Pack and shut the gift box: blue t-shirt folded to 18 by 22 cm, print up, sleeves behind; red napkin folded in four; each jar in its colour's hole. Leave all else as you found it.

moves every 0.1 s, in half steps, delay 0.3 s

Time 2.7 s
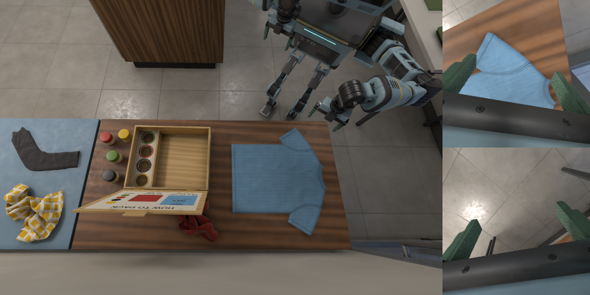C570 R570694457500600500581500441110e511653505 L616706355500600500581500441110e690663367

hold
B501499501
B505496505
B510491511
B516487517
B521483522
B525479527
B529476531
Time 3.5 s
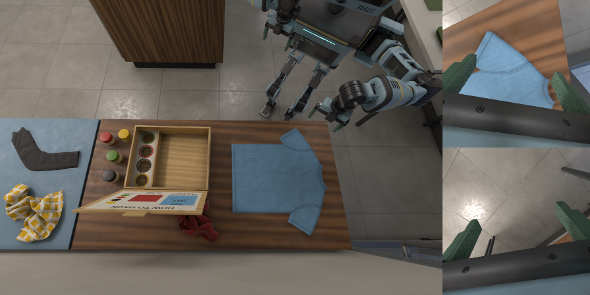C570 R568694455500600500582500442110e509653502 L616706354499600500582500443110e690663367

B533473535
B536470539
B539468542
B542467544
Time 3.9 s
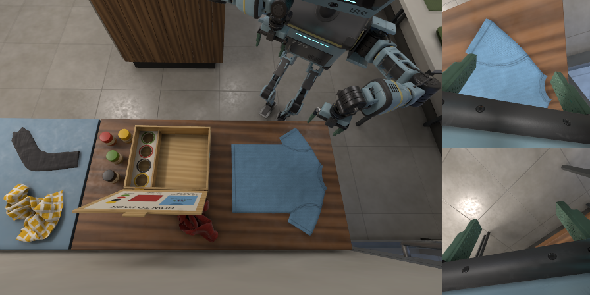C570 R559694445500600500586500449110e496653487 L614706348500600500586500449110e687663367

B543465546
B544465547
B545464548
B545464547
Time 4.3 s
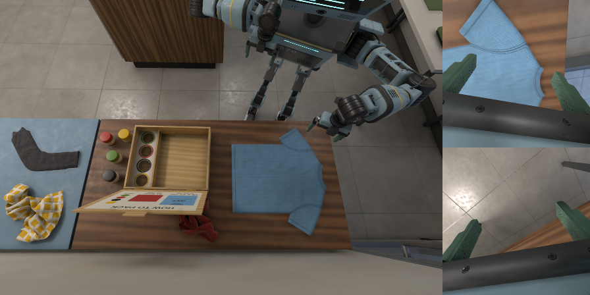C570 R545694428500600500592500460110e478653462 L612706338500600500592500460110e683663367

B544465546
B542466545
B540468543
B538470540
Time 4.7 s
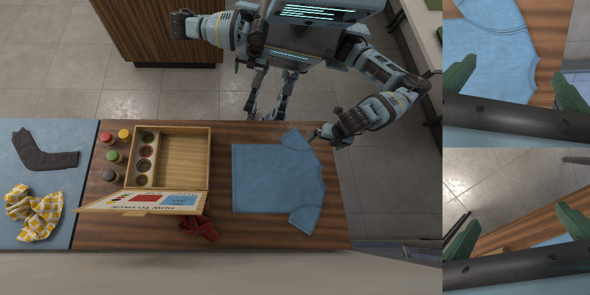C570 R533694406500600500596500473110e462653431 L612706327500600500597500474110e678663365

B535472537
B531474533
B526478529
B522482524
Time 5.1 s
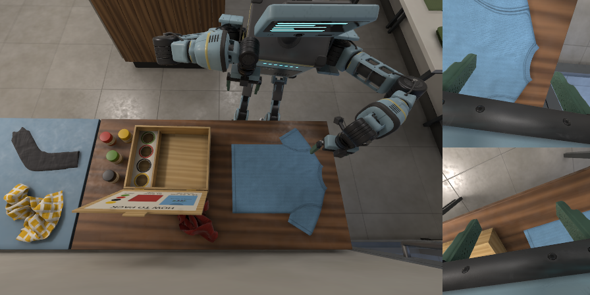C570 R525694387500600500599500485110e451653400 L613706318500600500599500485110e674663364

B518485519
B513489514
B507493508
hold
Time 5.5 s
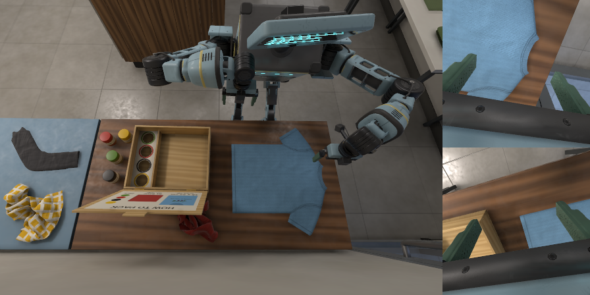C570 R520694370500600500600500495110e446653378 L615706310500600500600500496110e671663362

hold
hold
hold
hold
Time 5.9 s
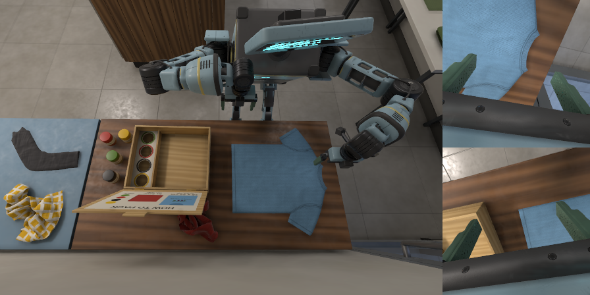C570 R519694365500600501600500498110e444653371 L616706308500600500600500498110e670663362

hold
hold
R501514492500514500460 L495510517500514500460
R503528481500528500460 L489520532500530500460
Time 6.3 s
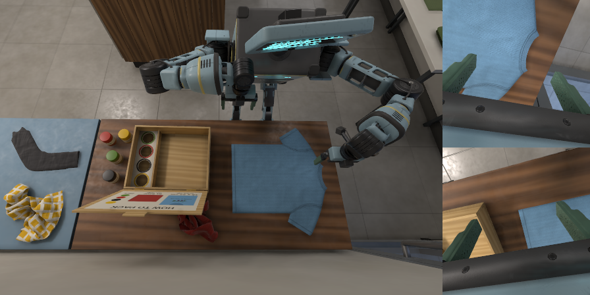C570 R520694365500600500600500498110e444653372 L616706308500600500600500498110e670663362

R502534479500534500460 L488526537500534500460
R502534479500536500460 L488524537500534500460
R502534479500536500460 L487524539500534500460
R502532479500534500469e501506496 L487524539500534500500
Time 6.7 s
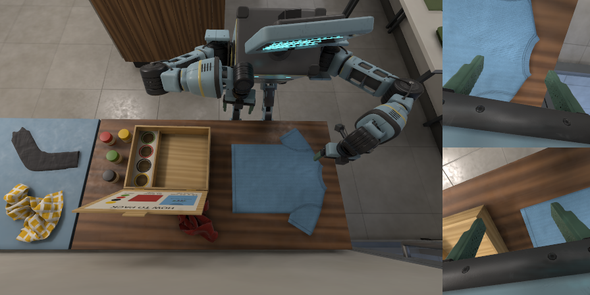C570 R520698363500600500599500485089e444654371 L614709313500600500599500484083e671664362

R502532479500534500500e501506496 L488524537502536500500
R502532479500534500500e501510494 L488524537502536502500
R502534479500534500500e505508493 L487524539500534502500
R502534479498534500500 L487524539500534500500
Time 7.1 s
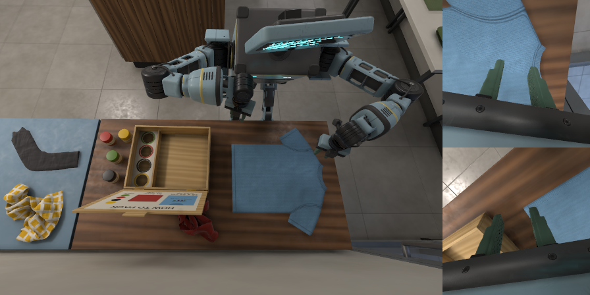C570 R520705358500600501591501459036e445657369 L611714321500600499592499460036e674667364

R502532479498534498500 L488524537500534500500
R502532477500534498500 L488524537500534500500e507504505
R502532477500534500500 L489524539500534500500
R502534479500534500500 L489524539502534500500
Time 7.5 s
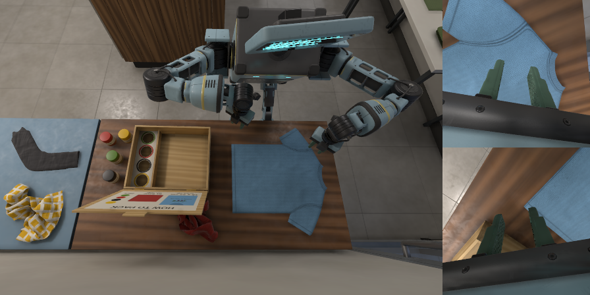C570 R521713354499600500578501437036e445658368 L609719329500600500578500437036e676669365

R504532479500534500500 L486524537502534500500
R502532479500534500500 L486524537500534500500
R502532479500534500500e507504493 L486522537500534502500
R502534479498534500500 L489524539500534502500
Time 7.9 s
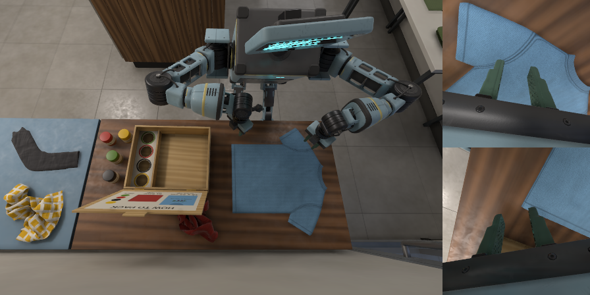C570 R521719350500600500562500421036e446662366 L607724336500600500562500421036e677671365

R502532479498534500500 L489524539500534500500
R502534479500534500500 L489524539500534500500
R502534479500534500500 L487524539502536500500
R502532479500534498500 L488524537500536500500
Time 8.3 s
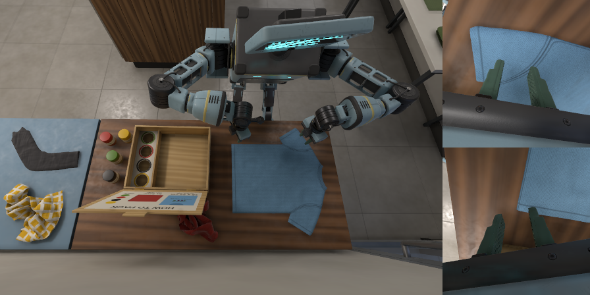C570 R522727345500600500536500407036e448663364 L603730345500600500536500407036e678674365

R502532479500534498500 L488524537500534500500e493506493
R503530481500532500500 L488522535500530500500e495506493
R502518489500520500500 L492512522500520500500e495502495
R501506496 L497504509
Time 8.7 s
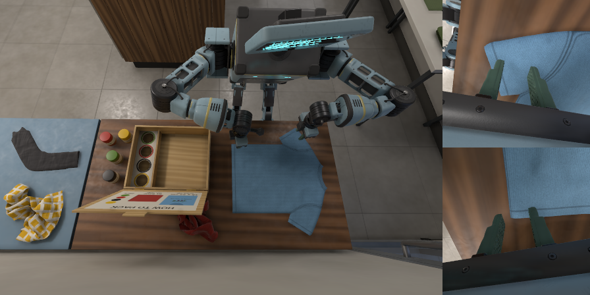C570 R522734340500600500511500401036e449667362 L601735353500600500510500401036e677677364

hold
hold
R500508498 L500510498
R500518498 L500520500
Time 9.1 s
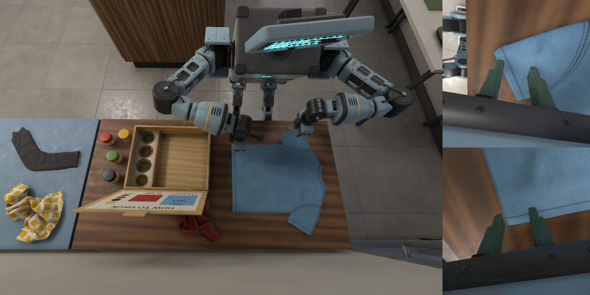C570 R523738338500600500498500400036e450669361 L599738357500600500498500400036e676677363

R500524498 L500524500
R500524498 L500522500
R500522498 L500522500
R500520498 L500522500
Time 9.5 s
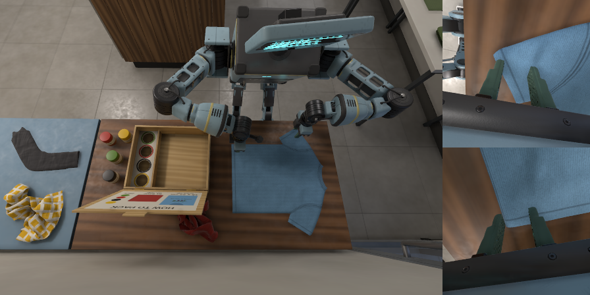C570 R523740338500600500499500400036e450670360 L599740357500600500498500400036e676678363

R500514498 L500514500
hold
hold
R500504498 L500506500
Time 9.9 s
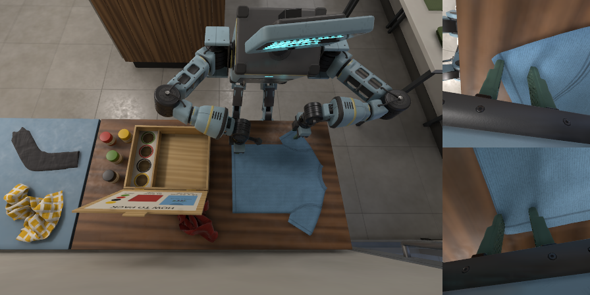C570 R523745338500600500499500400036e451673360 L599744357500600500498500400036e675681362

R500506498 L500504500
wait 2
R498506500500500500497 L500504500502500500497
L500504500502500500496
L500504500500500500500
R500506500502500502497 L500504500500500500497
hold
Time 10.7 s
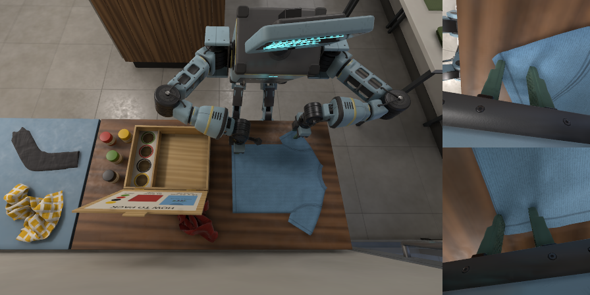C570 R522745337500600499499499400033e451673360 L599744357500600500499500400032e675681362

R500506500500500500497 L502504500500500500497
hold
R498506500502500500497 L500504500500500500497
hold
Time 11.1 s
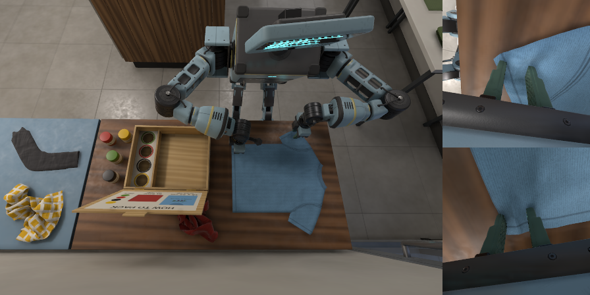C570 R523745337500600500499500400027e451673360 L599744357500600500498500400027e675681362

R500506500502500500497 L502504500502500500497
hold
R498506502500500500497 L500504500500500500497
hold
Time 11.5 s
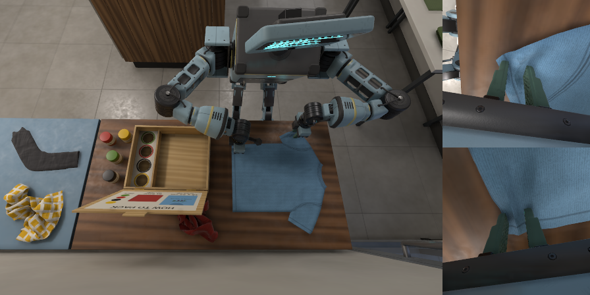C570 R522745337500600500499500400022e451673360 L599744357500600500498500400021e675681362

R500506502502500502497 L500504500500500500497
hold
R500506500502500500497 L502504500500500500497
hold
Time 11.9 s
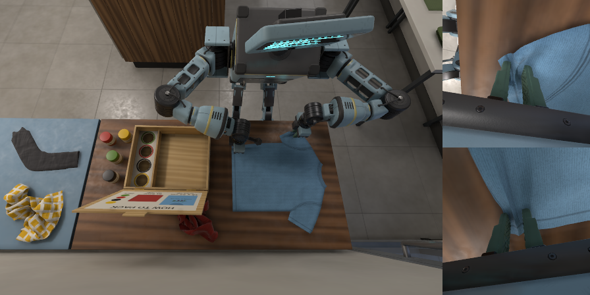C570 R522745337500600499499499400016e450673360 L599744357500600500498500400015e676681362

R498506500500500500497 L500504500500500498497
hold
R498506502502500500497 L502504500502500500497
hold
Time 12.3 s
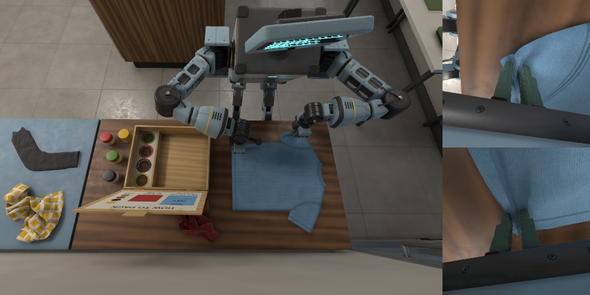C570 R523745337500600500499500400011e451673360 L599744357500600500498500400010e676681363

R500506500500500500497 L500504500500500500497
hold
hold
hold
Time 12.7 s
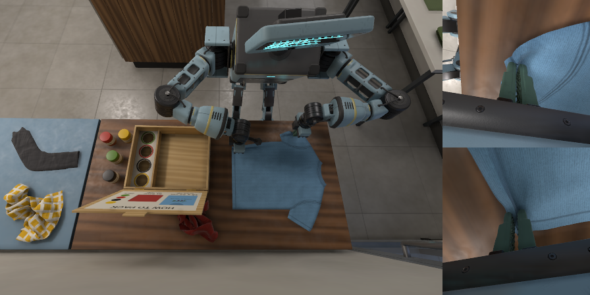C570 R523745337500600500499500400004e451673360 L599744357500600500498500400002e676681362

hold
R498498498506500501505 L501484492504500499505
R499492496510500500500 L501464484506500499500
R499486494510500500500e508490497 L500456478506500501500e498488500
R501484494510500500500 L500456478508500501500e494476499
R501484494510500500500 L500458476508500499500e493468497
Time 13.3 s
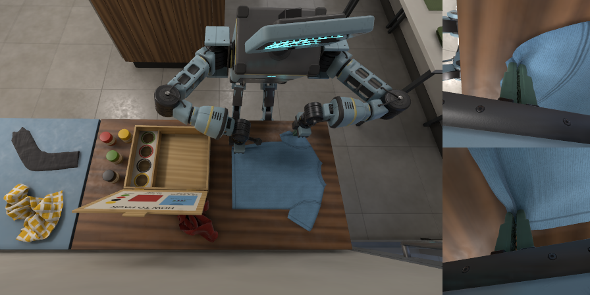C570 R522745337500600501499501400004e451673360 L599743357500600501498501400003e675681362

R499486492510500500500 L499460470506500499500
R499488492510500500500 L498462468508500499500
R500488490510500500500 L500464467508500501500
R500488490510500500500 L500468465506500501500
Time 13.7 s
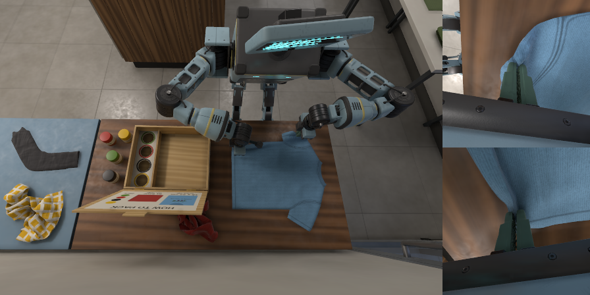C570 R523742336500600509499509400004e452671359 L599733352500600506498506400003e675675362

R500490490510500498500 L500470464506500499500
R498490490512500500500 L499472460508500499500
R498490488512500500500 L499476458508500501500
R500492488510500500500 L498480456508500501500
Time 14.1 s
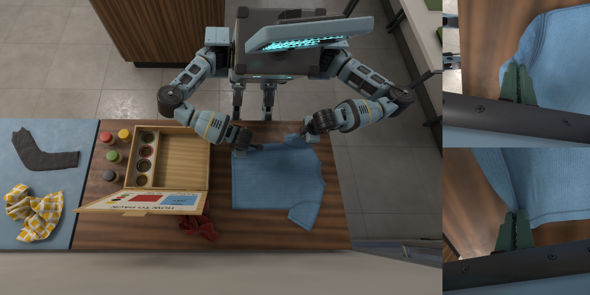C570 R522739334500599516499516401004e454671358 L599725345500599512498512401003e672673361

R500494488510500500500 L500484455506500499500
R500494488512500500500 L500490453506500499500e475492486
R500496486512500500500 L500494451508500499500
R500498486510500500500 L500500451508500499500
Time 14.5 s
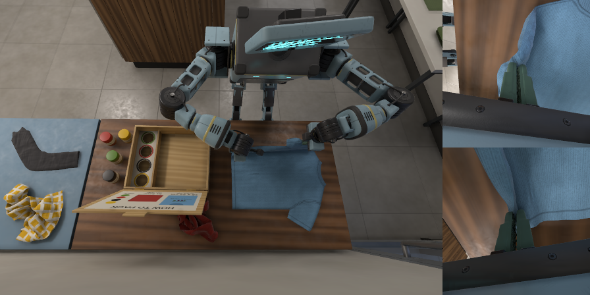C570 R522737331500597524499524403004e456672356 L599720336500598518498518402003e668671358

R500498486510500500500 L498506454508500501500
R500500488512500500500 L498510454508500501500
R500502488512500500500 L500514453506500499500
R498504488510500500500 L501520457506500499500
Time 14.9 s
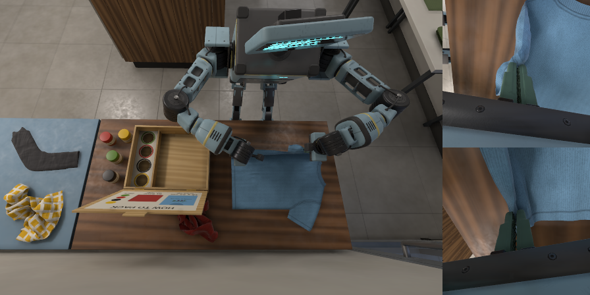C570 R522736328500595533499533405004e459673355 L599718325501597524498524403003e662671355

R498506488510500500500 L499524460506500499500
R500508488512498500500 L499528462508500499500
R500508490512498500500 L499530462508500499500e461514485
R501508492510500500500 L500534464506500501500e463514486
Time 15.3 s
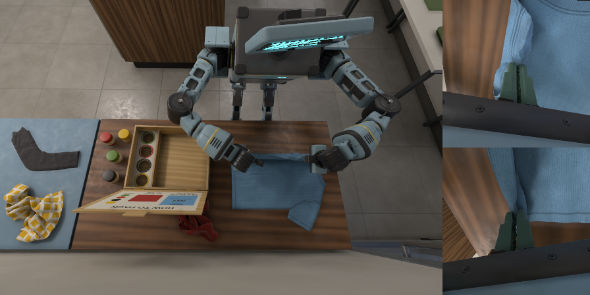C570 R522736326501591541499541409004e463675353 L599721315500596530498530405003e655674351

R499510492510500500500 L500538467506500501500e466518490
R499510492510500500500 L499540472506500499500
R499512492510500500500 L500542476508500499500
R501510492510500500500 L500540478508500499500
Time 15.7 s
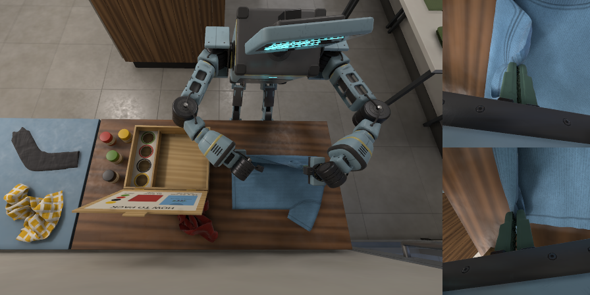C570 R522738324500588547499547412004e467678351 L599726308501594535498535406003e647677347

R501512494510500500500 L500540480506500499500
L500526488
R500502500502500500500 L499510496500500500500
hold
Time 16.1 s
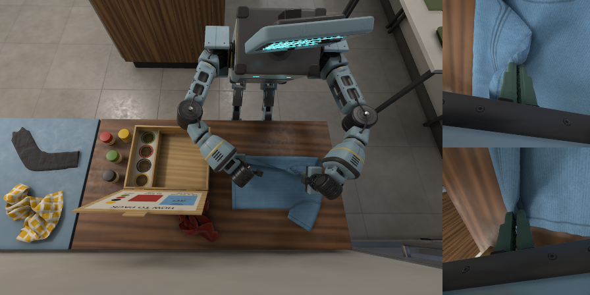C570 R522740322501584555499555416004e472681349 L599736302501591541499541409003e638683345

hold
hold
hold
hold
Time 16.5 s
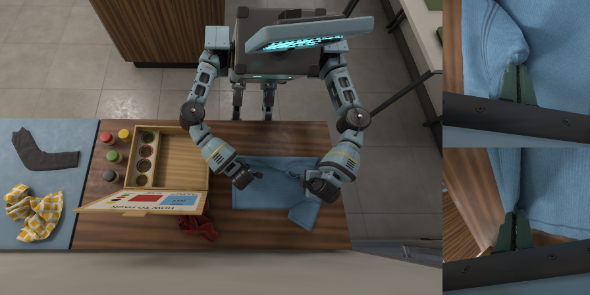C570 R522741321501582557499557418004e473682348 L598740300501591542499542409003e635685344

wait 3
R498500500500500500526 L500500500500500500528
hold
R500500500
hold
hold
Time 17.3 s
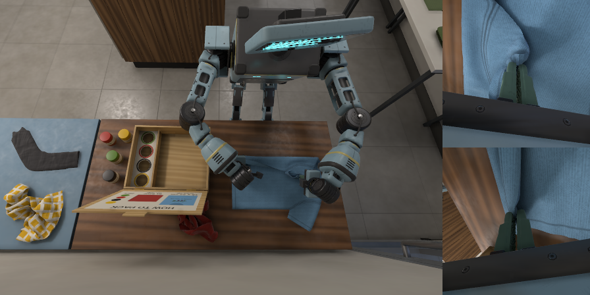C570 R522741321501582557499557418011e473682348 L598740300501591542499542409010e635685344

hold
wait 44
R501488492496500501500 L501486492498500500500
R500466480490500500500 L500464478492500501500
R499450472480500500500 L499448472482500501500
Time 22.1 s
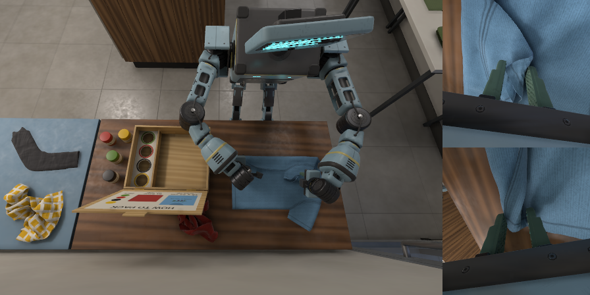C570 R522741321501582557499557418030e473682348 L598740300501591542499542409031e635685344

R497446474470500501500e481448509 L499446474474500501500
R500446480465500500500e473444517 L500446480472500501500e539454511
R501446486464500500500 L500448488472500501500
R500448488464500500500 L499448494474500501500
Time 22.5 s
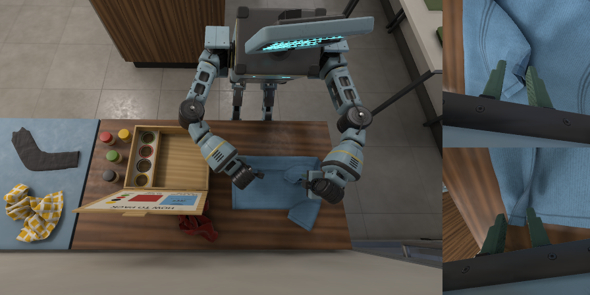C570 R522735318501586550499550414030e472678349 L598733296500593536498536407031e634681344

R501450492465500500500 L500454498478500500500
R503450493465500500500 L500456500480500500500
R505450493464500500500 L501458506480500500500
R503462495472500501500 L499466508484500501500
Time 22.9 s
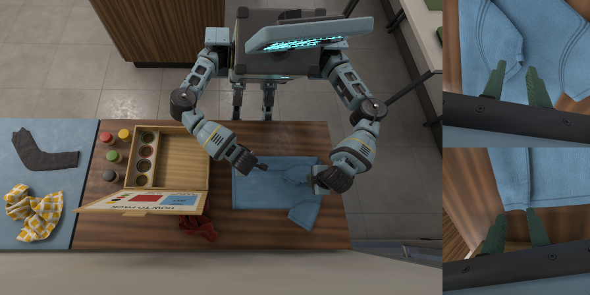C570 R522723314500597526499526403030e466667353 L598722293500599516498516401031e643672347

R502480500 L501484504492500501500
hold
R500502498
hold
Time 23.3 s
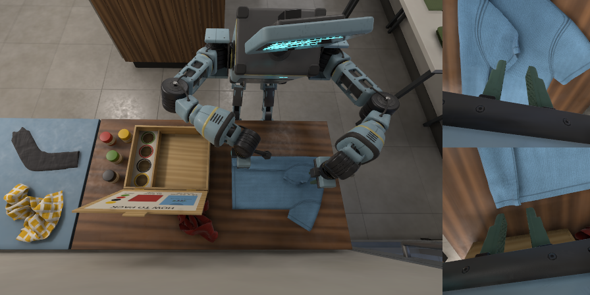C570 R522713313500600501499501400030e460659358 L598713294500600501498501400031e650667350

hold
B501500500
B509501500
B524502500
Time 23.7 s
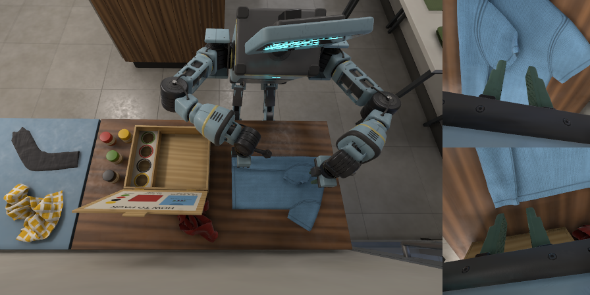C570 R522713312500600500499500400030e460659358 L598713294500600500498500400031e650667350

B539502499
B549503499
B552503499
B546503500
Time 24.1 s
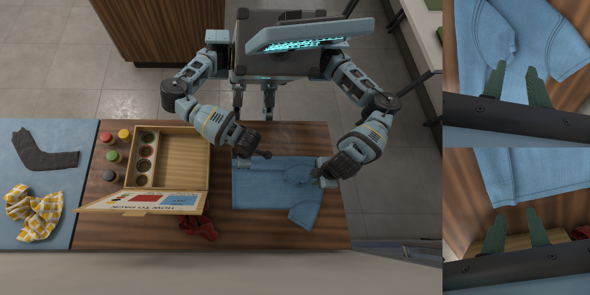C570 R523712309500600500499500400030e461659353 L599712291500600500498500400031e650667346

B533502500
L499496506 B516501500
R499496508498500498500
hold
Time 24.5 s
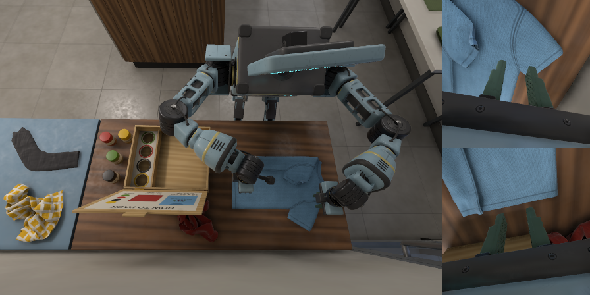C570 R523713289500600501499501400030e461659333 L599713270500600500498500400031e651667324

hold
R501502496
hold
hold
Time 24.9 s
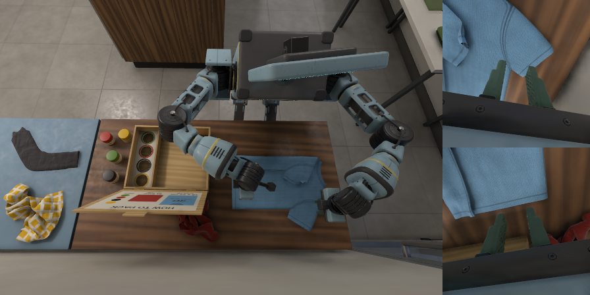C570 R523713284500600500499500400030e461659329 L599712265500600500498500400031e651667320

hold
R497532482500500500506 L498532480500500500506
R494564465 L495566458
R492580457 L493582448
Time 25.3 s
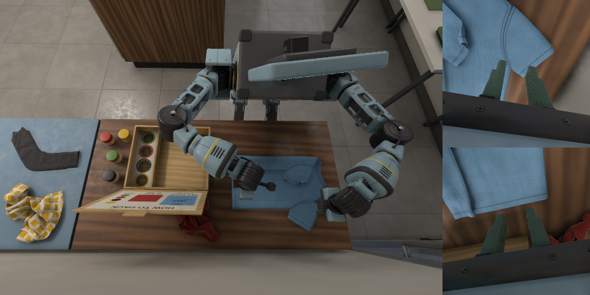C570 R524713283500600500499500400030e461659329 L599713265500600500498500400031e651667320

R492576457 L493576448
R493574459 L496574452
R493570463 L496570454
R494544477 L497544470
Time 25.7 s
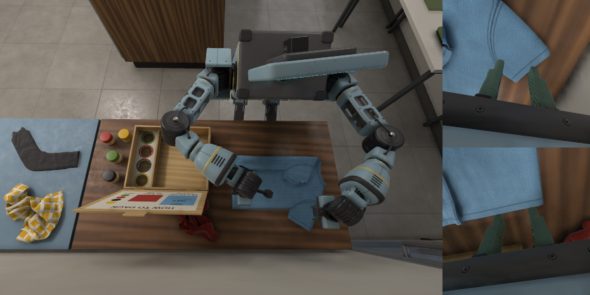C570 R523724277500600500499500400036e463665326 L599724258500600501498501400037e646674318

R499514492 L498514490
L500498500
Le502494502
L500500500498500500500
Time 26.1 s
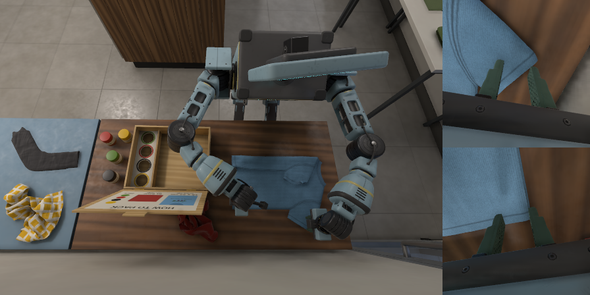C570 R521737270500600500499500400036e466673323 L598737249500600501498501400037e636682315

hold
R500500500
R500502500 L500502500
R500512502 L500510500
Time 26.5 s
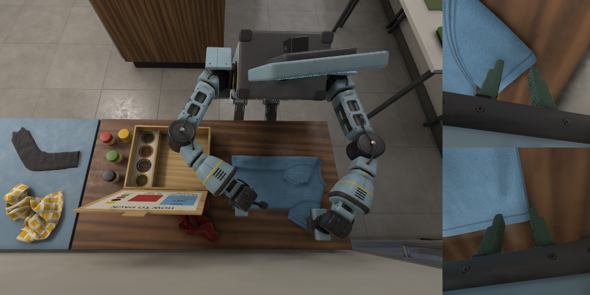C570 R521738270500600500499500400036e466673323 L598737248500600500498500400037e637681315

R500520502e500502500 L500518500
R500524502 L500522500
R500524502 L500520500
R499526504 L500520502
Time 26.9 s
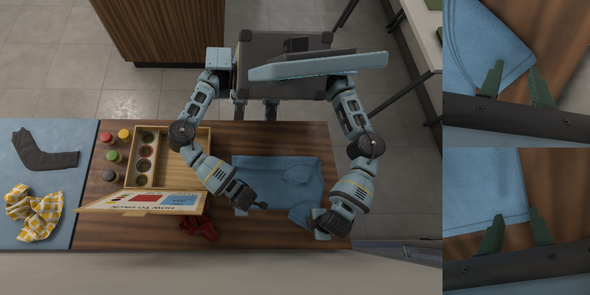C570 R521738270500600500499500400036e466674323 L598738249500600500498500400037e637682315

R498522502 L500520502
R500514502
L502508500
R500504500 L502508500
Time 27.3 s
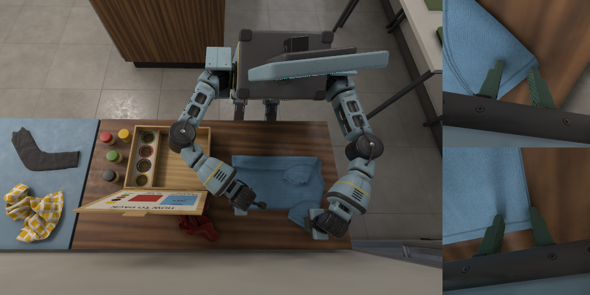C570 R521744271500600500499500400036e466675323 L598743249500600500498500400037e637684315

hold
hold
R500504500 L500506500
L500504500
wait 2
R500504500500500500497 L502504500500500500497
L502504500500500500496
L500504500502498500508
R500504500500500500497 L500504500502498500497
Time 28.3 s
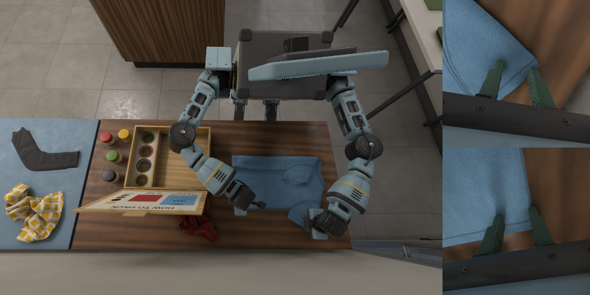C570 R521745271500600500499500400036e466676323 L598744249500600499498499400037e637684315

hold
R500504498500502500497 L502504500500502500497
hold
R500504498500500500497 L500504500500500498497
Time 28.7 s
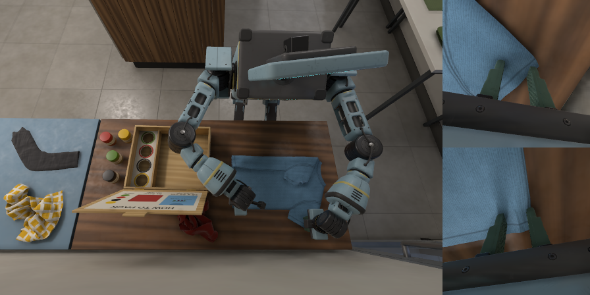C570 R521745271500600500499500400030e466676323 L598744249500600500499500400030e637684315

hold
R500504500500500500497 L500504500500500500497
hold
R500504500500500500497 L500504500502500500497
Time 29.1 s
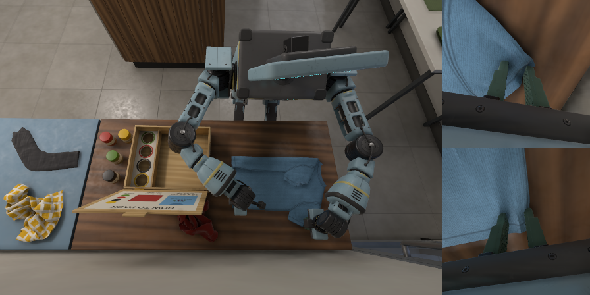C570 R521745271500600500498500400024e466676323 L598744249500600499498499400024e637684315

hold
R500504498500500500497 L500504500500500500497
hold
R500504498500500500497 L502504500500500500497
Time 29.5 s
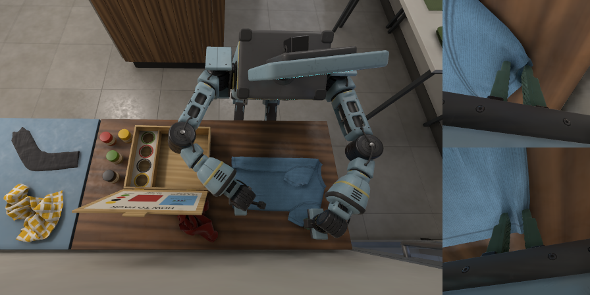C570 R521745271500600500499500400019e466676323 L598743249500600500498500400018e637684315

hold
R500504500500500500497 L502504500502500500497
hold
R500504500500500500497 L500504500500500500497
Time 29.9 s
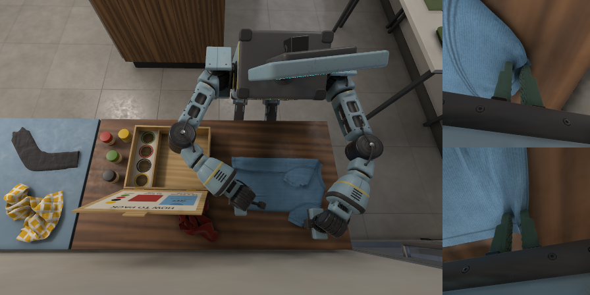C570 R521745271500600500499500400013e466676323 L598743249500600499499499400013e637684315

hold
R500504500500500500497 L502504500500500500497
hold
hold
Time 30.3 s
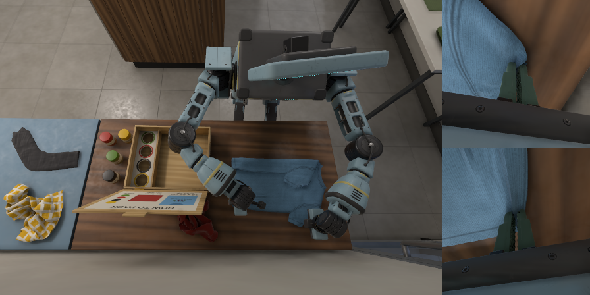C570 R521745271500600500499500400006e466676323 L598744249500600500499500400004e637684315

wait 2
R498496502496500501505 L501484506498500498505
R499490504492500501500 L500464514494500499500
R501484506490500500500 L502452520492500501500e543466511
R501482506490500500500 L502454524492500501500e541466511
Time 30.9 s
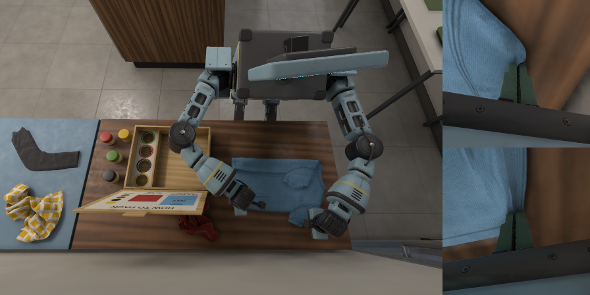C570 R521745271500600500499500400002e466676323 L598743249500600499498499400002e637684315

R499484506490500500500 L501458526494500501500e534472510
R499486506490500500500 L499460527494500499500e533472514
R499488508490500500500 L499460529492500499500e533478512
R499488508490500502500 L502462532492500501500e535476514
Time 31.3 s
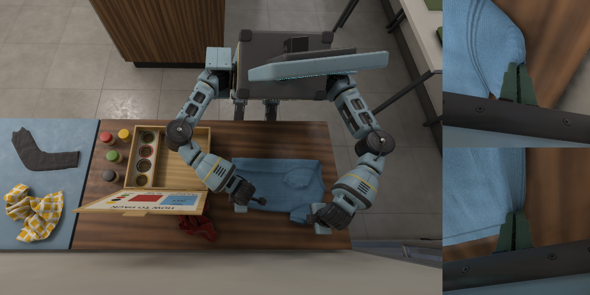C570 R521742272500600493499493400002e463674324 L598735253500600494498494400002e645678317

R500490510490500502500 L502466534494500501500e535482516
R499486508490500500500 L500464535492500501500e531482515
R498492511490500500500 L501472538492500499500e529482515
R500490510490500500500 L501472540492500499500
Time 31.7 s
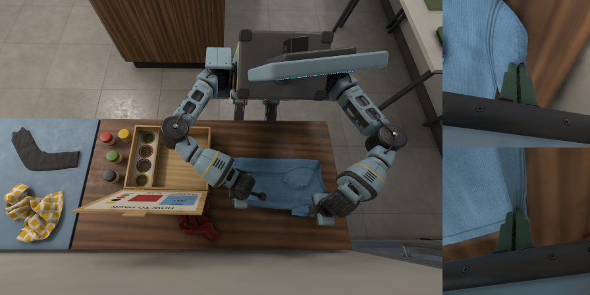C570 R521740274500599486499486401002e460672326 L598727259500599488498488401002e653673320

R500492512490500500500 L502480544494500499500
R500492512490500500500 L502482544492500501500
R500494512490500500500 L500486545492500501500
R500496512488502500500 L500490547492500499500
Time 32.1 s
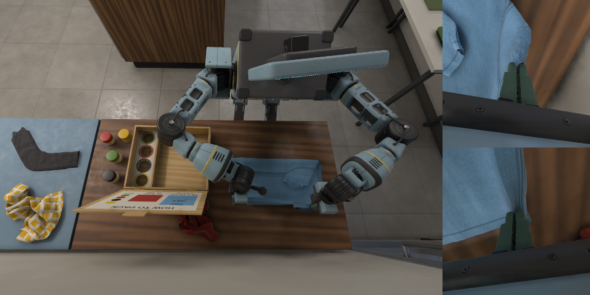C570 R521737276500598478499478402002e457669328 L598720267500598482498482402002e660669323

R500496512488502500500 L500498549492500499500
R500498512488500500500 L500502549492500499500e526492518
R498500513488500500500e491492508 L502506546492500501500e519490517
R498502513488500502500 L500510545492500501500e521498515
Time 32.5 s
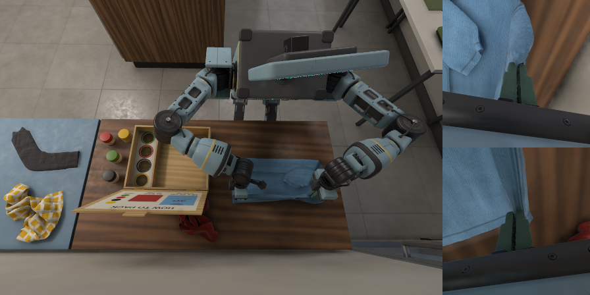C570 R521736279500595470499470405002e454668330 L598717277500597475498475403002e666667327

R498504511490500502500 L502516544492500499500
R500506510490500500500 L501522542492500499500
R500508512488500500500 L501528540492500501500
R500506510488500500500 L499530539492500501500
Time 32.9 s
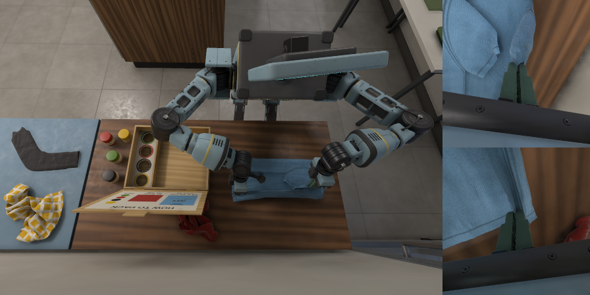C570 R521736281499592461499461408002e452667332 L598718288499595469499469405002e671666331

R499508508490500500500 L500532536492500499500
R499510508490500500500 L502534532492500499500
R499512508490500500500 L501538530492500499500
R499510508490500500500 L501540526492500499500
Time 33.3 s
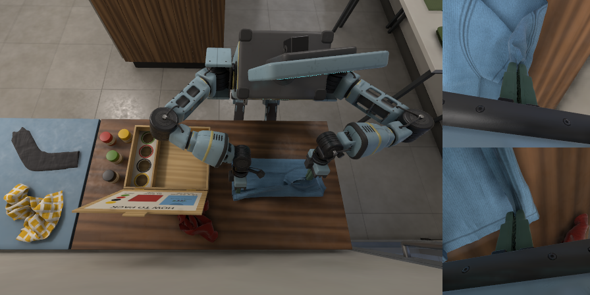C570 R521737284499589454499454411002e451668332 L599723296499593463499463407002e674669332

R499512506488500500500 L500542524492500499500e501516496
R501512504488500502500 L500540520492500501500
R500506502494500501500 L498524513494500501500
hold
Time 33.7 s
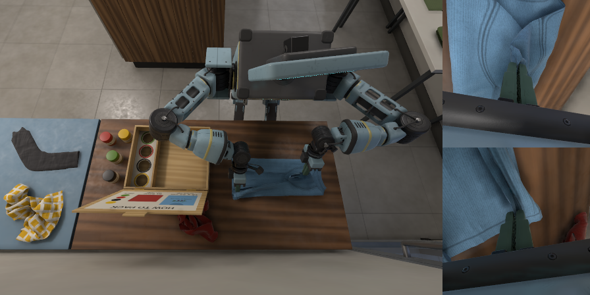C570 R521739285499585447499447415002e450670333 L599731303500590457499457410002e675673332

hold
hold
hold
hold
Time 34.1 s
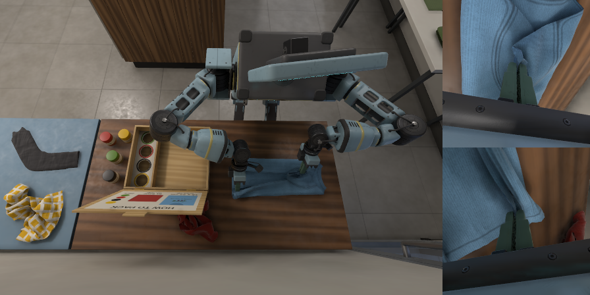C570 R521741286499582443499443418002e450672332 L599737306499588453499453412002e675676331

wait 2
R500498510
R500494520e498490502
R500494522 Le500500500
R500500522 L500502500
R498506525
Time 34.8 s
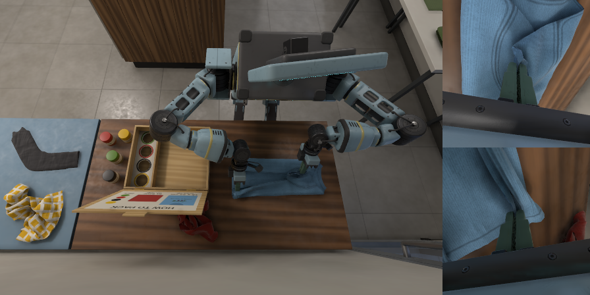C570 R521741287499582443499443418002e449672333 L599737306499588453499453412002e675676331

R502500520
R500504514
hold
hold
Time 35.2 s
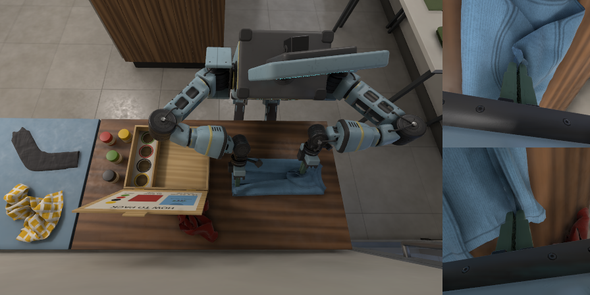C570 R521740292499582443499443418002e449671333 L599737306499588453499453412002e675676332

hold
R499498506e500492502
R500498514
R500500512
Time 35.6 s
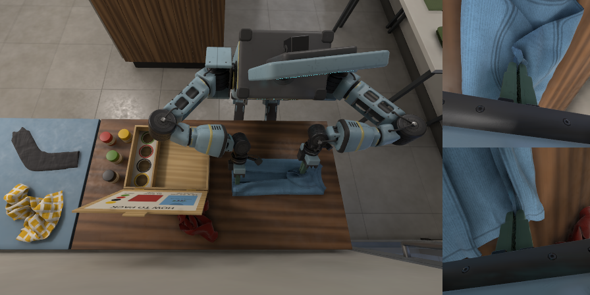C570 R521741294499582443499443418002e449672333 L599737306499588453499453412002e675676332

hold
hold
hold
R500500500500500500533 L500500500500500500533
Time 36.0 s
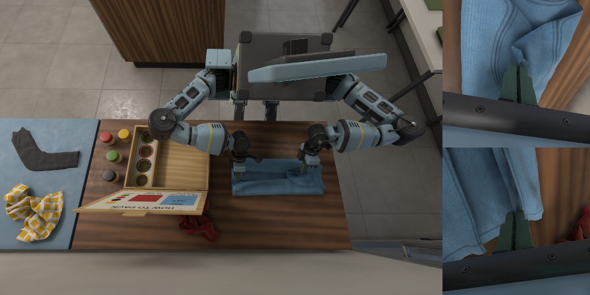C570 R521740296499582443499443418002e449671333 L599737306499588453499453412002e675677332

hold
hold
hold
hold
R500486512504500499500 L501484506504502499500
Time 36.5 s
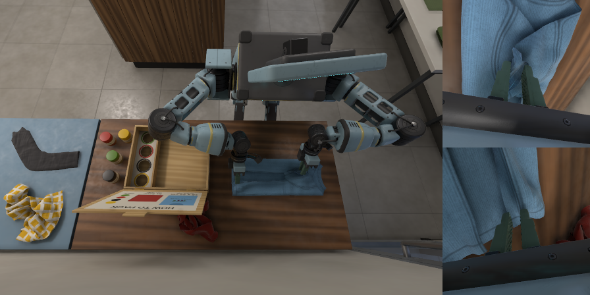C570 R521740296499582443499443418021e449671333 L599737306499588453499453412025e675677331

R501462530512500500500 L500460514512504498500
R501444538520500500500 L501444516522508496500
R500442536529500501500 L502442510528510495500
R499444531529500501500 L500444500530514495500
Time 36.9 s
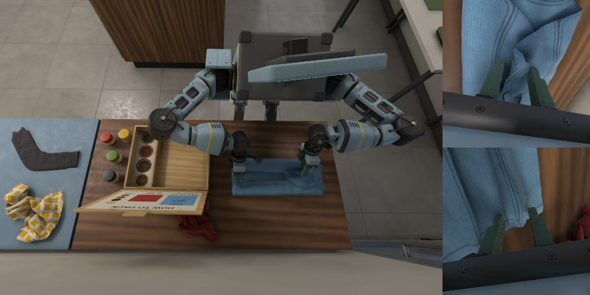C570 R521740296499582443499443418035e448670334 L599737306499588453499453412035e675676332

R499446531524500500500e495466517 L495450493525522493500
R497448531520500498500e495468519 L489454486521526494500
R495450529518500499500e493472519 L482456477520528497500
R493452528516500499500e491486516 L476460466520530497500
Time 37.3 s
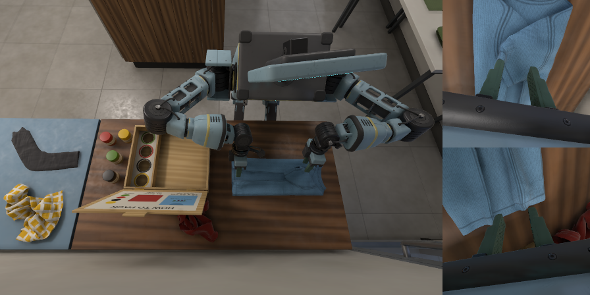C570 R521727304499591459499459409035e447662338 L599724308499596471490471405035e675669334

R491454528514500500500e486502511 L468464455517532495500
R487458529514500501500e487504508 L462468446517530495500
R484460527514500501500e490494512 L459472438517530495500
R489472520512500500500 L469482453512522498500
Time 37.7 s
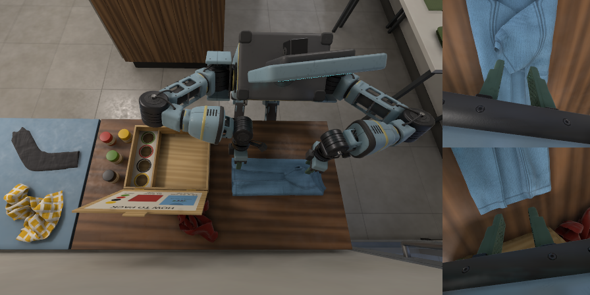C570 R520716311500596472499472404035e445657342 L595714304498599487469487406035e670665331

R495488509 L486492478504510499500
hold
hold
hold
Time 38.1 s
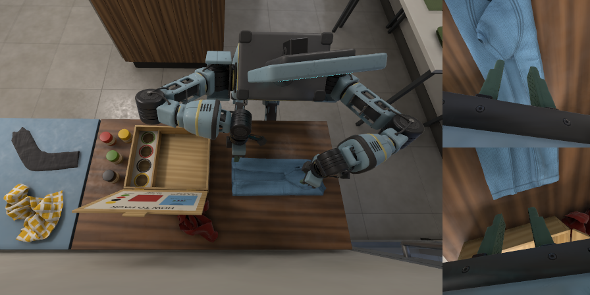C570 R517708316500598482499482402035e443656344 L587708292500600500450500414035e657663324

B500497500
B500491500
B500483500
B500476500
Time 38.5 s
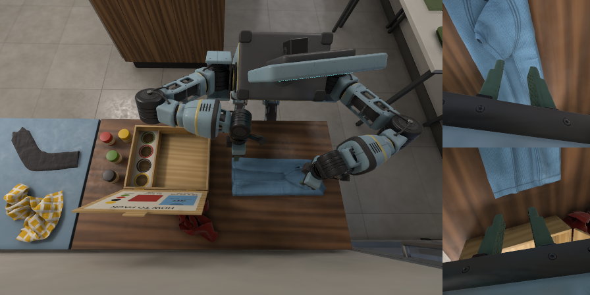C570 R517707316500599483499483402035e443656344 L587708292500600500449500414035e656663323

B499471501
B499471501
B500474500
B500480500
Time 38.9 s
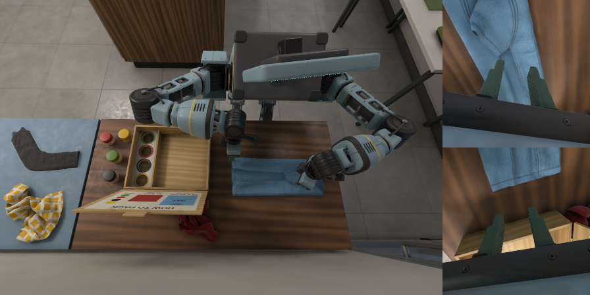C570 R511707316500598483499483402035e436656344 L581708292500600500449499414035e650663324

R502500500 B500488500
hold
hold
hold
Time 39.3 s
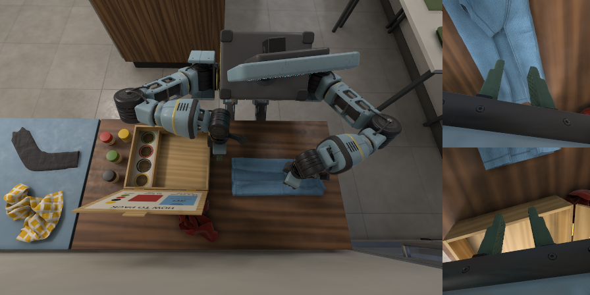C570 R499707317500598483499483402035e425656344 L569708292500600500449500414035e639663324

hold
hold
hold
hold
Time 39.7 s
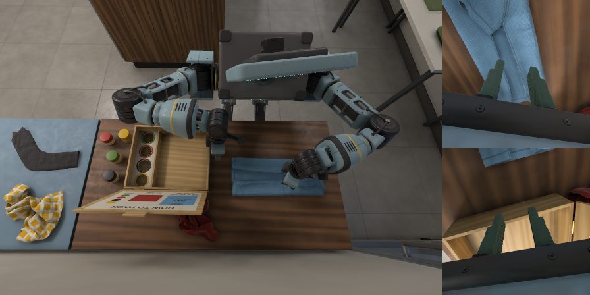C570 R499707317500598483499483402035e424656344 L569708292500600500449500414035e638663324

R513502504499514496515 L480502491502510500515
R525502506499528492500 L458502481504522501500
R529504505498534490500 L448506479506526501500
R529506505498534490500 L452506480506526499500
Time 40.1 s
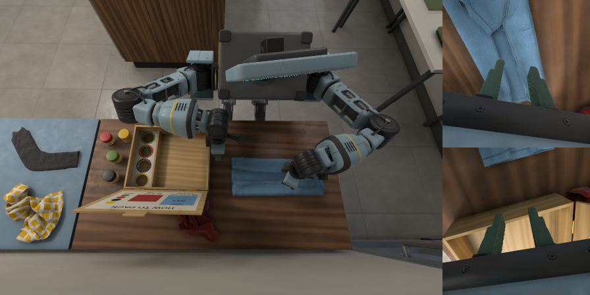C570 R499707317500598483499483402035e424656344 L569708292500600500449500414035e638663324

R530510507499534492500 L454508482506526499500
R527512505499534492500 L454510484504526501500
R527512503498532490500e519490491 L455514486504526501500e449506489
R525514504498532490500e517490491 L457516487504526501500e450506491
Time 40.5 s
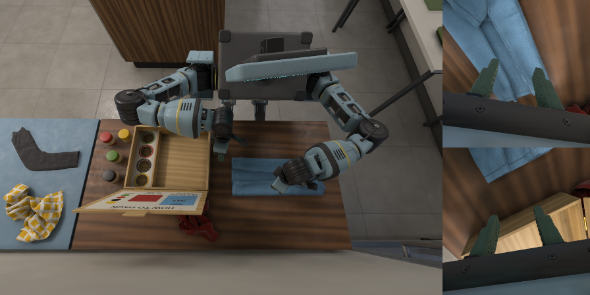C570 R505708318502598481475482405050e428655342 L559709288500600504435503424050e627665320

R521514504498534490500e516494489 L459516489504526501500e448510495
R521516502498534490500e516498489 L459516489506526501500
R520518500498534490500e516498489 L460518491506526499500
R518520501498534490500 L462520494504526499500
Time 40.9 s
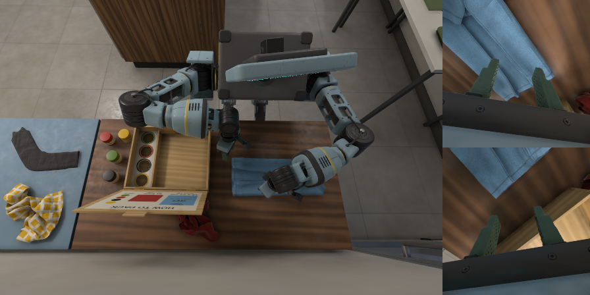C570 R510711319503598479451483414050e432653339 L549711285501600508421506439050e615667317

R516520501498534490500 L465520496504526501500
R514520501499532492500 L465520496504526501500
R512520500499532492500 L465520498504524501500
R512522500498534490500 L465522500506524501500
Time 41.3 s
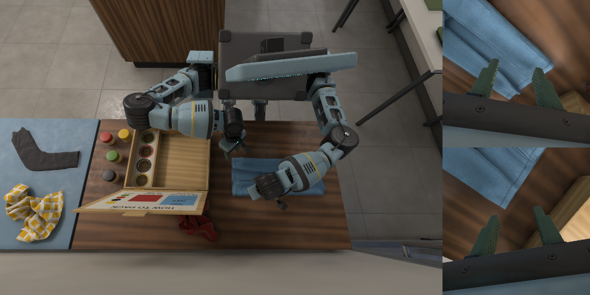C570 R515715319504597477430487430050e436652336 L541715283503599512411508456050e604670316

R510524500500534490500 L467524500504522499500
R508528499500534490500e508508490 L468528502500520500500
R508532499500532490500e508508490 L470532503500518502500
R510534498502532487500e508512490 L472534505500516502500
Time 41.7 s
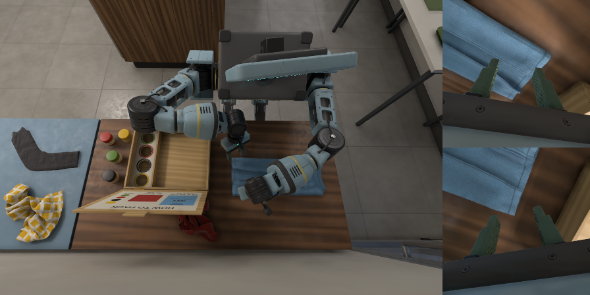C570 R518719319505597474414491450050e439653334 L533720283505599516404509474050e594673316

R508538497502532487500e508520488 L473538507500516502500
R505542495500534490500 L473542507500516500500
R505542495500534490500 L473542509500518500500
R503540495500530490500 L475540510502516502500
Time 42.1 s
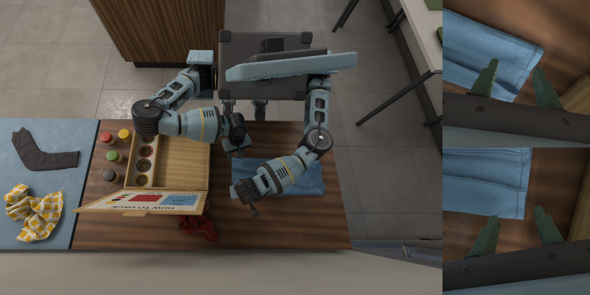C570 R519725319506596474405497470050e441656332 L527725283506599516401509487050e587677317

R502526498501518494500 L487524506500510502500
L496510503
L502500500500500500500
hold
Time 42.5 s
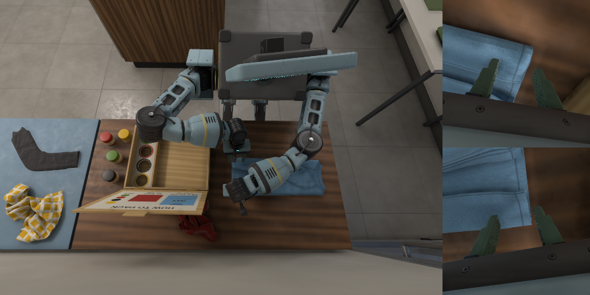C570 R521735318507596473400506498050e443661328 L521735285508598516400508501050e581682318

hold
R500510500 L500510500
R500522500 L502520500
R500528500 L502524500e502506500
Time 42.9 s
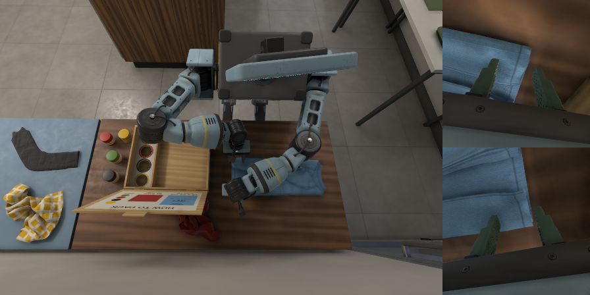C570 R521736318507596473400507500050e443662328 L520737285508598516400508502050e581683318

R500528500 L502522500
R500526500 L502522500
R500524500 L502522500
R500514500 L502514500
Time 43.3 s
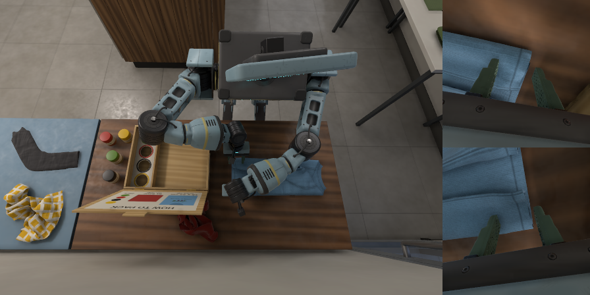C570 R521740318507596473400507500050e443665327 L521740285508598516400508502050e581684318

hold
hold
hold
Le498512500
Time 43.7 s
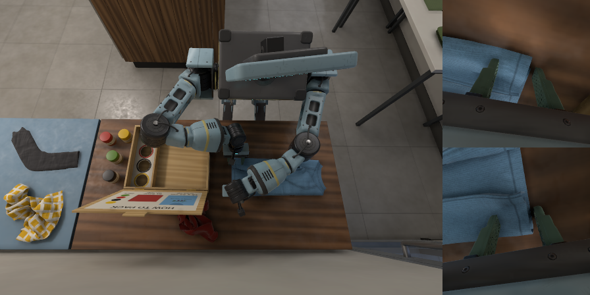C570 R521744318507596473400507500050e444668326 L521743285508598516400508502050e581686318

Le498520500
R500504500500500498497 L500506500500500498497
Re496500501 L500506500499500496496
R500506500501500496496
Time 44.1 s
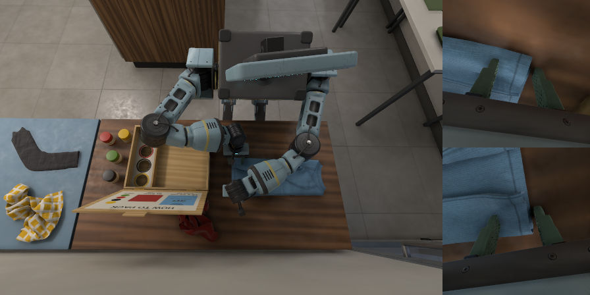C570 R521744318507596472400507500050e444668326 L521743285507599516400507502050e582687318

R500506500501500496500 L502506500501500496497
R500506500501500496497 L502506500501500494500
R500506500501500496500 L504506499501500494497
R504506499501500494497 L504506499501500494500
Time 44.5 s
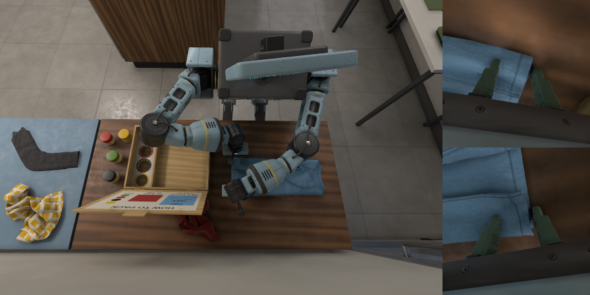C570 R520744318508596472400509500046e443667326 L520743285508599515400508502043e581688318

L504506499501500494497
R506506499501498494497
R506506499501498494500 L504508499499500494497
R504506499501498494497
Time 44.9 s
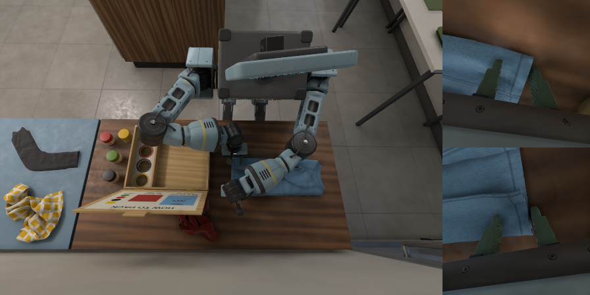C570 R520744318510595472401510500041e442668327 L520743285511598515401511502038e579688319

R504508499501498492500 L504508499501500494497
R504508499501500494497 L506508499501500494500
L506508499501500494497
R506508499501500496497
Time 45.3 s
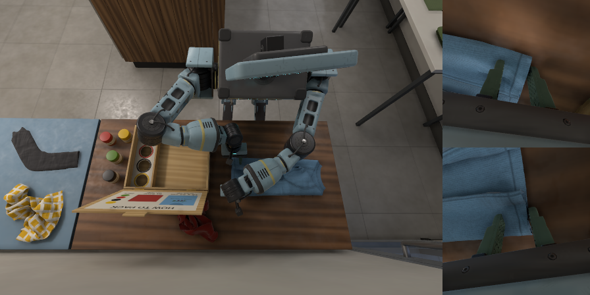C570 R520744318512595472401513499036e440669328 L520743285513598515401513502032e577687319

L506508499502500498497
R508508499499498496497
L504508499500500498497
R506508499501500496497
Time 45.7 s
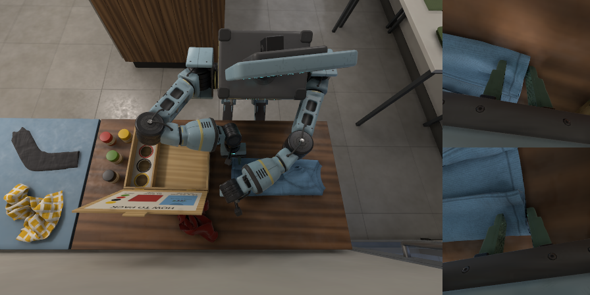C570 R520744318513595472401514500032e439669328 L520743285515598515401515502027e576687320

R506508499501500496500 L504508499502500498497
R506508497502500498497
L504508499500500498497
L504508499500500498500
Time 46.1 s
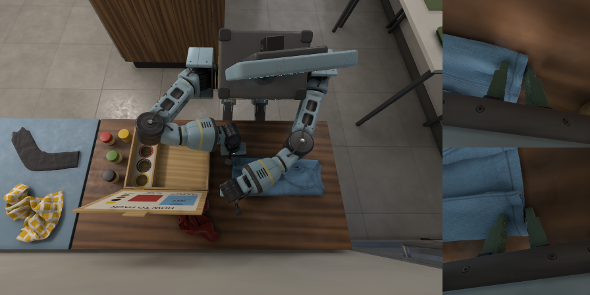C570 R520744318514595472401514500027e439669328 L520743285515598515401515502021e576687320

R506506499499498496500 L506506499502500498497
hold
R506506499499500496497 L504506499500500498497
R506506499499500496496
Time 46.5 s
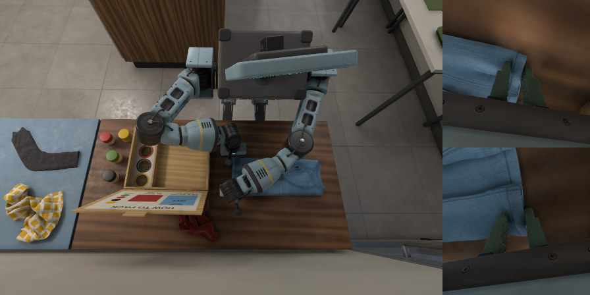C570 R520744318513595473401514500025e439669328 L520743285515598515401515503015e576687320

L504506499502500498497
R504506497502500498497
L502506500500500500497
R502506498500500500497
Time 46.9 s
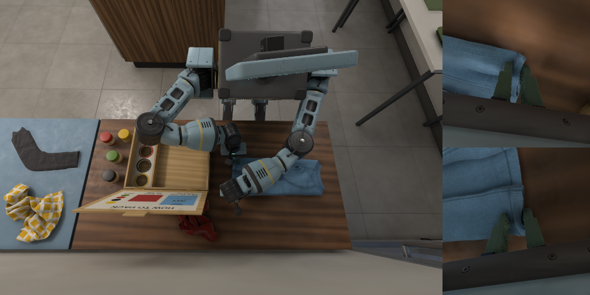C570 R520744318514595472401515499021e439669328 L521743285516598515401515503011e576687320

hold
R502506498500500498497
hold
R500506498500500500497
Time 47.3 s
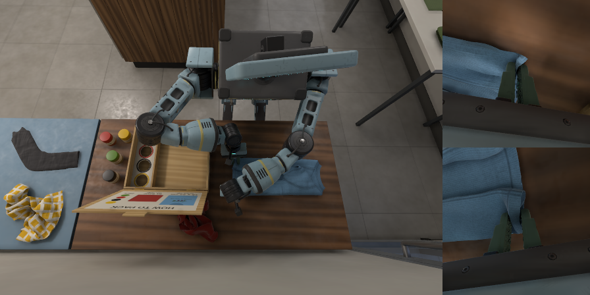C570 R520744318514595472401515500016e439670328 L521743285516598515401516503006e576688320

hold
R498506498500500500497
hold
L500506500502500500497
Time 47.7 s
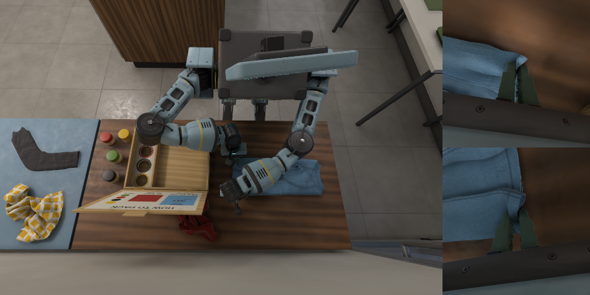C570 R521744318515595472401516499011e439670328 L521743285516598515401516503006e576688320

R498506498502500502500
R498506498502500502497 L502506500500500500500
L500506500
hold
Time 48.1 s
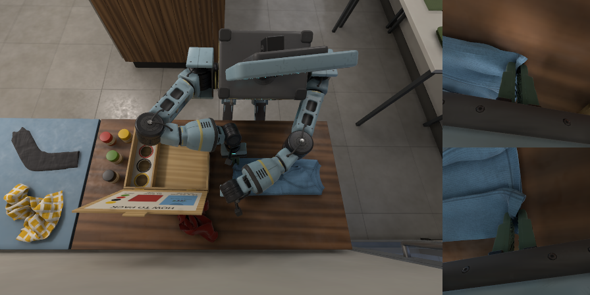C570 R521744318516595472401516499008e439670328 L521743285516597515401516503003e576688320

hold
R502486502501500506500e518478497 L502484498501500504504
R507464503500500510500e524460496 L504464497501500508500
R513450502500502510500e526456497 L508450499502500510500
R513448502499502508500e522460500 L510448500499498508500
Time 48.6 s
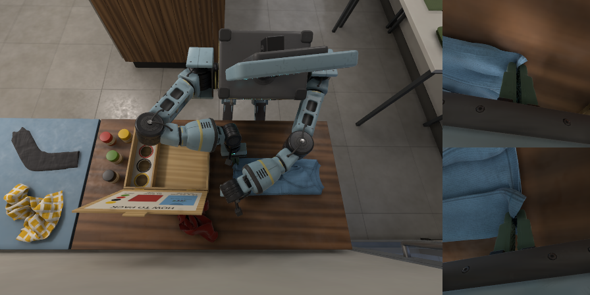C570 R521744318516595472401516499005e438670328 L521743285516598515401516502003e576688320

R512450500501500508500e525462502 L510450500499498508500
R514450498501500508500 L512450500501500508500
R516450501501502508500 L516450499501500508500
R516452501499502508500 L518452499501500508500
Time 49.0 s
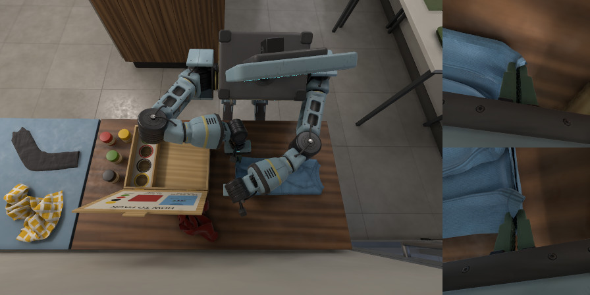C570 R523735319509596472400509500005e444661328 L523734285510598515401510502003e582684318

R520454500500502510500 L522454498500498510500
R524456500500502510500 L524456498500498510500
R528458499500500510500 L526458499500500510500
R530458499500500510500 L529458501502500510500
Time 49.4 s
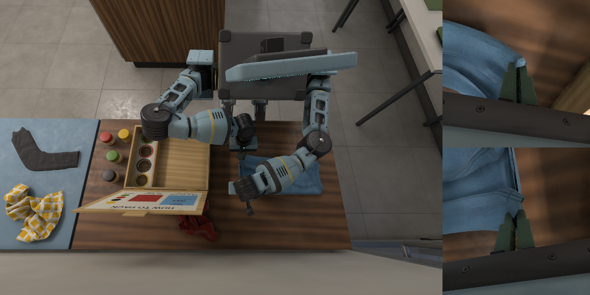C570 R526724318503596473400503501005e450654328 L526723285504599516400504502003e588679316

R531460501500502510500 L533460500502498510500e546482498
R533462500500502510500e549494491 L534462498500498510500
R536464500500502510500e551498491 L534466498500500512500
R536468498500502512500 L536466498500500512500
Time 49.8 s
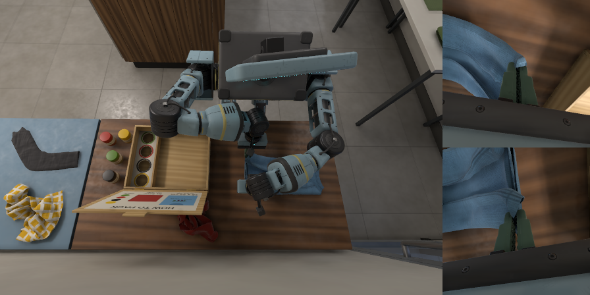C570 R532715318495596473400496502005e459648328 L531714285496599516400496501003e598676315

R538470499500502512500 L540470499502500510500
R539472501500502510500 L538470499502498510500
R524484500 L522484500
R508496499500500502500 L508496501500500502500
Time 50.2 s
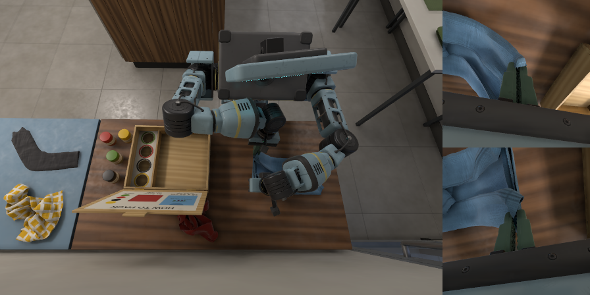C570 R539707318487595473401487503005e470645327 L539706285488598516401488501003e609674315

hold
hold
hold
hold
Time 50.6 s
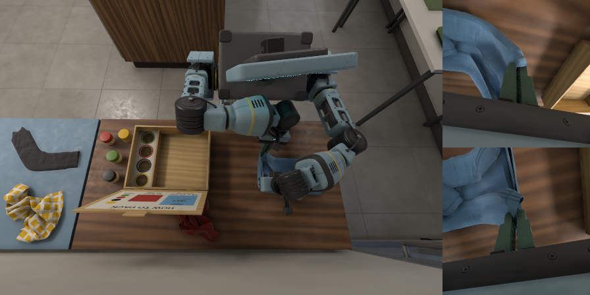C570 R545703318482595473402483504005e478643328 L545702285483597516401483500003e615673316

hold
hold
hold
B500502500
B499509500
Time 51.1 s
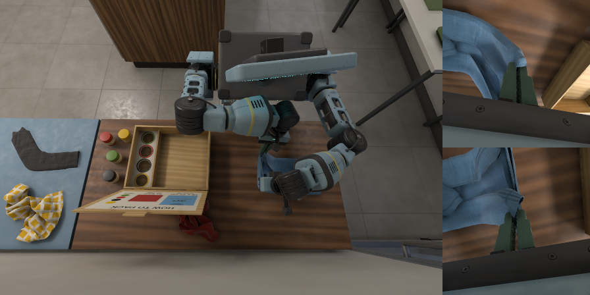C570 R545703318482595473402483504005e478643328 L544702285483597516401483500003e615673316

B498517500
B498524499
B498528499
B497527500
B498521500
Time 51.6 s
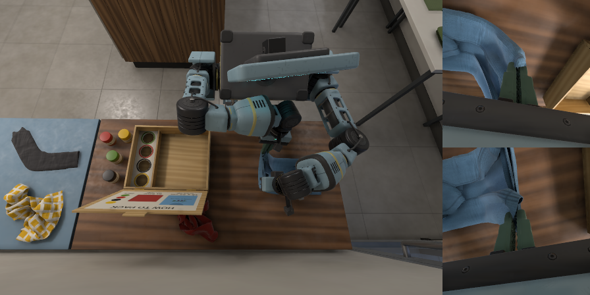C570 R548703318483595473402483504005e482643328 L547702285484597516401483500003e618673316

B499513500
hold
B500501500
hold
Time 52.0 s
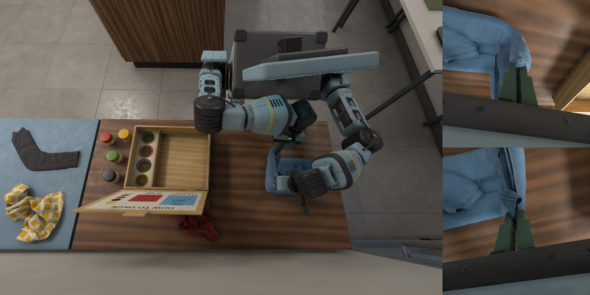C570 R560703319482595473402482504005e493643329 L560702286483597516401483500003e629673317

B499502500
B499503500
B500505500
B500506500
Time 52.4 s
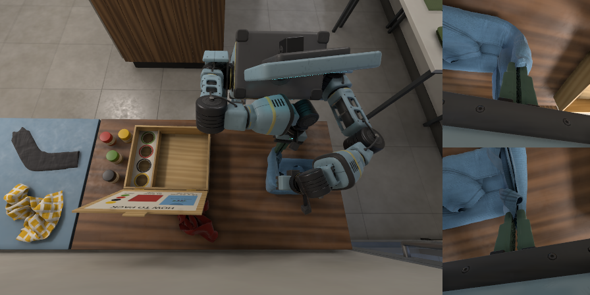C570 R561703319482595473402483504005e494643329 L560702286483597516401483500003e631673317

L500500498 B499506500
B499507500
B499507500
B499508499
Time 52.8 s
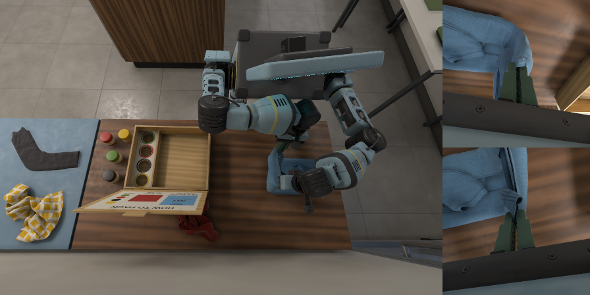C570 R563703319482595473402483504005e496643329 L562702286483597516401483500003e632673317

B499509500
B499509500
B499509500
B499510500
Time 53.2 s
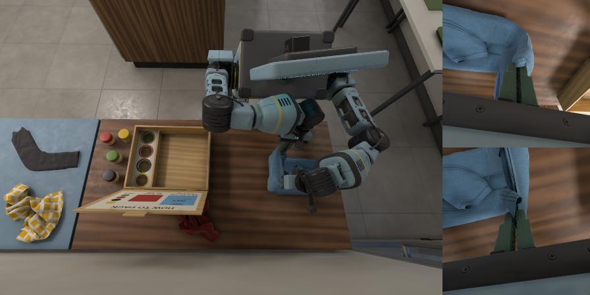C570 R566703320482595473402483504005e499643330 L565702286483597516401483500003e635673317

B499511500
B499511500
B499511499
B499510499
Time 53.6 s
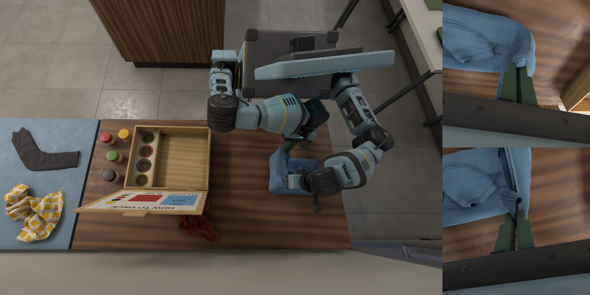C570 R569703320482595473402483504005e503643330 L569702287483597516401483500003e639673318

B499510500
B499511500
B499511500
B499510500
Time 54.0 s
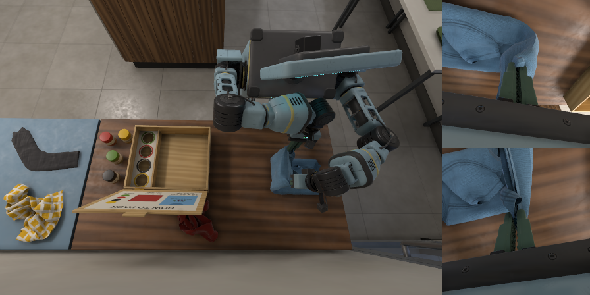C570 R574703321482595473402483504005e508643331 L574702287483597516401483500003e644673318

B499509500
B500509500
B500509500
B499509500
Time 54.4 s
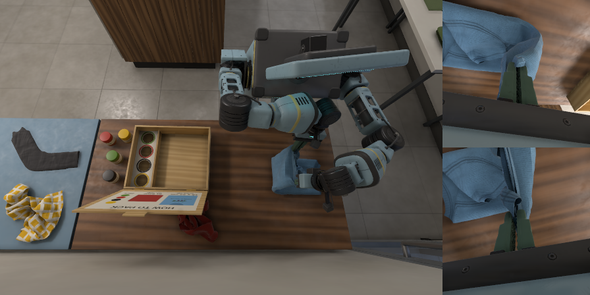C570 R579703321482595473402483504005e512643331 L579702287483597516401483500003e649673318

B499508500
B499507500
B499506500
B499505500
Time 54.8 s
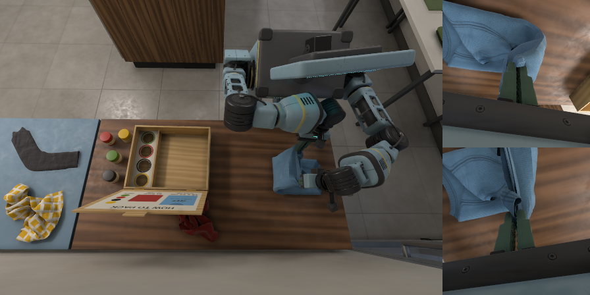C570 R583703321482595473402483504005e516643331 L582702287483597516401483500003e653673318

B500504500
B500504499
B500503499
B500502500
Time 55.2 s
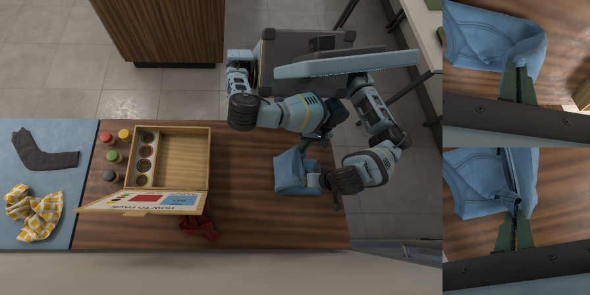C570 R586703321482595473402483504005e519643331 L585702288483597516401483500003e655673319

hold
hold
hold
hold
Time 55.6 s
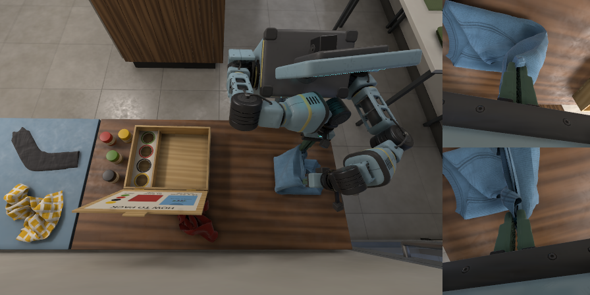C570 R587703321482595473402483504005e520643331 L586702288483597516401483500003e656673319

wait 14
R499500496 L499500496 B499500500
R498500490 L498500490 B496501500
R496500487 L496500487 B493502500
R497498482 L495498483 B490502500
R496498476 L494498477 B488502500
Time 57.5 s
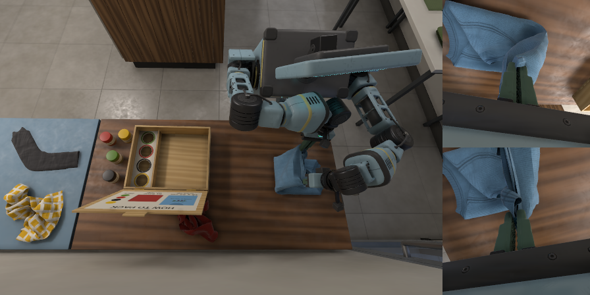C570 R587703321482595473402483504005e520643332 L586702288483597516401483500003e656673319

R493500475 L493500475 B487503500
R493500475 L493502475 B488503500
R496500478 L496502478 B490503500
R495500483 L497500482 B492502500
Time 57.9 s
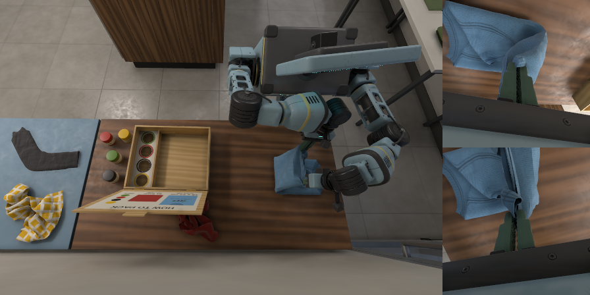C570 R587703321482595473402483504005e520644335 L586702288483597516401483500003e653673322

L498500490 B495501500
R498500498 L498500498
R496500501 L496502501 B500501500
R494500501 L492502499 B501503500
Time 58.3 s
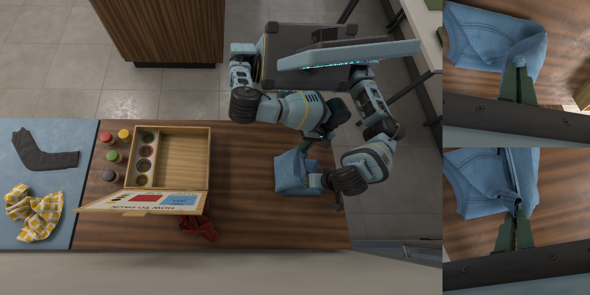C570 R587703321482595473402483504005e520645339 L586702288483597516401483500003e650672327

R490500502 L490500502 B500505500
R488500500 L488498502 B500507500
R486500500 L484498501 B500509500
R484500501 L482500499 B500509500
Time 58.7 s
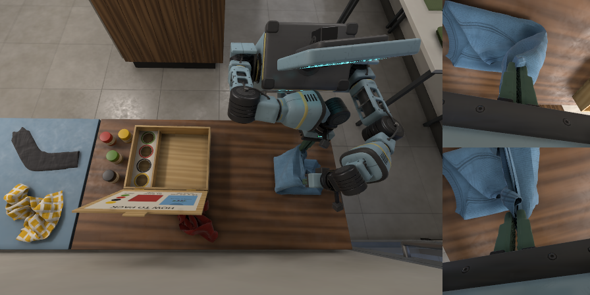C570 R586703321482595473402483504005e520645339 L586702288483597516401483500003e650672327

R482500499 L482502499 B500510500
R480500502 L480500502 B500510500
R482500501 L482500501 B500510500
R484500501 L484500499 B500509500
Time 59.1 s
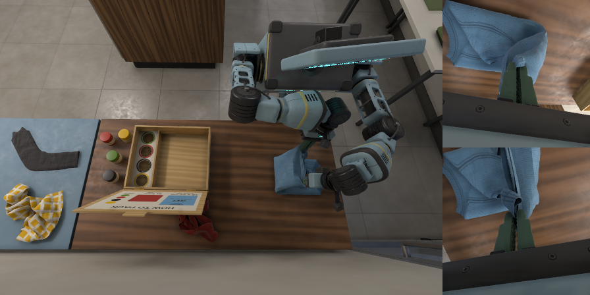C570 R587703321482595473402483504005e520645339 L586702288483597516401483500003e650672327

R484500501 L484500501 B500508500
R486500500 L488500500 B500506500
R490500500 L492500499 B500505500
L494500499
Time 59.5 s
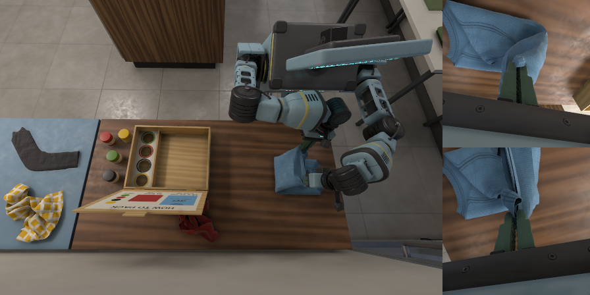C570 R587703321482595473402483504005e520646340 L587702288483597516401483500003e651672328

R498500500
hold
hold
hold
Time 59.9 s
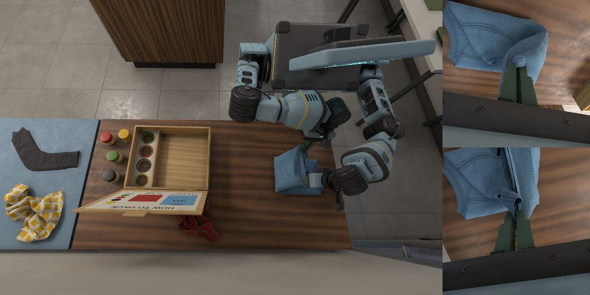C570 R587703321482595473402483504005e520646340 L587702288483597516401483501003e651672328

hold
L500500500
hold
hold
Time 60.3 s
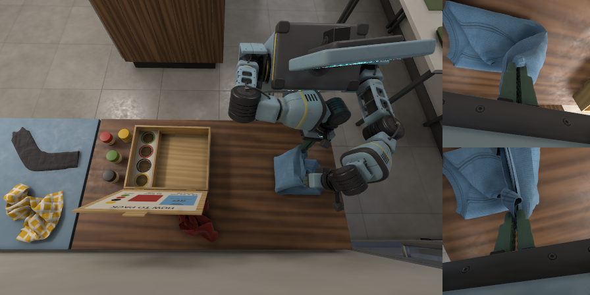C570 R587703321482595473402483504005e520646340 L586702288483597516401483500003e650672328

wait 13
Re498514488
Re499528482
R504500497e503530483 L504502497
R521504492e521514490 L521506492
R540502487e542498495 L542500484
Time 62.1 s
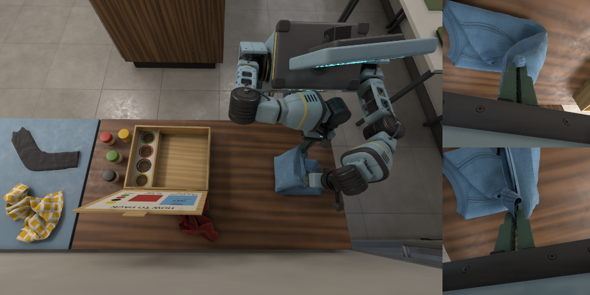C570 R587703321482595473402483504005e520647339 L586702288483597516401483500003e651671328

R550502485e548496496 L552502485500500502500
R551506487 L551506487
R547512492498498500500 L547512490498498502500
R546516494 L546516494
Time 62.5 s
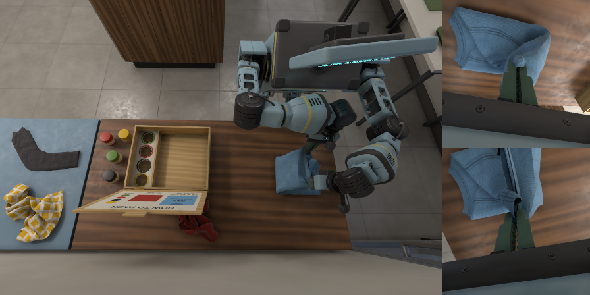C570 R593704319482595473402482504005e524650337 L592703286483597516401483500003e654671328

R546522496500500500500 L544522496501500504500
R544528498 L542528497
R538534499 L538534497501500504500
R534536498500500502500 L535536500
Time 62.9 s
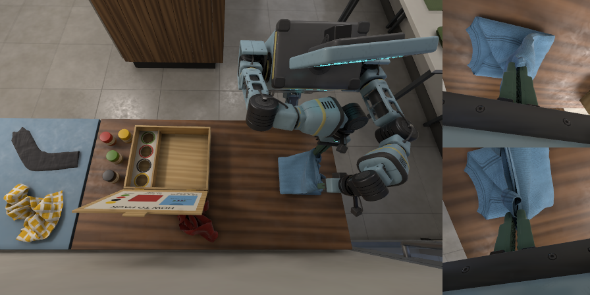C570 R603706317482594473402482504005e535651335 L603706284482597515402481500003e664674327

R532540498 L533540500501500504500
R531544501 L530542499e536520506
R525546502 L526546499501500504500
R522544500498500502500 L522546500
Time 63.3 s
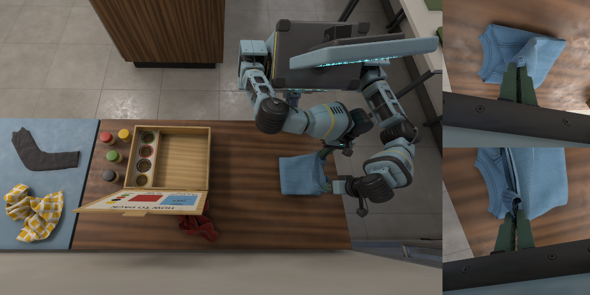C570 R611714317481594473402481504005e544655335 L611713284479597516402479500003e673680327

R520546498 L520548500499500504500
R518548499 L518548499
R514550500 L514550500500498502500
R512546500500500500500 L510546500500500502500
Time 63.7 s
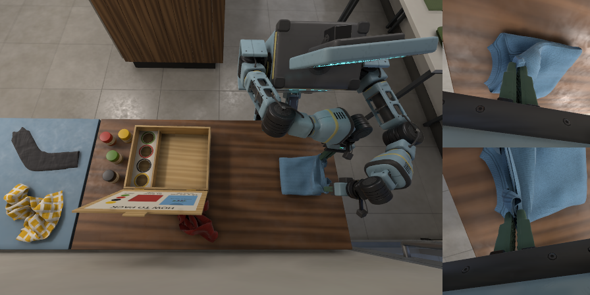C570 R617724317480594473402480504005e551661334 L616723284477596516403477500003e681685329

R506530501e508524497 L506528501
L502510500
hold
hold
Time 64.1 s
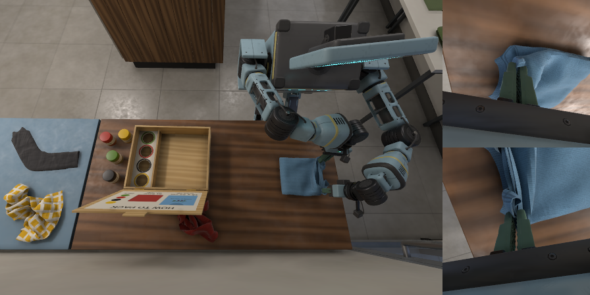C570 R620734317479594473402479504005e555667333 L619733283475595516403475500003e685692330

hold
hold
R498508500 L500508500
R498518500 L500516500
R498522500 L500522498
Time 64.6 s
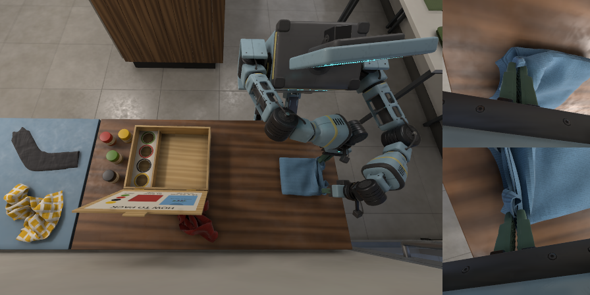C570 R620734317479594473402480504005e556668333 L619734283475596516403475500003e685693330

R500520502 L498520498
R500512502 L498512500
hold
hold
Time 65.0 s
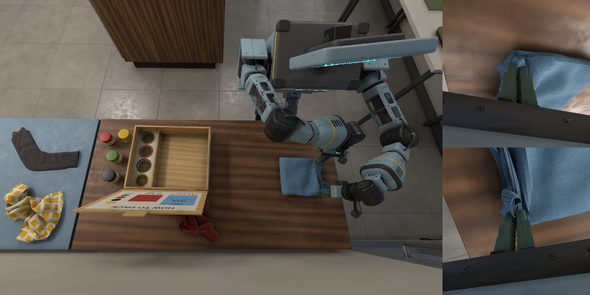C570 R620738317479594473402480504005e556670333 L619737283475595516403475500003e685694330

R500500500500500500535 L500500500500500500537
hold
hold
hold
hold
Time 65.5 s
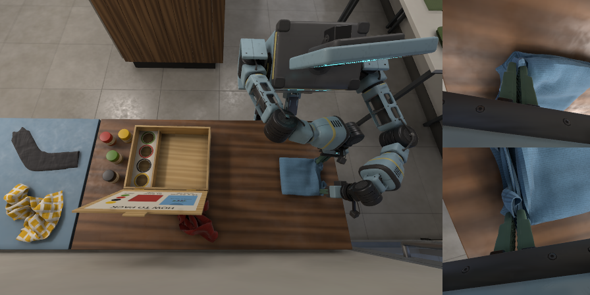C570 R620739317479594473402480504010e556670333 L619738283475596516403475500005e685695330

hold
R500496500 L502496500
R504476499501500496500 L506476499499500496500e502478500
R508452501501500492500 L510452498499500492500
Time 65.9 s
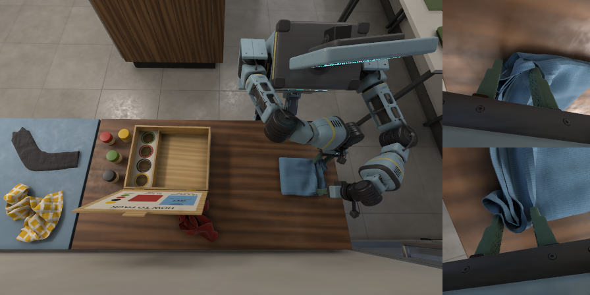C570 R620739317479594473402480504040e556670333 L619738283475596516403475500040e685695330

R504440501500498490500 L504440499500500488500
R496440501500498488500 L494440501501500484500
R487444498500498488500 L486444500501502484500
R480448500500498488500 L480448500499502484500
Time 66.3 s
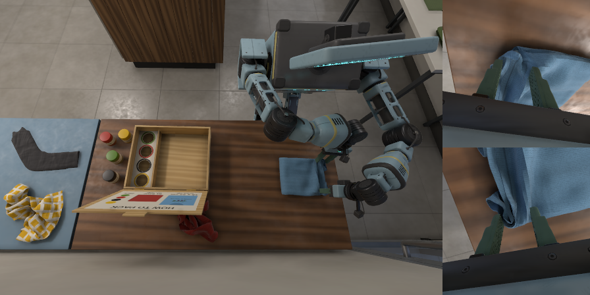C570 R621732317483595473401484504040e554668333 L621731283479597515402479500040e685691330

R472454501500500488500 L471454499500502486500
R462456501500500490500 L462458501500502486500
R451460500500498490500 L452462502500500486500e430456494
R449466499501498492500 L449466501500500488500e431448500
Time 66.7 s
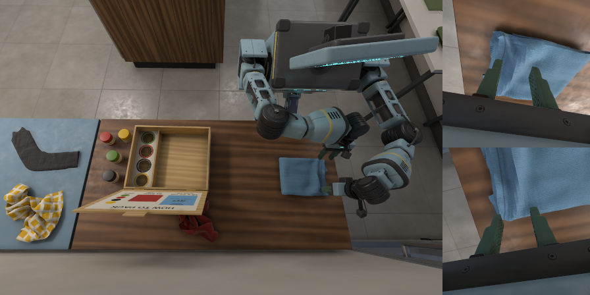C570 R618720317492596472400493502040e546662333 L617719283490598516400490501040e677682328

R467480500 L467478500499500492500
R488496500
R502500500500500500500
hold
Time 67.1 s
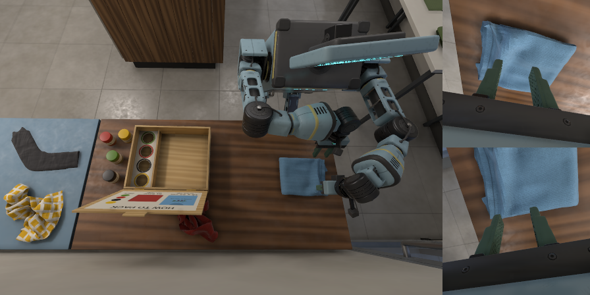C570 R608712317499596472400500502040e532658333 L607711283500599516400500501040e663673327

hold
L498500500 B501496500
B502489500
B504482500
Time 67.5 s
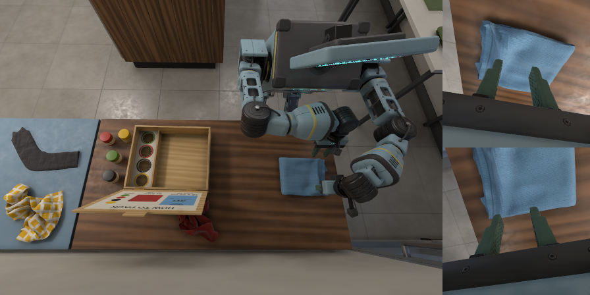C570 R607712317500596473400500501040e531659333 L607711283500599515400500501040e661672327

B505476500
B506471501
B507468501
B507467501
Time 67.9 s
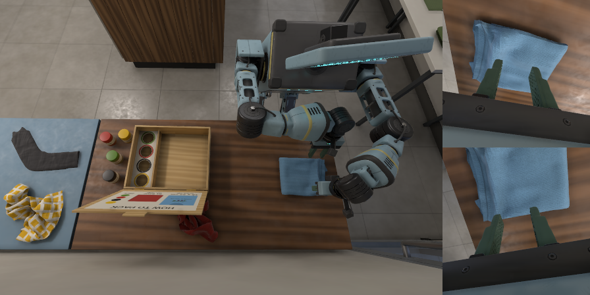C570 R602712316499596473400500501040e527659332 L602711282500599515400500501040e657672326

B507468500
B506471500
B505476501
B504482501
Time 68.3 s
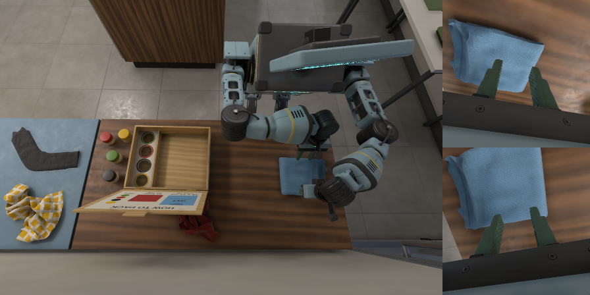C570 R590712314500596473400500501040e513659329 L590711280500599515400500501040e644672324

B503489500
hold
hold
hold
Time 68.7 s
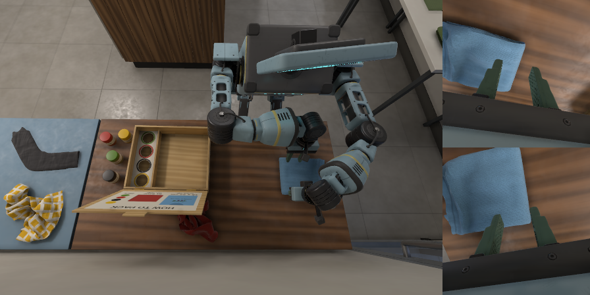C570 R578712312500596473400500501040e502659327 L578711278501599515400500501040e633672322

hold
hold
hold
hold
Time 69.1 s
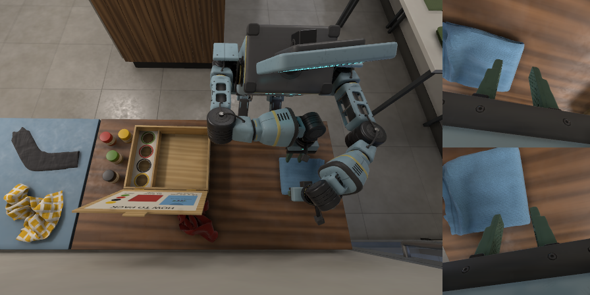C570 R579712312500596473400500501040e502659327 L578711278500599515400500501040e632672322

R500504502500500500516 L500504502500500500516
R501526508499500496500 L500526510499500496500
R503550516501500492500 L502550520501500492500
R502562520501498492500 L500564524501502492500
R502562520501498492500 L500564524501502492500
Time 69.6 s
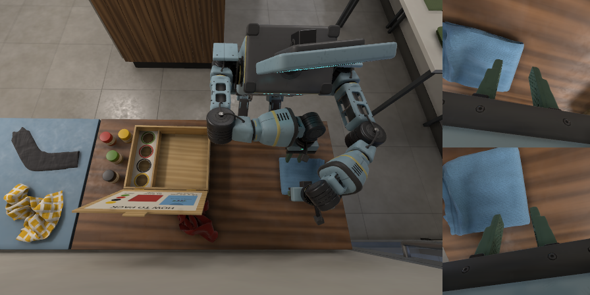C570 R578712312500596473400500501040e501659327 L578711278500599515400500501040e632672322

R503562520500500490500 L502562524500502490500
R503558518500500490500 L502558522501502492500e508522501
R502536512 L500536514
R501512504 L499512504500500498500
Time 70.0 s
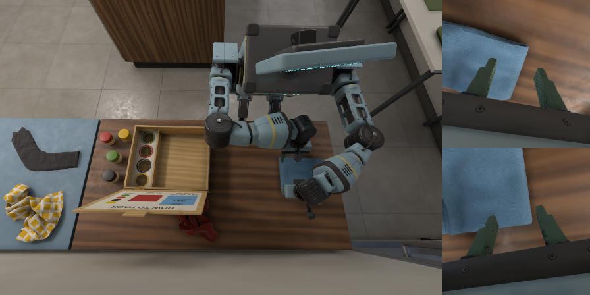C570 R579724316505596473400506500056e499666325 L578723282506599515400506502056e634678321

L500500502
hold
hold
R500516498 L500516500
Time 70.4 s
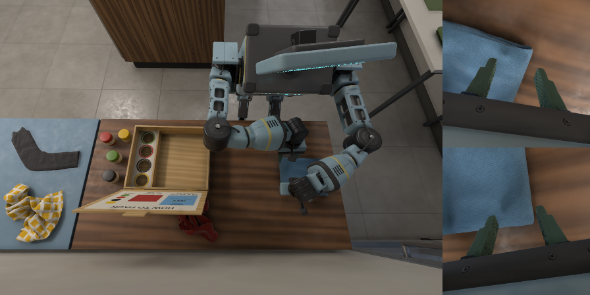C570 R579732318510596473401510500056e498671324 L578732285511598515401510502056e635682321

R498532498 L500530500
R498538498 L500538502
R498536500 L498536502
R500536500 L498536502
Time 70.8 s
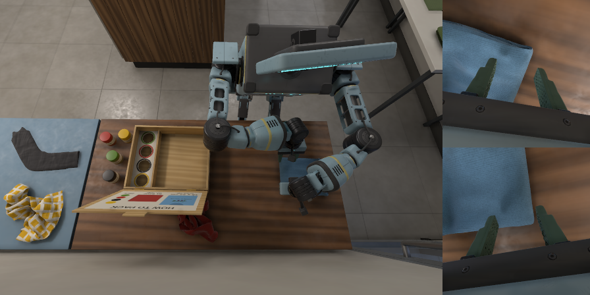C570 R579733318510596473401510500056e498672324 L578732285511598515401511502056e635682321

R500536500e506512499 L501534504
R498522500e502504500 L500522502
hold
hold
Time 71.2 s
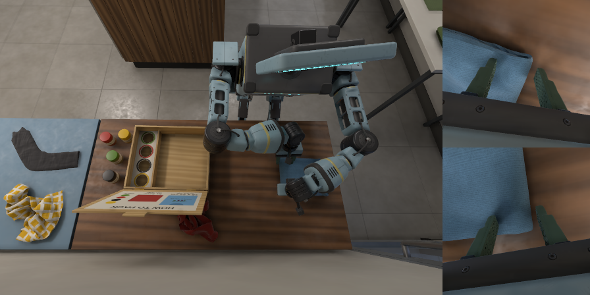C570 R579742318510596473401510500056e498676323 L578741286511598515401511502056e635687321

R500504498
R500504498500500502497 L500506500500500502497
R500504500500500500496 L500506500500500500496
R500504500500500498500 L502506500502500498500
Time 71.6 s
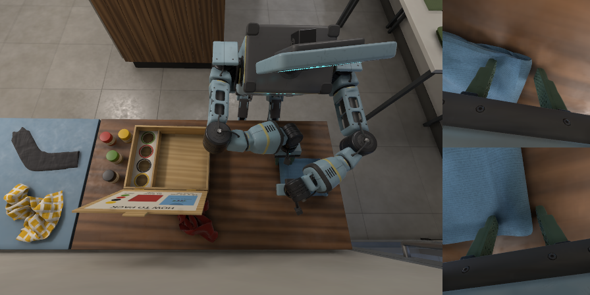C570 R579744318510596473401511500056e498677323 L578743286511598515401511502056e635688321

R498504498500500498497 L500506500502500498497
R498504498500500498500 L500506500500500498500
R498504498500500498497 L500506500500500498497
R498504498502500498500 L500506500501500496500
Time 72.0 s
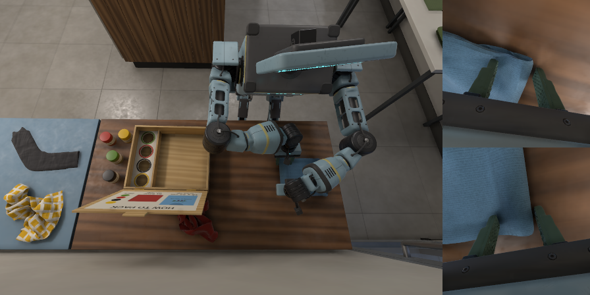C570 R579744318512595472401512500049e498677323 L578743286513598515401512502050e635688321

R498504498502498498497 L500506500501500496497
R498506498500498498500
R498506498500500498497 L500506500501500496497
R498506498502500498500
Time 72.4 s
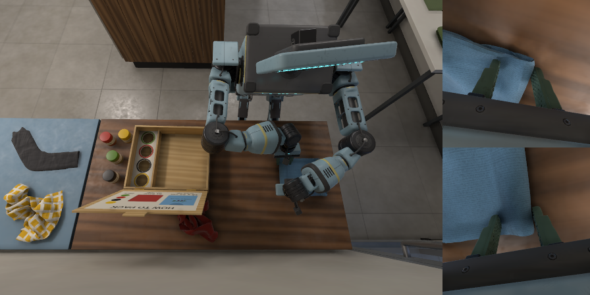C570 R579744318514595472401515500044e496678323 L578743286515598515401515502044e634687321

R500506498501500496497 L500508500501502496497
R500506498499500496500 L500508500499502496500
R500506498500500498497 L500508500500500498497
hold
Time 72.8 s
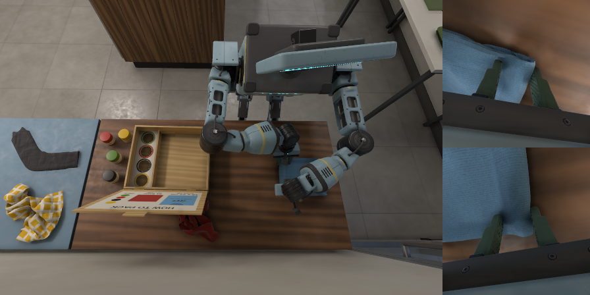C570 R579744318517595473401517499038e495678323 L578743286518597515402517502038e632687321

R500506498500500500497 L502508500502500500497
hold
R500506498502500500497 L502508500500500498497
R500506498502500500495 L502508500500500500495
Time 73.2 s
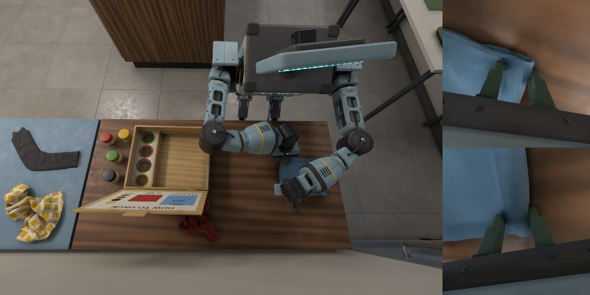C570 R579744318518594472402518499033e494679324 L578743286519597515402519503032e631687321

R498506498500500500495 L500506500502500500495
R498506498500500500495 L500506500502500500495
R498506498500500502495 L500506500500500500495
R498506498500500502495 L500506500500500500495
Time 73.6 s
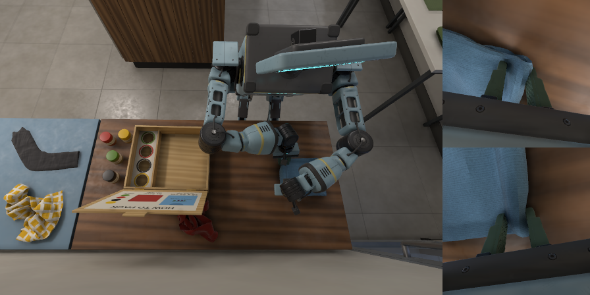C570 R579744318519594472402519499026e493679324 L578743286519597515402519503025e631687321

R498506498500500502495 L500506500500500500495
R496506499500500502495 L500506498500500500495
R496506499500500502495 L500506498500500502495
R496506499500500502495
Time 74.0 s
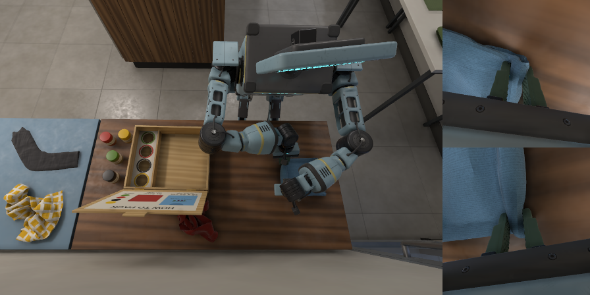C570 R579744318519594472402519498018e493679324 L578743286520597515402520502017e631687321

R498508498502500502495 L502508500502500500496
hold
R498508500500502502497 L500508500500500500497
hold
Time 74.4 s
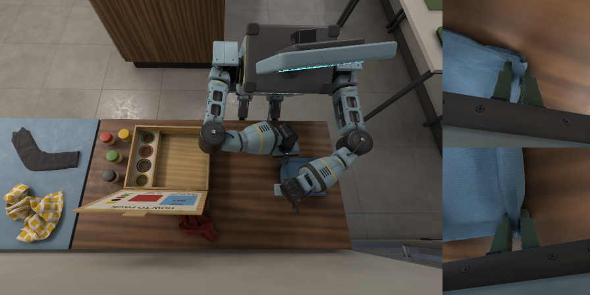C570 R579744318519594472402520498010e493679324 L578743286519597515402519502012e631687321

L502508500500500502497
L502508500500500502497
R498508498502498502497 L502510500502500500497
R498508500502500502504
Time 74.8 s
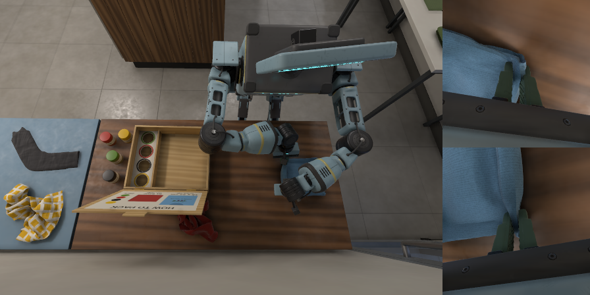C570 R579744318519594471402520499009e493679324 L578742286520597515402519502011e631687321

L500510498500500500497
L500510500500502500504
L500510500
hold
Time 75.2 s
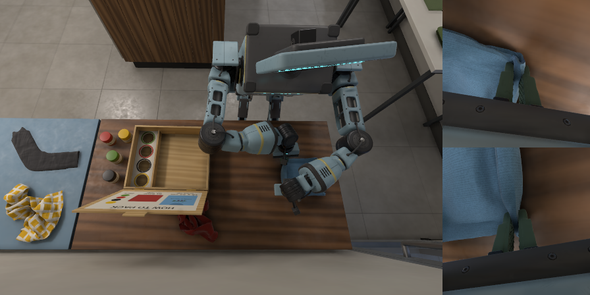C570 R579744318519594472402520499009e493679324 L578742286520597515402520502009e631687321

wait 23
R498508498500498502490 L500510500500500502490
hold
R498508500502500502500
hold
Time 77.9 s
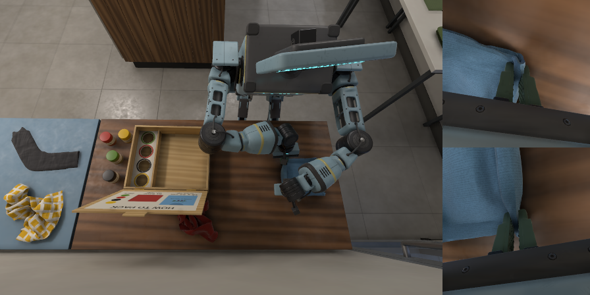C570 R579744318519594472402519499009e493679324 L578742286520597515402520503009e631687321

hold
hold
R502480500 L504484499
R506452499 L508456499e508470499
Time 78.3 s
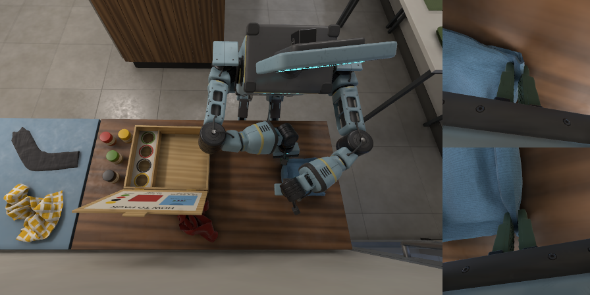C570 R579744318519594472402519499008e493679324 L578742286519597515402519503008e631687321

R508436501500500502500 L510438498e510460500
R509434503 L510434500500500502500e508454501
R508434501501500504500 L508434501501498504500e513450504
R506434501501500508500 L508434499499498506500e517454505
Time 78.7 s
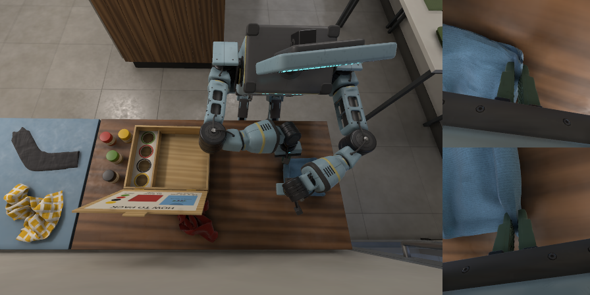C570 R580737318518594473402519499008e494676324 L579736286519597515402519503007e632684321

R506434501499502508500 L506434499499500508500e515458505
R506434501499502508500e511472504 L504434499501500508500e512450508
R502434500499500508500e518456511 L502434498501498508500e508454511
R500436502502500510500 L500436498501498508500e506466509
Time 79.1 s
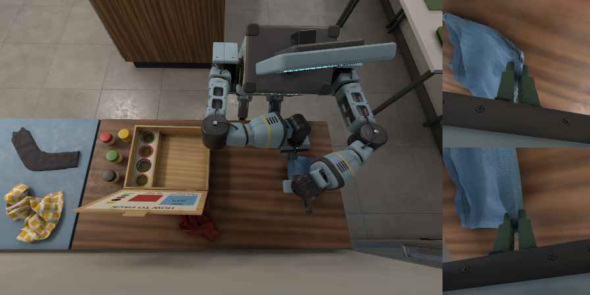C570 R581723318514595473401514499008e496668325 L581722286515598515401515502007e635674321

R500430502499502508500 L498430500499500508500e502460510
R498430502499502508500 L498428500499500508500e503450516
R496430503500500510500 L498430500500498510500e502456514
R496434503502500510500 L498434500500498510500
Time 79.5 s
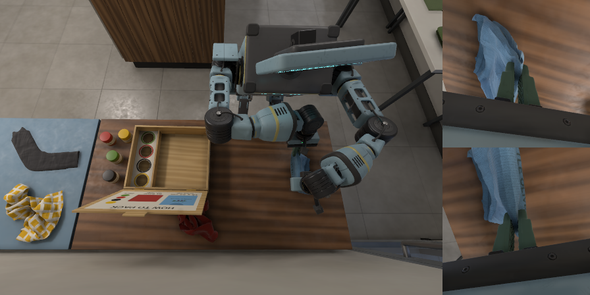C570 R582708318508596473400508500008e500658327 L581707286509598516400509502007e637665323

R498442502501496508500 L500442502499494508500
R496450503499490506500 L498450502501488504500
R490458500498482502500 L499456504500480502500
R484464499500476500500 L499464504500474502500
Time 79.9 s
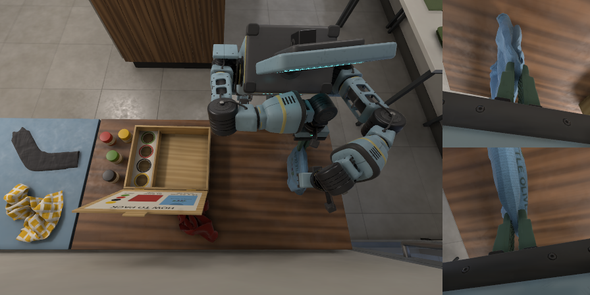C570 R581693318502596473400502500008e504649330 L581692287502599515400502501007e637656326

R488478500500482500500 L500480502500482500500
hold
hold
L502500500
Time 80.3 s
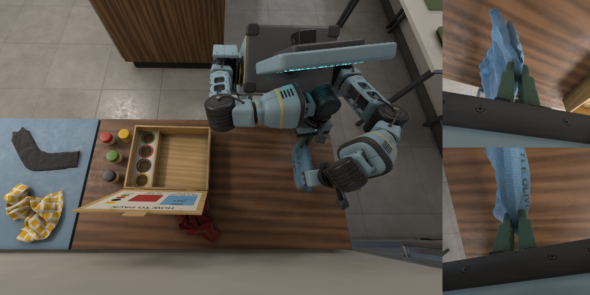C570 R579685318504596473401500488008e502646332 L581684287498599516401500488007e637652327

hold
hold
hold
hold
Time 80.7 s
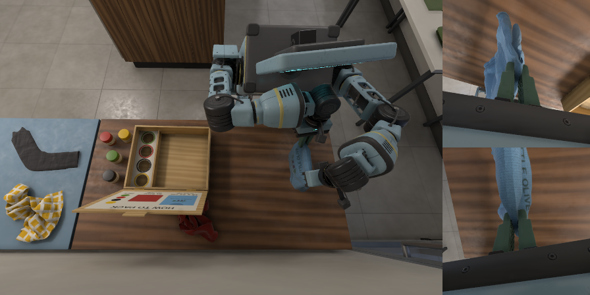C570 R579684318504596473401500486008e501646332 L581683288498599516401501485007e637652327

hold
R486488500500486502500 L501488504500486500500
R469474499500472502500 L503474508500472500500e510480510
R461468499500468500500 L504468509498468500500
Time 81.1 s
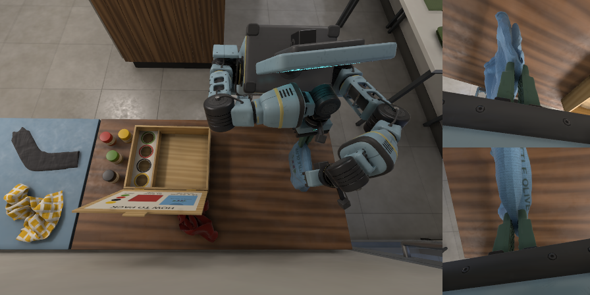C570 R579684318504596473401500486008e501646332 L581683288498599516401501486007e637652327

R459472499500468500500 L504470509500468500500
R464474500500468500500 L504474509500470500500
R467474498500468500500 L505476507500468500500
R469476497500468500500 L503478508500468500500
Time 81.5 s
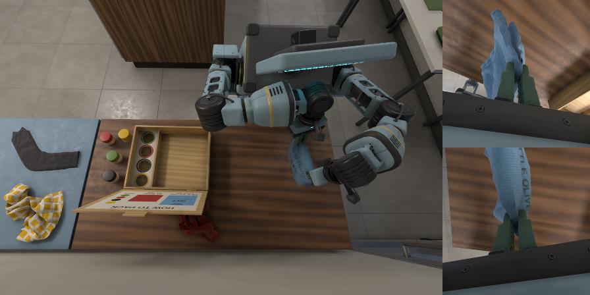C570 R573679318509596474405500467008e495646332 L582678289495599514405500467007e639649329

R473478495500470500500 L503478508500468500500
R474478490500470500500 L501476506500470500500e511482514
R475478486500468500500 L503478506500470500500e508480513
R477480484500468500500 L503480506500468500500e510484510
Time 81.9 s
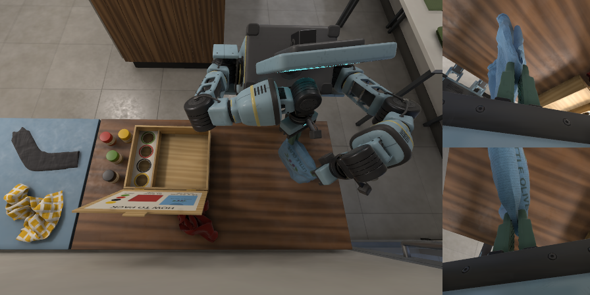C570 R566674318515596477416500446008e486648333 L582673291492599513416500446007e641646331

R476482480500468500500 L503482506500468500500e510486510
R478484478500468500500 L503484506500468500500
R480486477500468500500 L501484506500468500500
R482486481498468500500e487496506 L499488508500468500500
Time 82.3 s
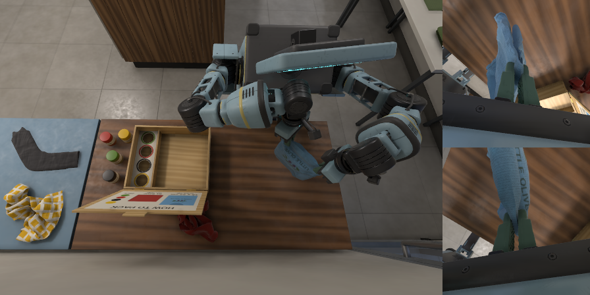C570 R561670315519596480428500430007e481650333 L583669292489599511428500430007e643642333

R484490480498470500500e488486510 L499490508500468500500
R486490480500470500500e491494506 L501490508500470500500
R486492478500468500500 L499492508500470500500
R488494476500468500500 L499494508500468500500
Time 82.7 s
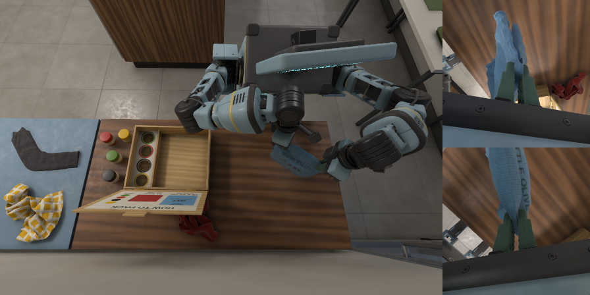C570 R556666310524596486449500414007e479652334 L583666294487599508449500414007e645640335

R490496475500468500500e502500500 L499494508500468500500
R490494477500468500500e503490504 L499494508500468500500
R490494477498468500500e504494501 L497496509500470500500
R492496475498468500500 L495496509500470500500
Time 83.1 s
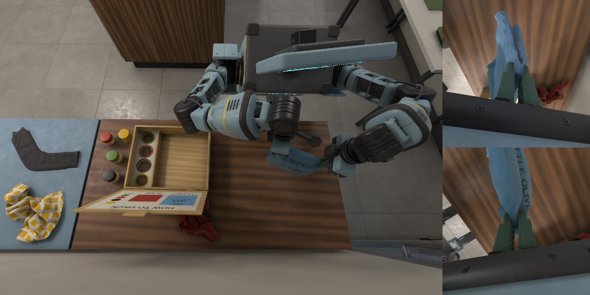C570 R553665305526596492470500405007e478652334 L583664296485599504471500404007e648638337

R493498475500470500500 L497498509500470500500
R497500482500482500500 L499500504500480500500
L500500502
hold
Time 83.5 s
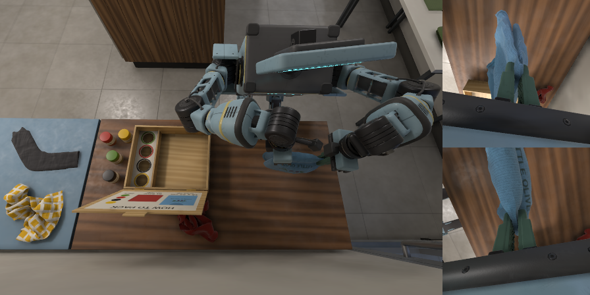C570 R551664301527596497491500400007e479651334 L583663297485599501490500400007e649635339

hold
hold
hold
hold
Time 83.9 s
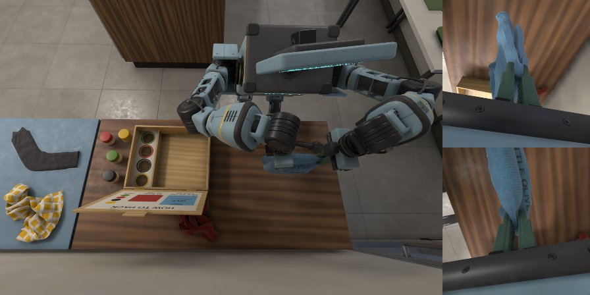C570 R551664298527596499498500400007e480652333 L582663298485599500499500400007e650635340

hold
hold
hold
hold
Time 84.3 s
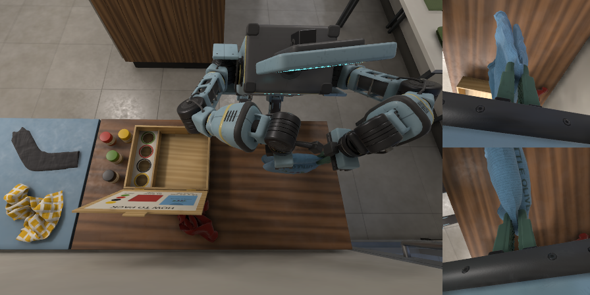C570 R551664298527596499498500400007e480652333 L582663298485599500498500400007e650635340

B500499500
R500500500500498500500 B500497500
R498500500 B500493500
B499490500
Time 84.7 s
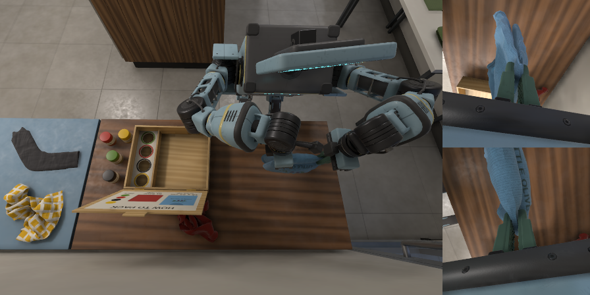C570 R551664298527596499498500400007e480652333 L582663298485599500498500400007e650635340

B499487500
B499484500
B499481500
B499478499
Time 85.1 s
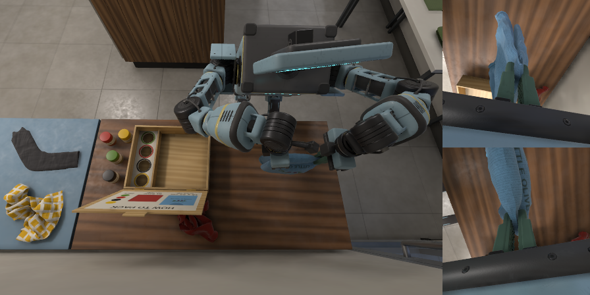C570 R548664299527596499499500400007e478652333 L579663298485599500498500400007e647635340

B499476499
B498474500
B498471500
B498469500
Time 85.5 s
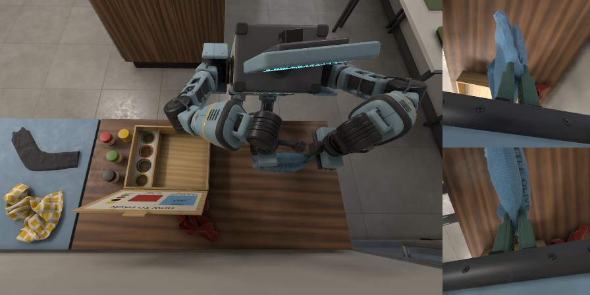C570 R539664299527596499498500400007e470652334 L570663299485599500498500400007e639635340

B498467499
B498466499
B498465499
B498463500
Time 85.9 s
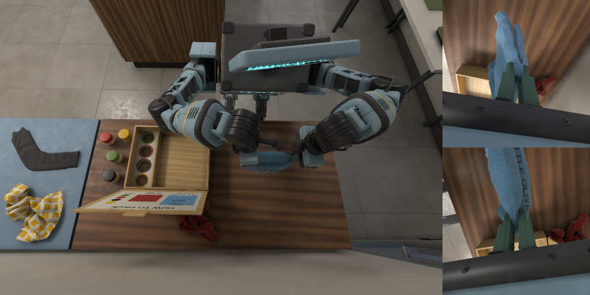C570 R526664300527596499498500400007e457652335 L558663300485599500498500400007e627635341

B498462500
B498461500
B497461499
B497460499
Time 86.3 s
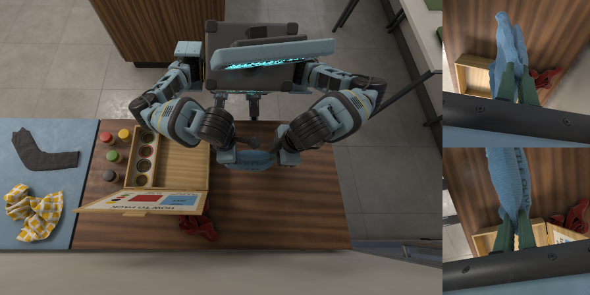C570 R510664302527596499498500400007e442652336 L542663301485599500498500400007e611635342

B498460499
B498461500
B498461500
B498462500
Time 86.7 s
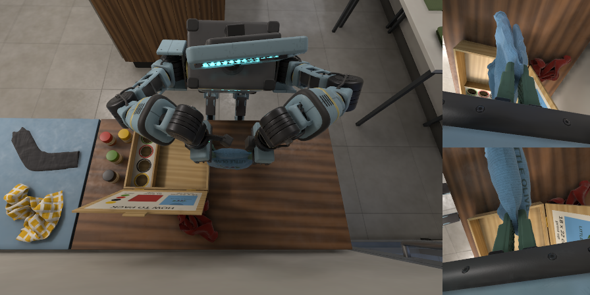C570 R493664303527596499498500400007e424652338 L524663303485599500498500400007e594635343

B498463499
B498464499
B498465499
B498467500
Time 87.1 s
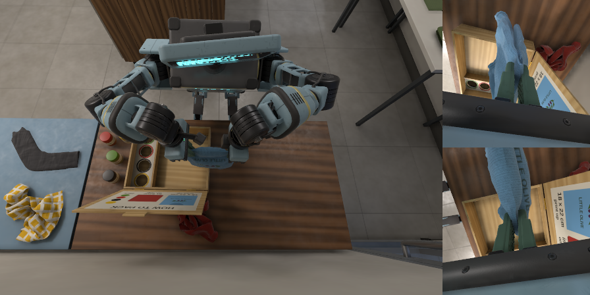C570 R476664304527596499498500400007e407652339 L507663304485599500498500400007e577635345

B498469500
B498471500
B498473499
B499476499
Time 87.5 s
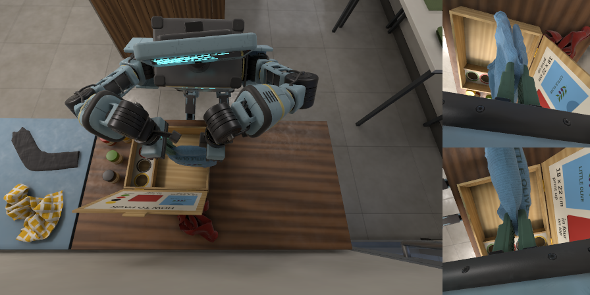C570 R460664306527596499498500400007e392652341 L492663305485599500498500400007e562635346

B499478500
B499481500
B499484500
B499486500
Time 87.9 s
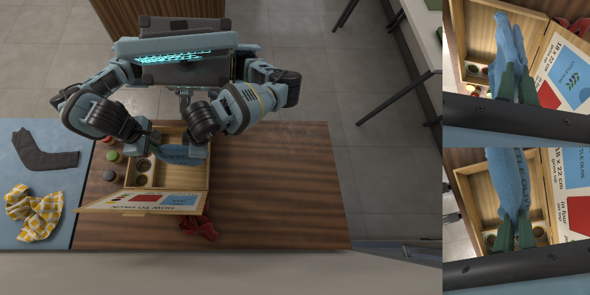C570 R449664307528596499498500400007e380652342 L480663306485599500497500400007e550635346

B499489500
B499493500
B500496500
hold
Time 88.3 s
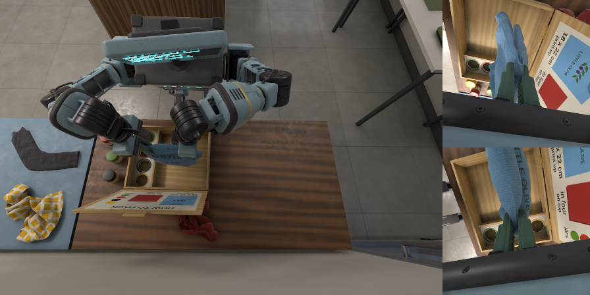C570 R442664307527596499498500400007e373652342 L474663307485599500497500400007e542635347

hold
hold
hold
hold
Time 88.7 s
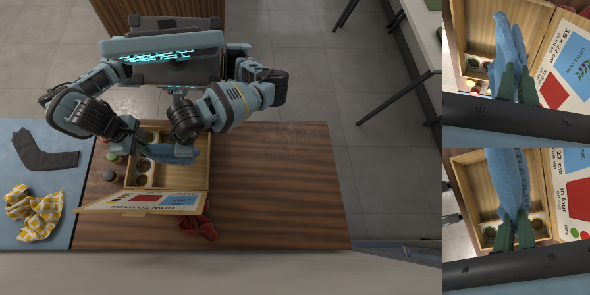C570 R441664307527596499498500400007e371652343 L472663307485599500497500400007e540635347

hold
hold
hold
hold
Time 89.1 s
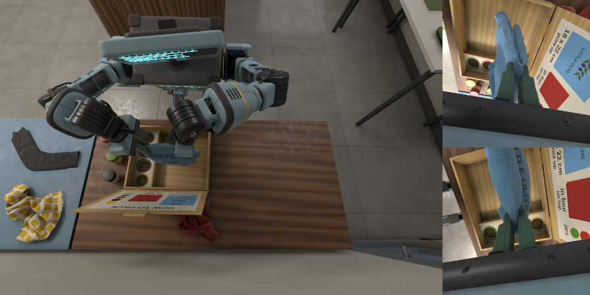C570 R441664307527596499498500400007e371652343 L472663307485599500497500400007e540635347

hold
hold
hold
hold
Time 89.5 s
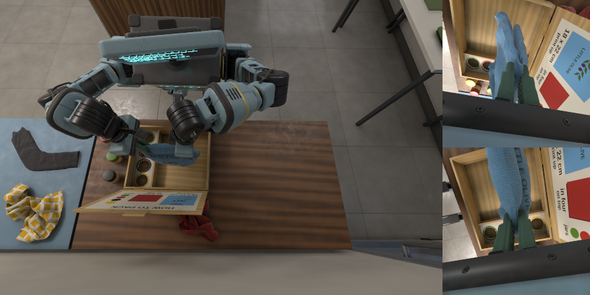C570 R441664307527596499498500400007e371652343 L472663307485599500497500400007e540635347

hold
hold
hold
hold
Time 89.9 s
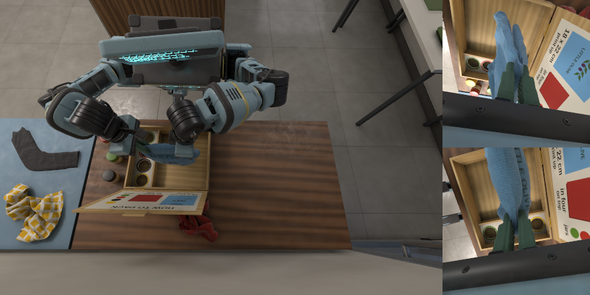C570 R441664307527596499498500400007e371652343 L472663307485599500497500400007e540635347

hold
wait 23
R497520494490500500500 L497520496490500500500e515512495
R494540491480502500500 L494542491480498502500e527526489
R494550489478502500500 L494550489476496502500e530530489
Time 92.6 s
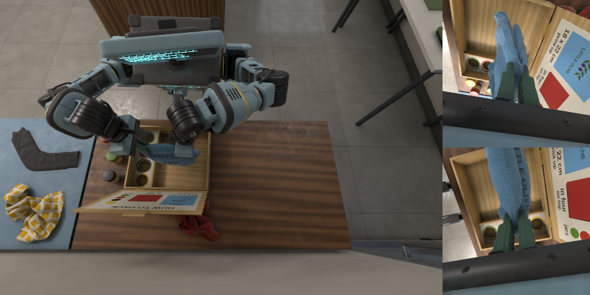C570 R441664307527596499498500400007e371652343 L472663307485599500497500400007e540635347

R494548489478502500500 L496548491476496502500e528534487
R496546491476502500500 L497546492476498500500e526536485
R496548491476502500500 L497548492478498500500e522536486
R498548490478502500500 L499546492478496502500e521526494
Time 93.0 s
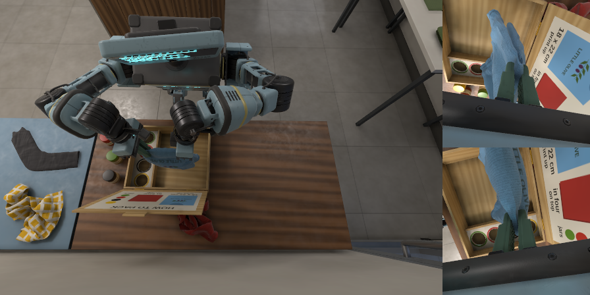C570 R440672305527595486496486401007e365656343 L471671305484598486499486401007e545639346

R499548492478502500500 L501548492478496502500
R499546494478504500500 L501546494478498500500
R499546494478504500500 L499546494478498500500
R499546494478502500500 L501548494478498500500
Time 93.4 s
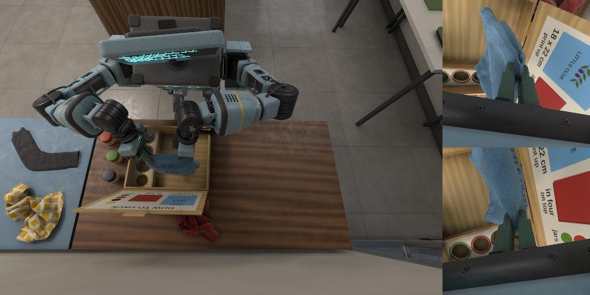C570 R439683303527591469494469405007e358661344 L471682303484594469501469405007e550646343

R501544494480502500500 L501544496478498502500
R501526496486502500500 L500526498486500500500
L500508500
hold
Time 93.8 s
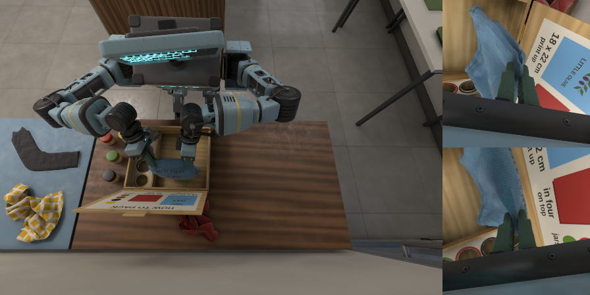C570 R439693302526585454492454411007e354667345 L471692301485587454503454411007e554650343

hold
hold
hold
hold
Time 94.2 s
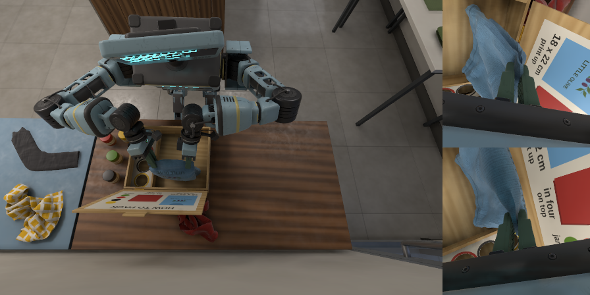C570 R439695302525583450492451413007e353669346 L471694301485585450502450413007e555651343

hold
hold
hold
hold
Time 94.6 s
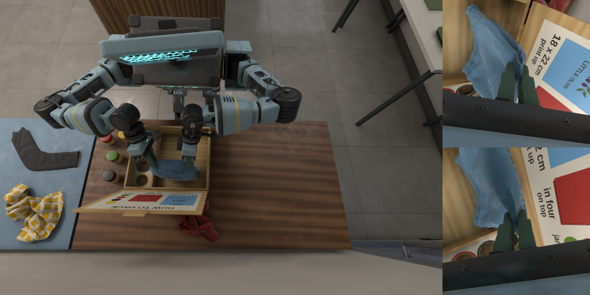C570 R439695302525583450492451413007e353669346 L471694301485586450502450413007e555651343

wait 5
R500496486496500499500 L500496486496500501500
R499494474494500499500 L499494472494498501500
R500498465492500499500 L500498465494498501500e496498499
R500502465492502499500 L500504467492500499500
R500510476492502499500 L500510476492500499500
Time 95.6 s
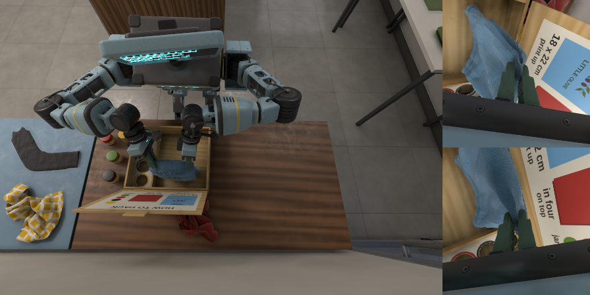C570 R439695301526582450492450414007e353669346 L471694300484585450502449414007e555651343

R500518488492502501500 L500518486492500501500
R500524498494500501500 L500522498494500501500
R499524508 L500524510496500501500
R499518518498500498500 L499518518
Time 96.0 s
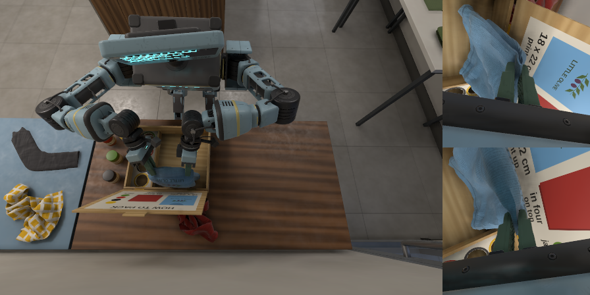C570 R439695294525580445491446417007e353670345 L471695294485583446503446416007e554652342

R498512525e493500505 L500512524498500500500
R499508531496500501500e493496505 L501508530
R502506534e495494505 L502506534498498498500
R502508534 L502506534
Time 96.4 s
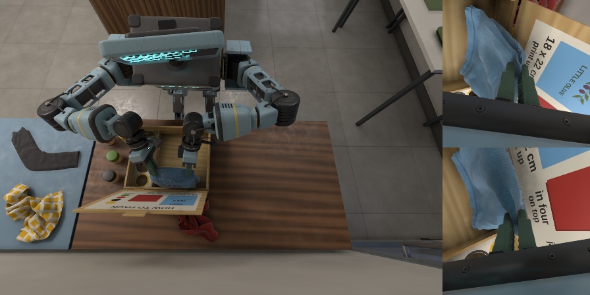C570 R439700295525578443491443418007e352673345 L471699295484581443503443418007e555654341

R499508531 L500508533498500500500
R499510529 L501510528
R499512529 L501512528
R501514528 L501512528
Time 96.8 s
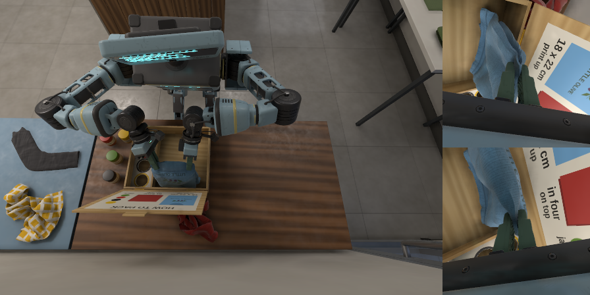C570 R439702302525577442491442419007e350672346 L471701302485580442504442419007e555653342

R501514528 L499514529
R501514528 L501516528e500494502
R500514524 L501516526
R500510514 L501508516
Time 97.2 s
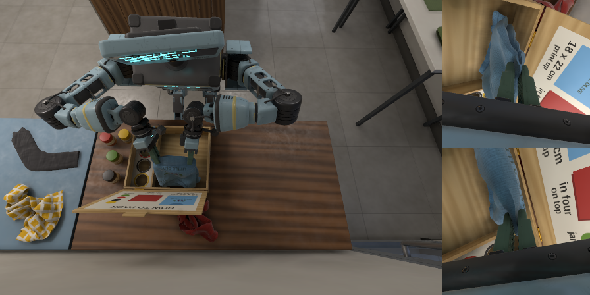C570 R439704309525577442491442419007e349673347 L471703308485580442504441419007e556654342

R499504506
hold
hold
hold
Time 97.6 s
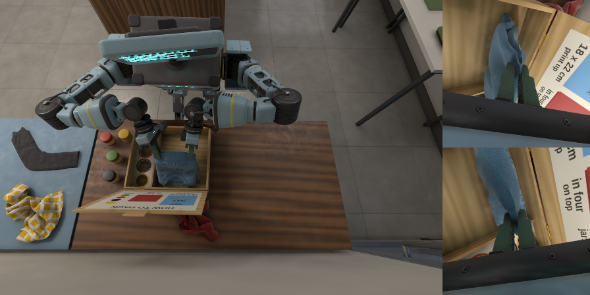C570 R439707314525577442491442419007e349674347 L471706313485580442504441419007e556653342

hold
R500500500498502500500
hold
R501504506500500502500 L499504506
R499512518503500504500 L498514521503500504500
R497520531505500505500 L497520531507502505500
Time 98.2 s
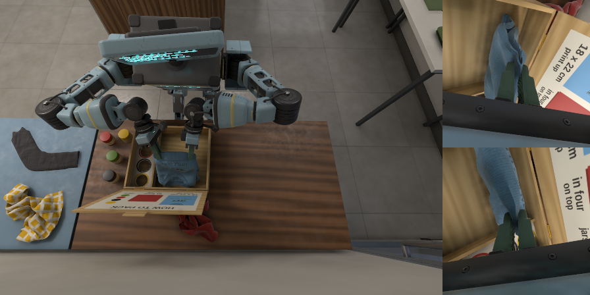C570 R439707314525577442490442419007e349674347 L471706313485580442504442419007e556653342

R498524535507502507500 L500522533507502505500
R498524533507502507500 L500524533507502503500
R497526529507500507500 L497526531507502503500
R497528529507500505500e509500496 L497528531507502505500
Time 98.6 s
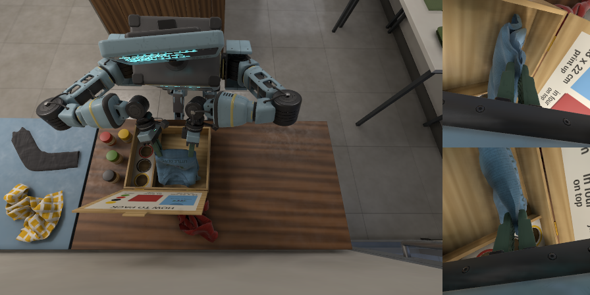C570 R439710318522580444492444417007e350674346 L471709318482581444504444417007e556654342

R499528529507500505500 L499528529507502505500
R499528527507500505500 L499528529507502505500
R499532527507500505500 L499530527507502505500
R498532525507502505500 L498532525507502503500
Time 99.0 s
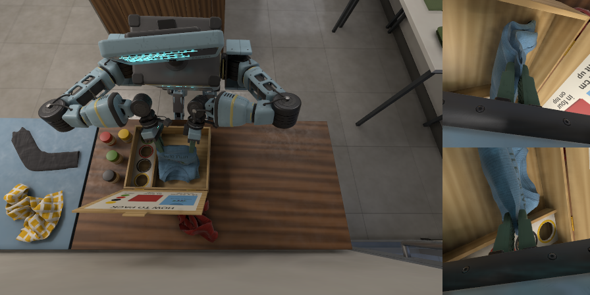C570 R438716325519584448494448415007e352675345 L470715325479583449505449414007e557658341

R498532523507502505500 L498532525507502503500
R498534523509500505500 L498532525507502503500e501512496
R498534523509498503500 L500534522509500503500
R498534521509500503500 L500534520510500500500
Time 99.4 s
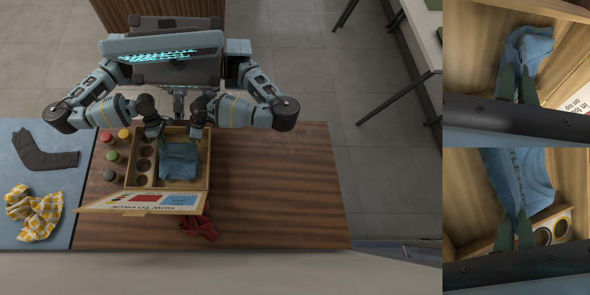C570 R438723331515587453494453412007e354677344 L470722330476585454504453412007e557662340

R499536518509500503500 L499534518510502500500
R500530514507500503500e506510497 L500530514
R501514506504500501500 L501516508504500499500
hold
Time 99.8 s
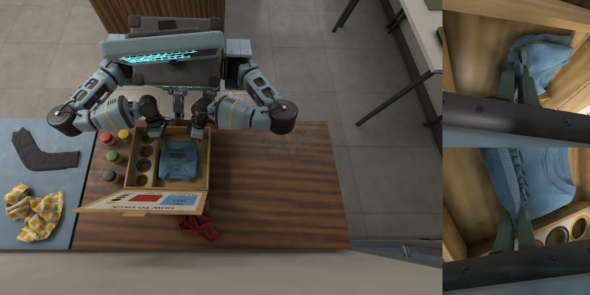C570 R438730335513590459496459409007e355681343 L470729335475588459504459409007e557666339

R498502500
hold
R500500500500500500523 L500500498500500500523
hold
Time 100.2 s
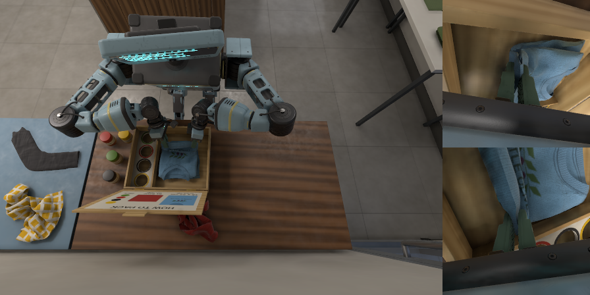C570 R438733337513591461496461408007e356683342 L470732336475589462504461408007e556668338

L500500500
hold
R501490504500500502500 L499490504
R500470514501500506500 L500470514
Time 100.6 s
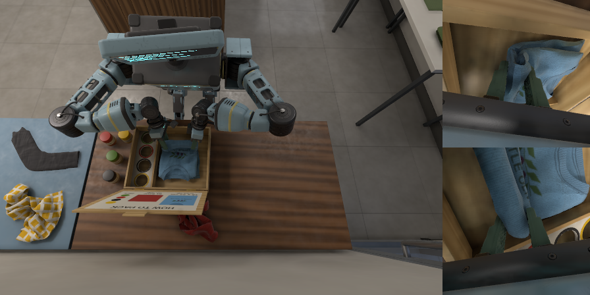C570 R438733337513591461496461408030e355683342 L470732336475589462504461408030e556668338

R500454522504500509500 L502454520504500501500
R500450522505502507500 L502450522506500501500
R501450516509502505500 L499450518510502500500
R500450510513500504500 L500448510512502500500
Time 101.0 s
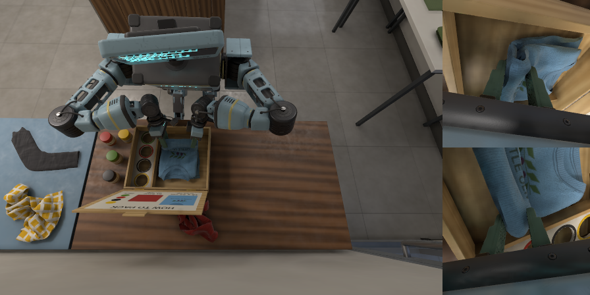C570 R438729339510592462497462408030e357681342 L470728338475589462504462408030e556666338

R497448507517500503500 L503448504516502499500
R494448503520500500500 L504448501518502499500
R492448501520498500500e486472513 L506448501520502498500
R490448502520498498500 L510448500520502498500e513480518
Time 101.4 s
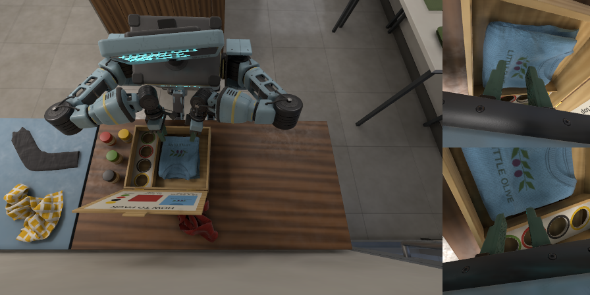C570 R438719342507594467497468405030e360673341 L470718341474591468503468405030e559660341

R488448500520500497500 L512450498520502497500
R484452493520500497500 L515452491519502495500
R481456485520498497500 L518454485519502495500
R480456481520498497500 L519454480519502495500
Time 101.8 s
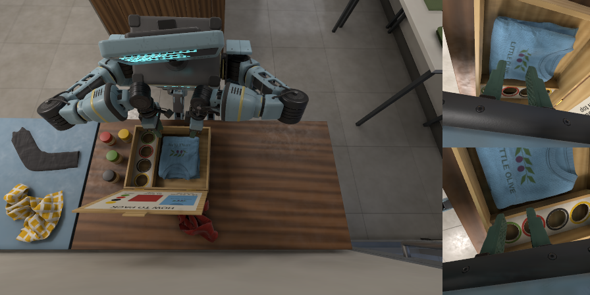C570 R436706342507598484498484401030e357668343 L472705342475595484501484401030e562656345

R481464485514500498500 L517464483515502493500
R490482492506500499500 L509484492
R498496498502500500500
L500500500
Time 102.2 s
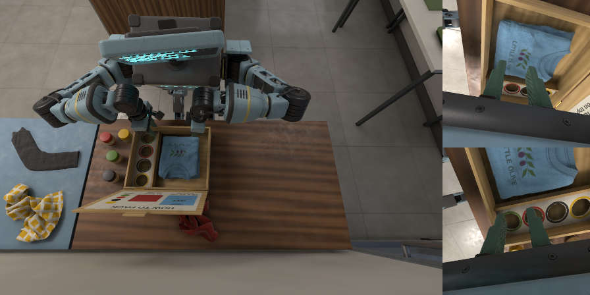C570 R432696339510599498499498400030e354666345 L476695339478598499499498400030e563654346

R500500500
L503506483500500498510
L508518452501500492500
L514528429500500488500e481510485
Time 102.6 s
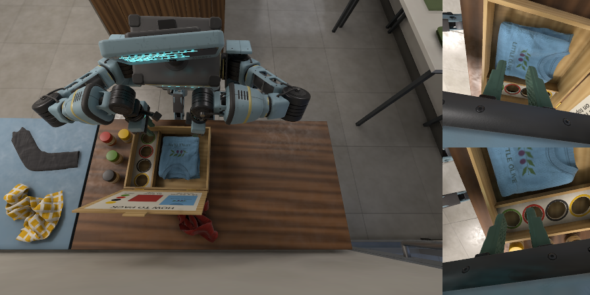C570 R431695339511599500499500400030e353666346 L476694338480598500499500400030e563654346

L513536425500500488500e481510485
L512540431500500486500
L512544439500500486500
L509548450498500486500
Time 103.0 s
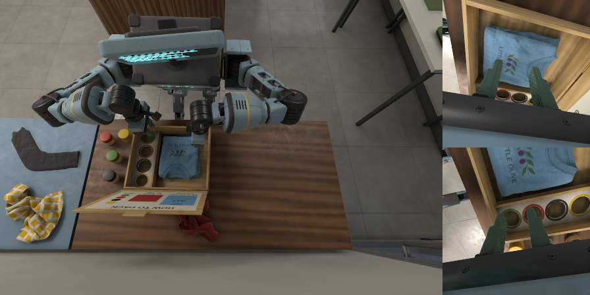C570 R431695339511599500499500400030e353666346 L478698327486599500498500400040e561656344

L509552458498498486500
L506554466498500488500
L504558475499500494500e490522490
L501564482e494526491
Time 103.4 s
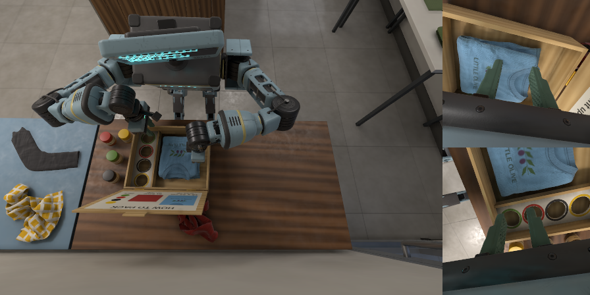C570 R431695339511599500499500400030e353666346 L481708315496600500499500400040e556660340

L501570486e496532491
L501560492
L501532496
L500508500
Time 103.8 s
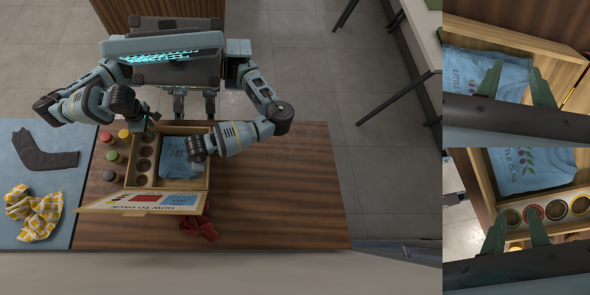C570 R431695339511599500499500400030e353667346 L481722309500600500499500400040e553665337

hold
hold
L500510500
L500520500
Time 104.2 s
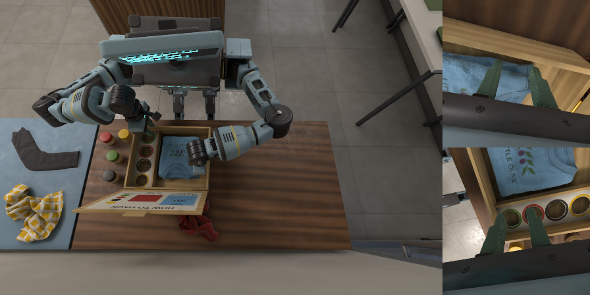C570 R431695339511599500499500400030e353666346 L481728309500600500499500400040e553669336

L500526500
L500526500
L498526500
L498526500
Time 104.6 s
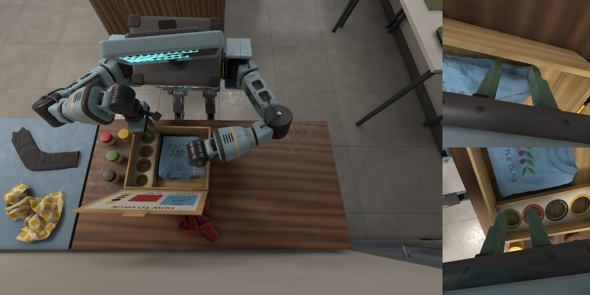C570 R431695339511599500499500400030e353666346 L481731309500600500499500400040e553670336

L500526500
L500524500
L498524500
L494522501e493502497
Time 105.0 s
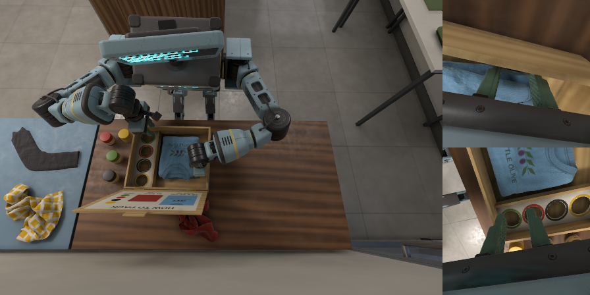C570 R431695339511599500499500400030e353666346 L481736309500600500499500400040e553673335

L490514500e489502496
L484504499e485498495
L476500500e478502492
L472500501e476498492
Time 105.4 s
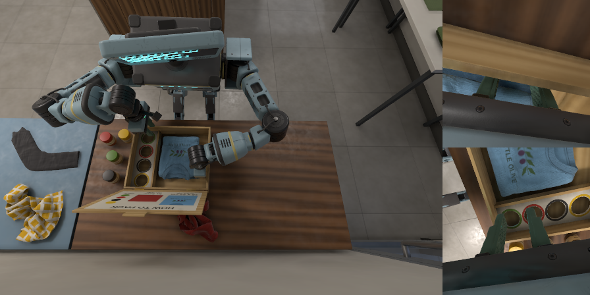C570 R431695339511599500499500400030e353666346 L481741309500600500499500400040e552675335

L482498501e485502495
Le496500499
L500502500
hold
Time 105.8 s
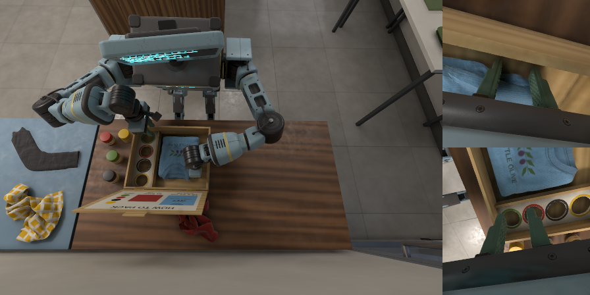C570 R431695339511599500499500400030e353667346 L475741309500600500499500400040e548675333

hold
L514474500
L526444499
L520424500
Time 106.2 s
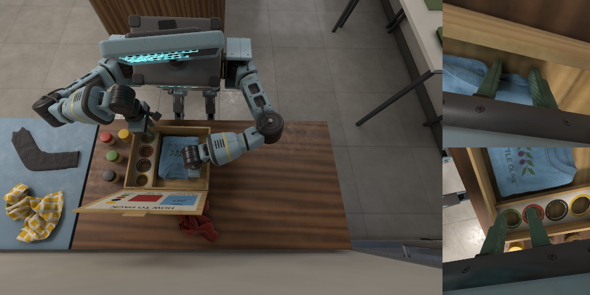C570 R431695339511599500499500400030e353666346 L475741309500600500499500400040e547675333

L508420501e508458511
L504420499e502456510
R500500500 L510422500e504458511
L525424504
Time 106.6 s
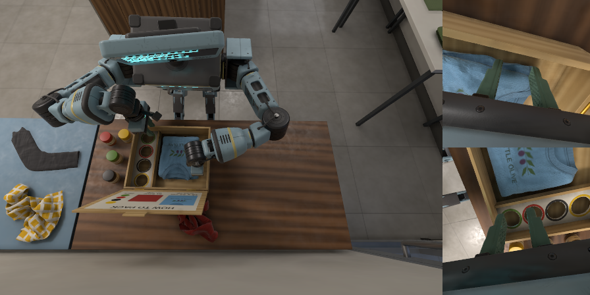C570 R431695339511599500499500400030e353666346 L479729309500600500499500400040e551671335

L540426505
L552436507
L558446506
L563460503
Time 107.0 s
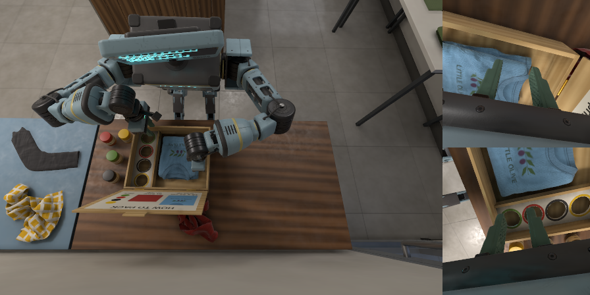C570 R431695339511599500499500400030e353666346 L482714309500600500499500400040e553662338

L567472500e546492530
L571480500e546496532
L577482499e551502536
L583486498e551506538
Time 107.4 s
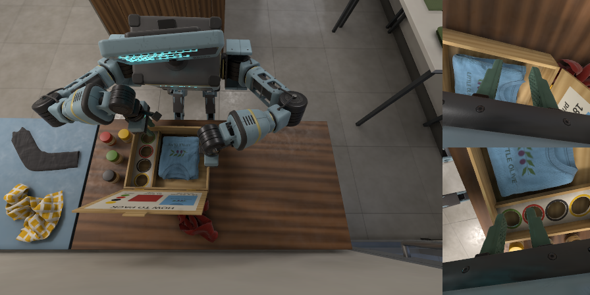C570 R431695339511599500499500400030e353666346 L496701310500600500499500400040e562659344

L583492498
L553498499
hold
L500500500
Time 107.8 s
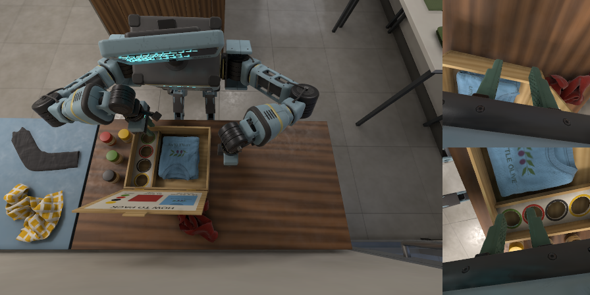C570 R431695339511599500499500400030e353666346 L513698310500600500499500400040e574659352

hold
hold
B501502500
B501506500
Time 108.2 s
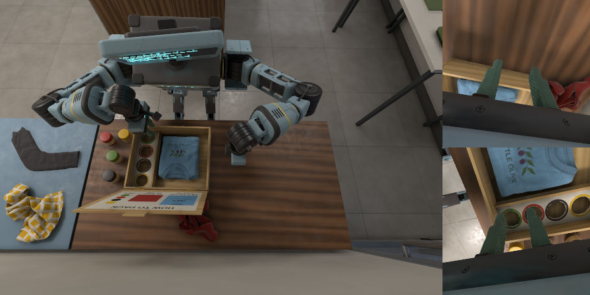C570 R431695339511599500499500400030e353666346 L517698310500600500499500400040e578660355

B502511500
B504516500
B505520501
B505523501
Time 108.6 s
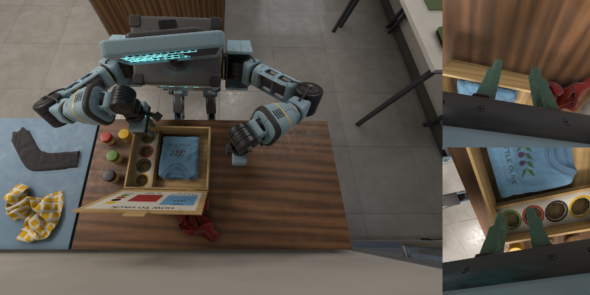C570 R432695338511599500499500400030e354666346 L518698310500600500499500400040e579660354

B506526501
B507530500
B508532500
B508534501
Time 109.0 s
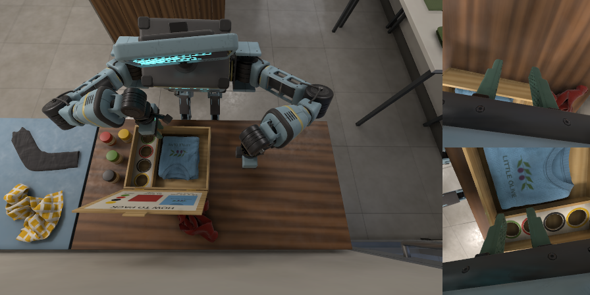C570 R442695336511599500499500400030e362666343 L528698308500600500499500400040e587660352

B508536501
B509537501
B509538501
B509538501
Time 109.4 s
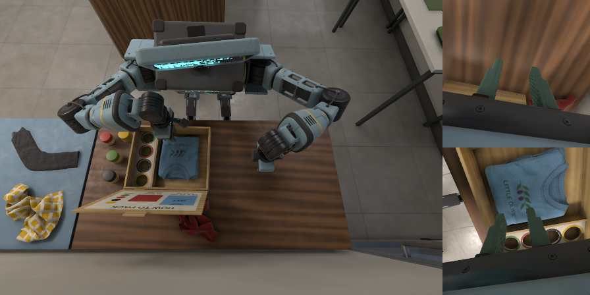C570 R456695332511599500499500400030e376666340 L542698304500600500499500400040e601660349

B509537500
B509536500
B508535501
B507533501
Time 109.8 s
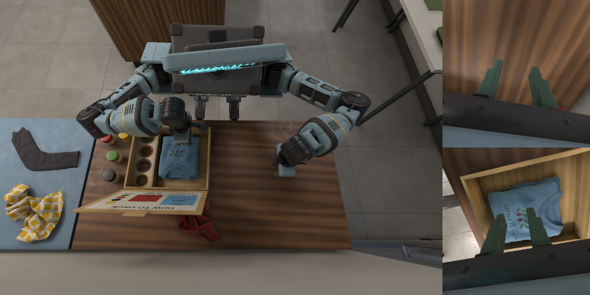C570 R471695328511599500499500400030e393666335 L557698300500600500500500400040e617660345

B507530501
B507527500
B506524500
B505520500
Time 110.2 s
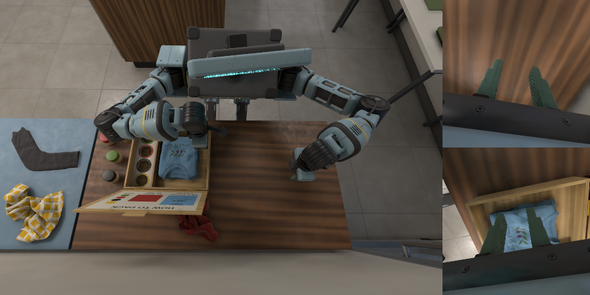C570 R488695324510599500499500400030e408666331 L574698296500600500500500400040e632660342

B504516501
B502512501
B501508500
hold
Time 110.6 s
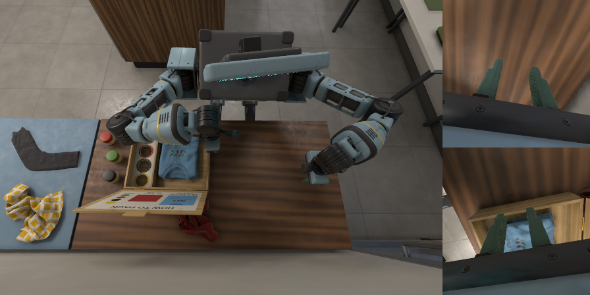C570 R498695321510599500499500400030e419666328 L584698294500600500500500400040e643660339

hold
hold
L463504488497492507525
L426510474494484513500
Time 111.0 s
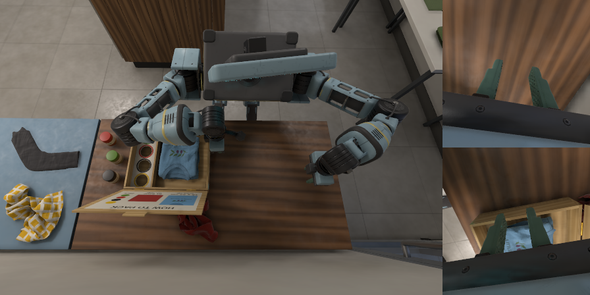C570 R501695321510599500500500400030e423666327 L587698293500600500500500400040e647660338

L411514467492480514500
L413514467490480514500e458498467
L415516468491480516500e458496471
L419518468493480516500
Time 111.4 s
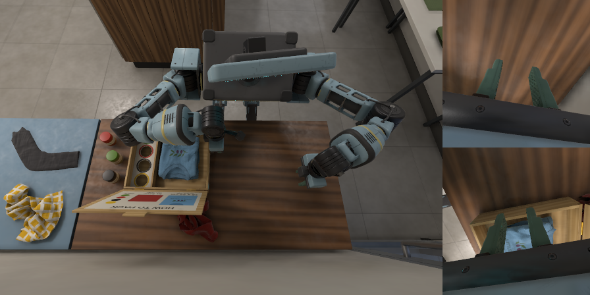C570 R501695321511599500500500400030e422666327 L577699290494600497508497400040e643660335

L421520465493480516500
L420520461491480516500
L420522463491480516500
L422522463491480516500e451506474
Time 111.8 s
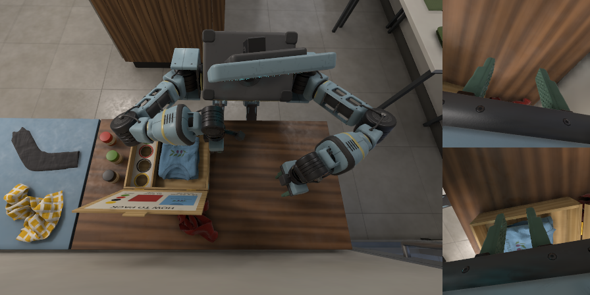C570 R501695321510599500500500400030e423666327 L559703282485598489523493403065e634660328

L424522461493480516500
L428522460493480516500
L428526460491480516500
L428526458490480514500
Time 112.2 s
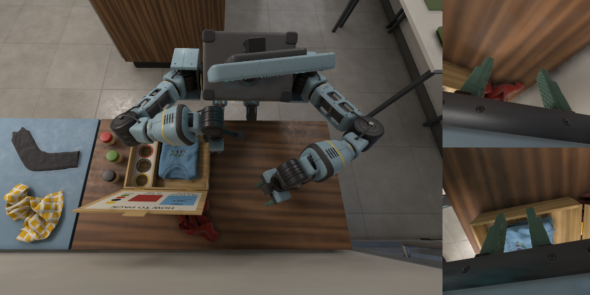C570 R501695321510599500500500400030e423666327 L541708274476595480539491408065e623663321

L430526458493486516500e450520482
L430528458495490517500e451522484
L433532457495492517500e451526484
L433534455495494517500
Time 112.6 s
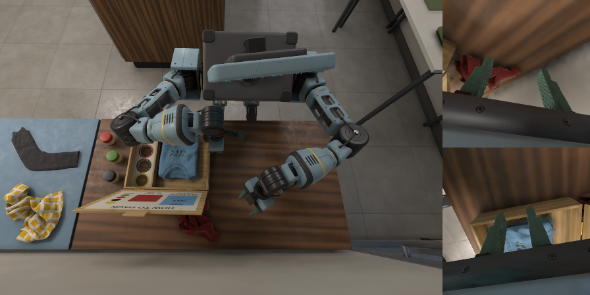C570 R501695321510599500500500400030e423666327 L526713265469591471553491416065e612667316

L435538455495494517500
L437538452493492517500
L439540452493492517500
L443538453495494517500
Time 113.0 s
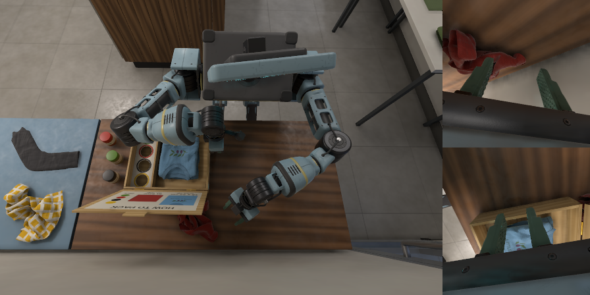C570 R501695321510599500500500400030e423666327 L511720255460585466558495419065e601673313

L465524472
L490508490
hold
hold
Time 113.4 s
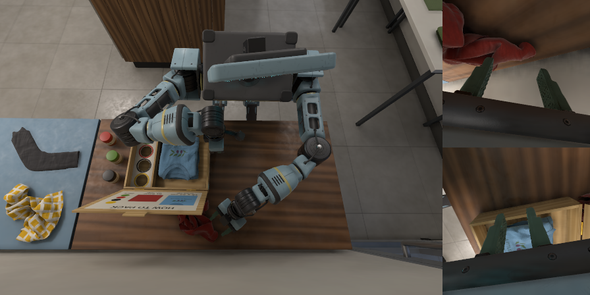C570 R501695321511599500500500400030e423666327 L498728246452579461563500422065e588682312

hold
hold
L490518490
L480534479
L475544476
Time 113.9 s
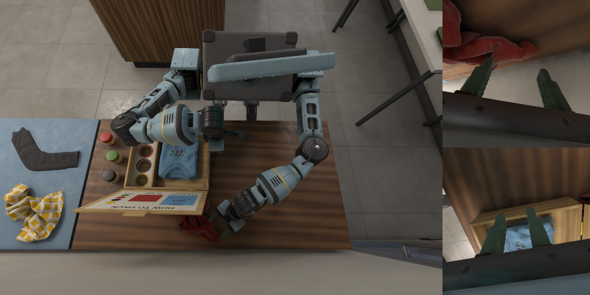C570 R501695321511599500500500400030e423666327 L498729245452578461563500422065e587684312

L477542474
L477540476
L480538477
L487524486
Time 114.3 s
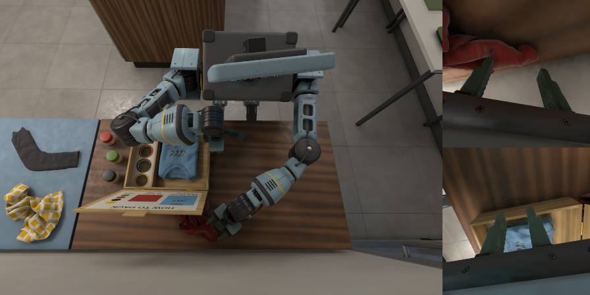C570 R501695321511599500500500400030e422666327 L495733242452578461563500422065e580688312

hold
hold
L500500500
L500500500498500500493
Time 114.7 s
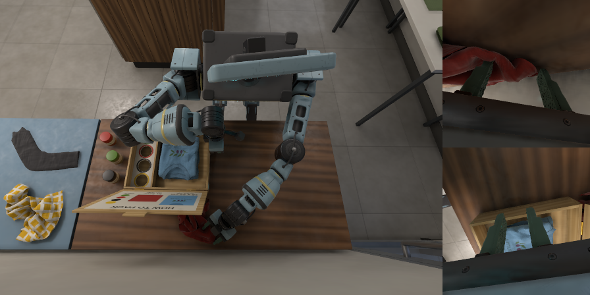C570 R501695321511599500500500400030e423666327 L490742237452579461562500422065e569693315

hold
L500500500500500500493
hold
L500500500500500500493
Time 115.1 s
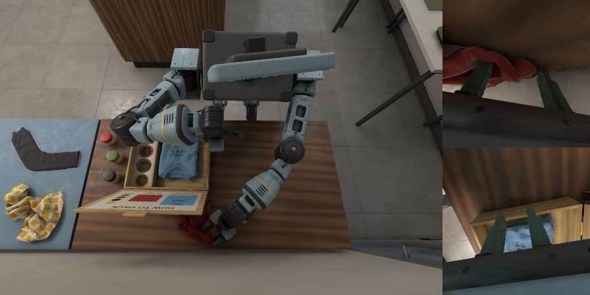C570 R501695321511599500500500400030e423666327 L490742237452578461563500422060e569693315

hold
L500500500500500500493
L500500500
L500500500500500500493
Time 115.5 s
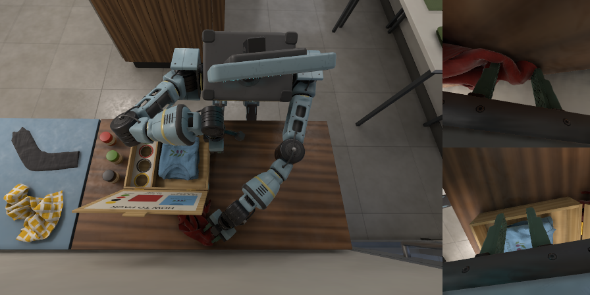C570 R501695321511599500500500400030e422666327 L490742237451578461563500422046e569693315

hold
L500500500500500500493
hold
L500500500500500500493
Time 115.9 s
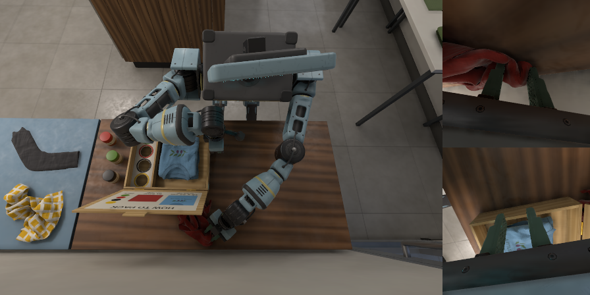C570 R501695321511599500500500400030e422666327 L491742237451578461563500422032e569693315

hold
L500500498500500500493
hold
L500502500500500500496
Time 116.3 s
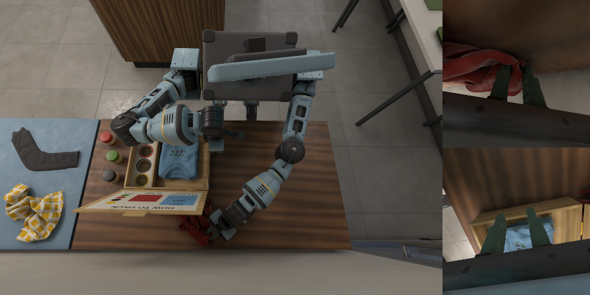C570 R501695321511599500500500400030e422666327 L491742237451578461563500422018e569693315

hold
L502502500500498500497
hold
L500500500500500500500
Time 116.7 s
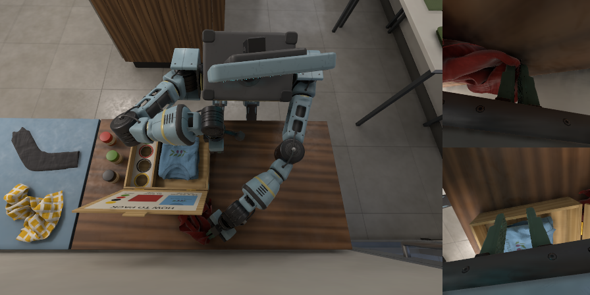C570 R501695321511599500500500400030e422666327 L490742237451578461562500422005e569693315

hold
hold
L500502500500500500504
hold
hold
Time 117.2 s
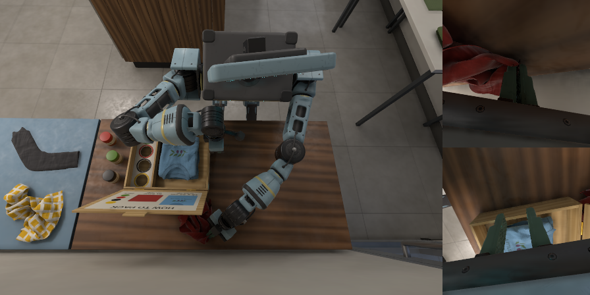C570 R501695321511599500500500400030e422666327 L491742237451578460563500422003e570693315

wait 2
L532486509e552480487
L564470519
L581462522
L579464525
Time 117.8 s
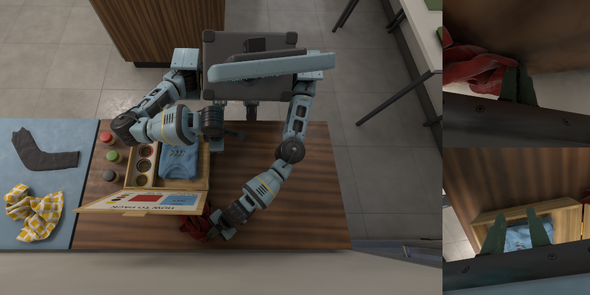C570 R501695321511599500500500400030e422666327 L491742237451578460563500422003e570693315

L579466523
L581468522e592474506
L583470520e590476513
L585472521e586482517
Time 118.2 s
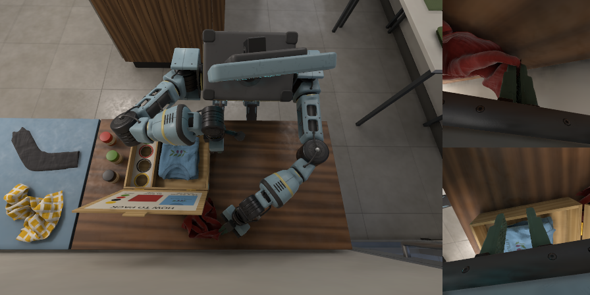C570 R501695321511599500500500400030e422666327 L506735241452578460563499422003e592687312

L585472521e583484522
L585474520e580486526
L581474520e572486528
L577470521
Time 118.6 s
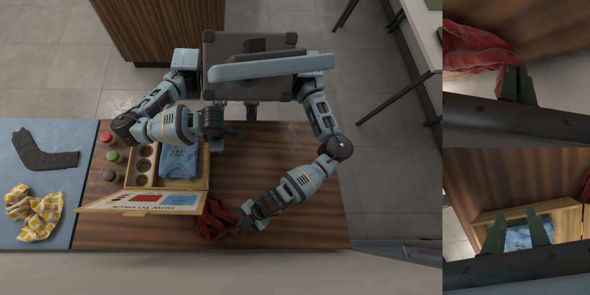C570 R501695321511599500500500400030e422666327 L521729245452578460563499422003e611683314

L571466520500498500500
L565460521500496502500
L563450521499494504500
L563444521497490505500
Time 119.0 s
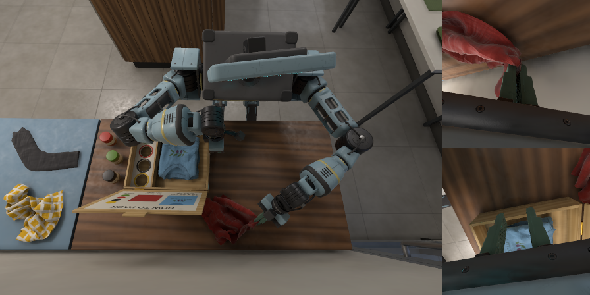C570 R501695321511599500500500400030e422666327 L541723251451578460563499422003e628680321

L563436521497490505500e552474542
L558430520496490503500e546472543
L552424521496490503500e540474540
L547422522495490505500e535478538
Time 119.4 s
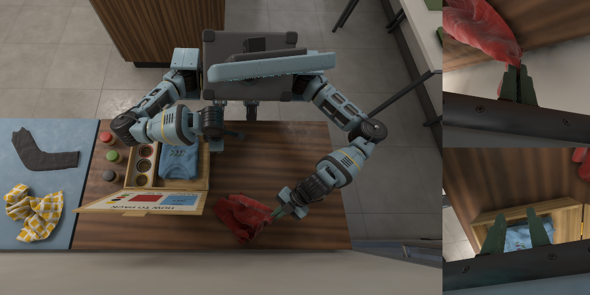C570 R501695321511599500500500400030e422666327 L555712256452576456567500426003e641677329

L538420522495490505500e529474536
L529422523497490505500
L516420522495492505500
L504420522491496508500
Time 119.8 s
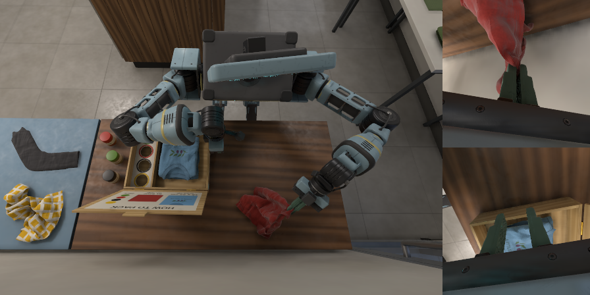C570 R501695321511599500500500400030e422666327 L567696260453573450572499431003e650671338

L500420522490498510500
L498420523488500510500e509480519
L496420523488500510500e509480519
L496416523488502512500e504482513
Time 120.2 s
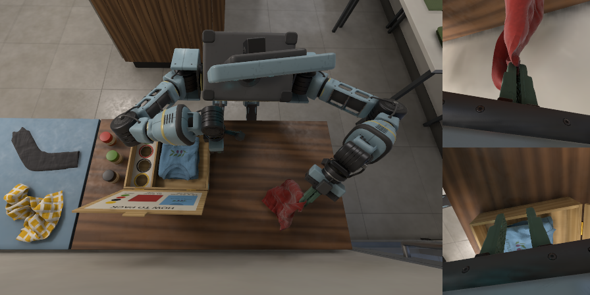C570 R501695321511599500500500400030e423666327 L571679266453568444576500435003e653666343

L494414523488502512500e502478514
L494414521488500510500
L490412524488500510500
L488412524488502512500
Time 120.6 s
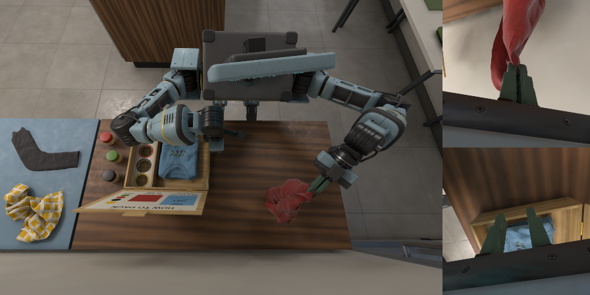C570 R501695321511599500500500400030e423666327 L570661271447559439576500435003e655662346

L486412523488502512500e489486494
L484410523488500510500e484482491
L480408524488500510500e479480485
L478412524488500510500e476482482
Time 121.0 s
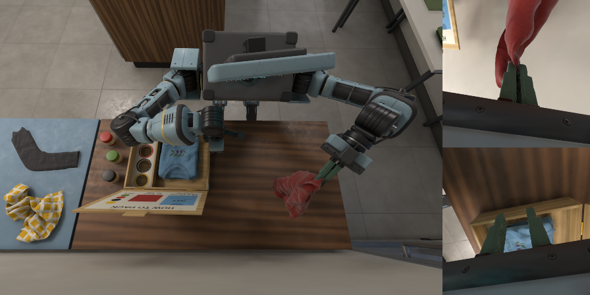C570 R501695321511599500500500400030e422666327 L568642276442548434575500434003e654657348

L486448513491500508500
L494482503
hold
hold
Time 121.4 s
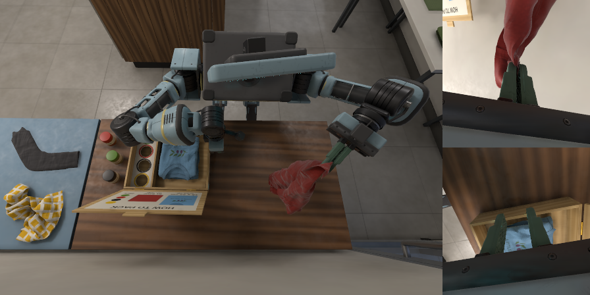C570 R501695321511599500500500400030e423666327 L564622282439537430575500434003e650653345

hold
hold
hold
hold
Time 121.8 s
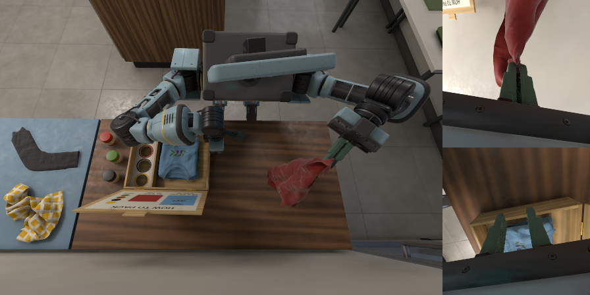C570 R501695321511599500500500400030e423666327 L564620282438535430575500434003e649653344

hold
hold
hold
hold
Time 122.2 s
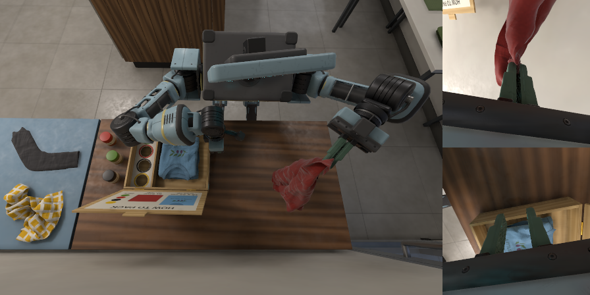C570 R501695321511599500500500400030e423666327 L564620282438535430575500434003e649653344

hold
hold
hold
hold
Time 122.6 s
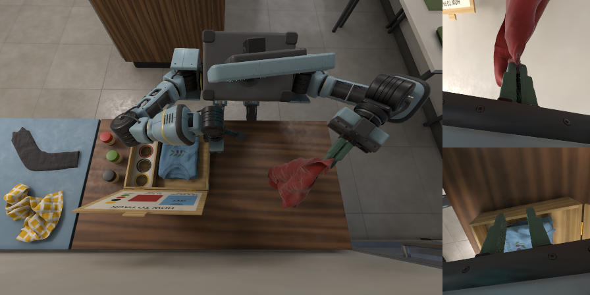C570 R501695321511599500500500400030e423666327 L564620282438535430575500434003e649653344

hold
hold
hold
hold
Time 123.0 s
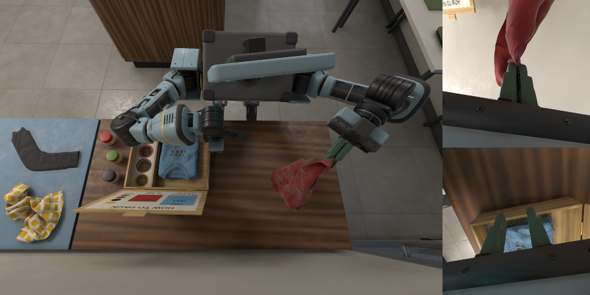C570 R501695321511599500500500400030e423666327 L564620282438535430575500434003e649653344

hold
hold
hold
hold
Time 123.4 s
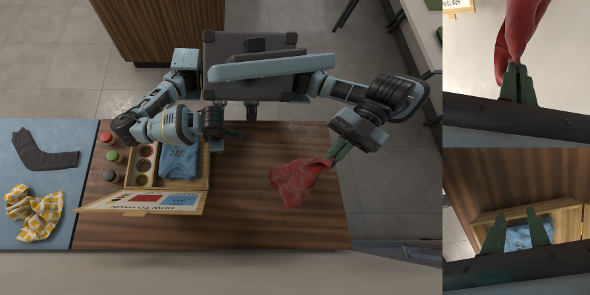C570 R501695321511599500500500400030e423666327 L564620282438535430575500434003e649653344

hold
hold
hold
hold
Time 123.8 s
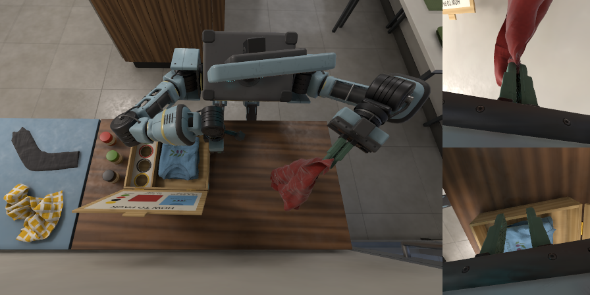C570 R501695321511599500500500400030e423666327 L564620282438535430575500434003e649653344

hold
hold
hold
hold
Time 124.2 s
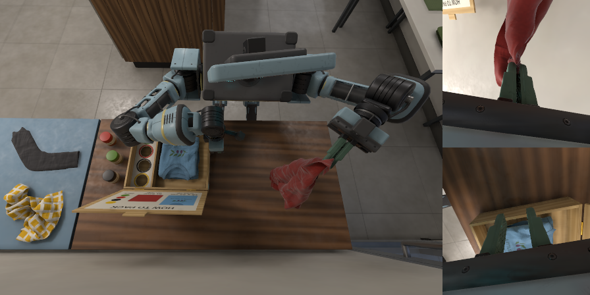C570 R501695321511599500500500400030e423666327 L564620282438535430575500434003e649653344

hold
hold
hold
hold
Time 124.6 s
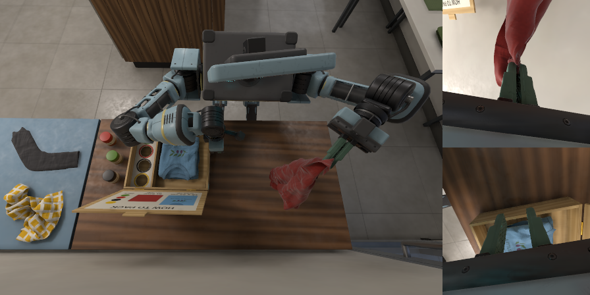C570 R501695321511599500500500400030e423666327 L564620282438535430575500434003e649653344

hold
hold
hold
R500492500e504502497 L500492502e496502491
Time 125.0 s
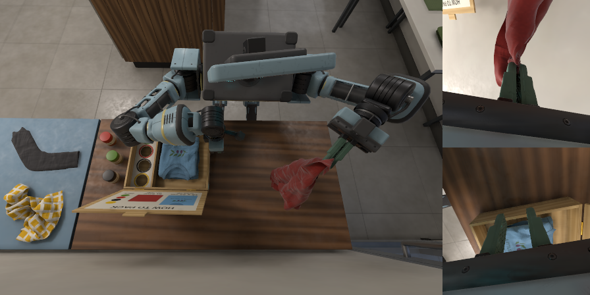C570 R501695321511599500500500400030e423666327 L564620282438535430575500434003e649653344

R500482500e507500495 L500480502e491500481
R500472500e508490497 L500470502e486492480
R500462500e508482499 L500462502e485484482
R500452500498500500500e510476498 L500452502e481476483
R500458500e508474499 L498456502e485474486
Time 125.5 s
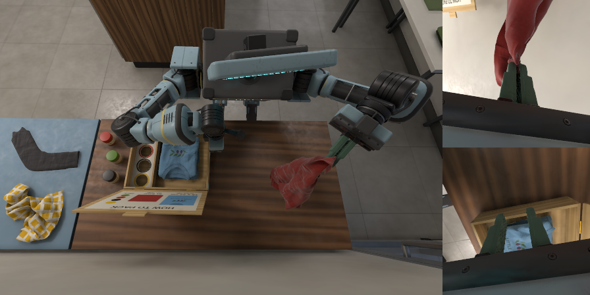C570 R501693321511599500500500400030e423666327 L564618282438535430575500434003e648653342

R500462500e504472501 L500460500498500500500e490472492
R500460500e503466504 L500460500e493468495
R500456502e503464504 L500456502e491464495
R500450502e505460505 L500450502e489460496
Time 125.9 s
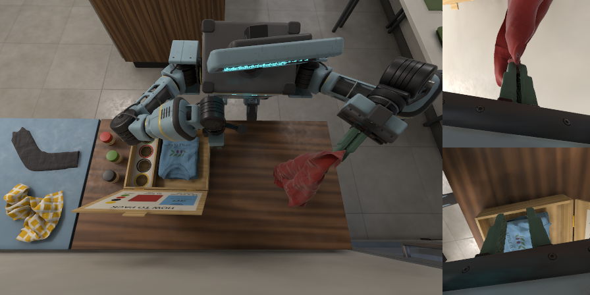C570 R501683321510599499500499400030e425661326 L564607283438535430575500434003e644648339

R500452500e503458506 L500452502e489460498
R500458500498500500500e501462508 L498458502e492464499
R500458500e501462508 L500458502e492464499
R500454500e502458510 L500452502498500500500e492458503
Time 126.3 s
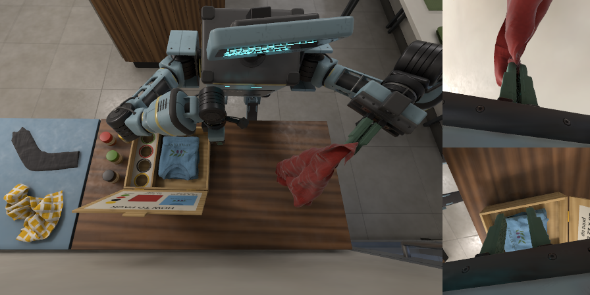C570 R501672321511599499500499400030e426653327 L564597283438535430575499434003e643640338

R500456502e502458512 L500454502e493458505
R500458502e500456514 L498456502e493460507
R500454500e501454516 L498454502e493458507
R500452500e501452518 L500452502e492456510
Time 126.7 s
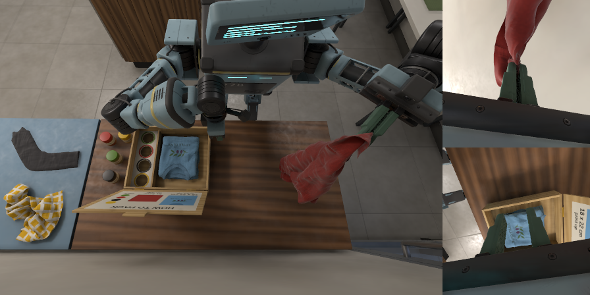C570 R501663321510599498500498400030e427644329 L564587284438534429575499434003e641632338

R500456502e502454520 L502456500e492458512
R500460502e500458522 L500462500e492462514
R500462500e502460524 L500464498e488466514
R500468498e503462528 L499470494e487470517
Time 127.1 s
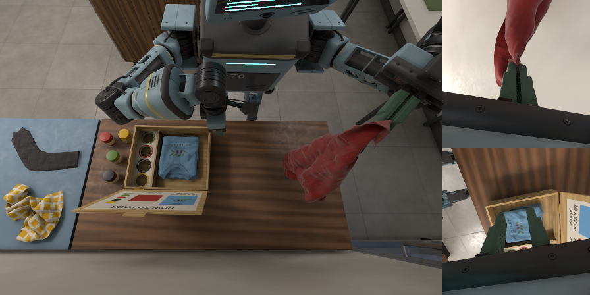C570 R501653322510599498500498400030e427634332 L564577285438534429575499434003e639623340

R499480496502500500500e501468530 L501482492502498500500e489476518
Re502486520 L500496490e487492508
R499504496502500500500 L500510488504500499500e489506496
R501506496502500500500 L500512490e492508491
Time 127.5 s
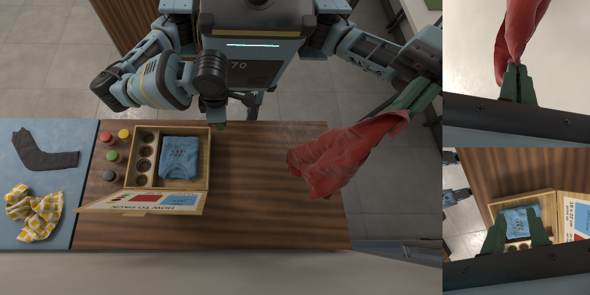C570 R501645322510599498500498400030e428625338 L564569284438534429575499434003e637615343

hold
R500490502
hold
hold
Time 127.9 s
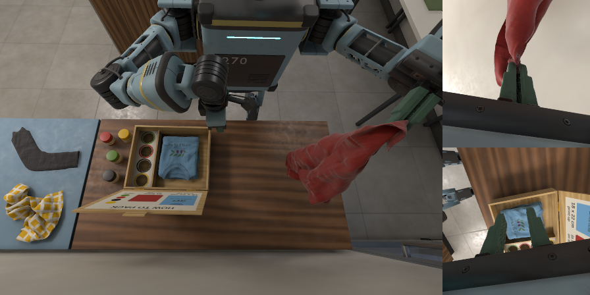C570 R501646321511599501500501400030e428624340 L564572281438536430575501434003e635615343

hold
hold
hold
hold
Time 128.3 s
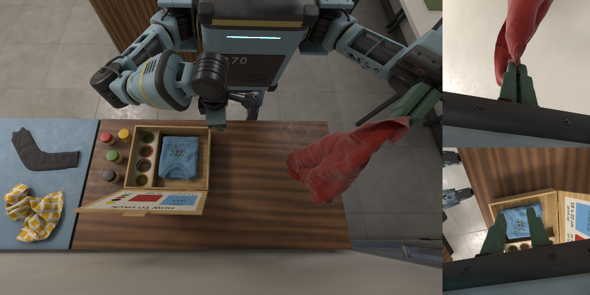C570 R501645321511599500500500400030e428624340 L564571282438536430575500434003e635615343

hold
hold
hold
hold
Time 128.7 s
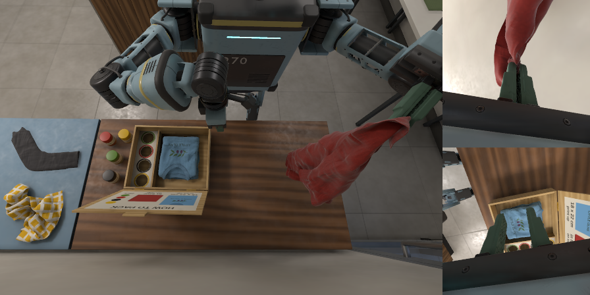C570 R501645321511599500500500400030e428624340 L564570282438536430575500434003e635615343

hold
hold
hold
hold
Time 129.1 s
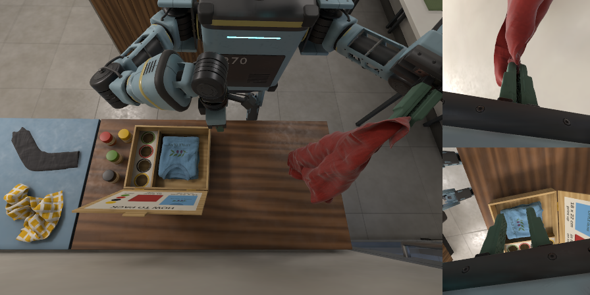C570 R501645321511599500500500400030e428624340 L564570282438536430575500434003e635615343

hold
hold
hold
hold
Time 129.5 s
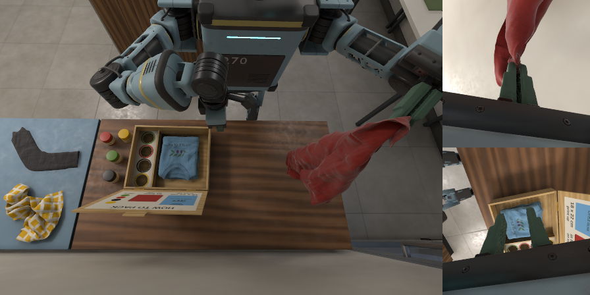C570 R501645321511599500500500400030e428624340 L564570282438536430575500434003e635615343

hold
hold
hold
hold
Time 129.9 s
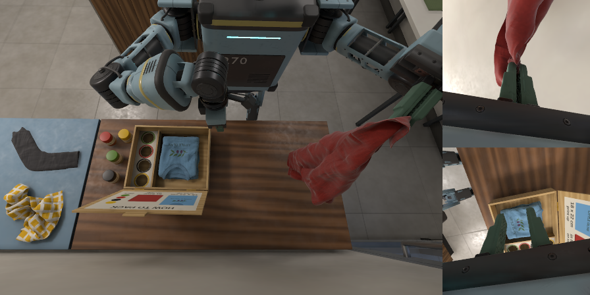C570 R501645321511599500500500400030e428624340 L564570282438536430575500434003e635615343

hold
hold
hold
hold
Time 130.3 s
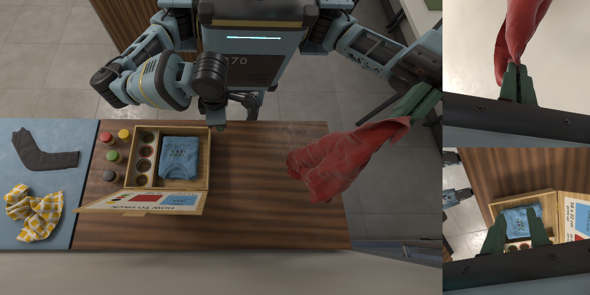C570 R501645321511599500500500400030e428624340 L564570282438536430575500434003e635615343

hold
Re495482505
Re486458515
Re483444519
Re485442521
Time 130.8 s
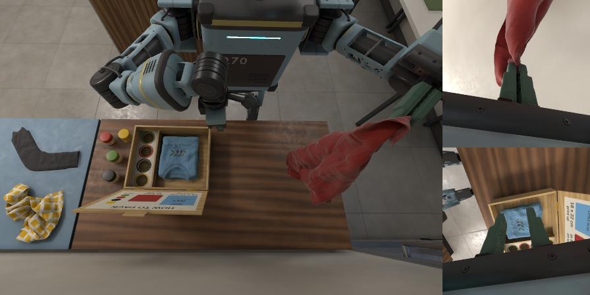C570 R501645321511599500500500400030e428624340 L564570282438536430575500434003e635615343

Re490444522
R502498500e492442524
Re496440525 L500498500
R500502502e498448523
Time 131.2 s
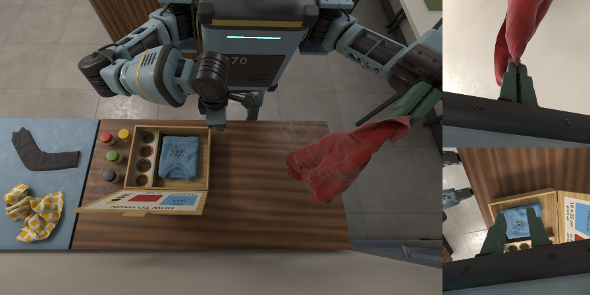C570 R501645321511599500500500400030e425613344 L564570282438536430575500434003e635615343

Re502446524
Re505446526
Re509446527
Re513446528
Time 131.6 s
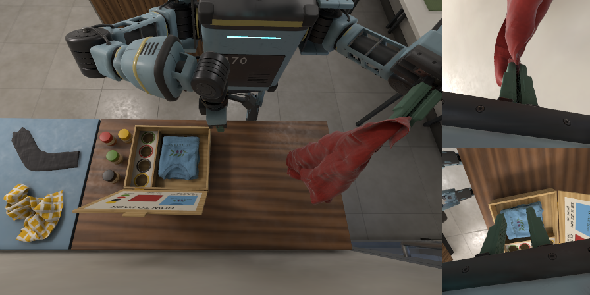C570 R501645321511599500499500400030e424601349 L564570282438536430575500434003e634615343

R504502501500500500540e512454524
R533514500502494487500
R567526500505488473500
R584528501506486466500
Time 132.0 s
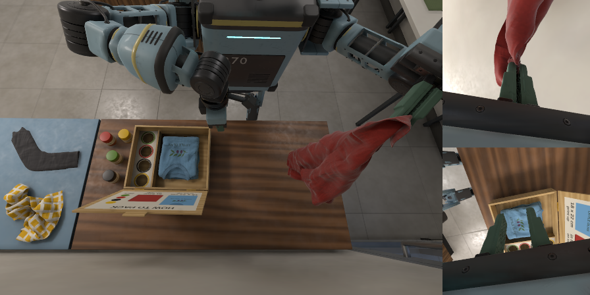C570 R501645321511599500500500400030e425589355 L564570282438536430575500434003e634614343

R586526505504488465500
R585524507504488463500e509540472
R581520508504490463500
R578516506502492463500
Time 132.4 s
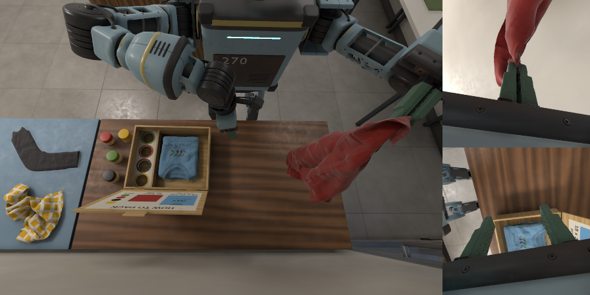C570 R512650321526596504507503400070e428592351 L564570282438536430575500434003e634615343

R576514505502492465500
R572508506502494465500
R568506506502496463500
R566504505500498464500
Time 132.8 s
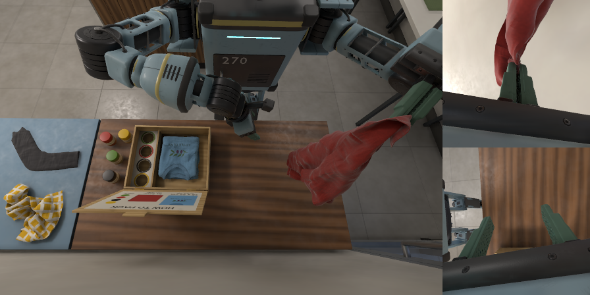C570 R530654323550586509515502401070e431601345 L564570282438536430575500434003e634614343

R562500503500498465500
R559498502500500465500
R555496498500502465500
R550496497500504465500e510548490
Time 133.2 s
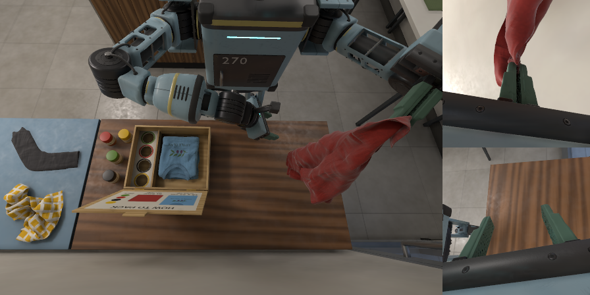C570 R546656324571570512518498402070e433613340 L564570282438536430575500434003e634615343

R548494496498506466500
R544494494498508468500
R537494491498508468500
R532492488498510468500
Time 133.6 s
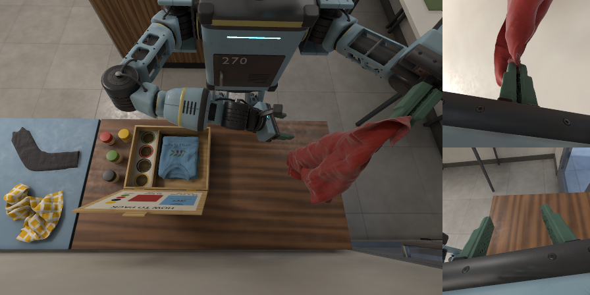C570 R558655324586550511517494402070e436624337 L564570282438536430575500434003e634615343

R530492487498512468500
R526492487497514470500
R520494484497516472500
R515494483497516472500
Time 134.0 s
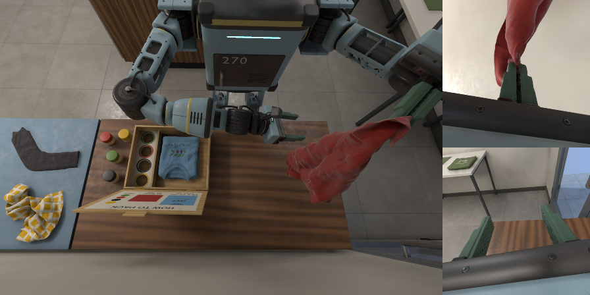C570 R566654322596528505508489401070e438635335 L564570282438536430575500434003e635615343

R511498482497518472500
R506498479497520474500
R502498477498520476500
R498500476496522476500
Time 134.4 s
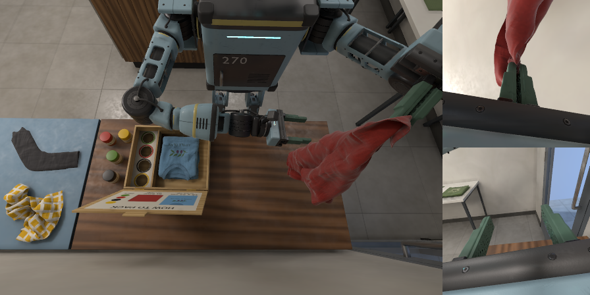C570 R571652319600506494494486401070e441644335 L564570282438536430575500434003e635614343

R494504477496524476500
R488506478496524478500
R484508476498526480500
R480510477499528482500
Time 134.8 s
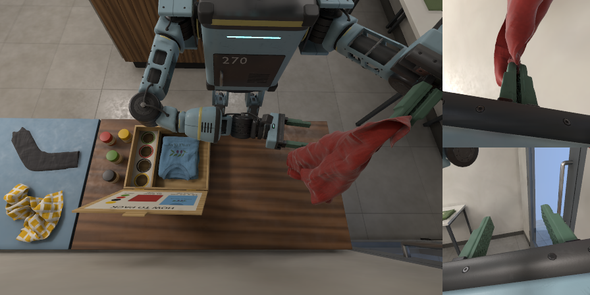C570 R572652314597487479477487404070e443650336 L564570282438536430575500434003e635614343

R476512480497528482500
R472514481497528482500
R468516479497530484500
R464518482498532486500
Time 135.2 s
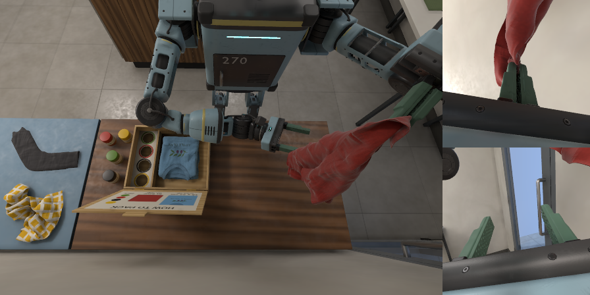C570 R569654309588473461457490410070e444659338 L564570282438536430575500434003e635614343

R461520485498532488500
R457524487498532488500
R454526490498532488500
R450528493498534490500e502552534
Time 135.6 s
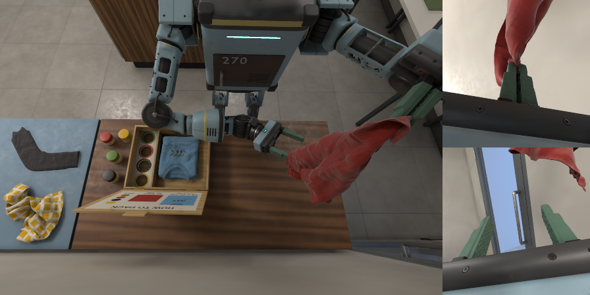C570 R562657305573462443437494423070e445669342 L564570282438536430575500434003e635614343

R450526495499534492500
R467518498499522496500
hold
hold
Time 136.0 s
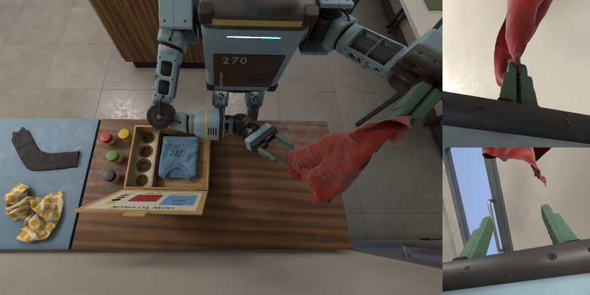C570 R552662303554456429420498440070e446679348 L564570282438536430575500434003e635614343

hold
hold
hold
hold
R502500500
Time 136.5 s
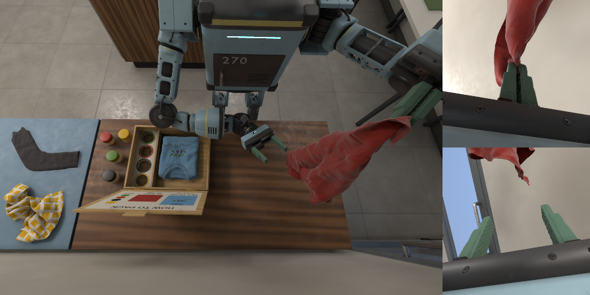C570 R548665303546455424414500448070e446682351 L564570282438536430575500434003e635614343

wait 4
R496482487
R491466473
R490460467
R492466469
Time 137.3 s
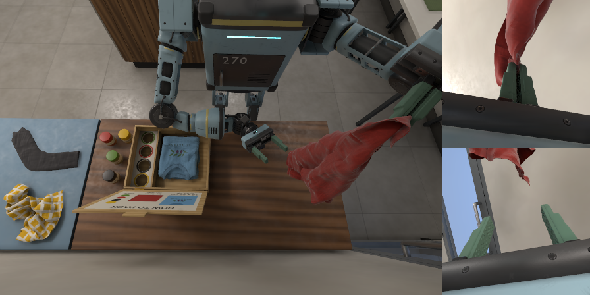C570 R548665303546455424414500448070e446682351 L564570282438536430575500434003e635614343

R496468466
R498468466
R502470467
R506474466e511478482
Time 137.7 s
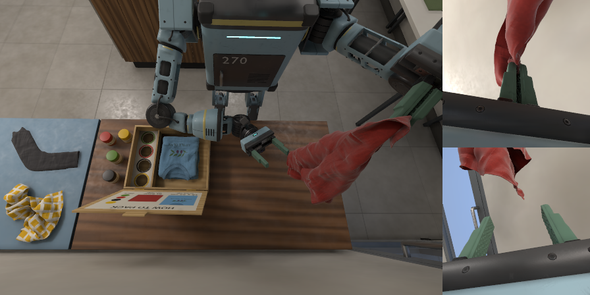C570 R546657296546455424414500448070e445678348 L564570282438536430575500434003e635614343

R514476465e519478480
R522476464e525482483
R528478463e532484484
R529482466e534484486
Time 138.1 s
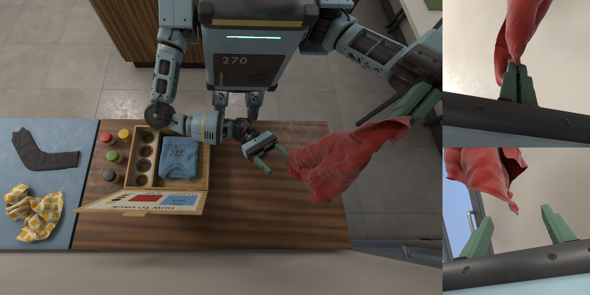C570 R547651289546455424414500448070e446674345 L564570282438536430575500434003e635615343

R517492479e521492492
R505496493e508496497
hold
hold
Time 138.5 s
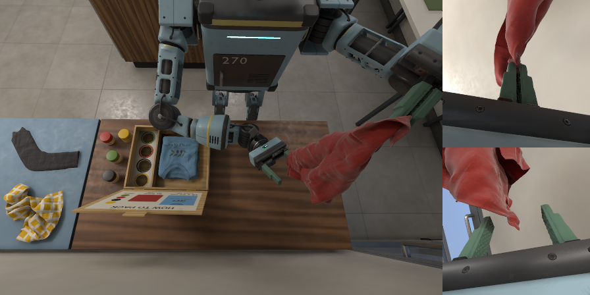C570 R552646281546455424414500448070e452670341 L564570282438536430575500434003e634615343

hold
hold
R500502500
hold
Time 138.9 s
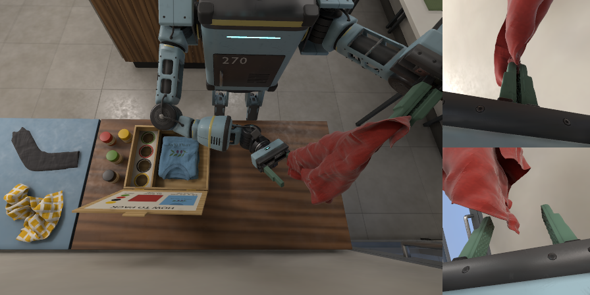C570 R553646280546455424414500448070e453669341 L564570282438536430575500434003e634615343

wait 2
R500500500500500500493
hold
R500500500500500500493
hold
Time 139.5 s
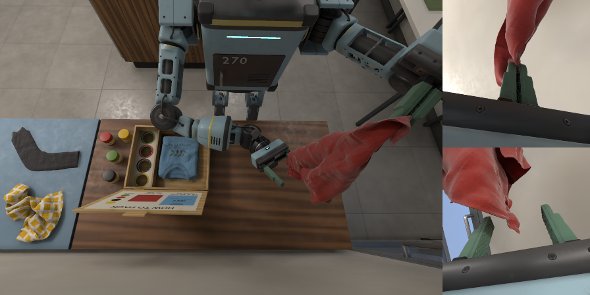C570 R553646280546455424414500448070e453670341 L564570282438536430575500434003e635614343

R500500500500500500493
hold
R500500500500500500493
hold
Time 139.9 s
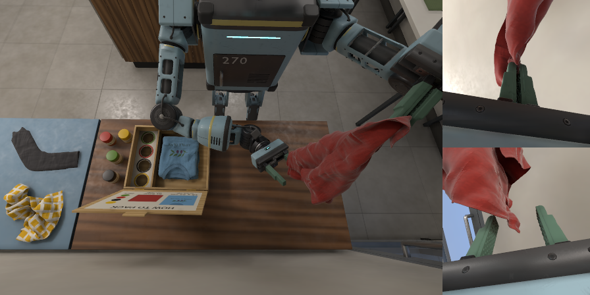C570 R553646280546455424414500448056e453670341 L564570282438536430575500434003e635614343

R500500500500500498493
hold
R500500500500500500493
hold
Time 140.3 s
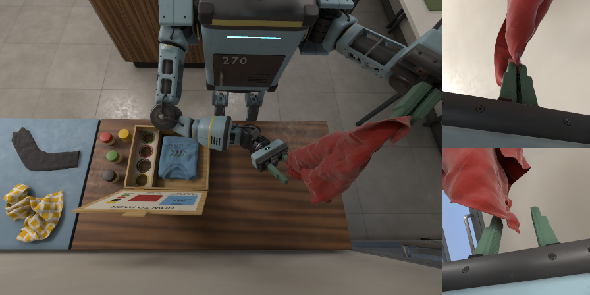C570 R553646280546455424414500448042e453670341 L564570282438536430575500434003e635614343

R500500500500500500493
hold
R500500500500500500493
hold
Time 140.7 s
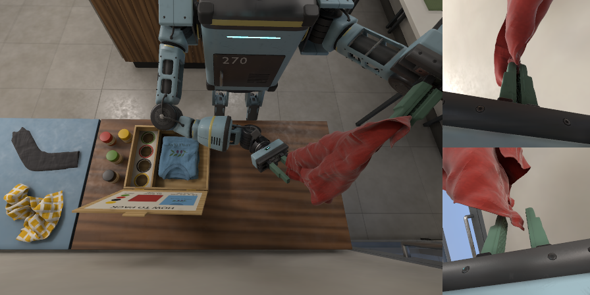C570 R553646280546454424414500448028e453670341 L564570282438536430575500434003e635614343

R500500500500500500495
hold
R500500500500500500497
hold
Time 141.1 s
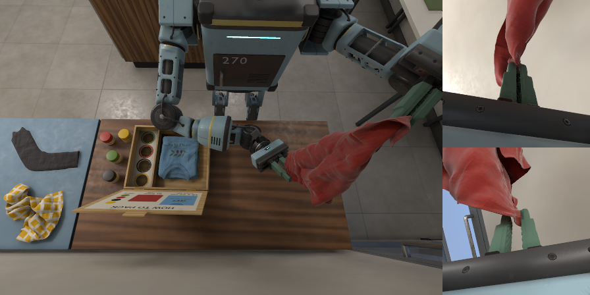C570 R553646280546454424414500448014e453670341 L564570282438536430575500434003e635614343

R500500500500500500497
hold
hold
R500500500500500500504
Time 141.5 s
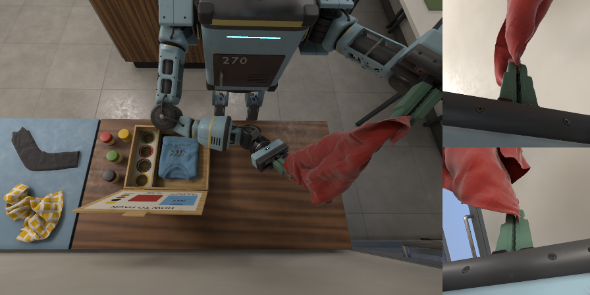C570 R553646280546454424414500448002e453670341 L564570282438536430575500434003e635614343

hold
hold
hold
hold
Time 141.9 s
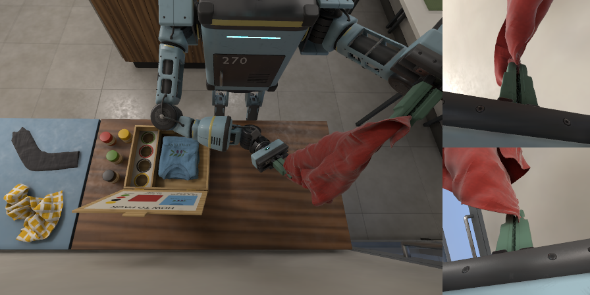C570 R553646280546454424414500448002e453670341 L564570282438536430575500434003e635614343

R519478505498486502500 L531504492
R540456507497470505500 L562508485
R548450508497466507500 L576512480
R546456508499466508500 L575516479
R541460511500466510500 L568520482
R537462514500468512500 L564522485
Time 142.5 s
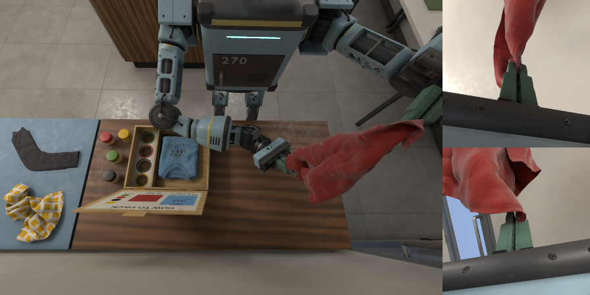C570 R557642281554454430420498440002e453666339 L570571281438536430575500434003e637616345

R535468516502470514500e495452485 L560524485
R533470516505470515500e498452486 L560526485
R529474515507472517500e496458491 L556530486
R523474516507474517500e499464494 L553530489
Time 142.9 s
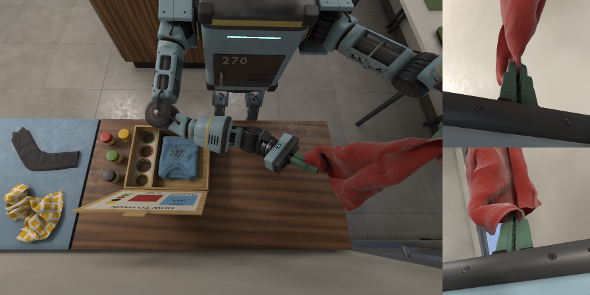C570 R566633283573459445438493422002e452657336 L585575277438536430575500434003e643621348

R520480519507476519500e499466494 L551536487
R517482517508478521500e499466494 L551538489
R513486516508478521500e499462494 L551546489
R511484516508480523500e499458494 L551550489
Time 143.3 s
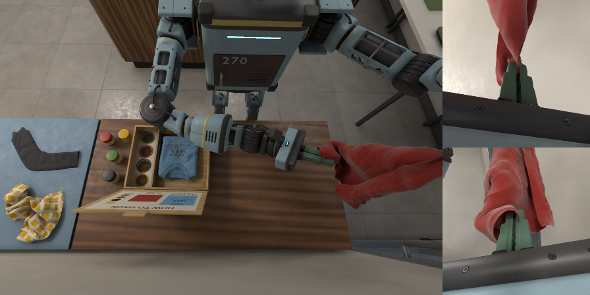C570 R573627286587471461456491410002e452648334 L598581274438536430575500434003e648626352

R507488517511482527500e497448496 L549558489
R503488518513484526500e496442499 L545560492
R499490516513488526500 L539562493
R494494513513490526500 L531568492
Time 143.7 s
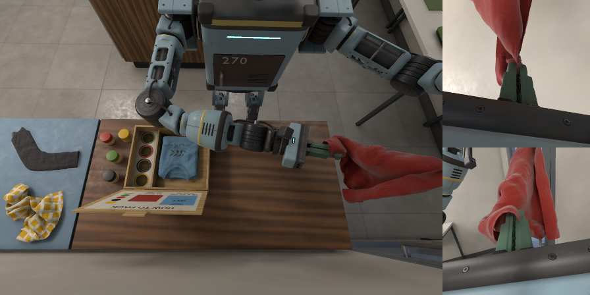C570 R575624289595484472470490405002e452640332 L607589272438536430575500434003e653632357

R490494512511492528500 L522566496
R486494511511494528500 L512564498e518528531
R482494511513496528500 L502564500
R478494512513498530500 L492568501
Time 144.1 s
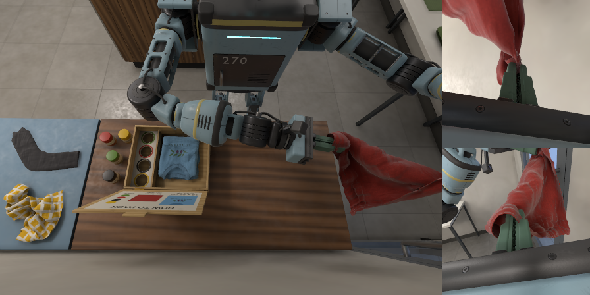C570 R575621293598508483483495402002e451627332 L617605270438536430575500434003e657639363

R473494511513500530500 L484570503
R471492509513502530500 L478570504
R467492508511506530500 L472568505
R463490509511508530500 L468566506
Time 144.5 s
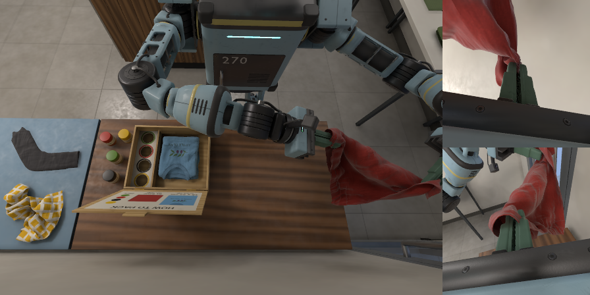C570 R571620295594530487486502401002e450614334 L618619269438536430575500434003e661646369

R457486508511510530500 L468560506
R455486508511512530500 L467554506
R451484509511514530500 L461546507
R449482509511514530500 L457542508
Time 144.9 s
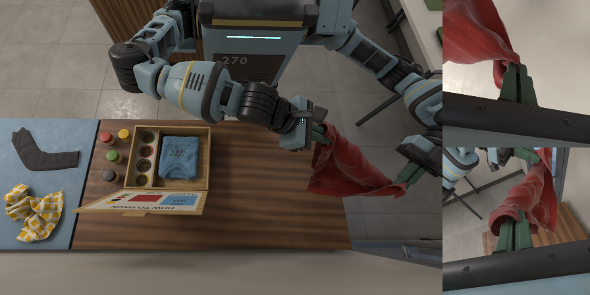C570 R564618297585552488481507402002e449601338 L613634270438536430575500434003e662652374

R445478510511518530500 L451538511e501510508
R445478510509520529500 L444536514
R441474510509522529500 L440532517498500500500
R439472513509522529500e503452538 L434530518
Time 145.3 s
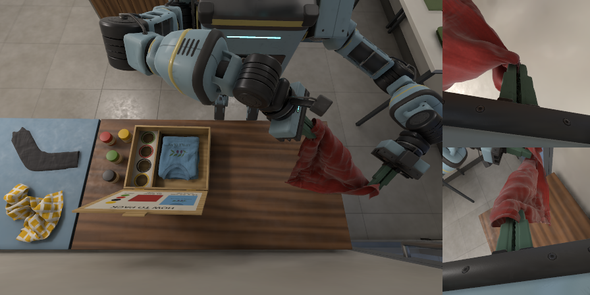C570 R553614299569570485470510405002e449590344 L604644271438536430575500434003e662656376

R437470513507524529500e505452540 L428526519
R439472513507524525500e504458536 L430520518
R461482509505516515500e502476522 L457510512
L487504504
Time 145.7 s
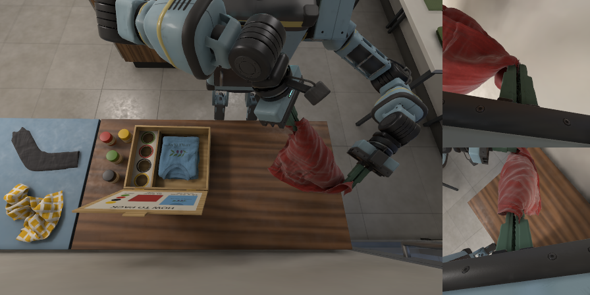C570 R541609301550584481453508412002e449579352 L591652275438535430575499434003e661659376

hold
R502500498
hold
hold
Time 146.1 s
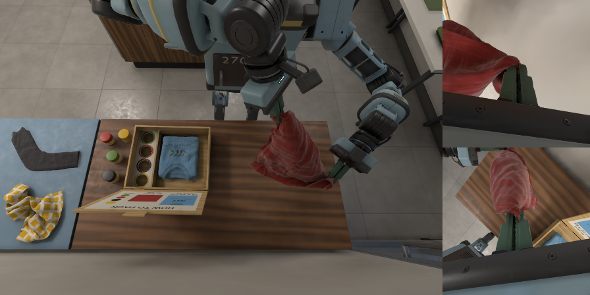C570 R532605303537590479442505419002e450574357 L582654277438535430575499434003e659662374

hold
R500498500
hold
hold
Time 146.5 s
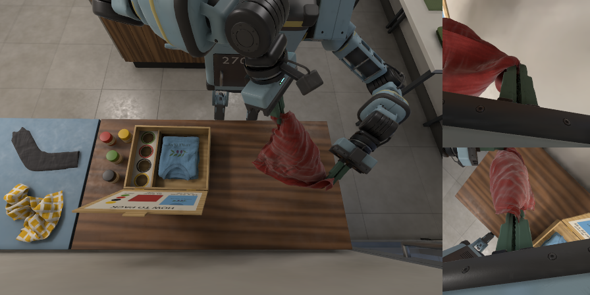C570 R532605303537590479442505419002e450574357 L582654277438535430575499434003e659662374

hold
L500500500500500500540
L500500500500500500540
L500500500500500500540
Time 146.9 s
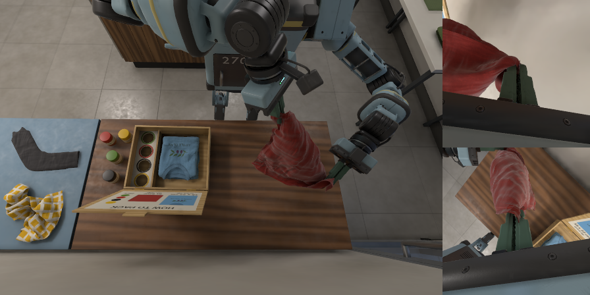C570 R532605303537590479442505419002e450574357 L582654277438535430575499434003e659662374

L500500500500500500539
hold
hold
L502500500
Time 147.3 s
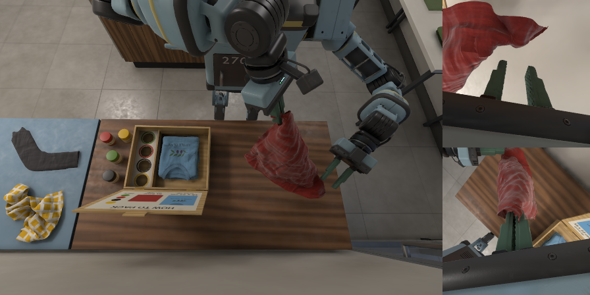C570 R532604303537590479442505418002e450574357 L582654277438535430575499434036e659662374

L523500502
L544500506
L554500507
L556500506
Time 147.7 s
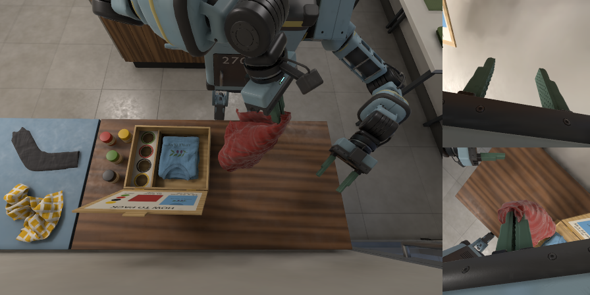C570 R532604303537590479442505418002e450574357 L582654277438535430575499434061e659662374

L556500506
L550500505
L529500503
L510500500
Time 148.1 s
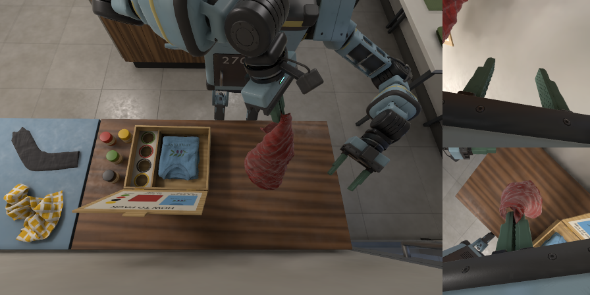C570 R532604303537590479442505418002e450574357 L593654279438535430575499434061e663658381

hold
hold
hold
hold
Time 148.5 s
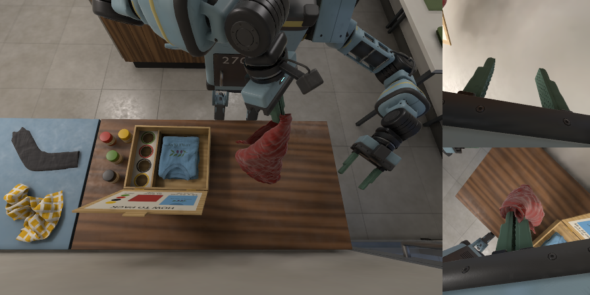C570 R532605303537590479442505418002e450574357 L599654279438535430575499434061e666656385

hold
hold
hold
hold
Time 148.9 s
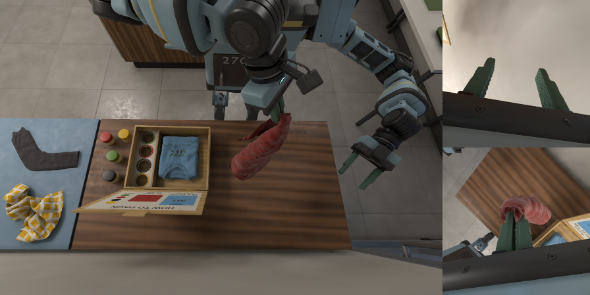C570 R532604303537590479442505418002e450574357 L599654279438535430575499434061e666656385

hold
hold
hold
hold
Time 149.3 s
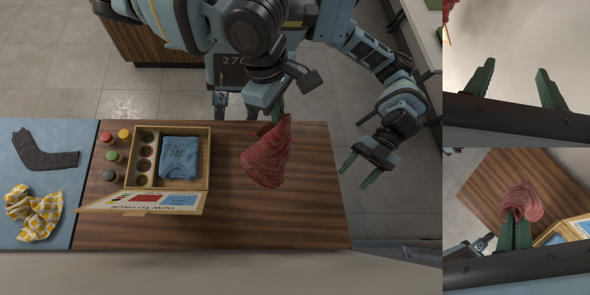C570 R532605303537590479442505418002e450574357 L599654279438535430575499434061e666656385

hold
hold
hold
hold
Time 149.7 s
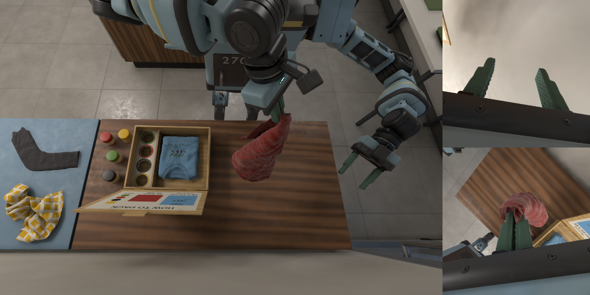C570 R532605303537590479442505418002e450574357 L599654279438535430575499434061e666656385

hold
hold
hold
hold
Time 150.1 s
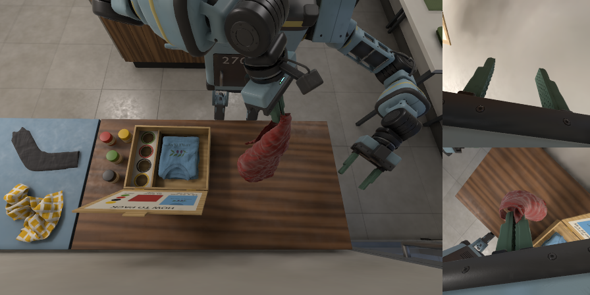C570 R532605303537590479442505418002e450574357 L599654279438535430575499434061e666656385

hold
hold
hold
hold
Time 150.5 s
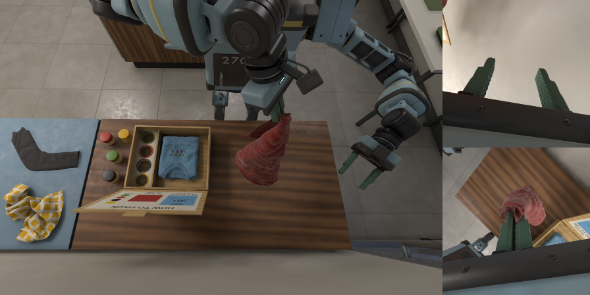C570 R532605303537590479442505418002e450574357 L599654279438535430575499434061e666656385

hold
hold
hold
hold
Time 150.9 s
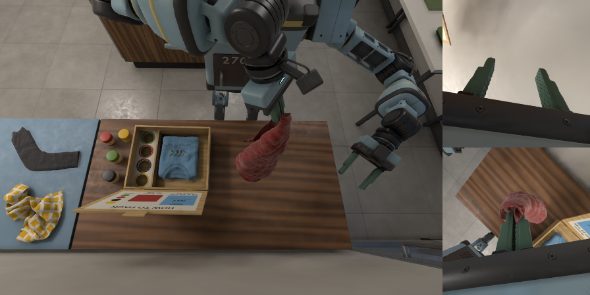C570 R532605303537590479442505418002e450574357 L599654279438535430575499434061e666656385

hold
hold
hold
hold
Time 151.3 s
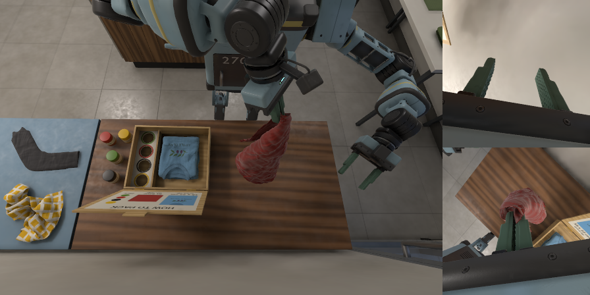C570 R532605303537590479442505418002e450574357 L599654279438535430575499434061e666656385

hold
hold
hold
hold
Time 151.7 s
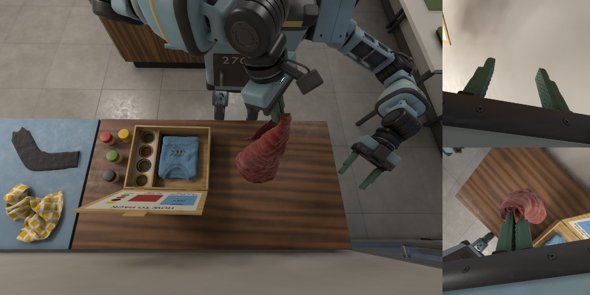C570 R532605303537590479442505418002e450574357 L599654279438535430575499434061e666656385

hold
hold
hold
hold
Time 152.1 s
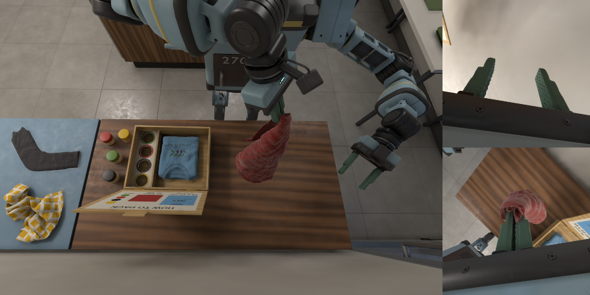C570 R532605303537590479442505418002e450574357 L599654279438535430575499434061e666656385

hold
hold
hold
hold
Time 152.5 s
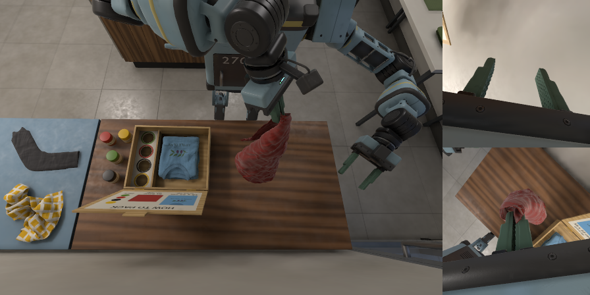C570 R532605303537590479442505418002e450574357 L599654279438535430575499434061e666656385

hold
B500501500
B499504500
B496510500
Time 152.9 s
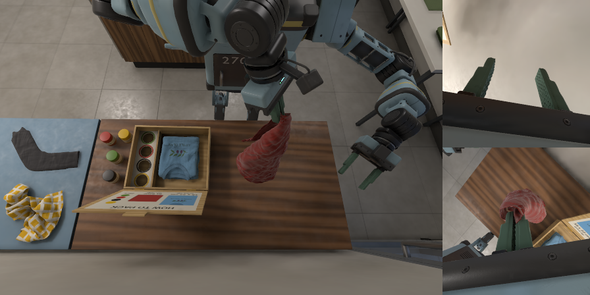C570 R532605303537590479442505418002e450574357 L599654279438535430575499434061e666656385

B493518500
B490525500
B489530501
B488532501
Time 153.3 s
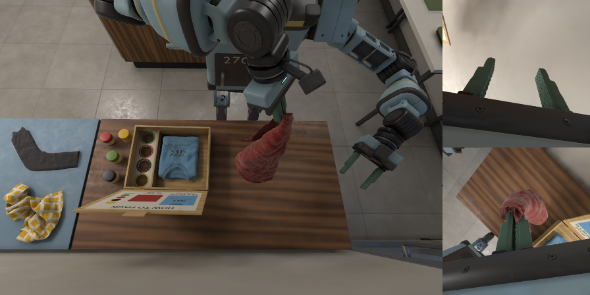C570 R533605303537590479442505419002e452574357 L601654280438535430575499434061e668656385

B488532501
B488530500
B490525500
B492520500
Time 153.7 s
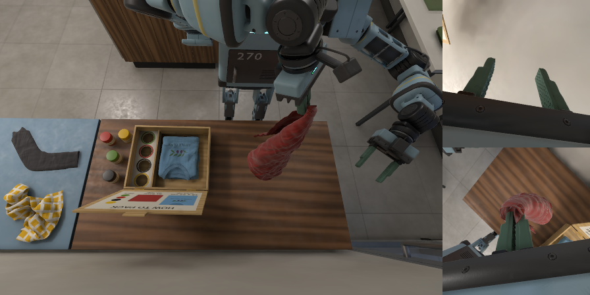C570 R547604308537590479442505418002e464574361 L614654285438535430575499434061e680656390

B495513500
hold
L496500499
hold
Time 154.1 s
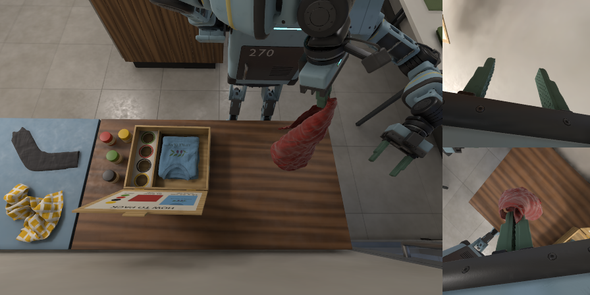C570 R559604313537591479442504418002e476574366 L627654289438535430575499434061e692656394

hold
hold
hold
hold
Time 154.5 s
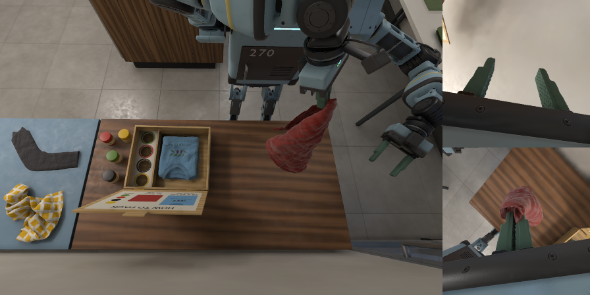C570 R558605313537590479442505418002e477574366 L626654289438535430575499434061e693656395

hold
hold
R499504494504514499500 L494510513498500502500
R498510488510528500500 L490520526496500503500
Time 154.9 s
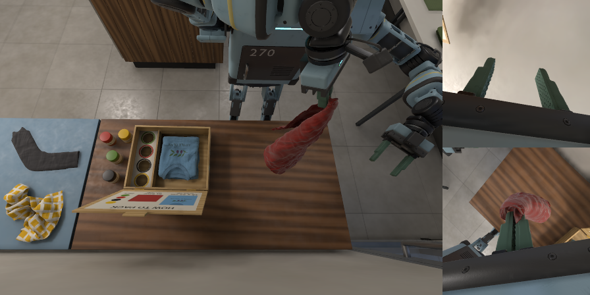C570 R559605313537590479442505418002e477574366 L627654289438535430575499434061e693656395

R498514486512534500500 L489524530496500503500
R496512487512534500500 L487522529497500505500
R494512487512534500500 L484522527495500505500
R496512487512534500500 L483522527495500505500
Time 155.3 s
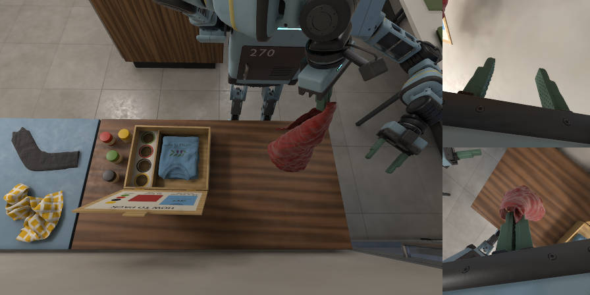C570 R559606311534591479432509427002e478573366 L625657293438533429575499434061e694656398

R496512487510534500500 L482522526497500505500
R496512489510534500500 L482522526497500505500
R494512489512534500500 L482522526496500503500
R494512489512532500500 L480522526496500503500
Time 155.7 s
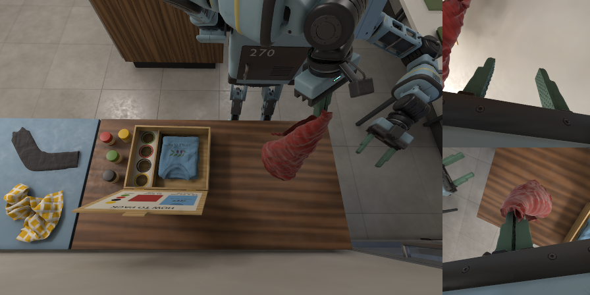C570 R558609308529593479416514448002e481573366 L622662299437529428575500434061e696654403

R494512487512534500500 L480522524495500505500
R496512489512534500500 L480522522495500505500
R496512491512534500500 L480522522496498503500
R494510491512532500500e518498501 L479524520496498503500
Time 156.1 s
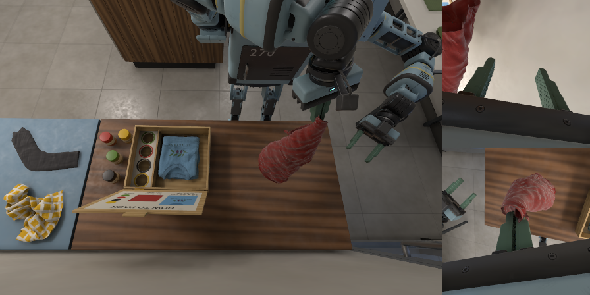C570 R556611306524595480406518472002e485573366 L617667304436525427575500434061e697654407

R494510489510532500500 L479522520497500505500
R494510491510534500500 L479520518495500505500
R496512491510534498500 L477522518495500505500
R496512489510534498500 L476522516
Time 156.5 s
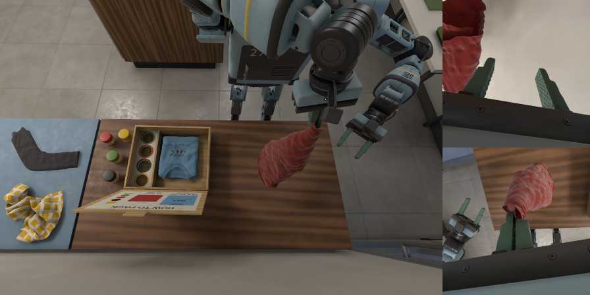C570 R555613304520597483402520498002e489573365 L613672309436521426576500435061e695660410

R494510489508534499500 L476522516496498503500
R494510491506536497500 L476522514495498505500
R494508491504536497500 L473522517495498505500
R494508491506534497500 L472520515494500503500
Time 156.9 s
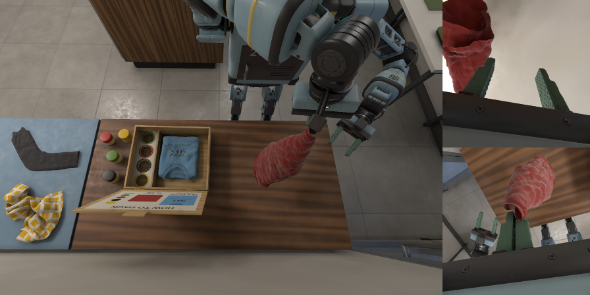C570 R554616301517598486405520525002e492573365 L608676312436517425576500435061e692670414

R494510489506534497500 L472522515494500503500
R494510489506536497500 L472522513497498505500
R494510491506536497500 L468522514497498505500
R495508493504534497500e501506494 L468520514494498503500
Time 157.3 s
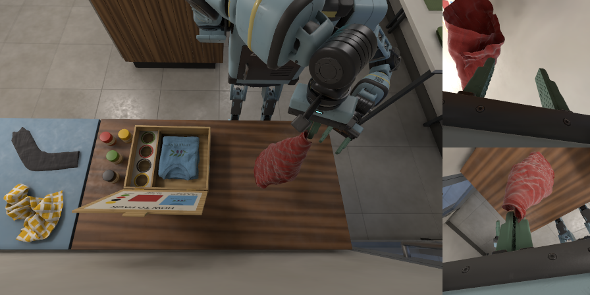C570 R553618299515598485415520549002e494574364 L602681316436511424576499435061e685681418

R492508491504534497500 L468522514494500503500
R492508491506536497500 L468520512497500505500
R494510491506536497500 L467520510497498505500
R494510491506534499500 L467522510494498503500
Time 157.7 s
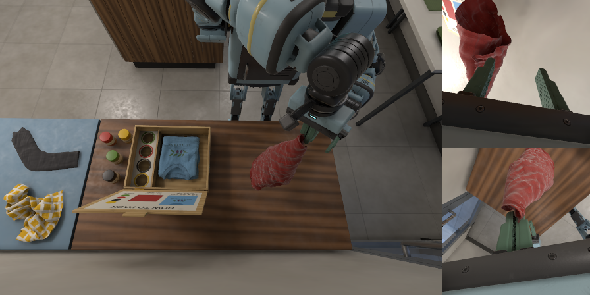C570 R552620297513598485432520570002e494574364 L596686319437507423577500436061e677691422

R493508493506534497500e498510490 L465522510494500503500
R493508493504532497500e492510491 L467520508497500505500
R493506495504520499500 L478512504498498502500
R498500498502508500500
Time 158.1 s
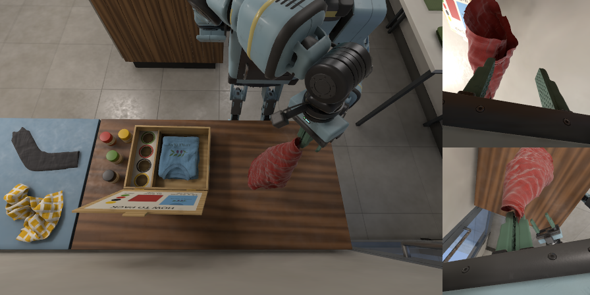C570 R550622295511598486453518587002e496575363 L588691321437502422578499437061e669698426

L500500502
hold
hold
hold
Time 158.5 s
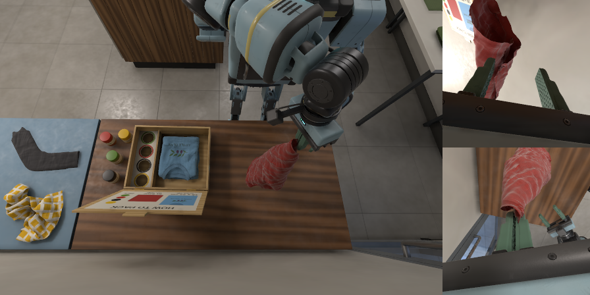C570 R549623295510599486465516592002e495577362 L585693322438500422578500438061e663702427

hold
R500500498
hold
R500502500
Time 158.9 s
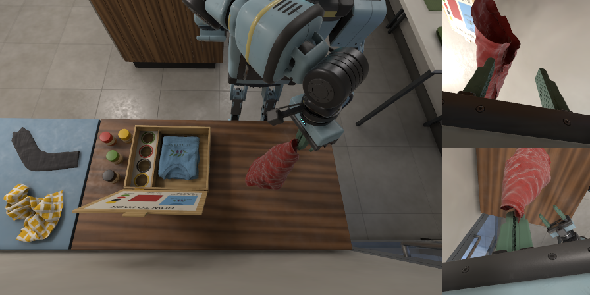C570 R549623295510599486465516592002e495577362 L585693322438500422578500438061e663701427

hold
hold
hold
hold
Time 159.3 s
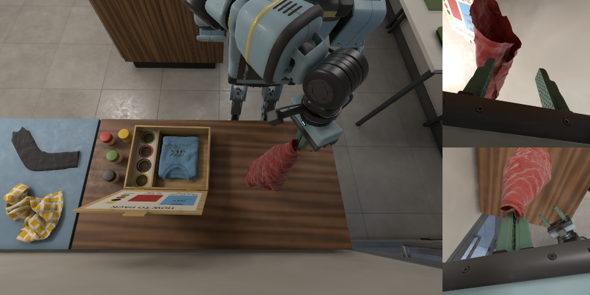C570 R549623294510599486465516592002e495577362 L585693322438500422578500438061e663701427

hold
hold
hold
hold
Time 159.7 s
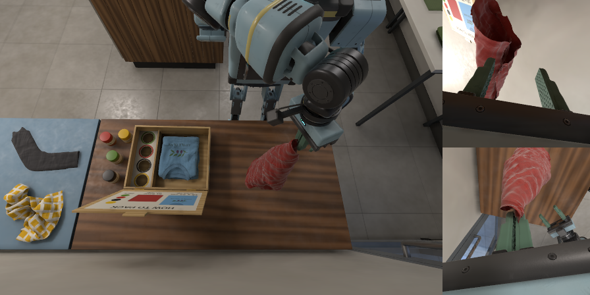C570 R549623294510599486465517592002e495577362 L585693322438500422578500438061e663701427

hold
hold
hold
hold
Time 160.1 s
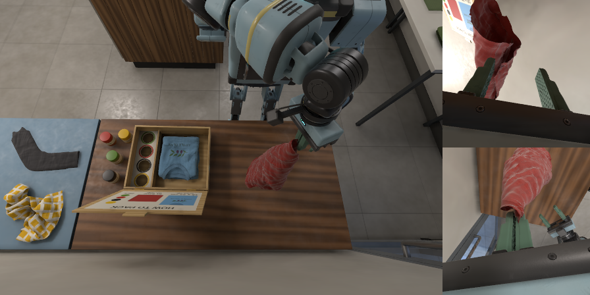C570 R549623294510599486465517592002e495577362 L585693322438500422578500438061e663701427

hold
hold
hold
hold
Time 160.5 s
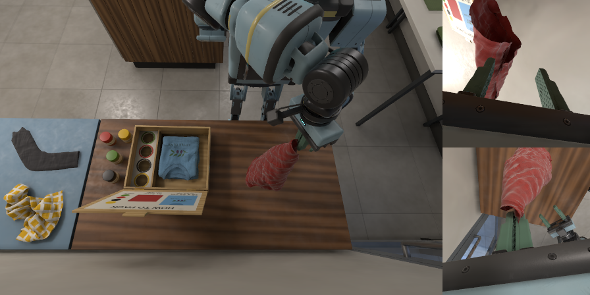C570 R549623294510599486465517592002e495577362 L585693322438500422578500438061e663701427

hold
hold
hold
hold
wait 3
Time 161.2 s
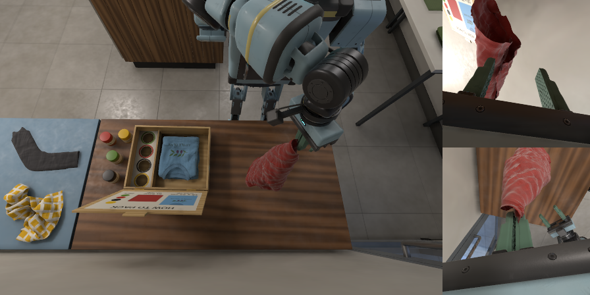C570 R549623294510599486465517592002e495577362 L585693322438500422578500438061e663701427

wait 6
Le513494492
L496494499500500500493
L479472498500494500500
L465452496502488498500
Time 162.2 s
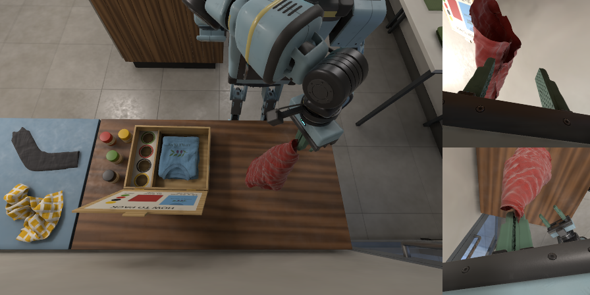C570 R549623294510599486465517592002e495577362 L585693322438500422578500438061e663701427

L460448495506484497493
L464452492506482497500
L468460489504484497494
L469466487504484497500
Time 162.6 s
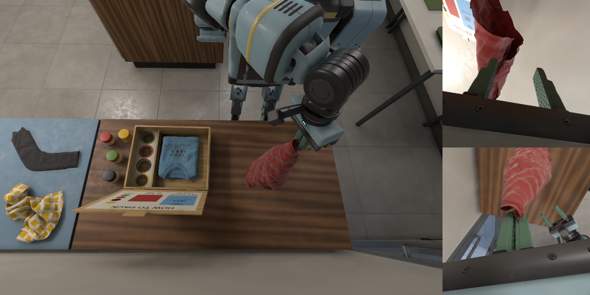C570 R549623294510599486465517592002e495577362 L581687321441501419581500441054e657706427

L471474487506484497500
L473482484506484497500
L474490482504486497500
L477496476502490500500
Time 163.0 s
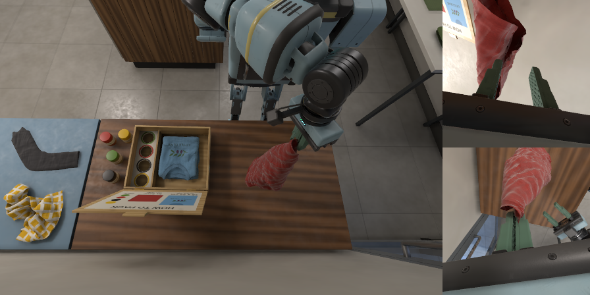C570 R549623294510599486465516592002e495577362 L573678319452505413588500452041e634714425

L479502463
L481504453
L481506451
L481506453
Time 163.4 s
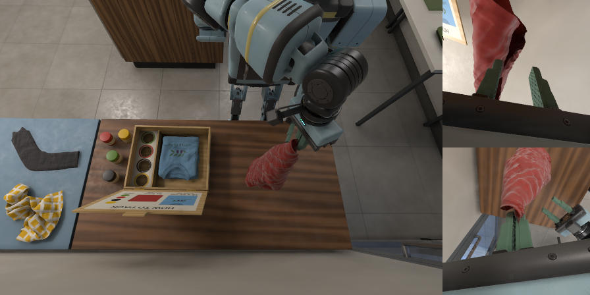C570 R549623295510599486465517592002e495577362 L568676316460509409592500460041e617715422

L480504455
L483504460
L490502475
hold
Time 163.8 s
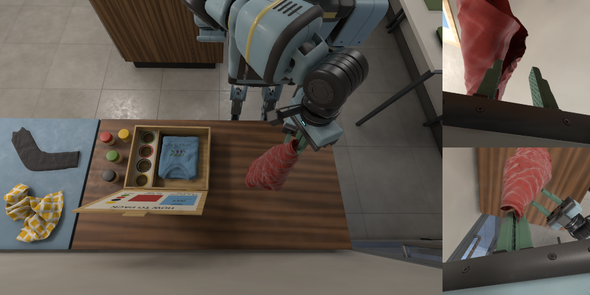C570 R549623294510599486465516592002e495577362 L564677305461509408592500461041e613715413

hold
hold
hold
hold
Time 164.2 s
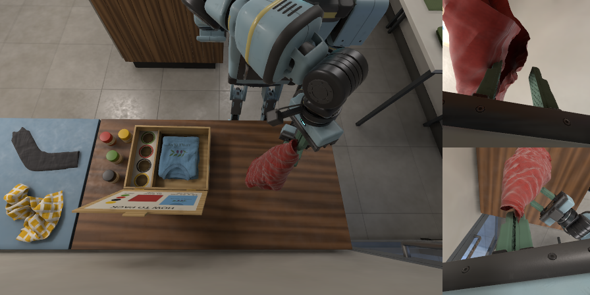C570 R549623294510599486465516592002e495577362 L561677299461509408592500461041e611714408

hold
hold
L506500501
L511500502
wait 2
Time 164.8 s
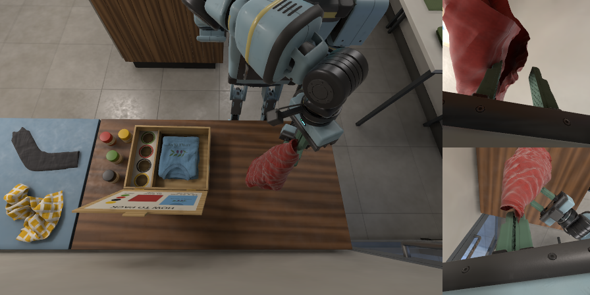C570 R549623294510599486465517592002e495577362 L561677299461509408592500461041e611714408

hold
L500500500500500498493
hold
L500500500500500500493
hold
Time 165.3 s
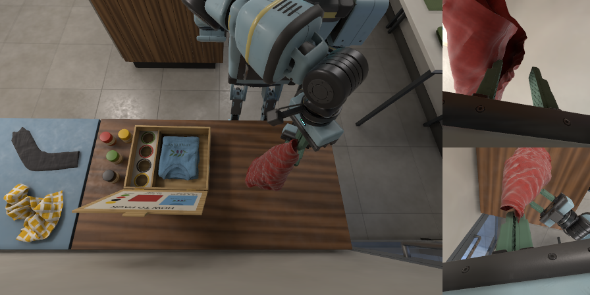C570 R549623294510599486465517592002e495577362 L563677299461509408592500461041e612714409

L500500500500500500493
hold
L500500500500500500493
hold
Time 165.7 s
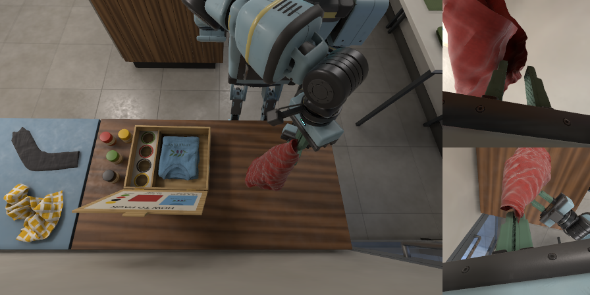C570 R549623294510599486465517592002e495577362 L563677299461509408592500461027e613714409

L500500500500500500496
hold
L500500500500500500497
hold
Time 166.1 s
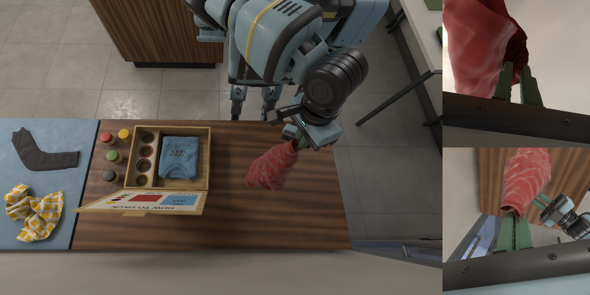C570 R549623294510599486465517592002e495577362 L563677299461509408592500461013e613714409

L500500500500500500497
hold
hold
L500500500500500500504
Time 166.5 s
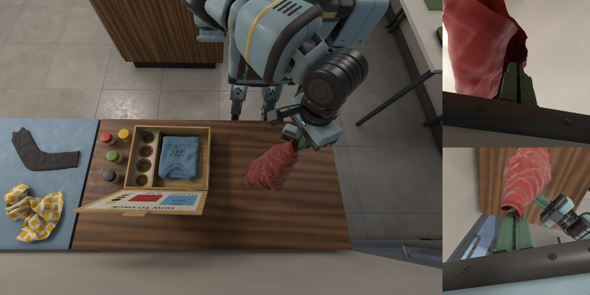C570 R549623294510599486465517592002e495577362 L563677299461509408592500461002e613714409

hold
hold
hold
hold
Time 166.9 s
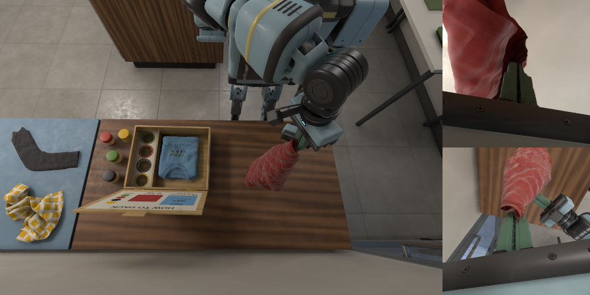C570 R549623294510599486465517592002e495577362 L563677299461509408592500461002e613714409

R494504503496486503500 L508498501503504493500
R489506504494470503500 L518496501506510487500
R489508506494464503500 L523496502509512484500
R489510506494464503500 L521496502509512484500
R487510506494464503500 L519496503507512484500
R485508507494464503500 L519496503507512484500
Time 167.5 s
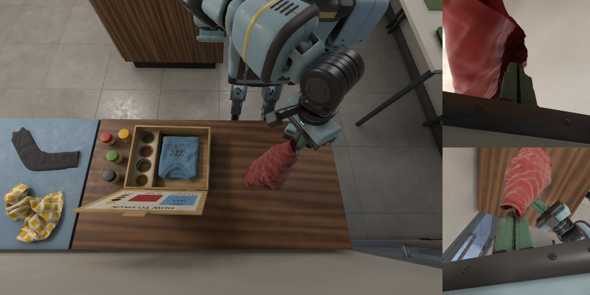C570 R548624295511598485455518587002e493576362 L565677300459513410591496458002e617714405

R487510506494464503500 L519494503509512484500
R487510506495464505500 L519492503509512484500
R485510507495464505500 L517494503507512484500
R485510509494464503500 L515494503507512484500
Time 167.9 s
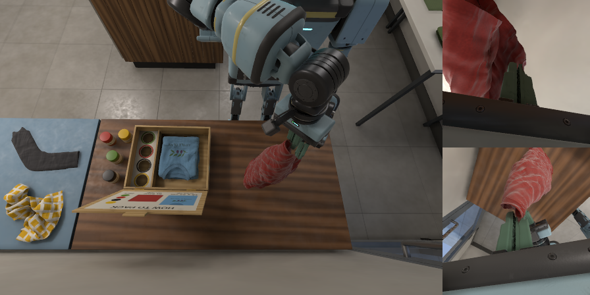C570 R545626296513598485433520571002e486577362 L569676300453523415586489450002e629711398

R485512509494464503500e474502503 L515492503507512483500
R485512509494464503500 L515490503507512483500
R485510509494464503500 L513492506509512484500
R485510509494464503500 L513492506509512484500
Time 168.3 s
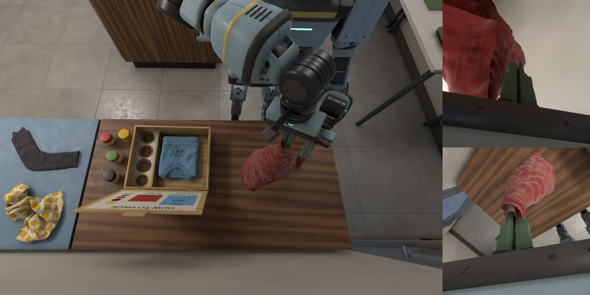C570 R542628298514598484415520549002e480578362 L573675301449534421579482442002e637706390

R483512509495466505500 L513490504507512484500
R483514509493466505500 L513490504507512484500
R483512509492464503500 L513488506509512484500
R481512509492464503500 L511488506509512482500
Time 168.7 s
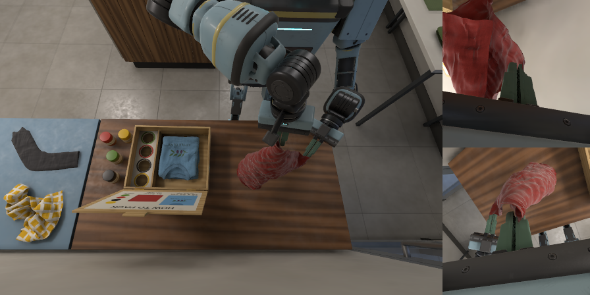C570 R539630300516597484405519524002e475579362 L576673302448545428571477434002e643701382

R479512510492466503500 L511488506509512482500
R482514511493466505500 L511488506509512484500
R482514513493464505500 L513486506507512484500
R482514511492464503500e471508507 L514486508507512484500
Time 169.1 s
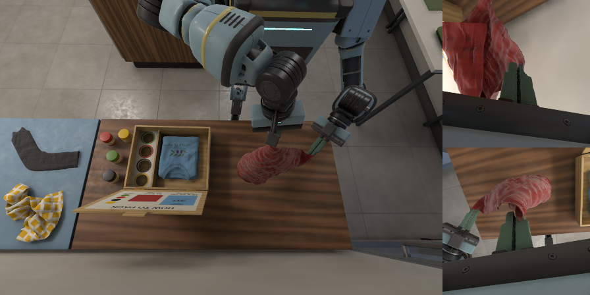C570 R536633302517597483401517500002e468581362 L578670303448554435563474427002e648694375

R482514511492464503500 L510486508509512482500
R482514511493466505500 L507484507509512482500
R483516509495466505500 L507486507509512484500
R485514509494464503500 L505486507507512484500e509460470
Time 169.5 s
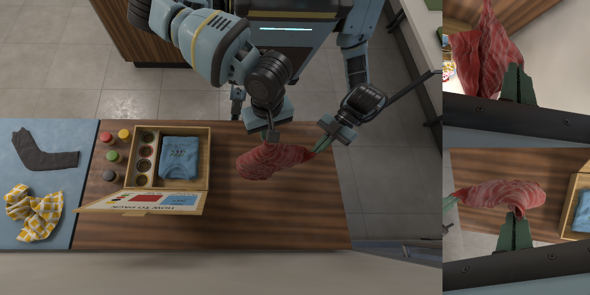C570 R531636304519597483405513470002e462583363 L581667305450566444552471420002e650687369

R487512508492464503500 L503484508507512484500e519448470
R488514510491466506500 L503484506509512484500e521442472
R490512510491466506500 L503482506509512484500e518440474
R489514508493466505500 L503486508507512484500e516444475
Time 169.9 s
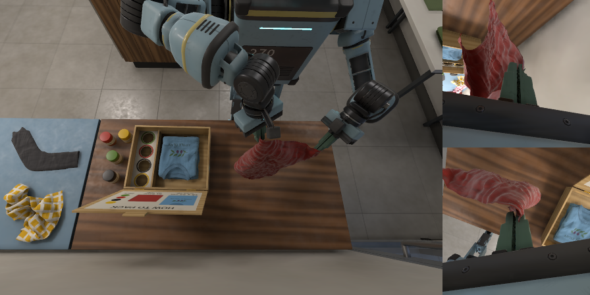C570 R528640307520596483416508446002e456587364 L583664306454575453541470414002e651679362

R489514508492464503500 L501484508507512484500e512444478
R489516508493464505500 L501484508509512484500e508442478
R489510506491466506500 L501480506507512484500e505440481
R491516508493466505500 L501486508509512482500e503444481
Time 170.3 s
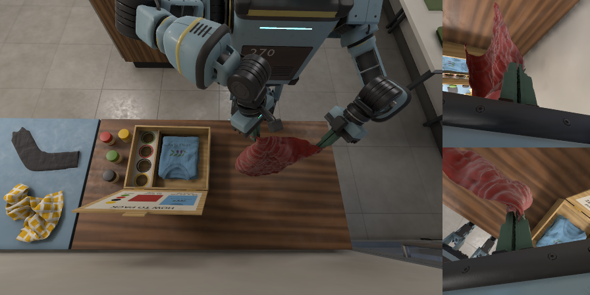C570 R525642309521596482433501425002e452589364 L584660308460583461529472409002e655667356

R493514507492464503500 L501482506507512484500e501442482
R491514506491464504500 L499482506507512484500e499442484
R491514506491466506500 L499482508509512484500e495444485
R493512507493466505500 L499480508509512484500e491444485
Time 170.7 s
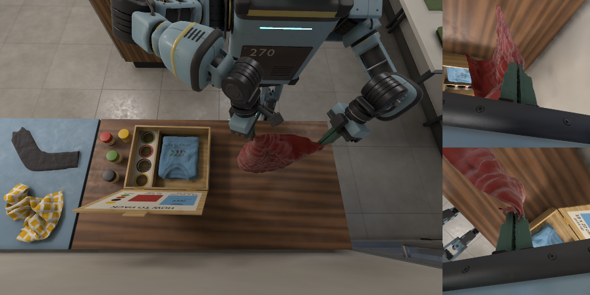C570 R523646310522596482455494411002e448592365 L584657309468590470518475405002e657654352

R495514507493466505500 L497482507507512484500e490446488
R495512505493468505500 L497482505507510484500e488448490
R496508503494480503500 L499488504505506491500e491468494
hold
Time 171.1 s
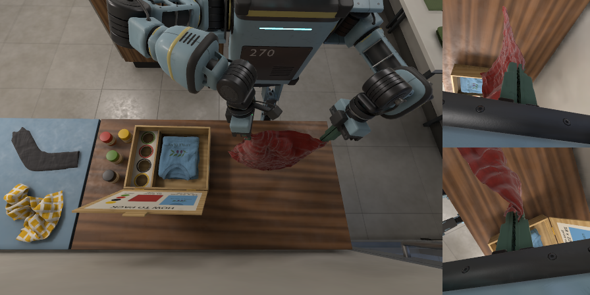C570 R521649312523596483481487403002e445596365 L584653311476595479507480402002e656642349

hold
R502498500500500500500 L500500500500500500500
hold
hold
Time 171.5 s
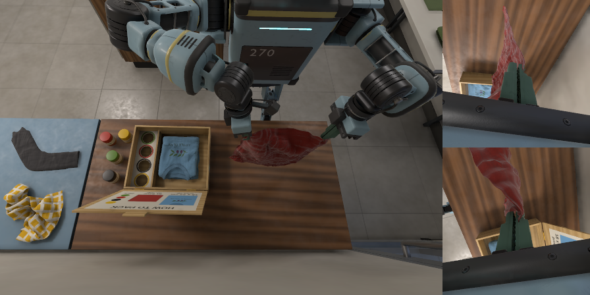C570 R521651312524596483497483402002e444597365 L583650312482597483500483402002e654635347

hold
hold
hold
hold
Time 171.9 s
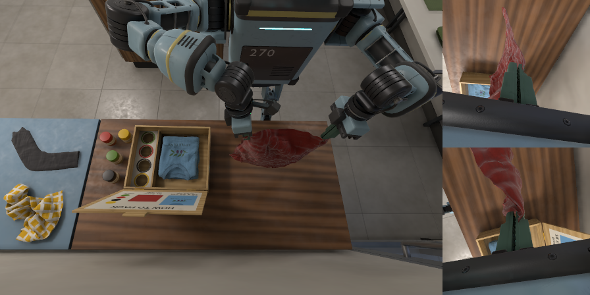C570 R521650312524596483497483402002e444597365 L583650312483597483500483401002e654635347

hold
hold
hold
hold
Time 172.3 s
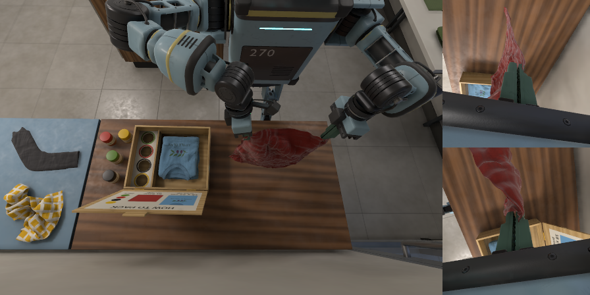C570 R521650312524596483496483402002e444597365 L583650312483597483500483401002e654635347

hold
hold
hold
hold
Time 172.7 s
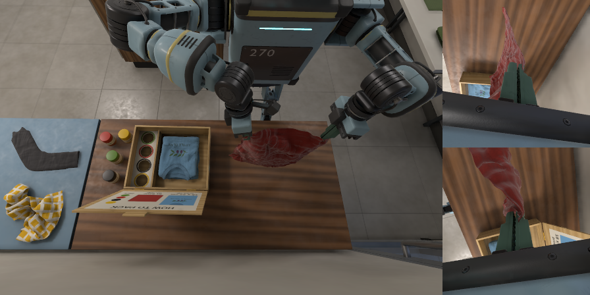C570 R521650312524596483496483402002e444597365 L583650312482597483500483401002e654635347

hold
hold
hold
hold
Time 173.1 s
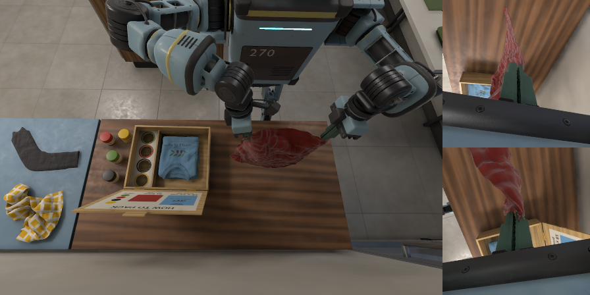C570 R521650312524596483496483402002e444597365 L583650312482597483500483401002e654635347

R498502502
R498514511504498499500 L504512509504500499500e509494505
R495526519510498500500 L505524519510502500500e520490511
R494532523512498500500 L506530523512502500500e522488512
R496530523512498500500 L506528523512502500500e520490511
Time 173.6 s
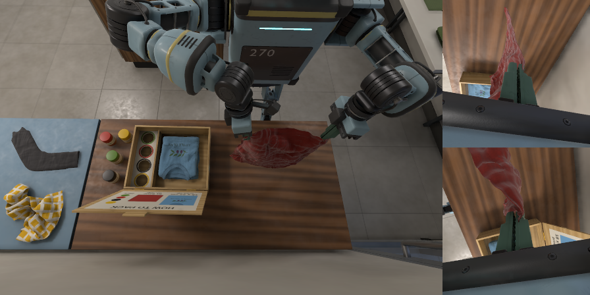C570 R521651312524596483496483402002e444597365 L583650312482597483500483401002e654635347

R494532523512498500500 L508528523512500500500e516500507
R494532523512498500500 L506530523512500500500e511512506
R494532523512498500500 L506530523512502500500
R496528521510498500500 L506526521510502500500
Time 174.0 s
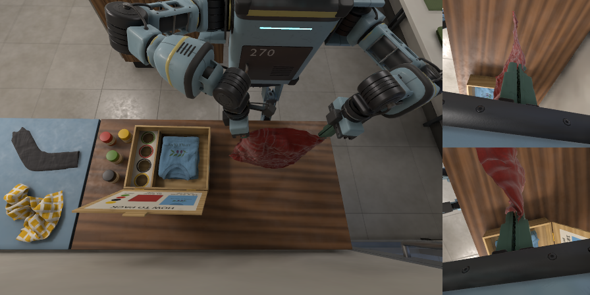C570 R520657317524597491498491400002e442600365 L584656316483598491499490400002e659633350

R496518513506500501500 L504518513
L501506504502500500500
hold
hold
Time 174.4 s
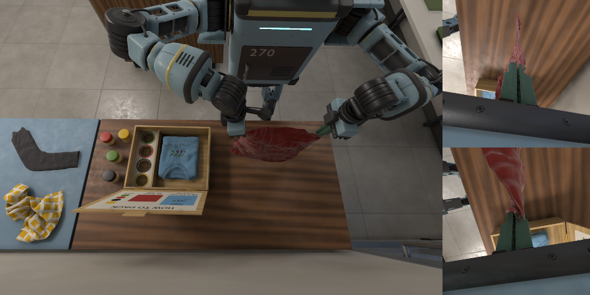C570 R518663322524597499499499400002e441603364 L586662321483598499499499400002e661636351

hold
hold
hold
hold
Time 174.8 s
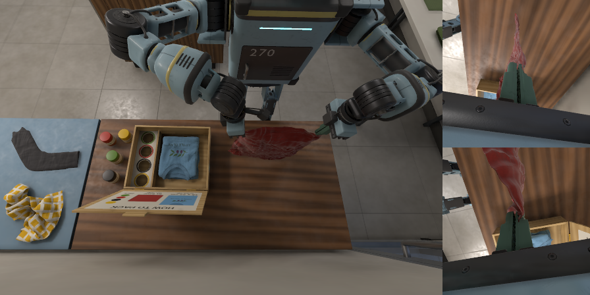C570 R518664322524597500499500400002e441604364 L586663322483598500499500400002e661636351

hold
hold
hold
hold
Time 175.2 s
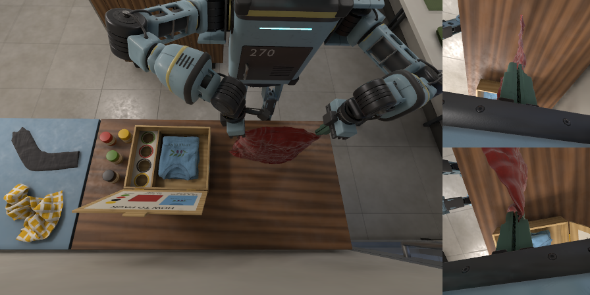C570 R518664322524597500499500400002e441604364 L586663322483598500499500400002e661636351

hold
hold
hold
hold
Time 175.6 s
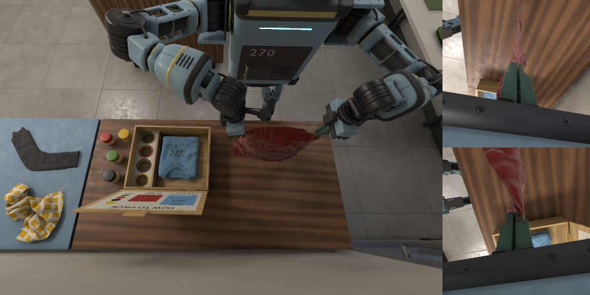C570 R518664322524597500499500400002e441604364 L586663322483598500499499400002e661636351

hold
hold
hold
hold
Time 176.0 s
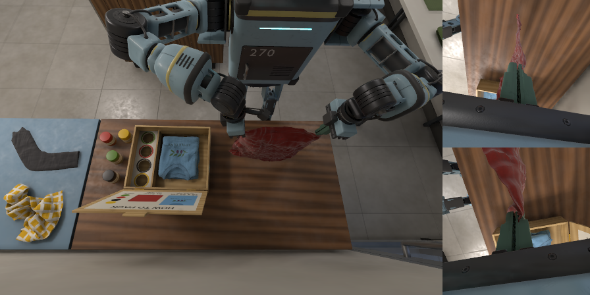C570 R518664322524597500499500400002e441604364 L586663322483598500499499400002e661636351

hold
R501502526 L501500528
R499502553 L503500552
R499502561e478492524 L505502560
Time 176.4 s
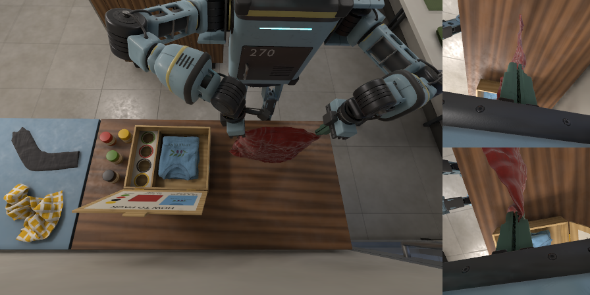C570 R518664322524597500499500400002e441604364 L586663322483598500499499400002e661636351

R498502557e481492522 L502504557502500500500
R499506549e485498517 L502508548
R499514541e486502513 L501512542
R498526537e487508508 L503524540
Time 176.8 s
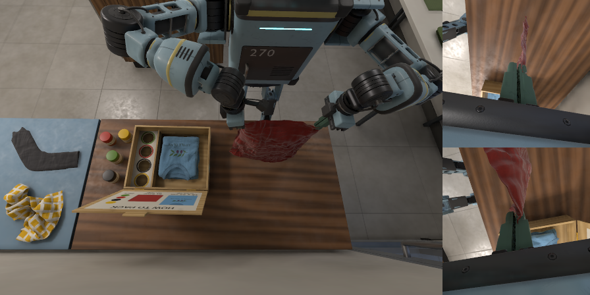C570 R518664331524597499499500400002e437603368 L586663330483598499499499400002e664637353

R498542535e490514502 L504542534
R499542516e495514497 L500542514
R501532492 L501532492
R500524467 L500526467
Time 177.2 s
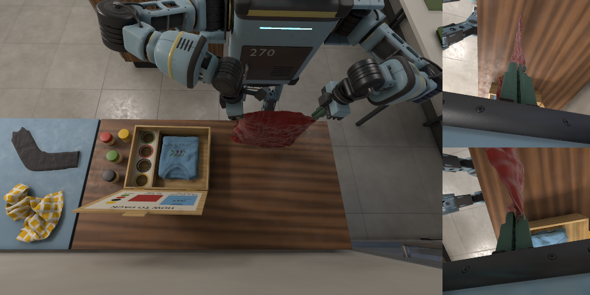C570 R518668341524597500499500400002e434603371 L587666340483599500499500400002e667639355

R500524451 L500524451
R500522441 L498520441
R499520439 L499520439
R500522441 L500524443
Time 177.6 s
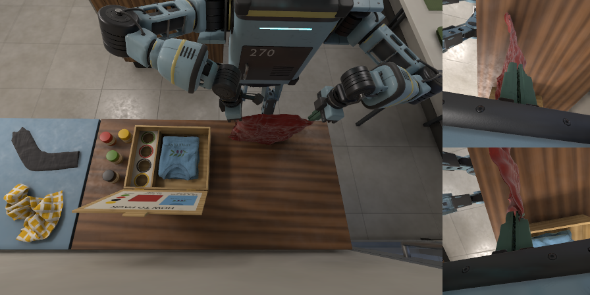C570 R518675340524597500499500400002e435606369 L587674339483599500499500400002e668643356

R501522447e519510480 L499524449
R500524451e519510480 L500526451
R500524453e517514481 L500524451
R498530454e519520478 L500530453
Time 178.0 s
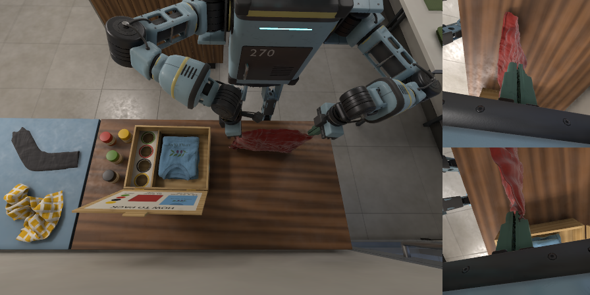C570 R518680328524597500499501400002e439610364 L587679327483599501499500400002e665645355

R500524451e519516482 L498526454
R500528453e521518482 L498528456
R500530455e521520480 L500528455
R499532458e519522480 L500530455498500500500
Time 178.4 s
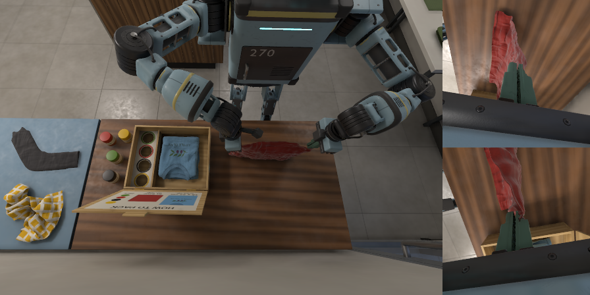C570 R518686317524597500499500400002e443613359 L587684316483599500499500400002e661647353

R498530456498500498500e519522482 L498532456
R500528455496500499500 L498530456496500501500
R501532457494502499500 L501532459494500499500
R501538459494502501500 L499536460494500499500
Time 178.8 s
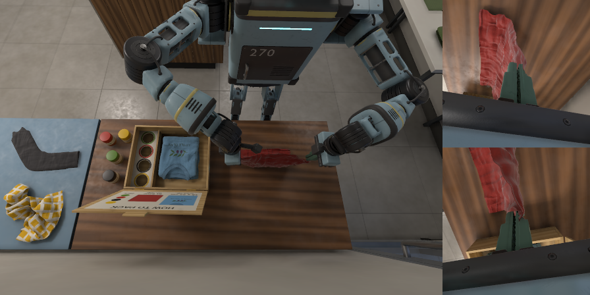C570 R517692307524597500499501400002e447618355 L587691306483599500499500400002e657649351

R499536460494500501500 L499536460494498501500
R499536460494500499500 L499536460494498501500
R499538460 L501538459494500499500
R499538462494502501500 L499540462494500499500
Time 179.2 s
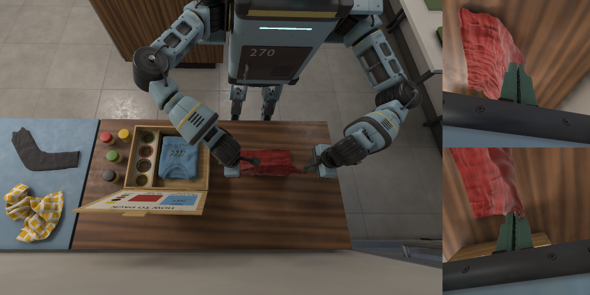C570 R517699298524597497498497400002e452622351 L586698297483599497499497400002e653652349

R500538465494502501500 L498538466494500501500
R500524478 L500522478
hold
hold
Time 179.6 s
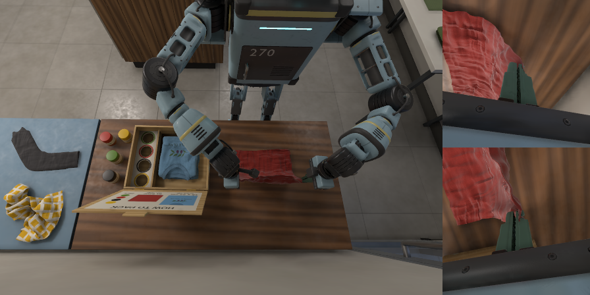C570 R517707289524597493498493400002e457629348 L586706288483598493499493400002e648655348

hold
hold
hold
hold
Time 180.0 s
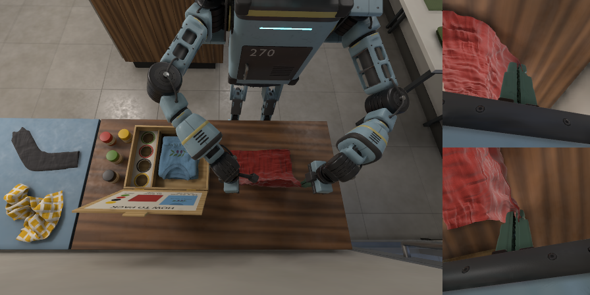C570 R517710286524597491497492400002e459631348 L586709285482598491499491400002e647656348

L500500500
R500500500
R499510504494500501500 L499512506494500499500
R500524510489500504500 L500524512483498497500e527508514
R500524522487502506500 L500524524479498498500
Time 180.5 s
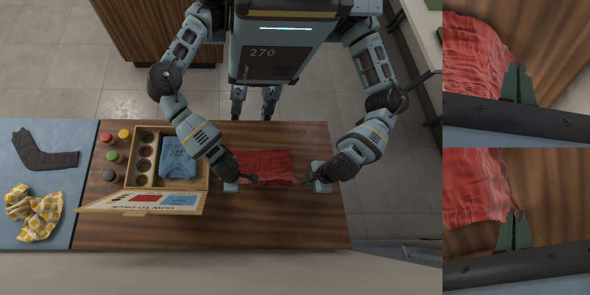C570 R517710286524597491497492400002e459631348 L586709285482598491499491400002e647656348

R499508531487502504500 L500508533482498499500
R498500537487502504500 L501500540484500499500
R499500541487502504500e486470511 L499500543484500499500
R499502543489502504500e489472508 L499500543486498499500
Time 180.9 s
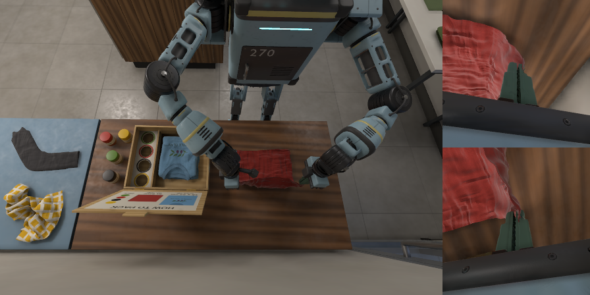C570 R517714289521597485497485401002e457630348 L586713288484597482500481402002e651658350

R501500540489500506500 L501500540486498499500
R499506541489500506500e485498507 L501508542487500498500
R498506537489502506500e477514510 L501506540486500499500
R496510537489502506500e481520509 L501508540486498499500
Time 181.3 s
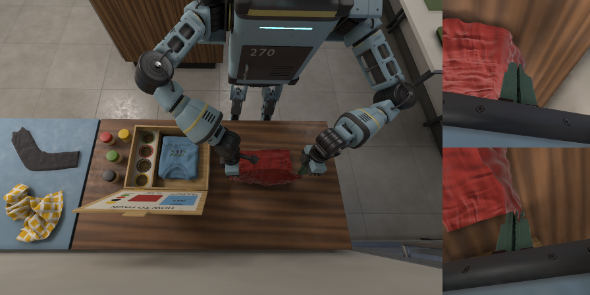C570 R517714298517595474496474403002e453624351 L586713298486594468501468405002e659659355

R496512537489502504500 L499510539486498499500
R500512535489502504500 L500514536487498498500
R500516535491502506500 L500516536487498498500
R500520533491502506500 L502518534487500498500
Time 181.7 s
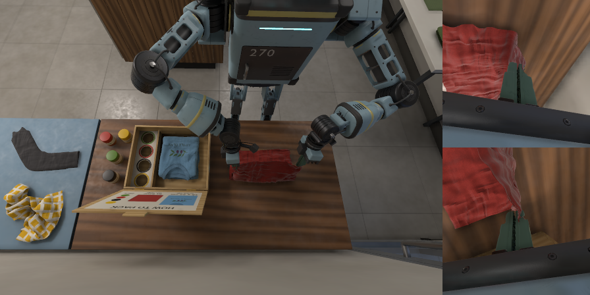C570 R516716307513593466497466406002e449626353 L587714307487590458502458409002e664662359

R497522531491502506500 L502522534487500498500
R497526531491502504500 L500526533488498500500
R499528531489502504500 L500528533488498500500
R499530529489502504500 L501530530487500498500
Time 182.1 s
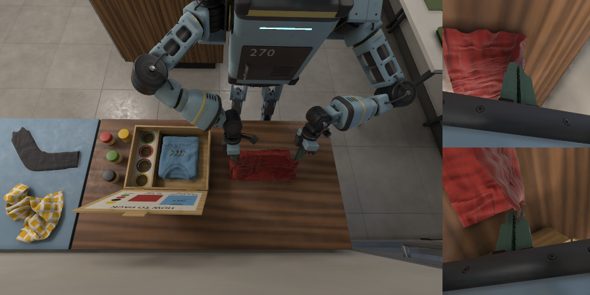C570 R516720314509591459497459409002e447629353 L587718314489586450502449414002e666665363

R501530526491500506500e511528494 L501532528489500498500
R500532522492500503500e511528494 L500532524489498498500
R500534522492502503500e510532498 L500534522492498499500e496520513
R498536521494502503500e508534501 L500534522492500499500
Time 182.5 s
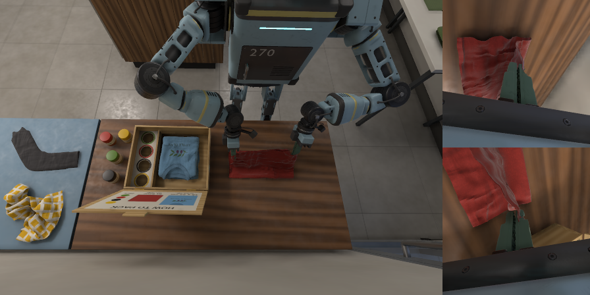C570 R516726320506587452497452412002e447636353 L587724321490581442502442419002e667671368

R499536518494500501500e508534501 L500536520492500499500
R499540518494500501500e508538501 L500540520494500499500
R501540516494500501500 L499538516492500499500
R500526510494500501500 L500526512
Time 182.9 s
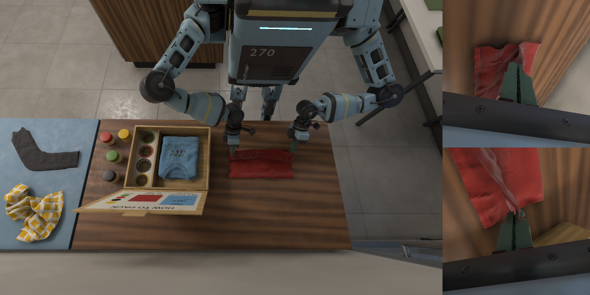C570 R516733325503585447498447415002e450642353 L587732326491577437502436423002e667675371

R501512506 L501512506
hold
hold
R500500500502500500520 L500500500500500500520
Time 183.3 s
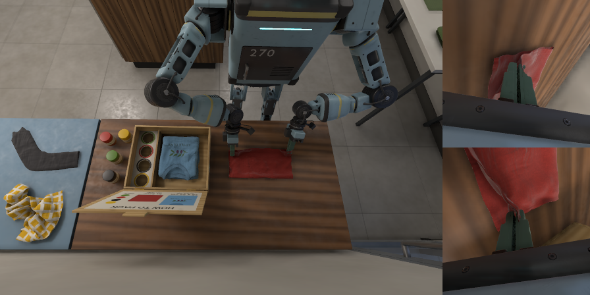C570 R516740328503583444498444417002e451650353 L587739329491574433502433426002e666681374

hold
L500500500
hold
hold
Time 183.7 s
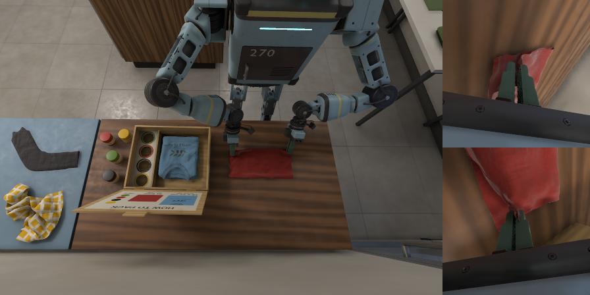C570 R516740328503583445498445417002e451650353 L587739329491574433502433426013e666681375

hold
hold
hold
hold
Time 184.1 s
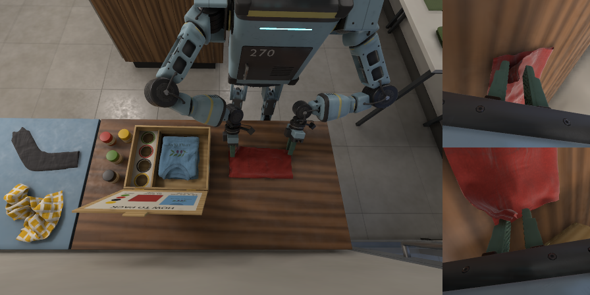C570 R516740328503583445498445417022e451650353 L587739329491574433502433426022e666681375

R500486510504502501500 L500486510504500499500
R500464522512502500500 L501466526510500498500
R501446526518502499500 L501450528518502497500
R500444522522502498500e486442500 L500444522526504495500
R500448512520508497500e488448502 L500444512527508491500
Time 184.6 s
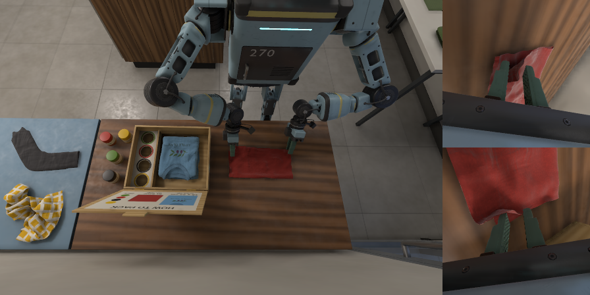C570 R516738330502584447498447415022e451649353 L587736331491576435501435424022e666680374

R501454506515514493500e489462504 L499452506525514490500
R503460506511520492500e491474504 L494458499523520490500
R505460505509522492500e492480501 L491460494520524488500
R507460503506524491500e496482501 L485460486520526488500
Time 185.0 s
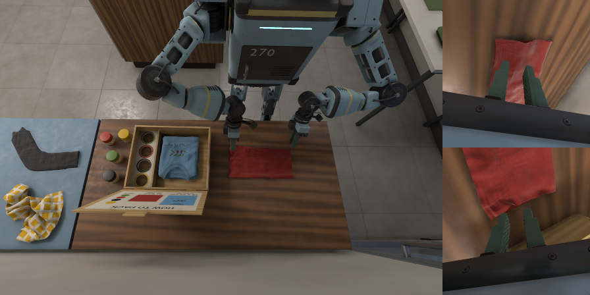C570 R516726333503591459492459409022e448639354 L587725335492586449495449414022e668674370

R509466503508526490500 L482468481520526488500
R512466500506526491500 L477466474518526489500
R514468501506526491500 L474470468518526489500
R519472503508524490500 L471474462518526489500
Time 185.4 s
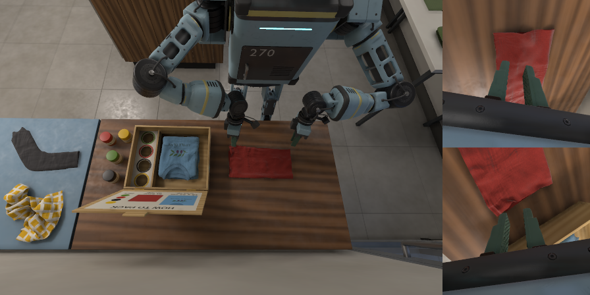C570 R517717335502593464474466410022e446634354 L584716333492593465475464410022e666666363

R520476500508524490500 L468478457518524489500
R520480500506526491500 L465482451518524489500
R523484502506526491500 L462488446518526489500
R516490501505516495500 L473492460513518492500
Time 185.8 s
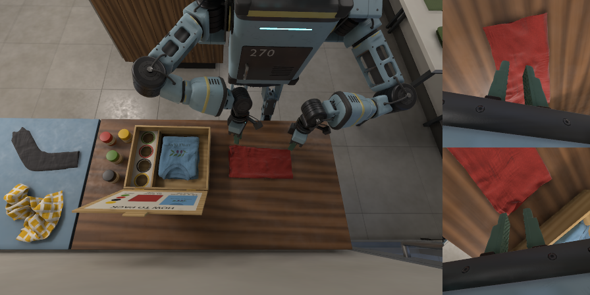C570 R521711335503595469455474415022e447632354 L579710326495598480455480413022e658659354

R506496499502506498500 L489496484
R502500500 L500500498
R500500502500500500500 L502502502498500500500
hold
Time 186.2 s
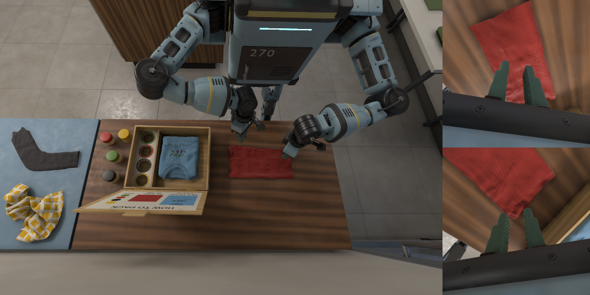C570 R525708335503596473442479422022e449632352 L572707317500600492442493419022e645655347

hold
hold
B500499500
B501496500
B501491500
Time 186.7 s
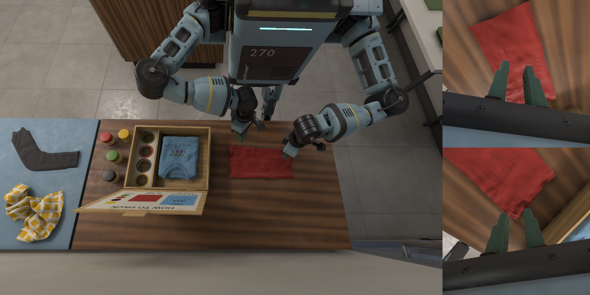C570 R525708335503596473441480422022e449632352 L572708317500600491442493419022e645655347

B502485500
B502479500
B503474500
B504470500
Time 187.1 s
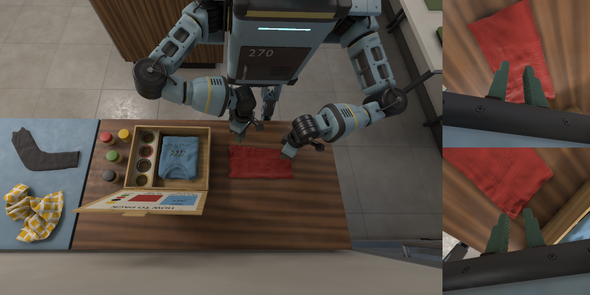C570 R523708335503596473441479422022e448632352 L570708317500600491442492419022e643655347

B504468500
B504466500
B504464500
B504464500
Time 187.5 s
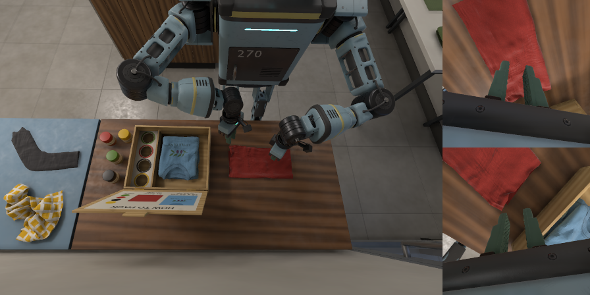C570 R510708333503596472441479422022e437632351 L558708315500600491442493419022e633655345

B504465500
B504468500
B504470500
B504474499
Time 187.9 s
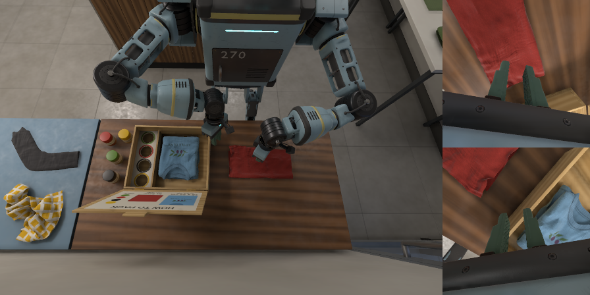C570 R495708332503596472441480422022e421632349 L542708314500600491442493419022e617655344

B503478500
B502483500
B501489500
B500495500
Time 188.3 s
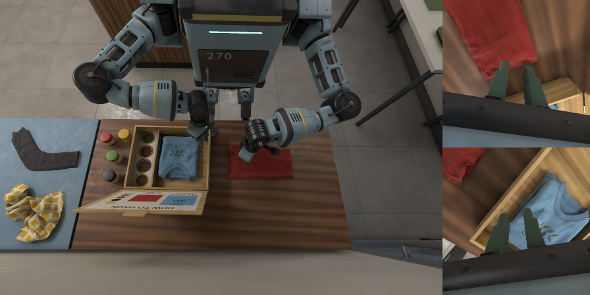C570 R482708330503596473441480422022e408632348 L530708312500600491442493419022e604655342

hold
L502500500
hold
hold
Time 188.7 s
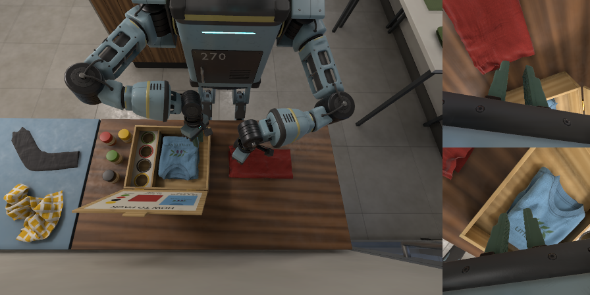C570 R478708330503596473441480422022e403632347 L525708312500600491442493419022e598655342

R524500508499512496516 L497508492504514499516
R549500514499526492500 L497516484510526500500
R560502516500530490500 L497522480512530500500
R555502515500530490500 L495524483510532500500
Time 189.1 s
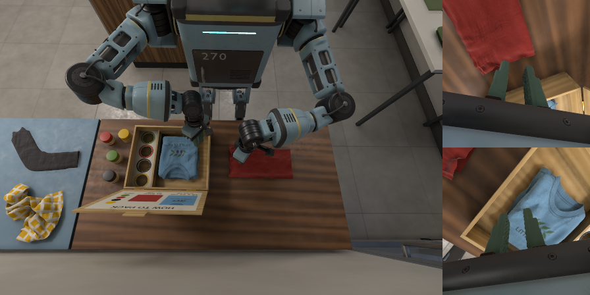C570 R479708330503596472440480422023e403632347 L526708312500600491441493420022e599655342

R549502516499530492500 L490526488510532500500
R547502514499530492500 L490526490510532500500
R547502512498530490500e548516485 L490528492510532500500
R544504510498528490500e545516488 L491530494510530500500
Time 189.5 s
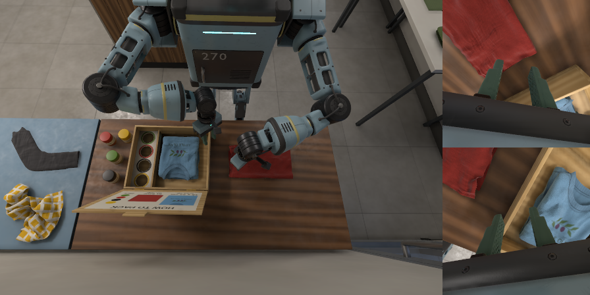C570 R491708334504596471423484438038e413636342 L525713308499600500424499435038e595656341

R542506509500528490500e541520491 L489532498511530502500
R538508509500530490500 L488532500509532503500
R536514508500530490500 L486534500509532503500
R534520508500530490500 L484538503509532503500
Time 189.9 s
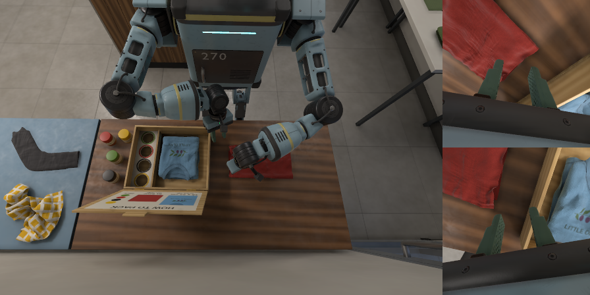C570 R501709336503595469411489456038e424640339 L522719306500600509411504455038e589658340

R532528507500532488500 L480542503507532505500
R529532505500532488500 L478542504507532505500
R527536505500530490500 L478544504507532503500
R523536504498528490500 L478542504507530503500
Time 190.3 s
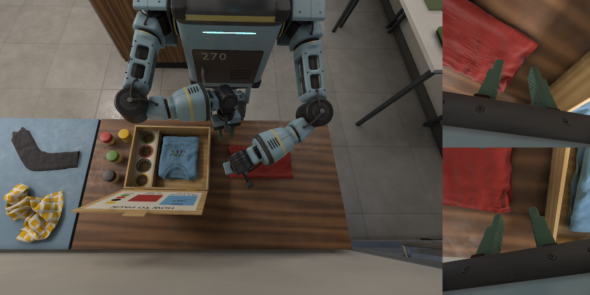C570 R509712338503595469402496478038e432647338 L519727307501599516402504478038e583661340

R514524501499516494500 L486526502505518503500
R504508501500506498500 L496510501
hold
hold
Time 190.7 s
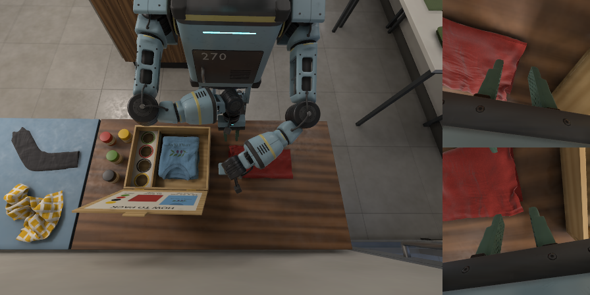C570 R514720339504594467400504500038e437656339 L515736308502598521400502501038e575665341

L504510499
L506518501
L508522501
L508522501
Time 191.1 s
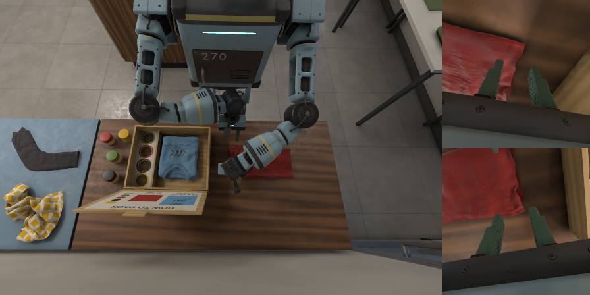C570 R514720339504594467400504501038e438657340 L515737307501598521400501502038e574665341

L508524501
L506522501
L504512499
hold
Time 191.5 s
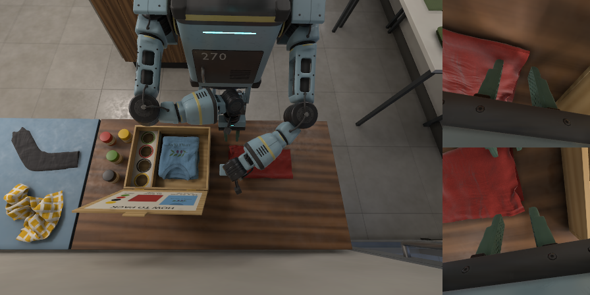C570 R514720339504594467400504501038e438657340 L516741308501598521400501502038e574668342

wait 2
L499500494
L500500490
L500502488
L500502486
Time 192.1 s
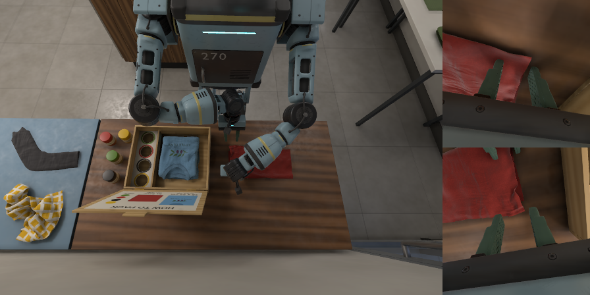C570 R514720339504594467400504501038e438657340 L517744308502598521400501502038e574669342

L500502486
L500502486
L500502486
L500502488
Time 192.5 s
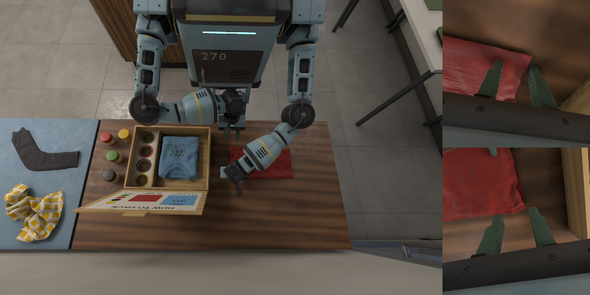C570 R514720339504594467400504501038e438657340 L517744305502598521400501501038e572668342

L501502492
hold
hold
hold
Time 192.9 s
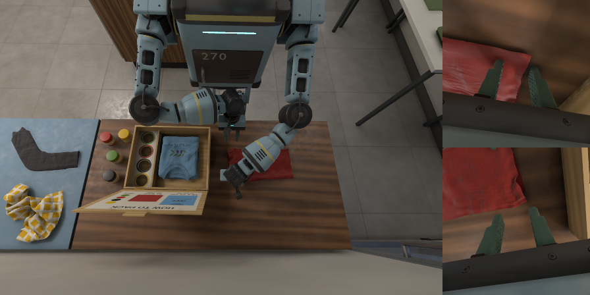C570 R514720339504594467400504501038e438657340 L517744303502598521400501502038e569668342

R501514484498500498500
R503530469
R502536465496498499500
R502536467495498497500e498508502
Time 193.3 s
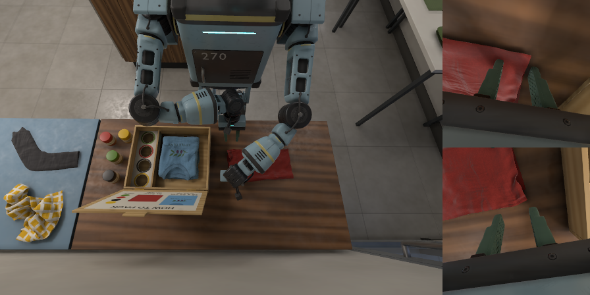C570 R514720339504594467400504501038e438657340 L517744302502598521400501501038e569668342

R502536467495500497500
R502536467495500497500
R503536471
R501538473
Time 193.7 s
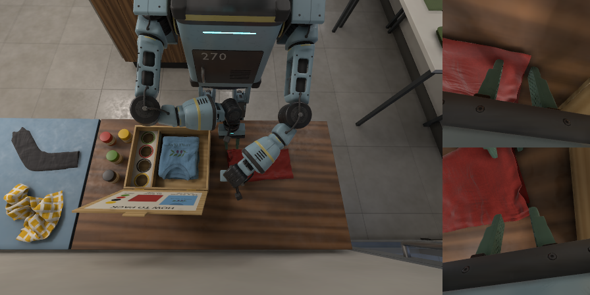C570 R515728331506593464400506500038e437659340 L517744302502598521400501501038e569668342

R501540473
R502538475
R501524486
hold
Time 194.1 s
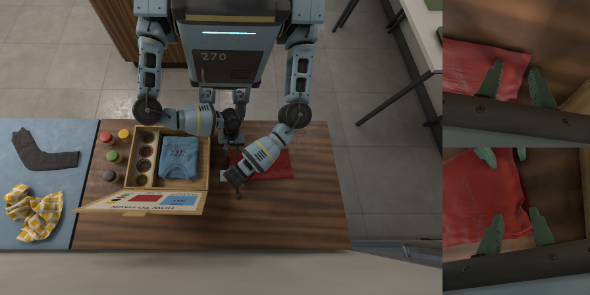C570 R515736325507593463400507500038e438662342 L517744302502598521400501501038e569668342

hold
hold
hold
hold
hold
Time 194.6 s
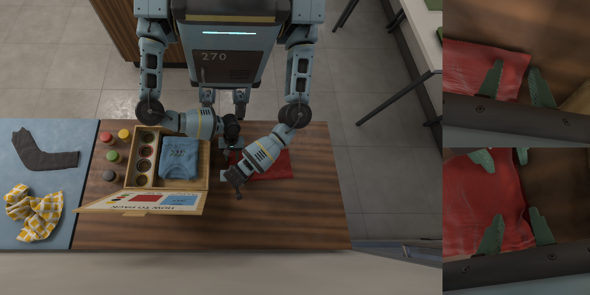C570 R515741323507593463400507500038e439665343 L517744302502598521400501501038e569668342

R502500500
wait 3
R500506500
R502512500
R504514499
R504512499
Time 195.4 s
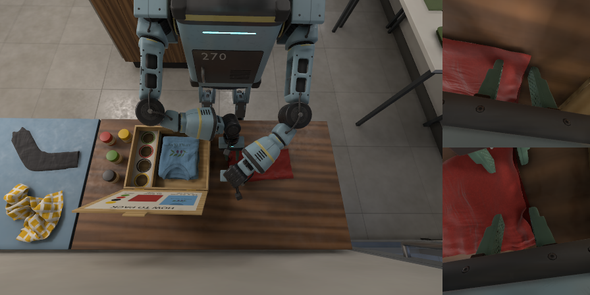C570 R516741323507593463400507500038e439665343 L517744302502598521400501501038e569668342

R502512500
R502512498
R502508498
hold
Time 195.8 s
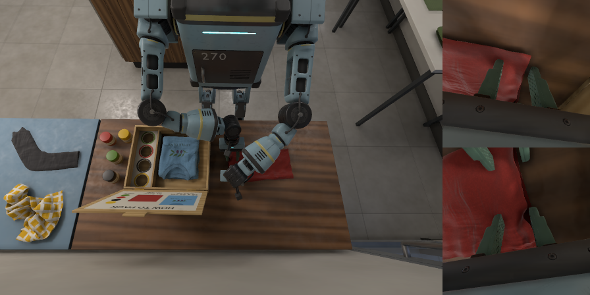C570 R516743323507593463400507500038e440666343 L517744302502598521400501501038e569668342

hold
L499502494
L500502488
L500502486
L498502486
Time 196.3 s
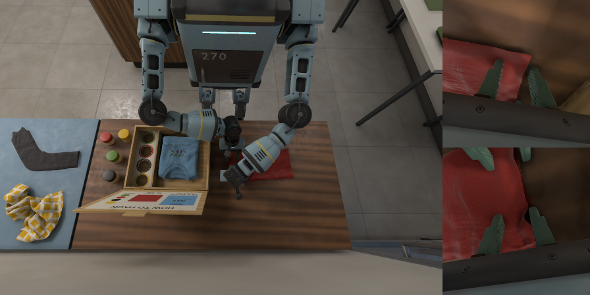C570 R516744322506593463400507500038e440667343 L517744302502598521400501501038e569668342

L499502484
L499502484
L497502484
L498500486
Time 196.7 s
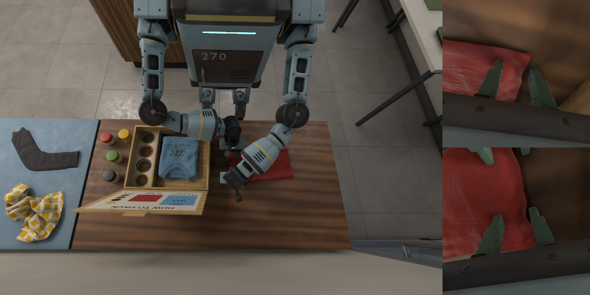C570 R516744322506593463400507500038e441667343 L517744300502598521400501501038e566667342

L498500490
hold
hold
hold
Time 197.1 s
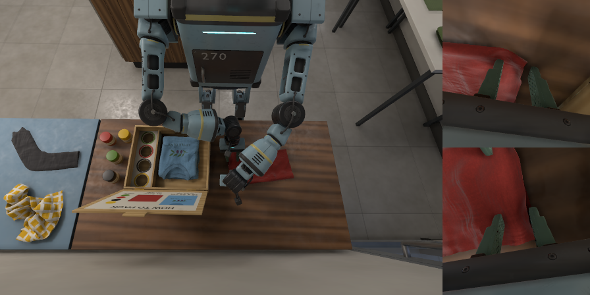C570 R516744322506592462400507500038e441667343 L516744297502598521400501501038e562667342

R500504502499502506500 L500502500499500496500
R500504502500504510500 L500504502499502494500
hold
hold
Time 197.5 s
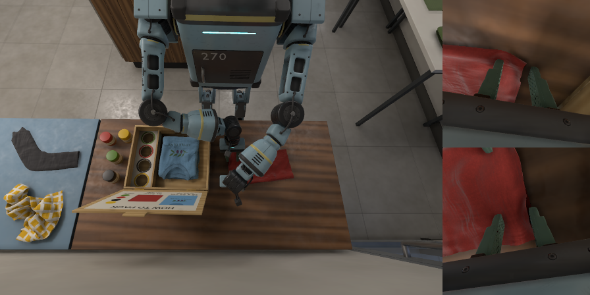C570 R516744322506592462400506500038e441667343 L516744297502598521400502501038e562667342

hold
R498502500500500500497 L502502502500500498497
L502502502500500498496
R500504502502498498497 L500502502502500498500
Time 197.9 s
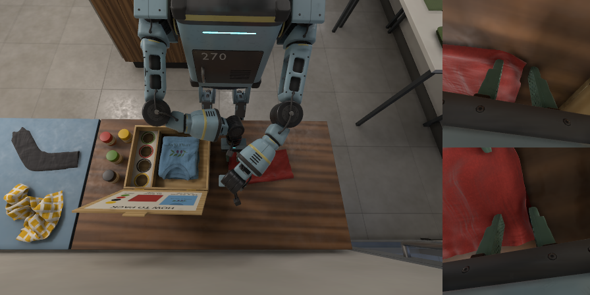C570 R517744322502593462400502501038e443667343 L516744297504598520400504502038e561666342

L500504502502500498497
R500502500500500498497
Re500496498 L500504500500500498497
R500504500502500498497 L500504500499500496500
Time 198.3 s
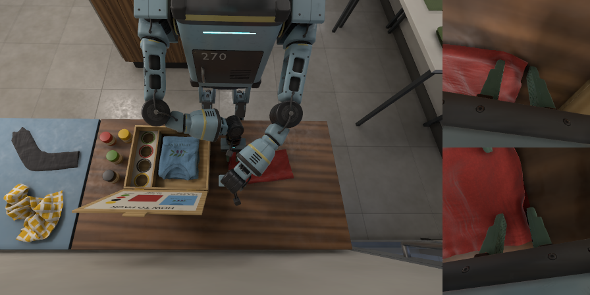C570 R516744322502593462400503501032e443667343 L516744297505598521400505502031e560666342

L502504500499500496497
R500504500500500498497
R500504500500500498500 L502504500502500498497
R500504500502500498497 L502504500501500496500
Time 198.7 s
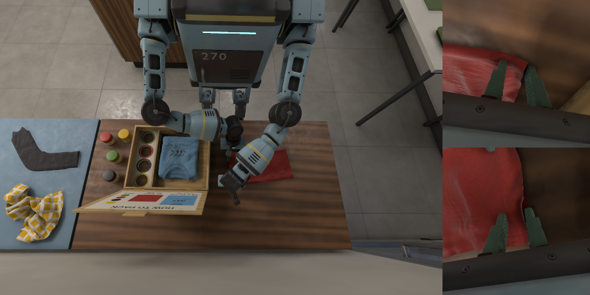C570 R516744322503593462400504501026e443666343 L516744297507598520400506502025e559666342

L502504500499500496497
R502504500500500498497
L504504501500500500497
R500504498500500500497
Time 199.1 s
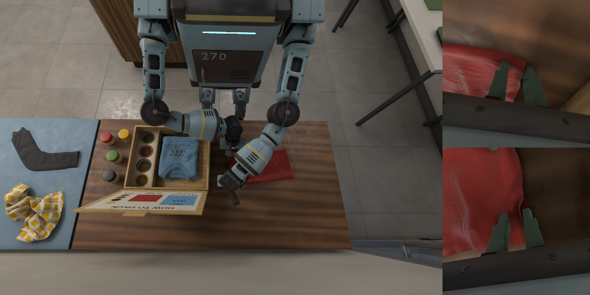C570 R516744323504593462400505501020e442666343 L516744297508598521400508502019e558666342

L502504500502500498497
R500502498500500498497
L502504500500500500497
R500502500502500500497
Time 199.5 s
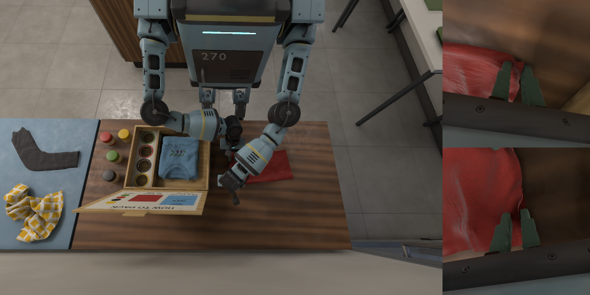C570 R516744323504592462400505501014e442667343 L516744297508598520400508502014e558666342

hold
R502502500500500500497 L500504500500500500497
hold
L500506500500500500497
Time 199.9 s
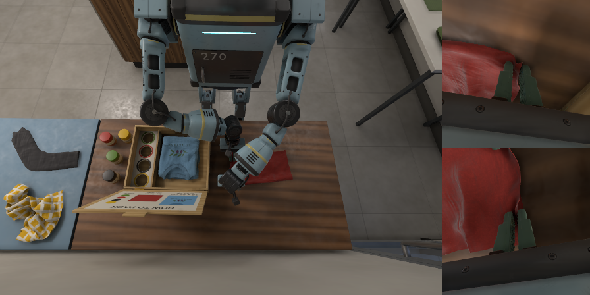C570 R516745323505593463400505501007e442667343 L516744297509597521400508502012e558666342

hold
R500502498500500500497 L500506500500500500497
hold
hold
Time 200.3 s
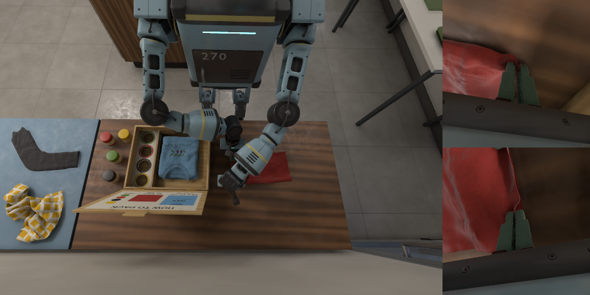C570 R516744323505592462400505501002e442667343 L516743297509597521400509502006e558666342

R500502500500500500504
hold
L500506500500502500504
hold
hold
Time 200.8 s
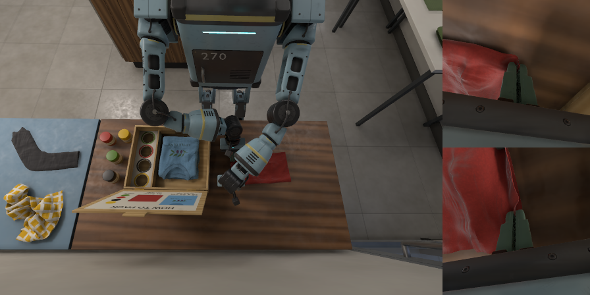C570 R516744322505592462400505501002e442667343 L516743297509597521400509502003e558666342

hold
R494504499
R486504500
R482504501
R482504501502500500500
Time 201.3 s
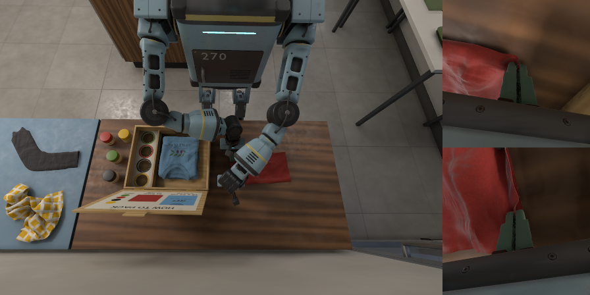C570 R516744322505592462400505501002e442667343 L516743297509597521400509503003e557666342

R482504499
R484504499500500500500
R490504500
R494504501
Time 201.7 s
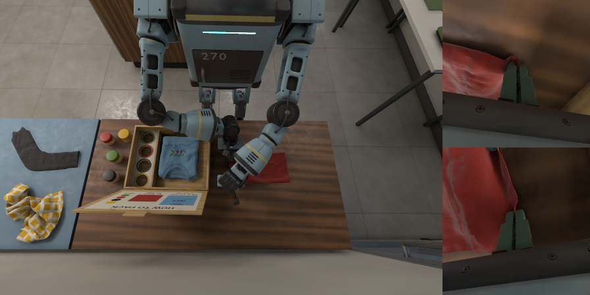C570 R514745323505592462400506500002e439666343 L516743297509597521400509503003e557666342

hold
hold
R502504500502500500532
R506504499
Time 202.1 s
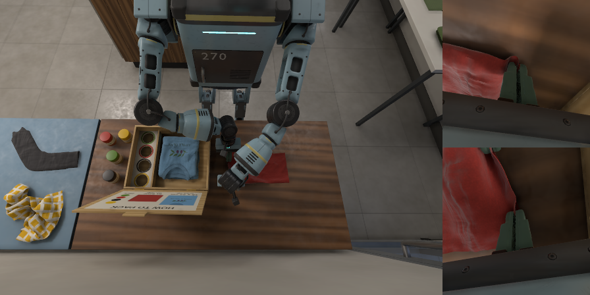C570 R512744323506592462400506500002e437666343 L516743297509597521400509503003e557666342

R508504501
R506506501
R502506502
hold
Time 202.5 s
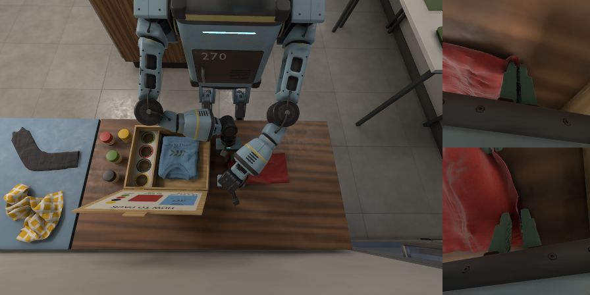C570 R513744322506592462400507500023e437666343 L516743297509597521400509503003e557666342

hold
R500508502500500502500
R500510502501500504500
R500512502501502506500
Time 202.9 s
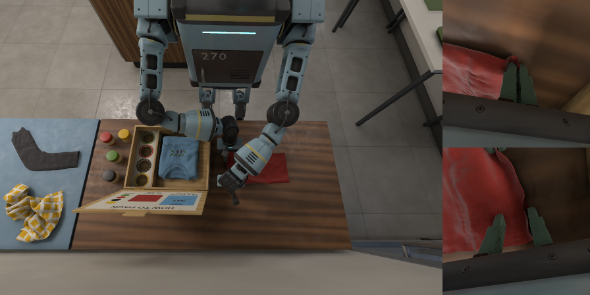C570 R514744322505592462400506500034e438666343 L516743297509597521400509503003e557666342

R500512502
R500512502502500502500
hold
hold
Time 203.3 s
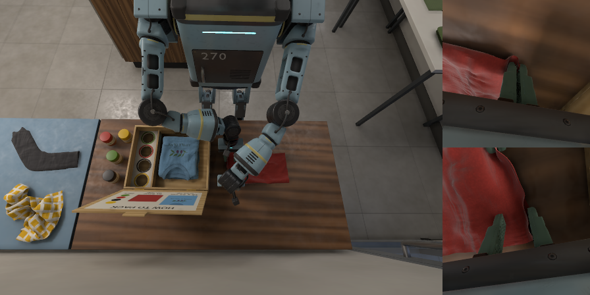C570 R514744322502592461400502501034e440666343 L516743297509597521400509503003e557666342

R500512502502502500500
R500514502502502502500
hold
hold
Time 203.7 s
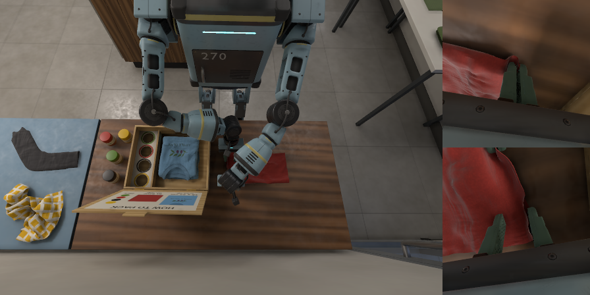C570 R514745322501592461400501501034e441666343 L516743297509597521400509503003e557666342

hold
R500514502502500500490
R500514502502500500490
R500514502502500500490
hold
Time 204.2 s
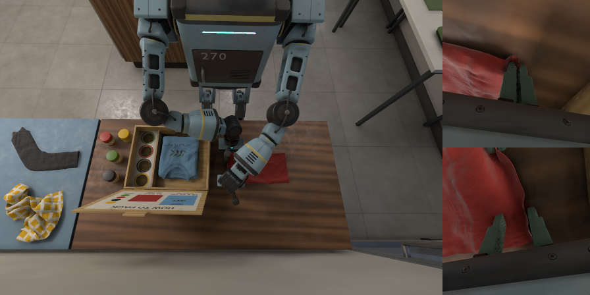C570 R514745322500592462400501501034e442666343 L516743297509597521400509503003e557666342

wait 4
R498514502
hold
hold
R500514502502500502491
R500514502502500502491
R500514502502500502492
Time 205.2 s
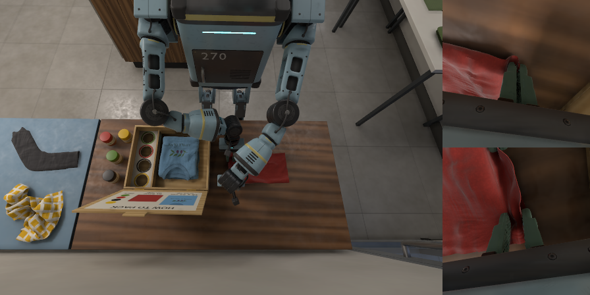C570 R514745322501592461400501501019e442667343 L516743297509597521400509503003e557666342

R500514500502500500495
hold
R502514502
hold
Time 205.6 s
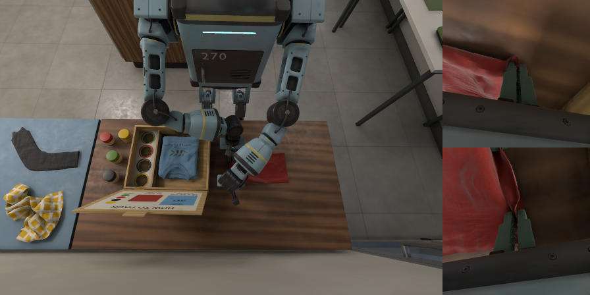C570 R515745322500592462400501501004e442667343 L516743297509597521400509503003e557666342

hold
hold
R504492501502500502500e508490497 L500490498499498506500
R509472503e509480492 L500472498500498512500
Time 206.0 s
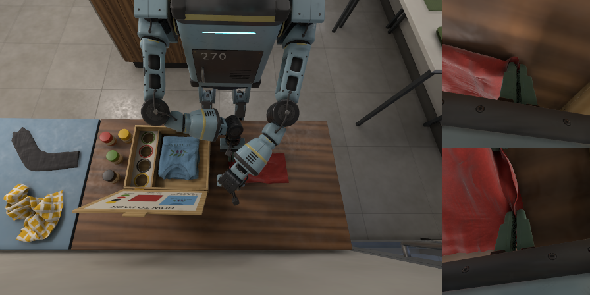C570 R515745322501592462400501501004e443667343 L516743297510597521400509503003e557666342

R512454498e506474491 L503456495499498514500e552478487
R513452502e506474491 L504454499500500512500e547478488
R511454504500500502500 L504456501501500508500
R513456504501500504500 L506458501
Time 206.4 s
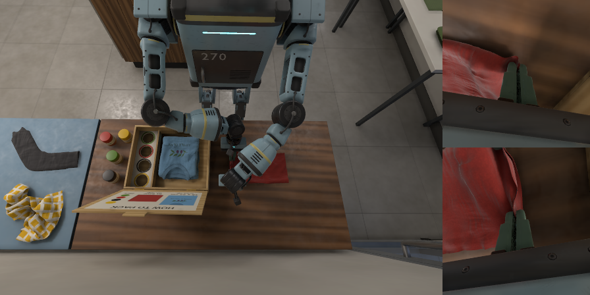C570 R516740322500593462400500501003e443665342 L516739297504598521400504502003e562665341

R514452501501500504500 L510456498501500504500
R513454502501502504500 L514454498
R513456502 L516454499501498504500
R516456501500500502500 L516454499
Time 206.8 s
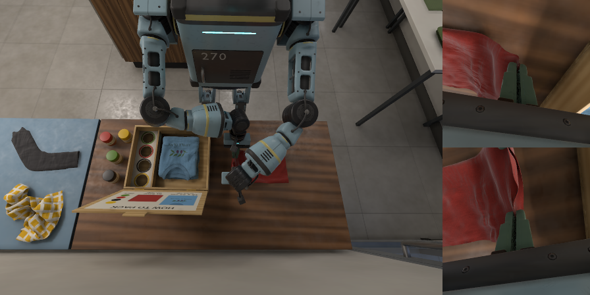C570 R519730323498592462400498501003e445659340 L518729297499598521400499502003e571661339

R516454501501500504500 L518452499499500504500
R514458501 L518456499
R511474502502500502500 L512472498500500502500
hold
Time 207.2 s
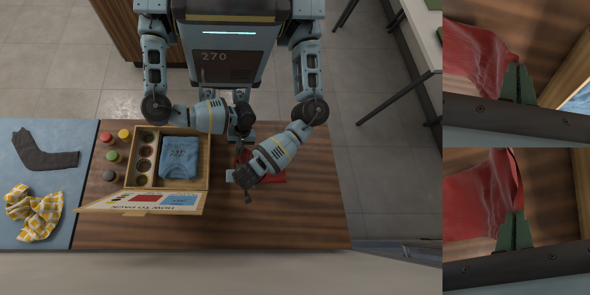C570 R522720322496592462400497502003e448654339 L521719297497598521400496501003e578657338

L500500498
hold
hold
hold
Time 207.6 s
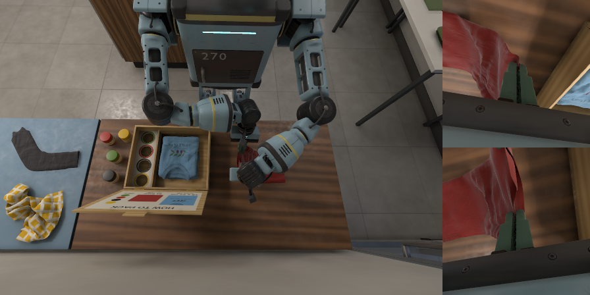C570 R524715323495593463400495502003e451651338 L523714297495598521400495501003e582655338

R516478501 L512478500
R531452505 L527452501e532472498
R536440506 L533438502e536464498
R532442507 L529440503
R522442508 L523442504
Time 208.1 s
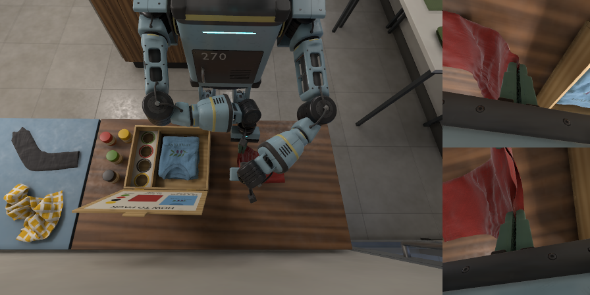C570 R525713323495593463400495502003e452651338 L524712297495598521400495501003e583654338

R514438508 L521438504500498500500
R508436509500492498500 L519436505500492498500
R502436510500486498500 L517434505499488496500
R498432513501484496500 L516432507501484496500
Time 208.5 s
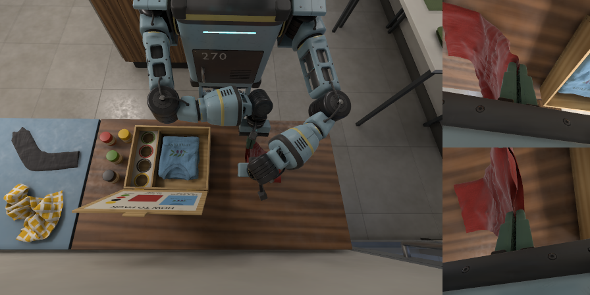C570 R531702323495593463400495502003e458644338 L530701298495598521400495501003e590647338

R496432513501482496500 L514430510501482496500e516460499
R494436513501482496500 L512434510499484496500e516446501
R492440512501480496500 L510440510499482496500e514448501
R492446510500478498500 L504444511499478496500e511462502
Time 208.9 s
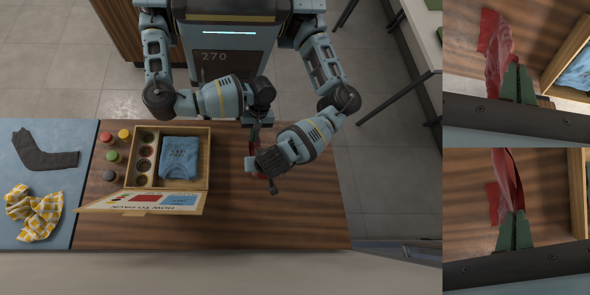C570 R532686325500593462400497494003e456637337 L534685300495598521400497493003e595641338

R487454508500474500500 L500454512500474498500e511474502
R485458507500472500500 L500458512500472498500e513468506
R481460505500470500500 L500460514500470500500e516462509
R477464506502470500500 L497462517500468500500e518468509
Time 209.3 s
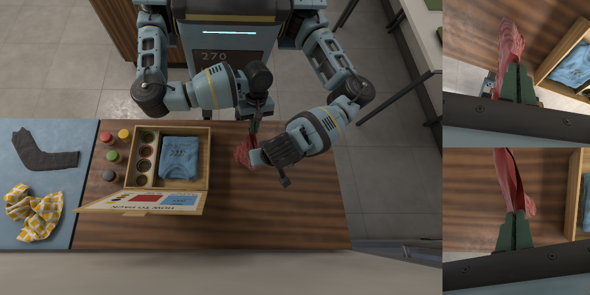C570 R531673328508593463402500479003e451631336 L536672303495598520402500479003e598632338

R474466505500470500500 L497466519500468500500e516476507
R470470503500468500500 L497470519502470500500
R470468503500468500500 L497466519500470500500
R468474504500470500500 L499474518500468500500
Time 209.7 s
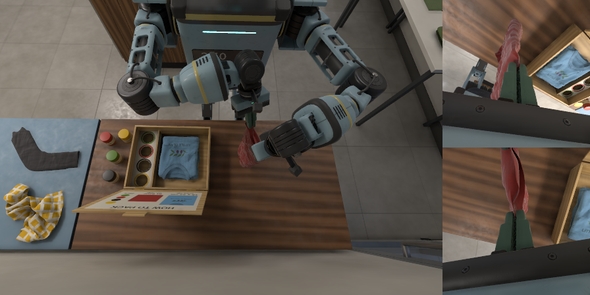C570 R527664329516593466409500458003e443626336 L535663306491598518409500458003e601624340

R468478504500470500500 L497476519500470500500
R470480503500470500500 L498478521502470500500
R470482503500470500500 L498482521502470500500
R472484501500470500500 L495484519500470500500
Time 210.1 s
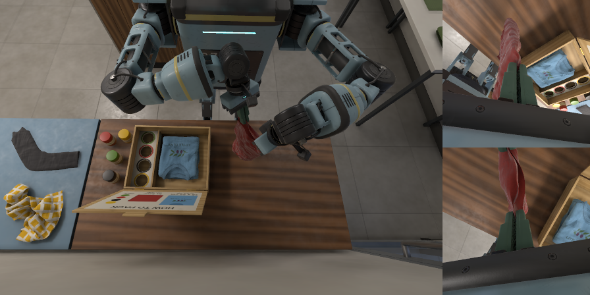C570 R520658330523593470421500438003e434625337 L535657310487598516421500438003e605621342

R472484501500470500500 L493486519500470500500
R472486503500470502500 L492486522500468500500e512484510
R472488501500468502500 L490488522500468500500e510482508
R471488499500468500500 L485488521500470500500e505484505
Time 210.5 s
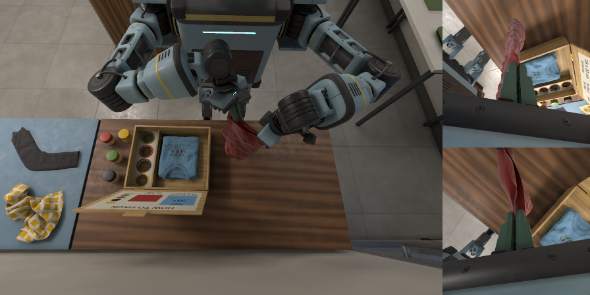C570 R514653331530592476437500422003e425626339 L534652314484598513437500422003e608619343

R471490499502470500500 L483490521500470500500
R471488497500470500500 L481488522500470500500
R471490497500470500500e472500511 L478490522500468500500
R469492497500470500500 L476492525502468500500
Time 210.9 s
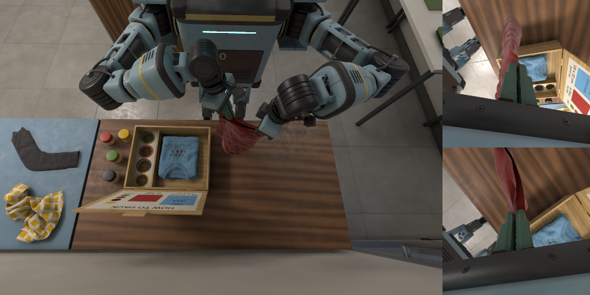C570 R508651331534593484458500409003e417628341 L532650319481598509457500410002e609616345

R469492495500470500500 L474494525500470500500
R471496495500470500500 L474496525500470500500
R473498497500472502500 L476498525502472500500
R481498497500482502500 L484498515500482500500
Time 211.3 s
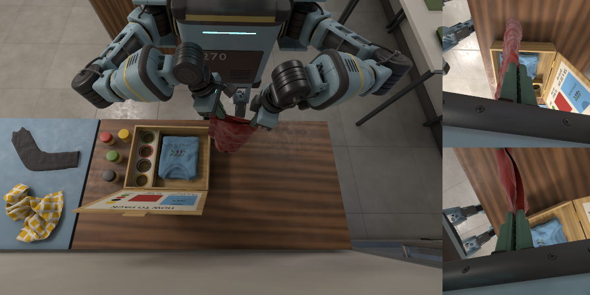C570 R502648330537593492479500402003e411629343 L527647324479598504480500402002e609613345

hold
hold
R502502500500500500500
hold
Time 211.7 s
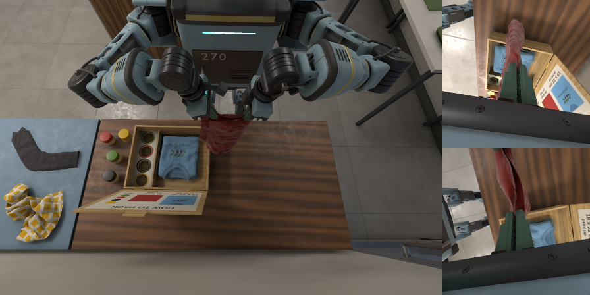C570 R496647329538593500498500400003e408630344 L522647329479598500498500400002e607610345

hold
hold
hold
hold
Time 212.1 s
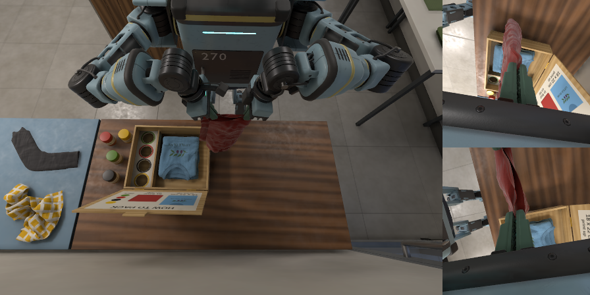C570 R496648329538593500499500400003e408631344 L522647329479598500499500400002e607610345

hold
hold
hold
hold
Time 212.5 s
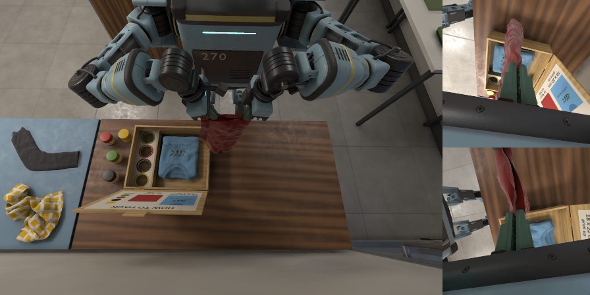C570 R496648329538593500499500400003e408631344 L522647329479598500498500400002e607610345

hold
B500497500
B499492500
B498486500
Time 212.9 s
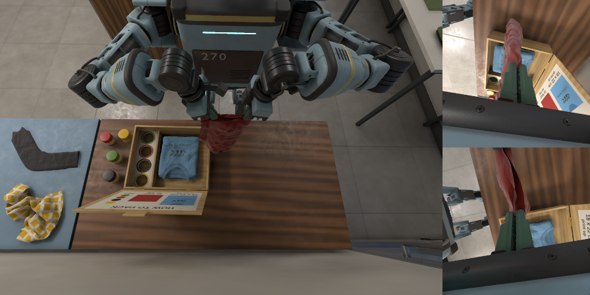C570 R496648329538593500499500400003e408631344 L522647329479598500498500400002e607610345

B498481499
B497476499
B497473499
B496469499
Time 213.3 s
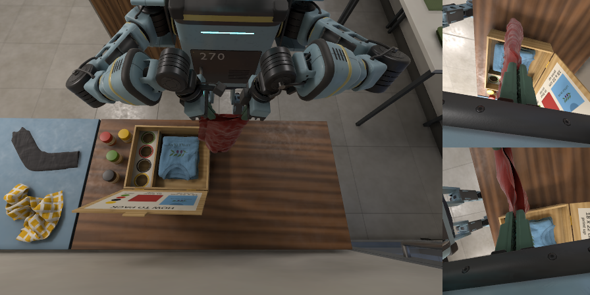C570 R494648330537593500499500400003e405631345 L519647329479598500498500400002e604610345

B496467499
B496465499
B496464499
B496463499
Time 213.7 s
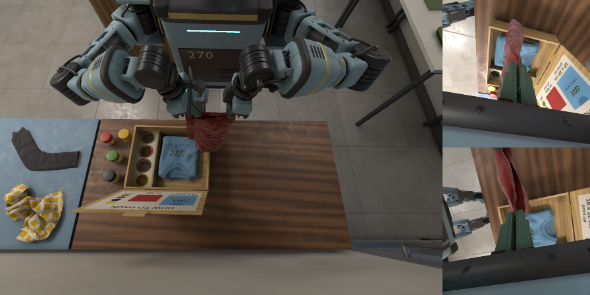C570 R482648331537593500498500400003e393631347 L507647331479598500498500400002e592610346

B496464499
B496465499
B496467499
B497470500
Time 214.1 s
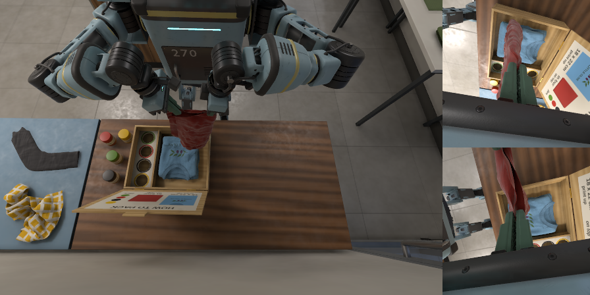C570 R465648333538593499498500400003e377631349 L491647333479598500498500400002e576610348

B497474500
B497478499
B498482499
B499487500
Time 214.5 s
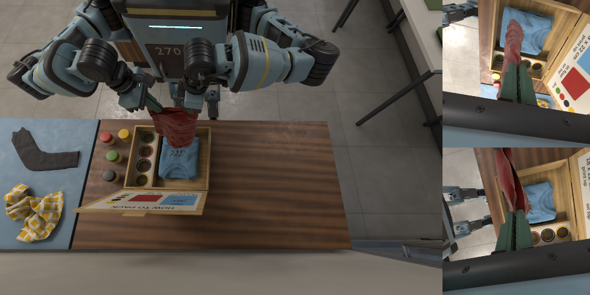C570 R450648336538593499498500400003e363631351 L476647335479598500498500400002e561610350

B499492500
hold
hold
hold
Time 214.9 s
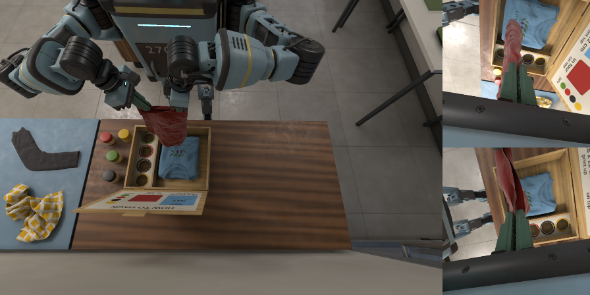C570 R442648337538593499498500400003e354631352 L468647336479598500497500400002e553610351

hold
hold
hold
hold
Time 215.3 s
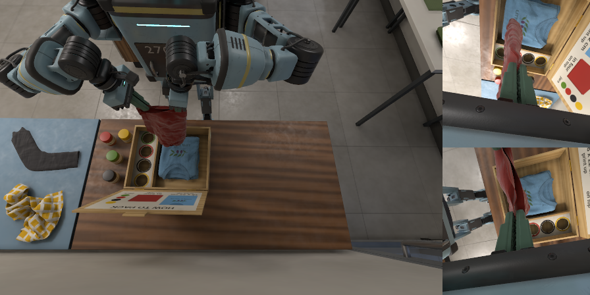C570 R442648337538593499497500400003e354631353 L468647336479598500497500400002e552610351

hold
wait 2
R504512511 L504512511
R508526521 L508526523
R510532523 L508532525500498500500
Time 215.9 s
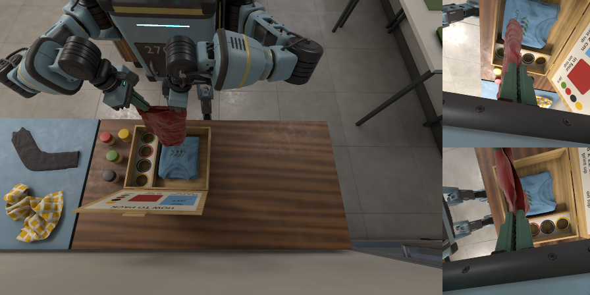C570 R442648337538593499497500400003e354631353 L468647336479598500497500400002e552610351

R507532519500498500500 L508532523
R505532515 L505534517
R502536510 L502536512
R501538506 L501538506502500500500
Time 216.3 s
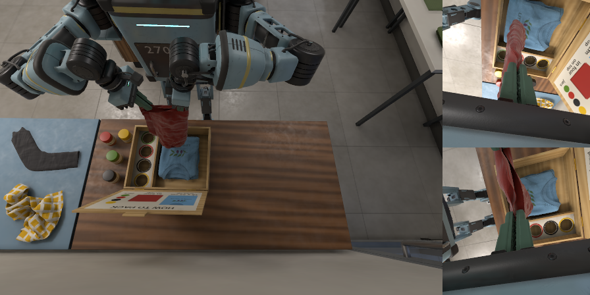C570 R443652340538593499498500400003e353633353 L469651340479598500498499400002e555612352

R501540504 L501540504
R501540504 L501540504
R500536500 L500536502
R498528490 L501528492
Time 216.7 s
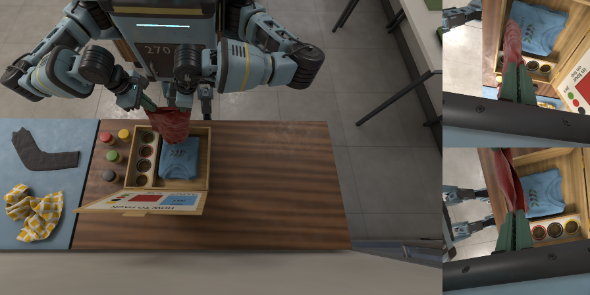C570 R444659343537593500498500400003e352637354 L469658342479598500498499400002e556617351

R498520480 L500520480e500506500
R500516467 L500516465e498504498
R501512457 L499514458
R499514458 L499516458
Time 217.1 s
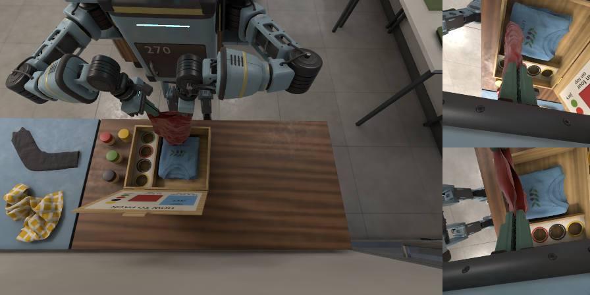C570 R444668342537593500499500400003e351642355 L470667342479598501498500400002e557621351

R499514462 L499514462
R500516464 L500514464
R500516464 L500516464
R500514464 L500516464
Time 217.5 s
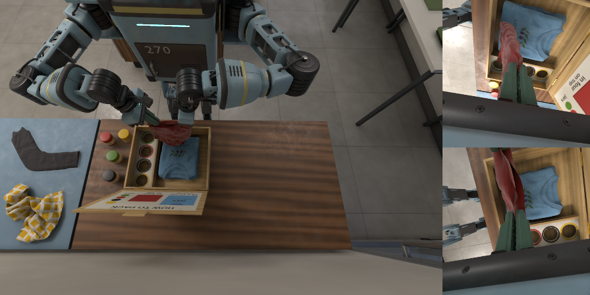C570 R444671334537593500499501400003e353643354 L469670334479598501498501400002e555622350

R500514465 L498516466
R500514465498500500500 L498516466
R498514466 L500514467
R498510478 L500508478
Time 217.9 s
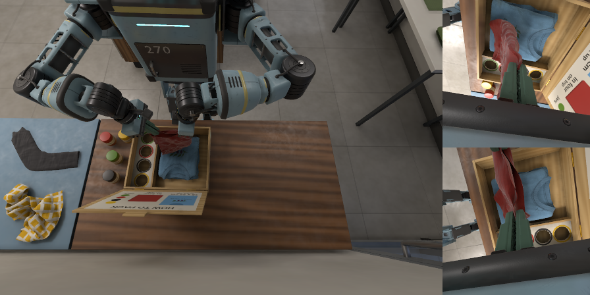C570 R444674326537593500499501400003e354645354 L469673326479598501498501400002e554625349

hold
hold
L500500502
hold
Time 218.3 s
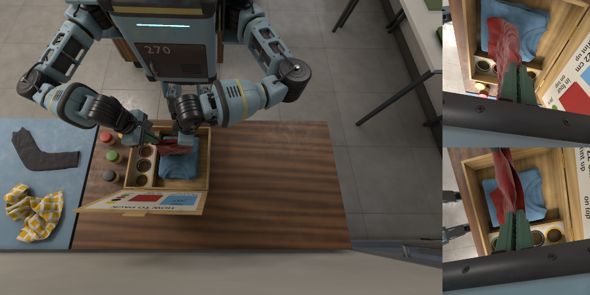C570 R443677320537593500499500400003e356646353 L469676320479598501498501400002e552627348

hold
hold
R498500500
hold
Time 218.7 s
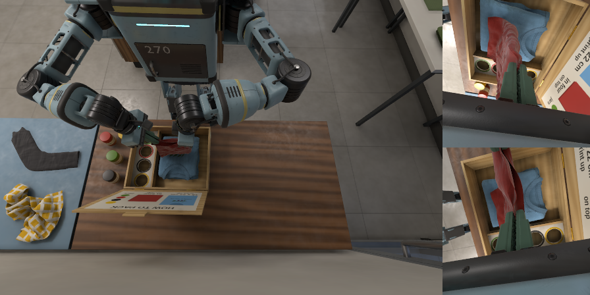C570 R443677320537593499499500400003e356646353 L469676320479598501498500400002e552627348

hold
hold
hold
hold
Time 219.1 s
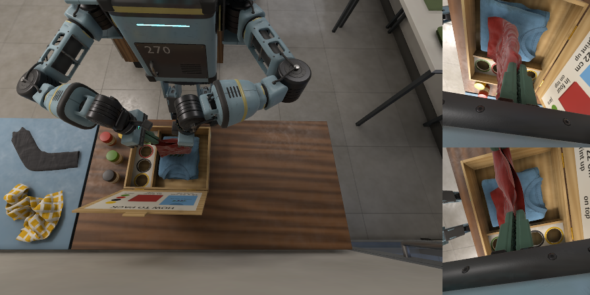C570 R443677320537593499499500400003e356646353 L469676320479598501498500400002e552627348

hold
R510500488 L510502488
R522502476 L522502476
R525504471 L525504469e511498504
R521504470 L521506470e507496503
R515506469 L515508471496498501500
R511508470496500499500 L511508470
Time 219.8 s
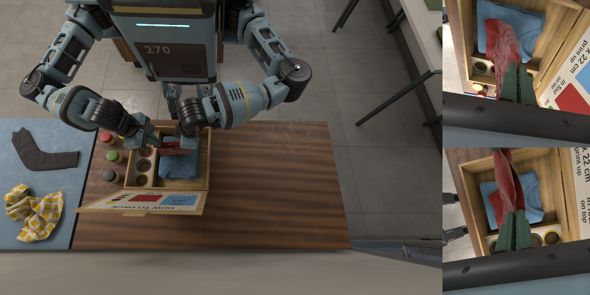C570 R446678317537593499499500400003e359646352 L472676316479598501498501400002e553628348

R509514470 L511514470496500499500
R509518470496502501500 L509518470494500499500
R507522468494502501500 L507522468
R505522471494502501500 L505522471496498501500
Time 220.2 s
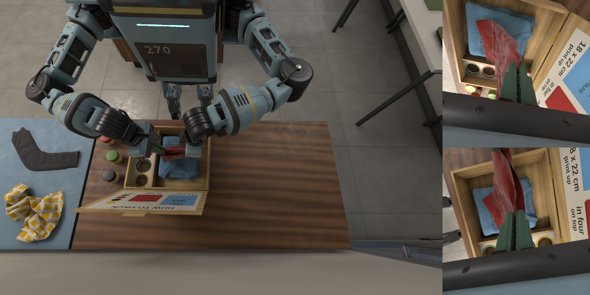C570 R449679310538593498499498400003e364646350 L475678310479598499499499400002e554628349

R503514481 L503514481496500501500
R501504494498500498500 L501504494
hold
hold
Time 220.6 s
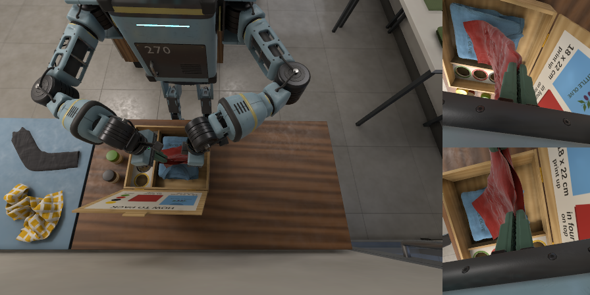C570 R451684304537593495497495400003e367647349 L477683304479598496499496400002e553630348

hold
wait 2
R491504494498504500500 L492504489498504500500
R484506489494510501500 L482506481494508499500
R479508485492512501500 L477508476492508499500
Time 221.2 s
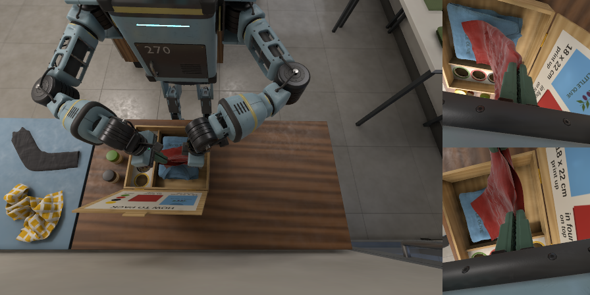C570 R451684303538592494497495400003e367647349 L477683303479598495499495400002e553631348

R481506485492512501500 L479508475492508501500
R481508485492512499500 L481508475492510501500
R483508487494512499500 L482506477492510501500
R488504492496508501500 L487504486494506501500
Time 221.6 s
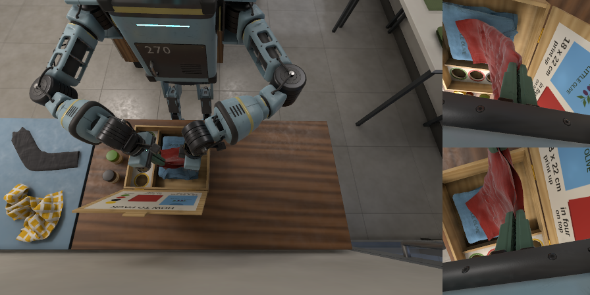C570 R448685301536592489492491401003e365648350 L474684300479597493494491401002e549631347

hold
hold
hold
hold
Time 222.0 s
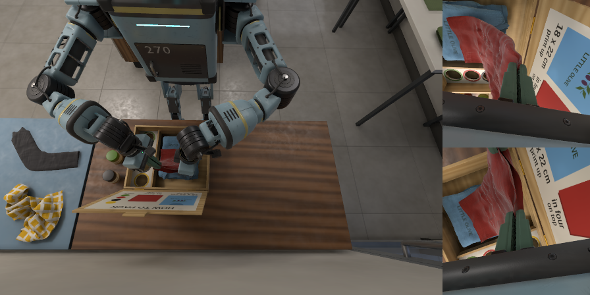C570 R444686299535592482484487402003e362649351 L470685295477597489488486402002e546632345

hold
R498516486498498500500 L498516490498498500500
R496532476494498501500 L495532481496496501500
R493540475494498501500 L493540481494494501500e489512496
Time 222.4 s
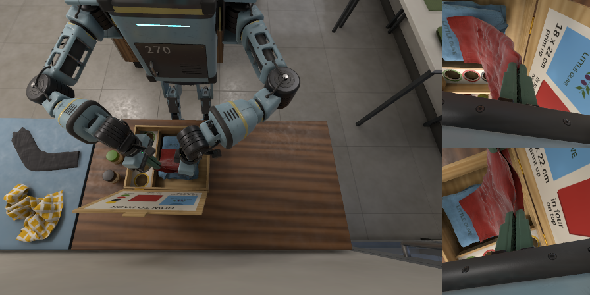C570 R444686299535592481484486402003e362649351 L470685295477597489488486402002e546632345

R492536477494496499500 L493536483492494501500
R493538485494496499500 L494536489492494501500
R492540491494496501500 L493540495494494501500
R493540495494496501500 L492540499494494501500
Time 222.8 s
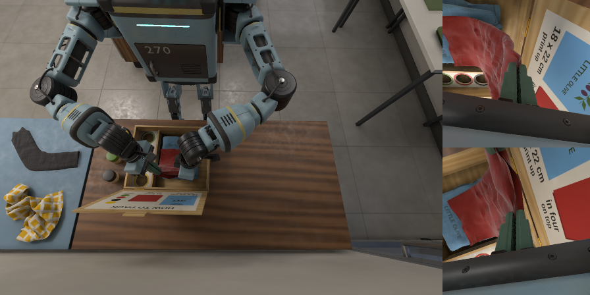C570 R443693294535591479486483403003e362651351 L469692292477596485491483402002e544635345

R491540497494494501500 L492540503494492499500
R490542502494494501500 L491540508494492499500
R492538503494494499500 L492538514494492501500
R493534507494494499500 L493536517494492501500
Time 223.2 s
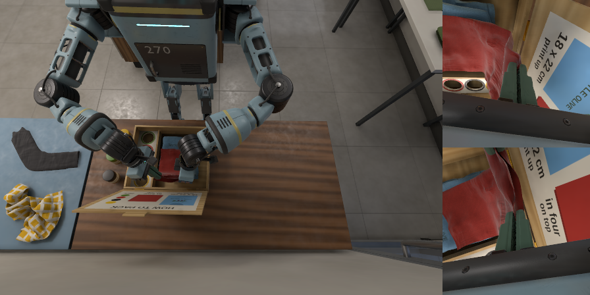C570 R442700292535591476489479403003e362655352 L468699291477595480495479402002e543639345

R494530511492496499500 L495530519494494501500
R493524519492496499500 L494524525494494501500
R495522527494496501500 L496522533494494499500e509504503
R496520533494498501500 L496518537492496499500
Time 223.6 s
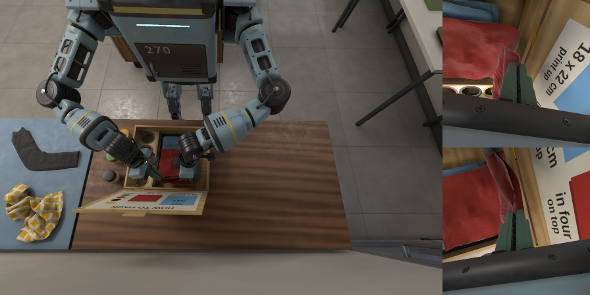C570 R440709294537589474494474404003e360659355 L466708294479594474502474404002e543643345

R496520537494498499500 L495518540494496501500
R496518537494498499500 L497518539494494501500
R498518535494496499500 L497518539494494499500
R498520533494496501500 L498520537494496499500
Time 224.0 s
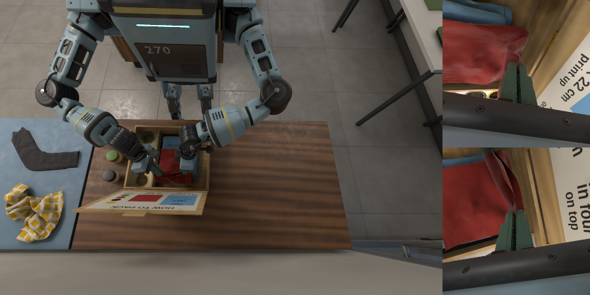C570 R439714300537588470496469405003e355662358 L465713301480593468505468405002e545645346

R498520533494496501500 L498520535496496499500
R498520533496498499500 L498520537496496501500
R497518531496498499500e484506515 L496518537494496501500
R498518533494496501500 L498518537494494499500
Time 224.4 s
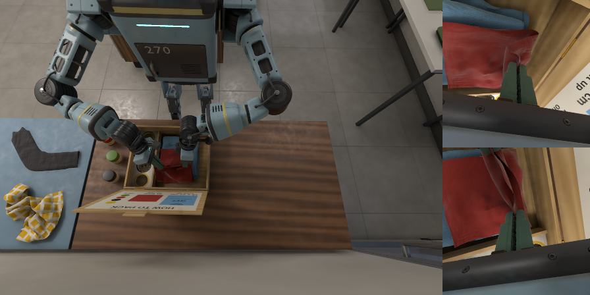C570 R439718307538586467498465406003e351666362 L464717309481591463509464407002e547648347

R499516531494496499500 L500516535496494499500
R501512518 L500510522
R499504506500500500500
hold
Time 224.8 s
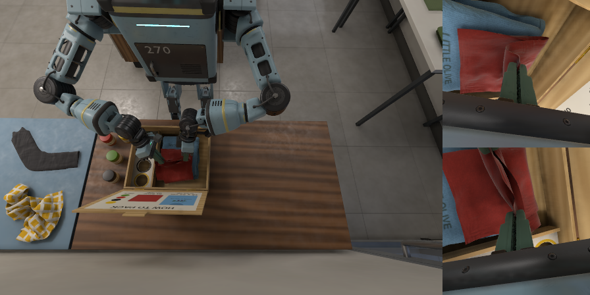C570 R438722315539585464500461408003e347667366 L464721317483590459512461409002e547652348

hold
hold
hold
hold
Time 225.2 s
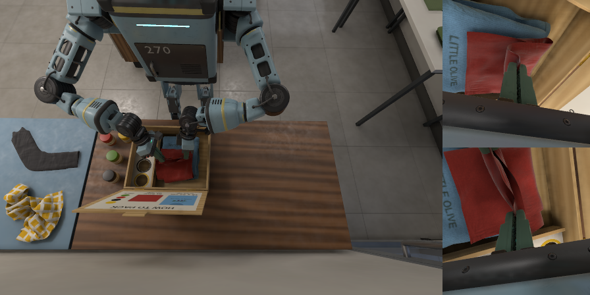C570 R438723316540584464501460408003e346669367 L464722319483589458513460409002e547653349

L498502500
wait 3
R503506508496500501500 L503506508496500499500e500500500
R505514515494502499500 L505512515492500499500e500506502
R503518520492502499500 L503516520492500499500
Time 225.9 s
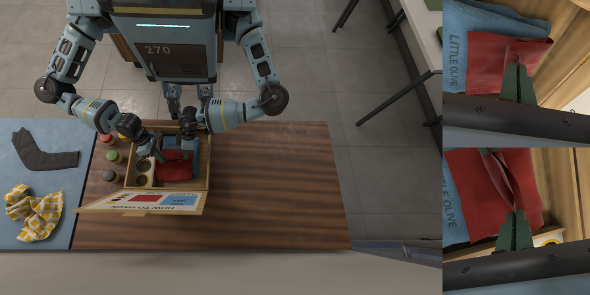C570 R438723316540584464501460408003e346669367 L464722319483589458513460409002e547654348

R503516518492502499500 L505516519492498499500
R505514519492502499500 L505514519492498499500
R503516520492502499500 L505516519492500499500
R503516520492502499500 L503516520492500499500
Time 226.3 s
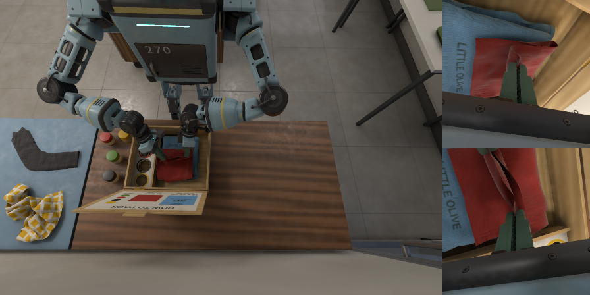C570 R439726319540582459500456410003e346671369 L464725322484587454513456411002e547655349

R503514516494502499500 L503514518492498499500
R502508510496500499500 L502508512
R501502504
hold
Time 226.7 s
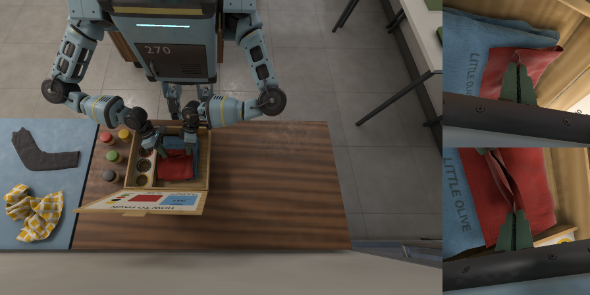C570 R440729323539580454498451413003e346676373 L465728326485584448513450414002e547659350

hold
R500500500500500500521 L500500500500500500522
hold
hold
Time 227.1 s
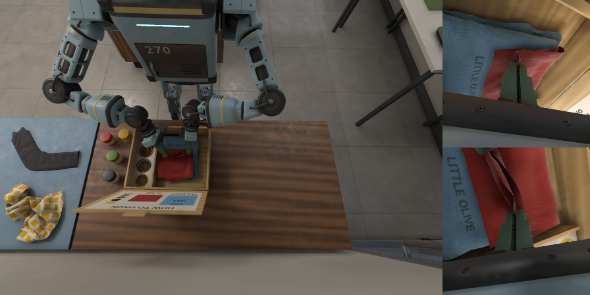C570 R440730324540579453498450414003e345677374 L466729327485584447513449415002e547660351

hold
hold
hold
hold
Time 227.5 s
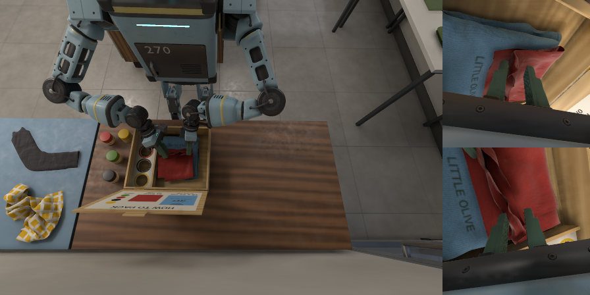C570 R440730324540579453498450414024e345677374 L466729327485584447513449415024e547660351

hold
R499488506 L501488508
R499476514 L503476516
R497470519 L505470517
R495470517502500500500 L505470515502500500500
R495470515504502501500 L505470515504502501500
R495470517507502503500 L505470515506504501500e511474496
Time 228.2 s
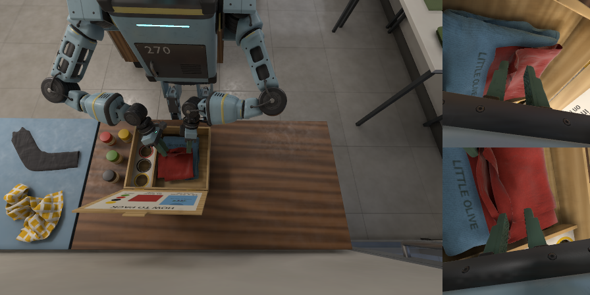C570 R440726326540579453498449414024e345676374 L466725329485584447513449415024e548660351

R493470517507500503500 L507470515508504501500
R493470516509500503500 L504470513508502501500
R491472516509502505500 L504470513508502501500
R490470514507502505500e494476489 L506470513508502499500
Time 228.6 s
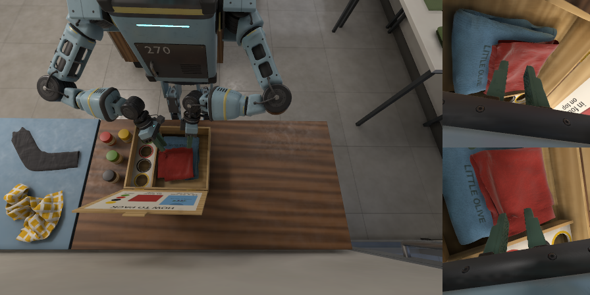C570 R439720330539581455498452412024e343674374 L467719333483585450512452413024e550656350

R490470514507500503500 L508470511508504499500
R490472512509500503500 L508472509506504501500
R493484507 L505484507504502501500
hold
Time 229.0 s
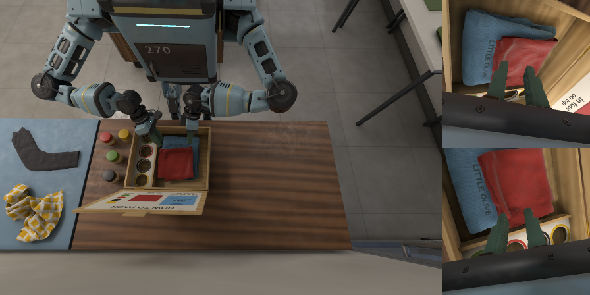C570 R436713333536584459498457410024e342669372 L468712336483588456510457410024e552651350

L500500500
R500500500
R494498503500500502540 L502498500
R466496514507502507540 L523490502504500499500
R435492524517504513540 L545480502506502501500
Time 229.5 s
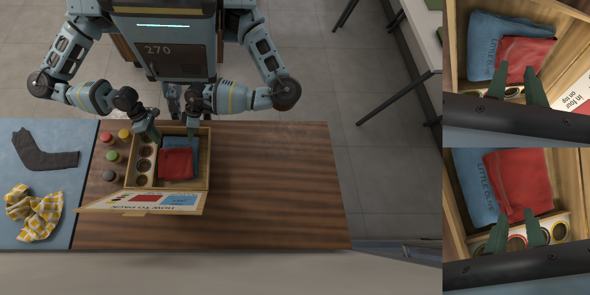C570 R435710334535586462498460408024e341667371 L469709337482589459509460409024e555648351

R420492528520504519530 L558476504508502501500
R420498528520502521500 L563480503508502501500
R419500526520502519500 L565484501508502501500
R421502526520504519500 L567486500508502501500
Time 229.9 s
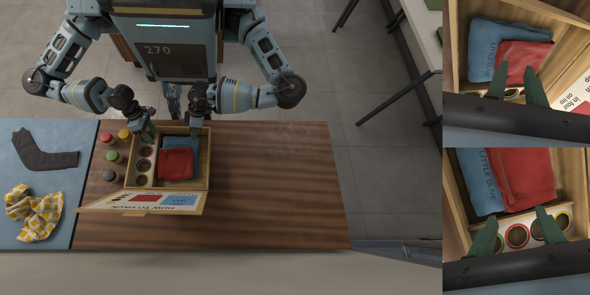C570 R428709337530589467499465406062e337663373 L474707337481590461509462408024e560646353

R423506526519504517500 L567490502510502498500e558472551
R423512526519502515500 L571494502512502498500
R425522523517502513500 L575494499510502498500
R427532523517504513500 L579496498509502496500
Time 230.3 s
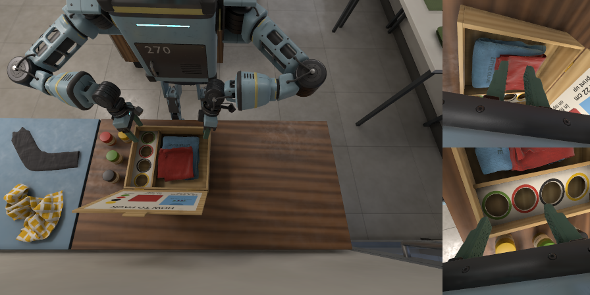C570 R411709343516597480501479402078e329657379 L488703338480592467507467406024e575641363

R427538523517504513500 L583496498511502496500
R432540520516504511500e483490527 L579498498512502498500
R457528512510502508500e490492514 L549500500
L516500501
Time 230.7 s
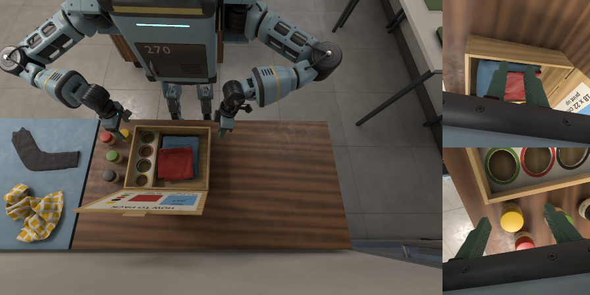C570 R394713349506600492500492400078e322653387 L504702338481595474505475403024e586636376

hold
hold
R502520500500500500492
R504538499 L500500500
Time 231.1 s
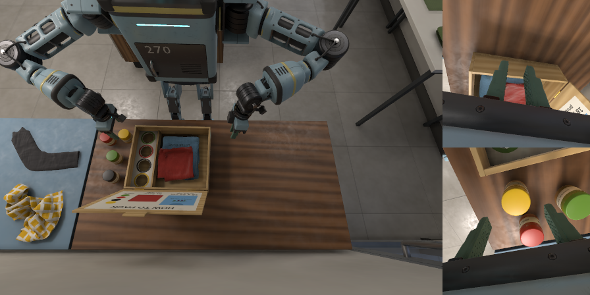C570 R385719351500600500499500400078e320652390 L515701338482596479504480402024e592635385

R504548499
R504546499
R504546499
R502542500
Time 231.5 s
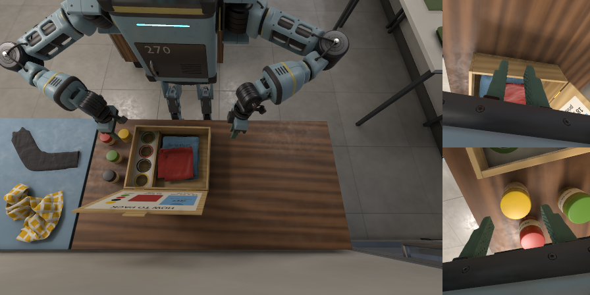C570 R385723351500600500499500400070e320654390 L515701338482596479504480402024e592635385

R502526498
hold
R500500500
hold
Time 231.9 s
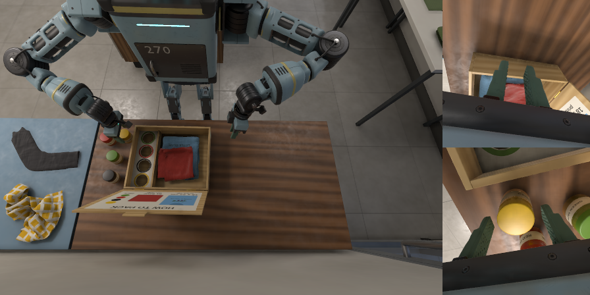C570 R386733351499600500499500400070e322658389 L515701338482596479504480402024e592635385

hold
hold
R500500500500500500493
hold
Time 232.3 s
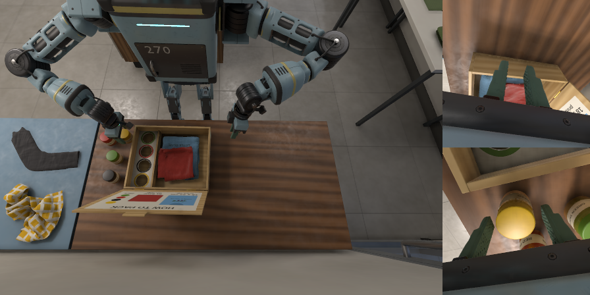C570 R386734351500600500499500400070e322659389 L515701338482596479504480402024e592635385

hold
R500500500500500500493
hold
R500500500500500500493
hold
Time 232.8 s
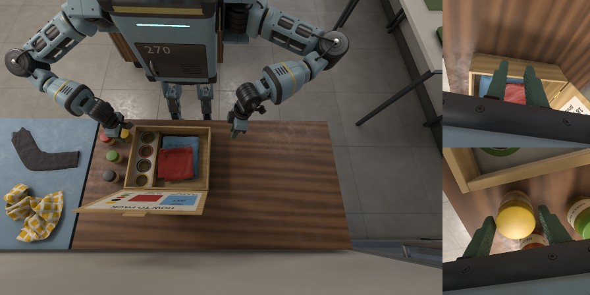C570 R386734351500600500499500400057e322659389 L515701338482596479504480402024e592635385

R500500498500500500493
hold
hold
hold
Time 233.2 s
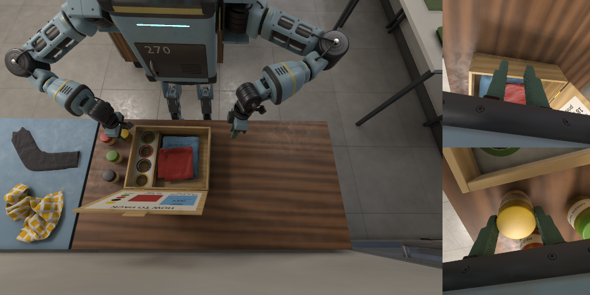C570 R386734351500600500499500400051e322659389 L515701338482596479504480402024e592635385

hold
R500470500500496500500
R500440500500494500500
R500428498500492500500
R502434498500488500500
R504440489500480500500
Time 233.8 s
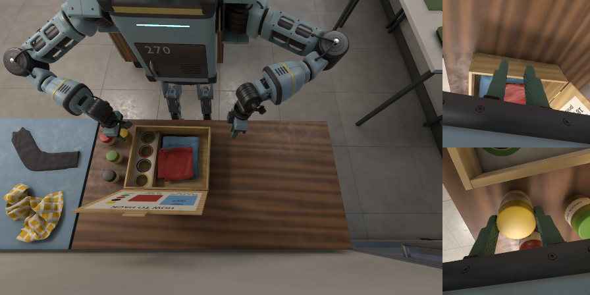C570 R386730351500600500500500400051e322658389 L515701338482596479504480402024e592635385

R511442480500472500500
R516448467502466500500
R523454457500464500500e521482456
R526466453500464500500e526486455
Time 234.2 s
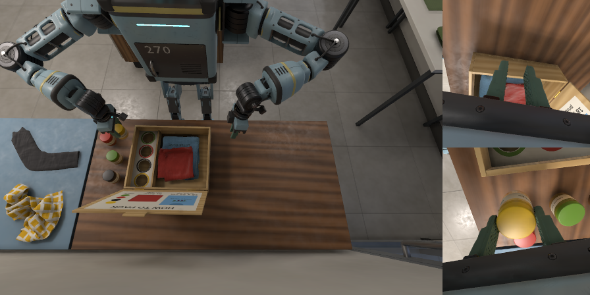C570 R386716349500600500512500401051e320652389 L515701338482596479504480402024e592635385

R524480453500464500500
R525488455498464500500
R525498459500466500500
R527498457500466500500
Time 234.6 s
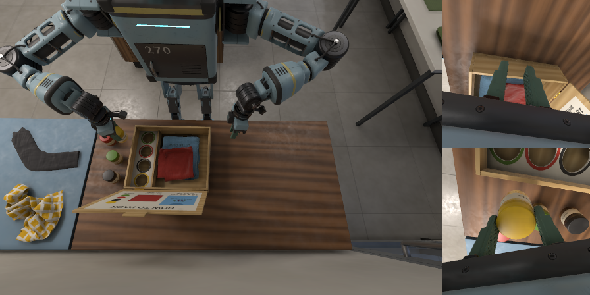C570 R391707340500600500538500408051e324649381 L515701338482596479504480402024e592635385

R529498456498464500500
R529498456498464500500
R528498454500464500500
R526498455500464500500
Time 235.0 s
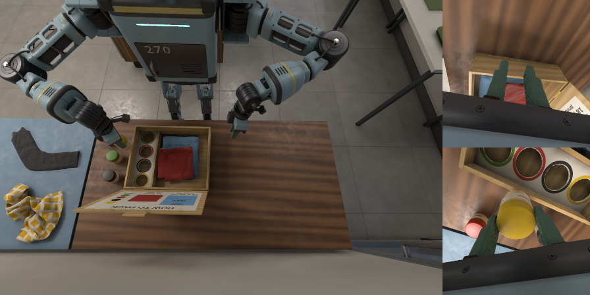C570 R397706330500600500561500421051e331650373 L515701338482596479504480402024e592635385

R526498455500464500500
R524498453498466500500
R524500451498466500500
R523504445500464500500
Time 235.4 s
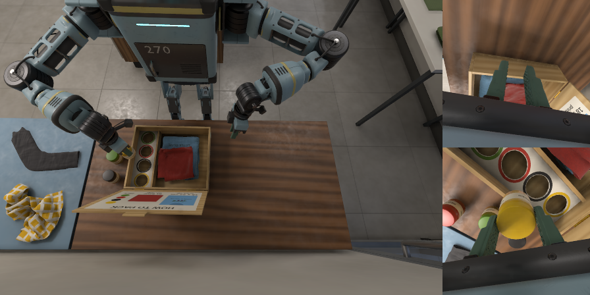C570 R403706321500600500581500441051e339650365 L515701338482596479504480402024e592635385

R520508442500464500500
R520514440498464500500
R518520444498464500500
R512526455500466500500
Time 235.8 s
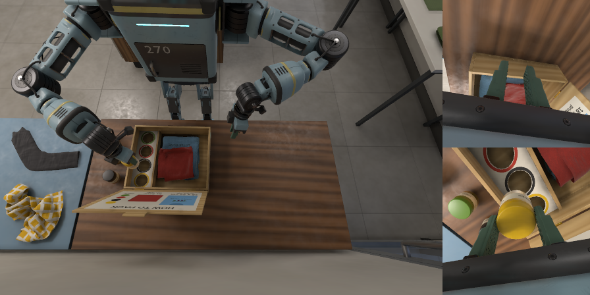C570 R408707309500600500593500464051e347649359 L515701338482596479504480402024e592635385

R506532466500470500500
R502548477498478500500 L500500500
R500558488498486500500
R501540496
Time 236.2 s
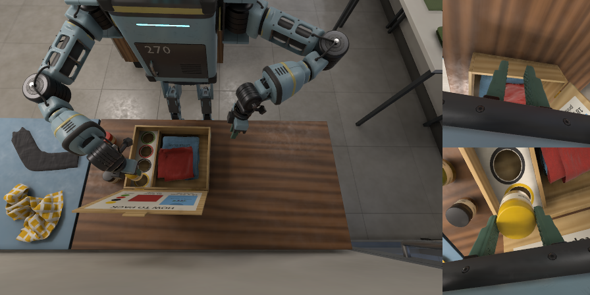C570 R411712298500600500599500489051e357650353 L515701338482596479504480402024e592635385

R500512498
R500498500500500500500
hold
hold
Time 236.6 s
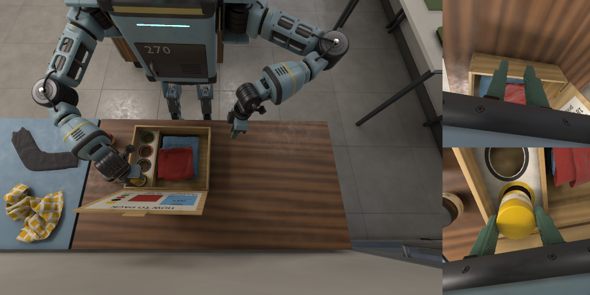C570 R411721296500600500600500498051e361654353 L515702338482596479504480402024e592635385

R500508502
R503516504
R503522504
R500520500
R500514500
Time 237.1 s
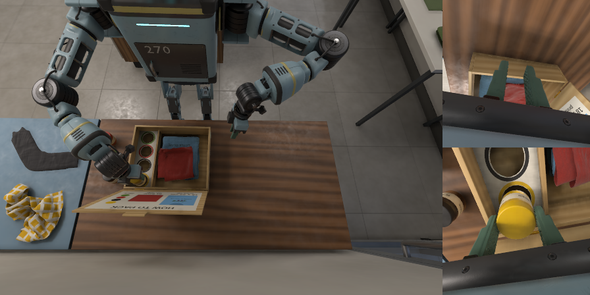C570 R411722296500600500600500498051e361655353 L515701338482596479504480402024e592635385

R500504500
hold
hold
R500510500
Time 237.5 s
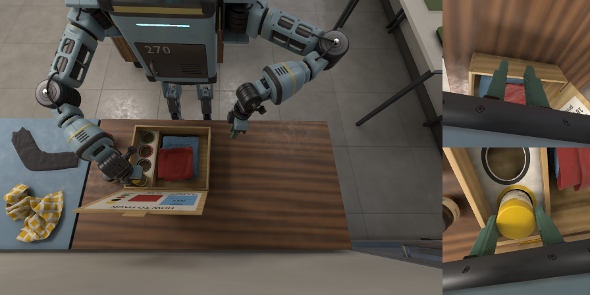C570 R412726296500600500600500498051e362657353 L515702338482596479504480402024e592635385

R500522500
R500528500
R500524500
R500514500
R500504500
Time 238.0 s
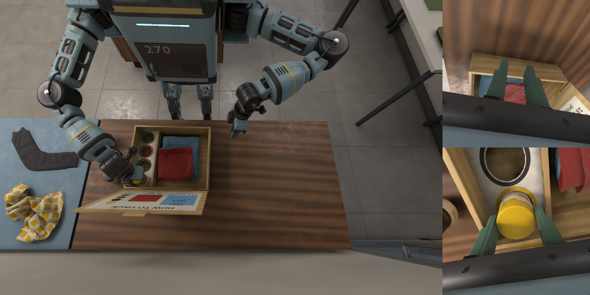C570 R412729296500600500600500498051e363658353 L515701338482596479504480402024e592635385

hold
hold
R500502500500500500510
R500502500500500500508
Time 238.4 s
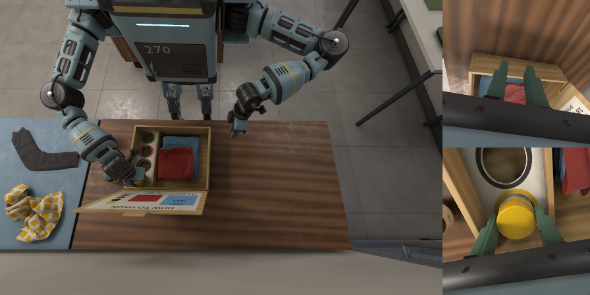C570 R412732296500600500600500498051e363659354 L515701338482596479504480402024e592635385

hold
hold
hold
hold
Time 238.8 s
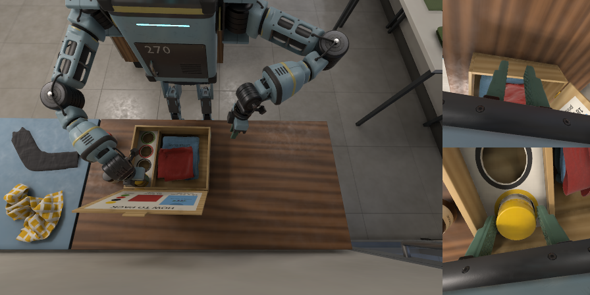C570 R412732296500600500600500498059e363659354 L515702338482596479504480402024e592635385

R500468500
R500440500
R496436501
R491454504
R472462503
R450468505
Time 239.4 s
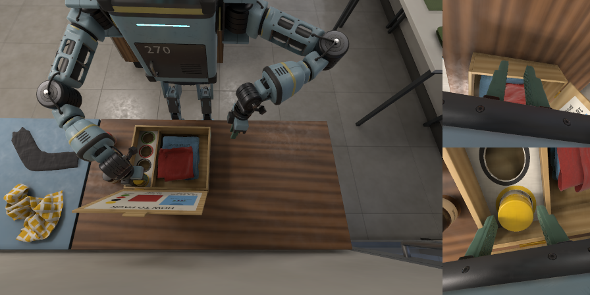C570 R412726296500600500600500498059e362656353 L515701338482596479504480402024e592635385

R432476508
R426484509
R428492509
R434500508
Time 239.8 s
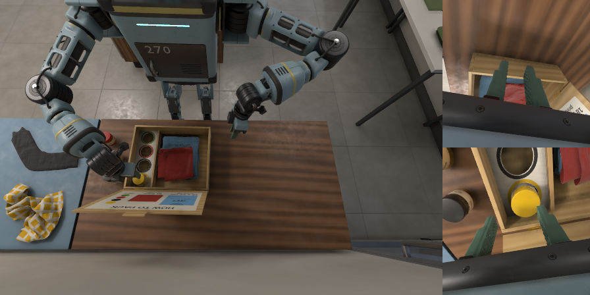C570 R406717297500600500600500498059e355652355 L515702338482596479504480402024e592635385

R438510507
R440518507
R440528507
R445532508
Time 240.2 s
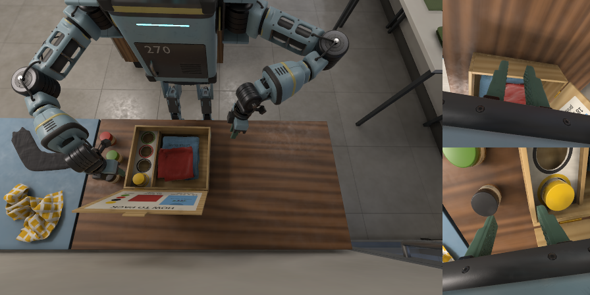C570 R390715299500600500600500498059e345650360 L515701338482596479504480402024e592635385

R466522504
R488508500
R500500500
hold
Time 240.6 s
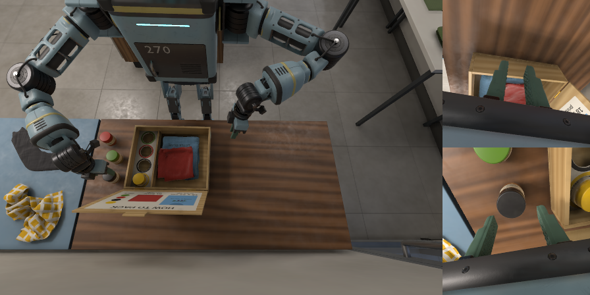C570 R378720300500600500600500498059e339652365 L515702338482596479504480402024e592635385

hold
hold
R502516502500500500509
R507532503
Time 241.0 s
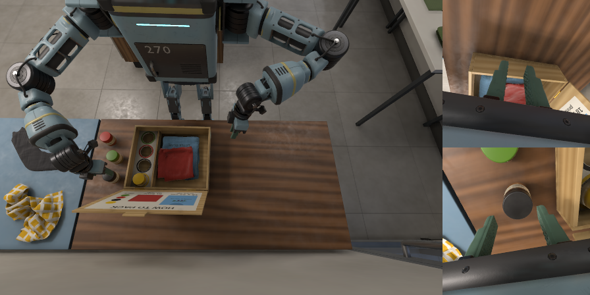C570 R376721301500600500600500498059e338652366 L515701338482596479504480402024e592635385

R507540503
R502538500
R500540500
R500536500
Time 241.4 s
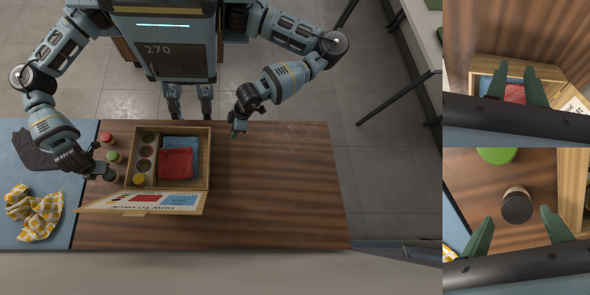C570 R377726301500600500600500498068e339653366 L515702338482596479504480402024e592635385

R500522500
R500508500
hold
hold
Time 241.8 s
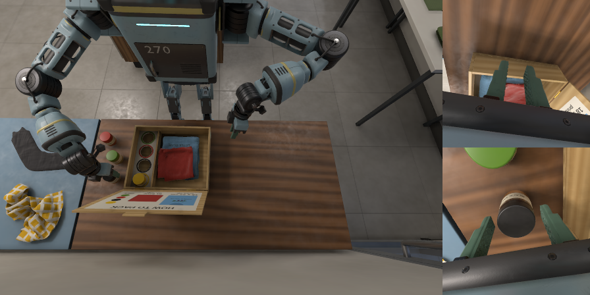C570 R377733301500600500600500498068e341657366 L515701338482596479504480402024e592635385

R500500500500500500493
hold
hold
R500498500500500500493
hold
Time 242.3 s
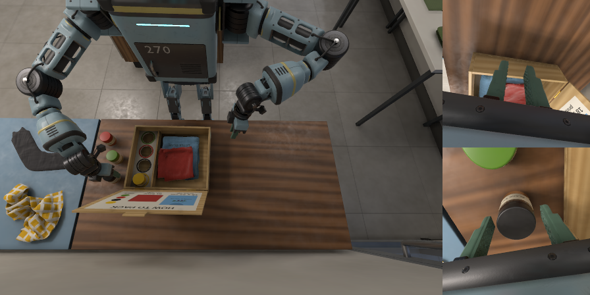C570 R377734301500600500600500498066e341657366 L515701338482596479504480402024e592635385

R500500500500500500493
hold
R500500500500500500493
hold
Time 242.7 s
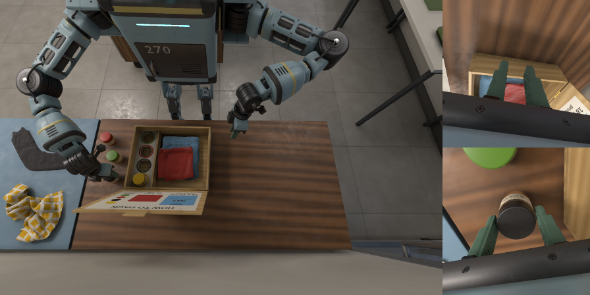C570 R377734301500600500600500498054e341657366 L515701338482596479504480402024e592635385

hold
R500474500500500500504
R502446500
R504432499
R505440503
R511442504
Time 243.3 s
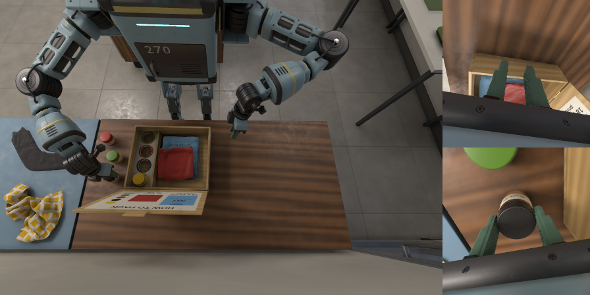C570 R377732301500600500600500499051e341657366 L515702338482596480504480402024e592635385

R517442507
R528446511
R539452513
R546464518
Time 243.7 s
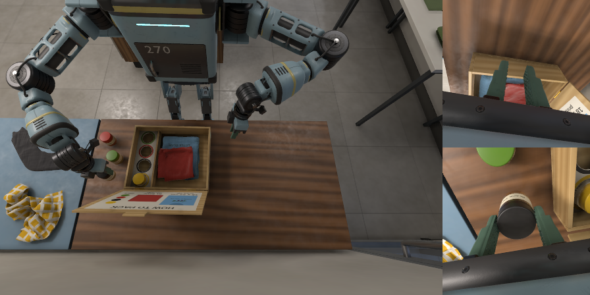C570 R378719302500600500600500498051e338651366 L515701338482596479504480402024e592635385

R548476518
R554486519
R558492520
R557496522
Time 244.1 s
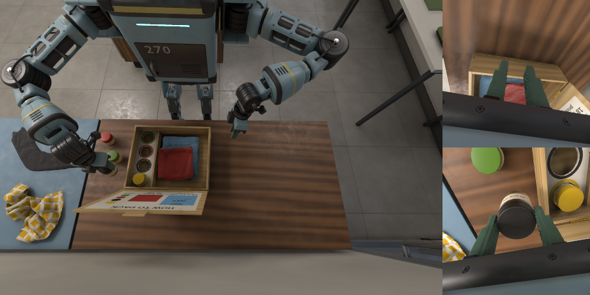C570 R386708304500600500600500498051e339648365 L515701338482596479504480402024e592635385

R557498522
R556510520e523502482
R554522519
R544534517
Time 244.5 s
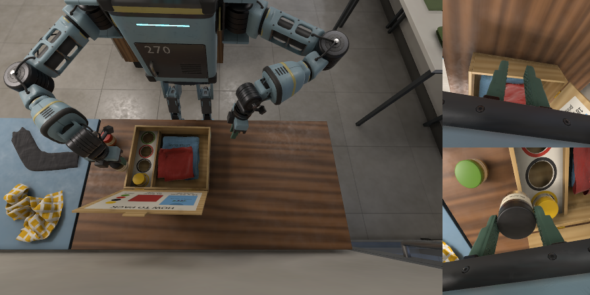C570 R398706309500600500600500498051e342648362 L515702338482596479504480402024e592635385

R533542512
R519554507
R509556503
R502536502
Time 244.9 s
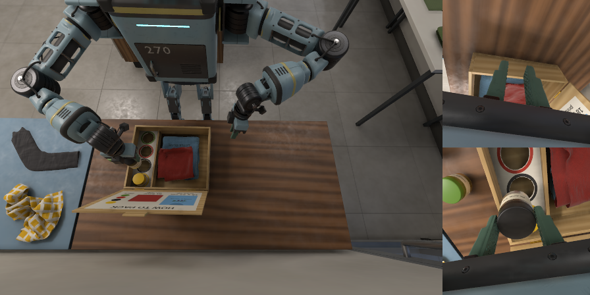C570 R409711313500600500600500498051e347650358 L515701338482596479504480402024e592635385

hold
R500498500
hold
R500502500
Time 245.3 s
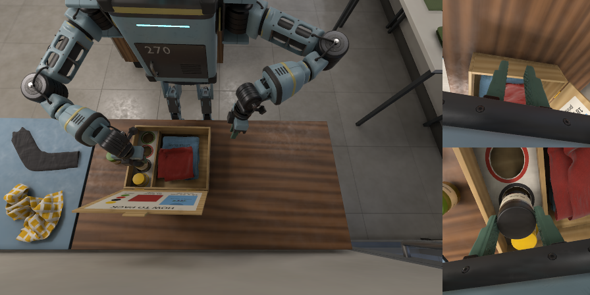C570 R412721314500600500600500498051e350655358 L515701338482596479504480402024e592635385

R500510500
R502518500
R502522500
R500522500
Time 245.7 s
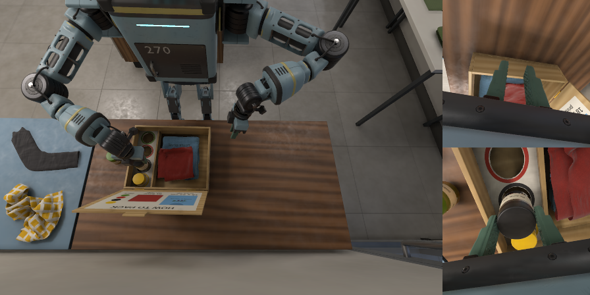C570 R412722314500600500600500498051e350655358 L515701338482596479504480402024e592635385

R498524500
R500524500
R500524500
R500522500
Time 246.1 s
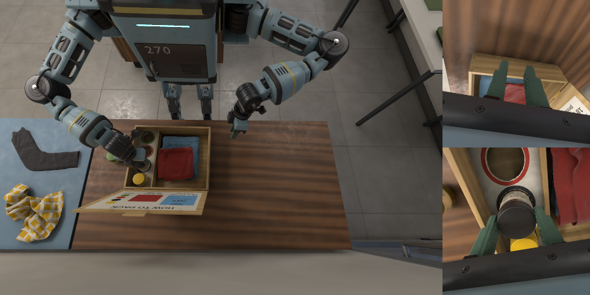C570 R412727314500600500600500498051e351657359 L515701338482596479504480402024e592635385

R500514500
hold
hold
R500502500500500500510
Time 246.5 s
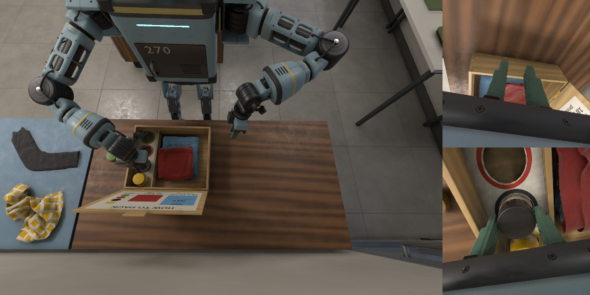C570 R412732314500600500600500498051e352660359 L515701338482596479504480402024e592635385

R500502500500500500508
hold
hold
hold
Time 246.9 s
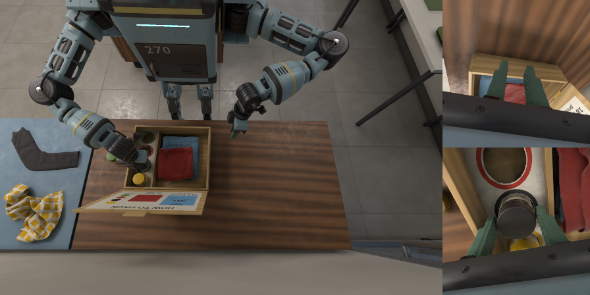C570 R412732314500600500600500499056e352660359 L515702338482596479504480402024e592635385

hold
R500468500
R500438500
R498438500
R493458505
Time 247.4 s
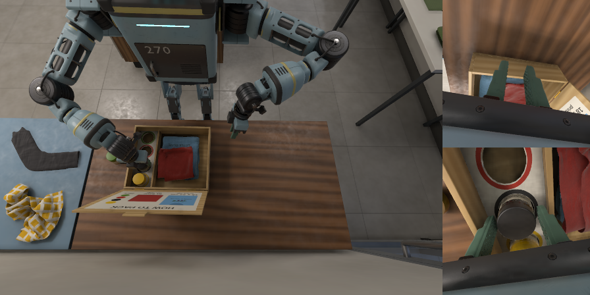C570 R412732314500600500600500499059e352660359 L515702338482596479504480402024e592635385

R480470514
R468476524
R451482535
R440484541
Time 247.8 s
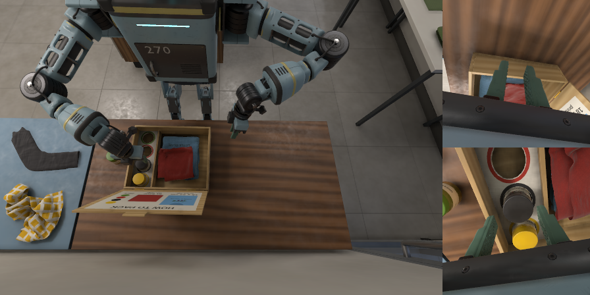C570 R411720315500600500600500499059e349655359 L515702338482596479504480402024e592635385

R435486546
R433490548
R435494546
R441498543
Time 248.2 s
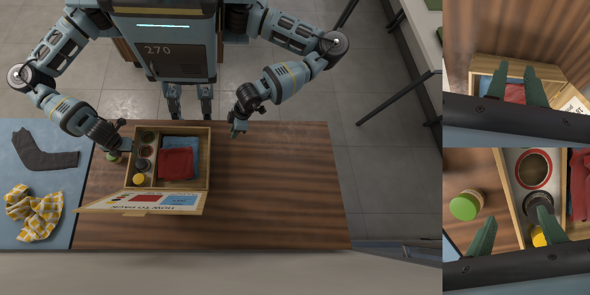C570 R400716322500600500600500498059e339652365 L515701338482596479504480402024e592635385

R444502540
R448504538
R449508535
R447512536
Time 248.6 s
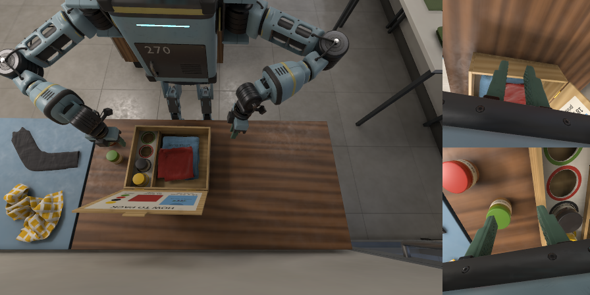C570 R387715332500600500600500499059e327649377 L515701338482596479504480402024e592635385

R447516536
R448518538
R448522538
R451522535
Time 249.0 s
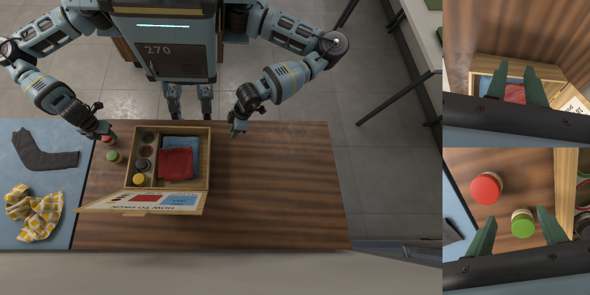C570 R375717340500600500600500498059e319647389 L515702338482596479504480402024e592635385

R469514522
hold
hold
R502500498500500502500
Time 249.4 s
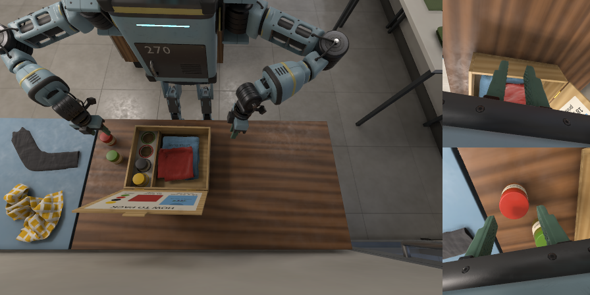C570 R364721348500600500600500498059e314645400 L515701338482596479504480402024e592635385

R500500500
hold
hold
hold
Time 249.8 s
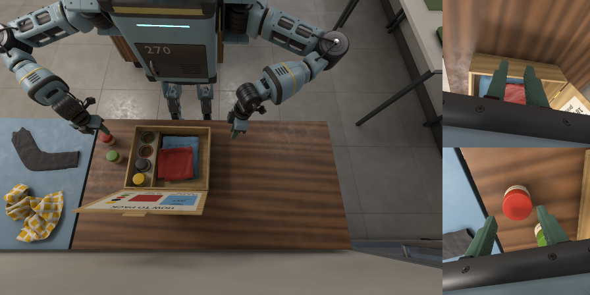C570 R364721348500600500600500499059e313645402 L515702338482596479504480402024e592635385

R502518500500500500509
R504534499
R504540499
R500538498
R500538500
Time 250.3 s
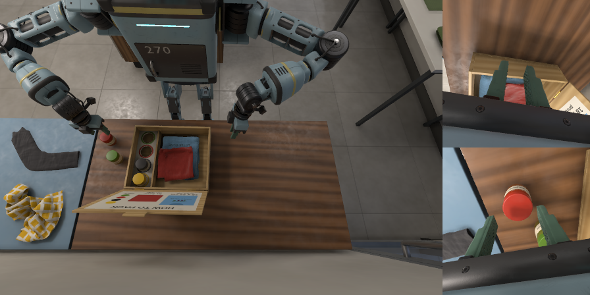C570 R364722348500600500600500498063e313645401 L515701338482596479504480402024e592635385

R500536500
R500522500
hold
hold
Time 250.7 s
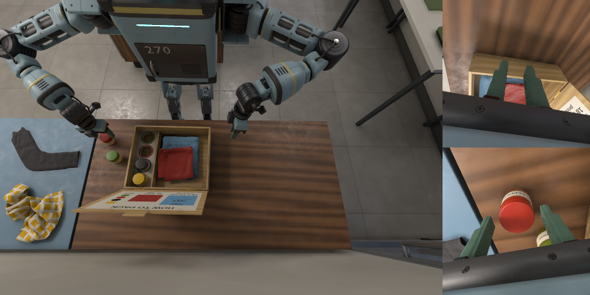C570 R365731348499600500600501499068e315648399 L515701338482596479504480402024e592635385

hold
R500500500500500500493
hold
R500500500500500500493
hold
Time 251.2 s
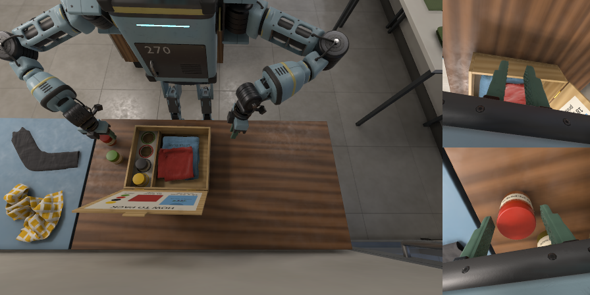C570 R365734348499600500600501499068e315650399 L515701338482596479504480402024e592635385

R500500500500500500493
hold
R500500500500500500493
hold
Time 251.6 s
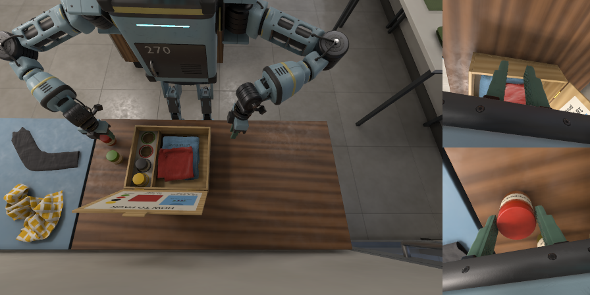C570 R365734348499600500600501499054e315650399 L515701338482596479504480402024e592635385

hold
R500500500500500500504
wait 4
R502470500
R502442500e491472508
R506430497
R510436498
R515442495500500500500
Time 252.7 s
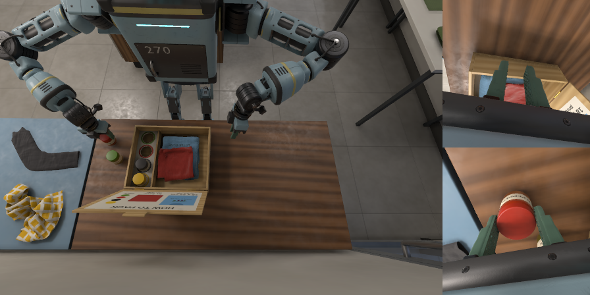C570 R365732348500600501600500499051e315649399 L515702338482596479504480402024e592635385

R523446492
R538450487
R550456485
R555466480
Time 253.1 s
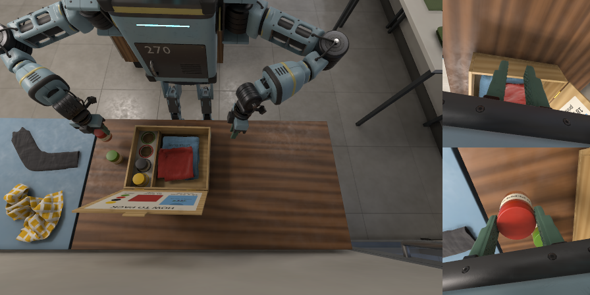C570 R367718347500600500600500499051e314644400 L515701338482596479504480402024e592635385

R557478480
R559488479
R559492479
R561494479e537506445
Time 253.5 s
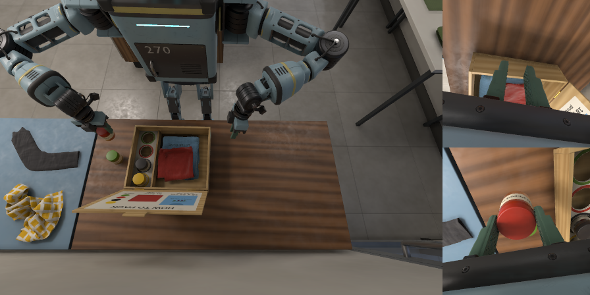C570 R377708344499600500600501499051e317644392 L515701338482596479504480402024e592635385

R563496479e539504446
R561498479e542508448
R560502481e542510452
R562512481
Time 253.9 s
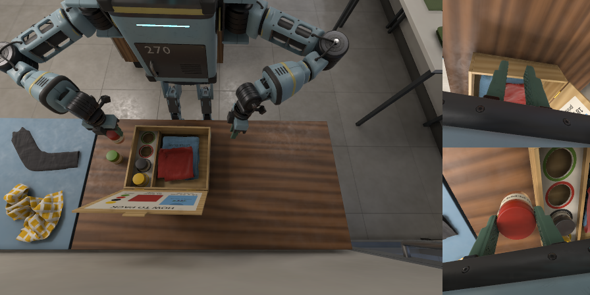C570 R390706340499600500600501499051e324646380 L515701338482596479504480402024e592635385

R561520479500500498500
R552532483
R538540485
R525552492
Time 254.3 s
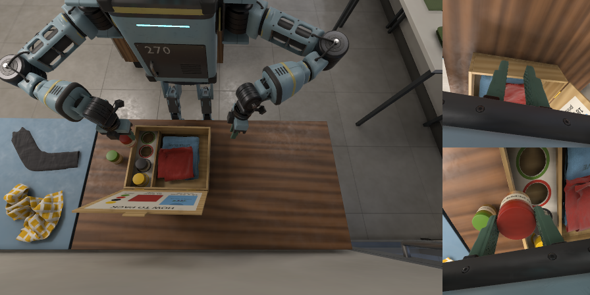C570 R403707335499600500600501498051e334648369 L515701338482596479504480402024e592635385

R513556496
R506538499
hold
hold
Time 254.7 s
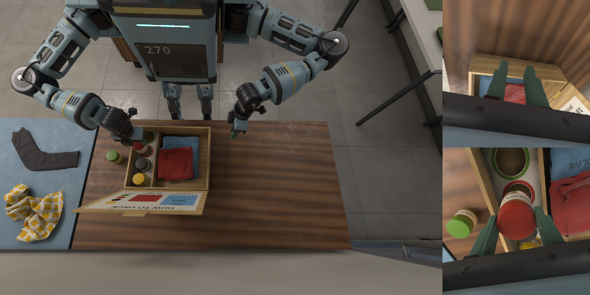C570 R412716332500600500600500498051e342654363 L515701338482596479504480402024e592635385

hold
R498508498
R498520498
R500524500
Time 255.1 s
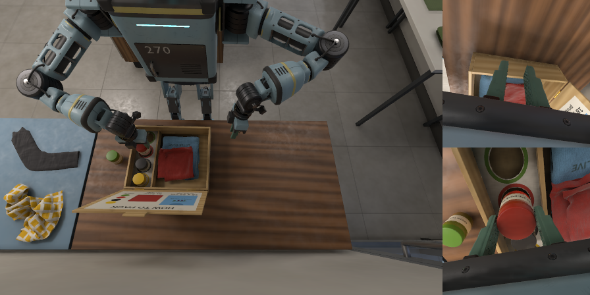C570 R413721332500600500600500498051e343656364 L515701338482596479504480402024e592635385

R500522500
R500524500
R500524500
R500524500
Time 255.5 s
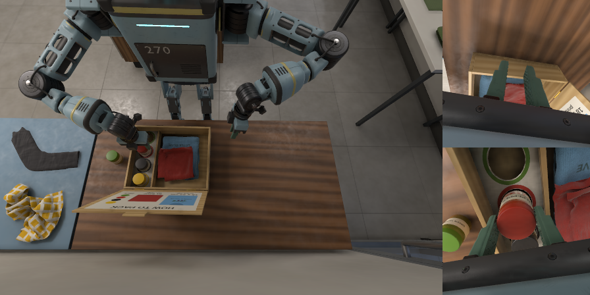C570 R412725331500600500600500499051e344658364 L515702338482596479504480402024e592635385

R500522500
R500514500
hold
hold
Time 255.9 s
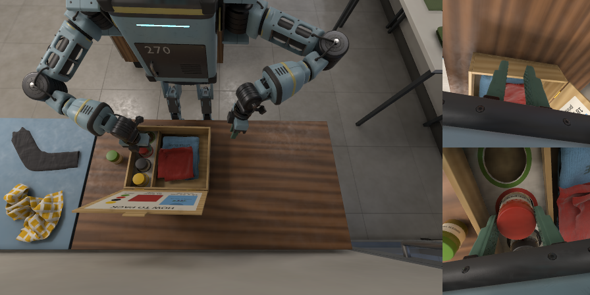C570 R412731331500600500600500499051e344660364 L515701338482596479504480402024e592635385

R500502500500500500510
R500502500500500500508
hold
hold
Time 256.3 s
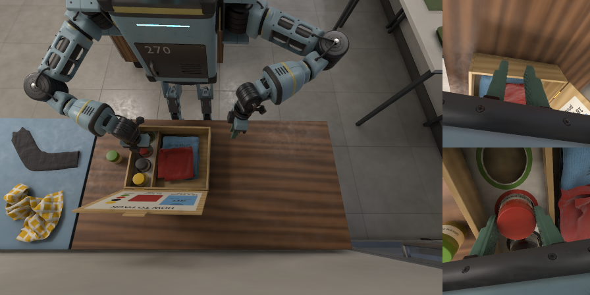C570 R412732331500600500600500499051e345661364 L515701338482596479504480402024e592635385

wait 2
R500468500
R498438500
R496438499
R489454498
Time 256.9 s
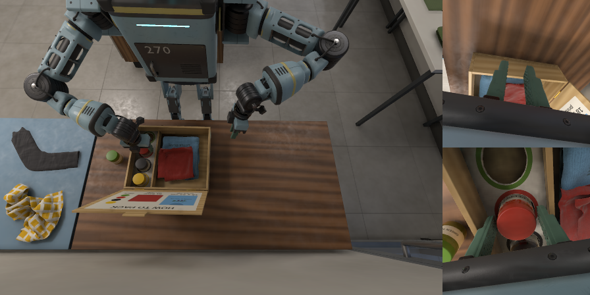C570 R412732332500600500600500499059e345661364 L515702338482596479504480402024e592635385

R471464495
R449468489
R433476488
R426484485
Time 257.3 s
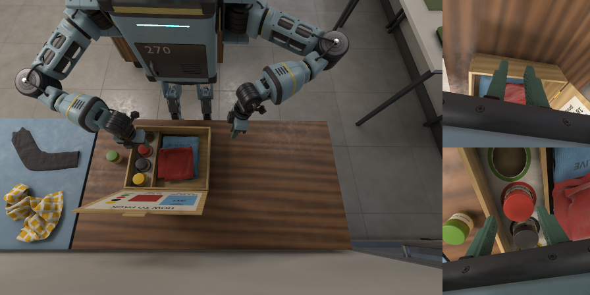C570 R411719331500600500600500499059e342656364 L515702338482596479504480402024e592635385

R430492486
R434500485
R439510486
R439520488
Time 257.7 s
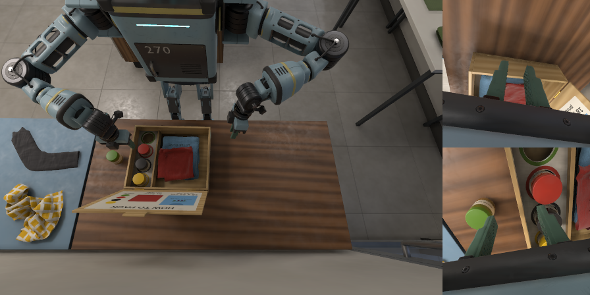C570 R396715328500600500600500498059e334651370 L515701338482596479504480402024e592635385

R441528488
R443532490
R466522494
hold
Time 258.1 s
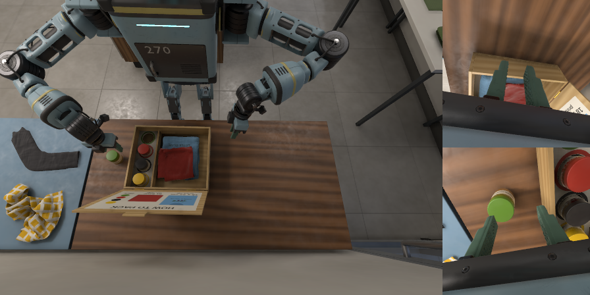C570 R383718325500600500600500498059e328650376 L515702338482596479504480402024e592635385

R500500498
hold
R500502500500500500509
R500516500
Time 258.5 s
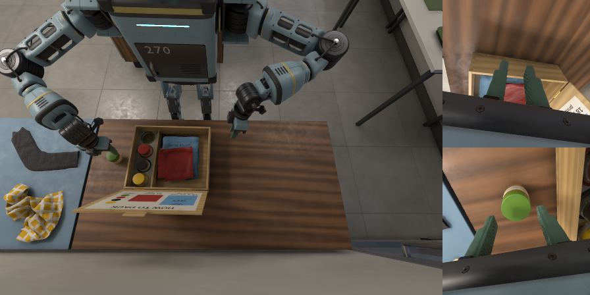C570 R377721324500600500600500498059e326651380 L515701338482596479504480402024e592635385

R500530498
R500538500
R500540500
R500540500e507508495
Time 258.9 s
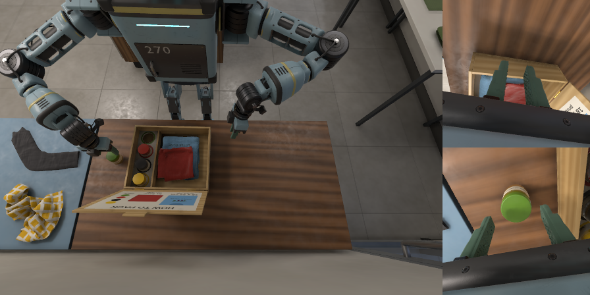C570 R377723324500600500600500498068e326651380 L515701338482596479504480402024e592635385

R500536500
R500520498
hold
hold
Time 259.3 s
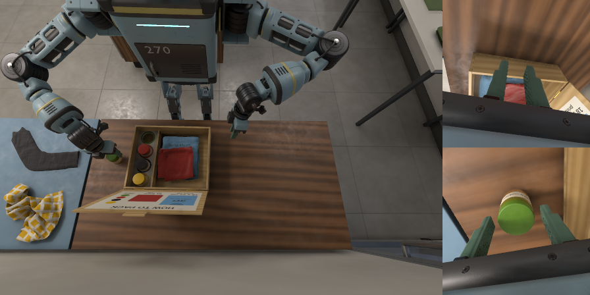C570 R377732324500600500600500499068e327654379 L515701338482596479504480402024e592635385

hold
hold
R500500500500500500493
hold
R500500500500500500493
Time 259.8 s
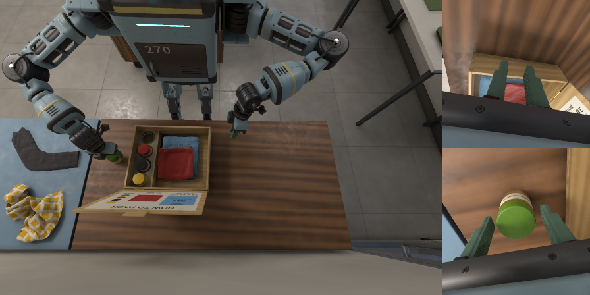C570 R377734324500600500600500499068e328655378 L515701338482596479504480402024e592635385

hold
R500500500500500500493
hold
hold
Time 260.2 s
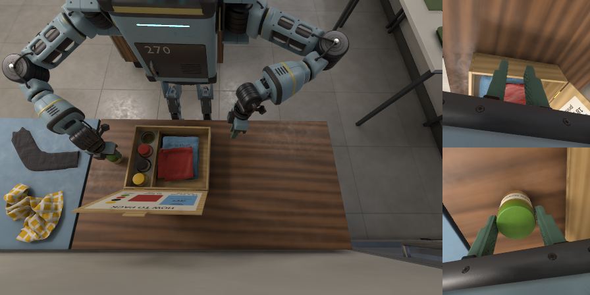C570 R377734324500600500600500499054e328655378 L515701338482596479504480402024e592635385

hold
R500500500500500500493
R500500500500500500504
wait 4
R502472502
R502446502
R504436501
R505440505
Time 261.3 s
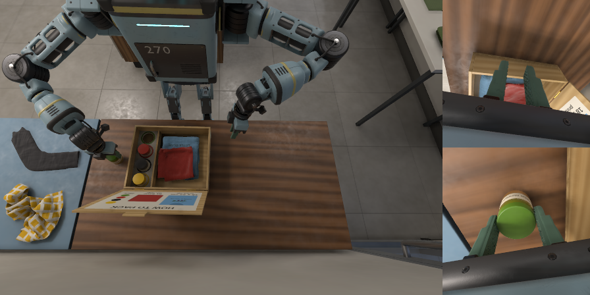C570 R377733324500600500600500499051e328655378 L515702338482596479504480402024e592635385

R509442506
R514446510
R526452518
R534454522
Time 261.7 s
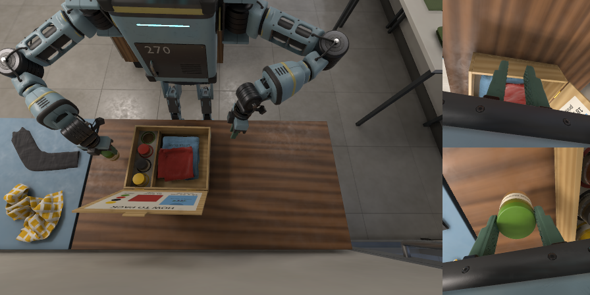C570 R378720325500600500600500499051e326650379 L515701338482596479504480402024e592635385

R542462529
R544472531
R546484530
R546492532
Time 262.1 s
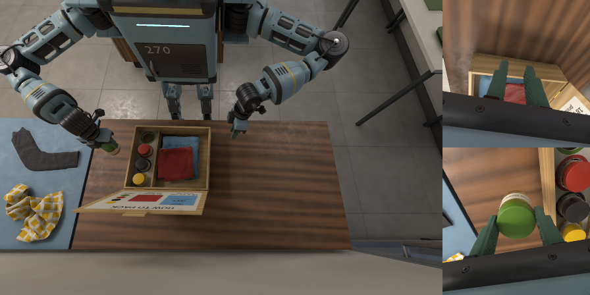C570 R384710329500600500600500498051e325647379 L515701338482596479504480402024e592635385

R549494534
R551496536
R551498534
R549502534
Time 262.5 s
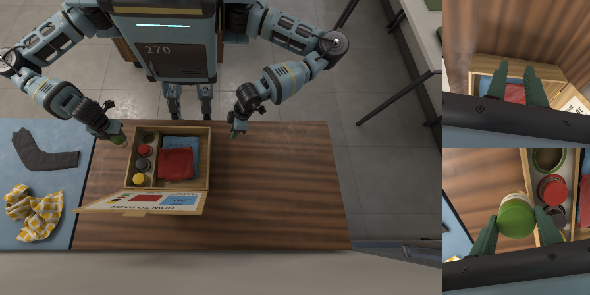C570 R394707336500600500600500498051e327647376 L515702338482596479504480402024e592635385

R549512534
R546524532
R537536526e525520481
R528542519e520520488
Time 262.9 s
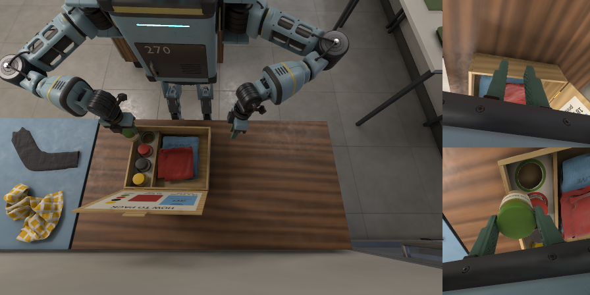C570 R405707343500600500600500498051e332649371 L515701338482596479504480402024e592635385

R518550511
R509552506
R503536504
hold
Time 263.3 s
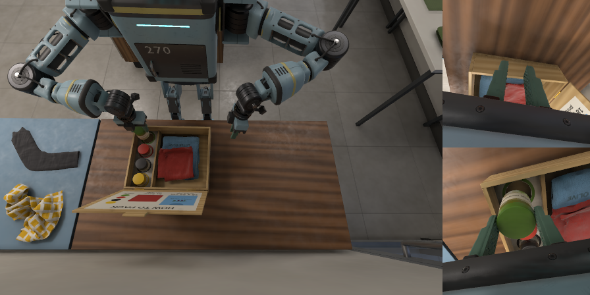C570 R412715348500600500600500499051e337654367 L515701338482596479504480402024e592635385

hold
hold
R500508498
R501520496
R502524498
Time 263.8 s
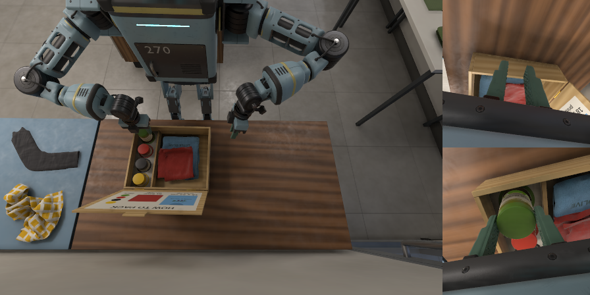C570 R413721349500600500600500499051e339658368 L515701338482596479504480402024e592635385

R500524500
R500524500
R500524500
R500524500
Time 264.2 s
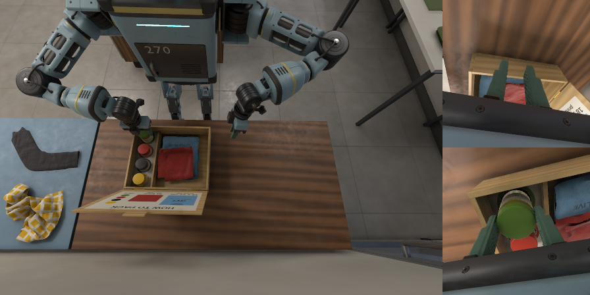C570 R413725348500600500600500499051e339659368 L515702338482596479504480402024e592635385

R500522500
R500512500
hold
hold
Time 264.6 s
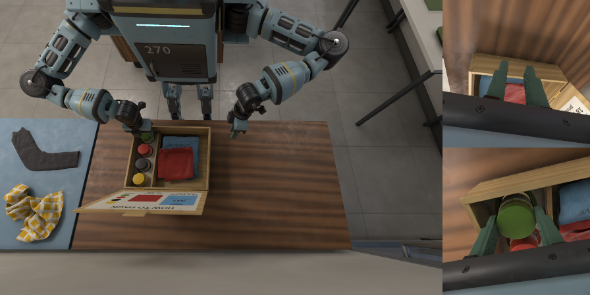C570 R413730349500600500600500499051e340662369 L515701338482596479504480402024e592635385

R500502500500500500510
R500502500500500500508
hold
hold
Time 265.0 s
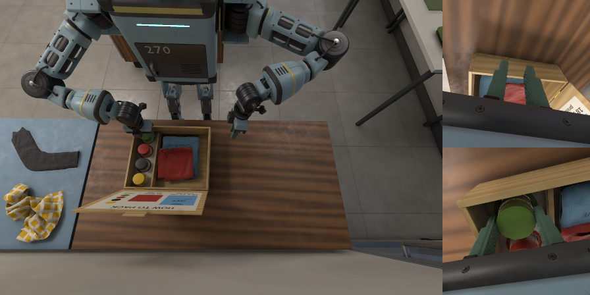C570 R413732349500600500600500499052e340662369 L515701338482596479504480402024e592635385

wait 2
R500464500
R500426500
R501412496494500501500
R503424495492500501500
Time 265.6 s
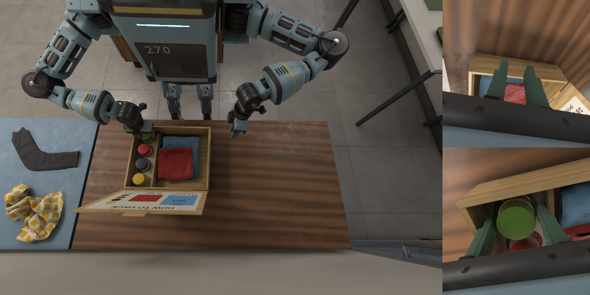C570 R413732349500600500600500499059e340662369 L515701338482596479504480402024e592635385

R502454498494500501500
hold
R500500500
hold
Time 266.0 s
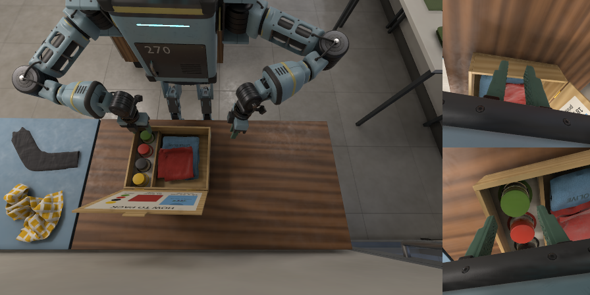C570 R413716348500600497600500499059e339655367 L515701338482596479504480402024e592635385

R502494498498500500523
R510468486492500499500
R519438472486500499500
R526426461482500499500
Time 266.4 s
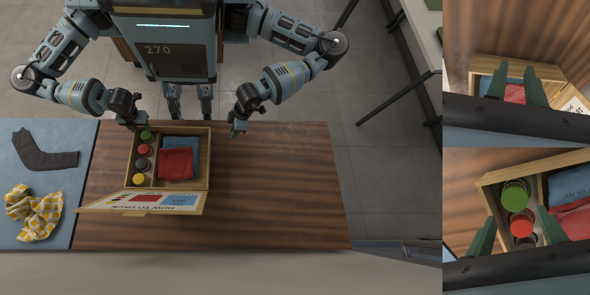C570 R413714348499600495600501498059e339655367 L515702338482596479504480402024e592635385

R530426454480500502500
R533428447480500502500
R535430445480500502500
R533430445480500500500
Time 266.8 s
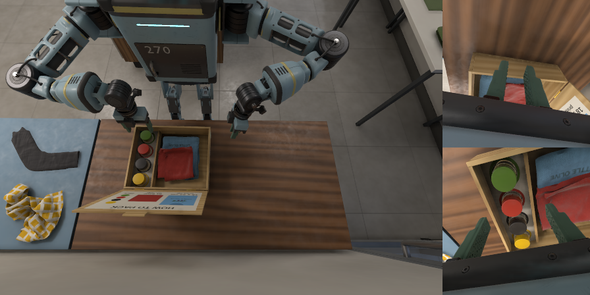C570 R418701341500599484600500498082e341650363 L515701338482596479504480402024e592635385

R529432446480500500500
R527432446478500500500
R527430444478500500500
R528428442478500500500
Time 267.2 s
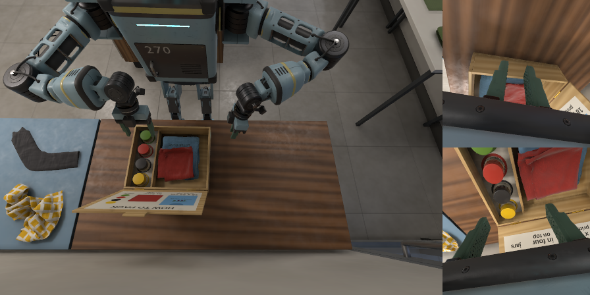C570 R425685329499595469600500498082e349642356 L515702338482596479504480402024e592635385

R528428440478500500500
R527432436478500500500
R527434434476500500500
R527440432476500500500
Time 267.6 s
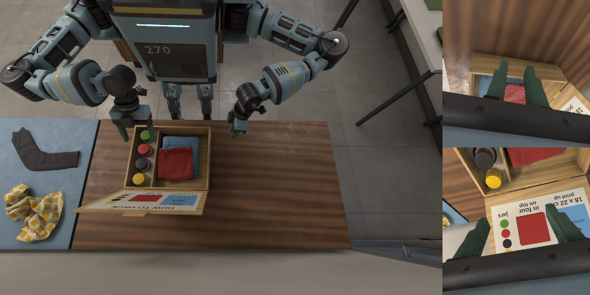C570 R431670317499589454600500498082e355634352 L515701338482596479504480402024e592635385

R524444431478500500500
R520454429478500500500
R518464428478500500500
R515472424480500500500
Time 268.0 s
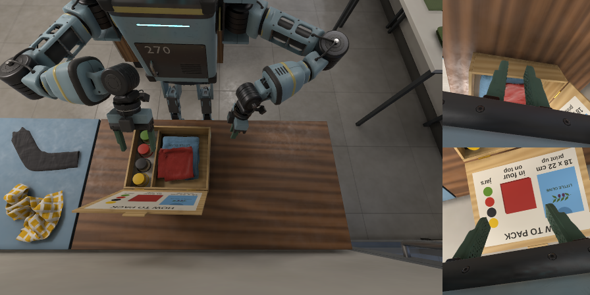C570 R437656302499580440600500498082e362627349 L515701338482596479504480402024e592635385

R514474420482500499500
R512480417482500499500
R511484413482500499500
R508486409482500499500
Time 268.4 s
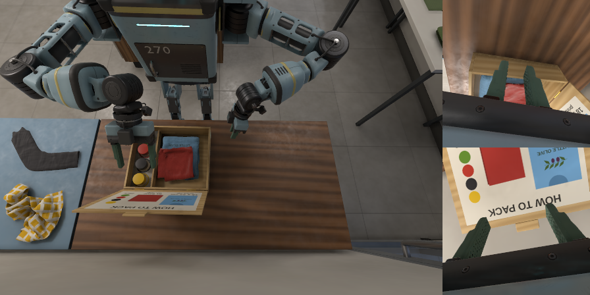C570 R441649286499570428600500498082e368624347 L515701338482596479504480402024e592635385

R507490413484500499500
R505496446490500500500
R501500482
hold
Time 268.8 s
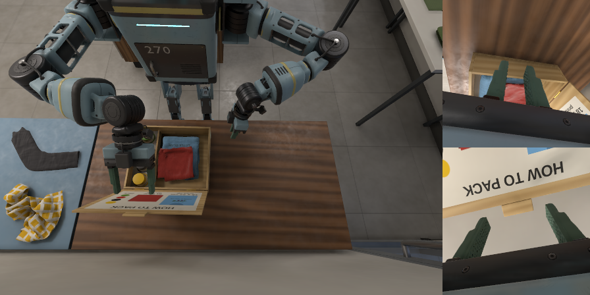C570 R443645267499560420600499498082e375623346 L515701338482596479504480402024e592635385

hold
hold
hold
R501508492
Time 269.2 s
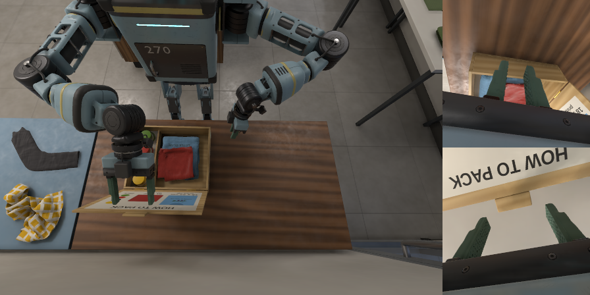C570 R443644262499557418600499498082e378624345 L515701338482596479504480402024e592635385

R500516486
R499520482
R498516480
R498514480
R501516482
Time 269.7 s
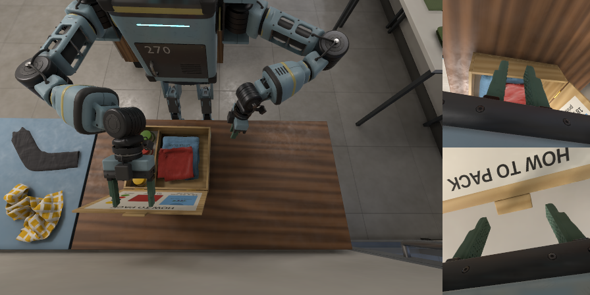C570 R443646261499557418600499498082e378625345 L515701338482596479504480402024e592635385

R501516482
R499514482
R500508488
hold
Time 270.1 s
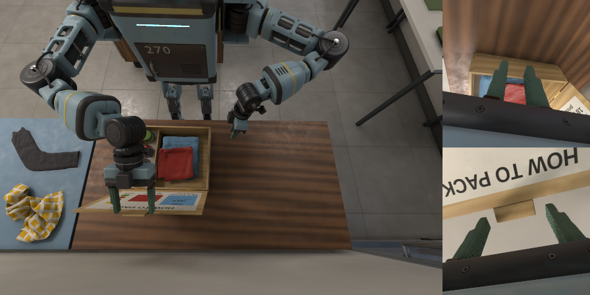C570 R443649257499557418600499498082e380626345 L515701338482596479504480402024e592635385

R500500500
hold
R500500500500500500497
hold
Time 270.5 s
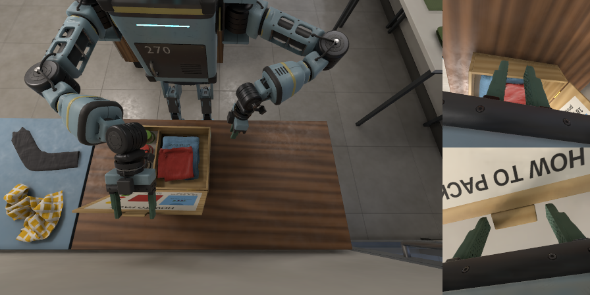C570 R443652254499557418600499498082e382627344 L515701338482596479504480402024e592635385

R500500500500500500497
hold
R500498500500500500497
hold
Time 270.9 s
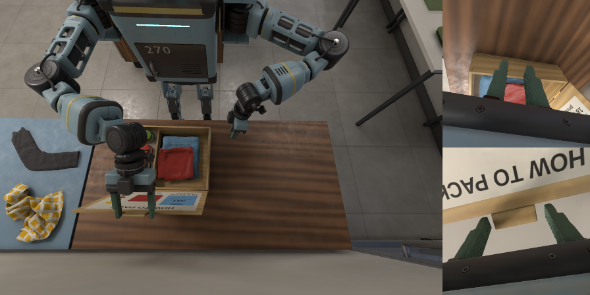C570 R443652254499557418600499498076e381627344 L515701338482596479504480402024e592635385

R500500500500500500497
hold
R500500500500500500497
hold
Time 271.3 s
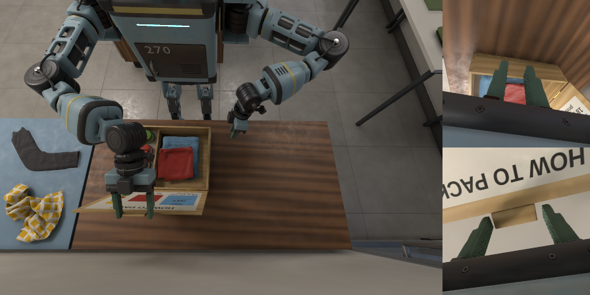C570 R443651254499557418600499498073e381627344 L515701338482596479504480402024e592635385

R500500500500500500497
hold
R500500500500500500497
hold
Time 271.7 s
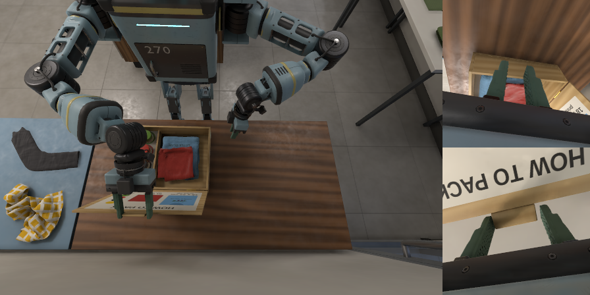C570 R443651254499557418600499498064e381627344 L515701338482596479504480402024e592635385

R502500500500500500497
hold
R502500500500500500497
hold
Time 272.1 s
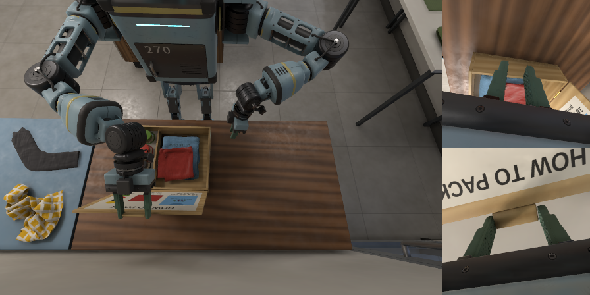C570 R442652254498557418600500498060e381627344 L515701338482596479504480402024e592635385

hold
hold
R500500500
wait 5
R500492522504500499500
R500486547508500499500
R500484557508500499500
R502486557510502498500
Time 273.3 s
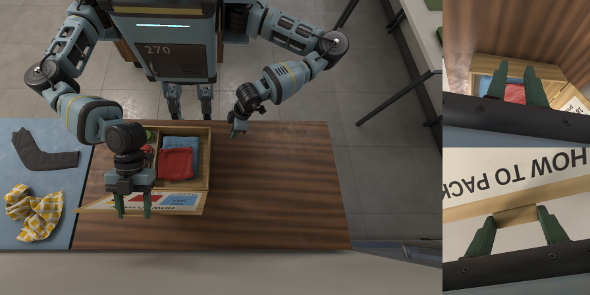C570 R442651254498558418600500498060e381627344 L515702338482596479504480402024e592635385

R502488555510502498500
R502490555510502498500
R502492557510500498500
R502494557510500498500
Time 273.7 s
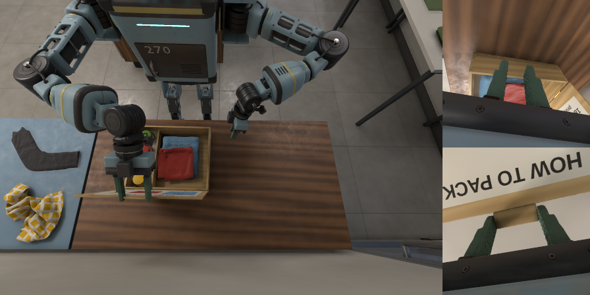C570 R443648266498563422600500498060e377624345 L515701338482596479504480402024e592635385

R502496557510502498500
R502500557512502498500
R502502557510500498500
R502504559510500498500
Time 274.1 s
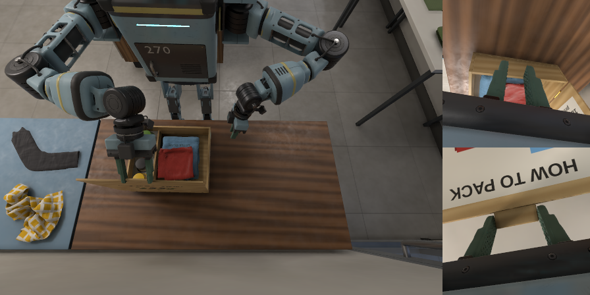C570 R443647279498568427600500498060e373622346 L515701338482596479504480402024e592635385

R502506559510500498500
R502508557512502498500e492508501
R502510555512502498500
R502512555510500498500
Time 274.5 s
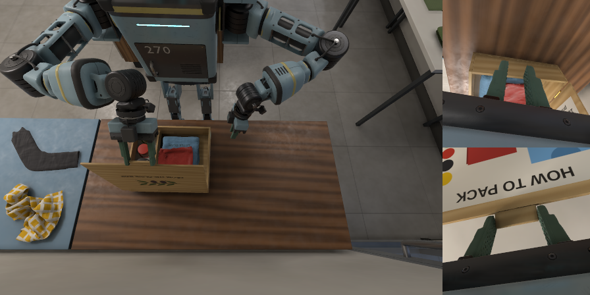C570 R443647291498573432600501498060e371621347 L515701338482596479504480402024e592635385

R502514557510500498500
R501516553510500498500
R501510530
R500504510504500497500
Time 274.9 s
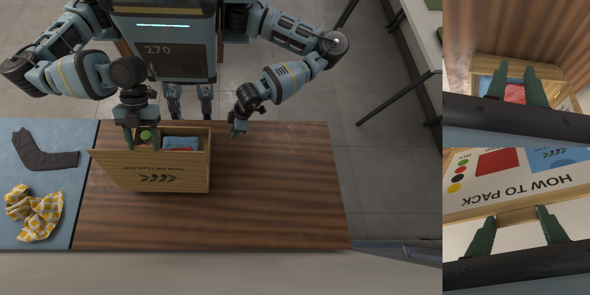C570 R443649303498578437600501498060e370621347 L515701338482596479504480402024e592635385

hold
hold
R502508522504500497500e496492501
R502518544508500499500e494484503
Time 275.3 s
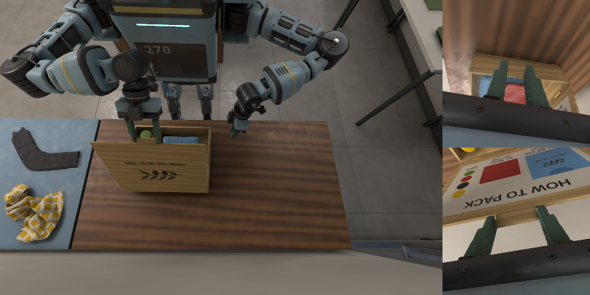C570 R444651309498580440600500498060e369622347 L515701338482596479504480402024e592635385

R504524554510500498500e496490503
R503526552510500498500e496488503
R503528550512500498500e496486503
R503530550512500498500e498494502
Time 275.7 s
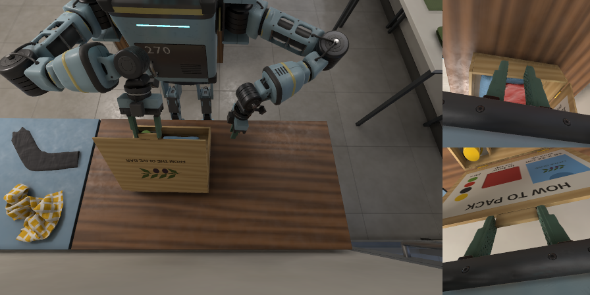C570 R444653314498582442600500498060e369620348 L515702338482596480504480402024e592635385

R502532548512500498500
R502534548512500498500
R502536548512500498500
R502538546512500498500
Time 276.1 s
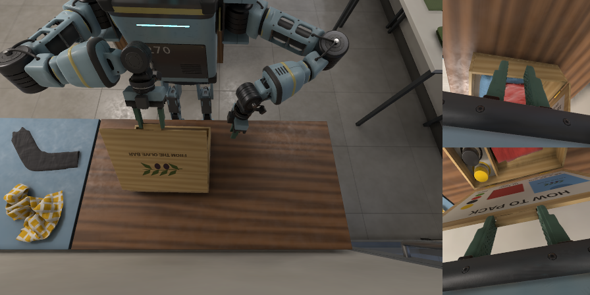C570 R444660326498586449600500497060e368618348 L515701338482596479504480402024e592635385

R503540542512500498500
R503540542512500498500
R503542540510500498500
R503544538510500498500
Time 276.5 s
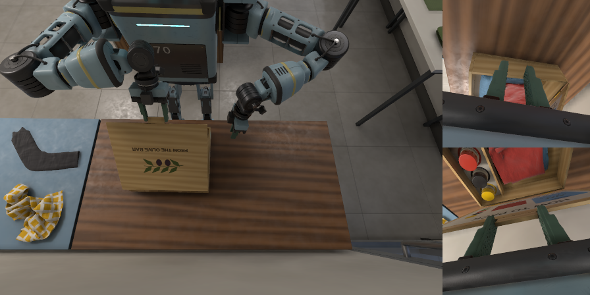C570 R444668337499590457600500497060e369622347 L515701338482596479504480402024e592635385

R502544536510500498500
R502546534510500498500
R502548532508500499500
R501546530508500499500
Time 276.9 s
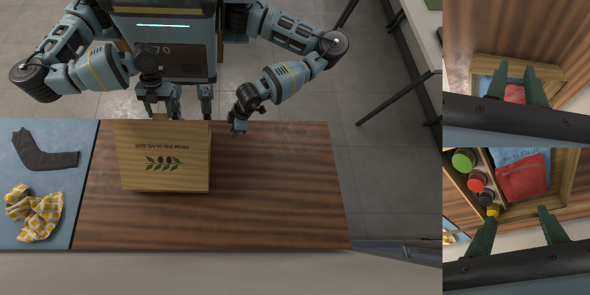C570 R445677346499593464600500497060e371627346 L515701338482596479504480402024e592635385

R503548528508500499500
R503550526506500499500
R502550524506500499500
R502550522506500499500
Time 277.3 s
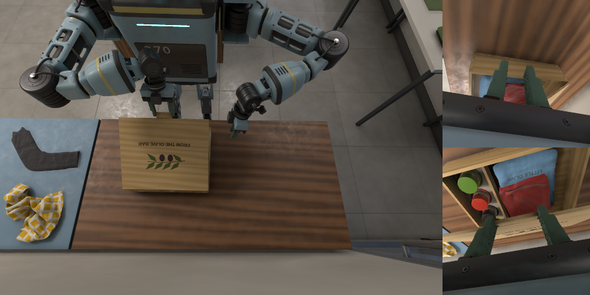C570 R445687352499595469600500497060e372634346 L515701338482596479504480402024e592635385

R502552520506500499500
R502552520506500499500
R501552516506500499500
R502554514506500499500
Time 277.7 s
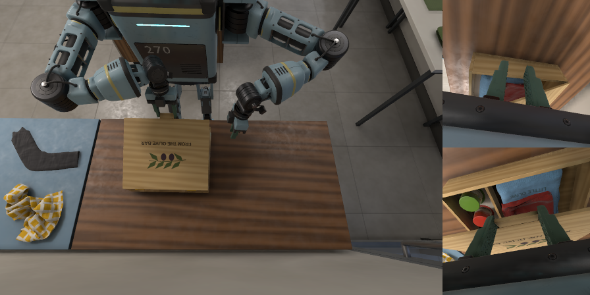C570 R445699358499596473600501497060e373641346 L515701338482596479504480402024e592635385

R502554512
R502550510504500499500
R501530506
hold
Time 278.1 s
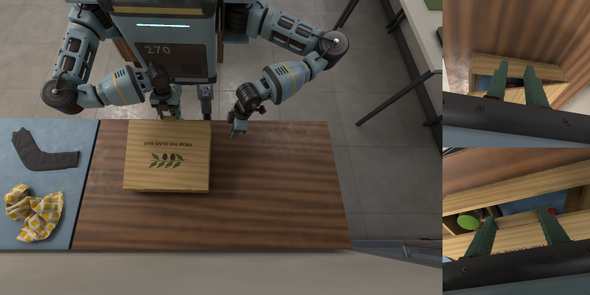C570 R445711361499597476600500497060e373649347 L515701338482596479504480402024e592635385

hold
hold
R500510502
R500520502
R500524502
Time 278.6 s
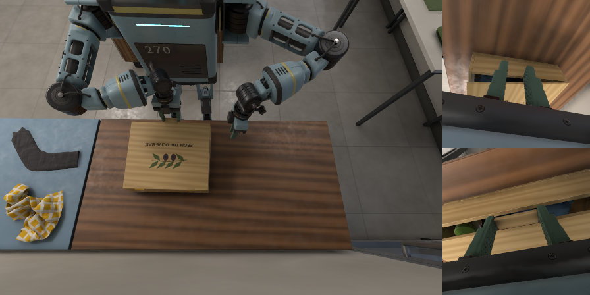C570 R445716362499597478600500497060e374653348 L515701338482596479504480402024e592635385

R502524502502500500500
R502524502
R502522502502500498500
R502522502
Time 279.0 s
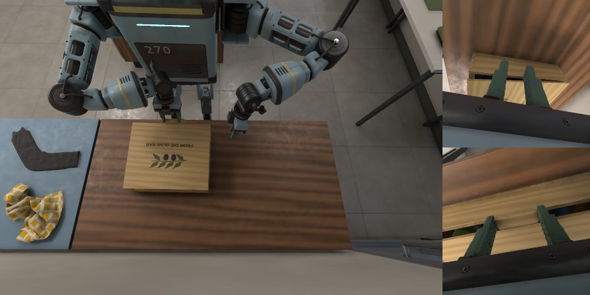C570 R445719363499597478600501497060e374655349 L515701338482596479504480402024e592635385

R502522502
R502514502502500500500
hold
hold
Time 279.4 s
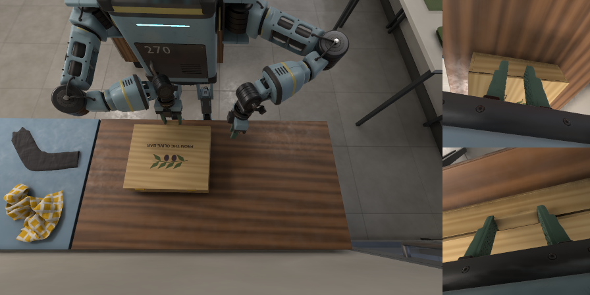C570 R445725363499598478600500497060e374658350 L515701338482596479504480402024e592635385

R500506502502500498500
hold
hold
R502506502502500500530
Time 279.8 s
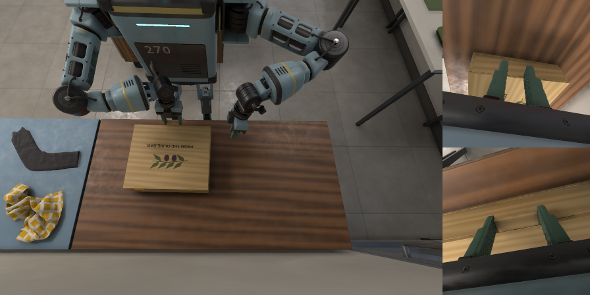C570 R445726363499598479600501497060e374659350 L515702338482596479504480402024e592635385

hold
hold
hold
hold
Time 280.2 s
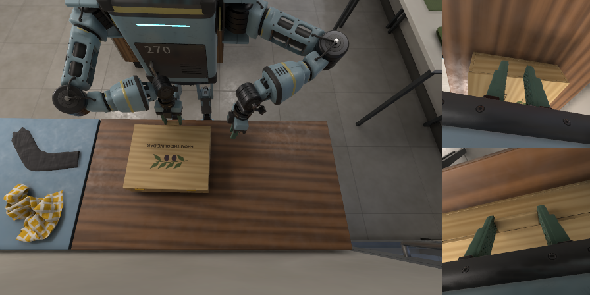C570 R445726363499598479600500497060e373659350 L515702338482596479504480402024e592635385

R498500500
hold
hold
hold
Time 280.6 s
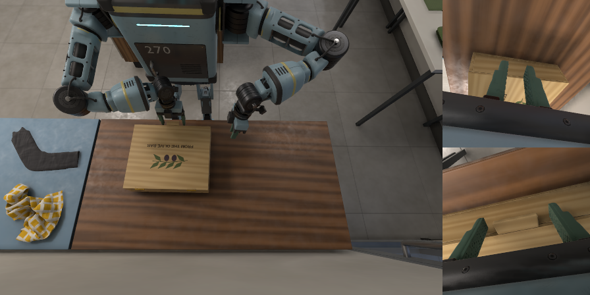C570 R445727363499598479600500497090e374659350 L515701338482596479504480402024e592635385

R501470504 L504490499500500500540
R499442508 L510480500500500500540
R500430510 L514474500500500500540
R500434510 L514476500500500500540
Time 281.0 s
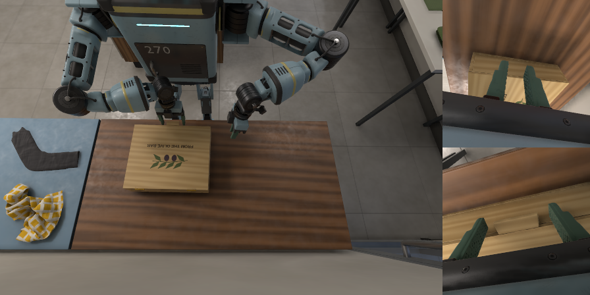C570 R445726363499598480600500497090e373659350 L515701338482596479504480402027e592635385

R495434507 L514476500500500500527
R489436504 L514476500
R480438503502500502500 L514476501
R474438503504500501500 L516476501
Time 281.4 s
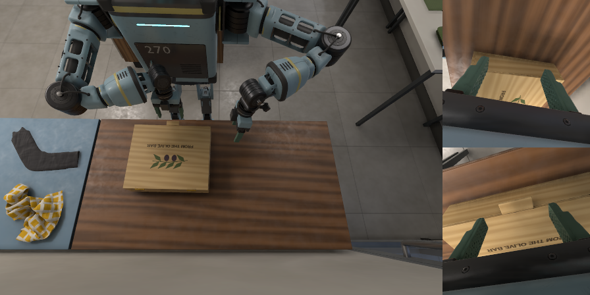C570 R445711365500598479600500497090e374652348 L518696338482596479504480402085e593633388

R466440502 L517476503
R460442503502500500500 L516476501
R454442502502500500500 L517474503
R454446502 L519476503
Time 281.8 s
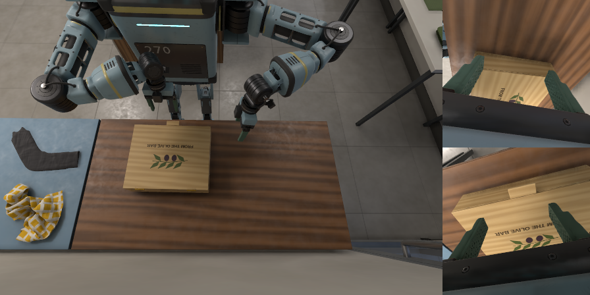C570 R440697366499598481600500497090e370644347 L522691338482596479504480402090e595632392

R472468501 L511486502
R492490499502500502500 L504496501
R500500500
R500500500500500500500
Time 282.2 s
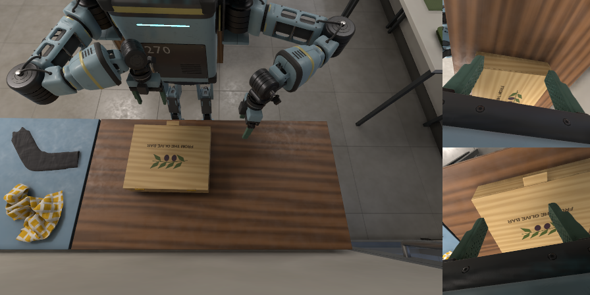C570 R431685366500598482600500497090e360636350 L525685339482596479504480402090e596631396

R500500500
hold
hold
hold
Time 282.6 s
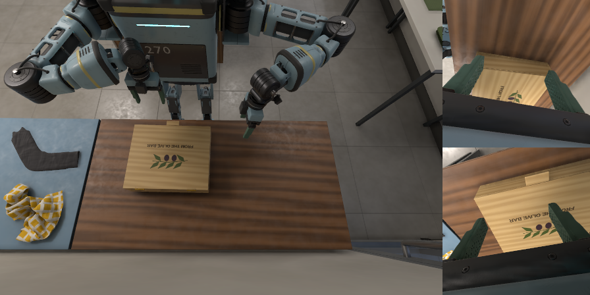C570 R431685366500598483600500497090e358635351 L525685339482596480504480402090e597631396

hold
hold
hold
hold
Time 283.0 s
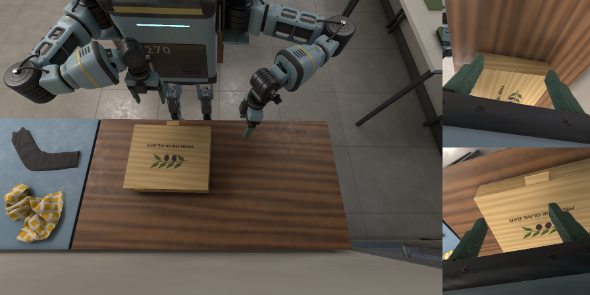C570 R431685366500598482600500497090e358635351 L525685339482596479504480402090e597631396

hold
hold
hold
hold
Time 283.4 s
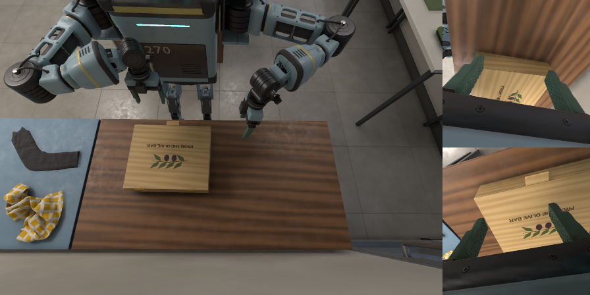C570 R431685366500598482600500497090e358635351 L525685339482596479504480402090e597631396

done
